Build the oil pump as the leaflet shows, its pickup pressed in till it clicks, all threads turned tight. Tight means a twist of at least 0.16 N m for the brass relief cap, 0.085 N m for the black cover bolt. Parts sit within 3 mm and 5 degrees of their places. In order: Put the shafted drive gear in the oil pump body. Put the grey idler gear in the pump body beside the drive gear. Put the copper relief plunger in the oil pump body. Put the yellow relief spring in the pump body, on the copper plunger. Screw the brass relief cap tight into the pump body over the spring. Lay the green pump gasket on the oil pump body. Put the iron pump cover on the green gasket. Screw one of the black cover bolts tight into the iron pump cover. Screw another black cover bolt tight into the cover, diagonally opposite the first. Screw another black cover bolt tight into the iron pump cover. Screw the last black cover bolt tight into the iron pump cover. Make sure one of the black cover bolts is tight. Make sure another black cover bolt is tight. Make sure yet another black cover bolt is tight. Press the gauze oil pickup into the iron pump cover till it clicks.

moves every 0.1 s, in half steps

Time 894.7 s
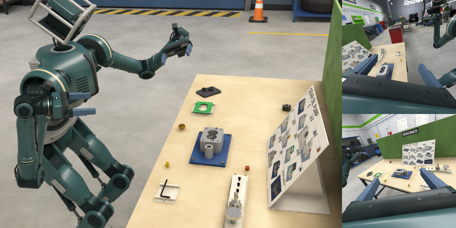C528 R427654558595513529529501404110e362721547 L497657664485516402410540520110e458701743

hold
R500494500 L500494500
R500480500e500480498 L500480500e500482500
R500464500e500464500 L500464500e500464500
R500454500e500454498 L500452500e500454500
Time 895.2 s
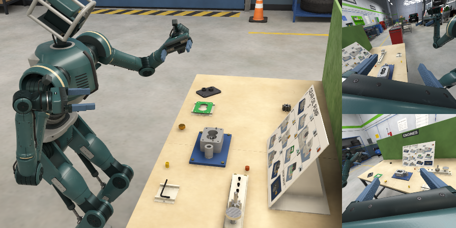C528 R427649558595513529529501404110e362716546 L497651664485516402410540520110e459697743

R500452500e500452494 L500452500e502454500
R500454500e500456496 L500456500e502456500
R500468500e499466510 L500468500e496464502
R500486500e499484514 L500486500e494480502
hold
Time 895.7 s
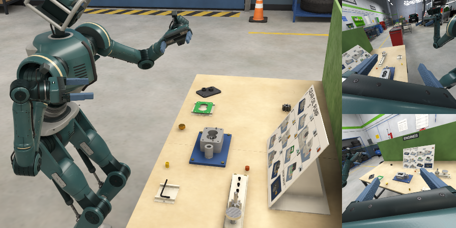C528 R427641558595513529529501404110e362707547 L497643664485516402410540520110e458687744

hold
hold
hold
B501500500
B507499501
B519498502
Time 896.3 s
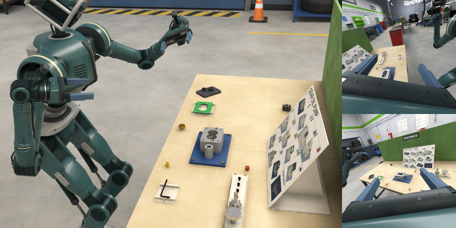C528 R427640558595513529530501404110e363707547 L498643663485516402410540520110e459687743

B533497503
B546496505
B555494506
B561494506
B562494506
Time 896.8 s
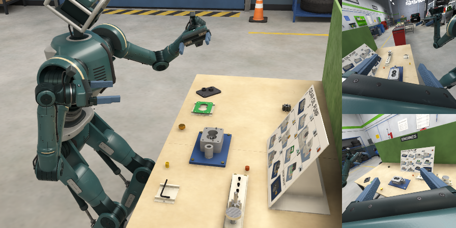C528 R452641549594513531531501405110e387707538 L520643657487516402410540518110e480687736

B562494507
B558494507
B550495505
B540496504
B527497503
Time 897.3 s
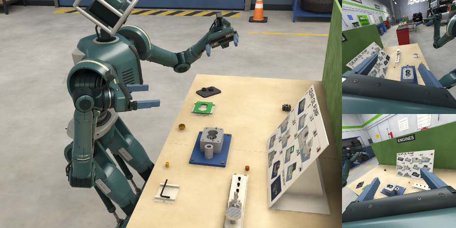C528 R481641541593514533533501406110e417707528 L547643649489516402410540517110e505687728

B514498502
hold
hold
hold
hold
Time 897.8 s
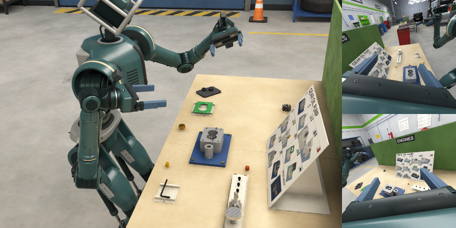C528 R484641540593513533533501406110e420707526 L550643648489516402410540516110e508687727

hold
hold
R521508490498504506500 L513516515510480503500
R546518479495508514460 L530534534519458507500
R569526467495512520460 L544552555527436514500
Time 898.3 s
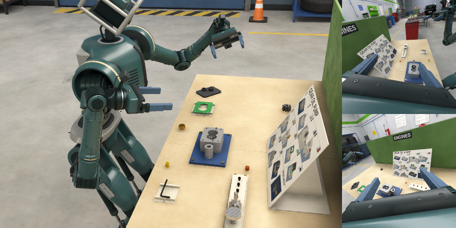C528 R491643537593520530530501405106e419705524 L554648653509525404406535501110e504686732

R581534458494516526460 L551566570533422519500
R590538453494520528460 L552574576534414525500e436454579
R590540451494520528460 L550576580532412530500e453452559
R588544448494520528462 L548580580525412536500e475458536
R586548448494520528500 L544582578519410538500e499474514
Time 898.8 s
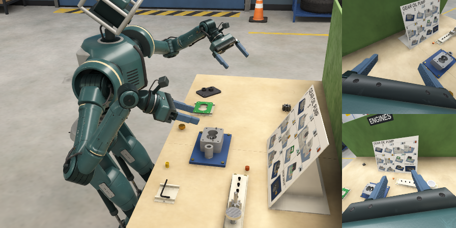C528 R514654525589544513514501401061e418690512 L567668673559558444423519439110e490676750

R584548450496518528500 L537586573513410541500
R582552448498518528500e525414458 L529590568509410543500
R576558446498520528500e538430471 L520594556503412542500
R570564447500520528500e559462486 L511592541497416540500
R564570451500520528500e572494499 L504576524494432532500
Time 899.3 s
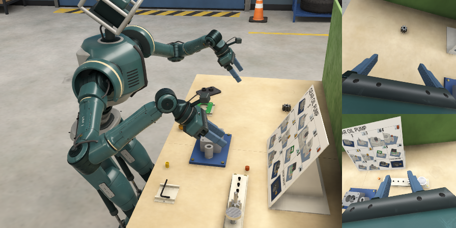C528 R534669512576565499498501400045e427672503 L573692688556583494485503401110e498679743

R558578454500518528500e579514510 L499554512494452522500
R547588459502518530500 L498528504497474512500
R537596465504518528500
R522600474504518528500 L500500500
R509598483504518526500
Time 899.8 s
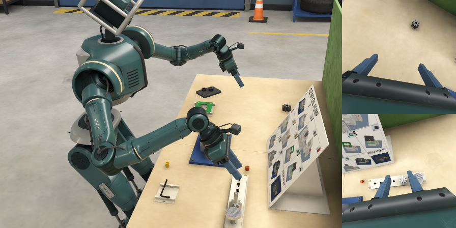C528 R544693502555583490482500402045e443677507 L573697688550587501501500400110e501683739

R503580490503514518500
R498556496501508510500
R498530500
hold
R500500500
hold
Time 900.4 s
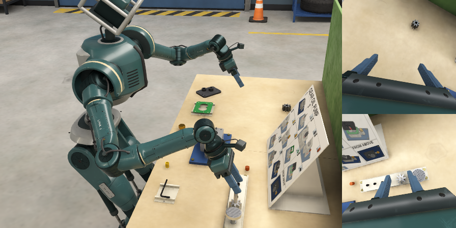C528 R544703502549586488477500403045e446680508 L573697688550587500501500400110e501683739

hold
hold
R498516504500500502482
R498532506
R498542504
R500542502
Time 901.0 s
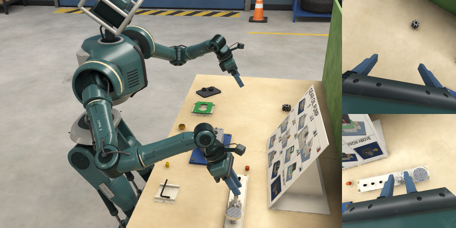C528 R543709502548587488477500403027e444681509 L573697688550587500501500400110e501683739

R500540500
R500536500
R500522500
hold
hold
R500500500500500500473
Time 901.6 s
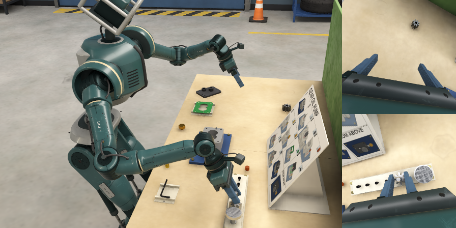C528 R543716503548587488477500403027e443684510 L573697688550587500501500400110e501682739

hold
hold
hold
hold
hold
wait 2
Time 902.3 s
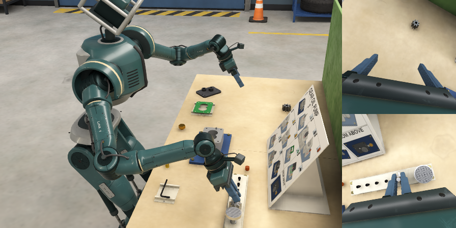C528 R543716503548587488477500403011e443684510 L573697688550587500501500400110e501683739

R500480500
R500460504500498500500
R499450518500494498500
R497456538500488500500
R495460568500484500500e508500503
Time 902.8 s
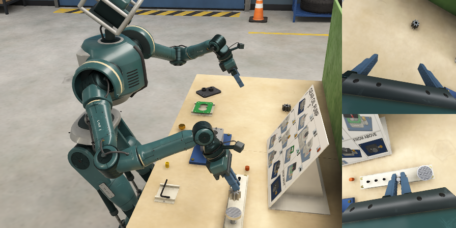C528 R543706508549587491483500402011e444681509 L573697688550587500501500400110e501683739

R495462594500480500500e512506507
R494468610502476500500
R494472612502474500500
R491478614500476500500
R491482614500476500500
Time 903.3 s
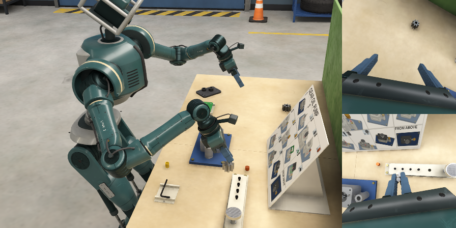C528 R540699537550587502504500400011e449683511 L573697688550587501501500400110e500682739

R491486616500476500500
R493486616500476500500
R493488616500474500500
R491488616502474500500
R491490616502476500500e553518544
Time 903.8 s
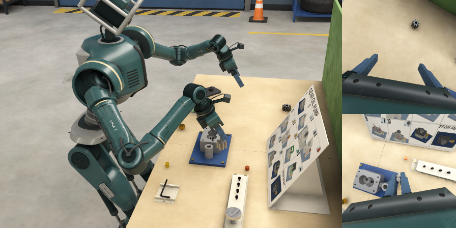C528 R538696567548587513526500403011e460686518 L573697688550587501501500400110e500682739

R491492616500476500500
R491496616500476500500
R491498616500476500500
R489504614500476500500
R490508602500478500500
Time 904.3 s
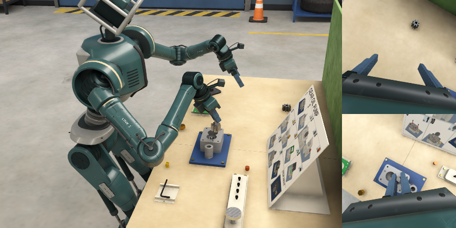C528 R535696597544587523546500411011e474689532 L573697688550587501501500400110e500682739

R494516574500484500500
R497524546502488500500
R498534520
R498538506
R498526498
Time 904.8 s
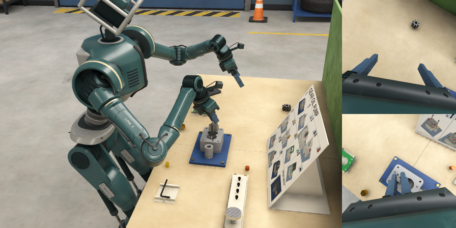C528 R534703606542587527552501415011e476692537 L573697688550587500501500400110e500682739

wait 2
R500498500
hold
R498502502
R494506504
R494508504
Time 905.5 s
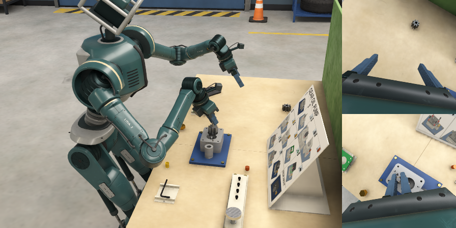C528 R533705606542587527552500415011e475693537 L573697688550587500501500400110e500682739

R498506502
R500508500
R500508500
hold
hold
R500500500
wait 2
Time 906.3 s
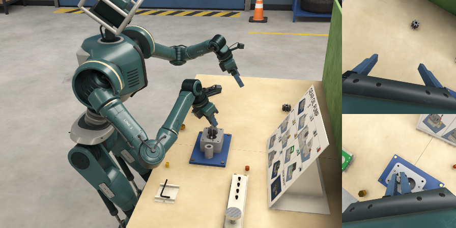C528 R533706607542587527552501415011e474694536 L573697688550587500501500400110e500682739

R500508498
R500516498
R500522500
R500520500
R500518500
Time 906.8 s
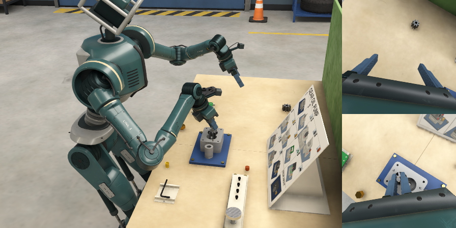C528 R533710607542587527552501415011e472696536 L573697688550587500501500400110e500682739

R500514500
R500508500
hold
hold
R500502500500500502515
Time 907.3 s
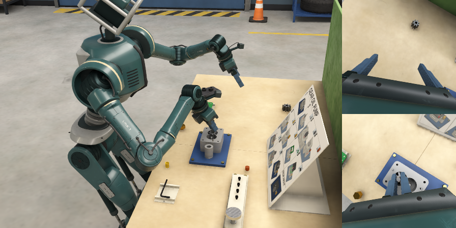C528 R533712607543586527552500415011e471696536 L573697688550587500501500400110e500682739

R500500500
hold
hold
hold
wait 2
R500476500e510496507 L522502496
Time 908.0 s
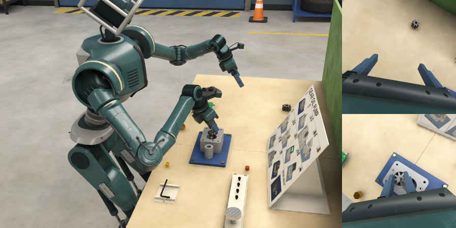C528 R533712607542587527552501415026e472696536 L573697688550587500501500400110e500682739

R500454500500502500500 L549504490500502498460
R500448494500504500500 L576510482500502496460
R499456482500510500514 L594512477498502494461
R499462454500518500500 L602514476498502494500
R498466426500526500500 L602514476500502494500
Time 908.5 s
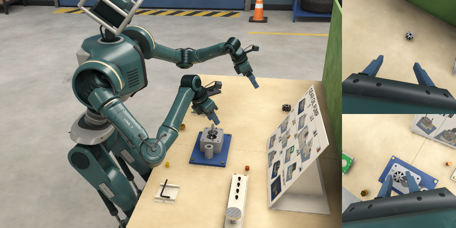C528 R533700602544587523546501411040e475692535 L593700684552585499499499400078e510683728

R495472403500532500500e472474446 L602516476500502494500
R494476391500536500500e461466433 L602520476501504492500
R497480383500538500500e453468436 L600528477
R495484383498538500500 L594536479500502494500
R493490383498536500500 L578546482499502492500
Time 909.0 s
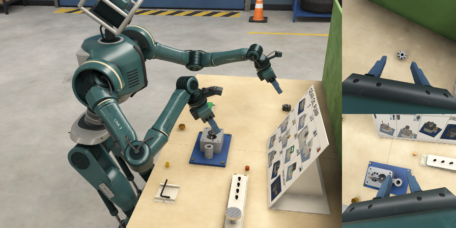C528 R532694574549587508515501401040e464685520 L619706678556583498497500400066e521678709

R495492381500536500500 L559554486
R495492383500538500500 L533550492
R493494381500538500500 L514542495500500496500e503500490
R491496381498538500500 L504526500
R491498381498538500500
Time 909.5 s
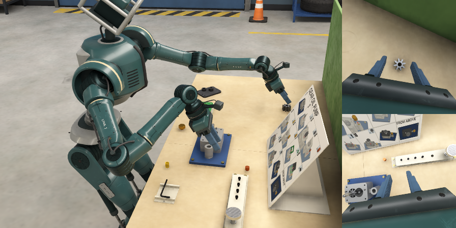C528 R531693542549587491481501402040e449680510 L627718676559581498496500400066e524677702

R493500383500538500500
R493504385500538500500
R490508389500536500500
R492512399498532500500
R494518425498526500500
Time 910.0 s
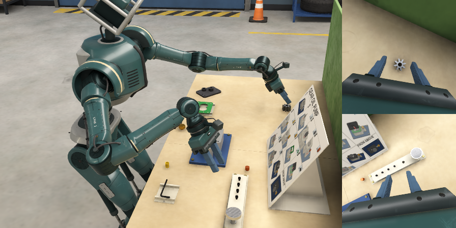C528 R529694513543587476450500413040e439675505 L627718676559581498496500400066e524677702

R497520456498518500500
R498514480
hold
R500500500500500500500
hold
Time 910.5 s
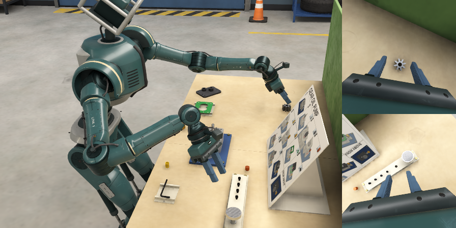C528 R529697507541587472443500418040e437675505 L627718676559581498496500400066e524677702

L500502498500500500484
L503516492
L503532488500502500500
L503538490
L502534496
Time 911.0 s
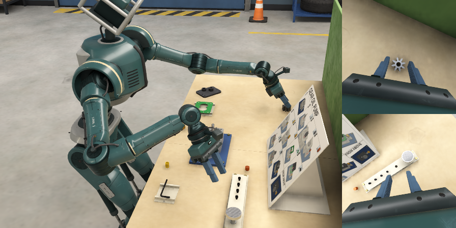C528 R529697507541587472444500417040e438675505 L628724674559581497495500400050e524678700

L500520498
hold
hold
L500500502500500500481
hold
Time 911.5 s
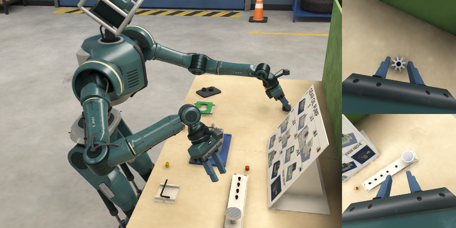C528 R529697507541587472444500417040e438675505 L627726674559581497495500400042e524679699

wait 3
L500500500500500500492
hold
hold
L500474498500504500500
L498448494500510500500
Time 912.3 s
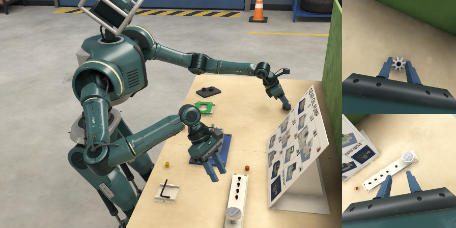C528 R529697507541587472444500417040e438675505 L627722674559581496493500400036e524679700

L491418485500520500500
L482404475500530502500
L473400462500534502500
L465406453500534500500
L456416443500532500500
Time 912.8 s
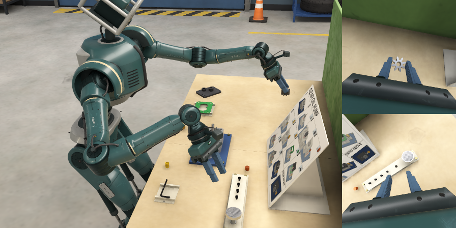C528 R529697507541587472444500417040e438675505 L621698665556581481467500406036e524673706

L449422436500532500500
L441432429500534500500
L437438427500534502500e503496492
L433446425498534502500e503498490
L430452421498534500500
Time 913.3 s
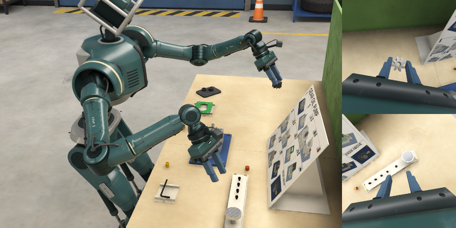C528 R529697507541587472444500417040e438675505 L605682646547581465440500420036e525671706

L428458422500534500500
L424462422500534502500
L422466422500532502500
L419472426500532500500
L417476426500534500500
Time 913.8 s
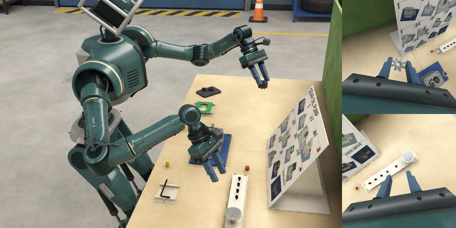C528 R529697507541587472444500417040e438675505 L584673626535581453419500441036e526669702

L413480427500534500500
L411486429500534500500e503508466
L409492431500534502500
L407500435500532502500
L404508439500532500500
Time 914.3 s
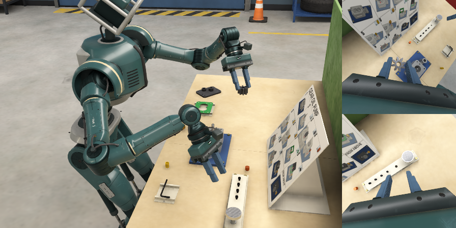C528 R529697507541587472444500417040e438675505 L560670608519581445405500468036e527671694

L404520445498534500500
L405532451500534502500
L409550459500534502500
L418566468500532500500
R500500500 L433584479500534500500
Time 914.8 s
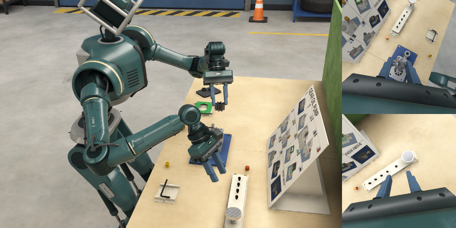C528 R529697507541587472444500417040e438675505 L537683596501581441400500498036e524679690

L449594488500534502500e471558508
L464600497500532502500
L478596500500530500500
L490580501500520500500
L498556502500510500500
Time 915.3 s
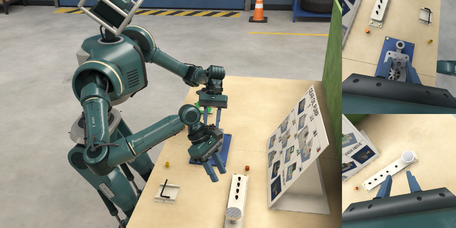C528 R529697507541587472444500417040e438675505 L530706595486581443403500523036e518691693

L500528500
L500508500
hold
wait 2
L502500498
L504504494500502500500
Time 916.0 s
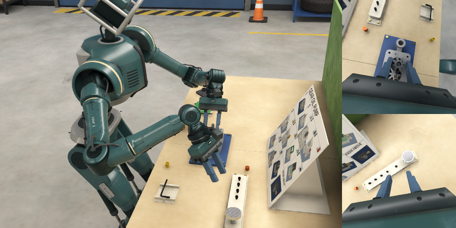C528 R529697507541587472444500417040e438675505 L530709595486581443403500524036e517692693

L504506494
L502506498
L500508502
L500510502
L500506500
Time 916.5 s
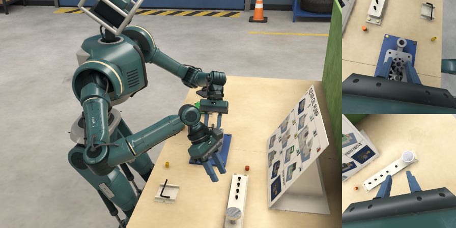C528 R529697507541587472444500417040e438675505 L531711595486581443403500524036e516693693

hold
hold
L500504500
L500508500
L500512500
L500510500
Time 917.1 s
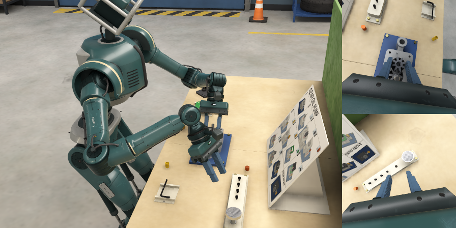C528 R529697507541587472444500417040e438675505 L531713595486581443403500524036e516694693

L500506500
hold
hold
hold
L500500500500500500510
L500500500500500500508
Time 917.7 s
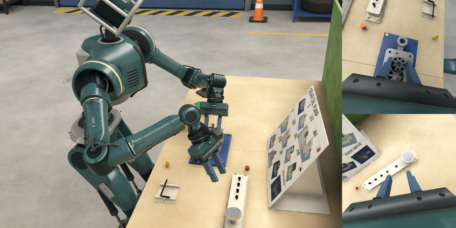C528 R529697507541587472444500417040e438675505 L531714595486581443403500524039e516694693

hold
hold
hold
hold
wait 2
R514504523500494500500 L500476500500498500500
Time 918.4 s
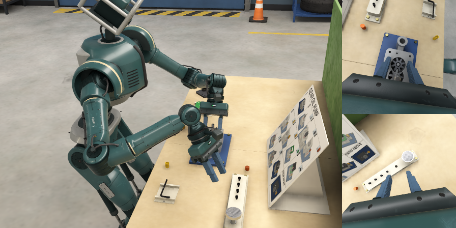C528 R529697507541587472444500417040e438675505 L531714595486581443403500524044e516694693

R530508548500486500505 L502452504500492500500
R547512574500476500500 L507436517500480500500
R558514589500472500500 L513438535502466500500e506486523
R561516599500470500500 L521444562504454500500e501490542
R561518599500470500500 L526454584504446500500
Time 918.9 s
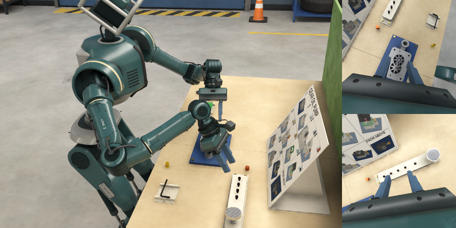C528 R541700526546587481462500408045e451681511 L533699602499582443400500501044e518690698

R561522597500470500500 L529464598502444500500
R561524597500470500500 L530474603502446500500
R559532597500470500500 L530482607504446500500
R555540592502470500500 L530486609504444502500
R546550578502472500500 L530492607504444502500
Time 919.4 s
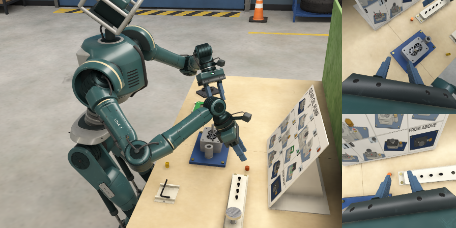C528 R556708551549587494488500401045e467686522 L541692630527583451412500452044e513687718

R536558561500474500500 L530494609504444502500e467492566
R521556536500482498500e504526524 L528496610502446502500
R509546515500490498500 L528498610502444502500
R502524502 L528502610504444502500
L528504610504444502500
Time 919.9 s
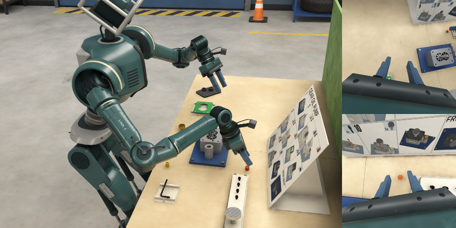C528 R561720560550587501502500400045e469691528 L548691659545585472447500415044e503683735

L526506612502444502500
R498500500 L524508612502446502500
L522514606502448504500
L521518596502452504500
L515522571500462502500
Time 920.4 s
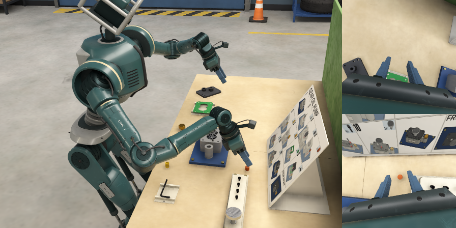C528 R561720560550587501502500400045e468691527 L555694687550586496493500400044e492677749

L509522543500474500500
L505516518
L502506504502496500500
hold
hold
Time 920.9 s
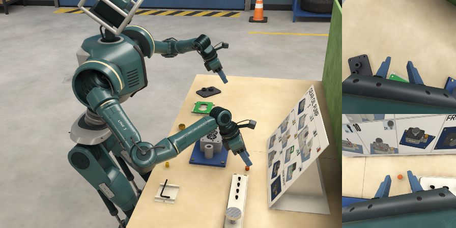C528 R561720560550587501502500400045e468691527 L556697693550587503505500400044e490676750

R504516500500500500485
R506532502
R504538502
R500532500
R500520500
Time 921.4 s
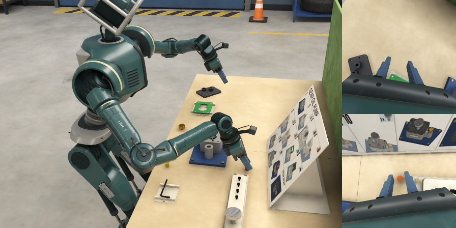C528 R562727561550587501502500400030e468693529 L556697693550587503505500400044e490676750

hold
hold
R500500500500498500482
hold
R500500500500500500500
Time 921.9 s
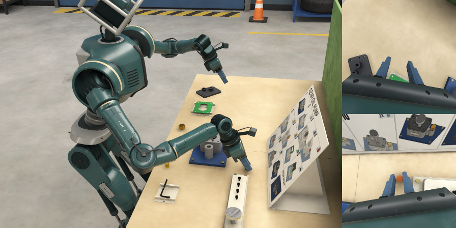C528 R562728561550587501503500400016e467693529 L556697693550587503505500400044e490676750

hold
hold
R500500500500500500496
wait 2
R498478502500498500500
R492456505500496500500
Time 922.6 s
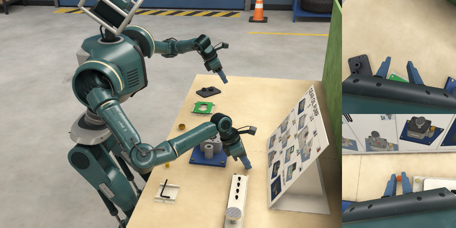C528 R562725561550587502504500400015e468693529 L556697693550587503505500400044e490676750

R477438514500492500500
R458436525500488500500
R441440536500484500500
R429448543500484500500
R420458548500484502500
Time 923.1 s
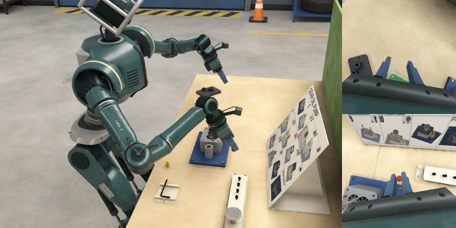C528 R547709569550586507516499401015e465689523 L556697693550587503505500400044e490676750

R418468548500484502500
R420478546500486502500
R424488544500488502500
R441502536502490502500
R460514525502492500500
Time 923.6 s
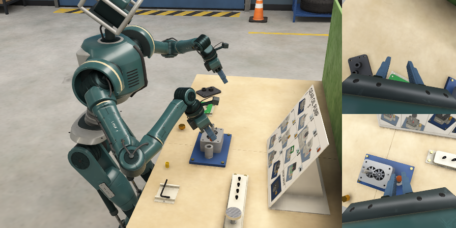C528 R529706580548587513526500404015e459690520 L556697693550587503505500400044e490676750

R481524513500494500500
R492530505
R500520500
R500508500
hold
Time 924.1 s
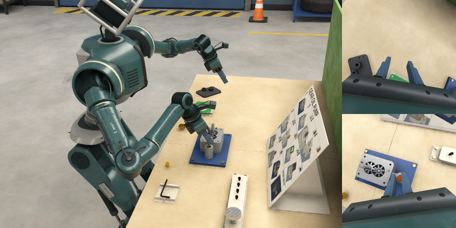C528 R527711581548587514528500404015e456692520 L556697693550587503505500400044e490676750

R500500500
hold
R500502500
R502506500
R502510500500500502500
R500510500
R500508500
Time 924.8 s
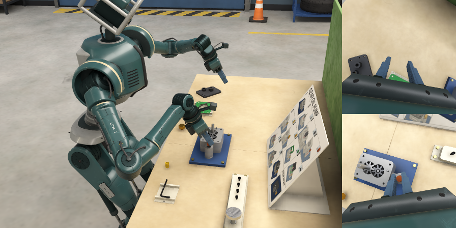C528 R527712581547587514528500404015e456692520 L556697693550587503505500400044e490676750

R500508500
R500510500
R500510500
hold
hold
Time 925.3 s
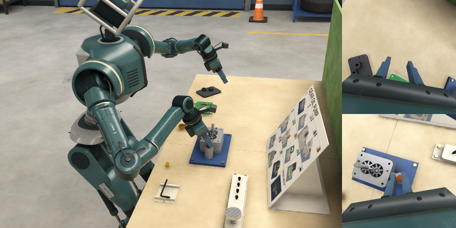C528 R527714581547587514528500404015e455693520 L556697693550587503505500400044e490676750

hold
hold
R500500500500500500510
R500500500500500500509
hold
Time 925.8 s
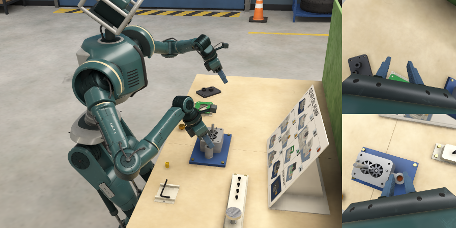C528 R527714581547587514528500404024e455693520 L556697693550587503505500400044e490676750

hold
hold
hold
R500484498500504500500 L496502474500510500500
R498466494500508500500 L490502445500522500500
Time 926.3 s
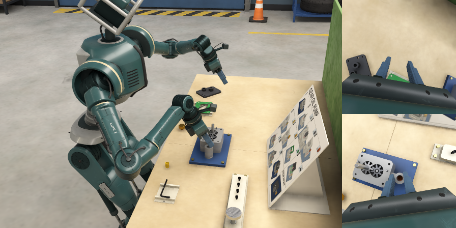C528 R527712581547587513526500404024e456692520 L555698689550587500500500400044e491677750

R494454475500514498500 L484504417500534500500
R489452455500522498516 L476504398500542500500
R485454431500530500500 L470504389500546500500
R483458412500534500500 L466506387498548500500
R479466404500536500500 L462506389498548500500
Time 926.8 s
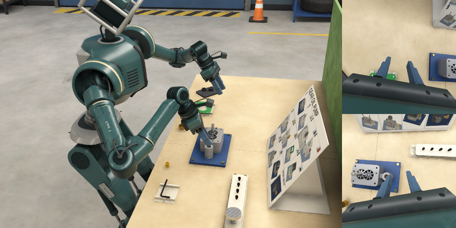C528 R524701564550587502503500400040e452686514 L548699662546586481462500408044e500685737

R477472402500536500500e450474466 L458506391500546500500
R476476398500536500500 L456506392500546500500
R476478398500536500500 L454508394500548502500
R476482398500538500500 L450506398500548502500
R477486400500538500500 L448508398498546500500
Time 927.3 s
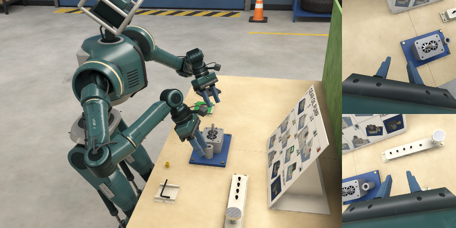C528 R518695538547587485469501405040e438678506 L536701634534587464426500432044e510691720

R476488398498536500500 L446508398498546500500
R475492400498534500500 L443508399500546500500
R477500404500534500500 L439508403500546500500
R478506416500530500500 L439510405500546502500
R484514441498524500500 L437512405500548502500e506510422
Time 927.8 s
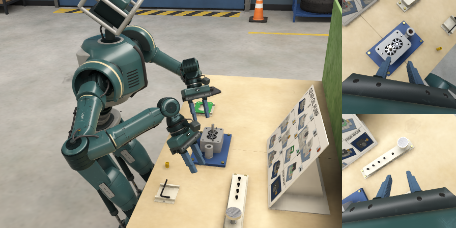C528 R512695513541587472443500418040e423667501 L521703608516587453405500469044e515693700

R491518465498516500500 L435512407498548500500
R497514484500508500500 L431514409498546500500
L430514413500546500500
L428516414500546500500
R500500502 L428518418498546500500
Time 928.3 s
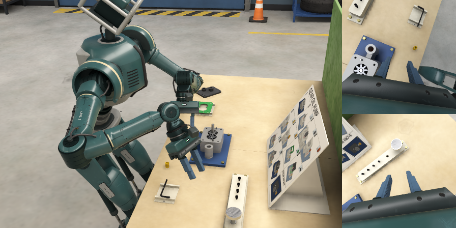C528 R512697510539587470439500421040e421665501 L502707584495587451401500511044e516693679

L426524420498546502500
L427528424500546502500
L440532439500540500500e477504438
L453534456498532500500e477508456
L472536476500520500500
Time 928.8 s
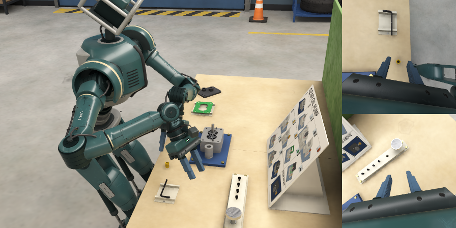C528 R512697510539587470439500421040e421665501 L486715568477587456411500545044e511693662

L489534491500510500500
L498522498
hold
hold
hold
L500514500500500500485
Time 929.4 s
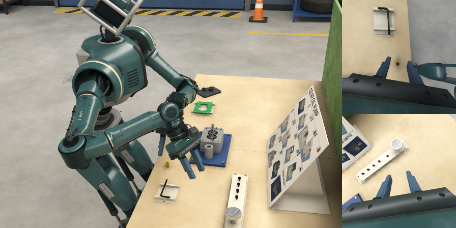C528 R512697510539587470439500421040e421665501 L485719567476587456412500548044e510694662

L498530500
L498538500
L500532500
L502520500
hold
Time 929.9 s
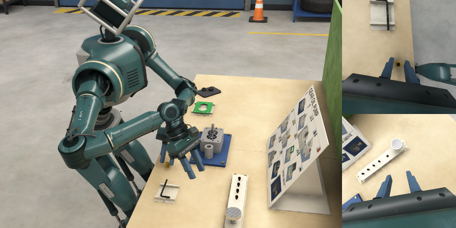C528 R512697510539587470439500421040e421665501 L485726567476587456412500548029e508697663

hold
L500500502500500500483
hold
L500500500
hold
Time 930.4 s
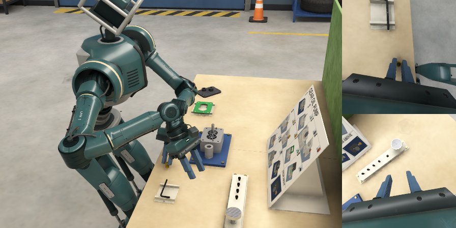C528 R512697510539587470439500421040e421665501 L485727567476587456412500548014e508697664

hold
hold
L502478500500492500500
L510456501500484500500
L532440504500468500500
L555434510500454500500
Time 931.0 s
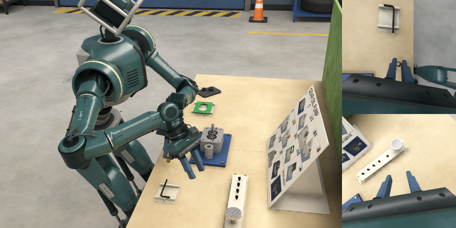C528 R512697510539587470439500421040e421665501 L488719567482587454407500536014e510695663

L575440518500448500500e515488515
L587450521500446500500
L593462523500446500500
L597468523500446498500
L595476523500446498500
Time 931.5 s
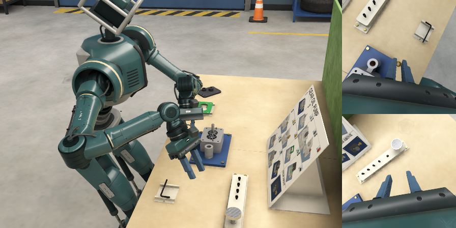C528 R512697510539587470439500421040e421665501 L511706573506587450401500488014e514691668

L591486523500450500500
L571498519500460500500
L549512514500472500500
L525524508500482498500
L512528503500490498500
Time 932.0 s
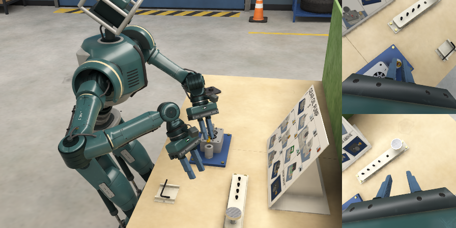C528 R512697510539587470439500421040e421665501 L527707577521587455410500457014e516690671

L502520500e492514501
hold
hold
hold
hold
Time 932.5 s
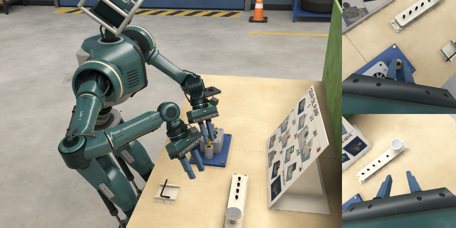C528 R512697510539587470439500421040e421665501 L527709577522587455410500455014e515692671

L498504500
L498506500
L500508500
L500510500
L500510500
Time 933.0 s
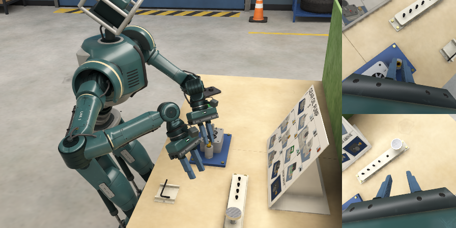C528 R512697510539587470439500421040e421665501 L527711577522587455410500456014e514693671

L500510500
L500512500
L500514502
L500510502
L500504500
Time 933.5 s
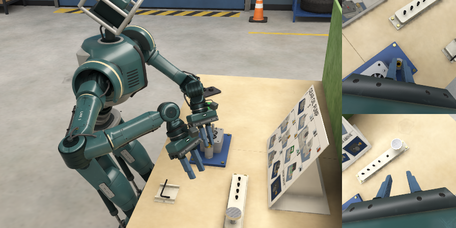C528 R512697510539587470439500421040e421665501 L527714578522587455410500456014e514694672

hold
hold
L500500500500500500509
hold
hold
hold
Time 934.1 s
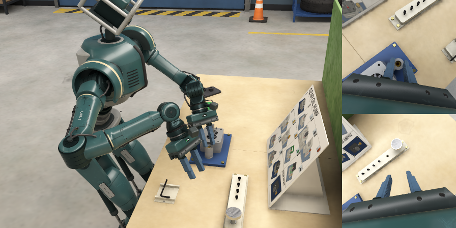C528 R512697510539587470439500421040e421665501 L527714578522587455410500456023e514694672

hold
hold
R506502529502480502500 L504484502500498500500
R513502561504458504516 L510470507500494500500
R519504592503436508500 L525462518500490500500
R522504610503420510500 L542464531500484500517
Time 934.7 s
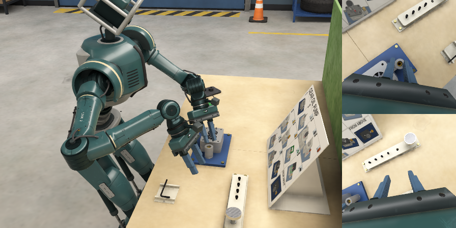C528 R514697521543588482462500408053e424668502 L529709579524587456412500452023e515692672

R521506622503412512500 L560466551500478500500
R517506624503412514500 L571468568500474500500
R515506623499412514500 L576472580500472500500
R511506619497412512500 L572476586500472500500e508494553
R507508621497412510500 L567480591500472500500e504498554
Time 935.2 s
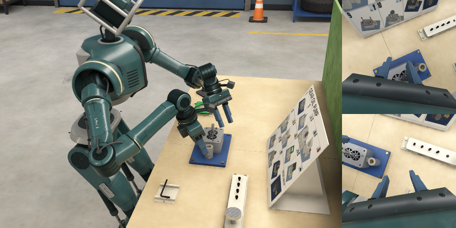C528 R518699553533593514540499408056e443678507 L547701597533587463425500433040e519689683

R505506619495412510500 L561482595500472500500e505494561
R503506617491412509500e597500541 L555484598500472500500e512476575
R501506616491412507500e597474537 L548484602500470500500e506474579
R497506614490414505500e593460539 L540486605500470500500
R496508612490414503500e592464551 L532488607502472500500
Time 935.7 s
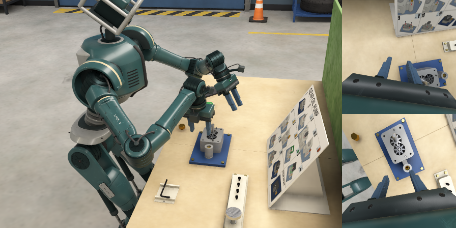C528 R518701584509597523594500465056e469677518 L561697623542586472446499416040e520685702

R494508610490414503500e592462561 L526490608502472500500
R490510612490414501500e587468575 L520490610500472500500
R486510609488414497500e580464580 L512492613500472500500
R484512609488412495500e573468590 L505492615500472500500
R480516607490412495500e563478597 L498496612500472500500
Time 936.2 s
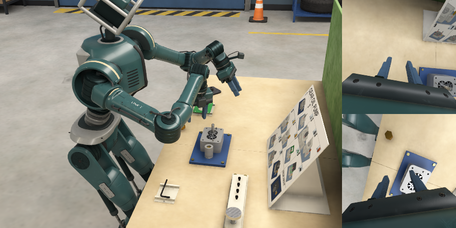C528 R515704613494599512590500543056e491667538 L565694653548586484469500405040e513684722

R472520606492414493500e553472596 L490496612502472500500
R462524599493414491500e541474589 L482498611502472500500
R457532591493414489500e531486591 L476500610500472500500
R455544571497422490500 L470506604500472502500
R458552547499434492500 L467510594500474502500
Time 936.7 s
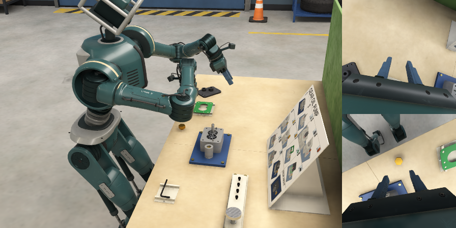C528 R505712637497600501535500594056e501663562 L560694682550587497494500400040e499679743

R472550522498454494500 L473514568500480500500
R489540507500474496500 L481516543502488500500
R498524502500488498500 L491512519502494500500
hold
hold
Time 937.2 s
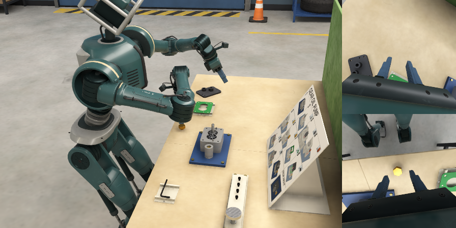C528 R501720640500600500511500599056e501666565 L556697693550586502504500400040e490674751

L500502500
R500502498502502500484
R500512496
R500522496
R498530496
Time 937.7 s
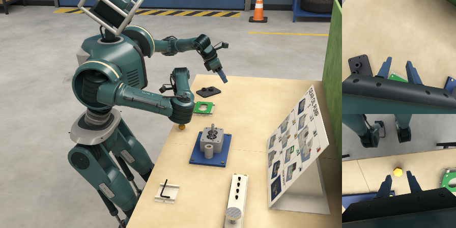C528 R501722640500600500512499599040e500668564 L556697693550586502504500400040e490674751

R498534496
R500530498
R500526500
R500514500
hold
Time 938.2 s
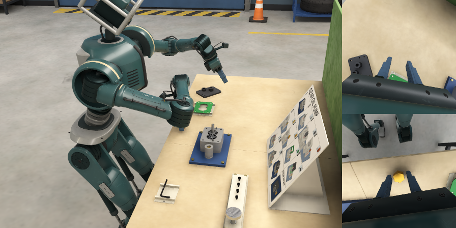C528 R501729639500600500512500599040e499671564 L556697693550586502504500400040e490674751

hold
R500500500500502500481
hold
hold
hold
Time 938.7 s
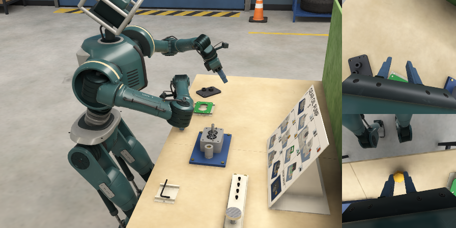C528 R501729639500600500513500599025e499671564 L556697693550586502504500400040e490674751

hold
hold
R500500500500498500493
R500500500500498500504
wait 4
R500482498500498500500
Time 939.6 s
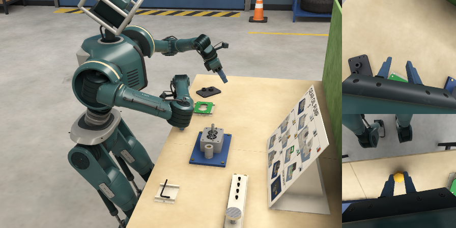C528 R501729639500600500512500599025e499671564 L556697693550586502504500400040e490674751

R502462494500492500500
R510446477500484500500
R519442455500476500500
R527446434500470500500
R532452420500466502500
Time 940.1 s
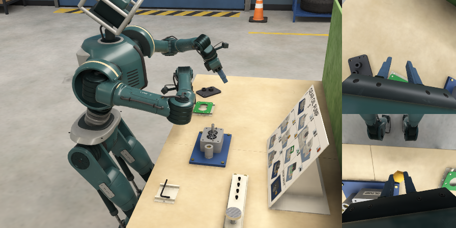C528 R505716629500600501492500600025e499663555 L556697693550586502504500400040e490674751

R537458411500464502500
R539466409500466500500
R539472407500466500500
R539476407500466500500
R539480407500464500500
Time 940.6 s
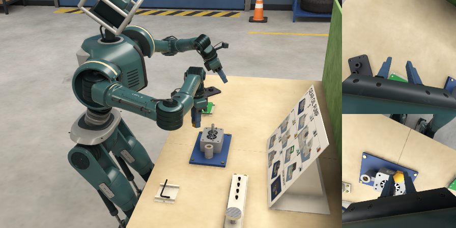C528 R516708604500600501461499592025e491656535 L556697693550586502504500400040e490674751

R539482405498464500500
R539488407498466500500
R537496413500468500500
R529506428500474500500
R520514451500480498500
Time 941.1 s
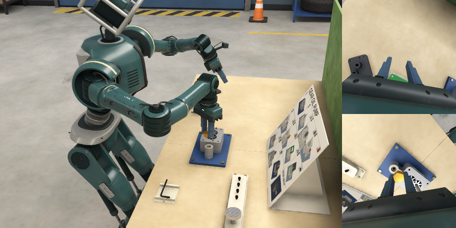C528 R525707583500600500438499578025e481653522 L556697693550586502504500400040e490674751

R510524475500488498500
R505528490500494500500
R502520498
hold
hold
R498500502
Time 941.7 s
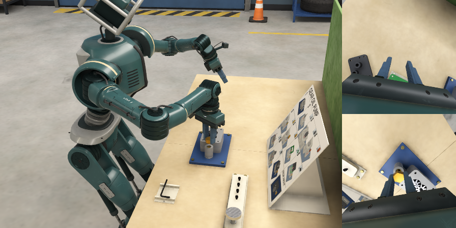C528 R526711580500600500434500575025e480656521 L556697693550586502504500400040e490674751

R498502500
R500508498
R500516496498500500500
R500516498
R500510500
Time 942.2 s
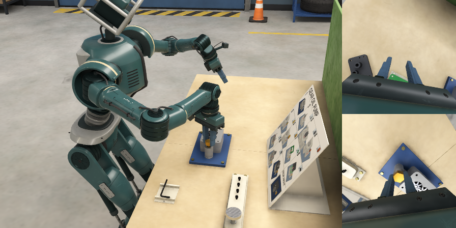C528 R526714580500600500434500575025e480657521 L556697693550586502504500400040e490674751

R500506500
R500508500
hold
hold
hold
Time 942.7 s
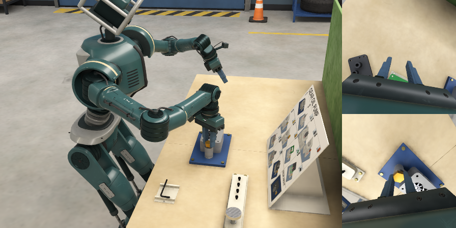C528 R526715580500600499434500575025e480657521 L556697693550586502504500400040e490674751

R500502500500550498500
R500502498500600498500
R500502498500622500500
R500502500500622500500
R500502500500622498500
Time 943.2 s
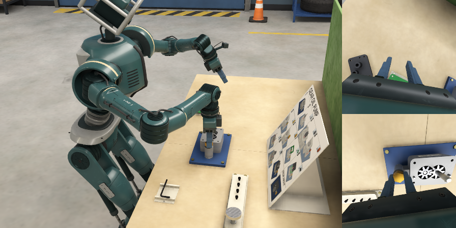C528 R526715580500600500518500598025e479659521 L556697693550586502504500400040e490674751

R498502500500622498500
R498502500500624500500
R498502500500624500500
R498502502500624500500
R498502502500624500500
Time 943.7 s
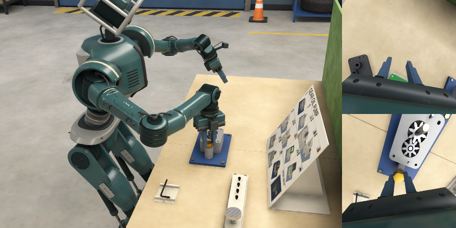C528 R526715580500600500597500526025e479662521 L556697693550586502504500400040e490674751

R498502502500622500500
R498502502500622500500
R498502502500624500500
R500502502500624500500
R500502502498624500500
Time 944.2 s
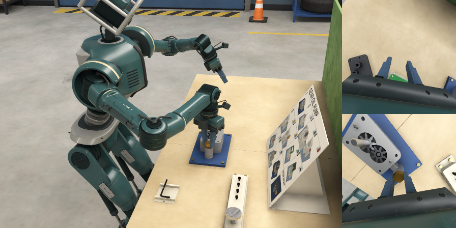C528 R525715580500600500566500425025e478665521 L556697693550586502504500400040e490674751

R500502502498624500500
R500502502500624500500
R500502502500624500500
R500502502498624500500
R502502502498624500500
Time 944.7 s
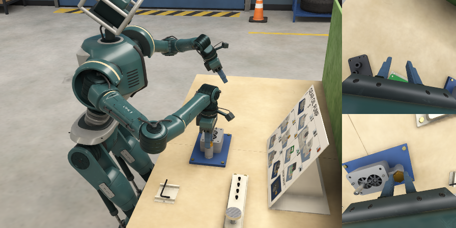C528 R525715580500600500461500408025e478669522 L556697693550586502504500400040e490674751

R502502500500624500500
R502502500500622500500
R502502500498624500500
R500502500498624500500
R500502498500624500500
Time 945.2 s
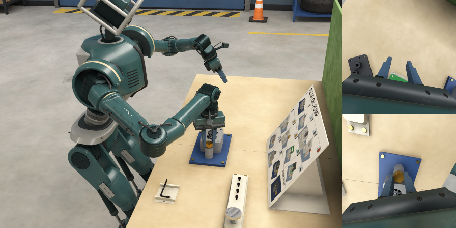C528 R526715580501600500400501495025e477673524 L556697693550586502504500400040e490674751

R500502498500616500500
R500502498498574500500
hold
R498502498500504500500
hold
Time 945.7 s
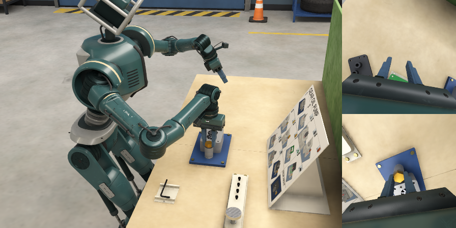C528 R526715580501600500408501538025e477675525 L556697693550586502504500400040e490674751

R498502498500500502510
hold
hold
hold
R500498500500492498500
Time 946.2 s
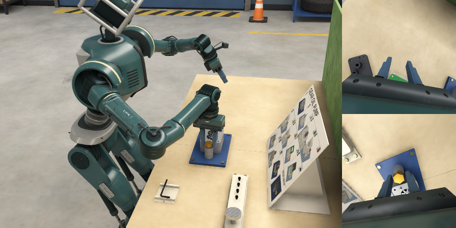C528 R526715580500600500407500538035e477676525 L556697693550586502504500400040e490674751

R500498500500452498500
R500500500500408500500
R500500500500384500500e504478494
R500500500500380500500
R502498500500380500500
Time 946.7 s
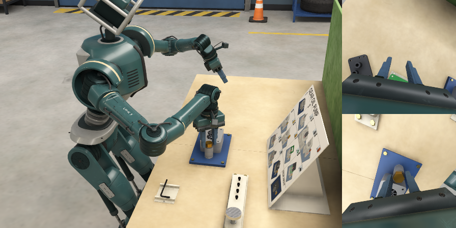C528 R526715580501600500412500453035e477672523 L556697693550586502504500400040e490674751

R500500500500380500500
R500500500500380500500
R500500500500378500500
R500498500500378500500
R500500500500380502500
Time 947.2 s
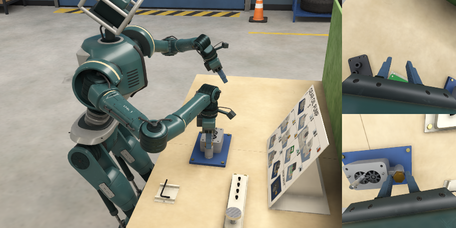C528 R526715580500600499502499400035e478668522 L556697693550586502504500400040e490674751

R500500500500380500500
R500500500500380500500
R500500500500380500500
R502500500502380502500
R500500500502382502500
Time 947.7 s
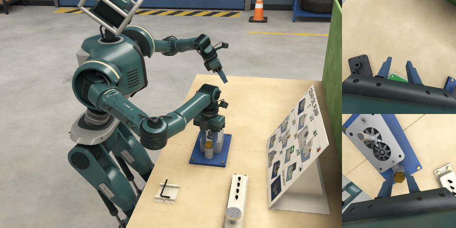C528 R526715580500600500589500455035e478665522 L556697693550586502504500400040e490674751

R500500500500380500500e502480496
R500500500500380500500
R500498500500380500500
R500500500500380500500
R500500500500380500500
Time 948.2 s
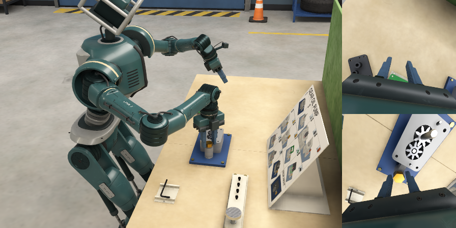C528 R526715580501600499581500558035e479661521 L556697693550586502504500400040e490674751

R502500500500380500500
R502500500500380500500
R500500500500378502500
R500500500500388502486
R500500500500428500500
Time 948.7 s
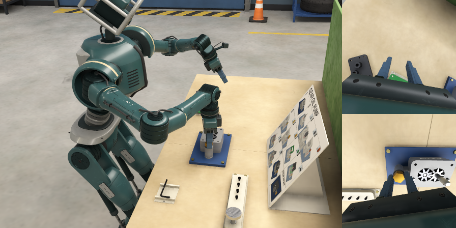C528 R526715580500600500492501600026e479659521 L556697693550586502504500400040e490674751

hold
hold
R500500500500508500500
R500500500500550500493
R500500500500594500504
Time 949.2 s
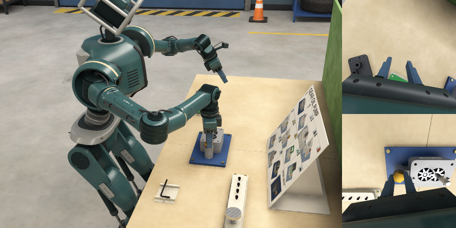C528 R526715580500600500510500599025e479659521 L556697693550586502504500400040e490674751

R500500500500618500500
R500500500500620500500
R500500502500620500500
R500500502500622500500
R500500502500624500500
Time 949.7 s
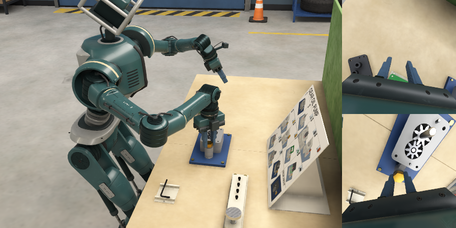C528 R526715580500600500593500536025e479662521 L556697693550586502504500400040e490674751

R500500502500622500500
R500500502500620500500
R500500502498622500500
R500500502498622500500
R500500502500622500500
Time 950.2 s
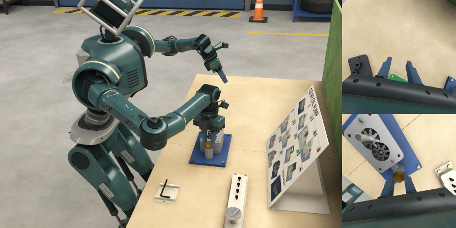C528 R526715580500600500574500433025e478665522 L556697693550586502504500400040e490674751

R502500502500622498500
R502500502500622500500e500506502
R502500500500622500500
R502500500498622498500
R502502500498622500500
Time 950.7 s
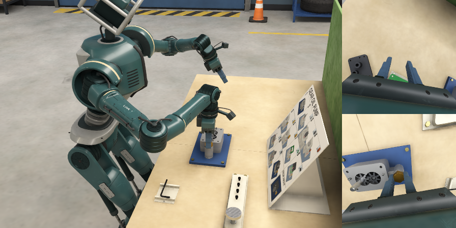C528 R525715580500600500474500403025e478668522 L556697693550586502504500400040e490674751

R502502500498622500500
R500502500498622500500
R500502498498622500500
R500502498498622500500
R500502498498622500500
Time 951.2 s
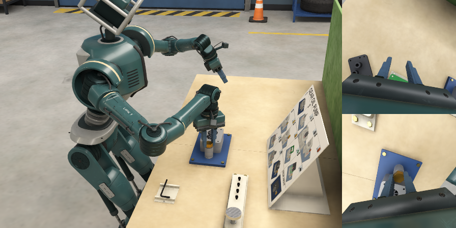C528 R526715580500600500402501480025e477672523 L556697693550586502504500400040e490674751

R500502498498622500500
R500502498498614500500
R498502498498572500500
R498502498498528502500
hold
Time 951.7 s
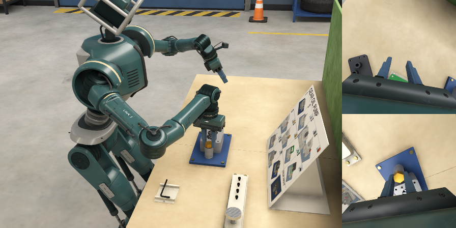C528 R526715580501600500410501544025e477675524 L556697693550586502504500400040e490674751

hold
R498502498500500500510
hold
hold
hold
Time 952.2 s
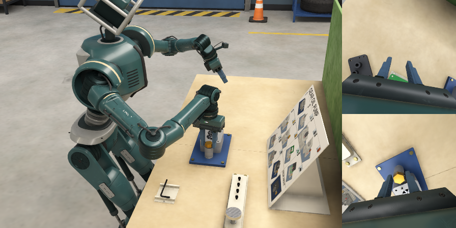C528 R526716580501600500410501544035e477675524 L556697693550586502504500400040e490674751

R500500502498492502500
R500500500500452500500
R500498500500406500500
R500498500500384500500
R500500502500380500500
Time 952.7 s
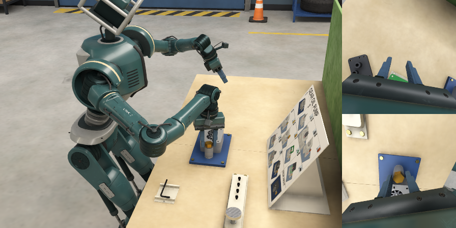C528 R526716580501600500402500480035e477673524 L556697693550586502504500400040e490674751

R502500500500380500500
R500500500500380500500
R500500500502378500500
R500500500500380502500
R502498498500380500500
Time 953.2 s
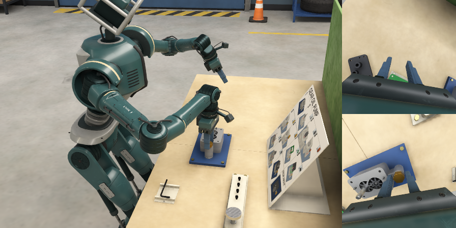C528 R526716580500600499473499404035e478669522 L556697693550586502504500400040e490674751

R500500500500380500500
R500500500500380500500
R500500500500380500500
R500500500500382500500
R500500500500380500500
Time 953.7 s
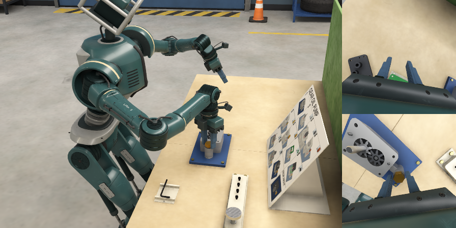C528 R526716580501600499572499431035e478666522 L556697693550586502504500400040e490674751

R500498500500380502500
R500500500500378502500
R502500500500378500500e502484498
R500500500502380500500
R500500500500380502500
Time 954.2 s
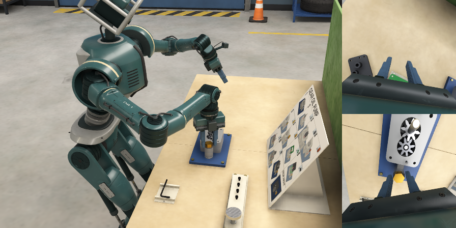C528 R526716580500600500595500533035e479662521 L556697693550586502504500400040e490674751

R500500502500378500500
R500500502500378500500
R500500500500380500500
R500498498500382500500
R500500500500390502486
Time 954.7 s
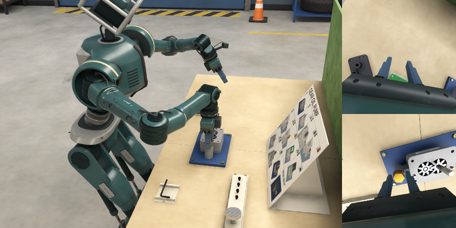C528 R526716580501600500515500599035e479660521 L556697693550586502504500400040e490674751

R500500500500428502500
hold
hold
R500500500500508498500
R500500500500548498493
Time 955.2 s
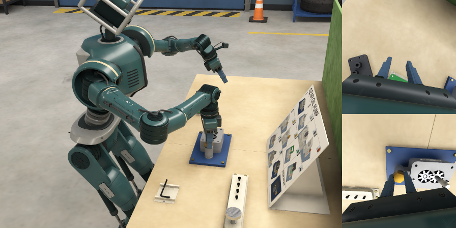C528 R526716580501600500499500600025e479659521 L556697693550586502504500400040e490674751

R500500500500592500504
R500500500500616500500
R500500500500620500500
R500500500500620500500e500502500
R500500500500620498500
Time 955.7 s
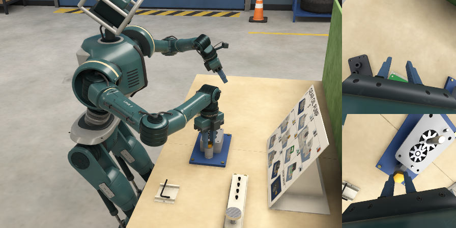C528 R526716580500600500586500552025e479661521 L556697693550586502504500400040e490674751

R500500500500620500500
R500500500500620500500
R500500500500622498500
R500500500500620500500
R500500500498622500500
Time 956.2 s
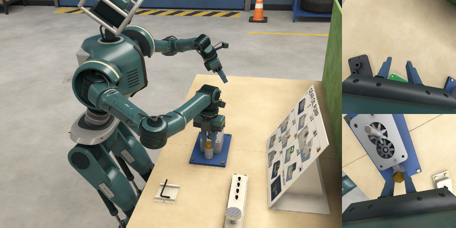C528 R526716580500600500585500448025e478664521 L556697693550586502504500400040e490674751

R500500500498620500500
R500500500500620500500
R500500500498620500500
R500500500498622500500
R500500500498620500500
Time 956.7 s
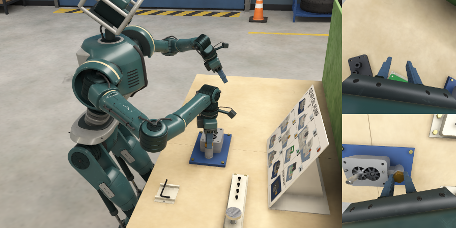C528 R526716580500600500494500400025e478667522 L556697693550586502504500400040e490674751

R500500500498620500500
R500500500498622500500
R500500500498622500500
R500502500498620500500
R500502500498620500500
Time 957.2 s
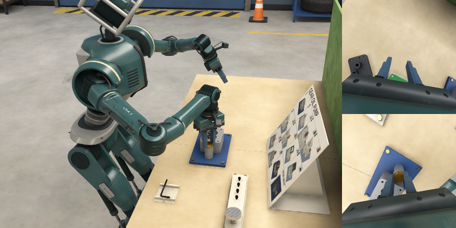C528 R526716580501600500409501460025e477671523 L556697693550586502504500400040e490674751

R500502500498622500500
R500502500498620500500
R498502500498612500500
R498502500500570500500
R498502500500528500500
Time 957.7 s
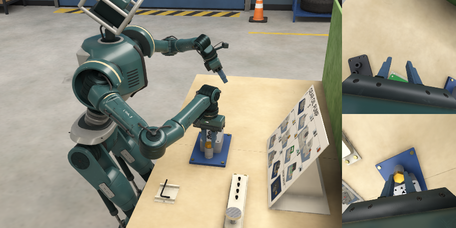C528 R526716580501600500410501543025e477675524 L556697693550586502504500400040e490674751

hold
hold
R498502500500498502510
hold
hold
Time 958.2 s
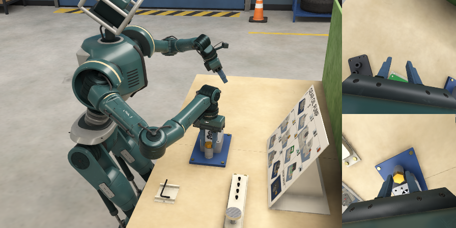C528 R526716580500600500410500544035e477675525 L556697693550586502504500400040e490674751

hold
R502500500500492498500
R502498500500456498500
R500498498500418500500
R500500500500396502500
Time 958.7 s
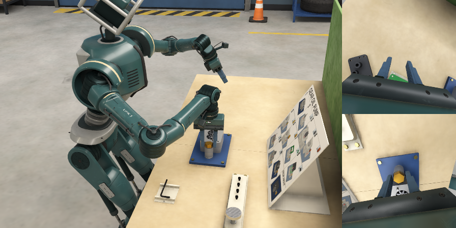C528 R526716580500600500400500505035e477674524 L556697693550586502504500400040e490674751

R500500500500392500500
R500498500500392500500
R500500500500392500500
R500500500500392500500
R500500500502392500500
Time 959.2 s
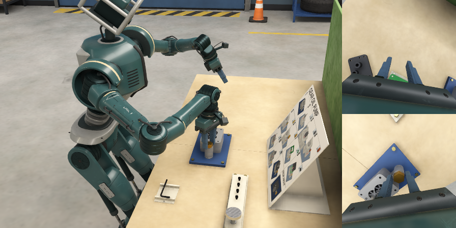C528 R526716580500600499440500420035e478670523 L556697693550586502504500400040e490674751

R500500500500392500500
R502500500500392500500
R500500500500390500500
R500500500500392500500
R500500500500392500500
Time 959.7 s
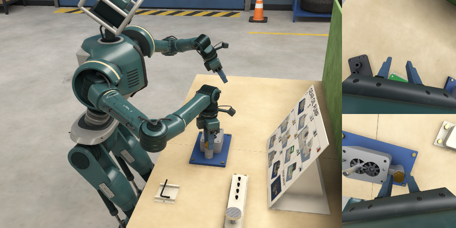C528 R526716580501600499534499406035e478667522 L556697693550586502504500400040e490674751

R500498500500394502500e502482496
R500500500500392502500
R500500500500400500486
R500500500502436500500
hold
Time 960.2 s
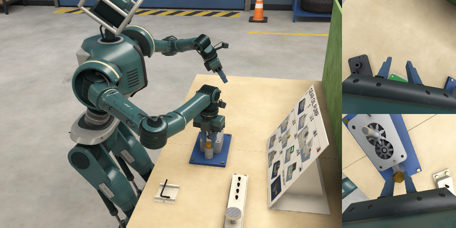C528 R526716580500600500590500456026e478664521 L556697693550586502504500400040e490674751

R500500500500496500500
R500500500500508500500
R500500500500548500493
R500500500500590500504
R500500500500612500500
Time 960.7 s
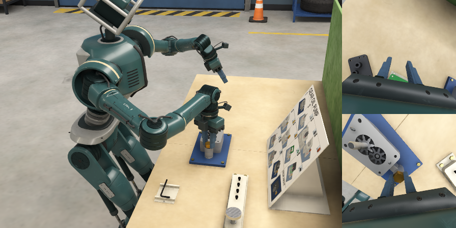C528 R526716580500600500564500423025e478665521 L556697693550586502504500400040e490674751

R500500500500616500500
R500500500500618500500
R500500500498618500500
R500500500498620500500
R500500500500620500500
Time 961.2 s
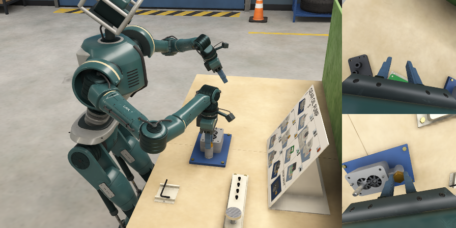C528 R526716580500600500462500407025e478668522 L556697693550586502504500400040e490674751

R500500500498618500500
R500500500498616500500
R500500500500618500500
R500500500500610500500
R500500500498572500500
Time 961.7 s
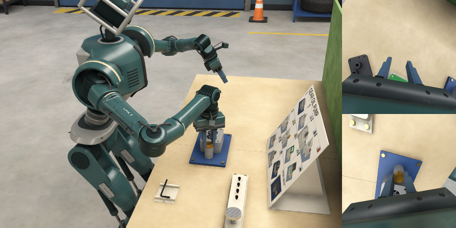C528 R526716580501600500402501482025e477673523 L556697693550586502504500400040e490674751

hold
R500500498500508500500
hold
R500500498500506500510
hold
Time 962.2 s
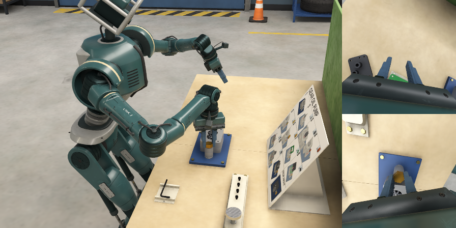C528 R526716580501600500401501487031e477673524 L556697693550586502504500400040e490674751

hold
hold
hold
hold
hold
R500482500500498500500e506484498 L486504493500522502500
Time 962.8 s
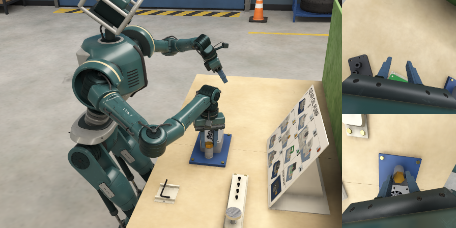C528 R526716580500600500401500488035e477673524 L556697692550587501503500400040e490674751

R502462496498494500500e510466495 L471512486500550502540
R507452483494488500500e509456491 L455518479500578504540
R517454463490484499505e505444486 L444522472500596504540
R529458434486476497500e496442480 L438524469500604504540
R535458410482470495500e484454475 L436526471502606504540
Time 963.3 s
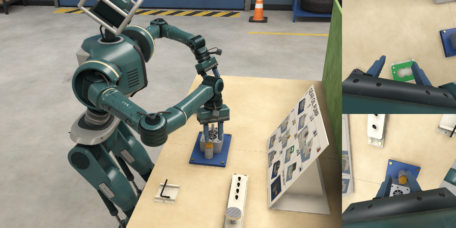C528 R530704570503600491404500473040e478661521 L542703686534588468431500427076e477652762

R532464398480468495500 L440530475502604504539
R528470396483468493500 L445536480502602502500
R522476393483468491500 L451544484502602502500
R514476391481468491500 L459548489502600500500
R506480388481466489500 L472546494502578500500
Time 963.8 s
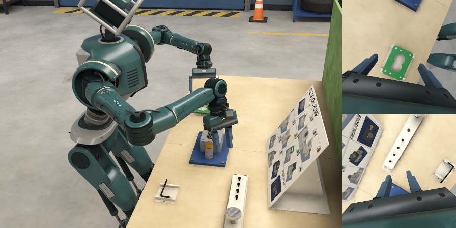C528 R537697541515596477416500446040e469654512 L530713682496589455400500509110e478661760

R500482388483466489500 L486540497502550500500
R490486389485468487500 L496524500502522500500
R480488392485468487500
R470496397485468485500
R467504411487470485500 L500500500500500498500
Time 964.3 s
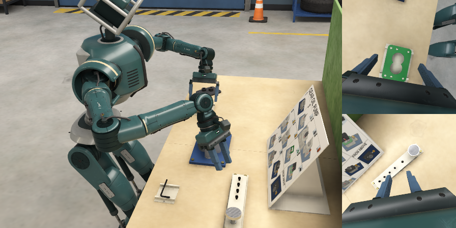C528 R532694513534590472436500424040e447652502 L529718681489590457403500524110e481669757

R471514438491478489500 L500500500
R481518464492484493500
R491514485
hold
R500502500500500500500
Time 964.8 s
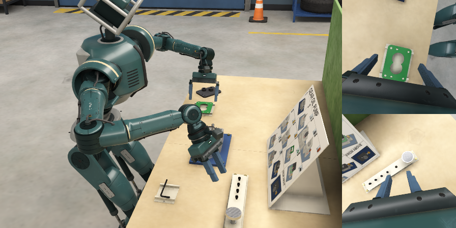C528 R529697507541587472443500417040e434652500 L529718682490590457403500524110e480669757

hold
L500500500500500500488
L500510500
L500522500
L500532500
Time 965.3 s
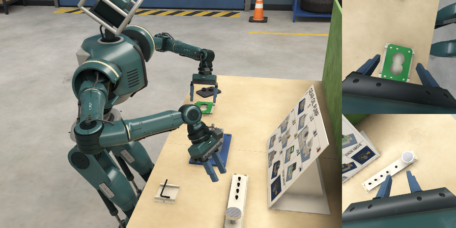C528 R529697507541587472444500417040e434652500 L529721682490590457403500524098e480670757

L502536500
L502534502
L500528502
L500516500
hold
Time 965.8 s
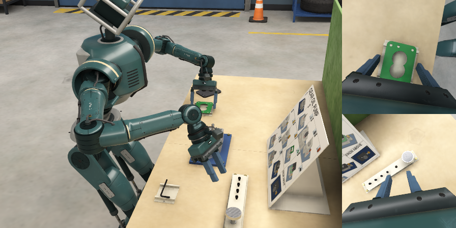C528 R529697507541587472444500417040e434652500 L529728682490590457403500524098e480673756

hold
L500500500500500500481
hold
hold
hold
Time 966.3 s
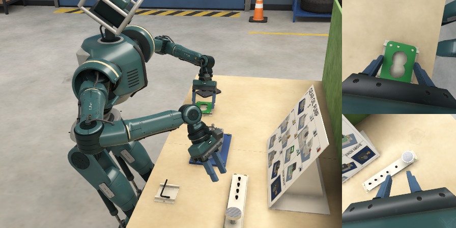C528 R529697507541587472444500417040e434652500 L529728682490590457403500524081e480673756

hold
hold
L500474498500500500497
L501448492
L502430468
L500428442
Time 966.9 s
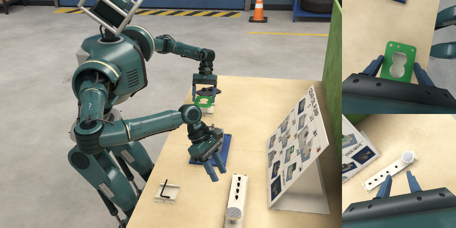C528 R529697507541587472444500417040e434652500 L529717677490590457403500524081e482672756

L502434418
L503442404
L504454398
L504462394
L504470390
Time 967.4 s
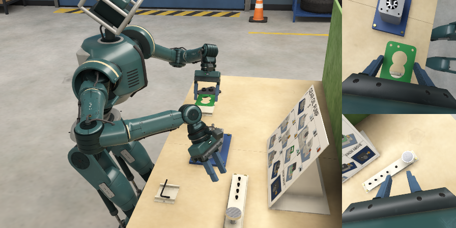C528 R529697507541587472443500418040e434652500 L530704651489590457403500524081e501684737

L504474390
L502476390
L502480388
L504486388
L504490388
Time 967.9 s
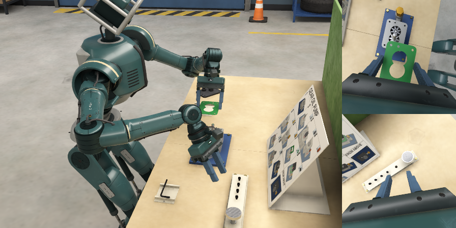C528 R529697507541587472443500418040e434652500 L531698622489590458403499524081e517687710

L504496388
L504504394
L502516414
L503526440
L503538466e492518475
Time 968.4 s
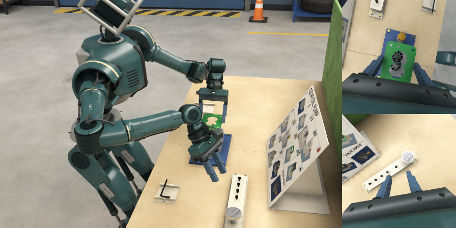C528 R529697507541587472444500417040e434652500 L531702599489590458403499524081e521685689

L501544486e486524493
L500548498
L500544500
L500528500
R500500500 L500510500
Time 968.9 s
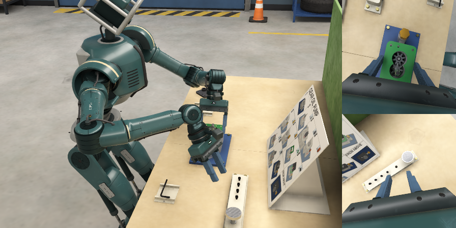C528 R529697507541587472444500417040e434652500 L531712598489590457403500524081e518690689

hold
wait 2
L500502502498500498500
L500506500496500496500
L500510500496500498500
L502510500
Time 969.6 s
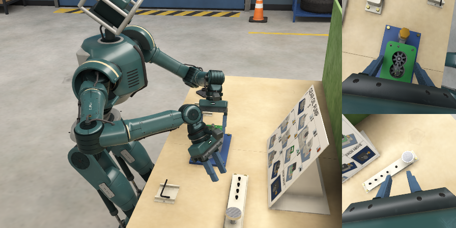C528 R529697507541587472444500417040e434652500 L531713598491589455403502524081e517691690

L502508500
L500506500
hold
L500502500
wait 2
L500502500500500500511
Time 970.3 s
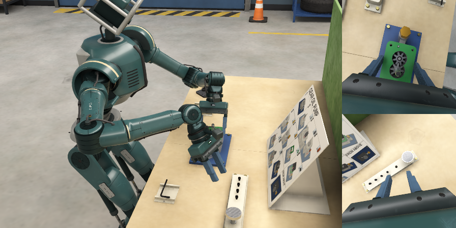C528 R529697507541587472444500417040e434652500 L531714598490589455403502524081e517692691

hold
hold
hold
hold
hold
L500482502
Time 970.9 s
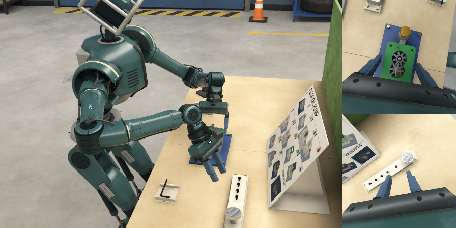C528 R529697507541587472444500417040e434652500 L531714599490589455403502524092e517692691

L500466506500502498500
L500466524502504498500
L503476546506508498518
L504482577508514499500
L505488599510518499500e497490566
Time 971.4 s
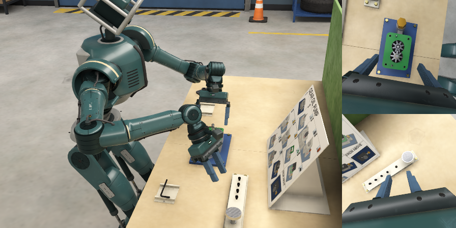C528 R529697507541587472444500417040e434652500 L532707611489591460405502531110e519688697

L506492611510518497500
L506496613512518497500
L506498613512518497500
L506500613510520497500e482468585
L506500613510520497500e477458591
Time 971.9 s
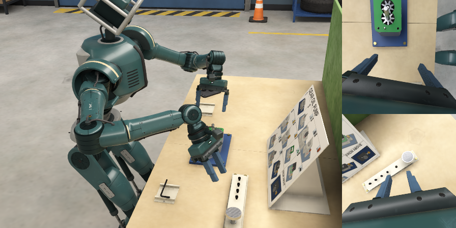C528 R529697507541587472444500417040e434653500 L534706640486595471412502547110e515683718

L506502613510518497500
L506502613510518495500
L506504613510518495500
L506504611510518495500
L508506611510518495500
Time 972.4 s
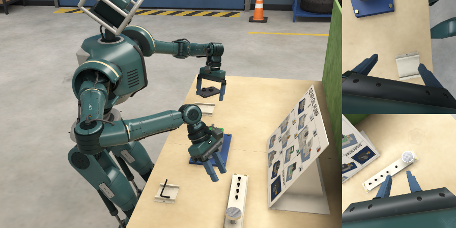C528 R529697507541587472444500417040e434652500 L535707670487597482421501561110e505674740

L508506609511518493500
L508506611511518493500
L508506613509520493500
L508508611509518493500
L508510609509518493500
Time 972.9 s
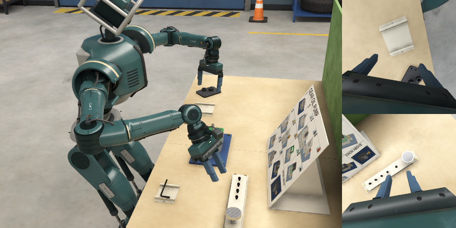C528 R529697507541587472444500417040e434652500 L537709699492599491432501574110e489662755

L508512609509518493500
L508516611509518493500
L508520607509518493500
L507524593507516492500
L505526571505514492500
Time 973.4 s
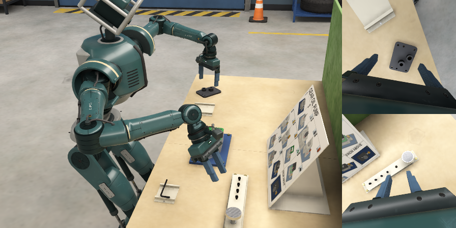C528 R529697507541587472444500417040e434652500 L539714726498600499445500583110e476648762

L503530542
L503530518502504498500
L502520504
hold
hold
hold
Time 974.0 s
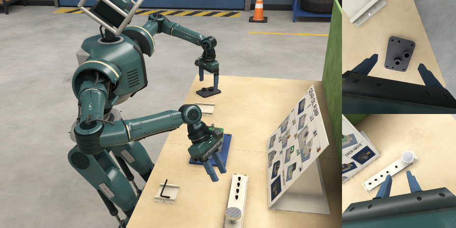C528 R529697507541587472444500417040e434652500 L539719730500600500447500585110e474646763

L500514500500502500488
L502530500
L502540500
L500538500
L500534500
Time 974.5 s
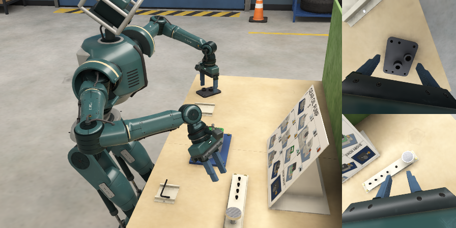C528 R529697507541587472444500417040e434652500 L540726730500600500448500585098e475649762

L500530500
L500520498
hold
hold
L500498500500500498460
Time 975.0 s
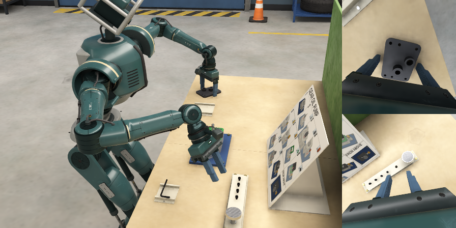C528 R529697507541587472444500417040e434652500 L539730730500600500448500585098e476650762

L500500500500500498460
L500500502500500500460
L500500500500500502460
L500500500500500500490
L500500500500500500490
L500500500500500502490
hold
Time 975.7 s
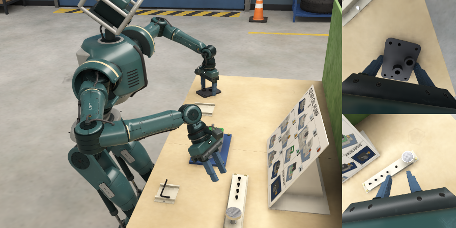C528 R529697507541587472444500417040e434652500 L540730730500600500448500585082e476650762

hold
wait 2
L500476498500498500500
L501452490500494500500
L504432468500490500500
L504426442500486500500
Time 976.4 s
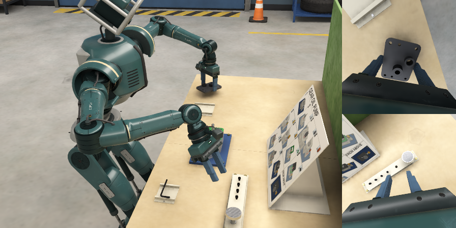C528 R529697507541587472443500417040e434652500 L540721726500600500443500582082e476649762

L504434418500484500500
L503446406500482500500
L502458400500482500500
L500464398500484498500
L498470394500484498500
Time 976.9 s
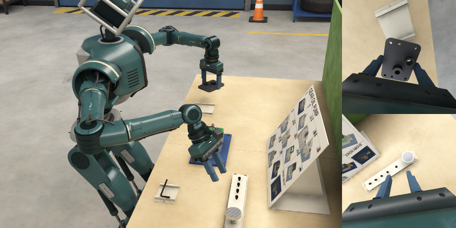C528 R529697507541587472444500417040e434652500 L540709700500600500431500573082e487661756

L496472391500482500500
L494476391500482500500e577538434
L494478393500482500500e573512439
L494480393498482500500e571490439
L492480393498482500500e569478435
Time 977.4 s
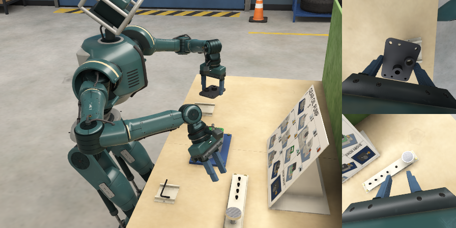C528 R529697507541587472443500418040e434652500 L539704672500600500420500560082e507669740

L492482393500484500500e567470431
L492482391500484500500e566460423
L492484393500482500500e558460420
L490486393498482498500e550460416
L490488393498482498500e543472407
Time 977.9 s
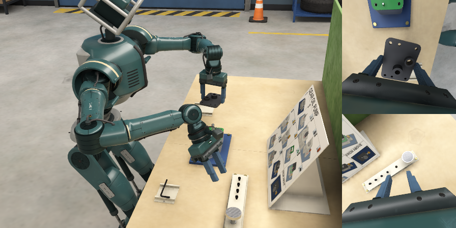C528 R529697507541587472443500417040e434652500 L536700643500600500412500547082e523660719

L490488393500482500500e536488400
L490488393500482500500e528494396
L490490393498484500500
L488494391498484498500
L488498395500484498500
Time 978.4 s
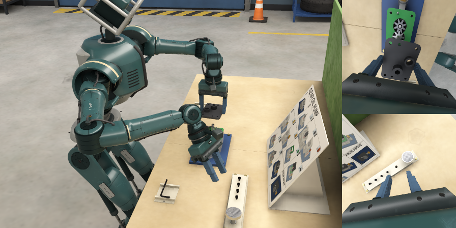C528 R529697507541587472443500418040e434653500 L533699615500600501405500532082e530657692

L489500405500484500500
L492506419498486500500
L494514447498492500500
L498520476498496500500
L500514494
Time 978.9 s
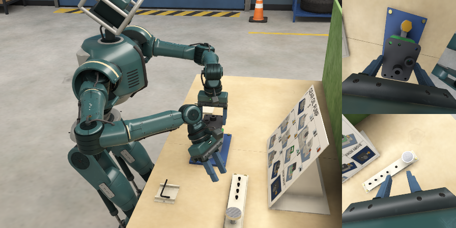C528 R529697507541587472444500417040e434653500 L532703600500600500403500524082e529658675

L500504500
hold
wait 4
L498496502
hold
hold
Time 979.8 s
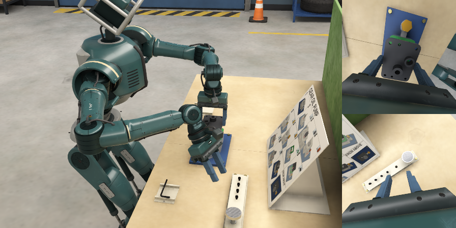C528 R529697507541587472444500417040e434653500 L532703600500600500403500524082e529659675

hold
L498498498
L498502496
L498504498
L498506500
L500510500
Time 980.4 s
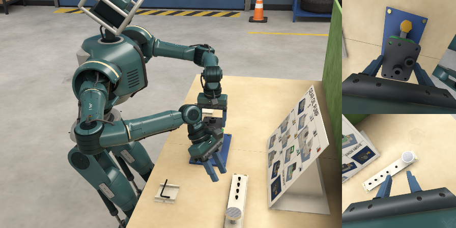C528 R529697507541587472444500417040e434653500 L531705600500600500403500524082e529659675

L500516500
L500520500
L500524500
L500522500
L498520500
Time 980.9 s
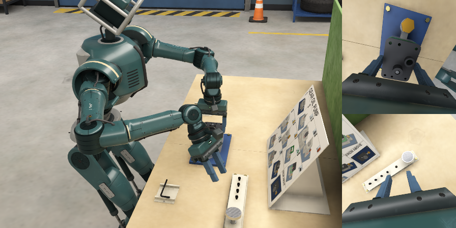C528 R529697507541587472444500417040e434653500 L531712600500600500403500524082e528662675

L500514500
L500510500
L500508500
L498506500
L498502500
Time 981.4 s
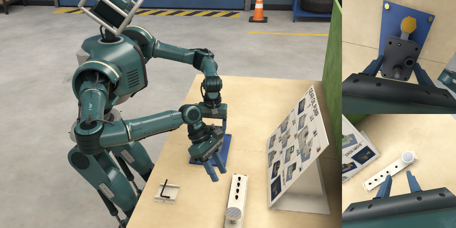C528 R529697507541587472444500417040e434653500 L531715600500600500403500524082e528664675

hold
hold
L498500502500500500510
hold
L500498500
hold
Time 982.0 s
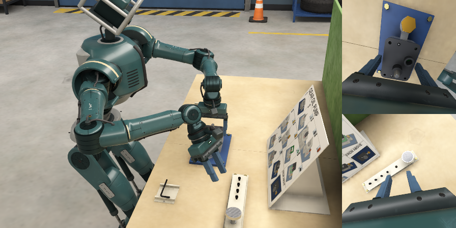C528 R529697507541587472444500417040e434653500 L531715600500600500403500524092e528664675

hold
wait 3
R513504519504482504500 L500482502500498500500
R525508540507462511490e528498504 L500464506498492500500
R540514559509440519500e550500508 L505456518496482502500
R549518574508426527500e569502513 L509460537494472502500
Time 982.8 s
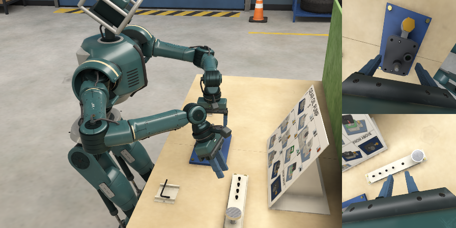C528 R533699514539591485465500406030e440652500 L531709601500600498402500518092e529662677

R552524582506418531500 L515464561490460501500
R548526580502416530500 L520466582486450501500
R544530576498418530500 L523472594484444499500
R543538569494418528500 L525476596484444497500
R536550555488420525500 L525480598484444495500
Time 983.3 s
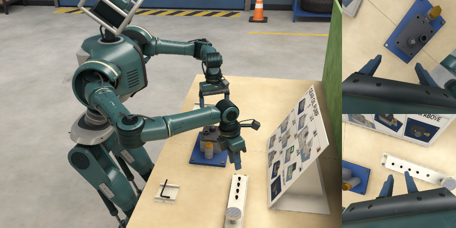C528 R546707534514599506538500408030e465655510 L537700622504599486403500474092e528662703

R525558540486426523500 L525484598486444495500
R512554521489448515500 L525486598486444493500
R505544508493470508500 L527488600487444491500
R500526500496486502500 L528488602489444491500
L529490600491444489500
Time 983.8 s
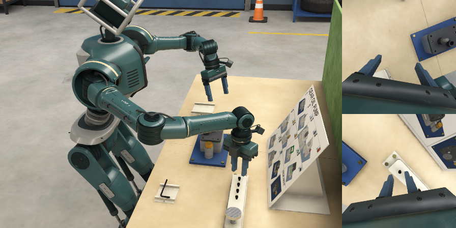C528 R549719539500600500573500431030e477659519 L544696649520596479429500429092e516661732

L528492602491444487500
L528494604493444487500
L528496606495444488500
L528498606495444486500
L526502602497446484500
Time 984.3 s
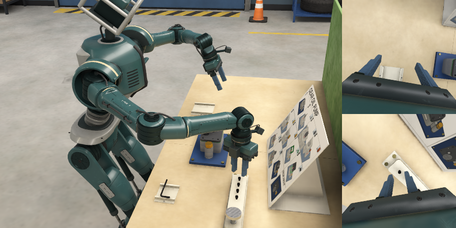C528 R549719539500600500573500431030e477659519 L551695677540591489474500404092e498657750

L525508596499450486500
L519516570499462490500
L511520543501474492500
L504514520500486496500
hold
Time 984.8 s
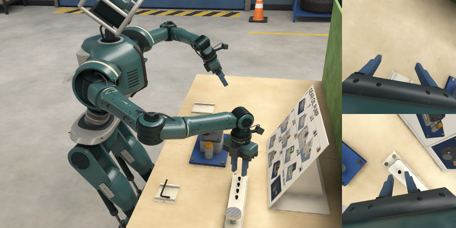C528 R549719539500600500573500431030e477659519 L555698693550587502504500400092e489655756

hold
hold
R502512498500500500488
R502524498
R502532500
R502528500
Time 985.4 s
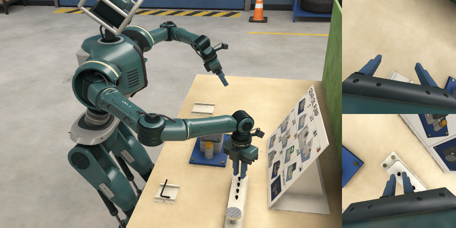C528 R550723539500600500573500431018e477660519 L555698693550587502504500400092e489655756

R500516500
R500506500
hold
R500500500500500500482
hold
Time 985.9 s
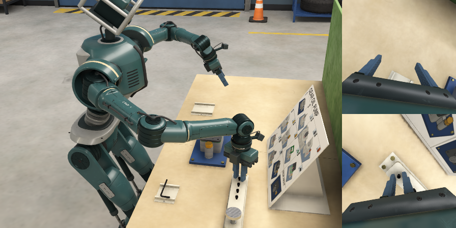C528 R550725539500600500573500431014e477661520 L555698693550587502504500400092e489655756

hold
hold
hold
hold
R500478500500498500500
R500452502500488500500
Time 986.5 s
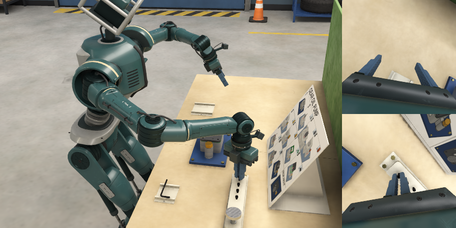C528 R550722539500600500574500432008e477661519 L555698693550587502504500400092e489655756

R497428516500456500500
R490420531500422500500
R484424551500404500500
R479434567500400500500
R476446580500398500500e513474509
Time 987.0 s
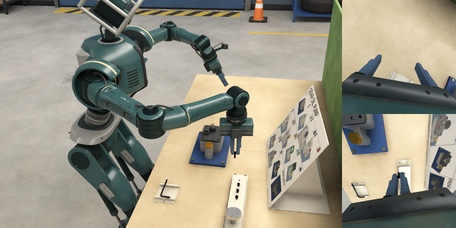C528 R546703551501600500600499501008e477653518 L555698693550587502504500400092e489655756

R475458586500398502500e515478513
R473466592500398502500e523480520
R473472594500400500500
R471476594502400500500
R471482594502398500500
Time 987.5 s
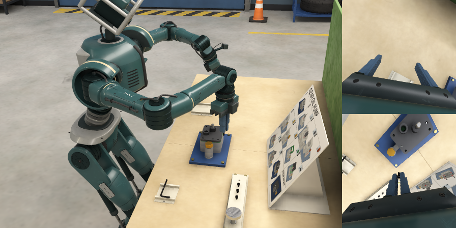C528 R538695575500600500559500581008e483648523 L555698693550587502504500400092e489655756

R473488596500398500500
R473492596500400500500
R471498596500400500500
R471504596502400500500
R473514594502400500500
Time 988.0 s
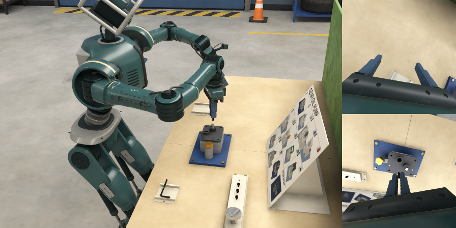C528 R530695601500600500472500596008e492648535 L555698693550587502504500400092e489655756

R473526588500402500500
R479540571500410500500
R486548547500428500500
R494548524502452500500
R497542508500472500500
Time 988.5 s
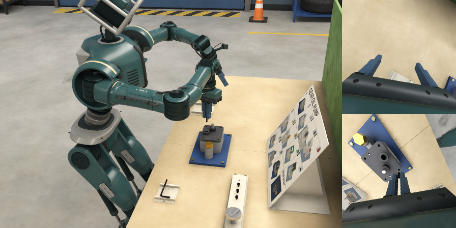C528 R526705614500600500419500559008e497653545 L555698693550587502504500400092e489655756

R500524502500486500500
hold
R500500500
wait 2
R500504498
R498506498500500498500
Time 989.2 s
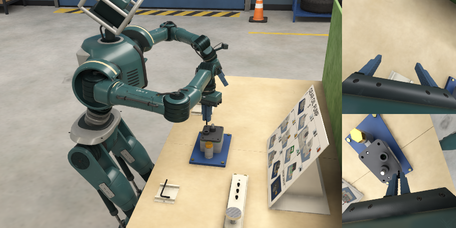C528 R526708614500600500417500556008e497654545 L555698693550587502504500400092e489655756

R498508498
R500508500
R500510500
R500512500
R500514500
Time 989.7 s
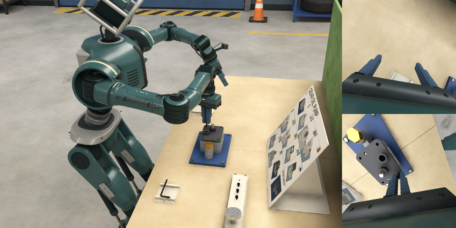C528 R526710614501600500417501556008e497656544 L555698693550587502504500400092e489655756

R500516498
R500516500
R500512500
R500508500
hold
hold
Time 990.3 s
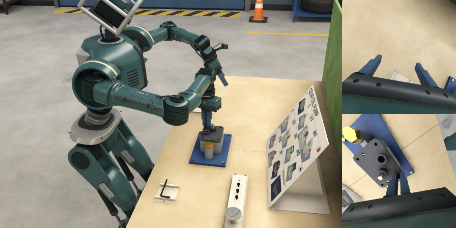C528 R526713614501600500417501556008e496657544 L555698693550587502504500400092e489655756

R500504500500550500500
R500504500500600500500
R498504500500622500500
R498506500500624500500
R500506500500624500500
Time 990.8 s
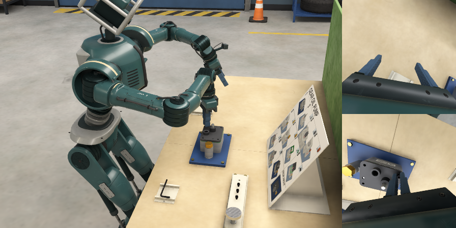C528 R526713614501600500480500598008e496659545 L555698693550587502504500400092e489655756

R500506500500626500500
R500506500500626500500
R500506500500624500500
R500506500500626500500
R500506500502624500500
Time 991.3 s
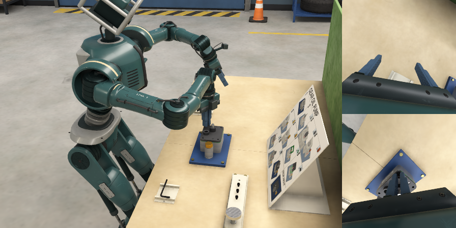C528 R526713614501600499580500560008e496661545 L555698693550587502504500400092e489655756

R500506500500624500500
R500506500500624500500
R498506500500626500500
R498506500500624500500
R498506500500626500500
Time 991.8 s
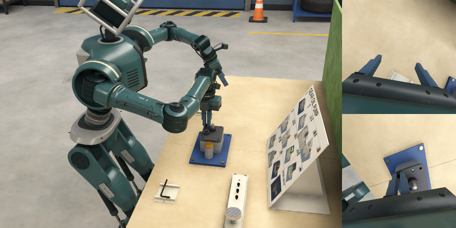C528 R526713614501600500589499455008e495665546 L555698693550587502504500400092e489655756

R498506498500626500500e496526506
R498506498500624500500
R498506498500624500500e498512502
R498506498500624500500e500498498
R498506498500626500500
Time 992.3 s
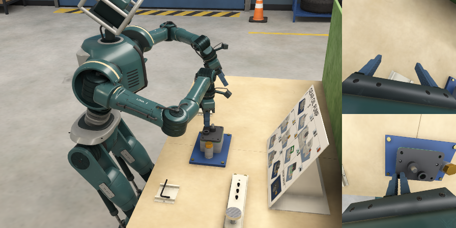C528 R526713614501600500498500400008e495668546 L555698693550587502504500400092e489655756

R498506498500626502500
R498506498500624502500e500498500
R498506498500624500500
R498506498500626500500
R498506498500626502500
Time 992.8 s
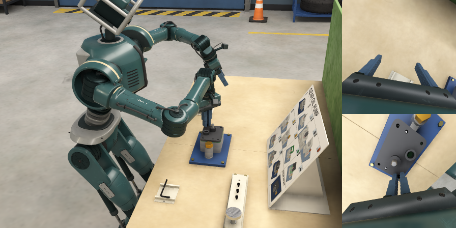C528 R526713614502600500409502458008e494669546 L555698693550587502504500400092e489655756

R498506498500618502500
R498506498500576502500
R498506498500530502500
hold
hold
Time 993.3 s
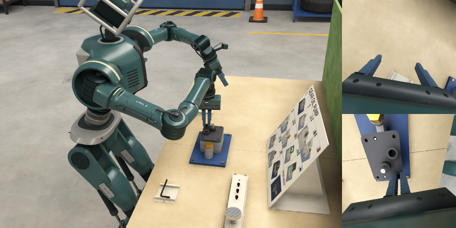C528 R526713614501600500401501512008e494672547 L555698693550587502504500400092e489655756

R498504498500500502510
R498504500500492502505
R498502500500452500500
R500498500500406500500
R500498500500382500500
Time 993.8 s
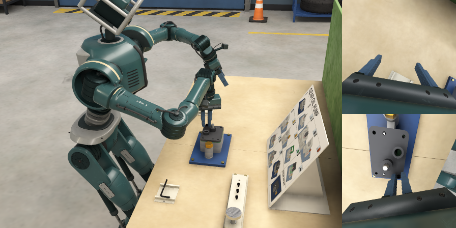C528 R526713614501600500402501478013e494671547 L555698693550587502504500400092e489655756

R502500500500378500500
R500500500500376500500
R500500500500378500500
R500500500500376500500
R502498500500376500500
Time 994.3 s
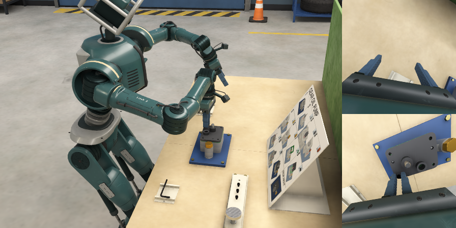C528 R526713614501600500477500403013e495665546 L555698693550587502504500400092e489655756

R500500500500376500500
R500500500500376500500
R500500500500376500500
R500498500500376500500
R500500500500376500500
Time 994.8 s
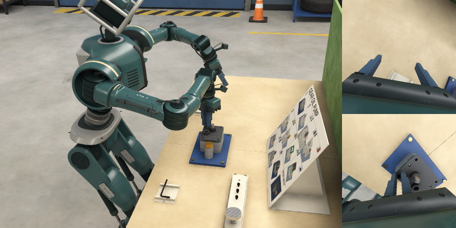C528 R526713614501600500577499437013e496661545 L555698693550587502504500400092e489655756

R500500500500376500500
R500500500500378500500
R500500500500376502500
R500500500500378502500
R502500500500378500500
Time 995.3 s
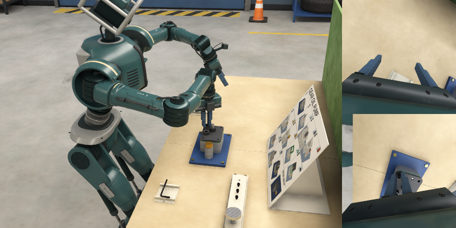C528 R526713614500600500591500542013e496658545 L555698693550587502504500400092e489655756

R500500500500376500500
R500500500500376500500
R500500502500376500500
R500500500500376500500
R500498500500376500500
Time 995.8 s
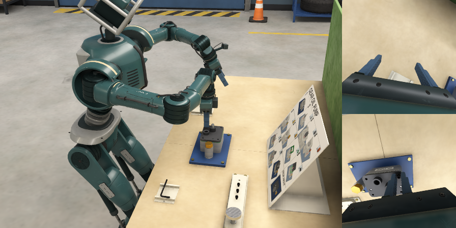C528 R526713614501600500502500600013e497656544 L555698693550587502504500400092e489655756

R500500500500376500500
R500500500500378500500
R500500500498384500487
R500500500498428500500
R500500500500470500500
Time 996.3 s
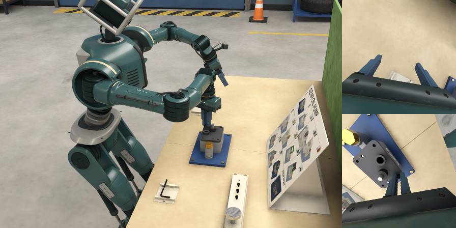C528 R526713614501600500418501558009e497654545 L555698693550587502504500400092e489655756

hold
R500500500500508500500
R500500500500552500500
R500500500500596500500
R500500500500620500500
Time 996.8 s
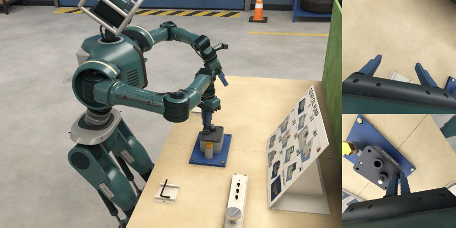C528 R526713614501600500441501580009e497655544 L555698693550587502504500400092e489655756

R500500500500622500500
R500500500500624500500
R500500500500622500500
R500500500500624500500
R500500500500624500500
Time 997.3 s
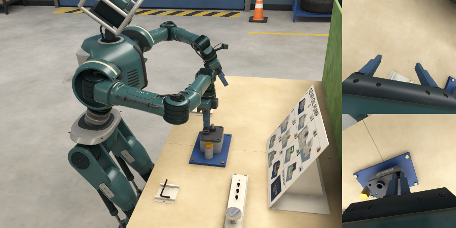C528 R526713614500600499547500588009e497657545 L555698693550587502504500400092e489655756

R500500500500622498500
R500500500500622498500
R500500500500624500500
R500502500502624500500
R500502500500622498500
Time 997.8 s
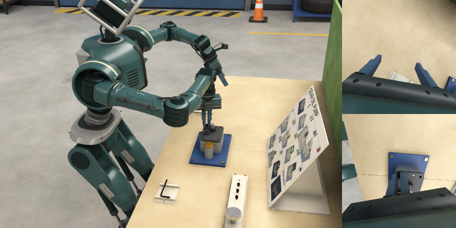C528 R526713614500600500600500497009e496659545 L555698693550587502504500400092e489655756

R500502500500622500500
R500502500500624500500
R500502500500624500500
R500502500500624500500
R500502500500624500500
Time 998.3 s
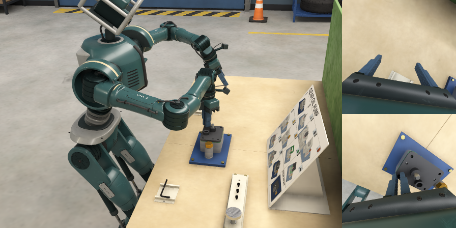C528 R526713614500600500541500409009e496662545 L555698693550587502504500400092e489655756

R498502500500624500500
R498502500500624500500
R498502500500622500500
R498502500500622500500e496524504
R498502500500624500500
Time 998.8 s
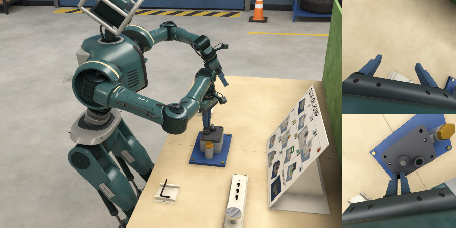C528 R526713614501600500436501423009e495667546 L555698693550587502504500400092e489655756

R498502500500622500500
R498502498500622500500
R498502498500616500500
R498502498500574502500
hold
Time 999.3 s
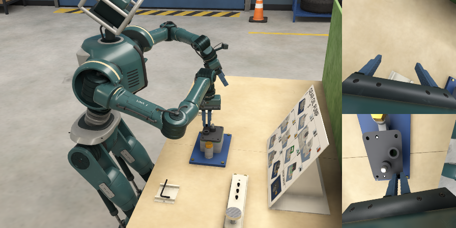C528 R526713614501600500401501510009e494671547 L555698693550587502504500400092e489655756

hold
R498502498500500500500
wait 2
R498502498498500502510
R498502498498500502505
hold
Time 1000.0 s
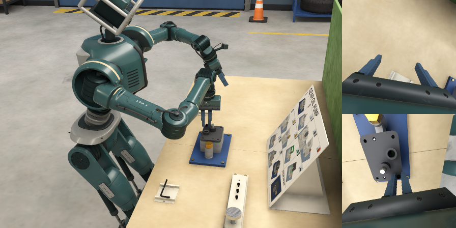C528 R526713614501600500401501513014e494671547 L555698693550587502504500400092e489655756

hold
R500500500500490500500
R500500500500450500500
R502500500502404500500
R502500500502380500500
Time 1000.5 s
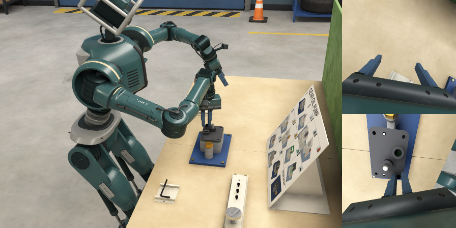C528 R526713614500600500402500478014e494670546 L555698693550587502504500400092e489655756

R500500500500378500500
R500498502500378500500
R500500502500376500500
R500500500500378500500
R500500500500378500500
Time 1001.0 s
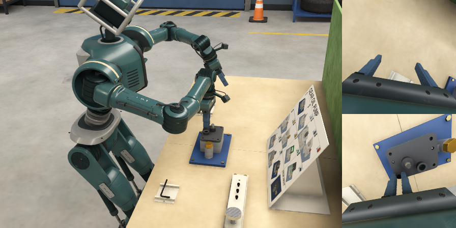C528 R526714614500600500477500403014e495665546 L555698693550587502504500400092e489655756

R500498500502376500500
R500500500500376500500
R500500500500378500500
R500498502500378500500
R500500500500376500500
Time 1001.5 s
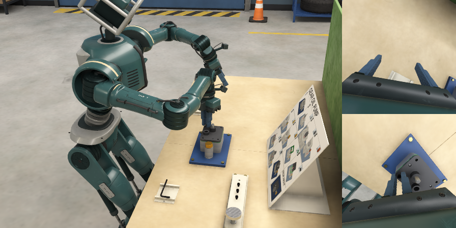C528 R526713614501600500577499437014e496661545 L555698693550587502504500400092e489655756

R500500500500376500500
R502500500500376500500
R500500500500378500500
R500500500500378500500
R500500500500378500500
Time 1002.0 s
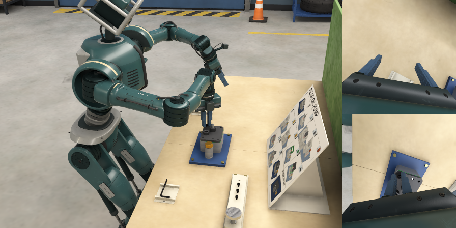C528 R526713614501600500591499541014e496658545 L555698693550587502504500400092e489655756

R500500500500376500500
R500500500500376500500
R500498500498376500500
R502500500498376500500
R502500500500378500500
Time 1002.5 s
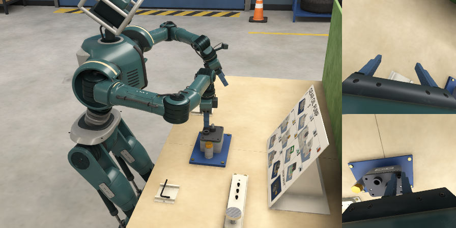C528 R526713614501600500502500600014e497655544 L555698693550587502504500400092e489655756

R500500500500378502500
R498500500500376500500
R500500500500384500486
R500500500498426500500
R500500500498472500500
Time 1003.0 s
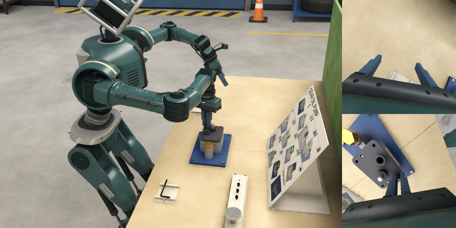C528 R526713614501600500418501558009e497654544 L555698693550587502504500400092e489655756

hold
R500500500500508500500
R500500500500550500500
R500500500500596500500
R500500500500618500500
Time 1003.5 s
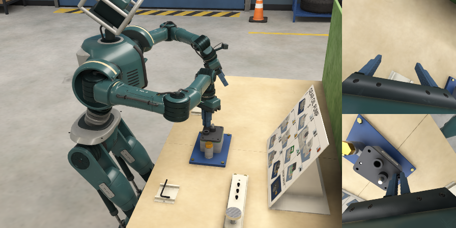C528 R526713614501600500441501581008e497654545 L555698693550587502504500400092e489655756

R500500500500622500500
R500500500500622500500
R500500500500624498500
R500500500500624498500
R500500500502624500500
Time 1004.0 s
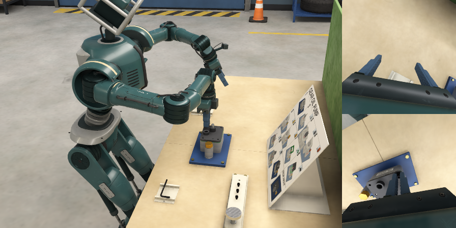C528 R526713614501600499546500589008e497656545 L555698693550587502504500400092e489655756

R500500500502624500500
R500500500500624500500
R500500500500622500500
R500500500500622500500
R500500500500624500500
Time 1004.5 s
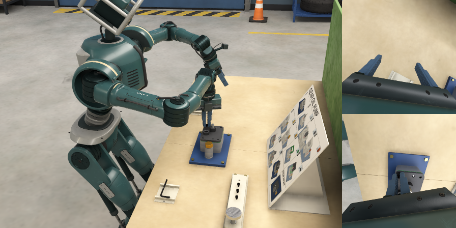C528 R526714614500600500600500498008e496659545 L555698693550587502504500400092e489655756

R500500500500624500500
R500502500500624500500
R500502500500624500500
R500502500500624500500
R500502500500622500500
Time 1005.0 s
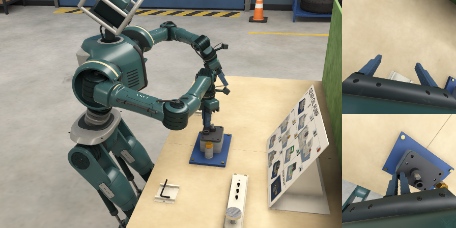C528 R526713614500600500541500409008e496662545 L555698693550587502504500400092e489655756

R500502500500622500500e496522502
R500502500500624500500
R500502500498624500500
R498502498498622500500
R498502498500622500500
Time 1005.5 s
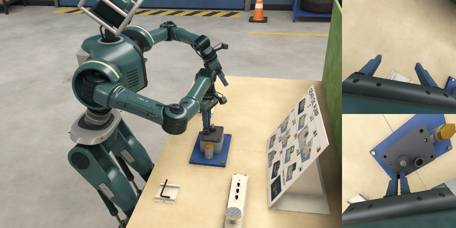C528 R526713614501600500436500423008e495667546 L555698693550587502504500400092e489655756

R498502498500624500500
R498502498500624500500
R498502498500614500500
R498502498500574500500
hold
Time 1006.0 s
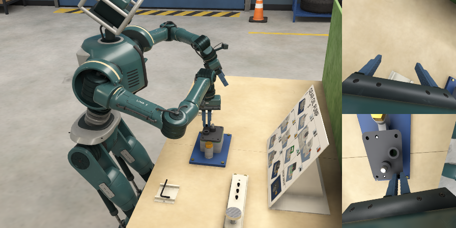C528 R526713614501600500401501511008e494671547 L555698693550587502504500400092e489655756

hold
R498502498500500502500
hold
hold
R498502498498498502510
R498502498498498502505
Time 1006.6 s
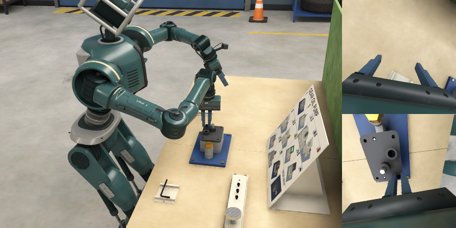C528 R526714614501600500401501513016e494671547 L555698693550587502504500400092e489655756

hold
R500500500500500500500
R500500500500492500500
R500500500500450500500
R500500500502404500500
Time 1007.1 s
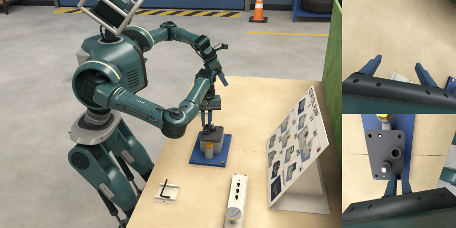C528 R526714614501600500401501489013e494670547 L555698693550587502504500400092e489655756

R500500500502382500500
R500498500500378500500
R502498502500376500500
R500500502500378500500
R500500500500376500500
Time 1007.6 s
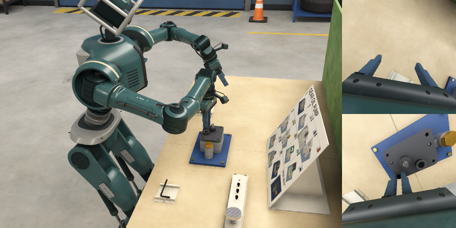C528 R526714614501600500465500406013e495666546 L555698693550587502504500400092e489655756

R500500500500376500500
R502498500500376500500
R500500500500376500500
R500500500500376500500
R500500500500376500500
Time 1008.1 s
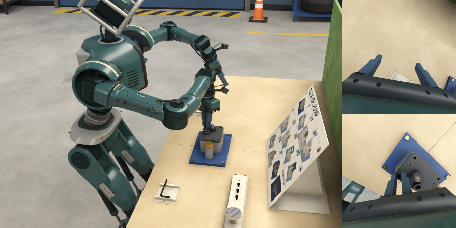C528 R526714614501600500570499428013e496661545 L555698693550587502504500400092e489655756

R500500500500376500500
R500500500500376500500
R500500500500378500500
R500500500500376502500
R500498500500376502500
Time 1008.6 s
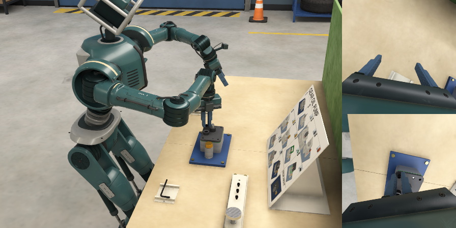C528 R526714614500600500595500532013e496658545 L555698693550587502504500400092e489655756

R500500500500378500500
R500500500500376500500
R500500500500376500500
R502500500500378500500
R500500500500376500500
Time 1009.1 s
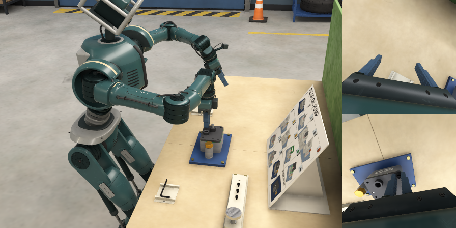C528 R526714614501600500514500599013e496656544 L555698693550587502504500400092e489655756

R500500500500376500500
R500500500500376500500
R500500500500376500500
R500500500498384500487
R500500500498426500500
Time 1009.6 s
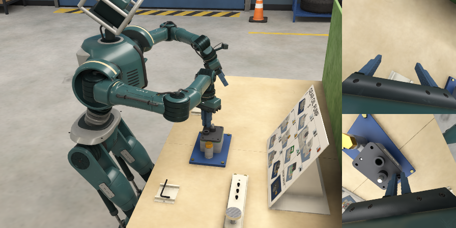C528 R526714614501600500420501560009e497654544 L555698693550587502504500400092e489655756

R500500502500472500500
hold
R500500500500508500500
R500500500500550500500
R500500500500596500500
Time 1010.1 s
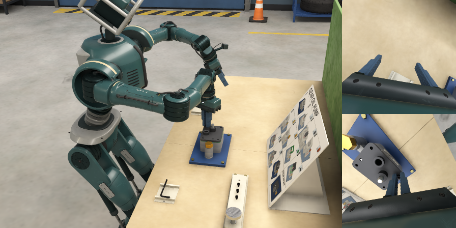C528 R526714614501600500432501573009e497654544 L555698693550587502504500400092e489655756

R500500500500618500500
R500500500500624500500
R500500500500624500500
R500500500500624500500
R500500500500624498500
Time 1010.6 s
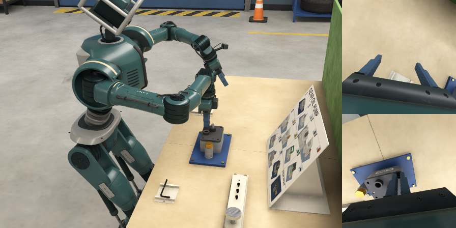C528 R526714614500600500537500593009e497656545 L555698693550587502504500400092e489655756

R500500500500622498500
R500500500500622500500
R500500500502624500500
R500500500502624500500
R500500500500624500500
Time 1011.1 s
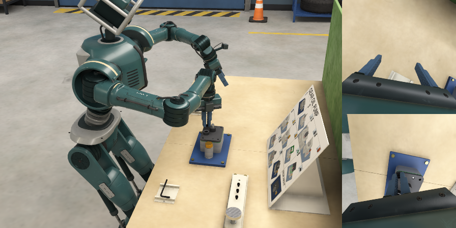C528 R526714614500600500600500509009e496658545 L555698693550587502504500400092e489655756

R500500500500624500500
R500500500500624500500
R500500500500624500500
R500500500500624500500
R500500500500622500500
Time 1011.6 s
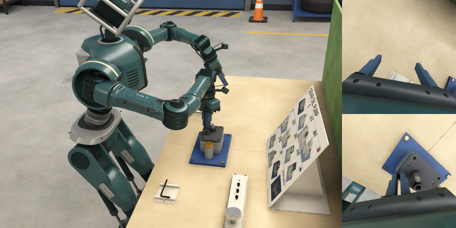C528 R526714614501600500551500414009e496661545 L555698693550587502504500400092e489655756

R498500500500624500500
R498500500500622500500
R498502500500624500500
R498502500500624500500
R498502500500624500500e497524508
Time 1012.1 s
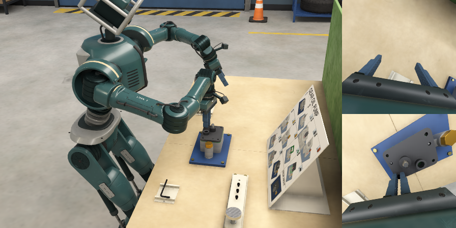C528 R526714614501600500444501417009e495665545 L555698693550587502504500400092e489655756

R498502500500622502500
R498502500500622502500
R498502500500622500500
R498502500500614500500
R498502500500574500500
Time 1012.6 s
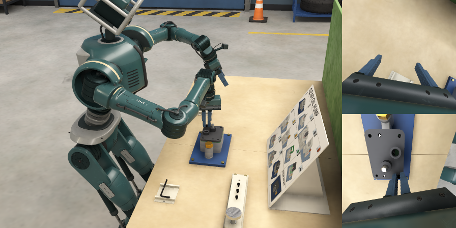C528 R526714614501600500400501507009e494670547 L555698693550587502504500400092e489655756

R498502500500528502500
hold
R498502500500500500500
hold
hold
R498502500500498502510
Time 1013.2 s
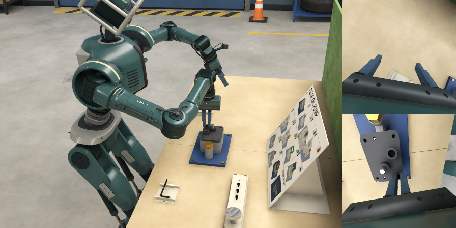C528 R526714614501600500401501513010e494671547 L555698693550587502504500400092e489655756

R498502500500498502505
R500500498500492500500
R500500500500450500500
R502500500500404500500
R502500500500382500500
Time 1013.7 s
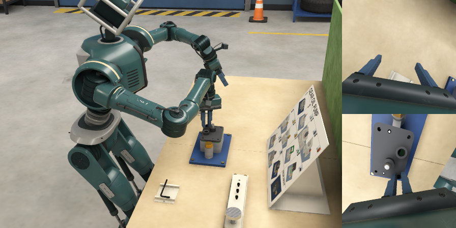C528 R526714614501600500405500468014e495669546 L555698693550587502504500400092e489655756

R500498500502378500500
R500498500502376500500
R500500500500376500500
R500500500500378500500
R500500500500376500500
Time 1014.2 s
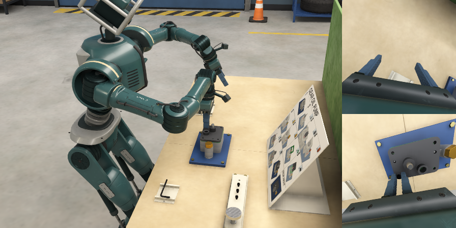C528 R526714614500600500487500401014e495665545 L555698693550587502504500400092e489655756

R502498500500376500500
R500500500500376500500
R500500502500376500500
R500500500500376500500
R500500500500376500500
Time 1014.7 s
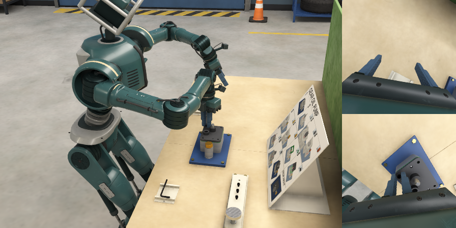C528 R526714614501600500584499446014e496661545 L555698693550587502504500400092e489655756

R500500500500378500500
R500500500500378500500
R500500500500378500500
R500500500500378500500
R500498500500376500500
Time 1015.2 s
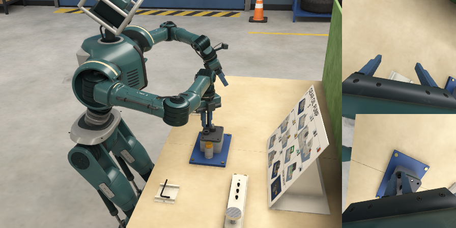C528 R526714614501600500586499551014e496658544 L555698693550587502504500400092e489655756

R502498500500376502500
R500500500500376502500
R500500500500376500500
R500500500500378498500
R500500500500376500500
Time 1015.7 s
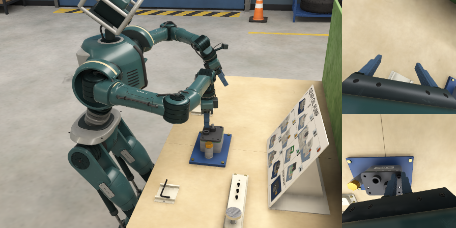C528 R526714614501600500491500600014e496656544 L555698693550587502504500400092e489655756

R500500500498376500500
R500500500498376500500
R500500500500384500486
R500500500500426500500
R502500500500472500500
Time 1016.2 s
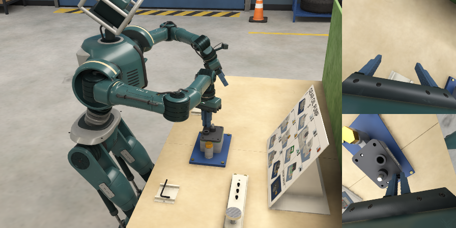C528 R526714614501600500417501556008e497654544 L555698693550587502504500400092e489655756

hold
R500500500500508500500
R500500500500550500500
R500500500500596500500
R500500500500620500500
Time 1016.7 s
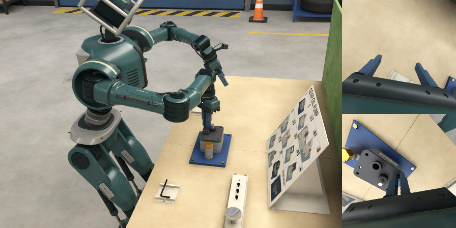C528 R526714614501600500450501587008e497654544 L555698693550587502504500400092e489655756

R500500500500622500500
R500500500500622500500
R500500500500622500500
R500500500500624500500
R500500500500624500500
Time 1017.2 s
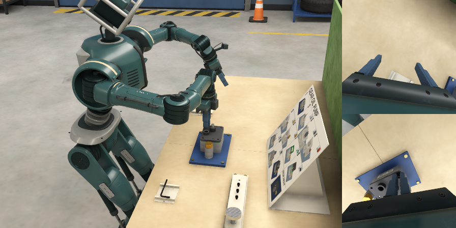C528 R526714614500600500555500583008e497656545 L555698693550587502504500400092e489655756

R500500500500624498500
R500500500500624498500
R500500500500624500500
R500500500500622500500
R500500500500624500500
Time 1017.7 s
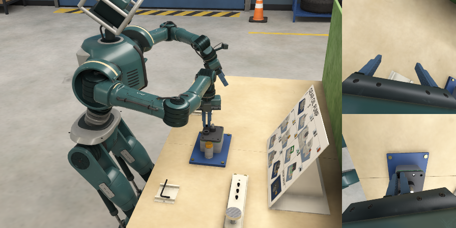C528 R526714614500600499599499486008e496659545 L555698693550587502504500400092e489655756

R500500500500622500500
R500500500500624500500
R500500500500624498500
R500500500500622498500
R500502500500622500500
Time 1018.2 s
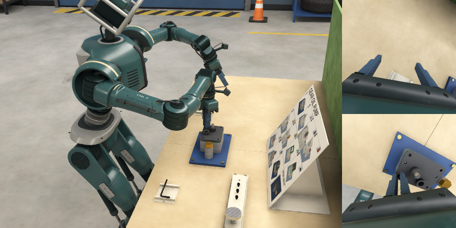C528 R526714614501600500531500405008e496662545 L555698693550587502504500400092e489655756

R500502500500624500500
R498502500500624500500
R498502500500624500500
R498502500500624500500
R498502500500624500500
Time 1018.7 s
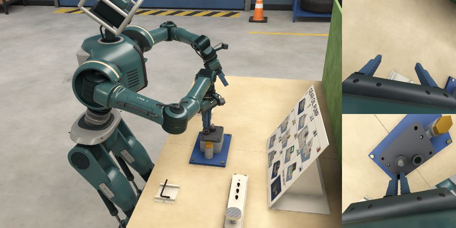C528 R526714614501600500428501431008e495666546 L555698693550587502504500400092e489655756

R498502500500622500500e494528504
R498502498500622500500
R498502498500614500500
R498502498500574500500
R498502498500530500500
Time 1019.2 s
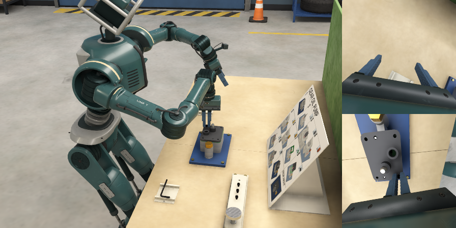C528 R526714614501600500401501512008e494671547 L555698693550587502504500400092e489655756

hold
hold
R498502498500498502510
R498502498500498502505
hold
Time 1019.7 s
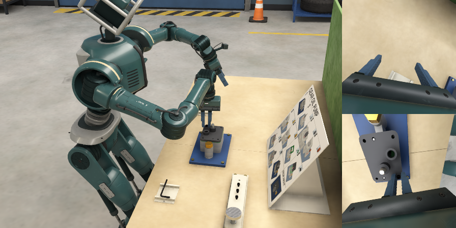C528 R526714614501600500401501513013e494671547 L555698693550587502504500400092e489655756

hold
R500500500500492500500
R502500500500452500500
R502500500500408500500
R500500500500386500500
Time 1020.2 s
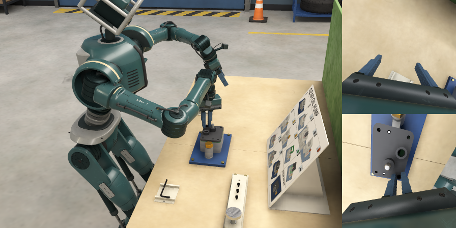C528 R526714614500600500405500469013e494670546 L555698693550587502504500400092e489655756

R500500500500382500500
R500500502500380500500
R500500500500380500500
R500500500500380500500
R500500500500380500500
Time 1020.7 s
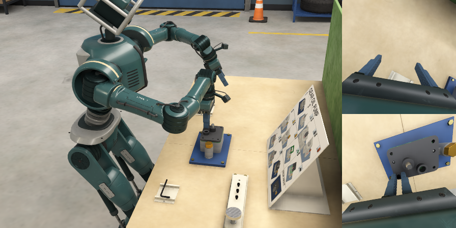C528 R526714614501600500483500401013e495665545 L555698693550587502504500400092e489655756

R500500502502380500500
R500500500500380500500
R500498500500380500500
R500498500500380500500
R500500500500382500500
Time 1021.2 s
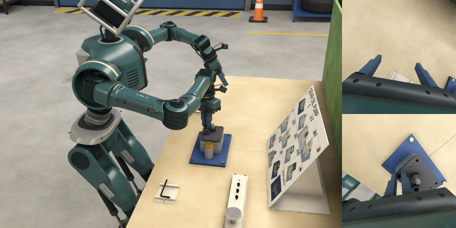C528 R526714614501600500579499439013e496661545 L555698693550587502504500400092e489655756

R500500500500380500500
R500500500500380500500
R500500500500380500500
R500500500500380500500
R502500500500388500487
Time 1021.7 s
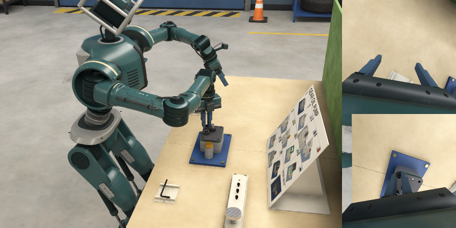C528 R526714614501600500591499541013e496658544 L555698693550587502504500400092e489655756

R502500500500428500500
R500500500500472500500
hold
R500500500500508500500
R500500500500550500500
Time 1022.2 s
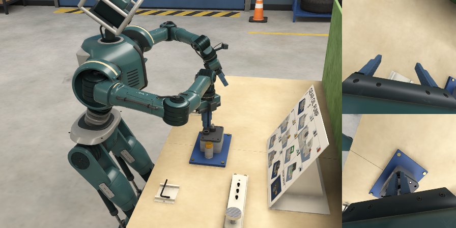C528 R526714614501600500583499555009e496658544 L555698693550587502504500400092e489655756

R500500500500592500500
R500500500500616500500
R500500500500618500500
R500500500500620500500
R500500500500620500500
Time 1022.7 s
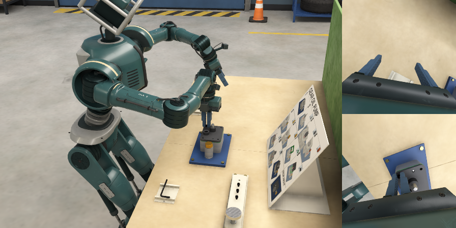C528 R526714614501600500590499456009e496660545 L555698693550587502504500400092e489655756

R500500500500620500500
R500500500500620500500
R500500500500620500500
R500500500500620500500
R500500500500620500500
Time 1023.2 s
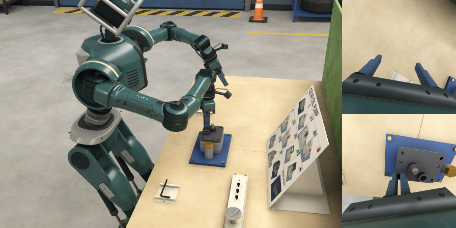C528 R526714614501600500503500400009e496663545 L555698693550587502504500400092e489655756

R500500500500620500500
R500500500500620500500
R498500500500620500500
R498500500500620500500
R498500498500620500500
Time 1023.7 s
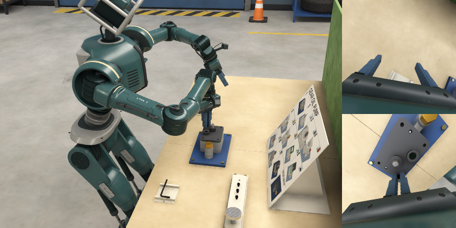C528 R526714614501600500413501451008e495667546 L555698693550587502504500400092e489655756

R500502498500622500500
R498502498500614500500
R498502500498574500500
hold
R498502500500504502500
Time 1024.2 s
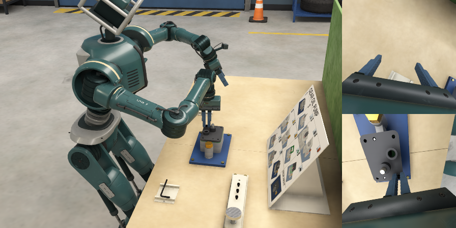C528 R526714614501600500401501513008e494670547 L555698693550587502504500400092e489655756

hold
R498502500500500502510
R498502500500500500508
R500500500
hold
hold
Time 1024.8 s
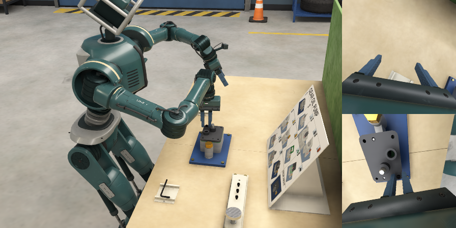C528 R526714614501600500401501513016e494670546 L555698693550587502504500400092e489655756

hold
R500474500500492500500
R504446498500478500514
R515420493502458500500e513432491
R526412480502440500500e509404481
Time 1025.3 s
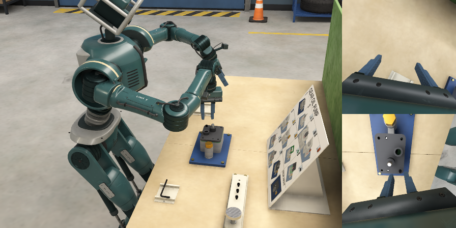C528 R528702613501600500400501492030e496663546 L555698693550587502504500400092e489655756

R538422455500430500500e500416474
R541442431500428500500
R543466411502428500500
R538484401502428500500
R532498394500426500500
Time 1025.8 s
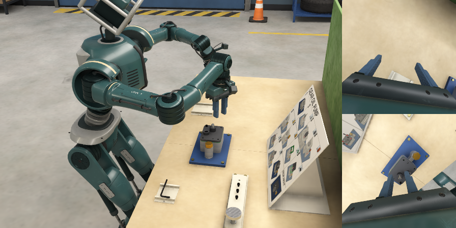C528 R538691592500600501426501433030e492651536 L555698693550587502504500400092e489655756

R528504392500424500500
R524510394500426498500
R520514391500426498500
R516520391500424498500
R512524393500426500500
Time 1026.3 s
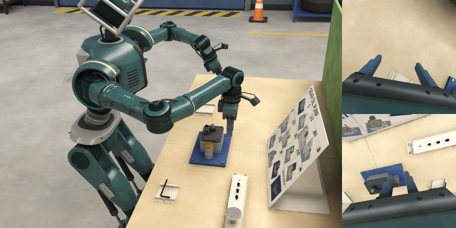C528 R544695563500600501484501401030e483651523 L555698693550587502504500400092e489655756

R512530393498426498500
R510534396500426498500
R508544398500424498500
R505554404500426498500
R504566420498428498500
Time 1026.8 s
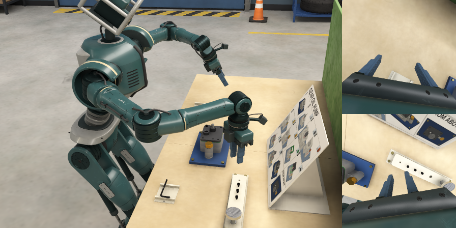C528 R546706537500600501548501412030e475655516 L555698693550587502504500400092e489655756

R503572440498434498500
R503564466498452500500
R501548486500474500500
R500526498500488500500
hold
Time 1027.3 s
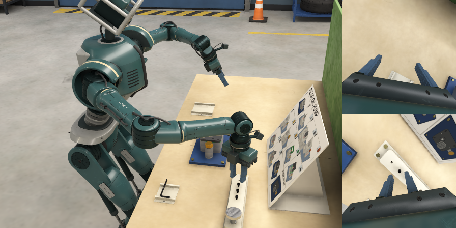C528 R547719530500600500573500431030e473660516 L555698693550587502504500400092e489655756

hold
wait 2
R504512500500500500488
R506526500
R504532500
R502528500
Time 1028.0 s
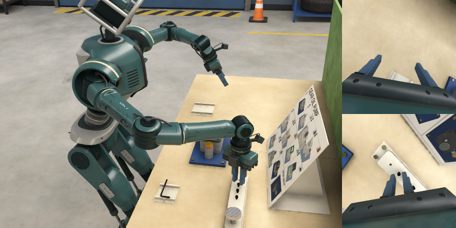C528 R548723531499600500573500431018e474661517 L555698693550587502504500400092e489655756

R500518500
hold
hold
R500500500500502500482
hold
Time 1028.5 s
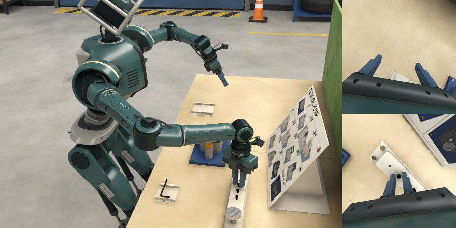C528 R548725531500600500572500431013e474662517 L555698693550587502504500400092e489655756

hold
hold
hold
hold
R500476500500494498500
R500454504500486498500
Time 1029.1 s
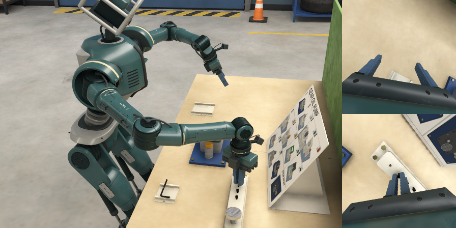C528 R548722531500600500574500433008e474662517 L555698693550587502504500400092e489655756

R497442516500458500500
R494446532500428500500
R490450547500406500500
R487456561500398500500
R487464571500394500500
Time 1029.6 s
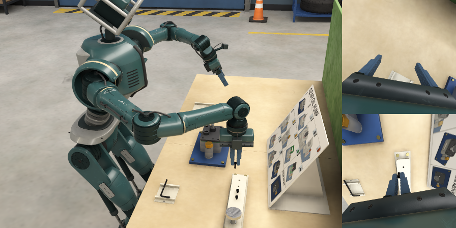C528 R545709542500600500600500500008e474656516 L555698693550587502504500400092e489655756

R484472575500394500500
R484476577500392500500e515486511
R484478577500392500500e517486513
R484482577502394500500e519490515
R484484579502394500500e523492520
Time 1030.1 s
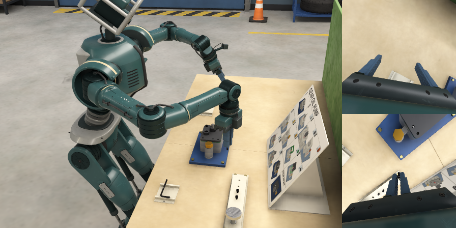C528 R541703562500600500556500583008e478653519 L555698693550587502504500400092e489655756

R484488579500392500500e526492524
R484490579500392500500
R484494579500392500500
R484498577500396500500
R487508567500408500500
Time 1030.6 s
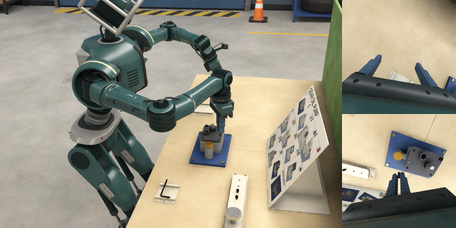C528 R536702583500600500463500593008e485652526 L555698693550587502504500400092e489655756

R490516551502428500500
R494526528502452500500
R497530512500472500500
R500520502
R500508500500498500500
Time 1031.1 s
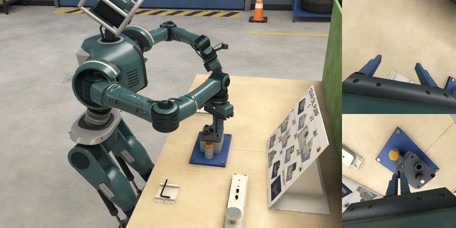C528 R535707588500600500436500577008e488654530 L555698693550587502504500400092e489655756

hold
hold
R502504500
R502508500498500498500
R502510500
R500508502
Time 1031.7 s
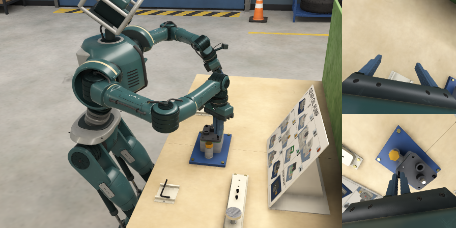C528 R535708588501600499436501577008e488655530 L555698693550587502504500400092e489655756

R500510502
R500512500
R500514500
R500516500
R500516500
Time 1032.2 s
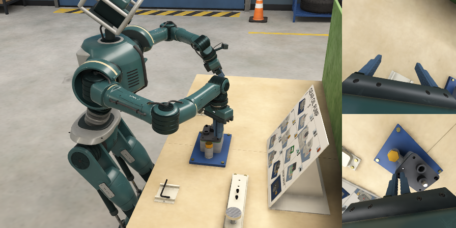C528 R535712589501600499436501577008e488657530 L555698693550587502504500400092e489655756

R500514500
hold
hold
R500504500500550500500
R500504500500600500500
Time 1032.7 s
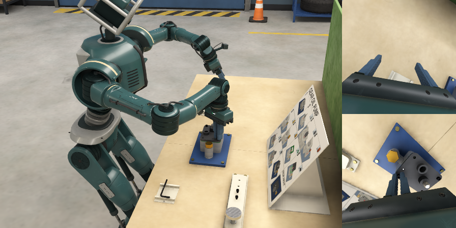C528 R536713588501600499446501584008e488657530 L555698693550587502504500400092e489655756

R500504500500622500500
R500504500500622500500
R498504500500624500500
R498504500500626500500
R498504500500626500500
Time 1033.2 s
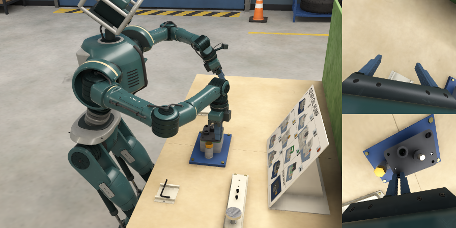C528 R536713588501600499551500586008e488660530 L555698693550587502504500400092e489655756

R498504500500624500500
R498504500500626500500
R498504500500626500500
R500504500500624500500
R500504500500624498500
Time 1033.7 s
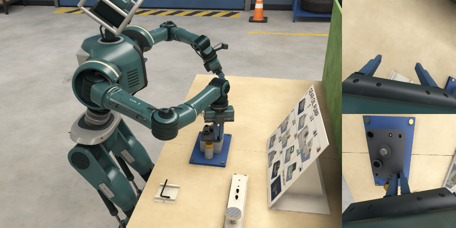C528 R535713588500600499600500492008e487662531 L555698693550587502504500400092e489655756

R500504500500626498500
R500504500500626500500
R500504500500624500500
R500504500500624500500
R500504500500624500500
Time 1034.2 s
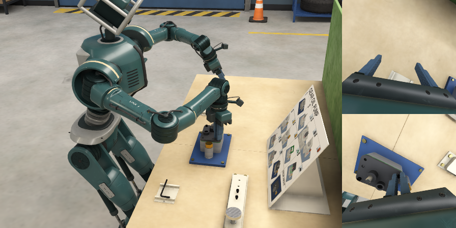C528 R535713588500600500536499407008e487666531 L555698693550587502504500400092e489655756

R500504500500626500500
R500504500498626500500
R500504500498626500500
R500504500500624500500
R498504500500624500500
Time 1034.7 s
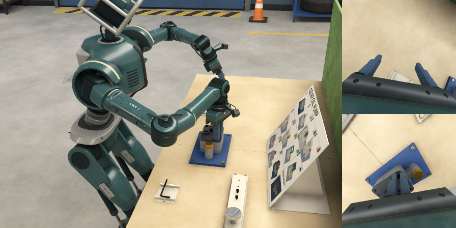C528 R535713589500600500432500427008e486669532 L555698693550587502504500400092e489655756

R500504500498624500500e500504502
R498504500498624500500
R498504498500626500500
R498504498500618500500
R498504498500576500500
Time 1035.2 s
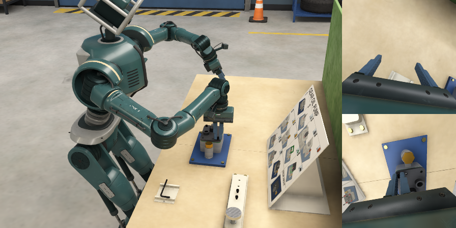C528 R536713589501600500404501527008e486672533 L555698693550587502504500400092e489655756

hold
hold
hold
R498502498500502502510
R498502498500492502505
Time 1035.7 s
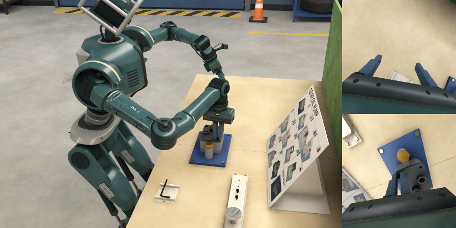C528 R536713588501600500408501540014e486673533 L555698693550587502504500400092e489655756

R498502498498450500500
R500498498500406500500
R500498500500384500500
R500498500500378500500
R500500500500376500500
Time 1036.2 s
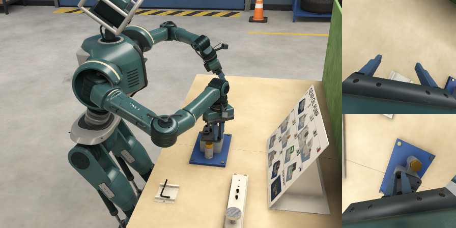C528 R535713588501600499412500453013e486669532 L555698693550587502504500400092e489655756

R500500500500376500500
R502500500500376500500
R500500500500376502500
R500498500500378502500
R500500500500378500500
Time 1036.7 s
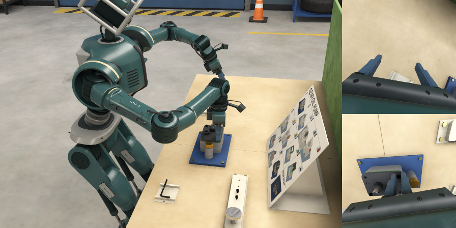C528 R535713588500600499504499400013e487665531 L555698693550587502504500400092e489655756

R502500500502378500500
R500500500502376500500
R500500500500376500500
R500500500500376500500
R500500502500376500500
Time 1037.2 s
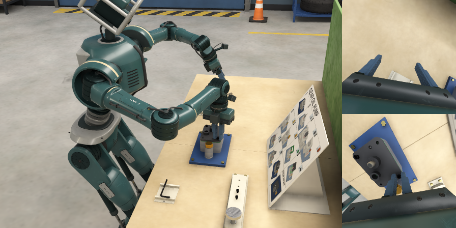C528 R535713588501600499591499460013e487662531 L555698693550587502504500400092e489655756

R500500500500376500500
R500498500500376500500
R502498500500376500500
R500500500500378502500
R500500500500376502500
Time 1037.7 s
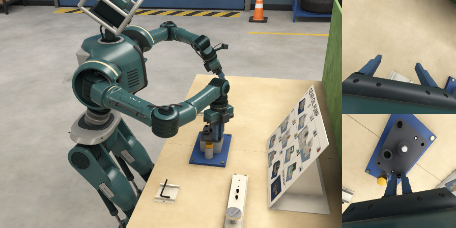C528 R535713588500600499576500565013e487659530 L555698693550587502504500400092e489655756

R500500500500376500500
R500500500500376500500
R500500500500376500500
R500500500500378500500
R500500500500378500500
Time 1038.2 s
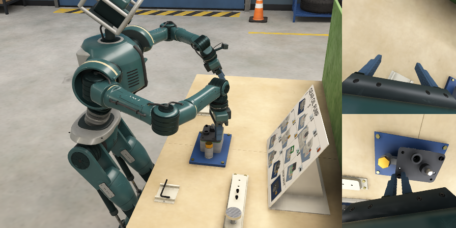C528 R535713588501600500475501597013e488657530 L555698693550587502504500400092e489655756

R500500500500384500487
R500500500500424500500
hold
hold
R500500500500508500500
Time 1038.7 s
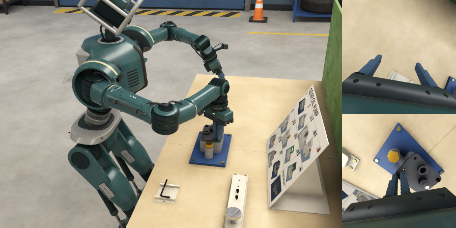C528 R535713588501600500436501577009e488657530 L555698693550587502504500400092e489655756

R500500500500550500500
R500500500500596500500
R500500500500620500500
R500500500500622500500
R500500500500622500500
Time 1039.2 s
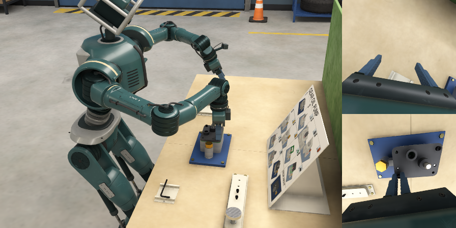C528 R535713588501600499521500598009e488658530 L555698693550587502504500400092e489655756

R500500500500624500500e500500500
R500500500500622500500
R500500500500622500500
R500500500500624500500
R500500500500624500500
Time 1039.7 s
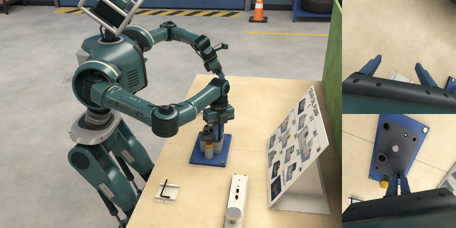C528 R535713588500600499597500525009e488659530 L555698693550587502504500400092e489655756

R500500500500624500500
R500500500500624500500
R500500500500622500500
R500502500500624500500
R500502500498622500500
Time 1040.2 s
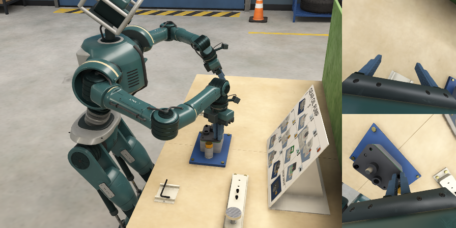C528 R535713588500600500564500423009e487662531 L555698693550587502504500400092e489655756

R500502500498624500500
R500502500500624498500
R500502500500622498500
R500502500500622500500
R500502500500624500500
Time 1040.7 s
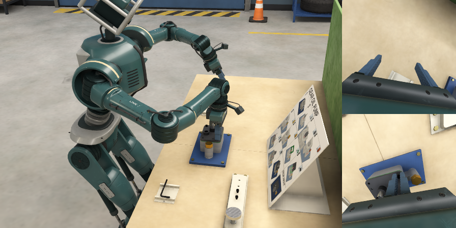C528 R535713588501600500459500409009e487665531 L555698693550587502504500400092e489655756

R500502500500624500500
R500502498500624500500
R500502498500622500500
R500502498500622500500
R498502498498624500500
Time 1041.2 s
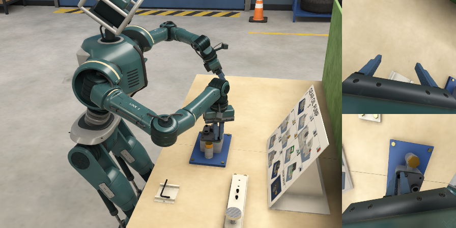C528 R536713588501600500400501497009e486669532 L555698693550587502504500400092e489655756

R498502498498616500500
R498502498500574500500
R498502498500528500500
hold
hold
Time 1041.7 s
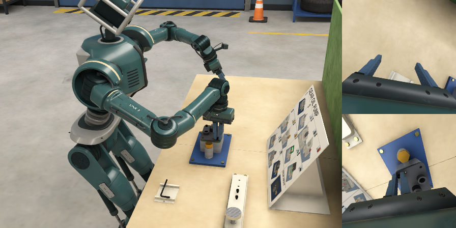C528 R536713589501600500409501540009e486671533 L555698693550587502504500400092e489655756

R498502498500498502510
R498502498500498502505
hold
hold
R500500502500492500500
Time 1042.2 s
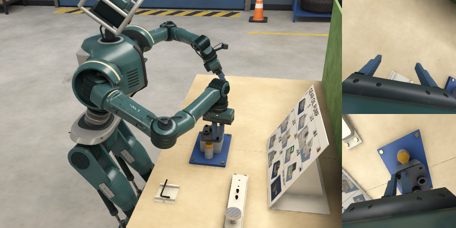C528 R535714588500600500408500539014e486671533 L555698693550587502504500400092e489655756

R500500502500450500500
R502500500500406500500
R502498500500382500500
R500498500500378500500
R500498500500376500500
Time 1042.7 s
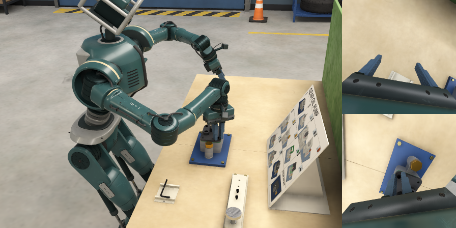C528 R535713588500600499412500453014e487668532 L555698693550587502504500400092e489655756

R500500500500376500500
R500500500502376500500
R500500500502376500500
R500500498500376500500
R500500500500378500500
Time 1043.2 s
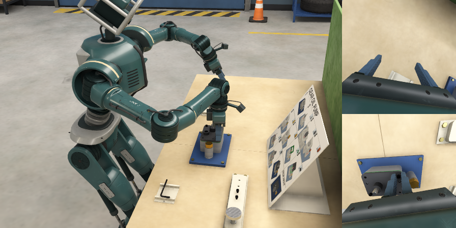C528 R535714588501600499504499400014e487664531 L555698693550587502504500400092e489655756

R500500502500378500500
R500500500500376500500
R500500500500376500500
R500500500500378500500
R500500500500378500500
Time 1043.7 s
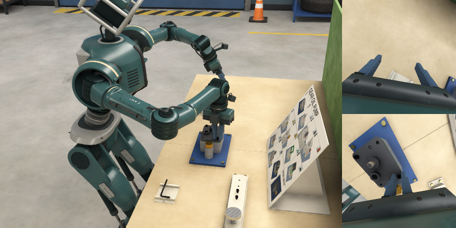C528 R535714588501600499592499460014e487661530 L555698693550587502504500400092e489655756

R502498500500376502500
R502500500500376502500
R500500500500378500500
R500500500500378500500
R500498500500378500500
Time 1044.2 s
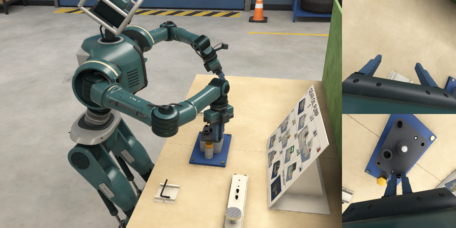C528 R535714588501600499576500565014e488659530 L555698693550587502504500400092e489655756

R500500500500376500500
R500500500500376500500
R500500500500376500500
R500500500500378502500
R500500500500378502500
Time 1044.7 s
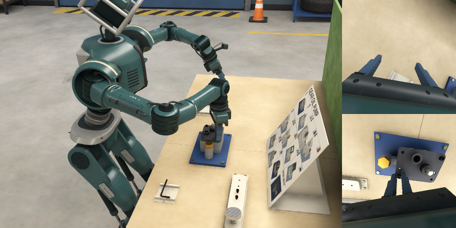C528 R535714588500600500475501597014e488657530 L555698693550587502504500400092e489655756

R500500500500384500486
R500500500500424500500
hold
hold
R500500500500508500500
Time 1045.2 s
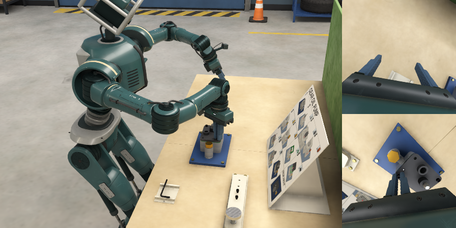C528 R535714588500600500436500577008e488656530 L555698693550587502504500400092e489655756

R500500500500550500500
R500500500500596500500
R500500500500620500500
R500500500500622500500
R500500500500622500500
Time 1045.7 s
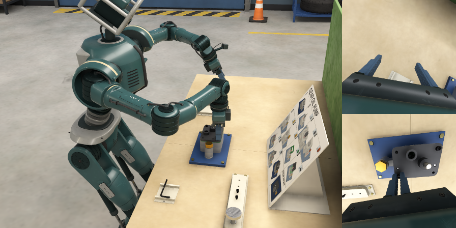C528 R535714588500600500520500598008e488658530 L555698693550587502504500400092e489655756

R500500500500622500500
R500500500498624500500
R500500500498624500500
R500500500500624498500
R500500500500624498500
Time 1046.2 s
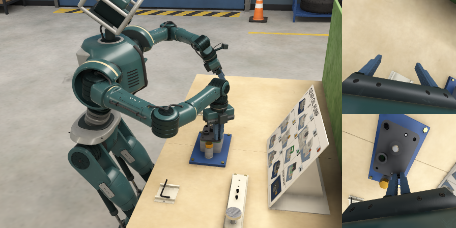C528 R535714588501600499597499524008e487660530 L555698693550587502504500400092e489655756

R500500500500624500500
R500500500500622500500
R500500500500624500500
R500500500500624500500
R500502500500624500500
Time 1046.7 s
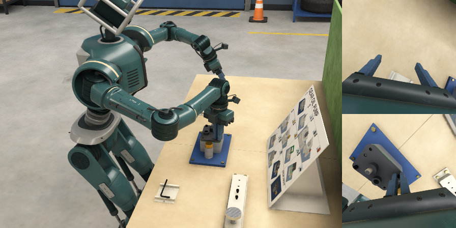C528 R535714588500600500564500423008e487663531 L555698693550587502504500400092e489655756

R500502500500622500500
R500502500498624500500
R500502500498624500500
R500502500500622500500
R500502500500622498500
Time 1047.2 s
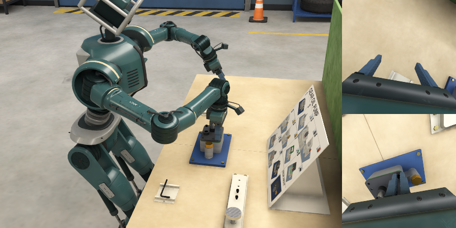C528 R535714588500600500459500409008e487666531 L555698693550587502504500400092e489655756

R500502500498624500500
R500502498500622500500
R500502498500622500500
R500502498500624500500
R500502498498624500500
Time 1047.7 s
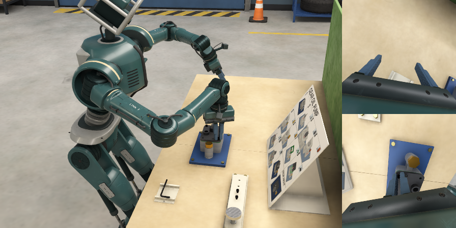C528 R536713589501600500400501497008e486670532 L555698693550587502504500400092e489655756

R498502498498616500500
R498502498500574500500
R498502498500528500500
hold
hold
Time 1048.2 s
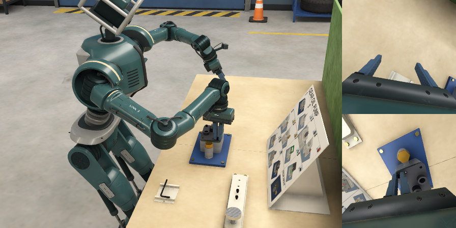C528 R536713589501600500408501540008e486672533 L555698693550587502504500400092e489655756

R498502498500500502510
R498502498500500502505
hold
hold
R500500502500472500500
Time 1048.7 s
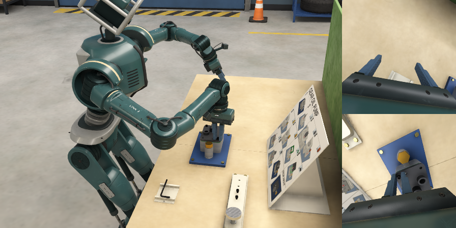C528 R535714588500600500408500539013e486672533 L555698693550587502504500400092e489655756

R500500502500424500500
R500498500500390500500
R502498500500378500500
R500500500500378500500
R500500500500376500500
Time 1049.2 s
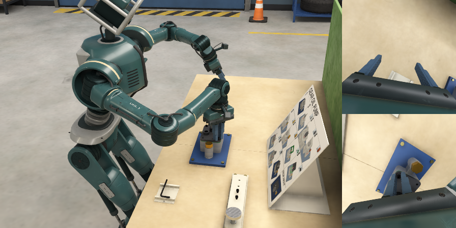C528 R535714588500600499417500444013e487668532 L555698693550587502504500400092e489655756

R500500500502376500500
R502500500502376500500
R500500500500378500500
R500500500500376500500
R500498500500378500500
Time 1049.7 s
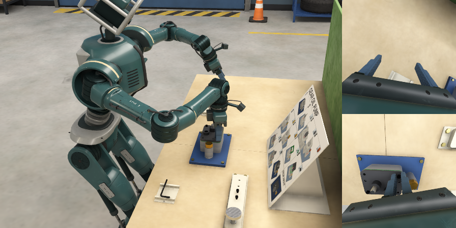C528 R535714588500600499515499401013e487665531 L555698693550587502504500400092e489655756

R500500500500378500500
R500500500500376500500
R500500500500374500500
R502500500500376500500
R500500500500376502500
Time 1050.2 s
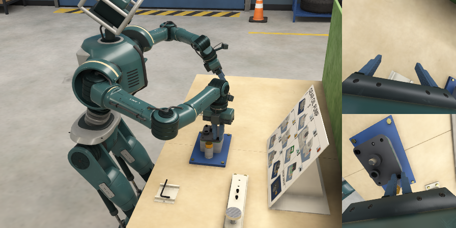C528 R535714588501600499596499471013e487662530 L555698693550587502504500400092e489655756

R500498500500378502500
R500500500500378500500
R500500500500376500500
R500500500500376500500
R500500500500376502500
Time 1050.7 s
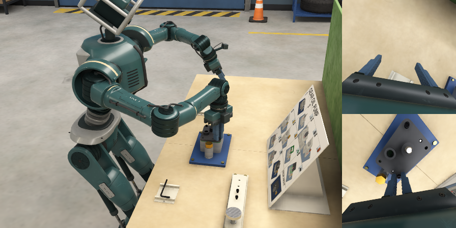C528 R535714588501600499568500573013e487659530 L555698693550587502504500400092e489655756

R500500500500378502500
R502500500500378500500
R500500500500376500500
R500500500500376500500
R500498500500378500500
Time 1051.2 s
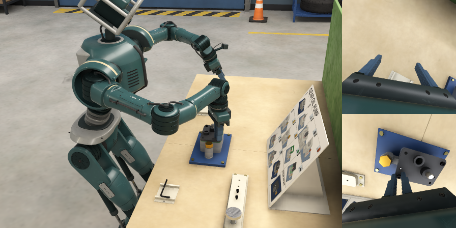C528 R535714588501600500464501593013e488657530 L555698693550587502504500400092e489655756

R500500500500404500487
R500500500500452500500
hold
hold
R500500500500526500500
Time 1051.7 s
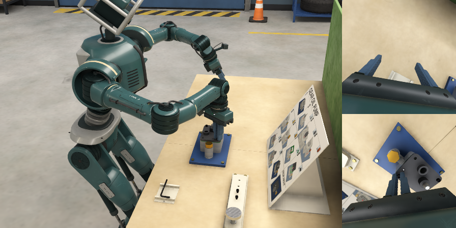C528 R535714588501600500437501578009e488656530 L555698693550587502504500400092e489655756

R500500500500574500500
R500500500500610500500
R500500500500622500500
R500500500500624500500
R500502500500624500500
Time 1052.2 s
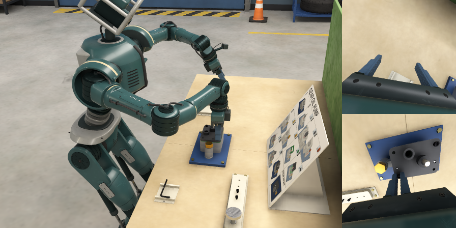C528 R535714588501600499531500595009e488658530 L555698693550587502504500400092e489655756

R500502500500624500500
R500502500500622500500e500502500
R500502500500622500500
R500502500500624500500
R500502500500624500500
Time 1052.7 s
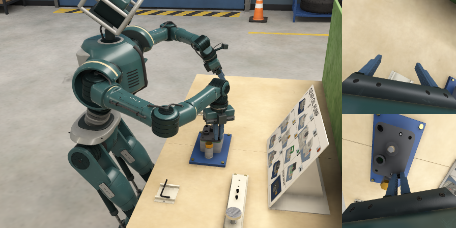C528 R535714588500600499599500513009e488659530 L555698693550587502504500400092e489655756

R500502500500624498500
R500502500500624498500
R500502500500624500500
R500502500500624500500
R500502500500622500500
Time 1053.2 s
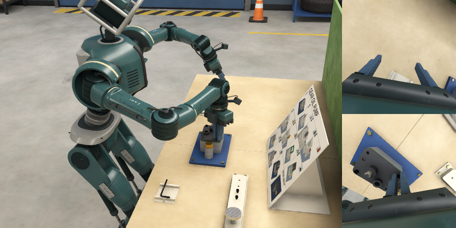C528 R535714588500600499555499416009e487662531 L555698693550587502504500400092e489655756

R500502500500622500500
R500502500500622500500
R500502500500624500500
R500502500498624500500
R500502500498624500500
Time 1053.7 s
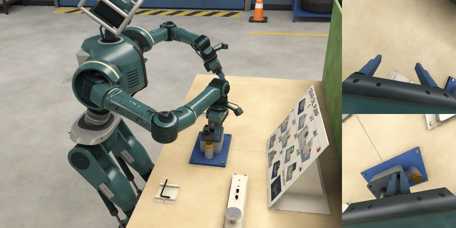C528 R535714588500600499449500414009e487665531 L555698693550587502504500400092e489655756

R500502498500624500500
R500502498500622500500
R500502498498624500500
R500502498498624500500
R498504498498624500500
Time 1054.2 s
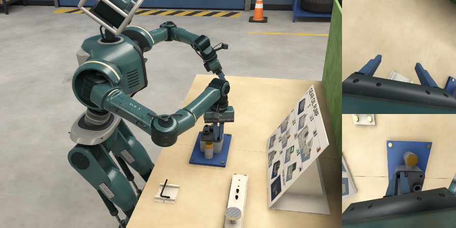C528 R536714589500600500400500509009e487669532 L555698693550587502504500400092e489655756

R498504498500596500500
R498504498500548500500
hold
hold
R498502498498500500510
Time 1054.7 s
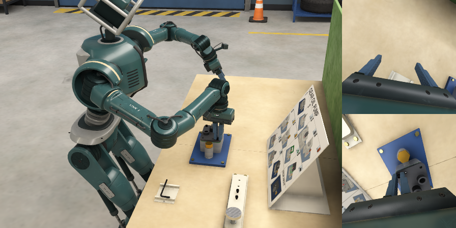C528 R536714589501600500408501540009e486671533 L555698693550587502504500400092e489655756

R498502498498500500505
hold
hold
R500500502500490500500
R500500500500450500500
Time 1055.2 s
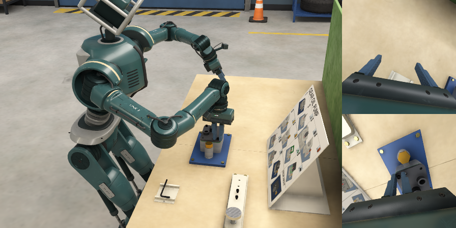C528 R535714588501600499406501535014e486671533 L555698693550587502504500400092e489655756

R502500500500406500500
R502500500500382502500
R500500500500376502500
R500500500502376500500
R500500500502376500500
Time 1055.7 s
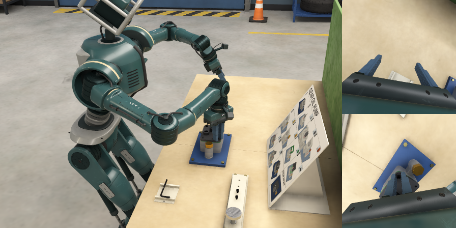C528 R535714588501600500424500435014e487667532 L555698693550587502504500400092e489655756

R500500500500378500500
R500498500500376500500
R500498500500376500500
R500500500500378500500
R500500500500376500500
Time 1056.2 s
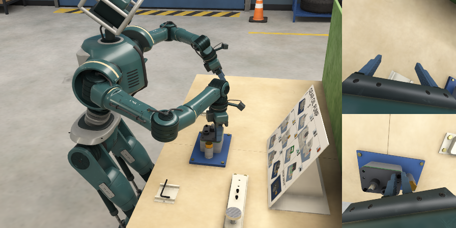C528 R535714588501600499526499403014e487664531 L555698693550587502504500400092e489655756

R500500500500376500500
R500500500500378500500
R500500500500378502500
R502498500500376502500
R502500502500376500500
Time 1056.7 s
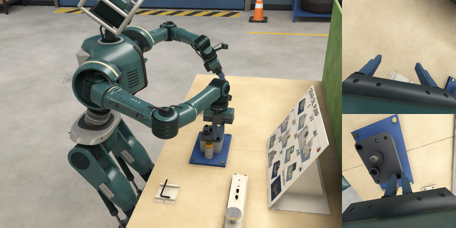C528 R536714588500600499598499481014e487661530 L555698693550587502504500400092e489655756

R500500502500378500500
R500500500500376500500
R500500500500378500500
R500500500500376502500
R500500500500376502500
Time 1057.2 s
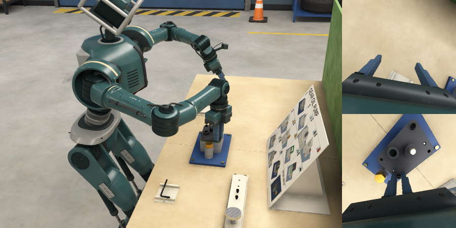C528 R536714588500600499560500580014e488658530 L555698693550587502504500400092e489655756

R500500500500378500500
R500500500500376500500
R500500500500376500500
R500500500500378502500
R500500500500386500486
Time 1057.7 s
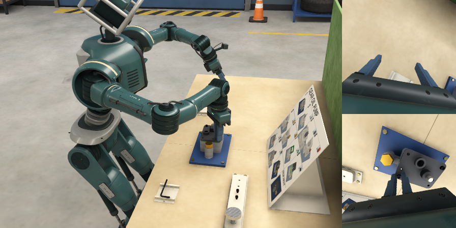C528 R535714588500600499455501589013e488657530 L555698693550587502504500400092e489655756

R500500500500424500500
hold
hold
R500500500500508500500
R500500500500550500500
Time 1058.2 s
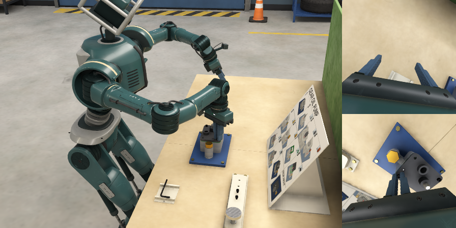C528 R535714588501600500440501580008e488656530 L555698693550587502504500400092e489655756

R500500500500596500500
R500500500500618500500
R500500500500622500500
R500500500500624500500
R500500500500622500500
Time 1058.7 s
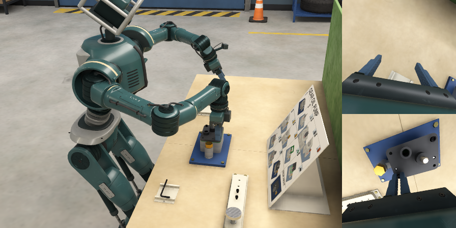C528 R536714588501600499542500591008e488658530 L555698693550587502504500400092e489655756

R500500500500624500500
R500500500500624500500
R500500500500624500500
R500500500500624500500
R500500500500622500500
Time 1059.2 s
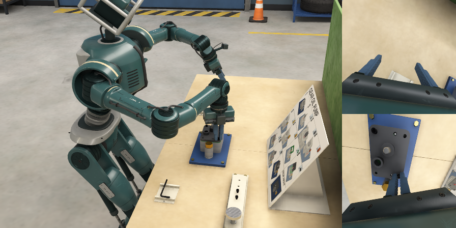C528 R535714588500600500600500502008e487660530 L555698693550587502504500400092e489655756

R500500500500622500500
R500500500500624500500
R500500500500624500500
R500500500498622500500
R500500500498624500500
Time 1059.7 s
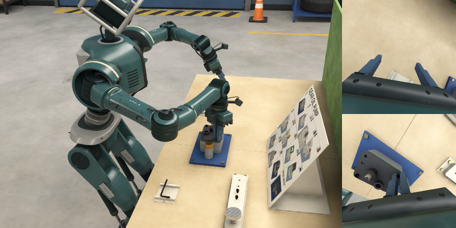C528 R535714588500600499546499411008e487663531 L555698693550587502504500400092e489655756

R500500500500624498500
R500500500500624498500
R500500500500624500500
R500500500500624500500
R500500498498624500500
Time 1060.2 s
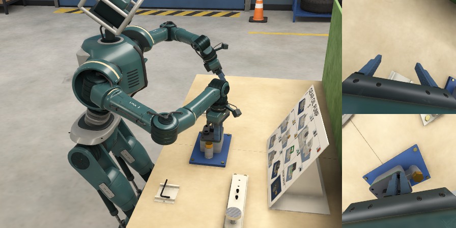C528 R535714589501600500440500420008e487667531 L555698693550587502504500400092e489655756

R500500498498622500500
R500500498500622500500
R500502498500624500500
R500502498500624500500
R498502498498616500500
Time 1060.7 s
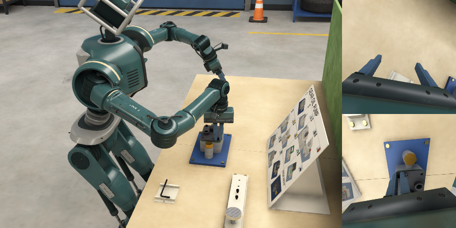C528 R536714589501600500402501519008e486671533 L555698693550587502504500400092e489655756

R498502498498574500500
hold
R498502498500504502500
hold
hold
R498502498500500500510
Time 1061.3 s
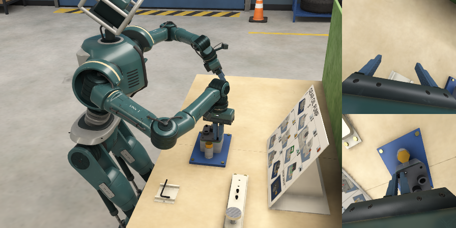C528 R536714589501600500408501540008e486672533 L555698693550587502504500400092e489655756

R498502498500500500505
hold
hold
R500500500500490500500
R500500500500450500500
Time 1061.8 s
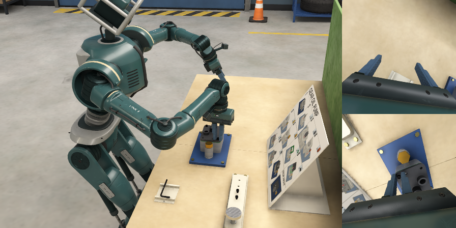C528 R535714588501600500408501538013e486672533 L555698693550587502504500400092e489655756

R500500500500408500500
R500500502500386500500
R500500500500380500500
R500500500500382500500
R500500500500380500500
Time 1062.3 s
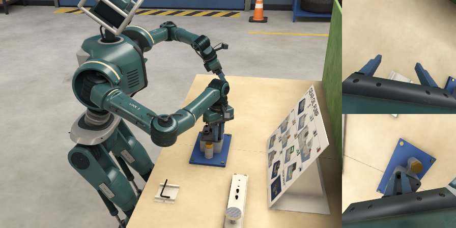C528 R535714588501600500416501446013e486668532 L555698693550587502504500400092e489655756

R500500500500382500500
R500500500500382500500
R502500500500380500500
R500500500500380500500
R500500500500382500500
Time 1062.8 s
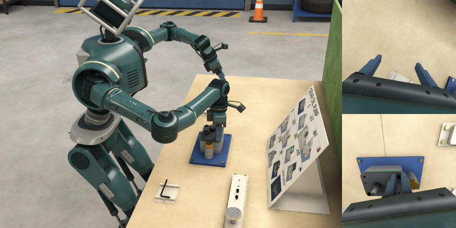C528 R535714588501600500509500400013e487665531 L555698693550587502504500400092e489655756

R500500500500382500500
R500500500500380500500
R500498500500378500500
R500498500500380500500
R500500500500380500500
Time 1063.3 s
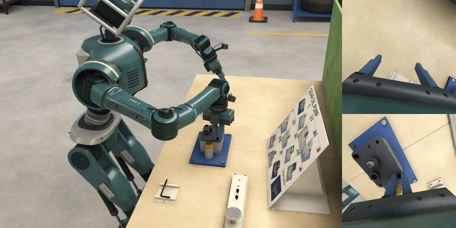C528 R535714588501600500592499461013e487662530 L555698693550587502504500400092e489655756

R500500500500380500500
R500500500500390500487
R500500500500428500500
hold
hold
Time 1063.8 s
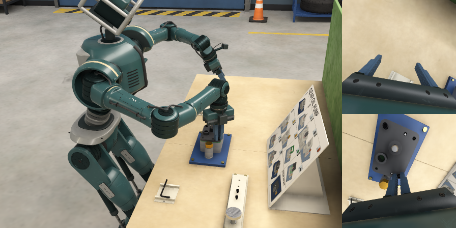C528 R535714588501600500594499534009e487660530 L555698693550587502504500400092e489655756

R500500500500508502500
R500500500500548502500
R500500500500592500500
R500500500500614500500e500500500
R500500500500618500500
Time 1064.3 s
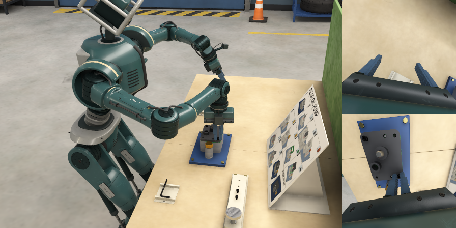C528 R535714588500600500598500480009e487661530 L555698693550587502504500400092e489655756

R500500500498622500500
R500500500498620500500
R500500500500620498500
R500500500500620498500
R500500500500620500500
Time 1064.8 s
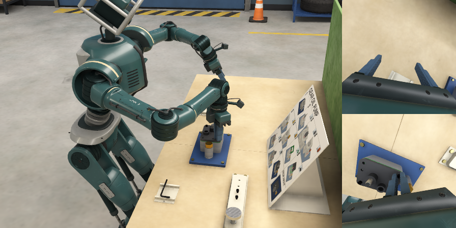C528 R535714588501600500528500404009e487663530 L555698693550587502504500400092e489655756

R500500500500620500500
R500500500500620500500
R500500500498620500500
R500500498498620500500
R500500498500622500500
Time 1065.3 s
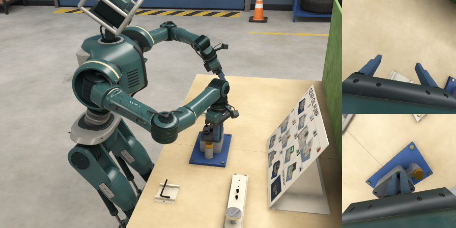C528 R535714588501600499428500430009e487666531 L555698693550587502504500400092e489655756

R500500498500622500500
R498502500500620500500
R498502500500620500500
R498502500500614500500
R498502500500574500500
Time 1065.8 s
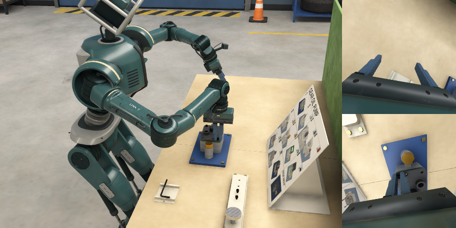C528 R536714588501600500405501530009e486670532 L555698693550587502504500400092e489655756

hold
R500502500500504502500
hold
hold
R500502500500500500510
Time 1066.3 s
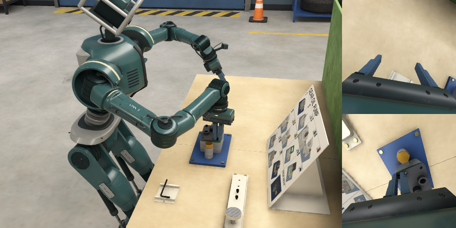C528 R535714588501600500409501542008e486670532 L555698693550587502504500400092e489655756

R500502500500500500508
R500500500
hold
hold
hold
R500484498500494500500
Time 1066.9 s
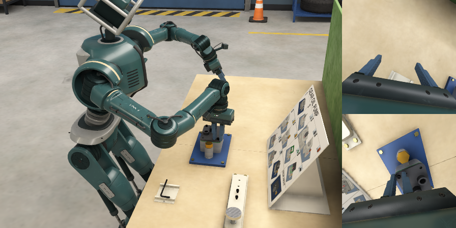C528 R535714588500600500409501541016e486670532 L555698693550587502504500400092e489655756

R500468494500484500500
R503466480500466500500
R507474462500448500514
R509482438502426500500
R510486421502408500500
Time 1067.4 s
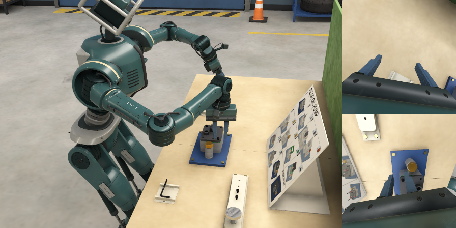C528 R537707578500600500400500496030e484666528 L555698693550587502504500400092e489655756

R513492413502400500500
R513496413500398498500
R513502411500398498500
R511504411500396500500
R511506413500396500500
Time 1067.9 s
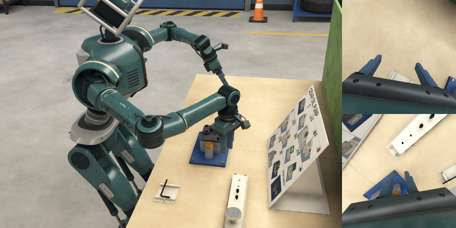C528 R540707555500600500443500418030e476661518 L555698693550587502504500400092e489655756

R513508413500396498500
R513510411500396498500
R513512411500396498500
R510518415500398498500
R510524419500400498500
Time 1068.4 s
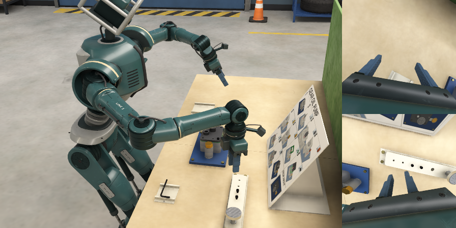C528 R544710532500600501531501405030e471659514 L555698693550587502504500400092e489655756

R509530432500412500500
R508532450498428500500
R504534472498450498500
R501532488500472498500
R500520496500488500500
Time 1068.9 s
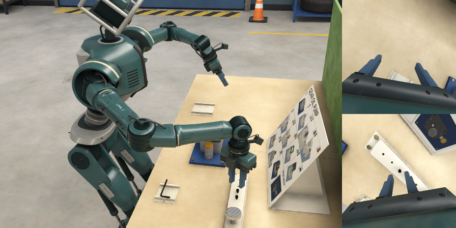C528 R545719522500600500572500431030e470661514 L555698693550587502504500400092e489655756

hold
hold
hold
hold
R502514500500500500488
R504526500
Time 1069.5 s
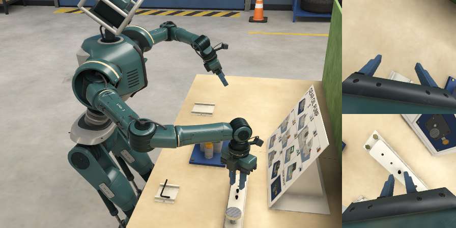C528 R545721522500600500572500431022e471662514 L555698693550587502504500400092e489655756

R504532500
R504526500
R500516500
hold
hold
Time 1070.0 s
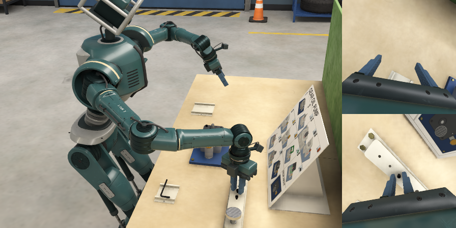C528 R546725522500600500573500431018e471664515 L555698693550587502504500400092e489655756

R500500500500500500482
hold
hold
hold
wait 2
R500478500500498498500
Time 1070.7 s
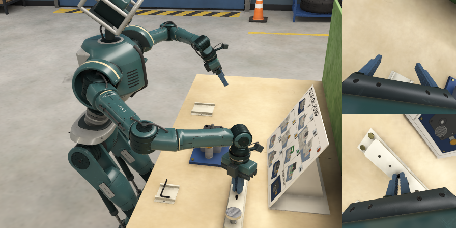C528 R546725522500600500573500431008e471664515 L555698693550587502504500400092e489655756

R500456502500492498500
R497448512500472500500
R492454525500448500500
R485456545500424500500
R477458562500406500500
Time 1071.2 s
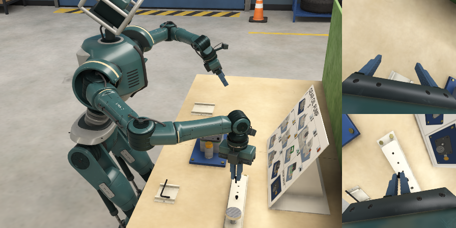C528 R544714528501600500592499461008e470659513 L555698693550587502504500400092e489655756

R474464576500398500500
R472470580500396500500
R472474580500396500500
R472480582500396500500
R471482586500396502500
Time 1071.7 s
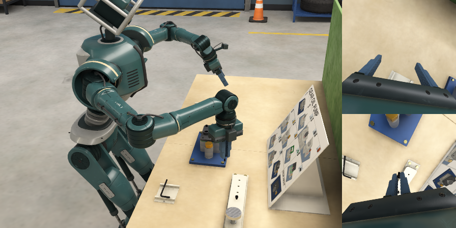C528 R536706548501600500586500551008e470657513 L555698693550587502504500400092e489655756

R471484586500394502500
R472486584502396500500
R470488584502396500500e525488518
R471490586500396500500
R471492586500396500500
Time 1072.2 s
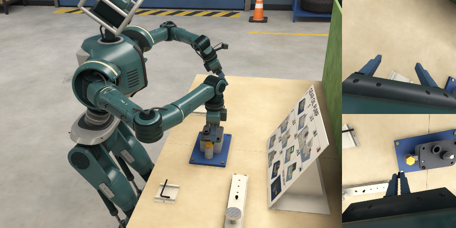C528 R528702571500600500507500600008e476655517 L555698693550587502504500400092e489655756

R469498586500396500500
R472502582500400500500
R477510570500414502500
R482516553502430502500
R490526531502454500500
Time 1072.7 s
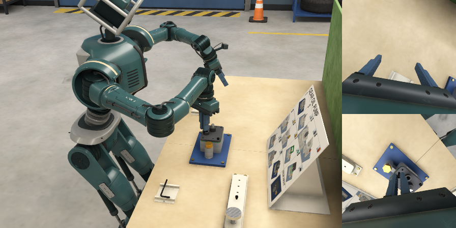C528 R522703590500600500431500573008e484656525 L555698693550587502504500400092e489655756

R495530512500476500500
R500520502
R500506502500498500500
R500500500
R500500500
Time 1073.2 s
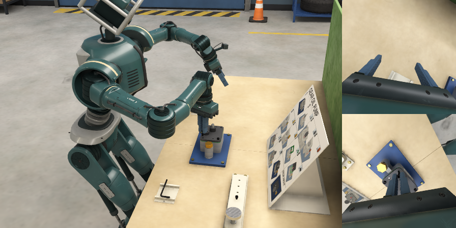C528 R521707592500600500424500564008e485658526 L555698693550587502504500400092e489655756

hold
R500502500
R500504500
R500508500
R500508500
R500510498
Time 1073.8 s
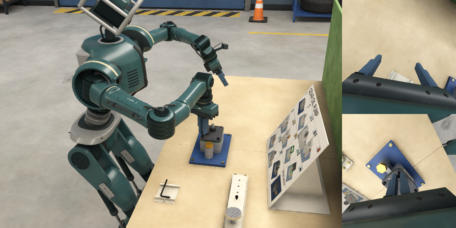C528 R521709592500600500424500565008e485659526 L555698693550587502504500400092e489655756

R500512498
R500516500
R500516500
R500514500
R500512500500500498500
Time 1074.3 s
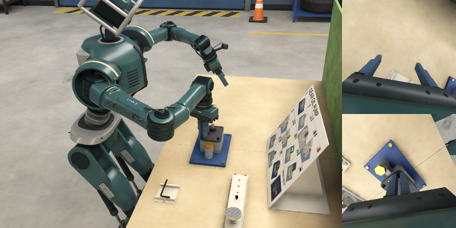C528 R521712592500600500424500565008e484660526 L555698693550587502504500400092e489655756

R500508500
R500504500498500500500
hold
hold
R500504498500550500500
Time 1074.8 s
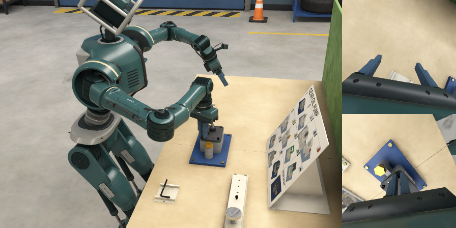C528 R521713592500600499424501565008e484661526 L555698693550587502504500400092e489655756

R500504498500600500500
R500504498500622500500
R498504498500624500500
R498504500500624500500
R498504500498624500500
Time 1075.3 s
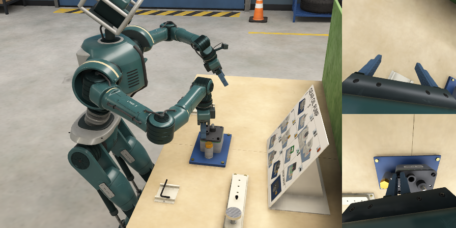C528 R521713592500600500503500600008e484663527 L555698693550587502504500400092e489655756

R498504500498624500500
R498504500500624500500
R498504500500624500500
R498504500500624500500
R498504502500626498500
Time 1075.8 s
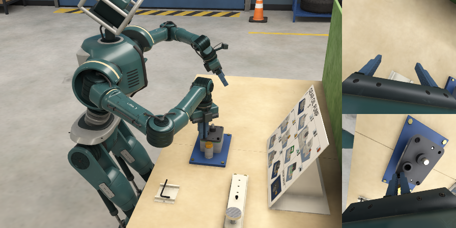C528 R521713592500600499595500531008e483667527 L555698693550587502504500400092e489655756

R498504502498626498500
R498504502500624500500
R498504502500624500500e500502500
R498504502500624500500
R500504502500624500500
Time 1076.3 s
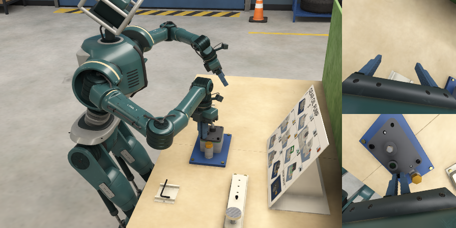C528 R521713592500600499569499428008e483669528 L555698693550587502504500400092e489655756

R500504502500624500500
R500504502500626498500e500492498
R500504502498626498500
R500504502498624500500
R502504502500624500500e500506502
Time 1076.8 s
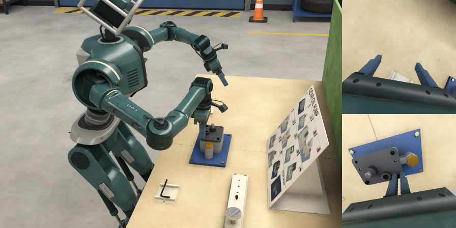C528 R521713592500600499465499406008e483670528 L555698693550587502504500400092e489655756

R502504500500624500500e502490498
R502504500500626500500
R502504500498626498500
R500504500498624498500
R500504498500616500500
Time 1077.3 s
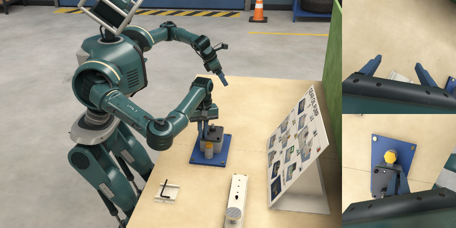C528 R521713592501600499400500490008e483671529 L555698693550587502504500400092e489655756

R500504498500576500500
hold
hold
hold
R498502498500500500510
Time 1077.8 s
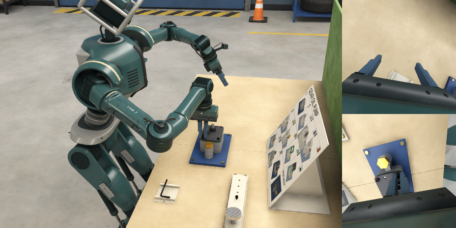C528 R521713592500600500403501523008e483672529 L555698693550587502504500400092e489655756

R498500498500492500505
R498500498500450500500
R500498500500406500500
R502500500500382502500
R502500500500378502500
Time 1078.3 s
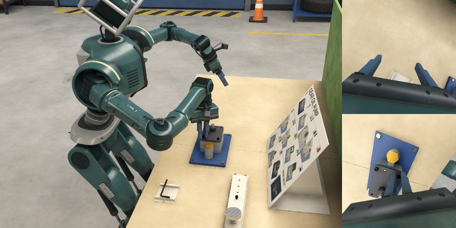C528 R521713592500600499410500457013e483670528 L555698693550587502504500400092e489655756

R500500500500378500500
R500498500502376500500
R500500500502376500500
R500500500500376500500
R500500500500378500500
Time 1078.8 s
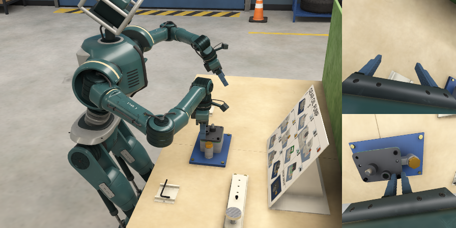C528 R521713592500600499499499400013e483666527 L555698693550587502504500400092e489655756

R500498500500376502500
R500500500500376502500
R500500500500376500500
R500500500502376500500
R500500500502376502500
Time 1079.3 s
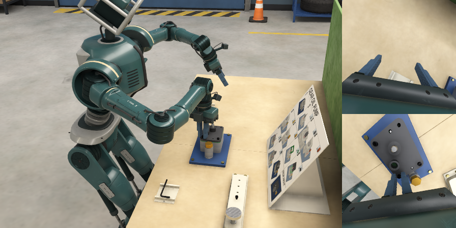C528 R521713592500600499589500455013e484663526 L555698693550587502504500400092e489655756

R502500500500376502500e502480496
R502500500500376500500
R500498500500376500500
R498500500500376502500
R500500500500378502500
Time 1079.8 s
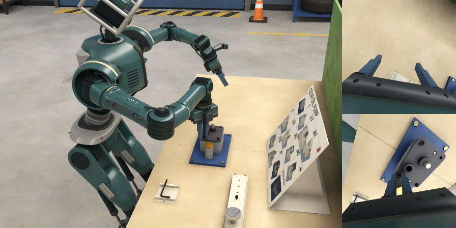C528 R521713592500600499579501561013e484659526 L555698693550587502504500400092e489655756

R502500502502376500500
R500500502502376500500
R500500500500376500500
R500500500500376502500
R500500500500378502500
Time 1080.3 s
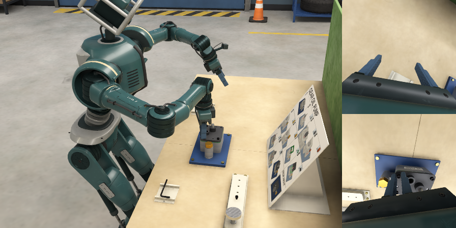C528 R521713592500600500479500598013e484657526 L555698693550587502504500400092e489655756

R500500500500378500500
R500500500500384500487
R500500500500426500500
R500500500500472500500
hold
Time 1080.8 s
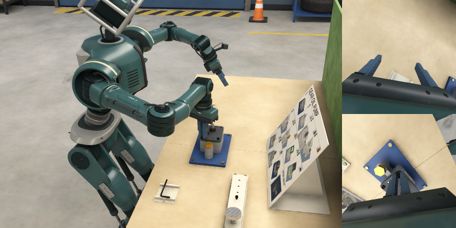C528 R521713592500600500424501565009e485656526 L555698693550587502504500400092e489655756

R500500500500508500500
R500500500500550500500
R500500500500594500500e500498500
R500500500500618500500
R500500500500622500500
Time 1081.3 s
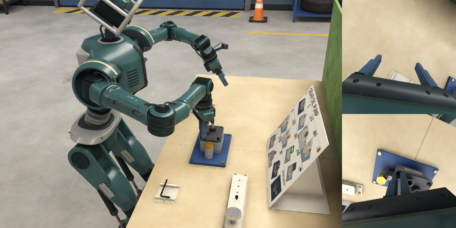C528 R521713592500600499481501598009e485656526 L555698693550587502504500400092e489655756

R500500500500624498500
R500500500500624498500
R500500500500622500500
R500500502500624500500
R500500502500624498500
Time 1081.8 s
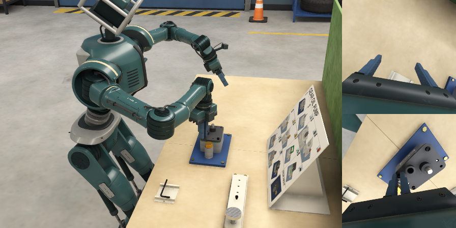C528 R521713592500600499580500560009e484659526 L555698693550587502504500400092e489655756

R500500502500624498500
R500500502500622498500
R500500502500622500500
R500500502500624498500
R500500502500622498500
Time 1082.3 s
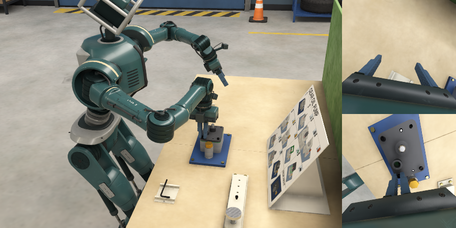C528 R521713592500600499589499454009e484662526 L555698693550587502504500400092e489655756

R500500502500624498500
R500500502500622498500
R500500502500624498500
R502500500500624500500
R502502500500624500500
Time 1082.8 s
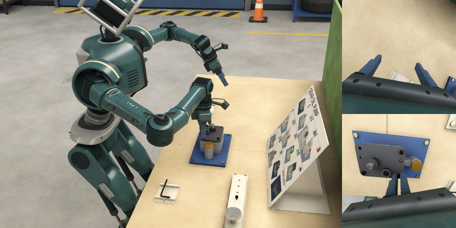C528 R521713592500600500497500400009e483665527 L555698693550587502504500400092e489655756

R500502500498624498500
R500502500498622498500
R500502500500624500500
R500502500500624500500
R500502498498622500500
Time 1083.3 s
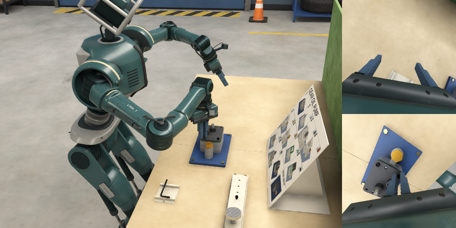C528 R521713592500600500409500459009e483670528 L555698693550587502504500400092e489655756

R500502498500622500500
R500502498500616500500
R500502498498576500500
hold
hold
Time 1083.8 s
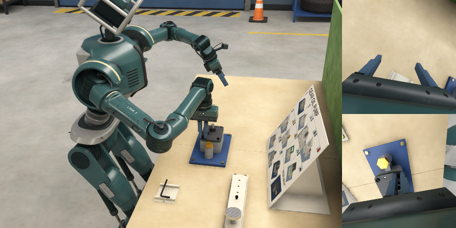C528 R521713592500600500403500524009e482673529 L555698693550587502504500400092e489655756

R498502498500500500500
hold
R498502498500500500510
R498502498500498500505
R500500500500498500500
hold
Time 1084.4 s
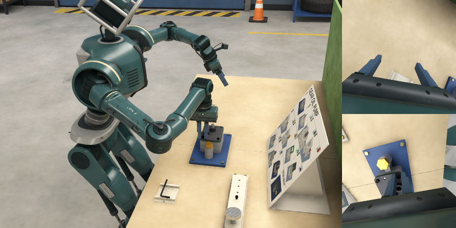C528 R521713592500600500403500524014e482673529 L555698693550587502504500400092e489655756

R500500500500492500500
R500500500500450500500e504484496
R500500500500404500500
R500498500500382500500
R500500500500378502500
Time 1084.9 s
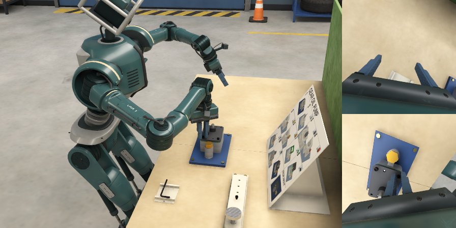C528 R521713592500600499410500457014e483670528 L555698693550587502504500400092e489655756

R500500500500378502500
R502500500502376500500
R500500500502376500500
R500500500500378500500
R500498500500376500500
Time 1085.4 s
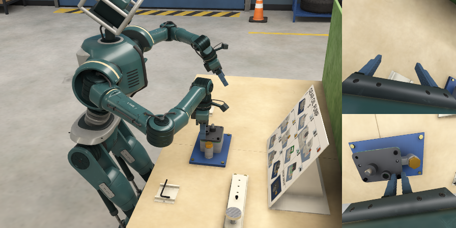C528 R521713592500600499498499400014e483666527 L555698693550587502504500400092e489655756

R500498500500376502500
R500500500500376502500
R502500502502376500500
R500500500502378500500
R500500500500376500500
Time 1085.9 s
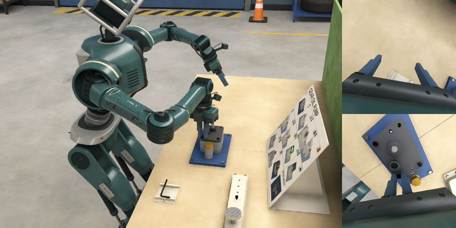C528 R521713592500600499589499455014e484663526 L555698693550587502504500400092e489655756

R500500500500378500500
R500500500500376502500e502482498
R500500500500376502500
R500500500500376500500
R500500500500376500500
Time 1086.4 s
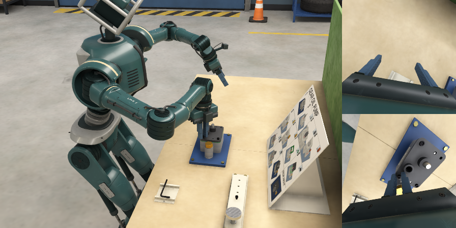C528 R521714592501600499579500561014e484659526 L555698693550587502504500400092e489655756

R502498500500376500500
R500500500500376502500
R500500500500378502500
R500500500500376502500
R500500500500376500500
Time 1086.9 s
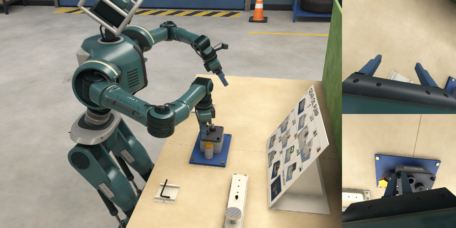C528 R521713592500600499480501598014e484657526 L555698693550587502504500400092e489655756

R500500500500378500500
R500500500500384502486
R500500500500426502500
R500500500500470500500
hold
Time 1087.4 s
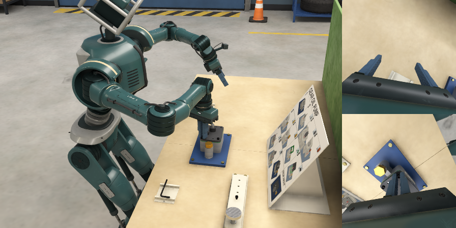C528 R521713592500600499423501564008e485656526 L555698693550587502504500400092e489655756

R500500500500508500500
R500500500500550500500
R500500500500596500500
R500500500500620498500e500500500
R500500500500622498500
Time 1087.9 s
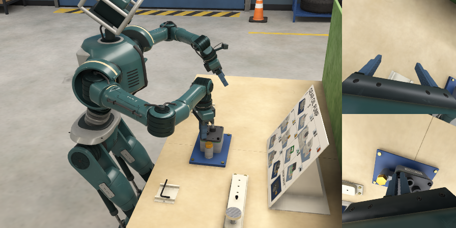C528 R521713592501600499481501598008e484656526 L555698693550587502504500400092e489655756

R500500500500622500500
R500500500500624500500
R500500500500624498500
R500500502500624498500
R500500502500624500500
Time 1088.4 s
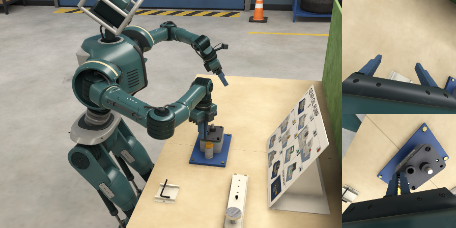C528 R521713592500600499580500560008e484658526 L555698693550587502504500400092e489655756

R500500502500622500500
R500500502500624498500
R500500502500624498500
R500500502500622498500
R500500500500624500500
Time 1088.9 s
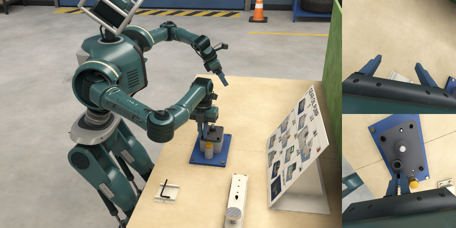C528 R521713592500600499589499454008e484661526 L555698693550587502504500400092e489655756

R500500500500624500500
R500500500500624498500
R500502500498624498500
R500502500498622500500
R500502500500622500500
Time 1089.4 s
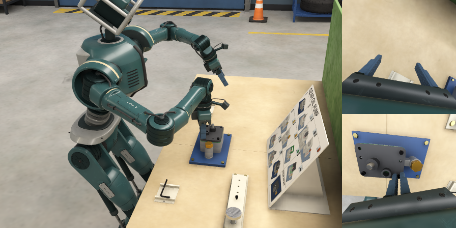C528 R521713592500600499498499400008e483665527 L555698693550587502504500400092e489655756

R500502500500622498500
R500502500498624500500
R500502500498624500500
R500502500500624500500
R500502500500624500500
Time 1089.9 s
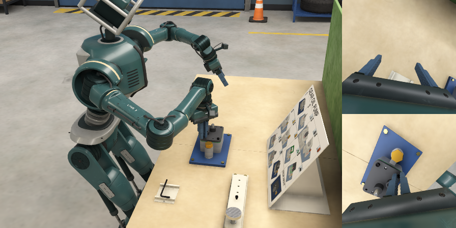C528 R521713592500600500409500459008e483669528 L555698693550587502504500400092e489655756

R500502498498624500500
R500502498498614500500
R500502498498574500500
hold
hold
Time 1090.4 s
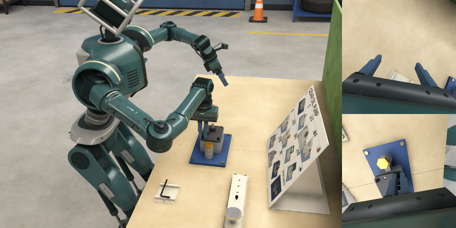C528 R521713592500600500403500524008e483672529 L555698693550587502504500400092e489655756

R498502498500500500500
hold
R498502498500500500510
R498502498500500500505
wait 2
R502500502500490500500
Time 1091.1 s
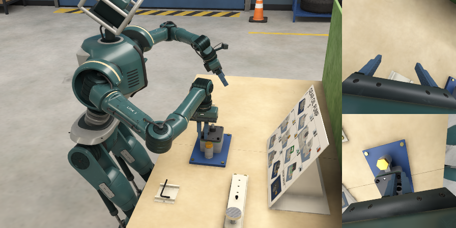C528 R521714592500600500403500524013e482673528 L555698693550587502504500400092e489655756

R502500502500450500500
R500498500500404500500
R500498500500382500500
R500500500500376500500
R500500500500376502500
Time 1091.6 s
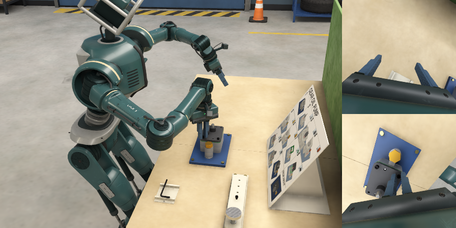C528 R521714592500600499415500448013e483669528 L555698693550587502504500400092e489655756

R500500500500376502500
R502500500502378500500
R500500500502376500500
R500498500500376500500e502478494
R500498500500376500500
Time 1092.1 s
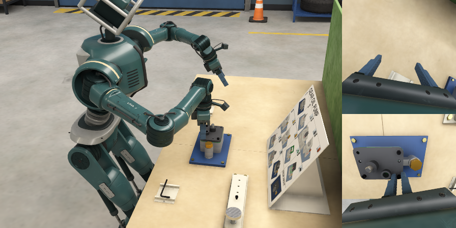C528 R521714592500600499510499401013e484665527 L555698693550587502504500400092e489655756

R500500500500378502500
R500500500500376502500
R500500500502376500500
R500500500502376500500
R500500500500376502500
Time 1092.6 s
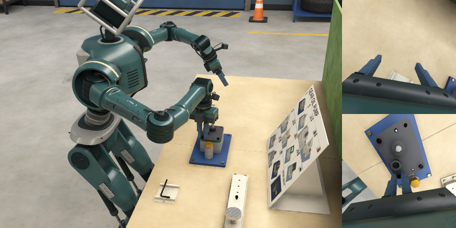C528 R521714592500600500594499465013e484662526 L555698693550587502504500400092e489655756

R502500500500376502500
R500500500500376500500
R500500500500378500500
R500500500500376500500
R502500502500378502500
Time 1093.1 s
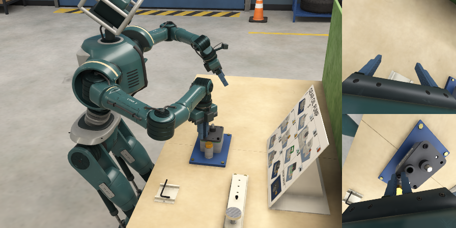C528 R521714592501600499572500570013e484659526 L555698693550587502504500400092e489655756

R500500500500376502500e502486500
R500500500500376502500
R500498500500376500500
R500500500502376500500
R500500500500378502500
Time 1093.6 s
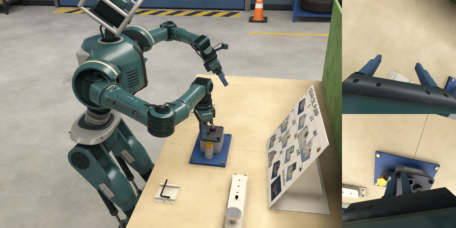C528 R521714592501600500468501595013e484656526 L555698693550587502504500400092e489655756

R500500500500386502487
R500500500500426500500
R500500500500470500500
hold
R500500500500508500500
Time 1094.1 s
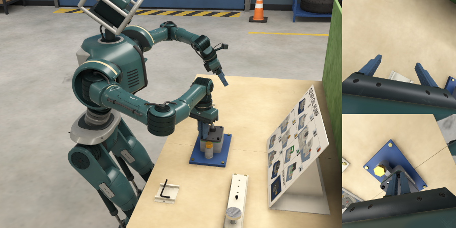C528 R521714592500600499423500564009e485656526 L555698693550587502504500400092e489655756

R500500500500550500500
R500500500500596498500
R500500500500620498500
R500500500500624500500e500502500
R498500500500622500500
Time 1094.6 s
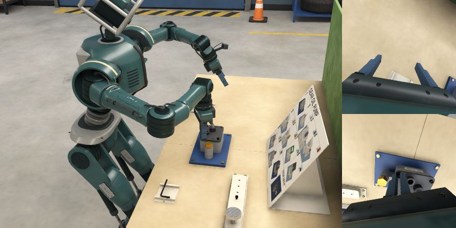C528 R521714592500600499492501600009e484657526 L555698693550587502504500400092e489655756

R498500500500624500500
R498500502500622500500
R500500502500624500500
R500500502500624500500
R500500502500624498500
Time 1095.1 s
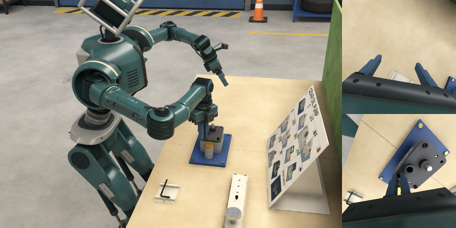C528 R521714592500600499586500551009e484659526 L555698693550587502504500400092e489655756

R500500502500624498500
R500500502500624498500
R500500502500622498500
R500500502500624498500
R500502502500622498500
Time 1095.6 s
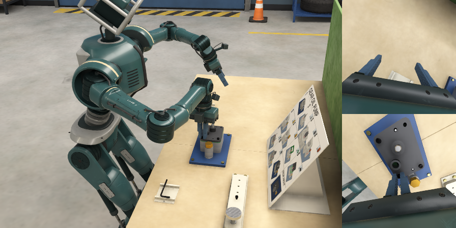C528 R521714592500600499583499445009e484662526 L555698693550587502504500400092e489655756

R502502502500624498500
R502502502500624498500
R502502500500624500500
R502502500500624498500
R502502500500624498500
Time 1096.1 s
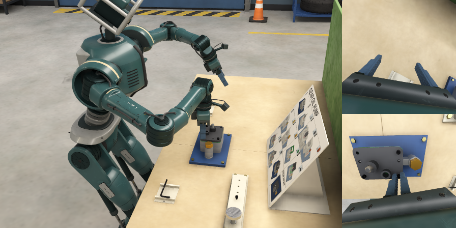C528 R520714592500600500487500401009e483666527 L555698693550587502504500400092e489655756

R502502500498624498500
R502502500498624500500
R500502498500624500500
R500502498500624500500
R500502498498622500500
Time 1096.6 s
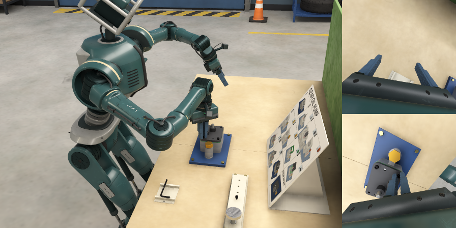C528 R521714592500600500405500469009e483670528 L555698693550587502504500400092e489655756

R500502498498614500500e498510502
R500502498498572500500
R498502498500530500500
hold
hold
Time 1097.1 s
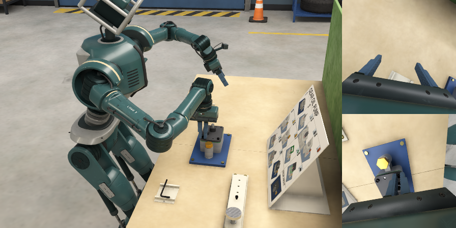C528 R521714592500600500403500524008e482672529 L555698693550587502504500400092e489655756

R498502498498498500510
R498502498498498500505
hold
hold
R500500500500490500500
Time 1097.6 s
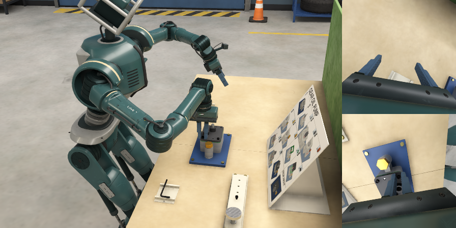C528 R521714592501600499403501524014e482672529 L555698693550587502504500400092e489655756

R500500500500450500500
R500500500502406502500
R502498500502382502500
R502498500500378500500
R500500500500378500500
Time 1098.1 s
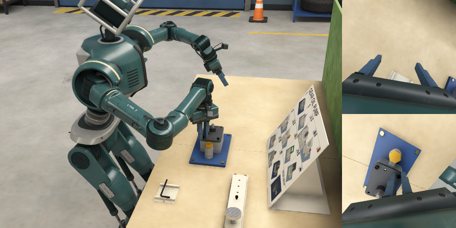C528 R521714592500600499415500447014e483669528 L555698693550587502504500400092e489655756

R500500500500378500500
R500500500500376500500
R500500500500376502500
R500500500502376502500
R500500502502378502500
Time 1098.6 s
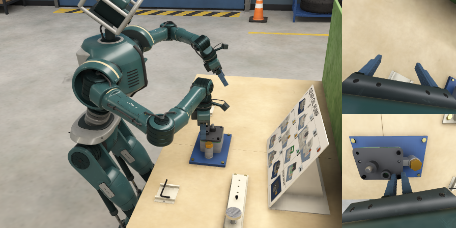C528 R521714592500600499510499400014e483665527 L555698693550587502504500400092e489655756

R500500500500376500500
R500498500500376500500
R500500500500376500500
R500500500502376500500
R500500500502378502500
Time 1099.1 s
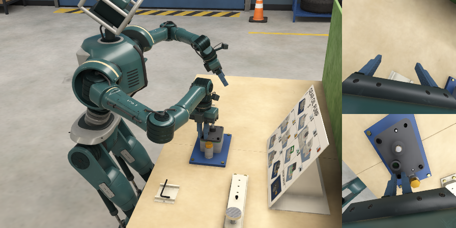C528 R521714592501600499594499466014e484662526 L555698693550587502504500400092e489655756

R500500500500376502500e504484500
R502500500500376500500
R500500502500378500500
R500498500500378500500
R500498500500376502500
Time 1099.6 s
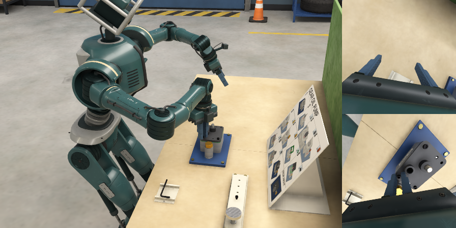C528 R521714592501600499572500569014e484659526 L555698693550587502504500400092e489655756

R500500500500376502500
R500502500500376500500
R500500500500376500500
R500500500500376502500
R500500500500378502500e502486500
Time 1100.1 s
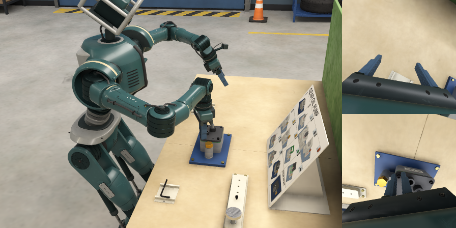C528 R521714592500600499469501595014e484657526 L555698693550587502504500400092e489655756

R500500500500384500486
R500498500500426500500
R500500500500472500500
hold
R500500500500508500500
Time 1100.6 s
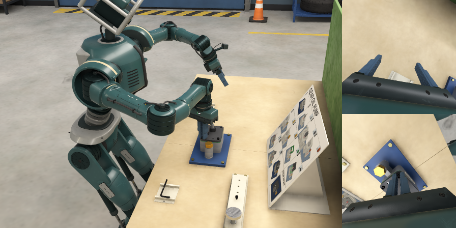C528 R521714592500600499423501564008e485655526 L555698693550587502504500400092e489655756

R500500500500550500500
R500500500500596500500
R500500500500620500500
R500500500500622500500
R500500500500624498500
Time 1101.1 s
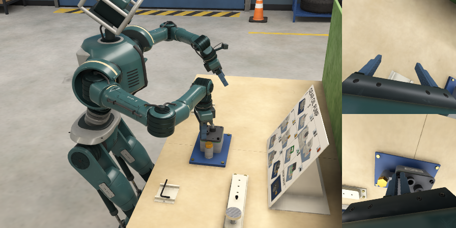C528 R521714592500600500492500600008e484657526 L555698693550587502504500400092e489655756

R500500500500622498500
R500500500500624500500
R500500500500624500500
R500500502500622500500
R500500502500624498500
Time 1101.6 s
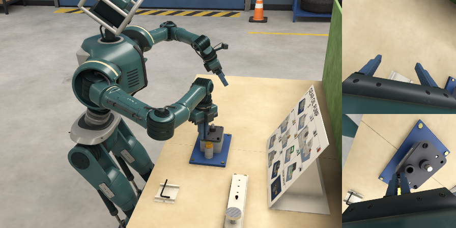C528 R521714592500600499586500551008e484660526 L555698693550587502504500400092e489655756

R500500502500624498500
R500500500500622498500
R500500500500624500500e500502500
R500500500500622500500
R500500500500622498500
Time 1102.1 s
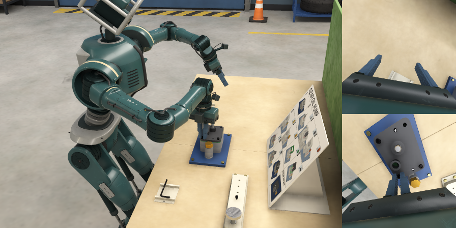C528 R521714592500600500583500445008e484661526 L555698693550587502504500400092e489655756

R500500500498624498500
R500500500498624500500
R500500500500624500500
R500500500500624498500
R500500500500622498500
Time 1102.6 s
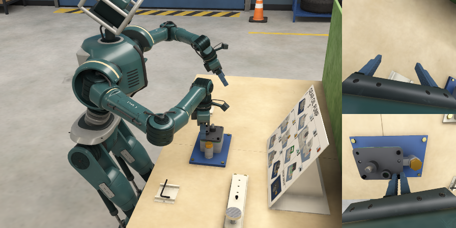C528 R521714592500600500487500401008e483665527 L555698693550587502504500400092e489655756

R500500500500624500500
R500500500500624500500
R500500500498624500500
R500500500498624500500
R500500500500624500500
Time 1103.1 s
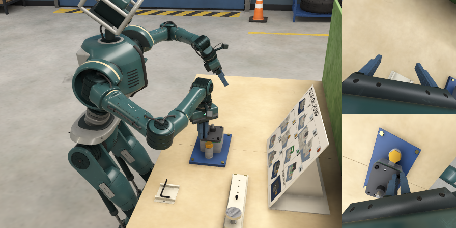C528 R521714592500600499405500469008e483669528 L555698693550587502504500400092e489655756

R500500498500616500500
R498500498500574500500
hold
R498500500498504500500
hold
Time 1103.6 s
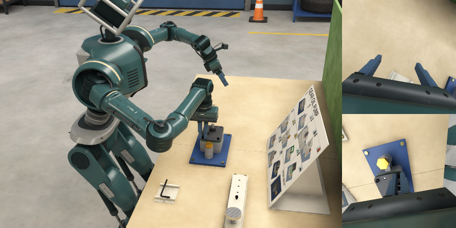C528 R521714592500600500403500524008e482672529 L555698693550587502504500400092e489655756

hold
R498500498500498500510
R498500498500498500505
R500500500500492500500
R502500502500452500500
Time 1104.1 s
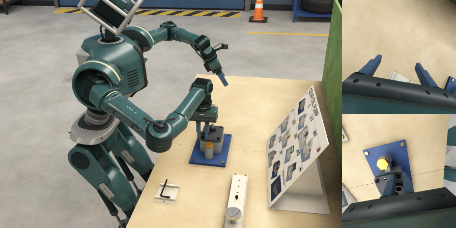C528 R521714592500600499402501522018e482672528 L555698693550587502504500400092e489655756

R502500500500408502500
R500500500500384502500
R500500500502380500500
R500500500502380500500
R500500500500380500500
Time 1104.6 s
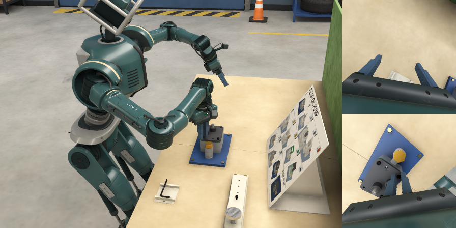C528 R521714592500600500427500432013e483668527 L555698693550587502504500400092e489655756

R500500500500380500500
R500500500500380502500
R500498500500380502500
R500500500500380500500
R500500500502380500500
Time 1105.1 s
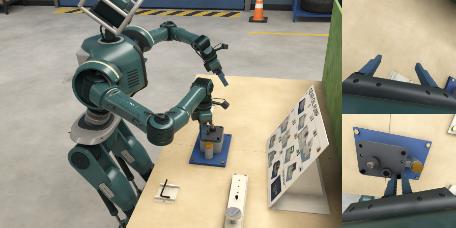C528 R521714592500600499526499404013e484664527 L555698693550587502504500400092e489655756

R500500500502380502500
R500500500500380502500
R500498500500380500500
R500500502500380500500e504482500
R500500500500380500500
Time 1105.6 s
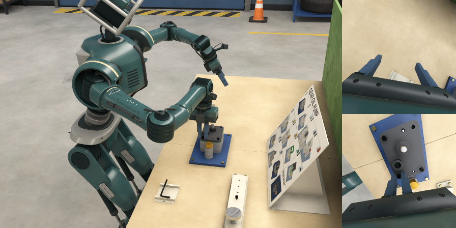C528 R521714592500600499598499478013e484661526 L555698693550587502504500400092e489655756

R500500500502380500500
R500500500502390502487
R500500500500430502500
R500500500500472500500
hold
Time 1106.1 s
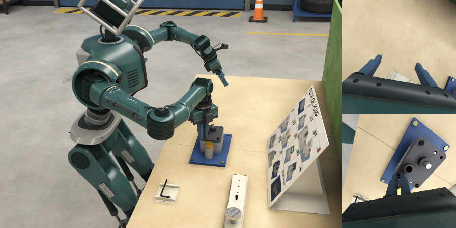C528 R521714592500600500586500551009e484659526 L555698693550587502504500400092e489655756

R500500500500508500500
R500500500500550500500
R500500500498592500500
R500500500498616500500
R500500500500620500500
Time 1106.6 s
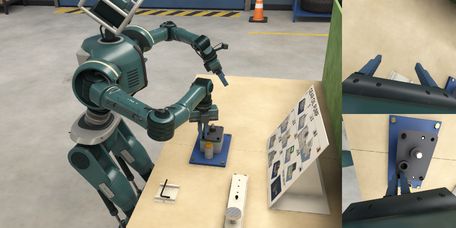C528 R521714592500600499600500499009e484660526 L555698693550587502504500400092e489655756

R500500500500620498500
R500500500500620498500
R500500500500620498500
R500500500500620500500
R500500500500620500500
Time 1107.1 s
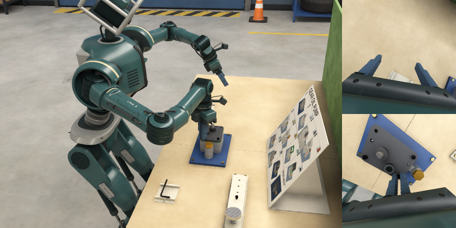C528 R521714592500600500545500411009e483664527 L555698693550587502504500400092e489655756

R500500500498620500500
R500500500498620500500
R500500500498620498500
R500500500500620498500
R498500500500620500500
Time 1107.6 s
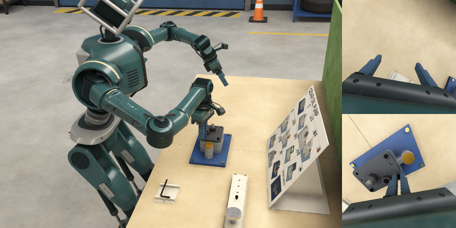C528 R521714592501600499442500419009e483668527 L555698693550587502504500400092e489655756

R500500500500620500500e500506502
R500500500498620500500
R500500500498622500500
R500500500500614500500
R500500500500574500500
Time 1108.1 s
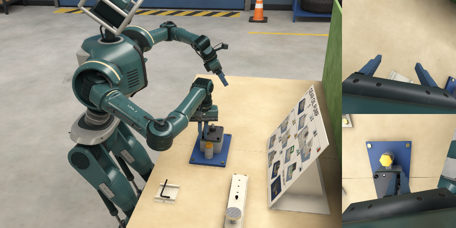C528 R521714592500600499401500511009e483671528 L555698693550587502504500400092e489655756

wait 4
R498500500
hold
R498500500500500500500
hold
hold
R498500500500500500510
R498500500500500500508
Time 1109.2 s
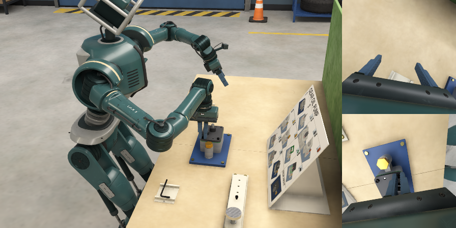C528 R521714592500600499403500524011e483671528 L555698693550587502504500400092e489655756

hold
hold
hold
hold
R500482498500494500500
R503466492500486500500
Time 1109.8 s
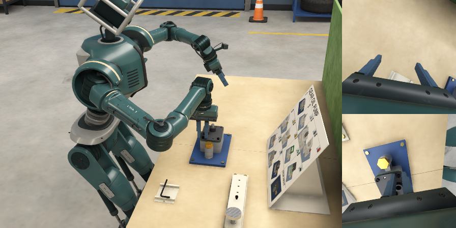C528 R521712592500600499402500521016e483671528 L555698693550587502504500400092e489655756

R508464473500468500500
R514474449502450500514
R520484425502430500500
R525488408502414500500
R528492400500406500500
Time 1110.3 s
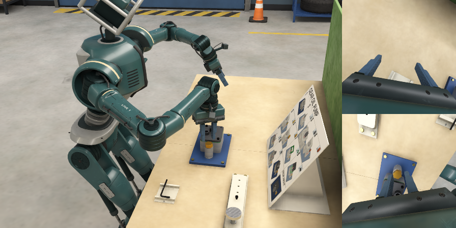C528 R526706574500600500407500464030e477665520 L555698693550587502504500400092e489655756

R530496398500404498500
R528502398500404498500
R528504398500404500500
R528506398500404500500
R528508400500404498500
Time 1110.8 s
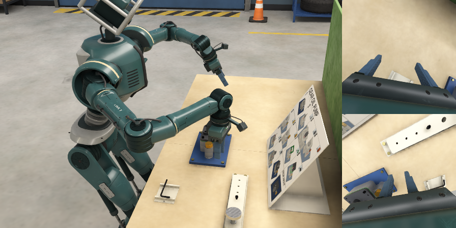C528 R533707547500600500467500406030e468661512 L555698693550587502504500400092e489655756

R528510400500404498500
R528512400500404498500
R528518400500406500500
R527522404500406498500
R524528420500416498500
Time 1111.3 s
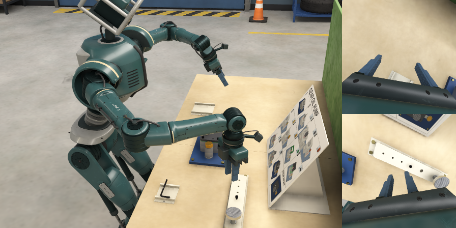C528 R541712521500600501548501412030e466659511 L555698693550587502504500400092e489655756

R519532437498432498500
R511536463498452498500
R505532484500472498500
R502520496500488500500
R500508500
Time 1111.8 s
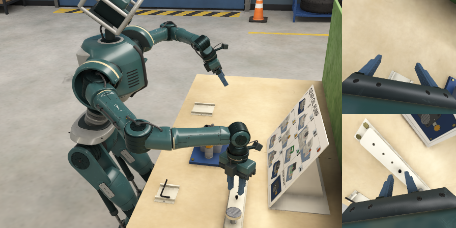C528 R543719514500600500572500431030e468661512 L555698693550587502504500400092e489655756

hold
hold
R502514500500500500488
R504526498
R504532498
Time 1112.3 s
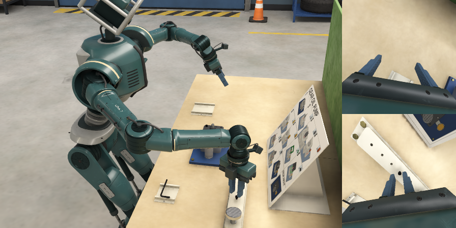C528 R543722514500600500573500431018e468662513 L555698693550587502504500400092e489655756

R502528498
R500518500
hold
hold
R500500502500500500482
hold
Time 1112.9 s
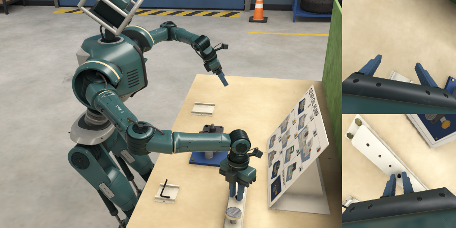C528 R544725514500600500573500431014e469664513 L555698693550587502504500400092e489655756

R500500500
hold
hold
hold
R500480500
R500458502500494500500
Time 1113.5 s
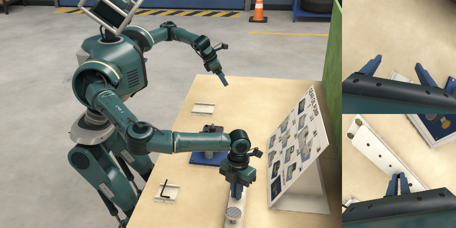C528 R543724514500600500573500431008e469663513 L555698693550587502504500400092e489655756

R501450512500480498500
R500456526500462500500
R500458552500440500500
R498458578500420500500
R497464596500410500500
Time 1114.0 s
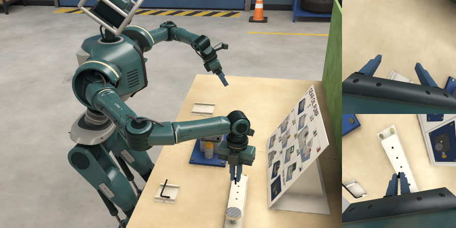C528 R543712525500600500595500468008e469659513 L555698693550587502504500400092e489655756

R498470600500410500500
R498476602500410500500
R498478604500408500500
R496482604500408500500e534486525
R498484602502408500500
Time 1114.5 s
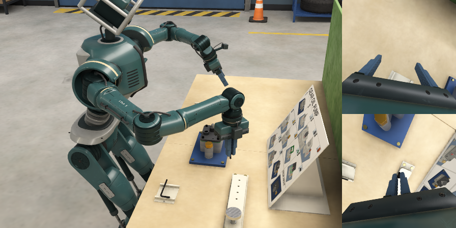C528 R542705552500600499587500548008e476657517 L555698693550587502504500400092e489655756

R498484604502408500500
R498486606500408500500
R498488604500410500500
R498490604502408500500
R498492606502408500500
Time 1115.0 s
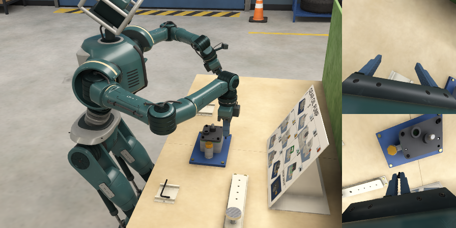C528 R542702579500600500522500598008e487655528 L555698693550587502504500400092e489655756

R498494606500408500500
R498498604500410500500
R498502600502412500500
R498510586502424498500
R497516566502438498500
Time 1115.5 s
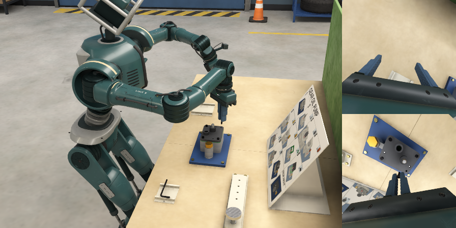C528 R541702606500600500446500584008e497654545 L555698693550587502504500400092e489655756

R499524538500460500500
R501530516500480500500
R500522504
R500508500500498500500
hold
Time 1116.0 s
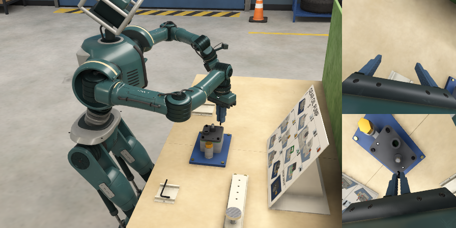C528 R540707611500600500430500572008e498656549 L555698693550587502504500400092e489655756

hold
R498494498498500496500
R496490498496500494500
R494488498495500492500
R494490498494500494500
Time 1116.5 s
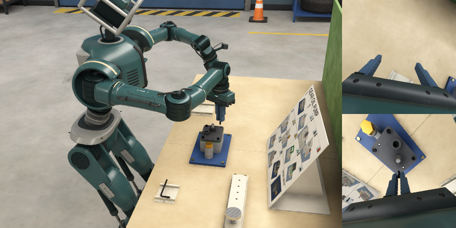C528 R540706611504600498430504571008e498655548 L555698693550587502504500400092e489655756

R496494498496500496500
hold
hold
hold
R500502500
R498506498
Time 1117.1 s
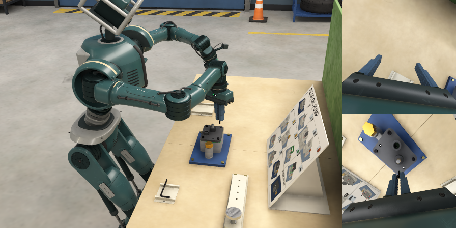C528 R539705610506600496430507571008e498654548 L555698693550587502504500400092e489655756

R498508498
R500508500
R500510502
R500512502
R500514500
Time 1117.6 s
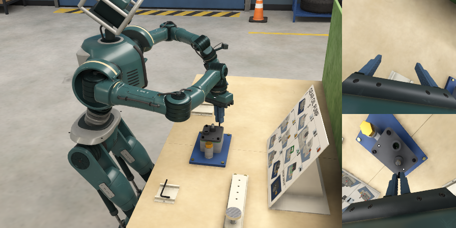C528 R539708610506600496430507571008e498655547 L555698693550587502504500400092e489655756

R500516500
R500516498
R500514498
hold
hold
R500500498
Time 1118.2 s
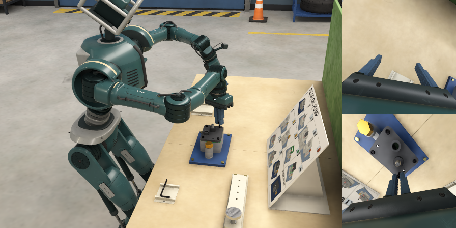C528 R539709610506600496430507571008e498656547 L555698693550587502504500400092e489655756

R500488498
R500478500
R500472502
R500482502
hold
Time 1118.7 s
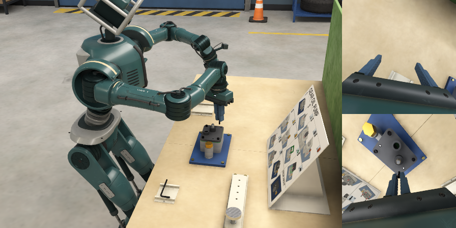C528 R539705610506600496430507571008e498654547 L555698693550587502504500400092e489655756

hold
R500502500500500498500
R498504500498500496500
R498506500498500496500
R500508500
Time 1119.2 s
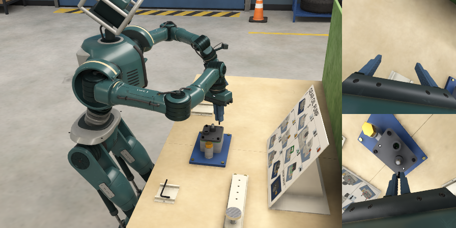C528 R539706610508600496430509571008e498654547 L555698693550587502504500400092e489655756

R500512500
R500514500
R500514500
R500514500
R500514500
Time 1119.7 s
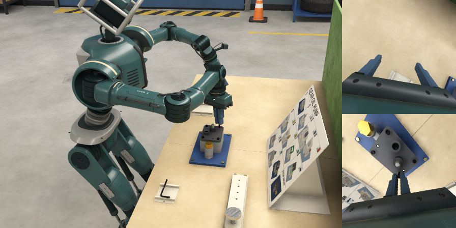C528 R539709610508600496430509571008e498656547 L555698693550587502504500400092e489655756

R500514500
hold
hold
R500502500
R500490500
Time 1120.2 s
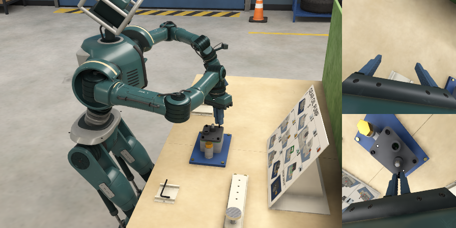C528 R539709610508600496430509571008e498656547 L555698693550587502504500400092e489655756

R500478500
R500472500
R500482500
hold
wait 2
R498502498
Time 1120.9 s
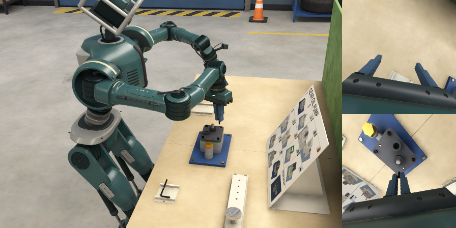C528 R539705610508600496430509571008e498654547 L555698693550587502504500400092e489655756

R498506498
R500508498
R500510500
R500514500
R500516500
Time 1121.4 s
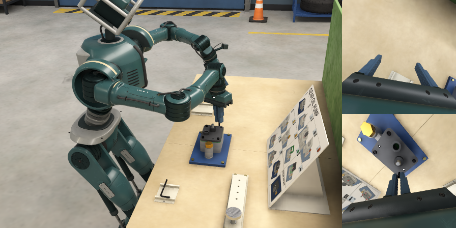C528 R539708610508600496430509571008e498655547 L555698693550587502504500400092e489655756

R500516500
R500514500
R500512500
R500512500
hold
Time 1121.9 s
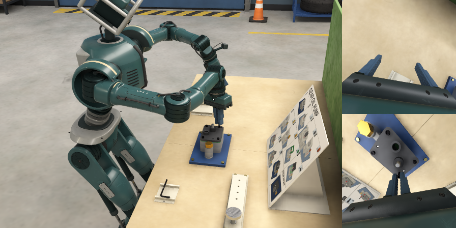C528 R539709610508600496430509571008e497656547 L555698693550587502504500400092e489655756

hold
R500500500
R500490500
R500478500
R500472500
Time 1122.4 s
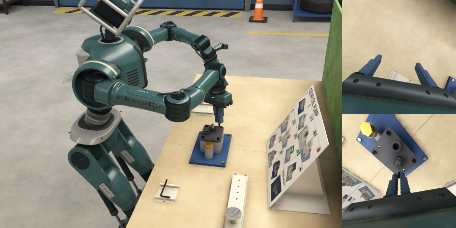C528 R539707610508600496430509571008e498655547 L555698693550587502504500400092e489655756

R500482500
R500494500
hold
hold
R500500500502500496500
R502498502507500492500
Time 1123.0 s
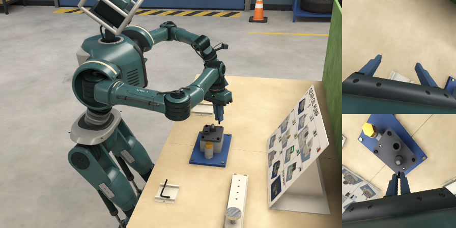C528 R539705610510599497430509571008e498654546 L555698693550587502504500400092e489655756

R504498500507500490500
R504500500507500492500
R500500502504500496500
R500500500
hold
hold
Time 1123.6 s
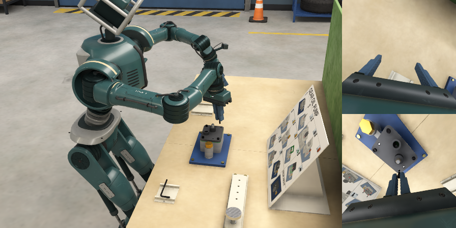C528 R539705610514599501431509572008e496655543 L555698693550587502504500400092e489655756

R498504500
R498506500
R500508498
R500508498
R500510500
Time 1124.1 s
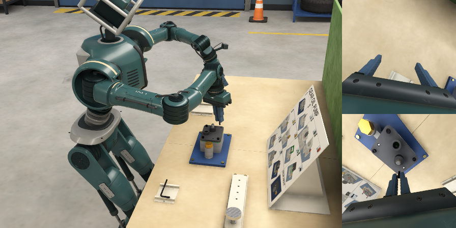C528 R539706610514599501431509572008e496655543 L555698693550587502504500400092e489655756

R500512500
R500516500
R500516500
R500516500
R500512500
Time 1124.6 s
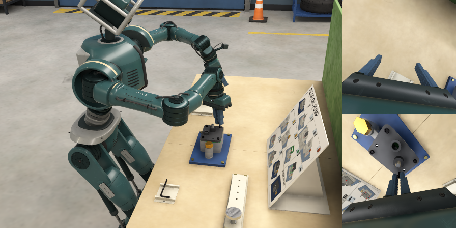C528 R539709610514599501431509572008e496657543 L555698693550587502504500400092e489655756

R500514500
hold
hold
R500502500
R500490500
R500478500
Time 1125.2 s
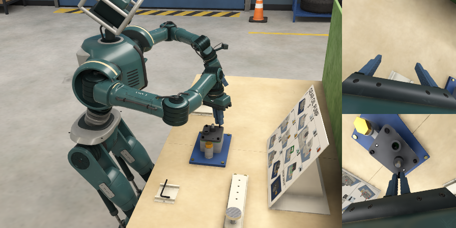C528 R539709610514599501431509572008e496657543 L555698693550587502504500400092e489655756

R498472502
R498482502
R500494500
hold
hold
R498502498
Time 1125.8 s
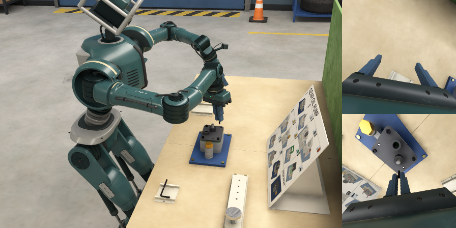C528 R539705610514599501431509572008e496655543 L555698693550587502504500400092e489655756

R496504496
R496506496
R498508498
R500512500
R500514500
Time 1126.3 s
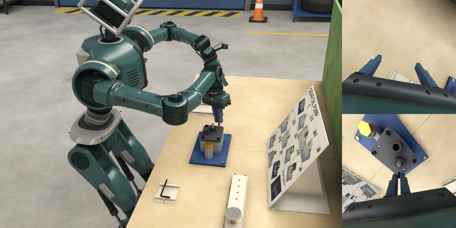C528 R538707610514599501431509572008e496656542 L555698693550587502504500400092e489655756

R500514500
R500514500
R500514500
R500514500
hold
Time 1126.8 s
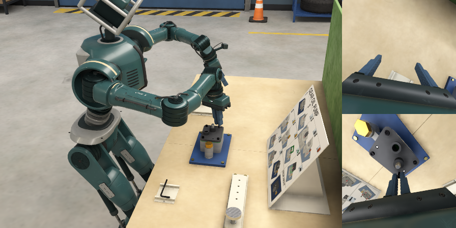C528 R538709610514599501431509572008e495657542 L555698693550587502504500400092e489655756

hold
R500502500
R500490500
R500478500
R500472502
R500482502
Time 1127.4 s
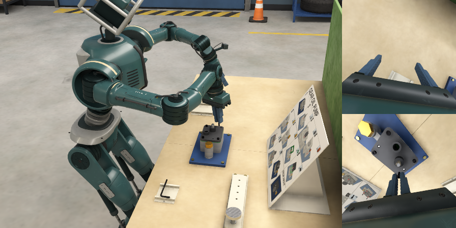C528 R538706610514599501431509572008e496655542 L555698693550587502504500400092e489655756

R500494500
hold
hold
R504498504
R509496509
hold
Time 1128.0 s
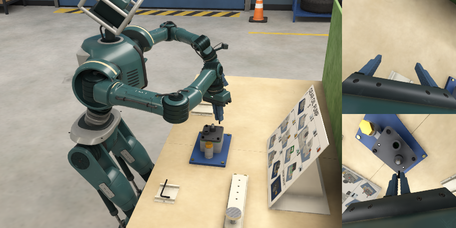C528 R539705611514599501431509572008e496654544 L555698693550587502504500400092e489655756

hold
hold
hold
hold
R502506500500500504500
R504512500497500510500
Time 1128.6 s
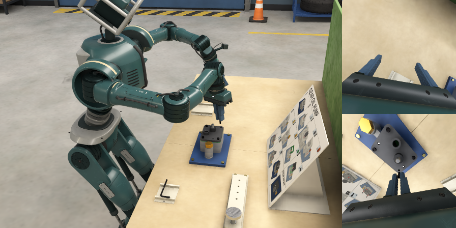C528 R540705611512599501431508572008e497654544 L555698693550587502504500400092e489655756

R504514502495500512500
R504512502495500512500
hold
hold
R500500500
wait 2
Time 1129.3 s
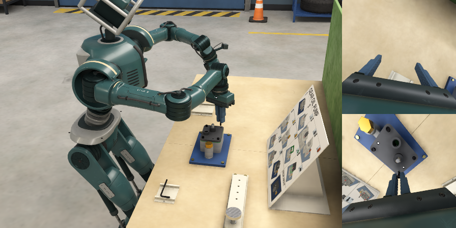C528 R540707611506600498430506572008e498655548 L555698693550587502504500400092e489655756

R500504500
R502506500
R502508500
R500508500
R500510500
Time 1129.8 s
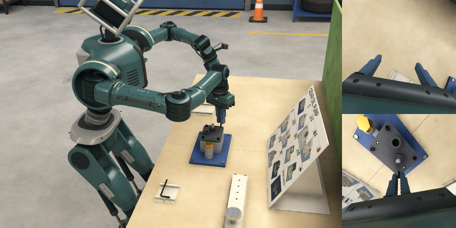C528 R541709611506600498430506572008e498656548 L555698693550587502504500400092e489655756

R500512498
R500514500
R500516500
R500516500
R500514500
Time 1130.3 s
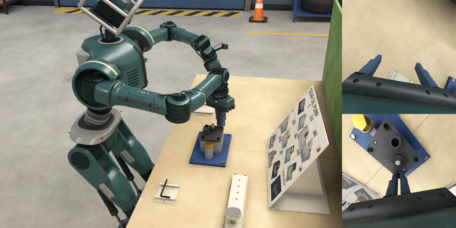C528 R541713611506600498430506572008e498657548 L555698693550587502504500400092e489655756

R500508500
hold
hold
R498502502500500500510
hold
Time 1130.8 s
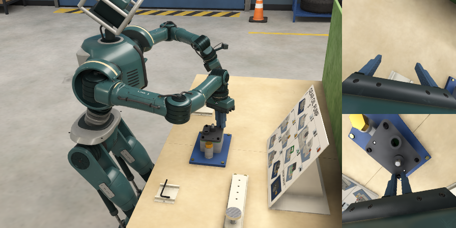C528 R541714611506600498430506572017e498658548 L555698693550587502504500400092e489655756

hold
hold
R500500500500500502500
R500498500502500504500
R500496500504500506500
R500496498503500508500
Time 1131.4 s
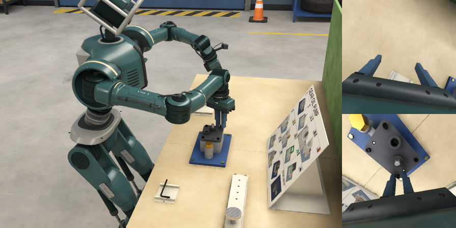C528 R541713611503600499430503572018e498658548 L555698693550587502504500400092e489655756

R500498500504500506500
R500500500
hold
hold
R500500500500500500482
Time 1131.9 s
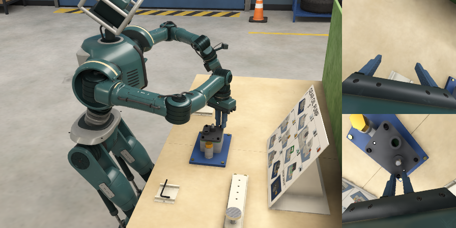C528 R541713611500600500430500572018e498658548 L555698693550587502504500400092e489655756

hold
hold
hold
hold
hold
R498500502500550502500
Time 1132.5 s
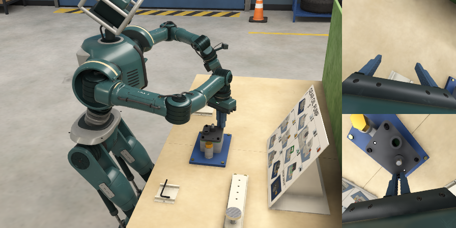C528 R541713611501600500430500572008e498658548 L555698693550587502504500400092e489655756

R498500502500600502500e500514504
R498500502500620502500
R498500502500622502500
R498500502500624502500
R498500502498626500500
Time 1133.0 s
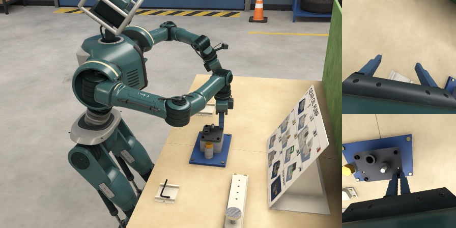C528 R541713611500600500524500597008e498661549 L555698693550587502504500400092e489655756

R498500502498624500500
R498500502500624502500e498518504
R498500502500624502500
R498500502500622500500
R498500502500622500500
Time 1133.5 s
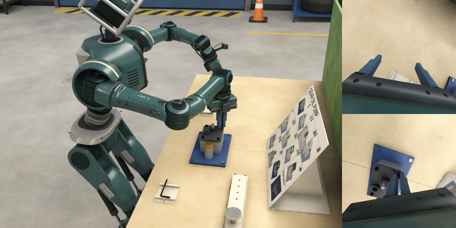C528 R541713611500600500598500521008e497664549 L555698693550587502504500400092e489655756

R498500502500624500500
R498502502498624502500e497522508
R498502502498624502500
R498502502500624500500
R498502502500624500500
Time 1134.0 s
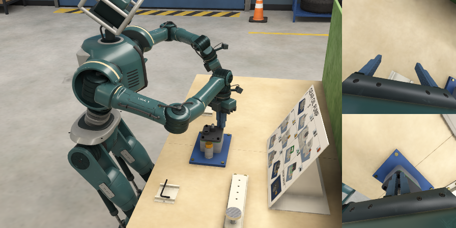C528 R541713611500600500561500421008e497669551 L555698693550587502504500400092e489655756

R498502502500622500500e500502502
R498502502498622502500
R498502502498622502500
R498502502498624502500e500498500
R498502502500624500500
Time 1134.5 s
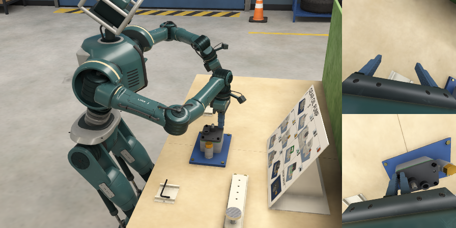C528 R541713611500600500456500410008e496670551 L555698693550587502504500400092e489655756

R498502502500624500500
R498500502498622502500e500498500
R498500502498622502500
R498502500500622502500
R498502500500616500500
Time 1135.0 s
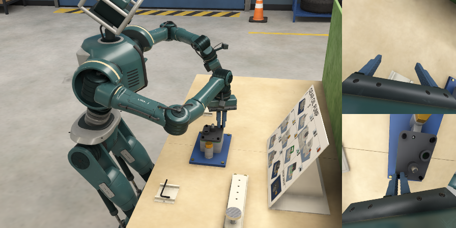C528 R541713611500600500400500500008e496671551 L555698693550587502504500400092e489655756

R498502500500574502500
R498502500500528502500
hold
hold
R496502500500500500510
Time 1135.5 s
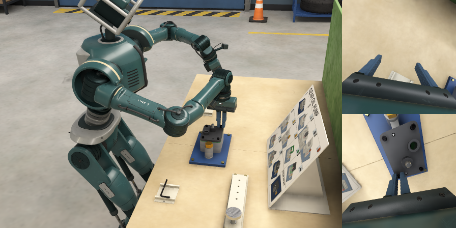C528 R541713611500600500406500533008e496672552 L555698693550587502504500400092e489655756

R496502500500500500505
R500500500500490500500
R502500500500450500500
R500500500500404500500
R500500500500382500500
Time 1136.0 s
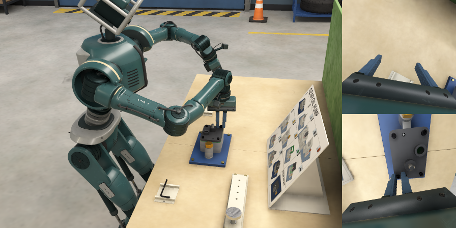C528 R541713611500600500400500499013e496671551 L555698693550587502504500400092e489655756

R502498500502378500500
R500500500502376500500
R500498500502376500500
R500500500500376500500
R502498500500378498500
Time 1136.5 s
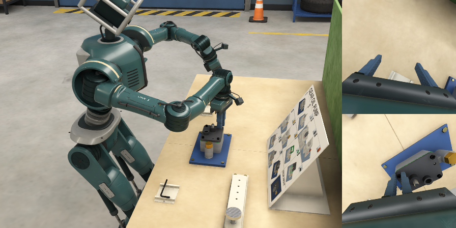C528 R541713611500600500457500410013e497666550 L555698693550587502504500400092e489655756

R500500500502376498500
R500500500502376500500
R500500500502376500500
R500500502502378500500
R500500500500378500500
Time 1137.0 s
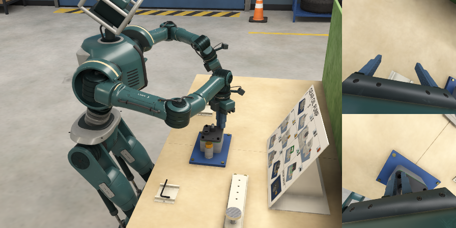C528 R541713611500600500563500422013e498662549 L555698693550587502504500400092e489655756

R502498500500378498500
R500500500502376500500
R500500500502376500500
R500500500502378500500
R500500500500376500500
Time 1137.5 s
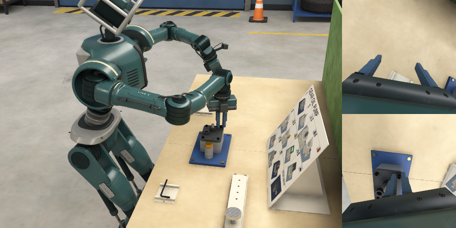C528 R541713611500600500597500522013e498659549 L555698693550587502504500400092e489655756

R500500500500376500500
R500498500502376500500
R500500500502378500500
R500500500502376498500
R500500500500376498500
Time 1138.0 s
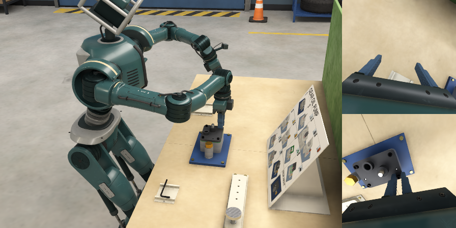C528 R541713611500600500523500597013e498657548 L555698693550587502504500400092e489655756

R500500500500376500500
R500500500500376500500
R502500500500386500487
R500500500500426500500
R500500502500472500500
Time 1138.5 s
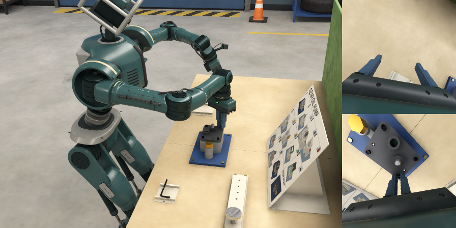C528 R541713611500600500432500573009e498655549 L555698693550587502504500400092e489655756

hold
R500500502502508500500
R500500502502550500500
R500500502500596500500
R500500502500618500500
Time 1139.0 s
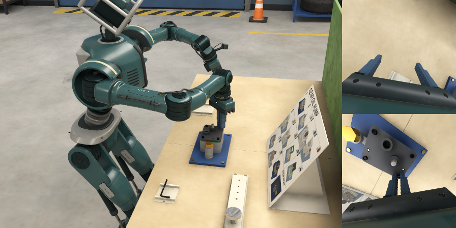C528 R541713611500600500459500591009e498655548 L555698693550587502504500400092e489655756

R500500502500622500500
R498500502500624500500
R498500502500624500500
R498500502500624502500
R498500502500624502500
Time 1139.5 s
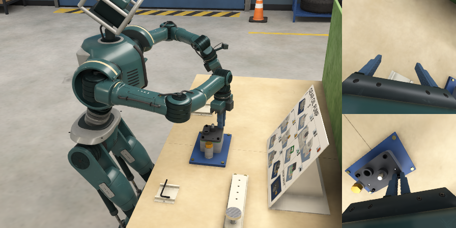C528 R541713611500600500563500578009e498657548 L555698693550587502504500400092e489655756

R498500502500624502500
R498500502500622500500e502516506
R498500502498624500500
R498500502500624502500
R498500502500624502500
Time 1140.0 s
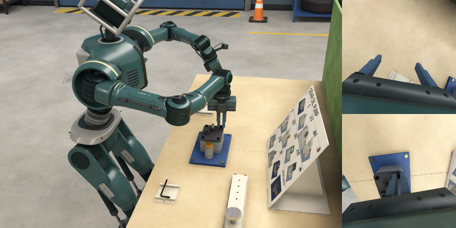C528 R541713611500600500597500477009e498660549 L555698693550587502504500400092e489655756

R498500502500624500500
R498500502500624500500
R498500502500624502500
R498500502500624502500
R498502502498624502500
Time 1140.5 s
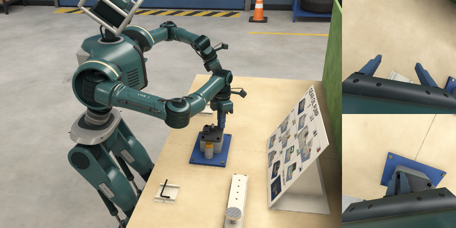C528 R541713611500600500521500402009e497663549 L555698693550587502504500400092e489655756

R498502502498622500500
R498502502498624500500
R498502502500622502500e498522506
R498502502500622502500
R498502502500624502500
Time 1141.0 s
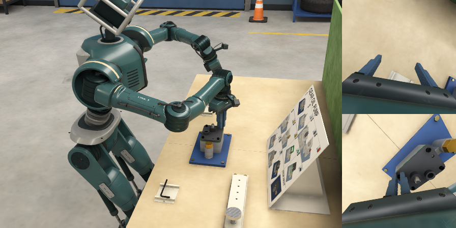C528 R541713611500600500422500438009e497667550 L555698693550587502504500400092e489655756

R498502502498624502500
R498502502498624502500
R498502502500614502500
R498502502500574500500
hold
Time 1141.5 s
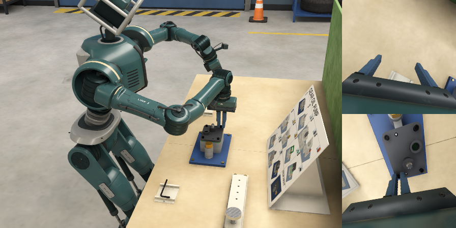C528 R541713611500600500405500531009e496670551 L555698693550587502504500400092e489655756

hold
hold
R498502502500500502510
R498502502500500502505
R498502500
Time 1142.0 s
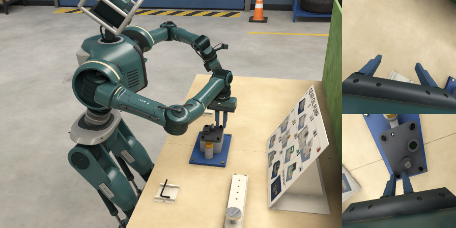C528 R541713611500600500406500533014e496670552 L555698693550587502504500400092e489655756

hold
R500500498500472500500
R500500500502426500500
R500500500502392498500
R500500500502378498500
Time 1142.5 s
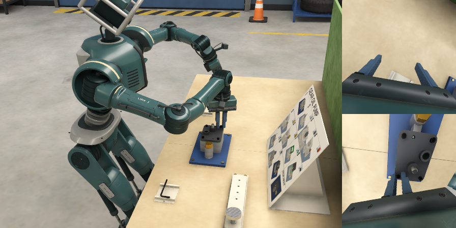C528 R541714611500600500403500477014e496669551 L555698693550587502504500400092e489655756

R500498500502376500500
R500500500500376500500
R502498500500378498500
R500500500502378500500
R500500500502376500500
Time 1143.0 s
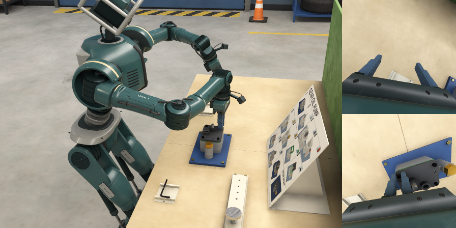C528 R541714611500600500478500402014e497664550 L555698693550587502504500400092e489655756

R500500500502376500500
R500498500500376500500
R500500500500376498500
R500500502502376498500
R500500500502378500500
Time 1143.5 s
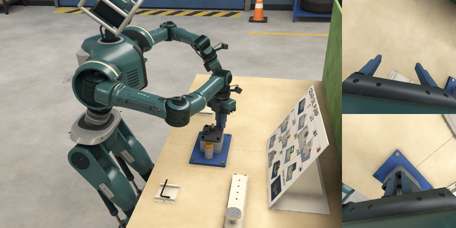C528 R540714611500600500579500438014e498661549 L555698693550587502504500400092e489655756

R502498500500376500500
R502500500500378500500
R500500500502376500500
R500500500502376500500
R500500500500376500500
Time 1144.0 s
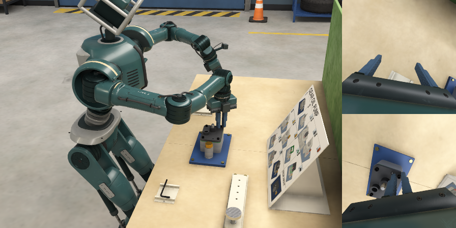C528 R541714611500600500590500544014e498658549 L555698693550587502504500400092e489655756

R500500500500376500500
R500500500502378500500
R500500500502378500500
R500500500500376500500
R500500500500378498500
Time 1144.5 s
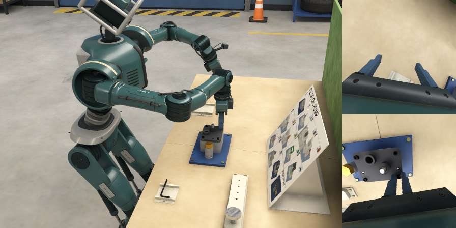C528 R541714611500600500500500600014e498656549 L555698693550587502504500400092e489655756

R500500500502376500500
R500498500502376500500
R500498500500404500486
R500500500500452500500
R500502500500486500500
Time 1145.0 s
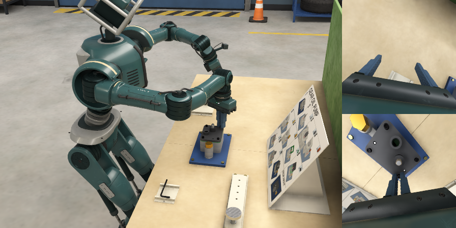C528 R541713611500600500430500571008e498655548 L555698693550587502504500400092e489655756

hold
R500502502500528500500
R500502502500576500500
R500502502500610500500
R498502502500622500500
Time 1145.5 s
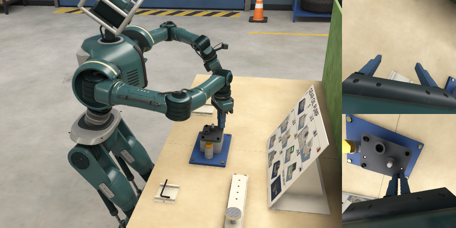C528 R541713611500600500479500598008e498655548 L555698693550587502504500400092e489655756

R498502502500624500500
R498502502500626502500
R498502502500626502500
R498502502500624502500
R498502502500624500500e500518504
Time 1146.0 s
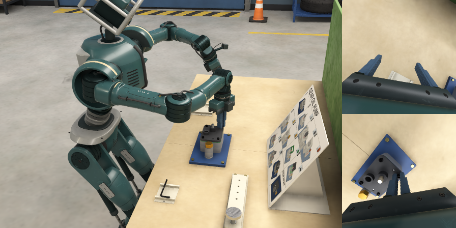C528 R541713611500600500579500562008e498657548 L555698693550587502504500400092e489655756

R498502502500624500500
R498502504500624502500
R498502504500626502500
R498502504500626500500
R500502502500624500500
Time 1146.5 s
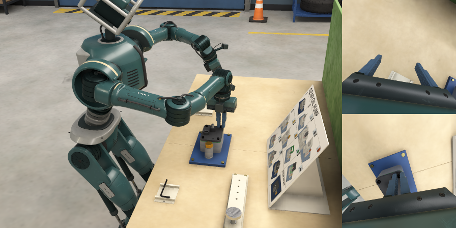C528 R541713611500600500590500456008e498660549 L555698693550587502504500400092e489655756

R500502502500624502500
R500502502500626502500
R500502502500626500500
R500502502498626500500
R498502502498624500500
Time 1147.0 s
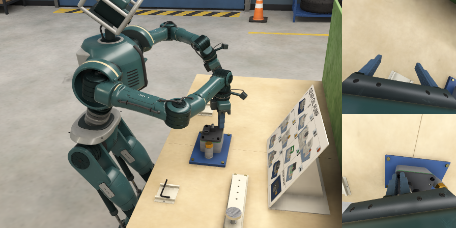C528 R541713611500600500500500400008e497663549 L555698693550587502504500400092e489655756

R498502502498624500500
R498504502500624500500
R498504502500624502500
R498504502500624502500e497524508
R498504502500624502500
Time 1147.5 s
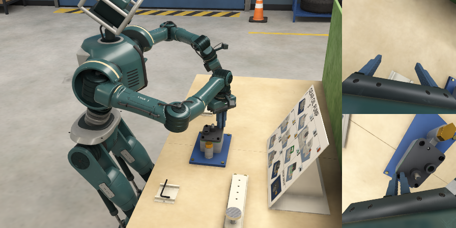C528 R541713611500600500410500457008e497667550 L555698693550587502504500400092e489655756

R498504502500622502500
R498504500498624502500
R498504500498596502500
R498504500500550502500
hold
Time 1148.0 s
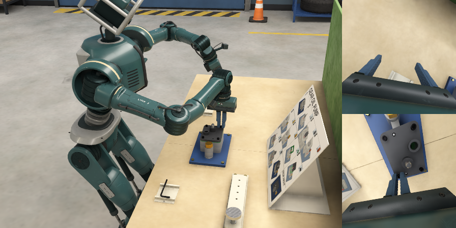C528 R541713611500600500406500533008e496670551 L555698693550587502504500400092e489655756

hold
hold
R498504500500500500510
R498504500500500500505
hold
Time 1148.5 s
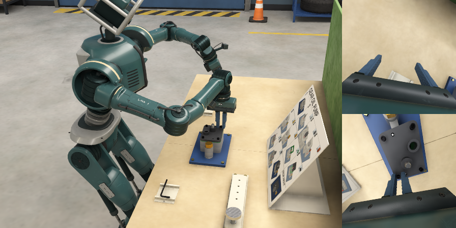C528 R541714611501600500406500533013e496671551 L555698693550587502504500400092e489655756

hold
R500500500500472502500
R500500500500424500500
R500498500502390500500
R500498500502380500500
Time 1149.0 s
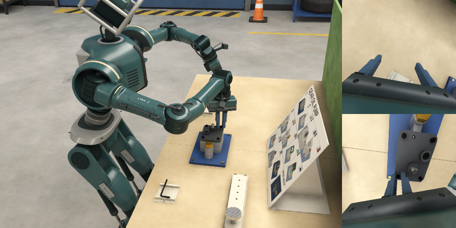C528 R541714611500600500403500477013e496669551 L555698693550587502504500400092e489655756

R502498500502376500500
R500500500500376500500
R500500500502378498500
R500500500502378500500
R500500500502378500500
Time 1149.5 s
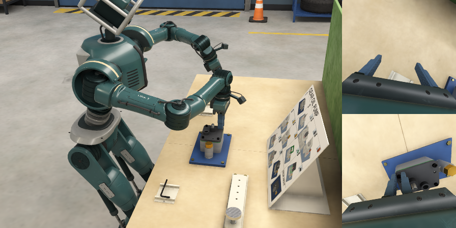C528 R541714611500600500478500402013e497664550 L555698693550587502504500400092e489655756

R500500502502378498500
R500500500500376498500
R500500500500376500500
R500498500502376500500
R500500500502378500500
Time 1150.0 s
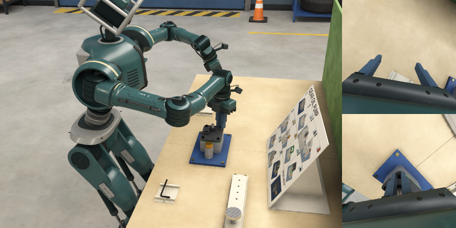C528 R541714611500600500579500438013e498661549 L555698693550587502504500400092e489655756

R500500500500376500500
R500500502500376500500
R500500500502376500500
R500500500502378500500
R500500500502376500500
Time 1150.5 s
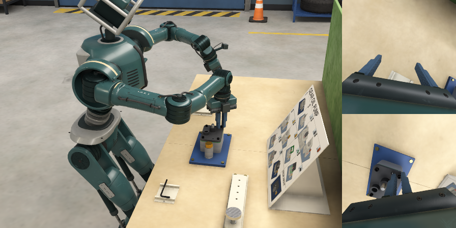C528 R540714611500600500590500543013e498658549 L555698693550587502504500400092e489655756

R500498500500378500500
R502498500500376498500
R502500500502376500500
R500502500502376500500
R500500500500376500500
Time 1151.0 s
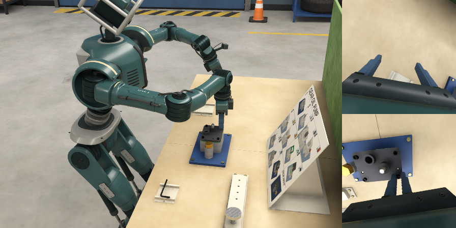C528 R541714611500600500500500600013e498656549 L555698693550587502504500400092e489655756

R500500500500378500500
R500498500500376500500
R500500500502402500487
R500500500500450500500
R498502502500486500500
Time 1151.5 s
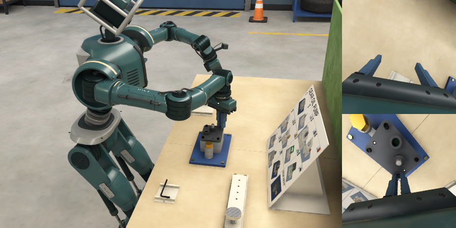C528 R541714611500600500430500571009e498655549 L555698693550587502504500400092e489655756

hold
R498502502500528500500
R498502502500576500500
R498502502500610500500
R498502502500624500500
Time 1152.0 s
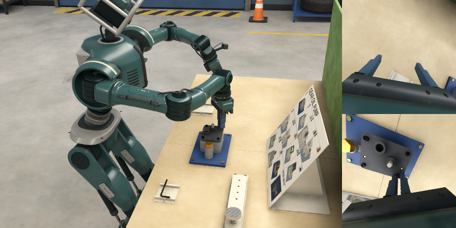C528 R541714611500600500478500598009e498655548 L555698693550587502504500400092e489655756

R498502502500626502500
R498502502500626502500
R498502502500626500500
R498502504500626500500
R498502504500624500500
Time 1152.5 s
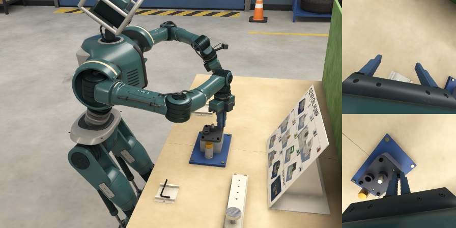C528 R541714610500600500578500562009e498657548 L555698693550587502504500400092e489655756

R498502504500626502500e498516502
R498502504500626502500
R498502504500626500500
R498502504500624500500
R500502504500624500500
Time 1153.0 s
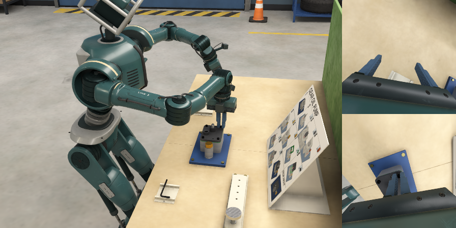C528 R541714610500600499590500457009e498660549 L555698693550587502504500400092e489655756

R500502504500626500500
R500502504500626500500
R500502502500626500500
R500502502500624500500
R500502502500626500500e498522504
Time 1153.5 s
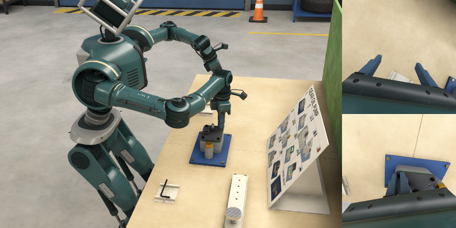C528 R541714611500600500500500400009e497662549 L555698693550587502504500400092e489655756

R500504502498626500500
R500504502498624500500
R500504502500624502500
R500504500500626502500
R498504500498626502500
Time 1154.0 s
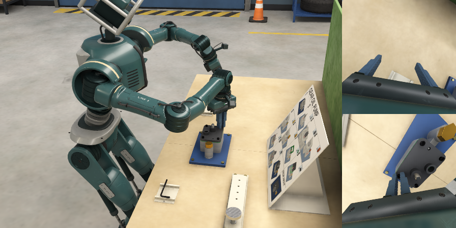C528 R541714611500600500410500456009e497667550 L555698693550587502504500400092e489655756

R498504500498624500500
R498504500498624500500
R498504500500598502500
R498504500500552502500
hold
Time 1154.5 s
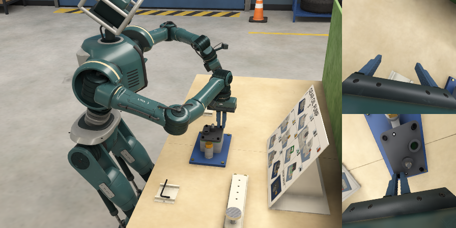C528 R541713611501600500405500532009e496670551 L555698693550587502504500400092e489655756

hold
R496504500500500502510
R496504500500500502505
R500502500500492500500
R500500500500452500500
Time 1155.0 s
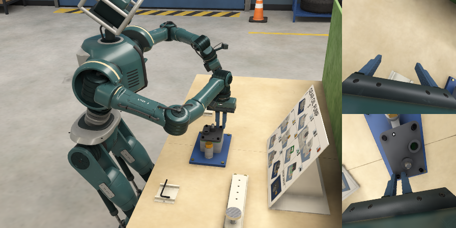C528 R541714611500600500404500526014e496670551 L555698693550587502504500400092e489655756

R500500500500406500500
R500500500500382500500
R502500500502378500500
R500500500502378500500
R500500500502376500500
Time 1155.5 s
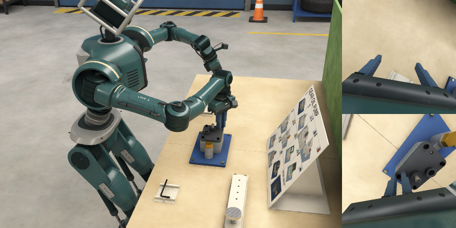C528 R541714611500600500430500429014e497666550 L555698693550587502504500400092e489655756

R500500500502376500500
R502498500502376498500
R500498500502378498500
R500500500500378500500
R500500500500376500500
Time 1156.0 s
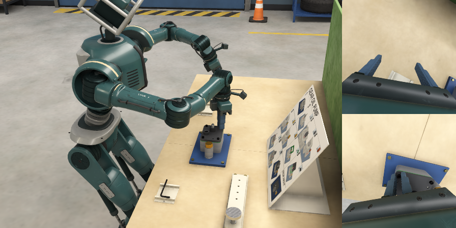C528 R541714611500600500533500406014e498662549 L555698693550587502504500400092e489655756

R502500502502376500500
R500500500502376498500
R500500500502376498500
R500498500500376500500
R500500500500378500500
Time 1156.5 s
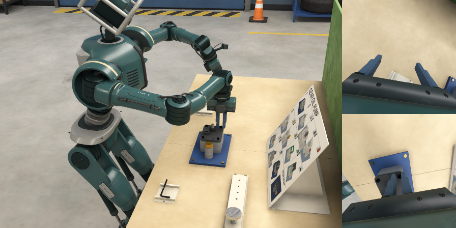C528 R541714611500600500599500489014e498659549 L555698693550587502504500400092e489655756

R500500500502376500500
R500500500502376500500
R500500500500376500500
R500500500500378498500
R500500500502378500500
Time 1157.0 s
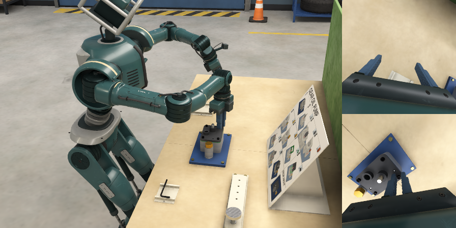C528 R540714611500600500553500585014e498657549 L555698693550587502504500400092e489655756

R500500500500376500500
R502500500500376500500
R500498500500378500500
R500498500502378500500
R500500500502386500486
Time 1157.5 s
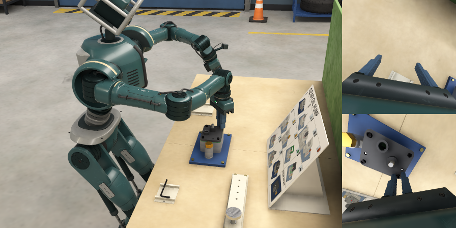C528 R541714611500600500448500585014e498655549 L555698693550587502504500400092e489655756

R500502500500426500500
R500500500500470500500
R500500502500494500500
R500500502500508500500
R500500502500550500500
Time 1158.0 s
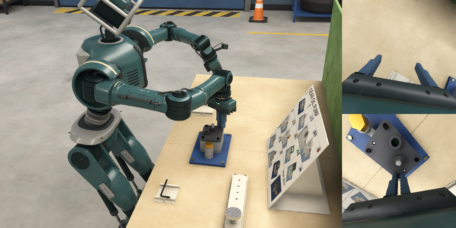C528 R541714611500600500434500575008e498655548 L555698693550587502504500400092e489655756

R500500502500596500500
R498500502500620500500
R498502502500624500500
R498502502500624500500
R498502502500624502500
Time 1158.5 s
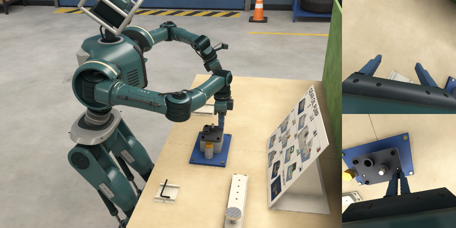C528 R541714611501600500533500594008e498656548 L555698693550587502504500400092e489655756

R498502502500626502500
R498502502500626502500
R498502504500624500500
R498502504500624500500e500516504
R498502504500624502500
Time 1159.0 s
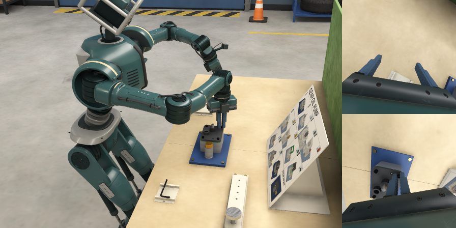C528 R541714611500600500599500511008e498658548 L555698693550587502504500400092e489655756

R498502504500626502500
R500502504500626500500
R500502502500626500500
R500502502500626500500
R500502502500624500500
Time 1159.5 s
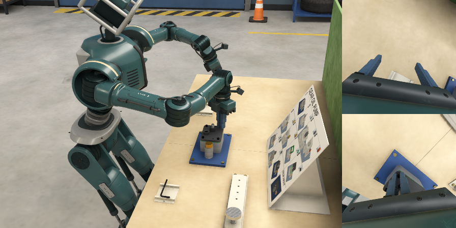C528 R541714611500600500553500415008e498661549 L555698693550587502504500400092e489655756

R500502502500624500500
R500502502500626500500
R500502502498624500500
R500502502498624502500e498520506
R498502502500624502500
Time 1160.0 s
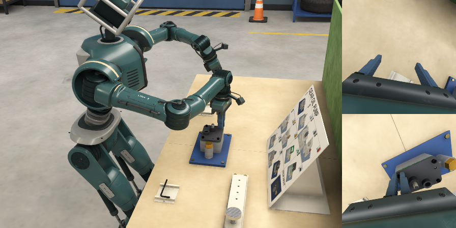C528 R541714611500600500446500416008e497664550 L555698693550587502504500400092e489655756

R498502502500624500500
R498502502498624500500
R498502502498624502500
R498502500500622502500
R498502500500614500500
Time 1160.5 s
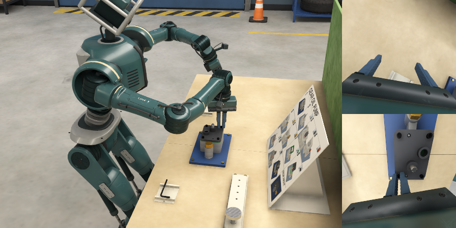C528 R541714611500600500401500510008e497668551 L555698693550587502504500400092e489655756

R498502500500574500500
R498502500500530502500
hold
hold
R498502500500498500510
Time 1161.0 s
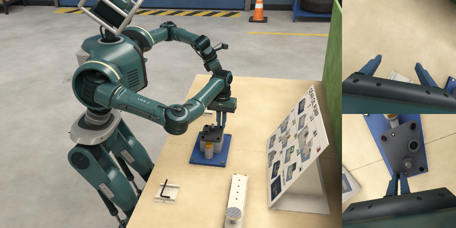C528 R541714611500600500406500533008e496670551 L555698693550587502504500400092e489655756

R498502500500498500505
R498502500
hold
R500502500500492502500
R500502500500452502500
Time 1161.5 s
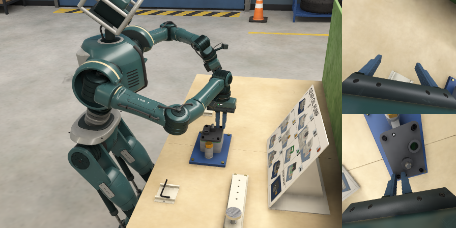C528 R541714611500600500404500527013e496670551 L555698693550587502504500400092e489655756

R500500500502410500500
R500500500502388500500
R500500500502382500500
R500500502502382500500
R502500502502380498500
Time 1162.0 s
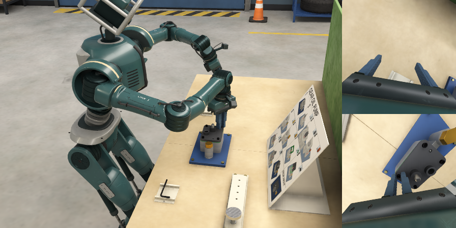C528 R541714611499600500426500432013e497666550 L555698693550587502504500400092e489655756

R500500500500380498500
R500500500500382498500
R500500500502382500500
R500500500502382500500
R502500500500380500500
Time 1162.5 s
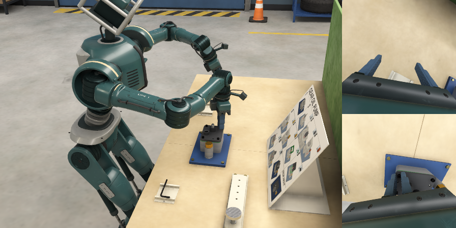C528 R540714611500600500525500403013e497662549 L555698693550587502504500400092e489655756

R502500500500380500500
R500500500502382500500
R500500500502382500500
R500500500502382498500
R500500502500382498500
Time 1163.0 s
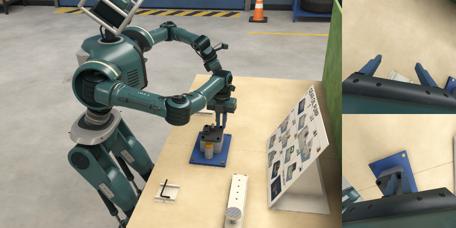C528 R541714611500600500597500475013e498660549 L555698693550587502504500400092e489655756

R500500500500382500500
R500498500500382500500
R502498500502382500500
R500500500502382500500
R500500500500382500500
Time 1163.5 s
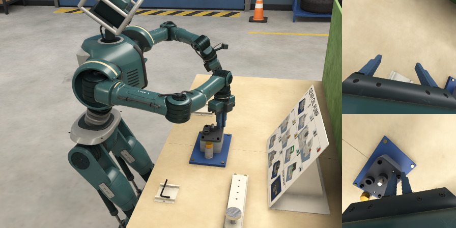C528 R541714611500600500568500573013e498657549 L555698693550587502504500400092e489655756

R500500500500382500500
R500500500500380500500
R500500500500382500500
R500500500502382500500
R500500500502388500487
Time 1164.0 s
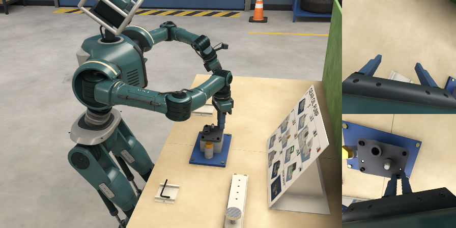C528 R541714611500600500468500595013e498656549 L555698693550587502504500400092e489655756

R500500500500430500500
R500500502500474500500
hold
R500500502500508500500
R500500502500548500500
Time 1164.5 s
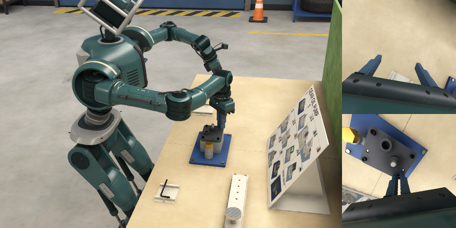C528 R541714611500600500453500588008e498655548 L555698693550587502504500400092e489655756

R500500502500592500500
R500500502500614500500
R500500502500618500500
R500500502500618500500
R500500502498618500500
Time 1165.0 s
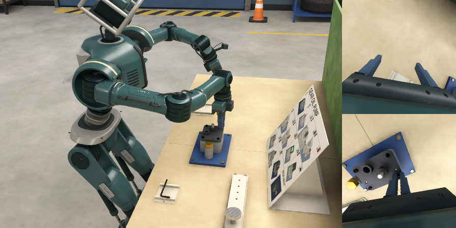C528 R541714611500600500551500586008e498656548 L555698693550587502504500400092e489655756

R500500502498620500500
R500500502500620500500
R500500502500616500500
R500500502500618500500e498518502
R500500502500618500500
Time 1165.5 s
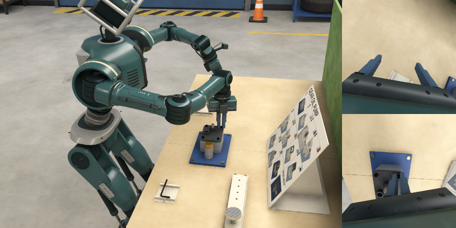C528 R541714611500600500600500496008e498659549 L555698693550587502504500400092e489655756

R500500502500618500500
R498500502500618500500
R498500502500618500500
R498500500500620502500
R498500500500620502500
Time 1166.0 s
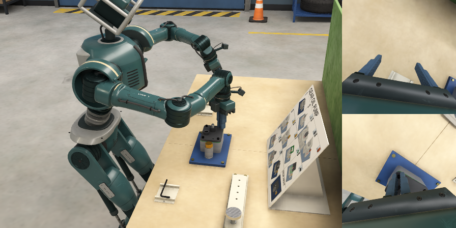C528 R541714611500600500545500411009e498661549 L555698693550587502504500400092e489655756

R498500502500620502500
R498500502498620500500
R498500502498618500500
R500500502500618500500
R500502502500618500500
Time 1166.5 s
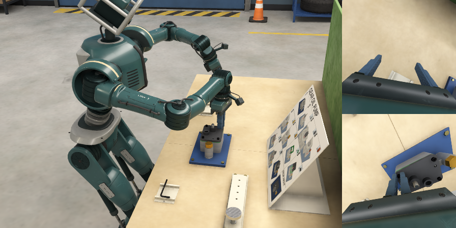C528 R541714611500600500443500418009e497664549 L555698693550587502504500400092e489655756

R500502500500612500500
R500502500500572500500
R500502498500528500500
hold
hold
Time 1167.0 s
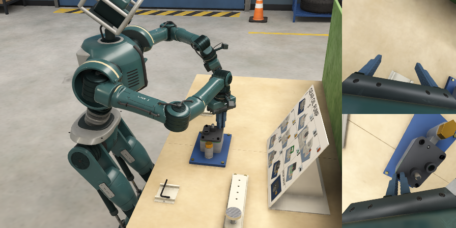C528 R541714611500600500414501449008e497666550 L555698693550587502504500400092e489655756

R500502498498550502500
R500502498498590502500
R498502500500572500500
R498502500500530500500
hold
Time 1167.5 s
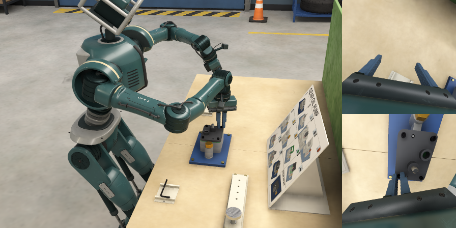C528 R541714611501600500400501491009e497667550 L555698693550587502504500400092e489655756

hold
R498502498500550502500e498514504
R498502498500590502500
R498502500498570502500
R498502502498528500500
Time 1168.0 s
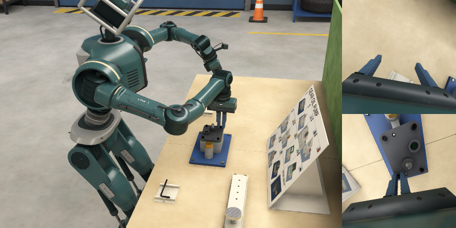C528 R541714611500600500406500533009e496670551 L555698693550587502504500400092e489655756

R498502502500506500500
hold
R498502502500500502510
R498502502500498502508
hold
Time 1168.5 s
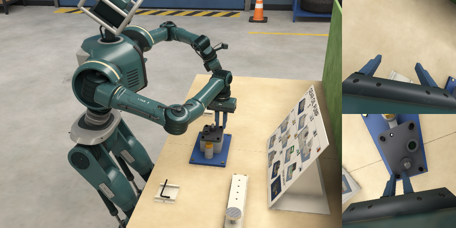C528 R541714611500600500406500534016e496670551 L555698693550587502504500400092e489655756

hold
hold
hold
R500480500500484500500
R502458498502462500500
R508438499502432498500
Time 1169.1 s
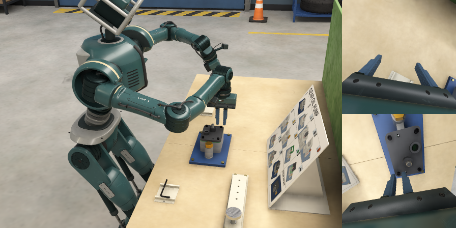C528 R541708611500600500401500516016e497667551 L555698693550587502504500400092e489655756

R514432497502408498500e512438497
R518432497502400500500e514432503
R516442495500406500500e510444505
R498462500500416500500e502450494
R475482506500424498500e499466488
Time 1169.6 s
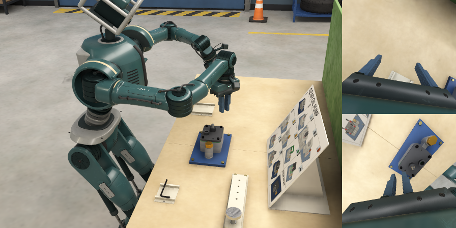C528 R543695610500600500421500439016e499653551 L555698693550587502504500400092e489655756

R455504511502416500500
R443522514502402500500
R443540514500394500500
R447550512500392500500
R459558509500394500500
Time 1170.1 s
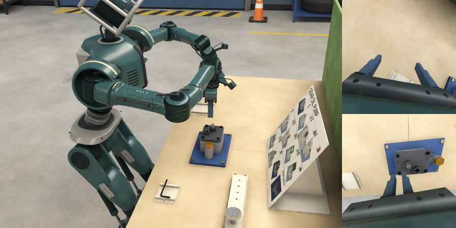C528 R529703613500600500501500400016e497655546 L555698693550587502504500400092e489655756

R471562506500400500500
R484554503500426500500
R494544502500454500484
R498526500500478500500
hold
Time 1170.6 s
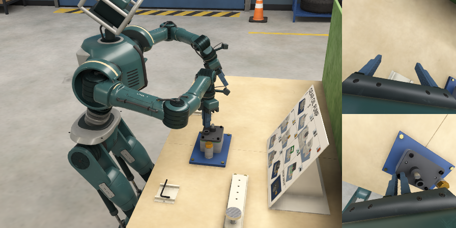C528 R526714614500600500547499412009e496660545 L555698693550587502504500400092e489655756

hold
R500502502500510500500
R500502502500550500500
R500502500500594502500
R500502500500618502500
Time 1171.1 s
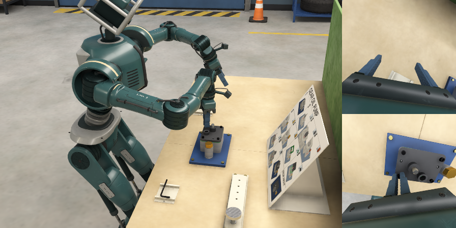C528 R526714614500600500506500400008e496661545 L555698693550587502504500400092e489655756

R500504500500624500500
R500504500500626500500
R500504500500618500500
R498504498498578502500
hold
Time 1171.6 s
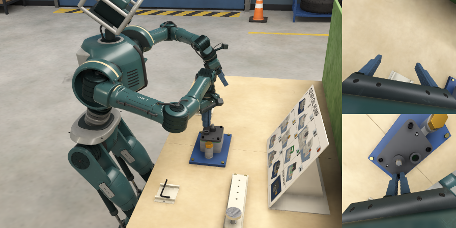C528 R526714614500600500427500431008e495664545 L555698693550587502504500400092e489655756

R498504498500508500500
hold
hold
R498504498498550502500
R498504498498590502500
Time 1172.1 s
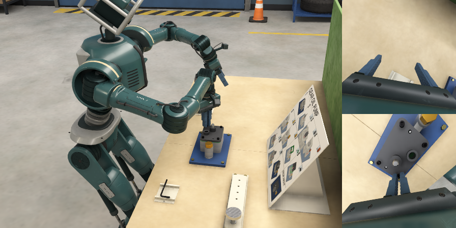C528 R526713614501600500414501450008e495665545 L555698693550587502504500400092e489655756

R498504498498572502500
R498504498500532502500
hold
hold
R498504498500552502500
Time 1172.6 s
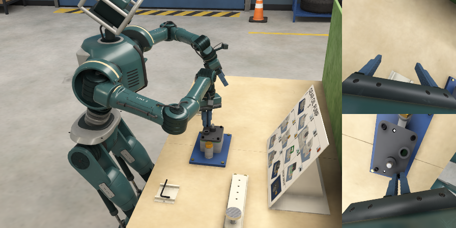C528 R526713614501600501404501472008e495666546 L555698693550587502504500400092e489655756

R498504498498592502500
R498504498498574502500
hold
R496504498500508502500
hold
hold
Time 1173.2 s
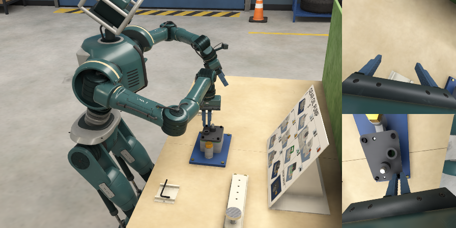C528 R526713614501600500401501513008e495668546 L555698693550587502504500400092e489655756

R496504498500502502510
R496504498500502502509
R500504498
hold
R502498500500498500500
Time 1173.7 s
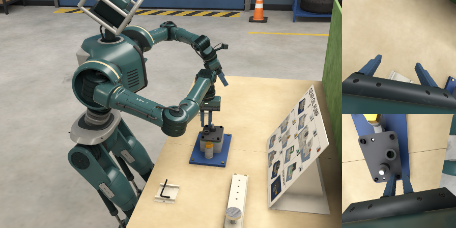C528 R526714614500600500401500514017e495668546 L555698693550587502504500400092e489655756

R500482500500486500500
R498462498500466500500
R497448492500436500500
R495444482500412500500e502450480
R493450465502400500500e493442463
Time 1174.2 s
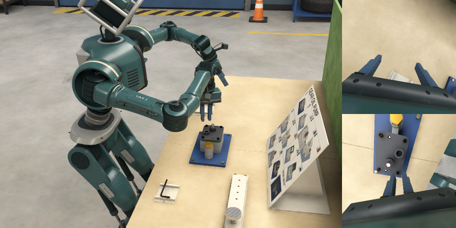C528 R525705612500600500404500472017e495661544 L555698693550587502504500400092e489655756

R489462453502396500500
R486480443502396500500
R485496439500396500500
R486516443500396500500
R488534449500394500500
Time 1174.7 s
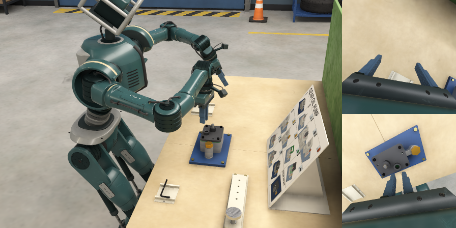C528 R522701598500600500467500406017e489656531 L555698693550587502504500400092e489655756

R491548461500396500500
R496554476500404500500
R499550488500430500500
R500542496500458500483
R500524500500482500500
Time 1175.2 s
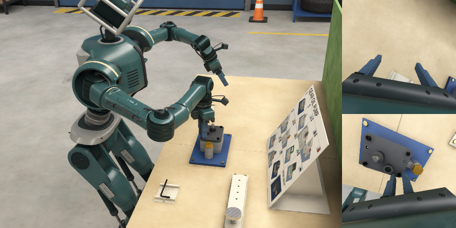C528 R521713592500600500537500407015e484661526 L555698693550587502504500400092e489655756

R500508500500494500500
hold
R500500502500508500500
R500500502500548500500
R500500502500594500500
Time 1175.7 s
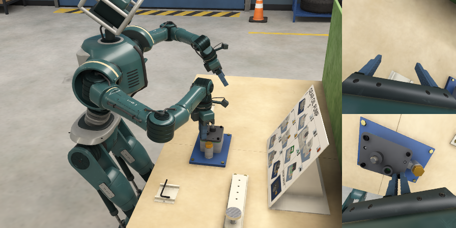C528 R521714592500600500527500404009e484662526 L555698693550587502504500400092e489655756

R500500502500616500500
R498500502500622500500e498506500
R500500502500624500500
R500500500500616500500
R500500500500574500500
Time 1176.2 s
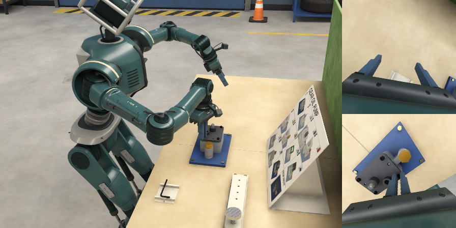C528 R521714592500600500429500429009e483664527 L555698693550587502504500400092e489655756

R500500500500530500500
hold
hold
R500500500498548500500
R500502500498588500500
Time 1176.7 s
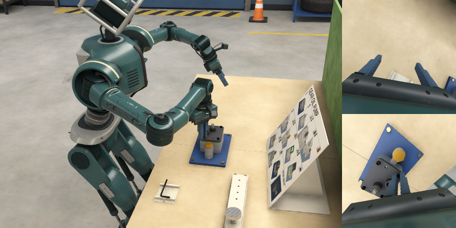C528 R521714592500600500414500449008e483665527 L555698693550587502504500400092e489655756

R500502500500570500500
R500502498500530500500
hold
hold
R498502498500550500500
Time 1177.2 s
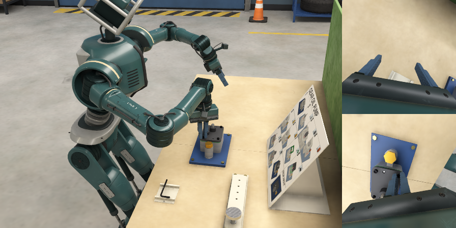C528 R521714592500600500402500478009e483666527 L555698693550587502504500400092e489655756

R498502498500590500500
R498502500500572502500
hold
hold
hold
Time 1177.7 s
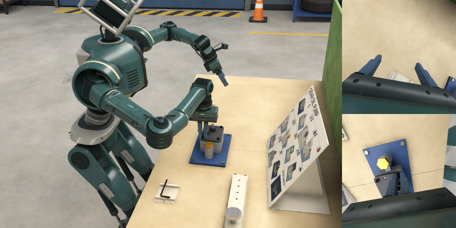C528 R521714592500600500403500522008e483668527 L555698693550587502504500400092e489655756

R498502500500500500510
R498502500500500500509
hold
hold
R500492502500492500500
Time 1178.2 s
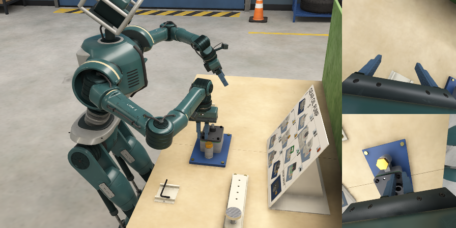C528 R520714592500600500403500523017e483668527 L555698693550587502504500400092e489655756

R502478502500478500500
R506466500500454500500
R512464497500426500500
R518468495500408500500
R527476492502402500500
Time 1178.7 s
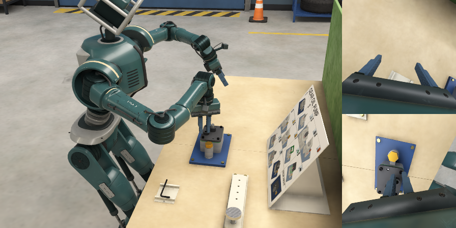C528 R523707592500600500404500473017e485663527 L555698693550587502504500400092e489655756

R535486491502400500500
R539496491500398500500
R537506493500398500500
R535512493500398500500
R529520492500400498500
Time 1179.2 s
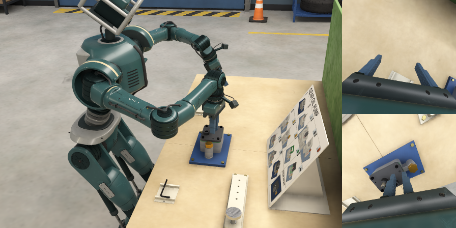C528 R532706589499600500463500407017e487660530 L555698693550587502504500400092e489655756

R521528494502402498500
R512534497502420500500
R506534498500446500500
R502524500500474498483
R500512500500490498500
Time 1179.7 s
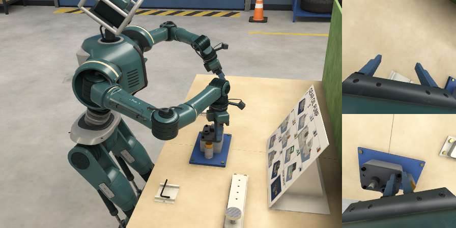C528 R535714589500600500522500402012e487662531 L555698693550587502504500400092e489655756

R500502498500498500500
hold
R498502500500526500500
R498502500500574500500
R500502500500608502500
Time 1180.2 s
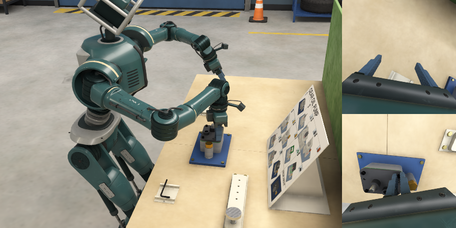C528 R535714588500600500500500400008e487663530 L555698693550587502504500400092e489655756

R500502500498620502500
R500502500498622500500
R500502500498622500500e498506500
R500502498500596500500
R500502498500550500500
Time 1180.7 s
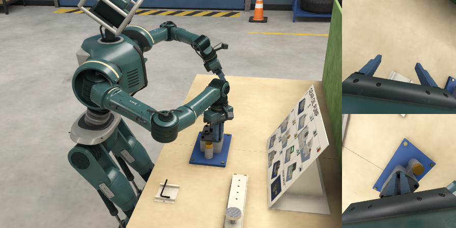C528 R535714589500600500415500448009e487665531 L555698693550587502504500400092e489655756

hold
hold
hold
R498502498500548502500
R498502498500588502500
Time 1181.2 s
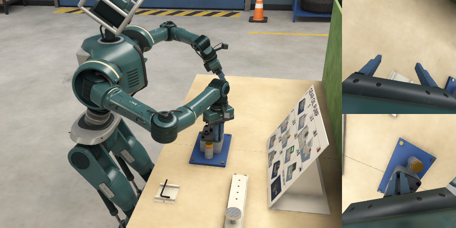C528 R535714589500600500406501465008e487665531 L555698693550587502504500400092e489655756

R498502498498572502500
hold
hold
R498500500500502500500
hold
hold
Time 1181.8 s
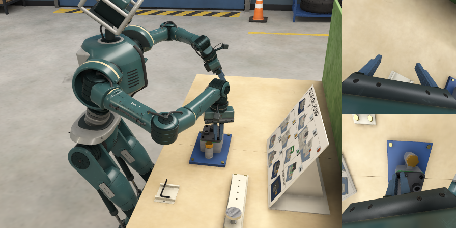C528 R535714588500600500400500496009e487666531 L555698693550587502504500400092e489655756

R498502500500550502500
R498502500500590502500
R498502500500570500500
R498502500500528500500
hold
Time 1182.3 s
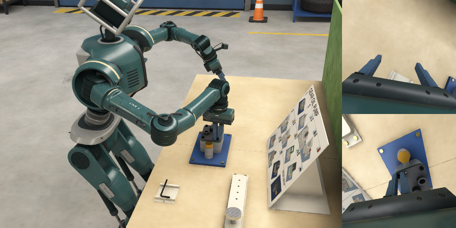C528 R536714588501600500408500539008e486668532 L555698693550587502504500400092e489655756

hold
R498500500500500502510
R498500500500500502509
R500500500
hold
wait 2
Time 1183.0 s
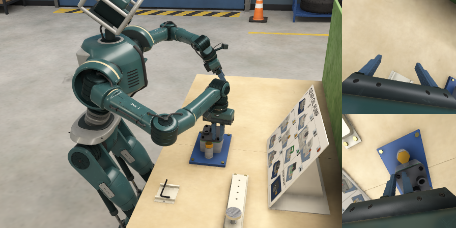C528 R535714588500600500408500539017e486668532 L555698693550587502504500400092e489655756

R500484498500498500500
R501468492500494500500
R500462470500488498500
R500470446500480500540
R500478416502472500540
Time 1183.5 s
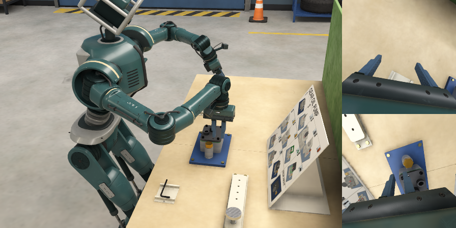C528 R535707580500600500404500528026e485664528 L555698693550587502504500400092e489655756

R502482396502464500540
R500488388500462500540
R499490386500462500536
R499492386500462500500
R501494384500460498500
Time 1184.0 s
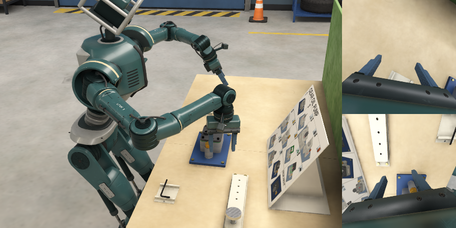C528 R536704550500600500400500494071e472660515 L555698693550587502504500400092e489655756

R501498386500460498500
R501498384500462498500
R501500386500462500500
R501502386498460500500
R501504386498460498500
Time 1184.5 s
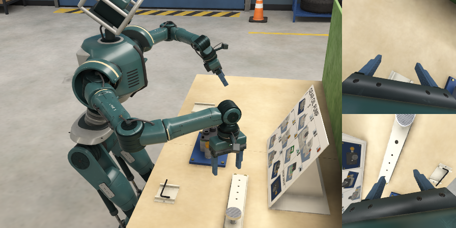C528 R536704520500600500408500460076e463658509 L555698693550587502504500400092e489655756

R501506386500462498500
R500508388500462500500
R500512390500460500500
R501518404498464498500
R500522422498472498500
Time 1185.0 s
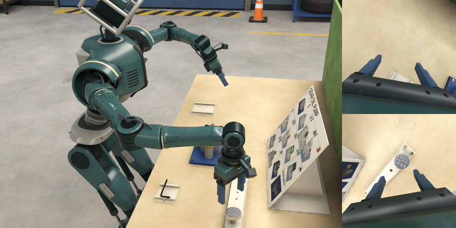C528 R536707492500600501426500433076e463656509 L555698693550587502504500400092e489655756

R500528452498482500500
R502530478498490500500
R502522496500494500500
hold
hold
hold
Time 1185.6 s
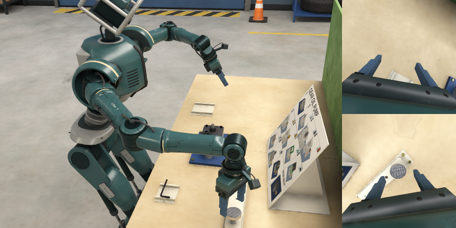C528 R536712487500600500431500427076e465658510 L555698693550587502504500400092e489655756

R504516498498500500486
R506532498
R506540498500500500500
R502534498
R500520500
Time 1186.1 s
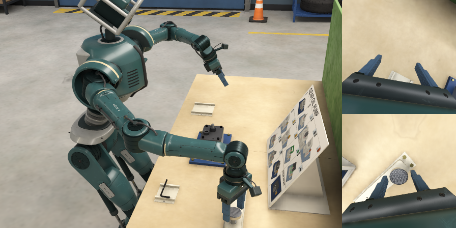C528 R538719487500600500431500427062e467660511 L555698693550587502504500400092e489655756

hold
hold
R500498500500500500460
R500500500500500500460
R500500500500500500460
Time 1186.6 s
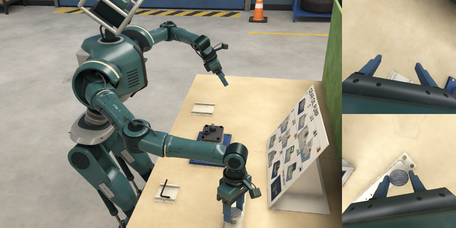C528 R538720487500600500431500427048e467661511 L555698693550587502504500400092e489655756

R500500500500502500460
R500500500500500500490
R500500500500500500490
R500500500500500500490
hold
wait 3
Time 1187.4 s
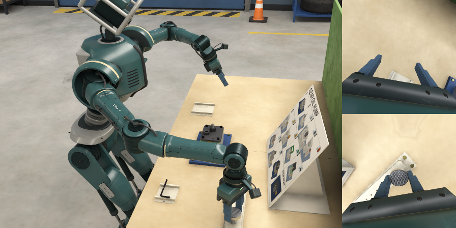C528 R538720487500600500431500428046e467661511 L555698693550587502504500400092e489655756

R500480500
R500462504500498500500
R497454514500492500500
R496458530500488500500
R496458558500482500500
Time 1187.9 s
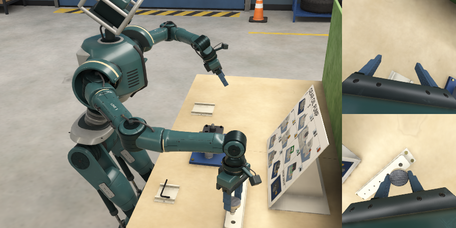C528 R537711491500600500436500423046e464658510 L555698693550587502504500400092e489655756

R492458584500476500500
R489462599500472500500
R488468605502472500500
R488474607502472500500e496488496
R490478608502472502500e502488500
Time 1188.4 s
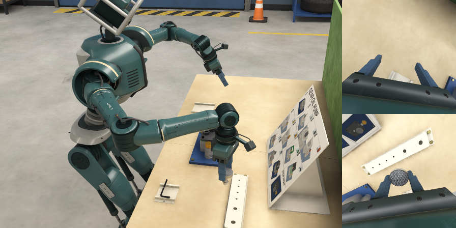C528 R534702518500600500457500410046e459656507 L555698693550587502504500400092e489655756

R490478608500472502500e516496507
R490480610500472500500
R488484609500472500500
R488486609502472500500
R490486610502472500500
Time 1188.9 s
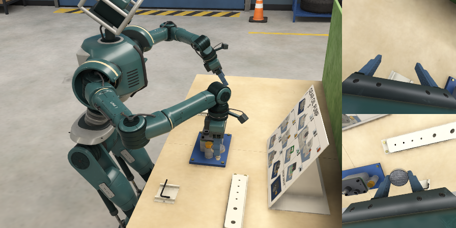C528 R530698547500600500481500402046e465656510 L555698693550587502504500400092e489655756

R490488608500472500500
R490490608500472500500
R490490610500472502500
R488492611500472502500e555486542
R488494609500472500500e551472542
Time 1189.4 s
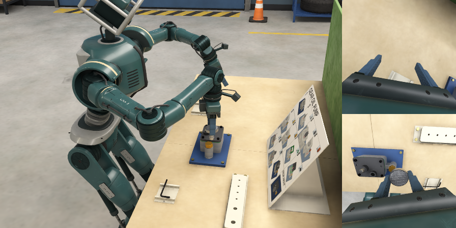C528 R527695575500600499507499400046e477655519 L555698693550587502504500400092e489655756

R488498609502472500500
R490500606502474500500
R491508588500478500500
R493514568500482500500
R495524540502488500500
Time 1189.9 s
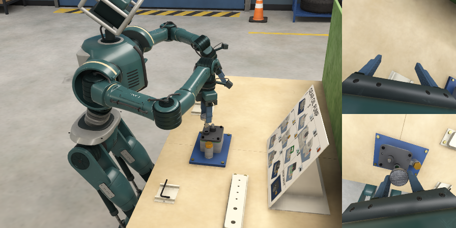C528 R524697598500600500527500404046e490653532 L555698693550587502504500400092e489655756

R499528516
R500520502
R500508500
hold
hold
R500502498
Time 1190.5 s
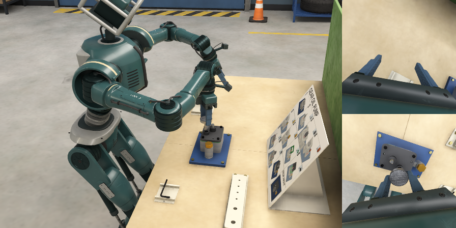C528 R524700599500600500528500404046e490655533 L555698693550587502504500400092e489655756

R500506498
R500508498
R500508500
R500508500
R500510500
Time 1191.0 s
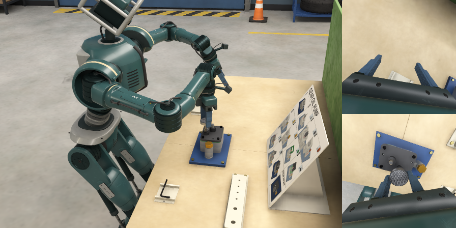C528 R524703599500600500528500404046e490656533 L555698693550587502504500400092e489655756

R500510500
R500508500
hold
hold
R500500500
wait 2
R500506500
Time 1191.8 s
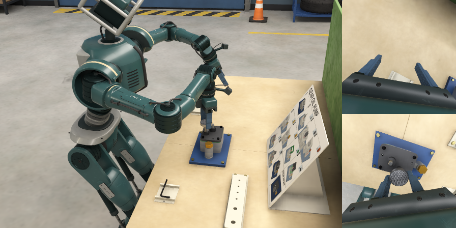C528 R524704599500600500528500404046e490657532 L555698693550587502504500400092e489655756

R500512500
R500516500
R500522500498500500500
R500530500
R500534500
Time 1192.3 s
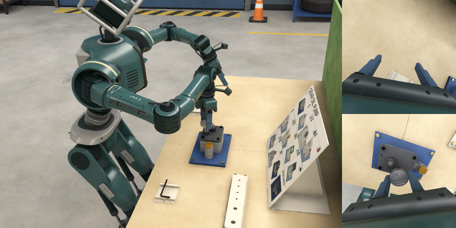C528 R524705599501600500528500404046e490657533 L555698693550587502504500400092e489655756

hold
hold
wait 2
R500524500
R500516500
R500506500
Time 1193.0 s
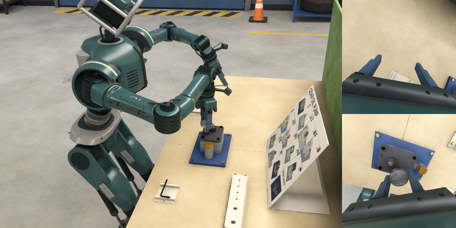C528 R524705599501600500528500404046e490657533 L555698693550587502504500400092e489656756

R500498500
hold
R500496500
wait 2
R500498500500500500518
R500500500
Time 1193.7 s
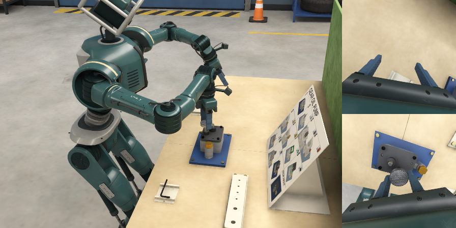C528 R524705599500600500528500404047e490657533 L555698693550587502504500400092e489655756

hold
hold
hold
hold
hold
R500480500500502500500
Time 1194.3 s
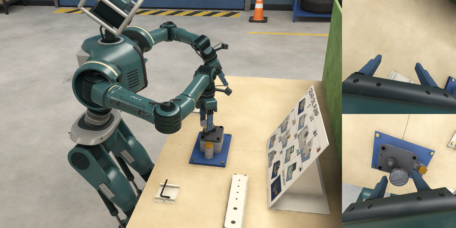C528 R524704599500600500528500404064e490657533 L555698693550587502504500400092e489655756

R500458498502504498500
R503448486502508494500
R506450468503514488526
R512452441503520482500
R516454415504526478500
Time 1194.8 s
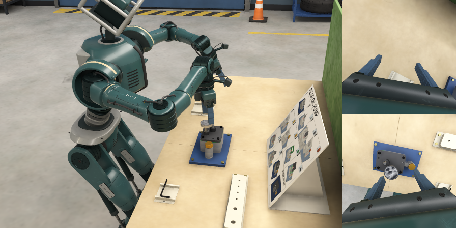C528 R527691590511599502516500401082e486652527 L555698693550587502504500400092e489655756

R518460397502530476500
R518468391502530476500
R520474389500530476500
R521480387498530476500
R519484387496530476500
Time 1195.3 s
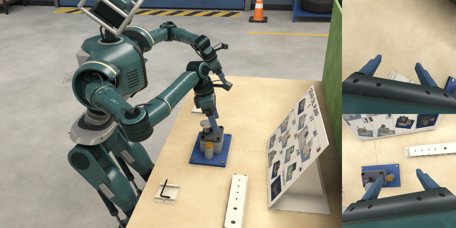C528 R532684561532595496489500401090e467650510 L555698693550587502504500400092e489655756

R519488385496530476500
R518496391496528478500
R515504405493526481500e444500476
R511514433493520485500
R507518460495512490500
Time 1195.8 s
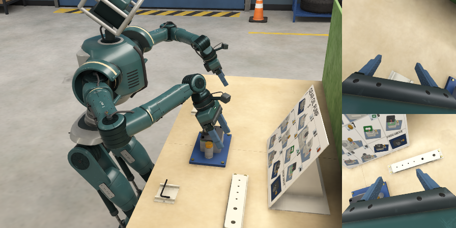C528 R536685538546587484467500405090e451651503 L555698693550587502504500400092e489656756

R503514482498506494500
hold
hold
hold
hold
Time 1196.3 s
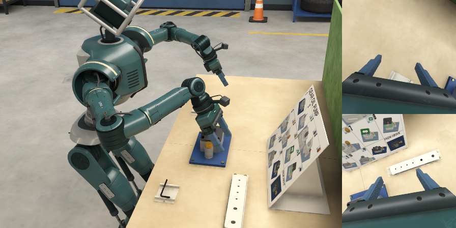C528 R536686537547586483466500406090e450651503 L555698693550587502504500400092e489656756

hold
hold
hold
hold
hold
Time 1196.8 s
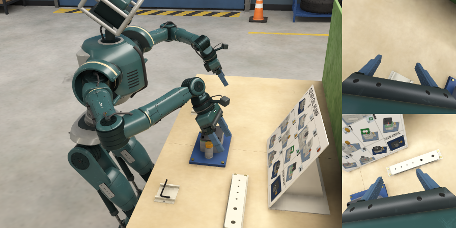C528 R536686537547586483466500406090e450651503 L555698693550587502504500400092e489656756

done
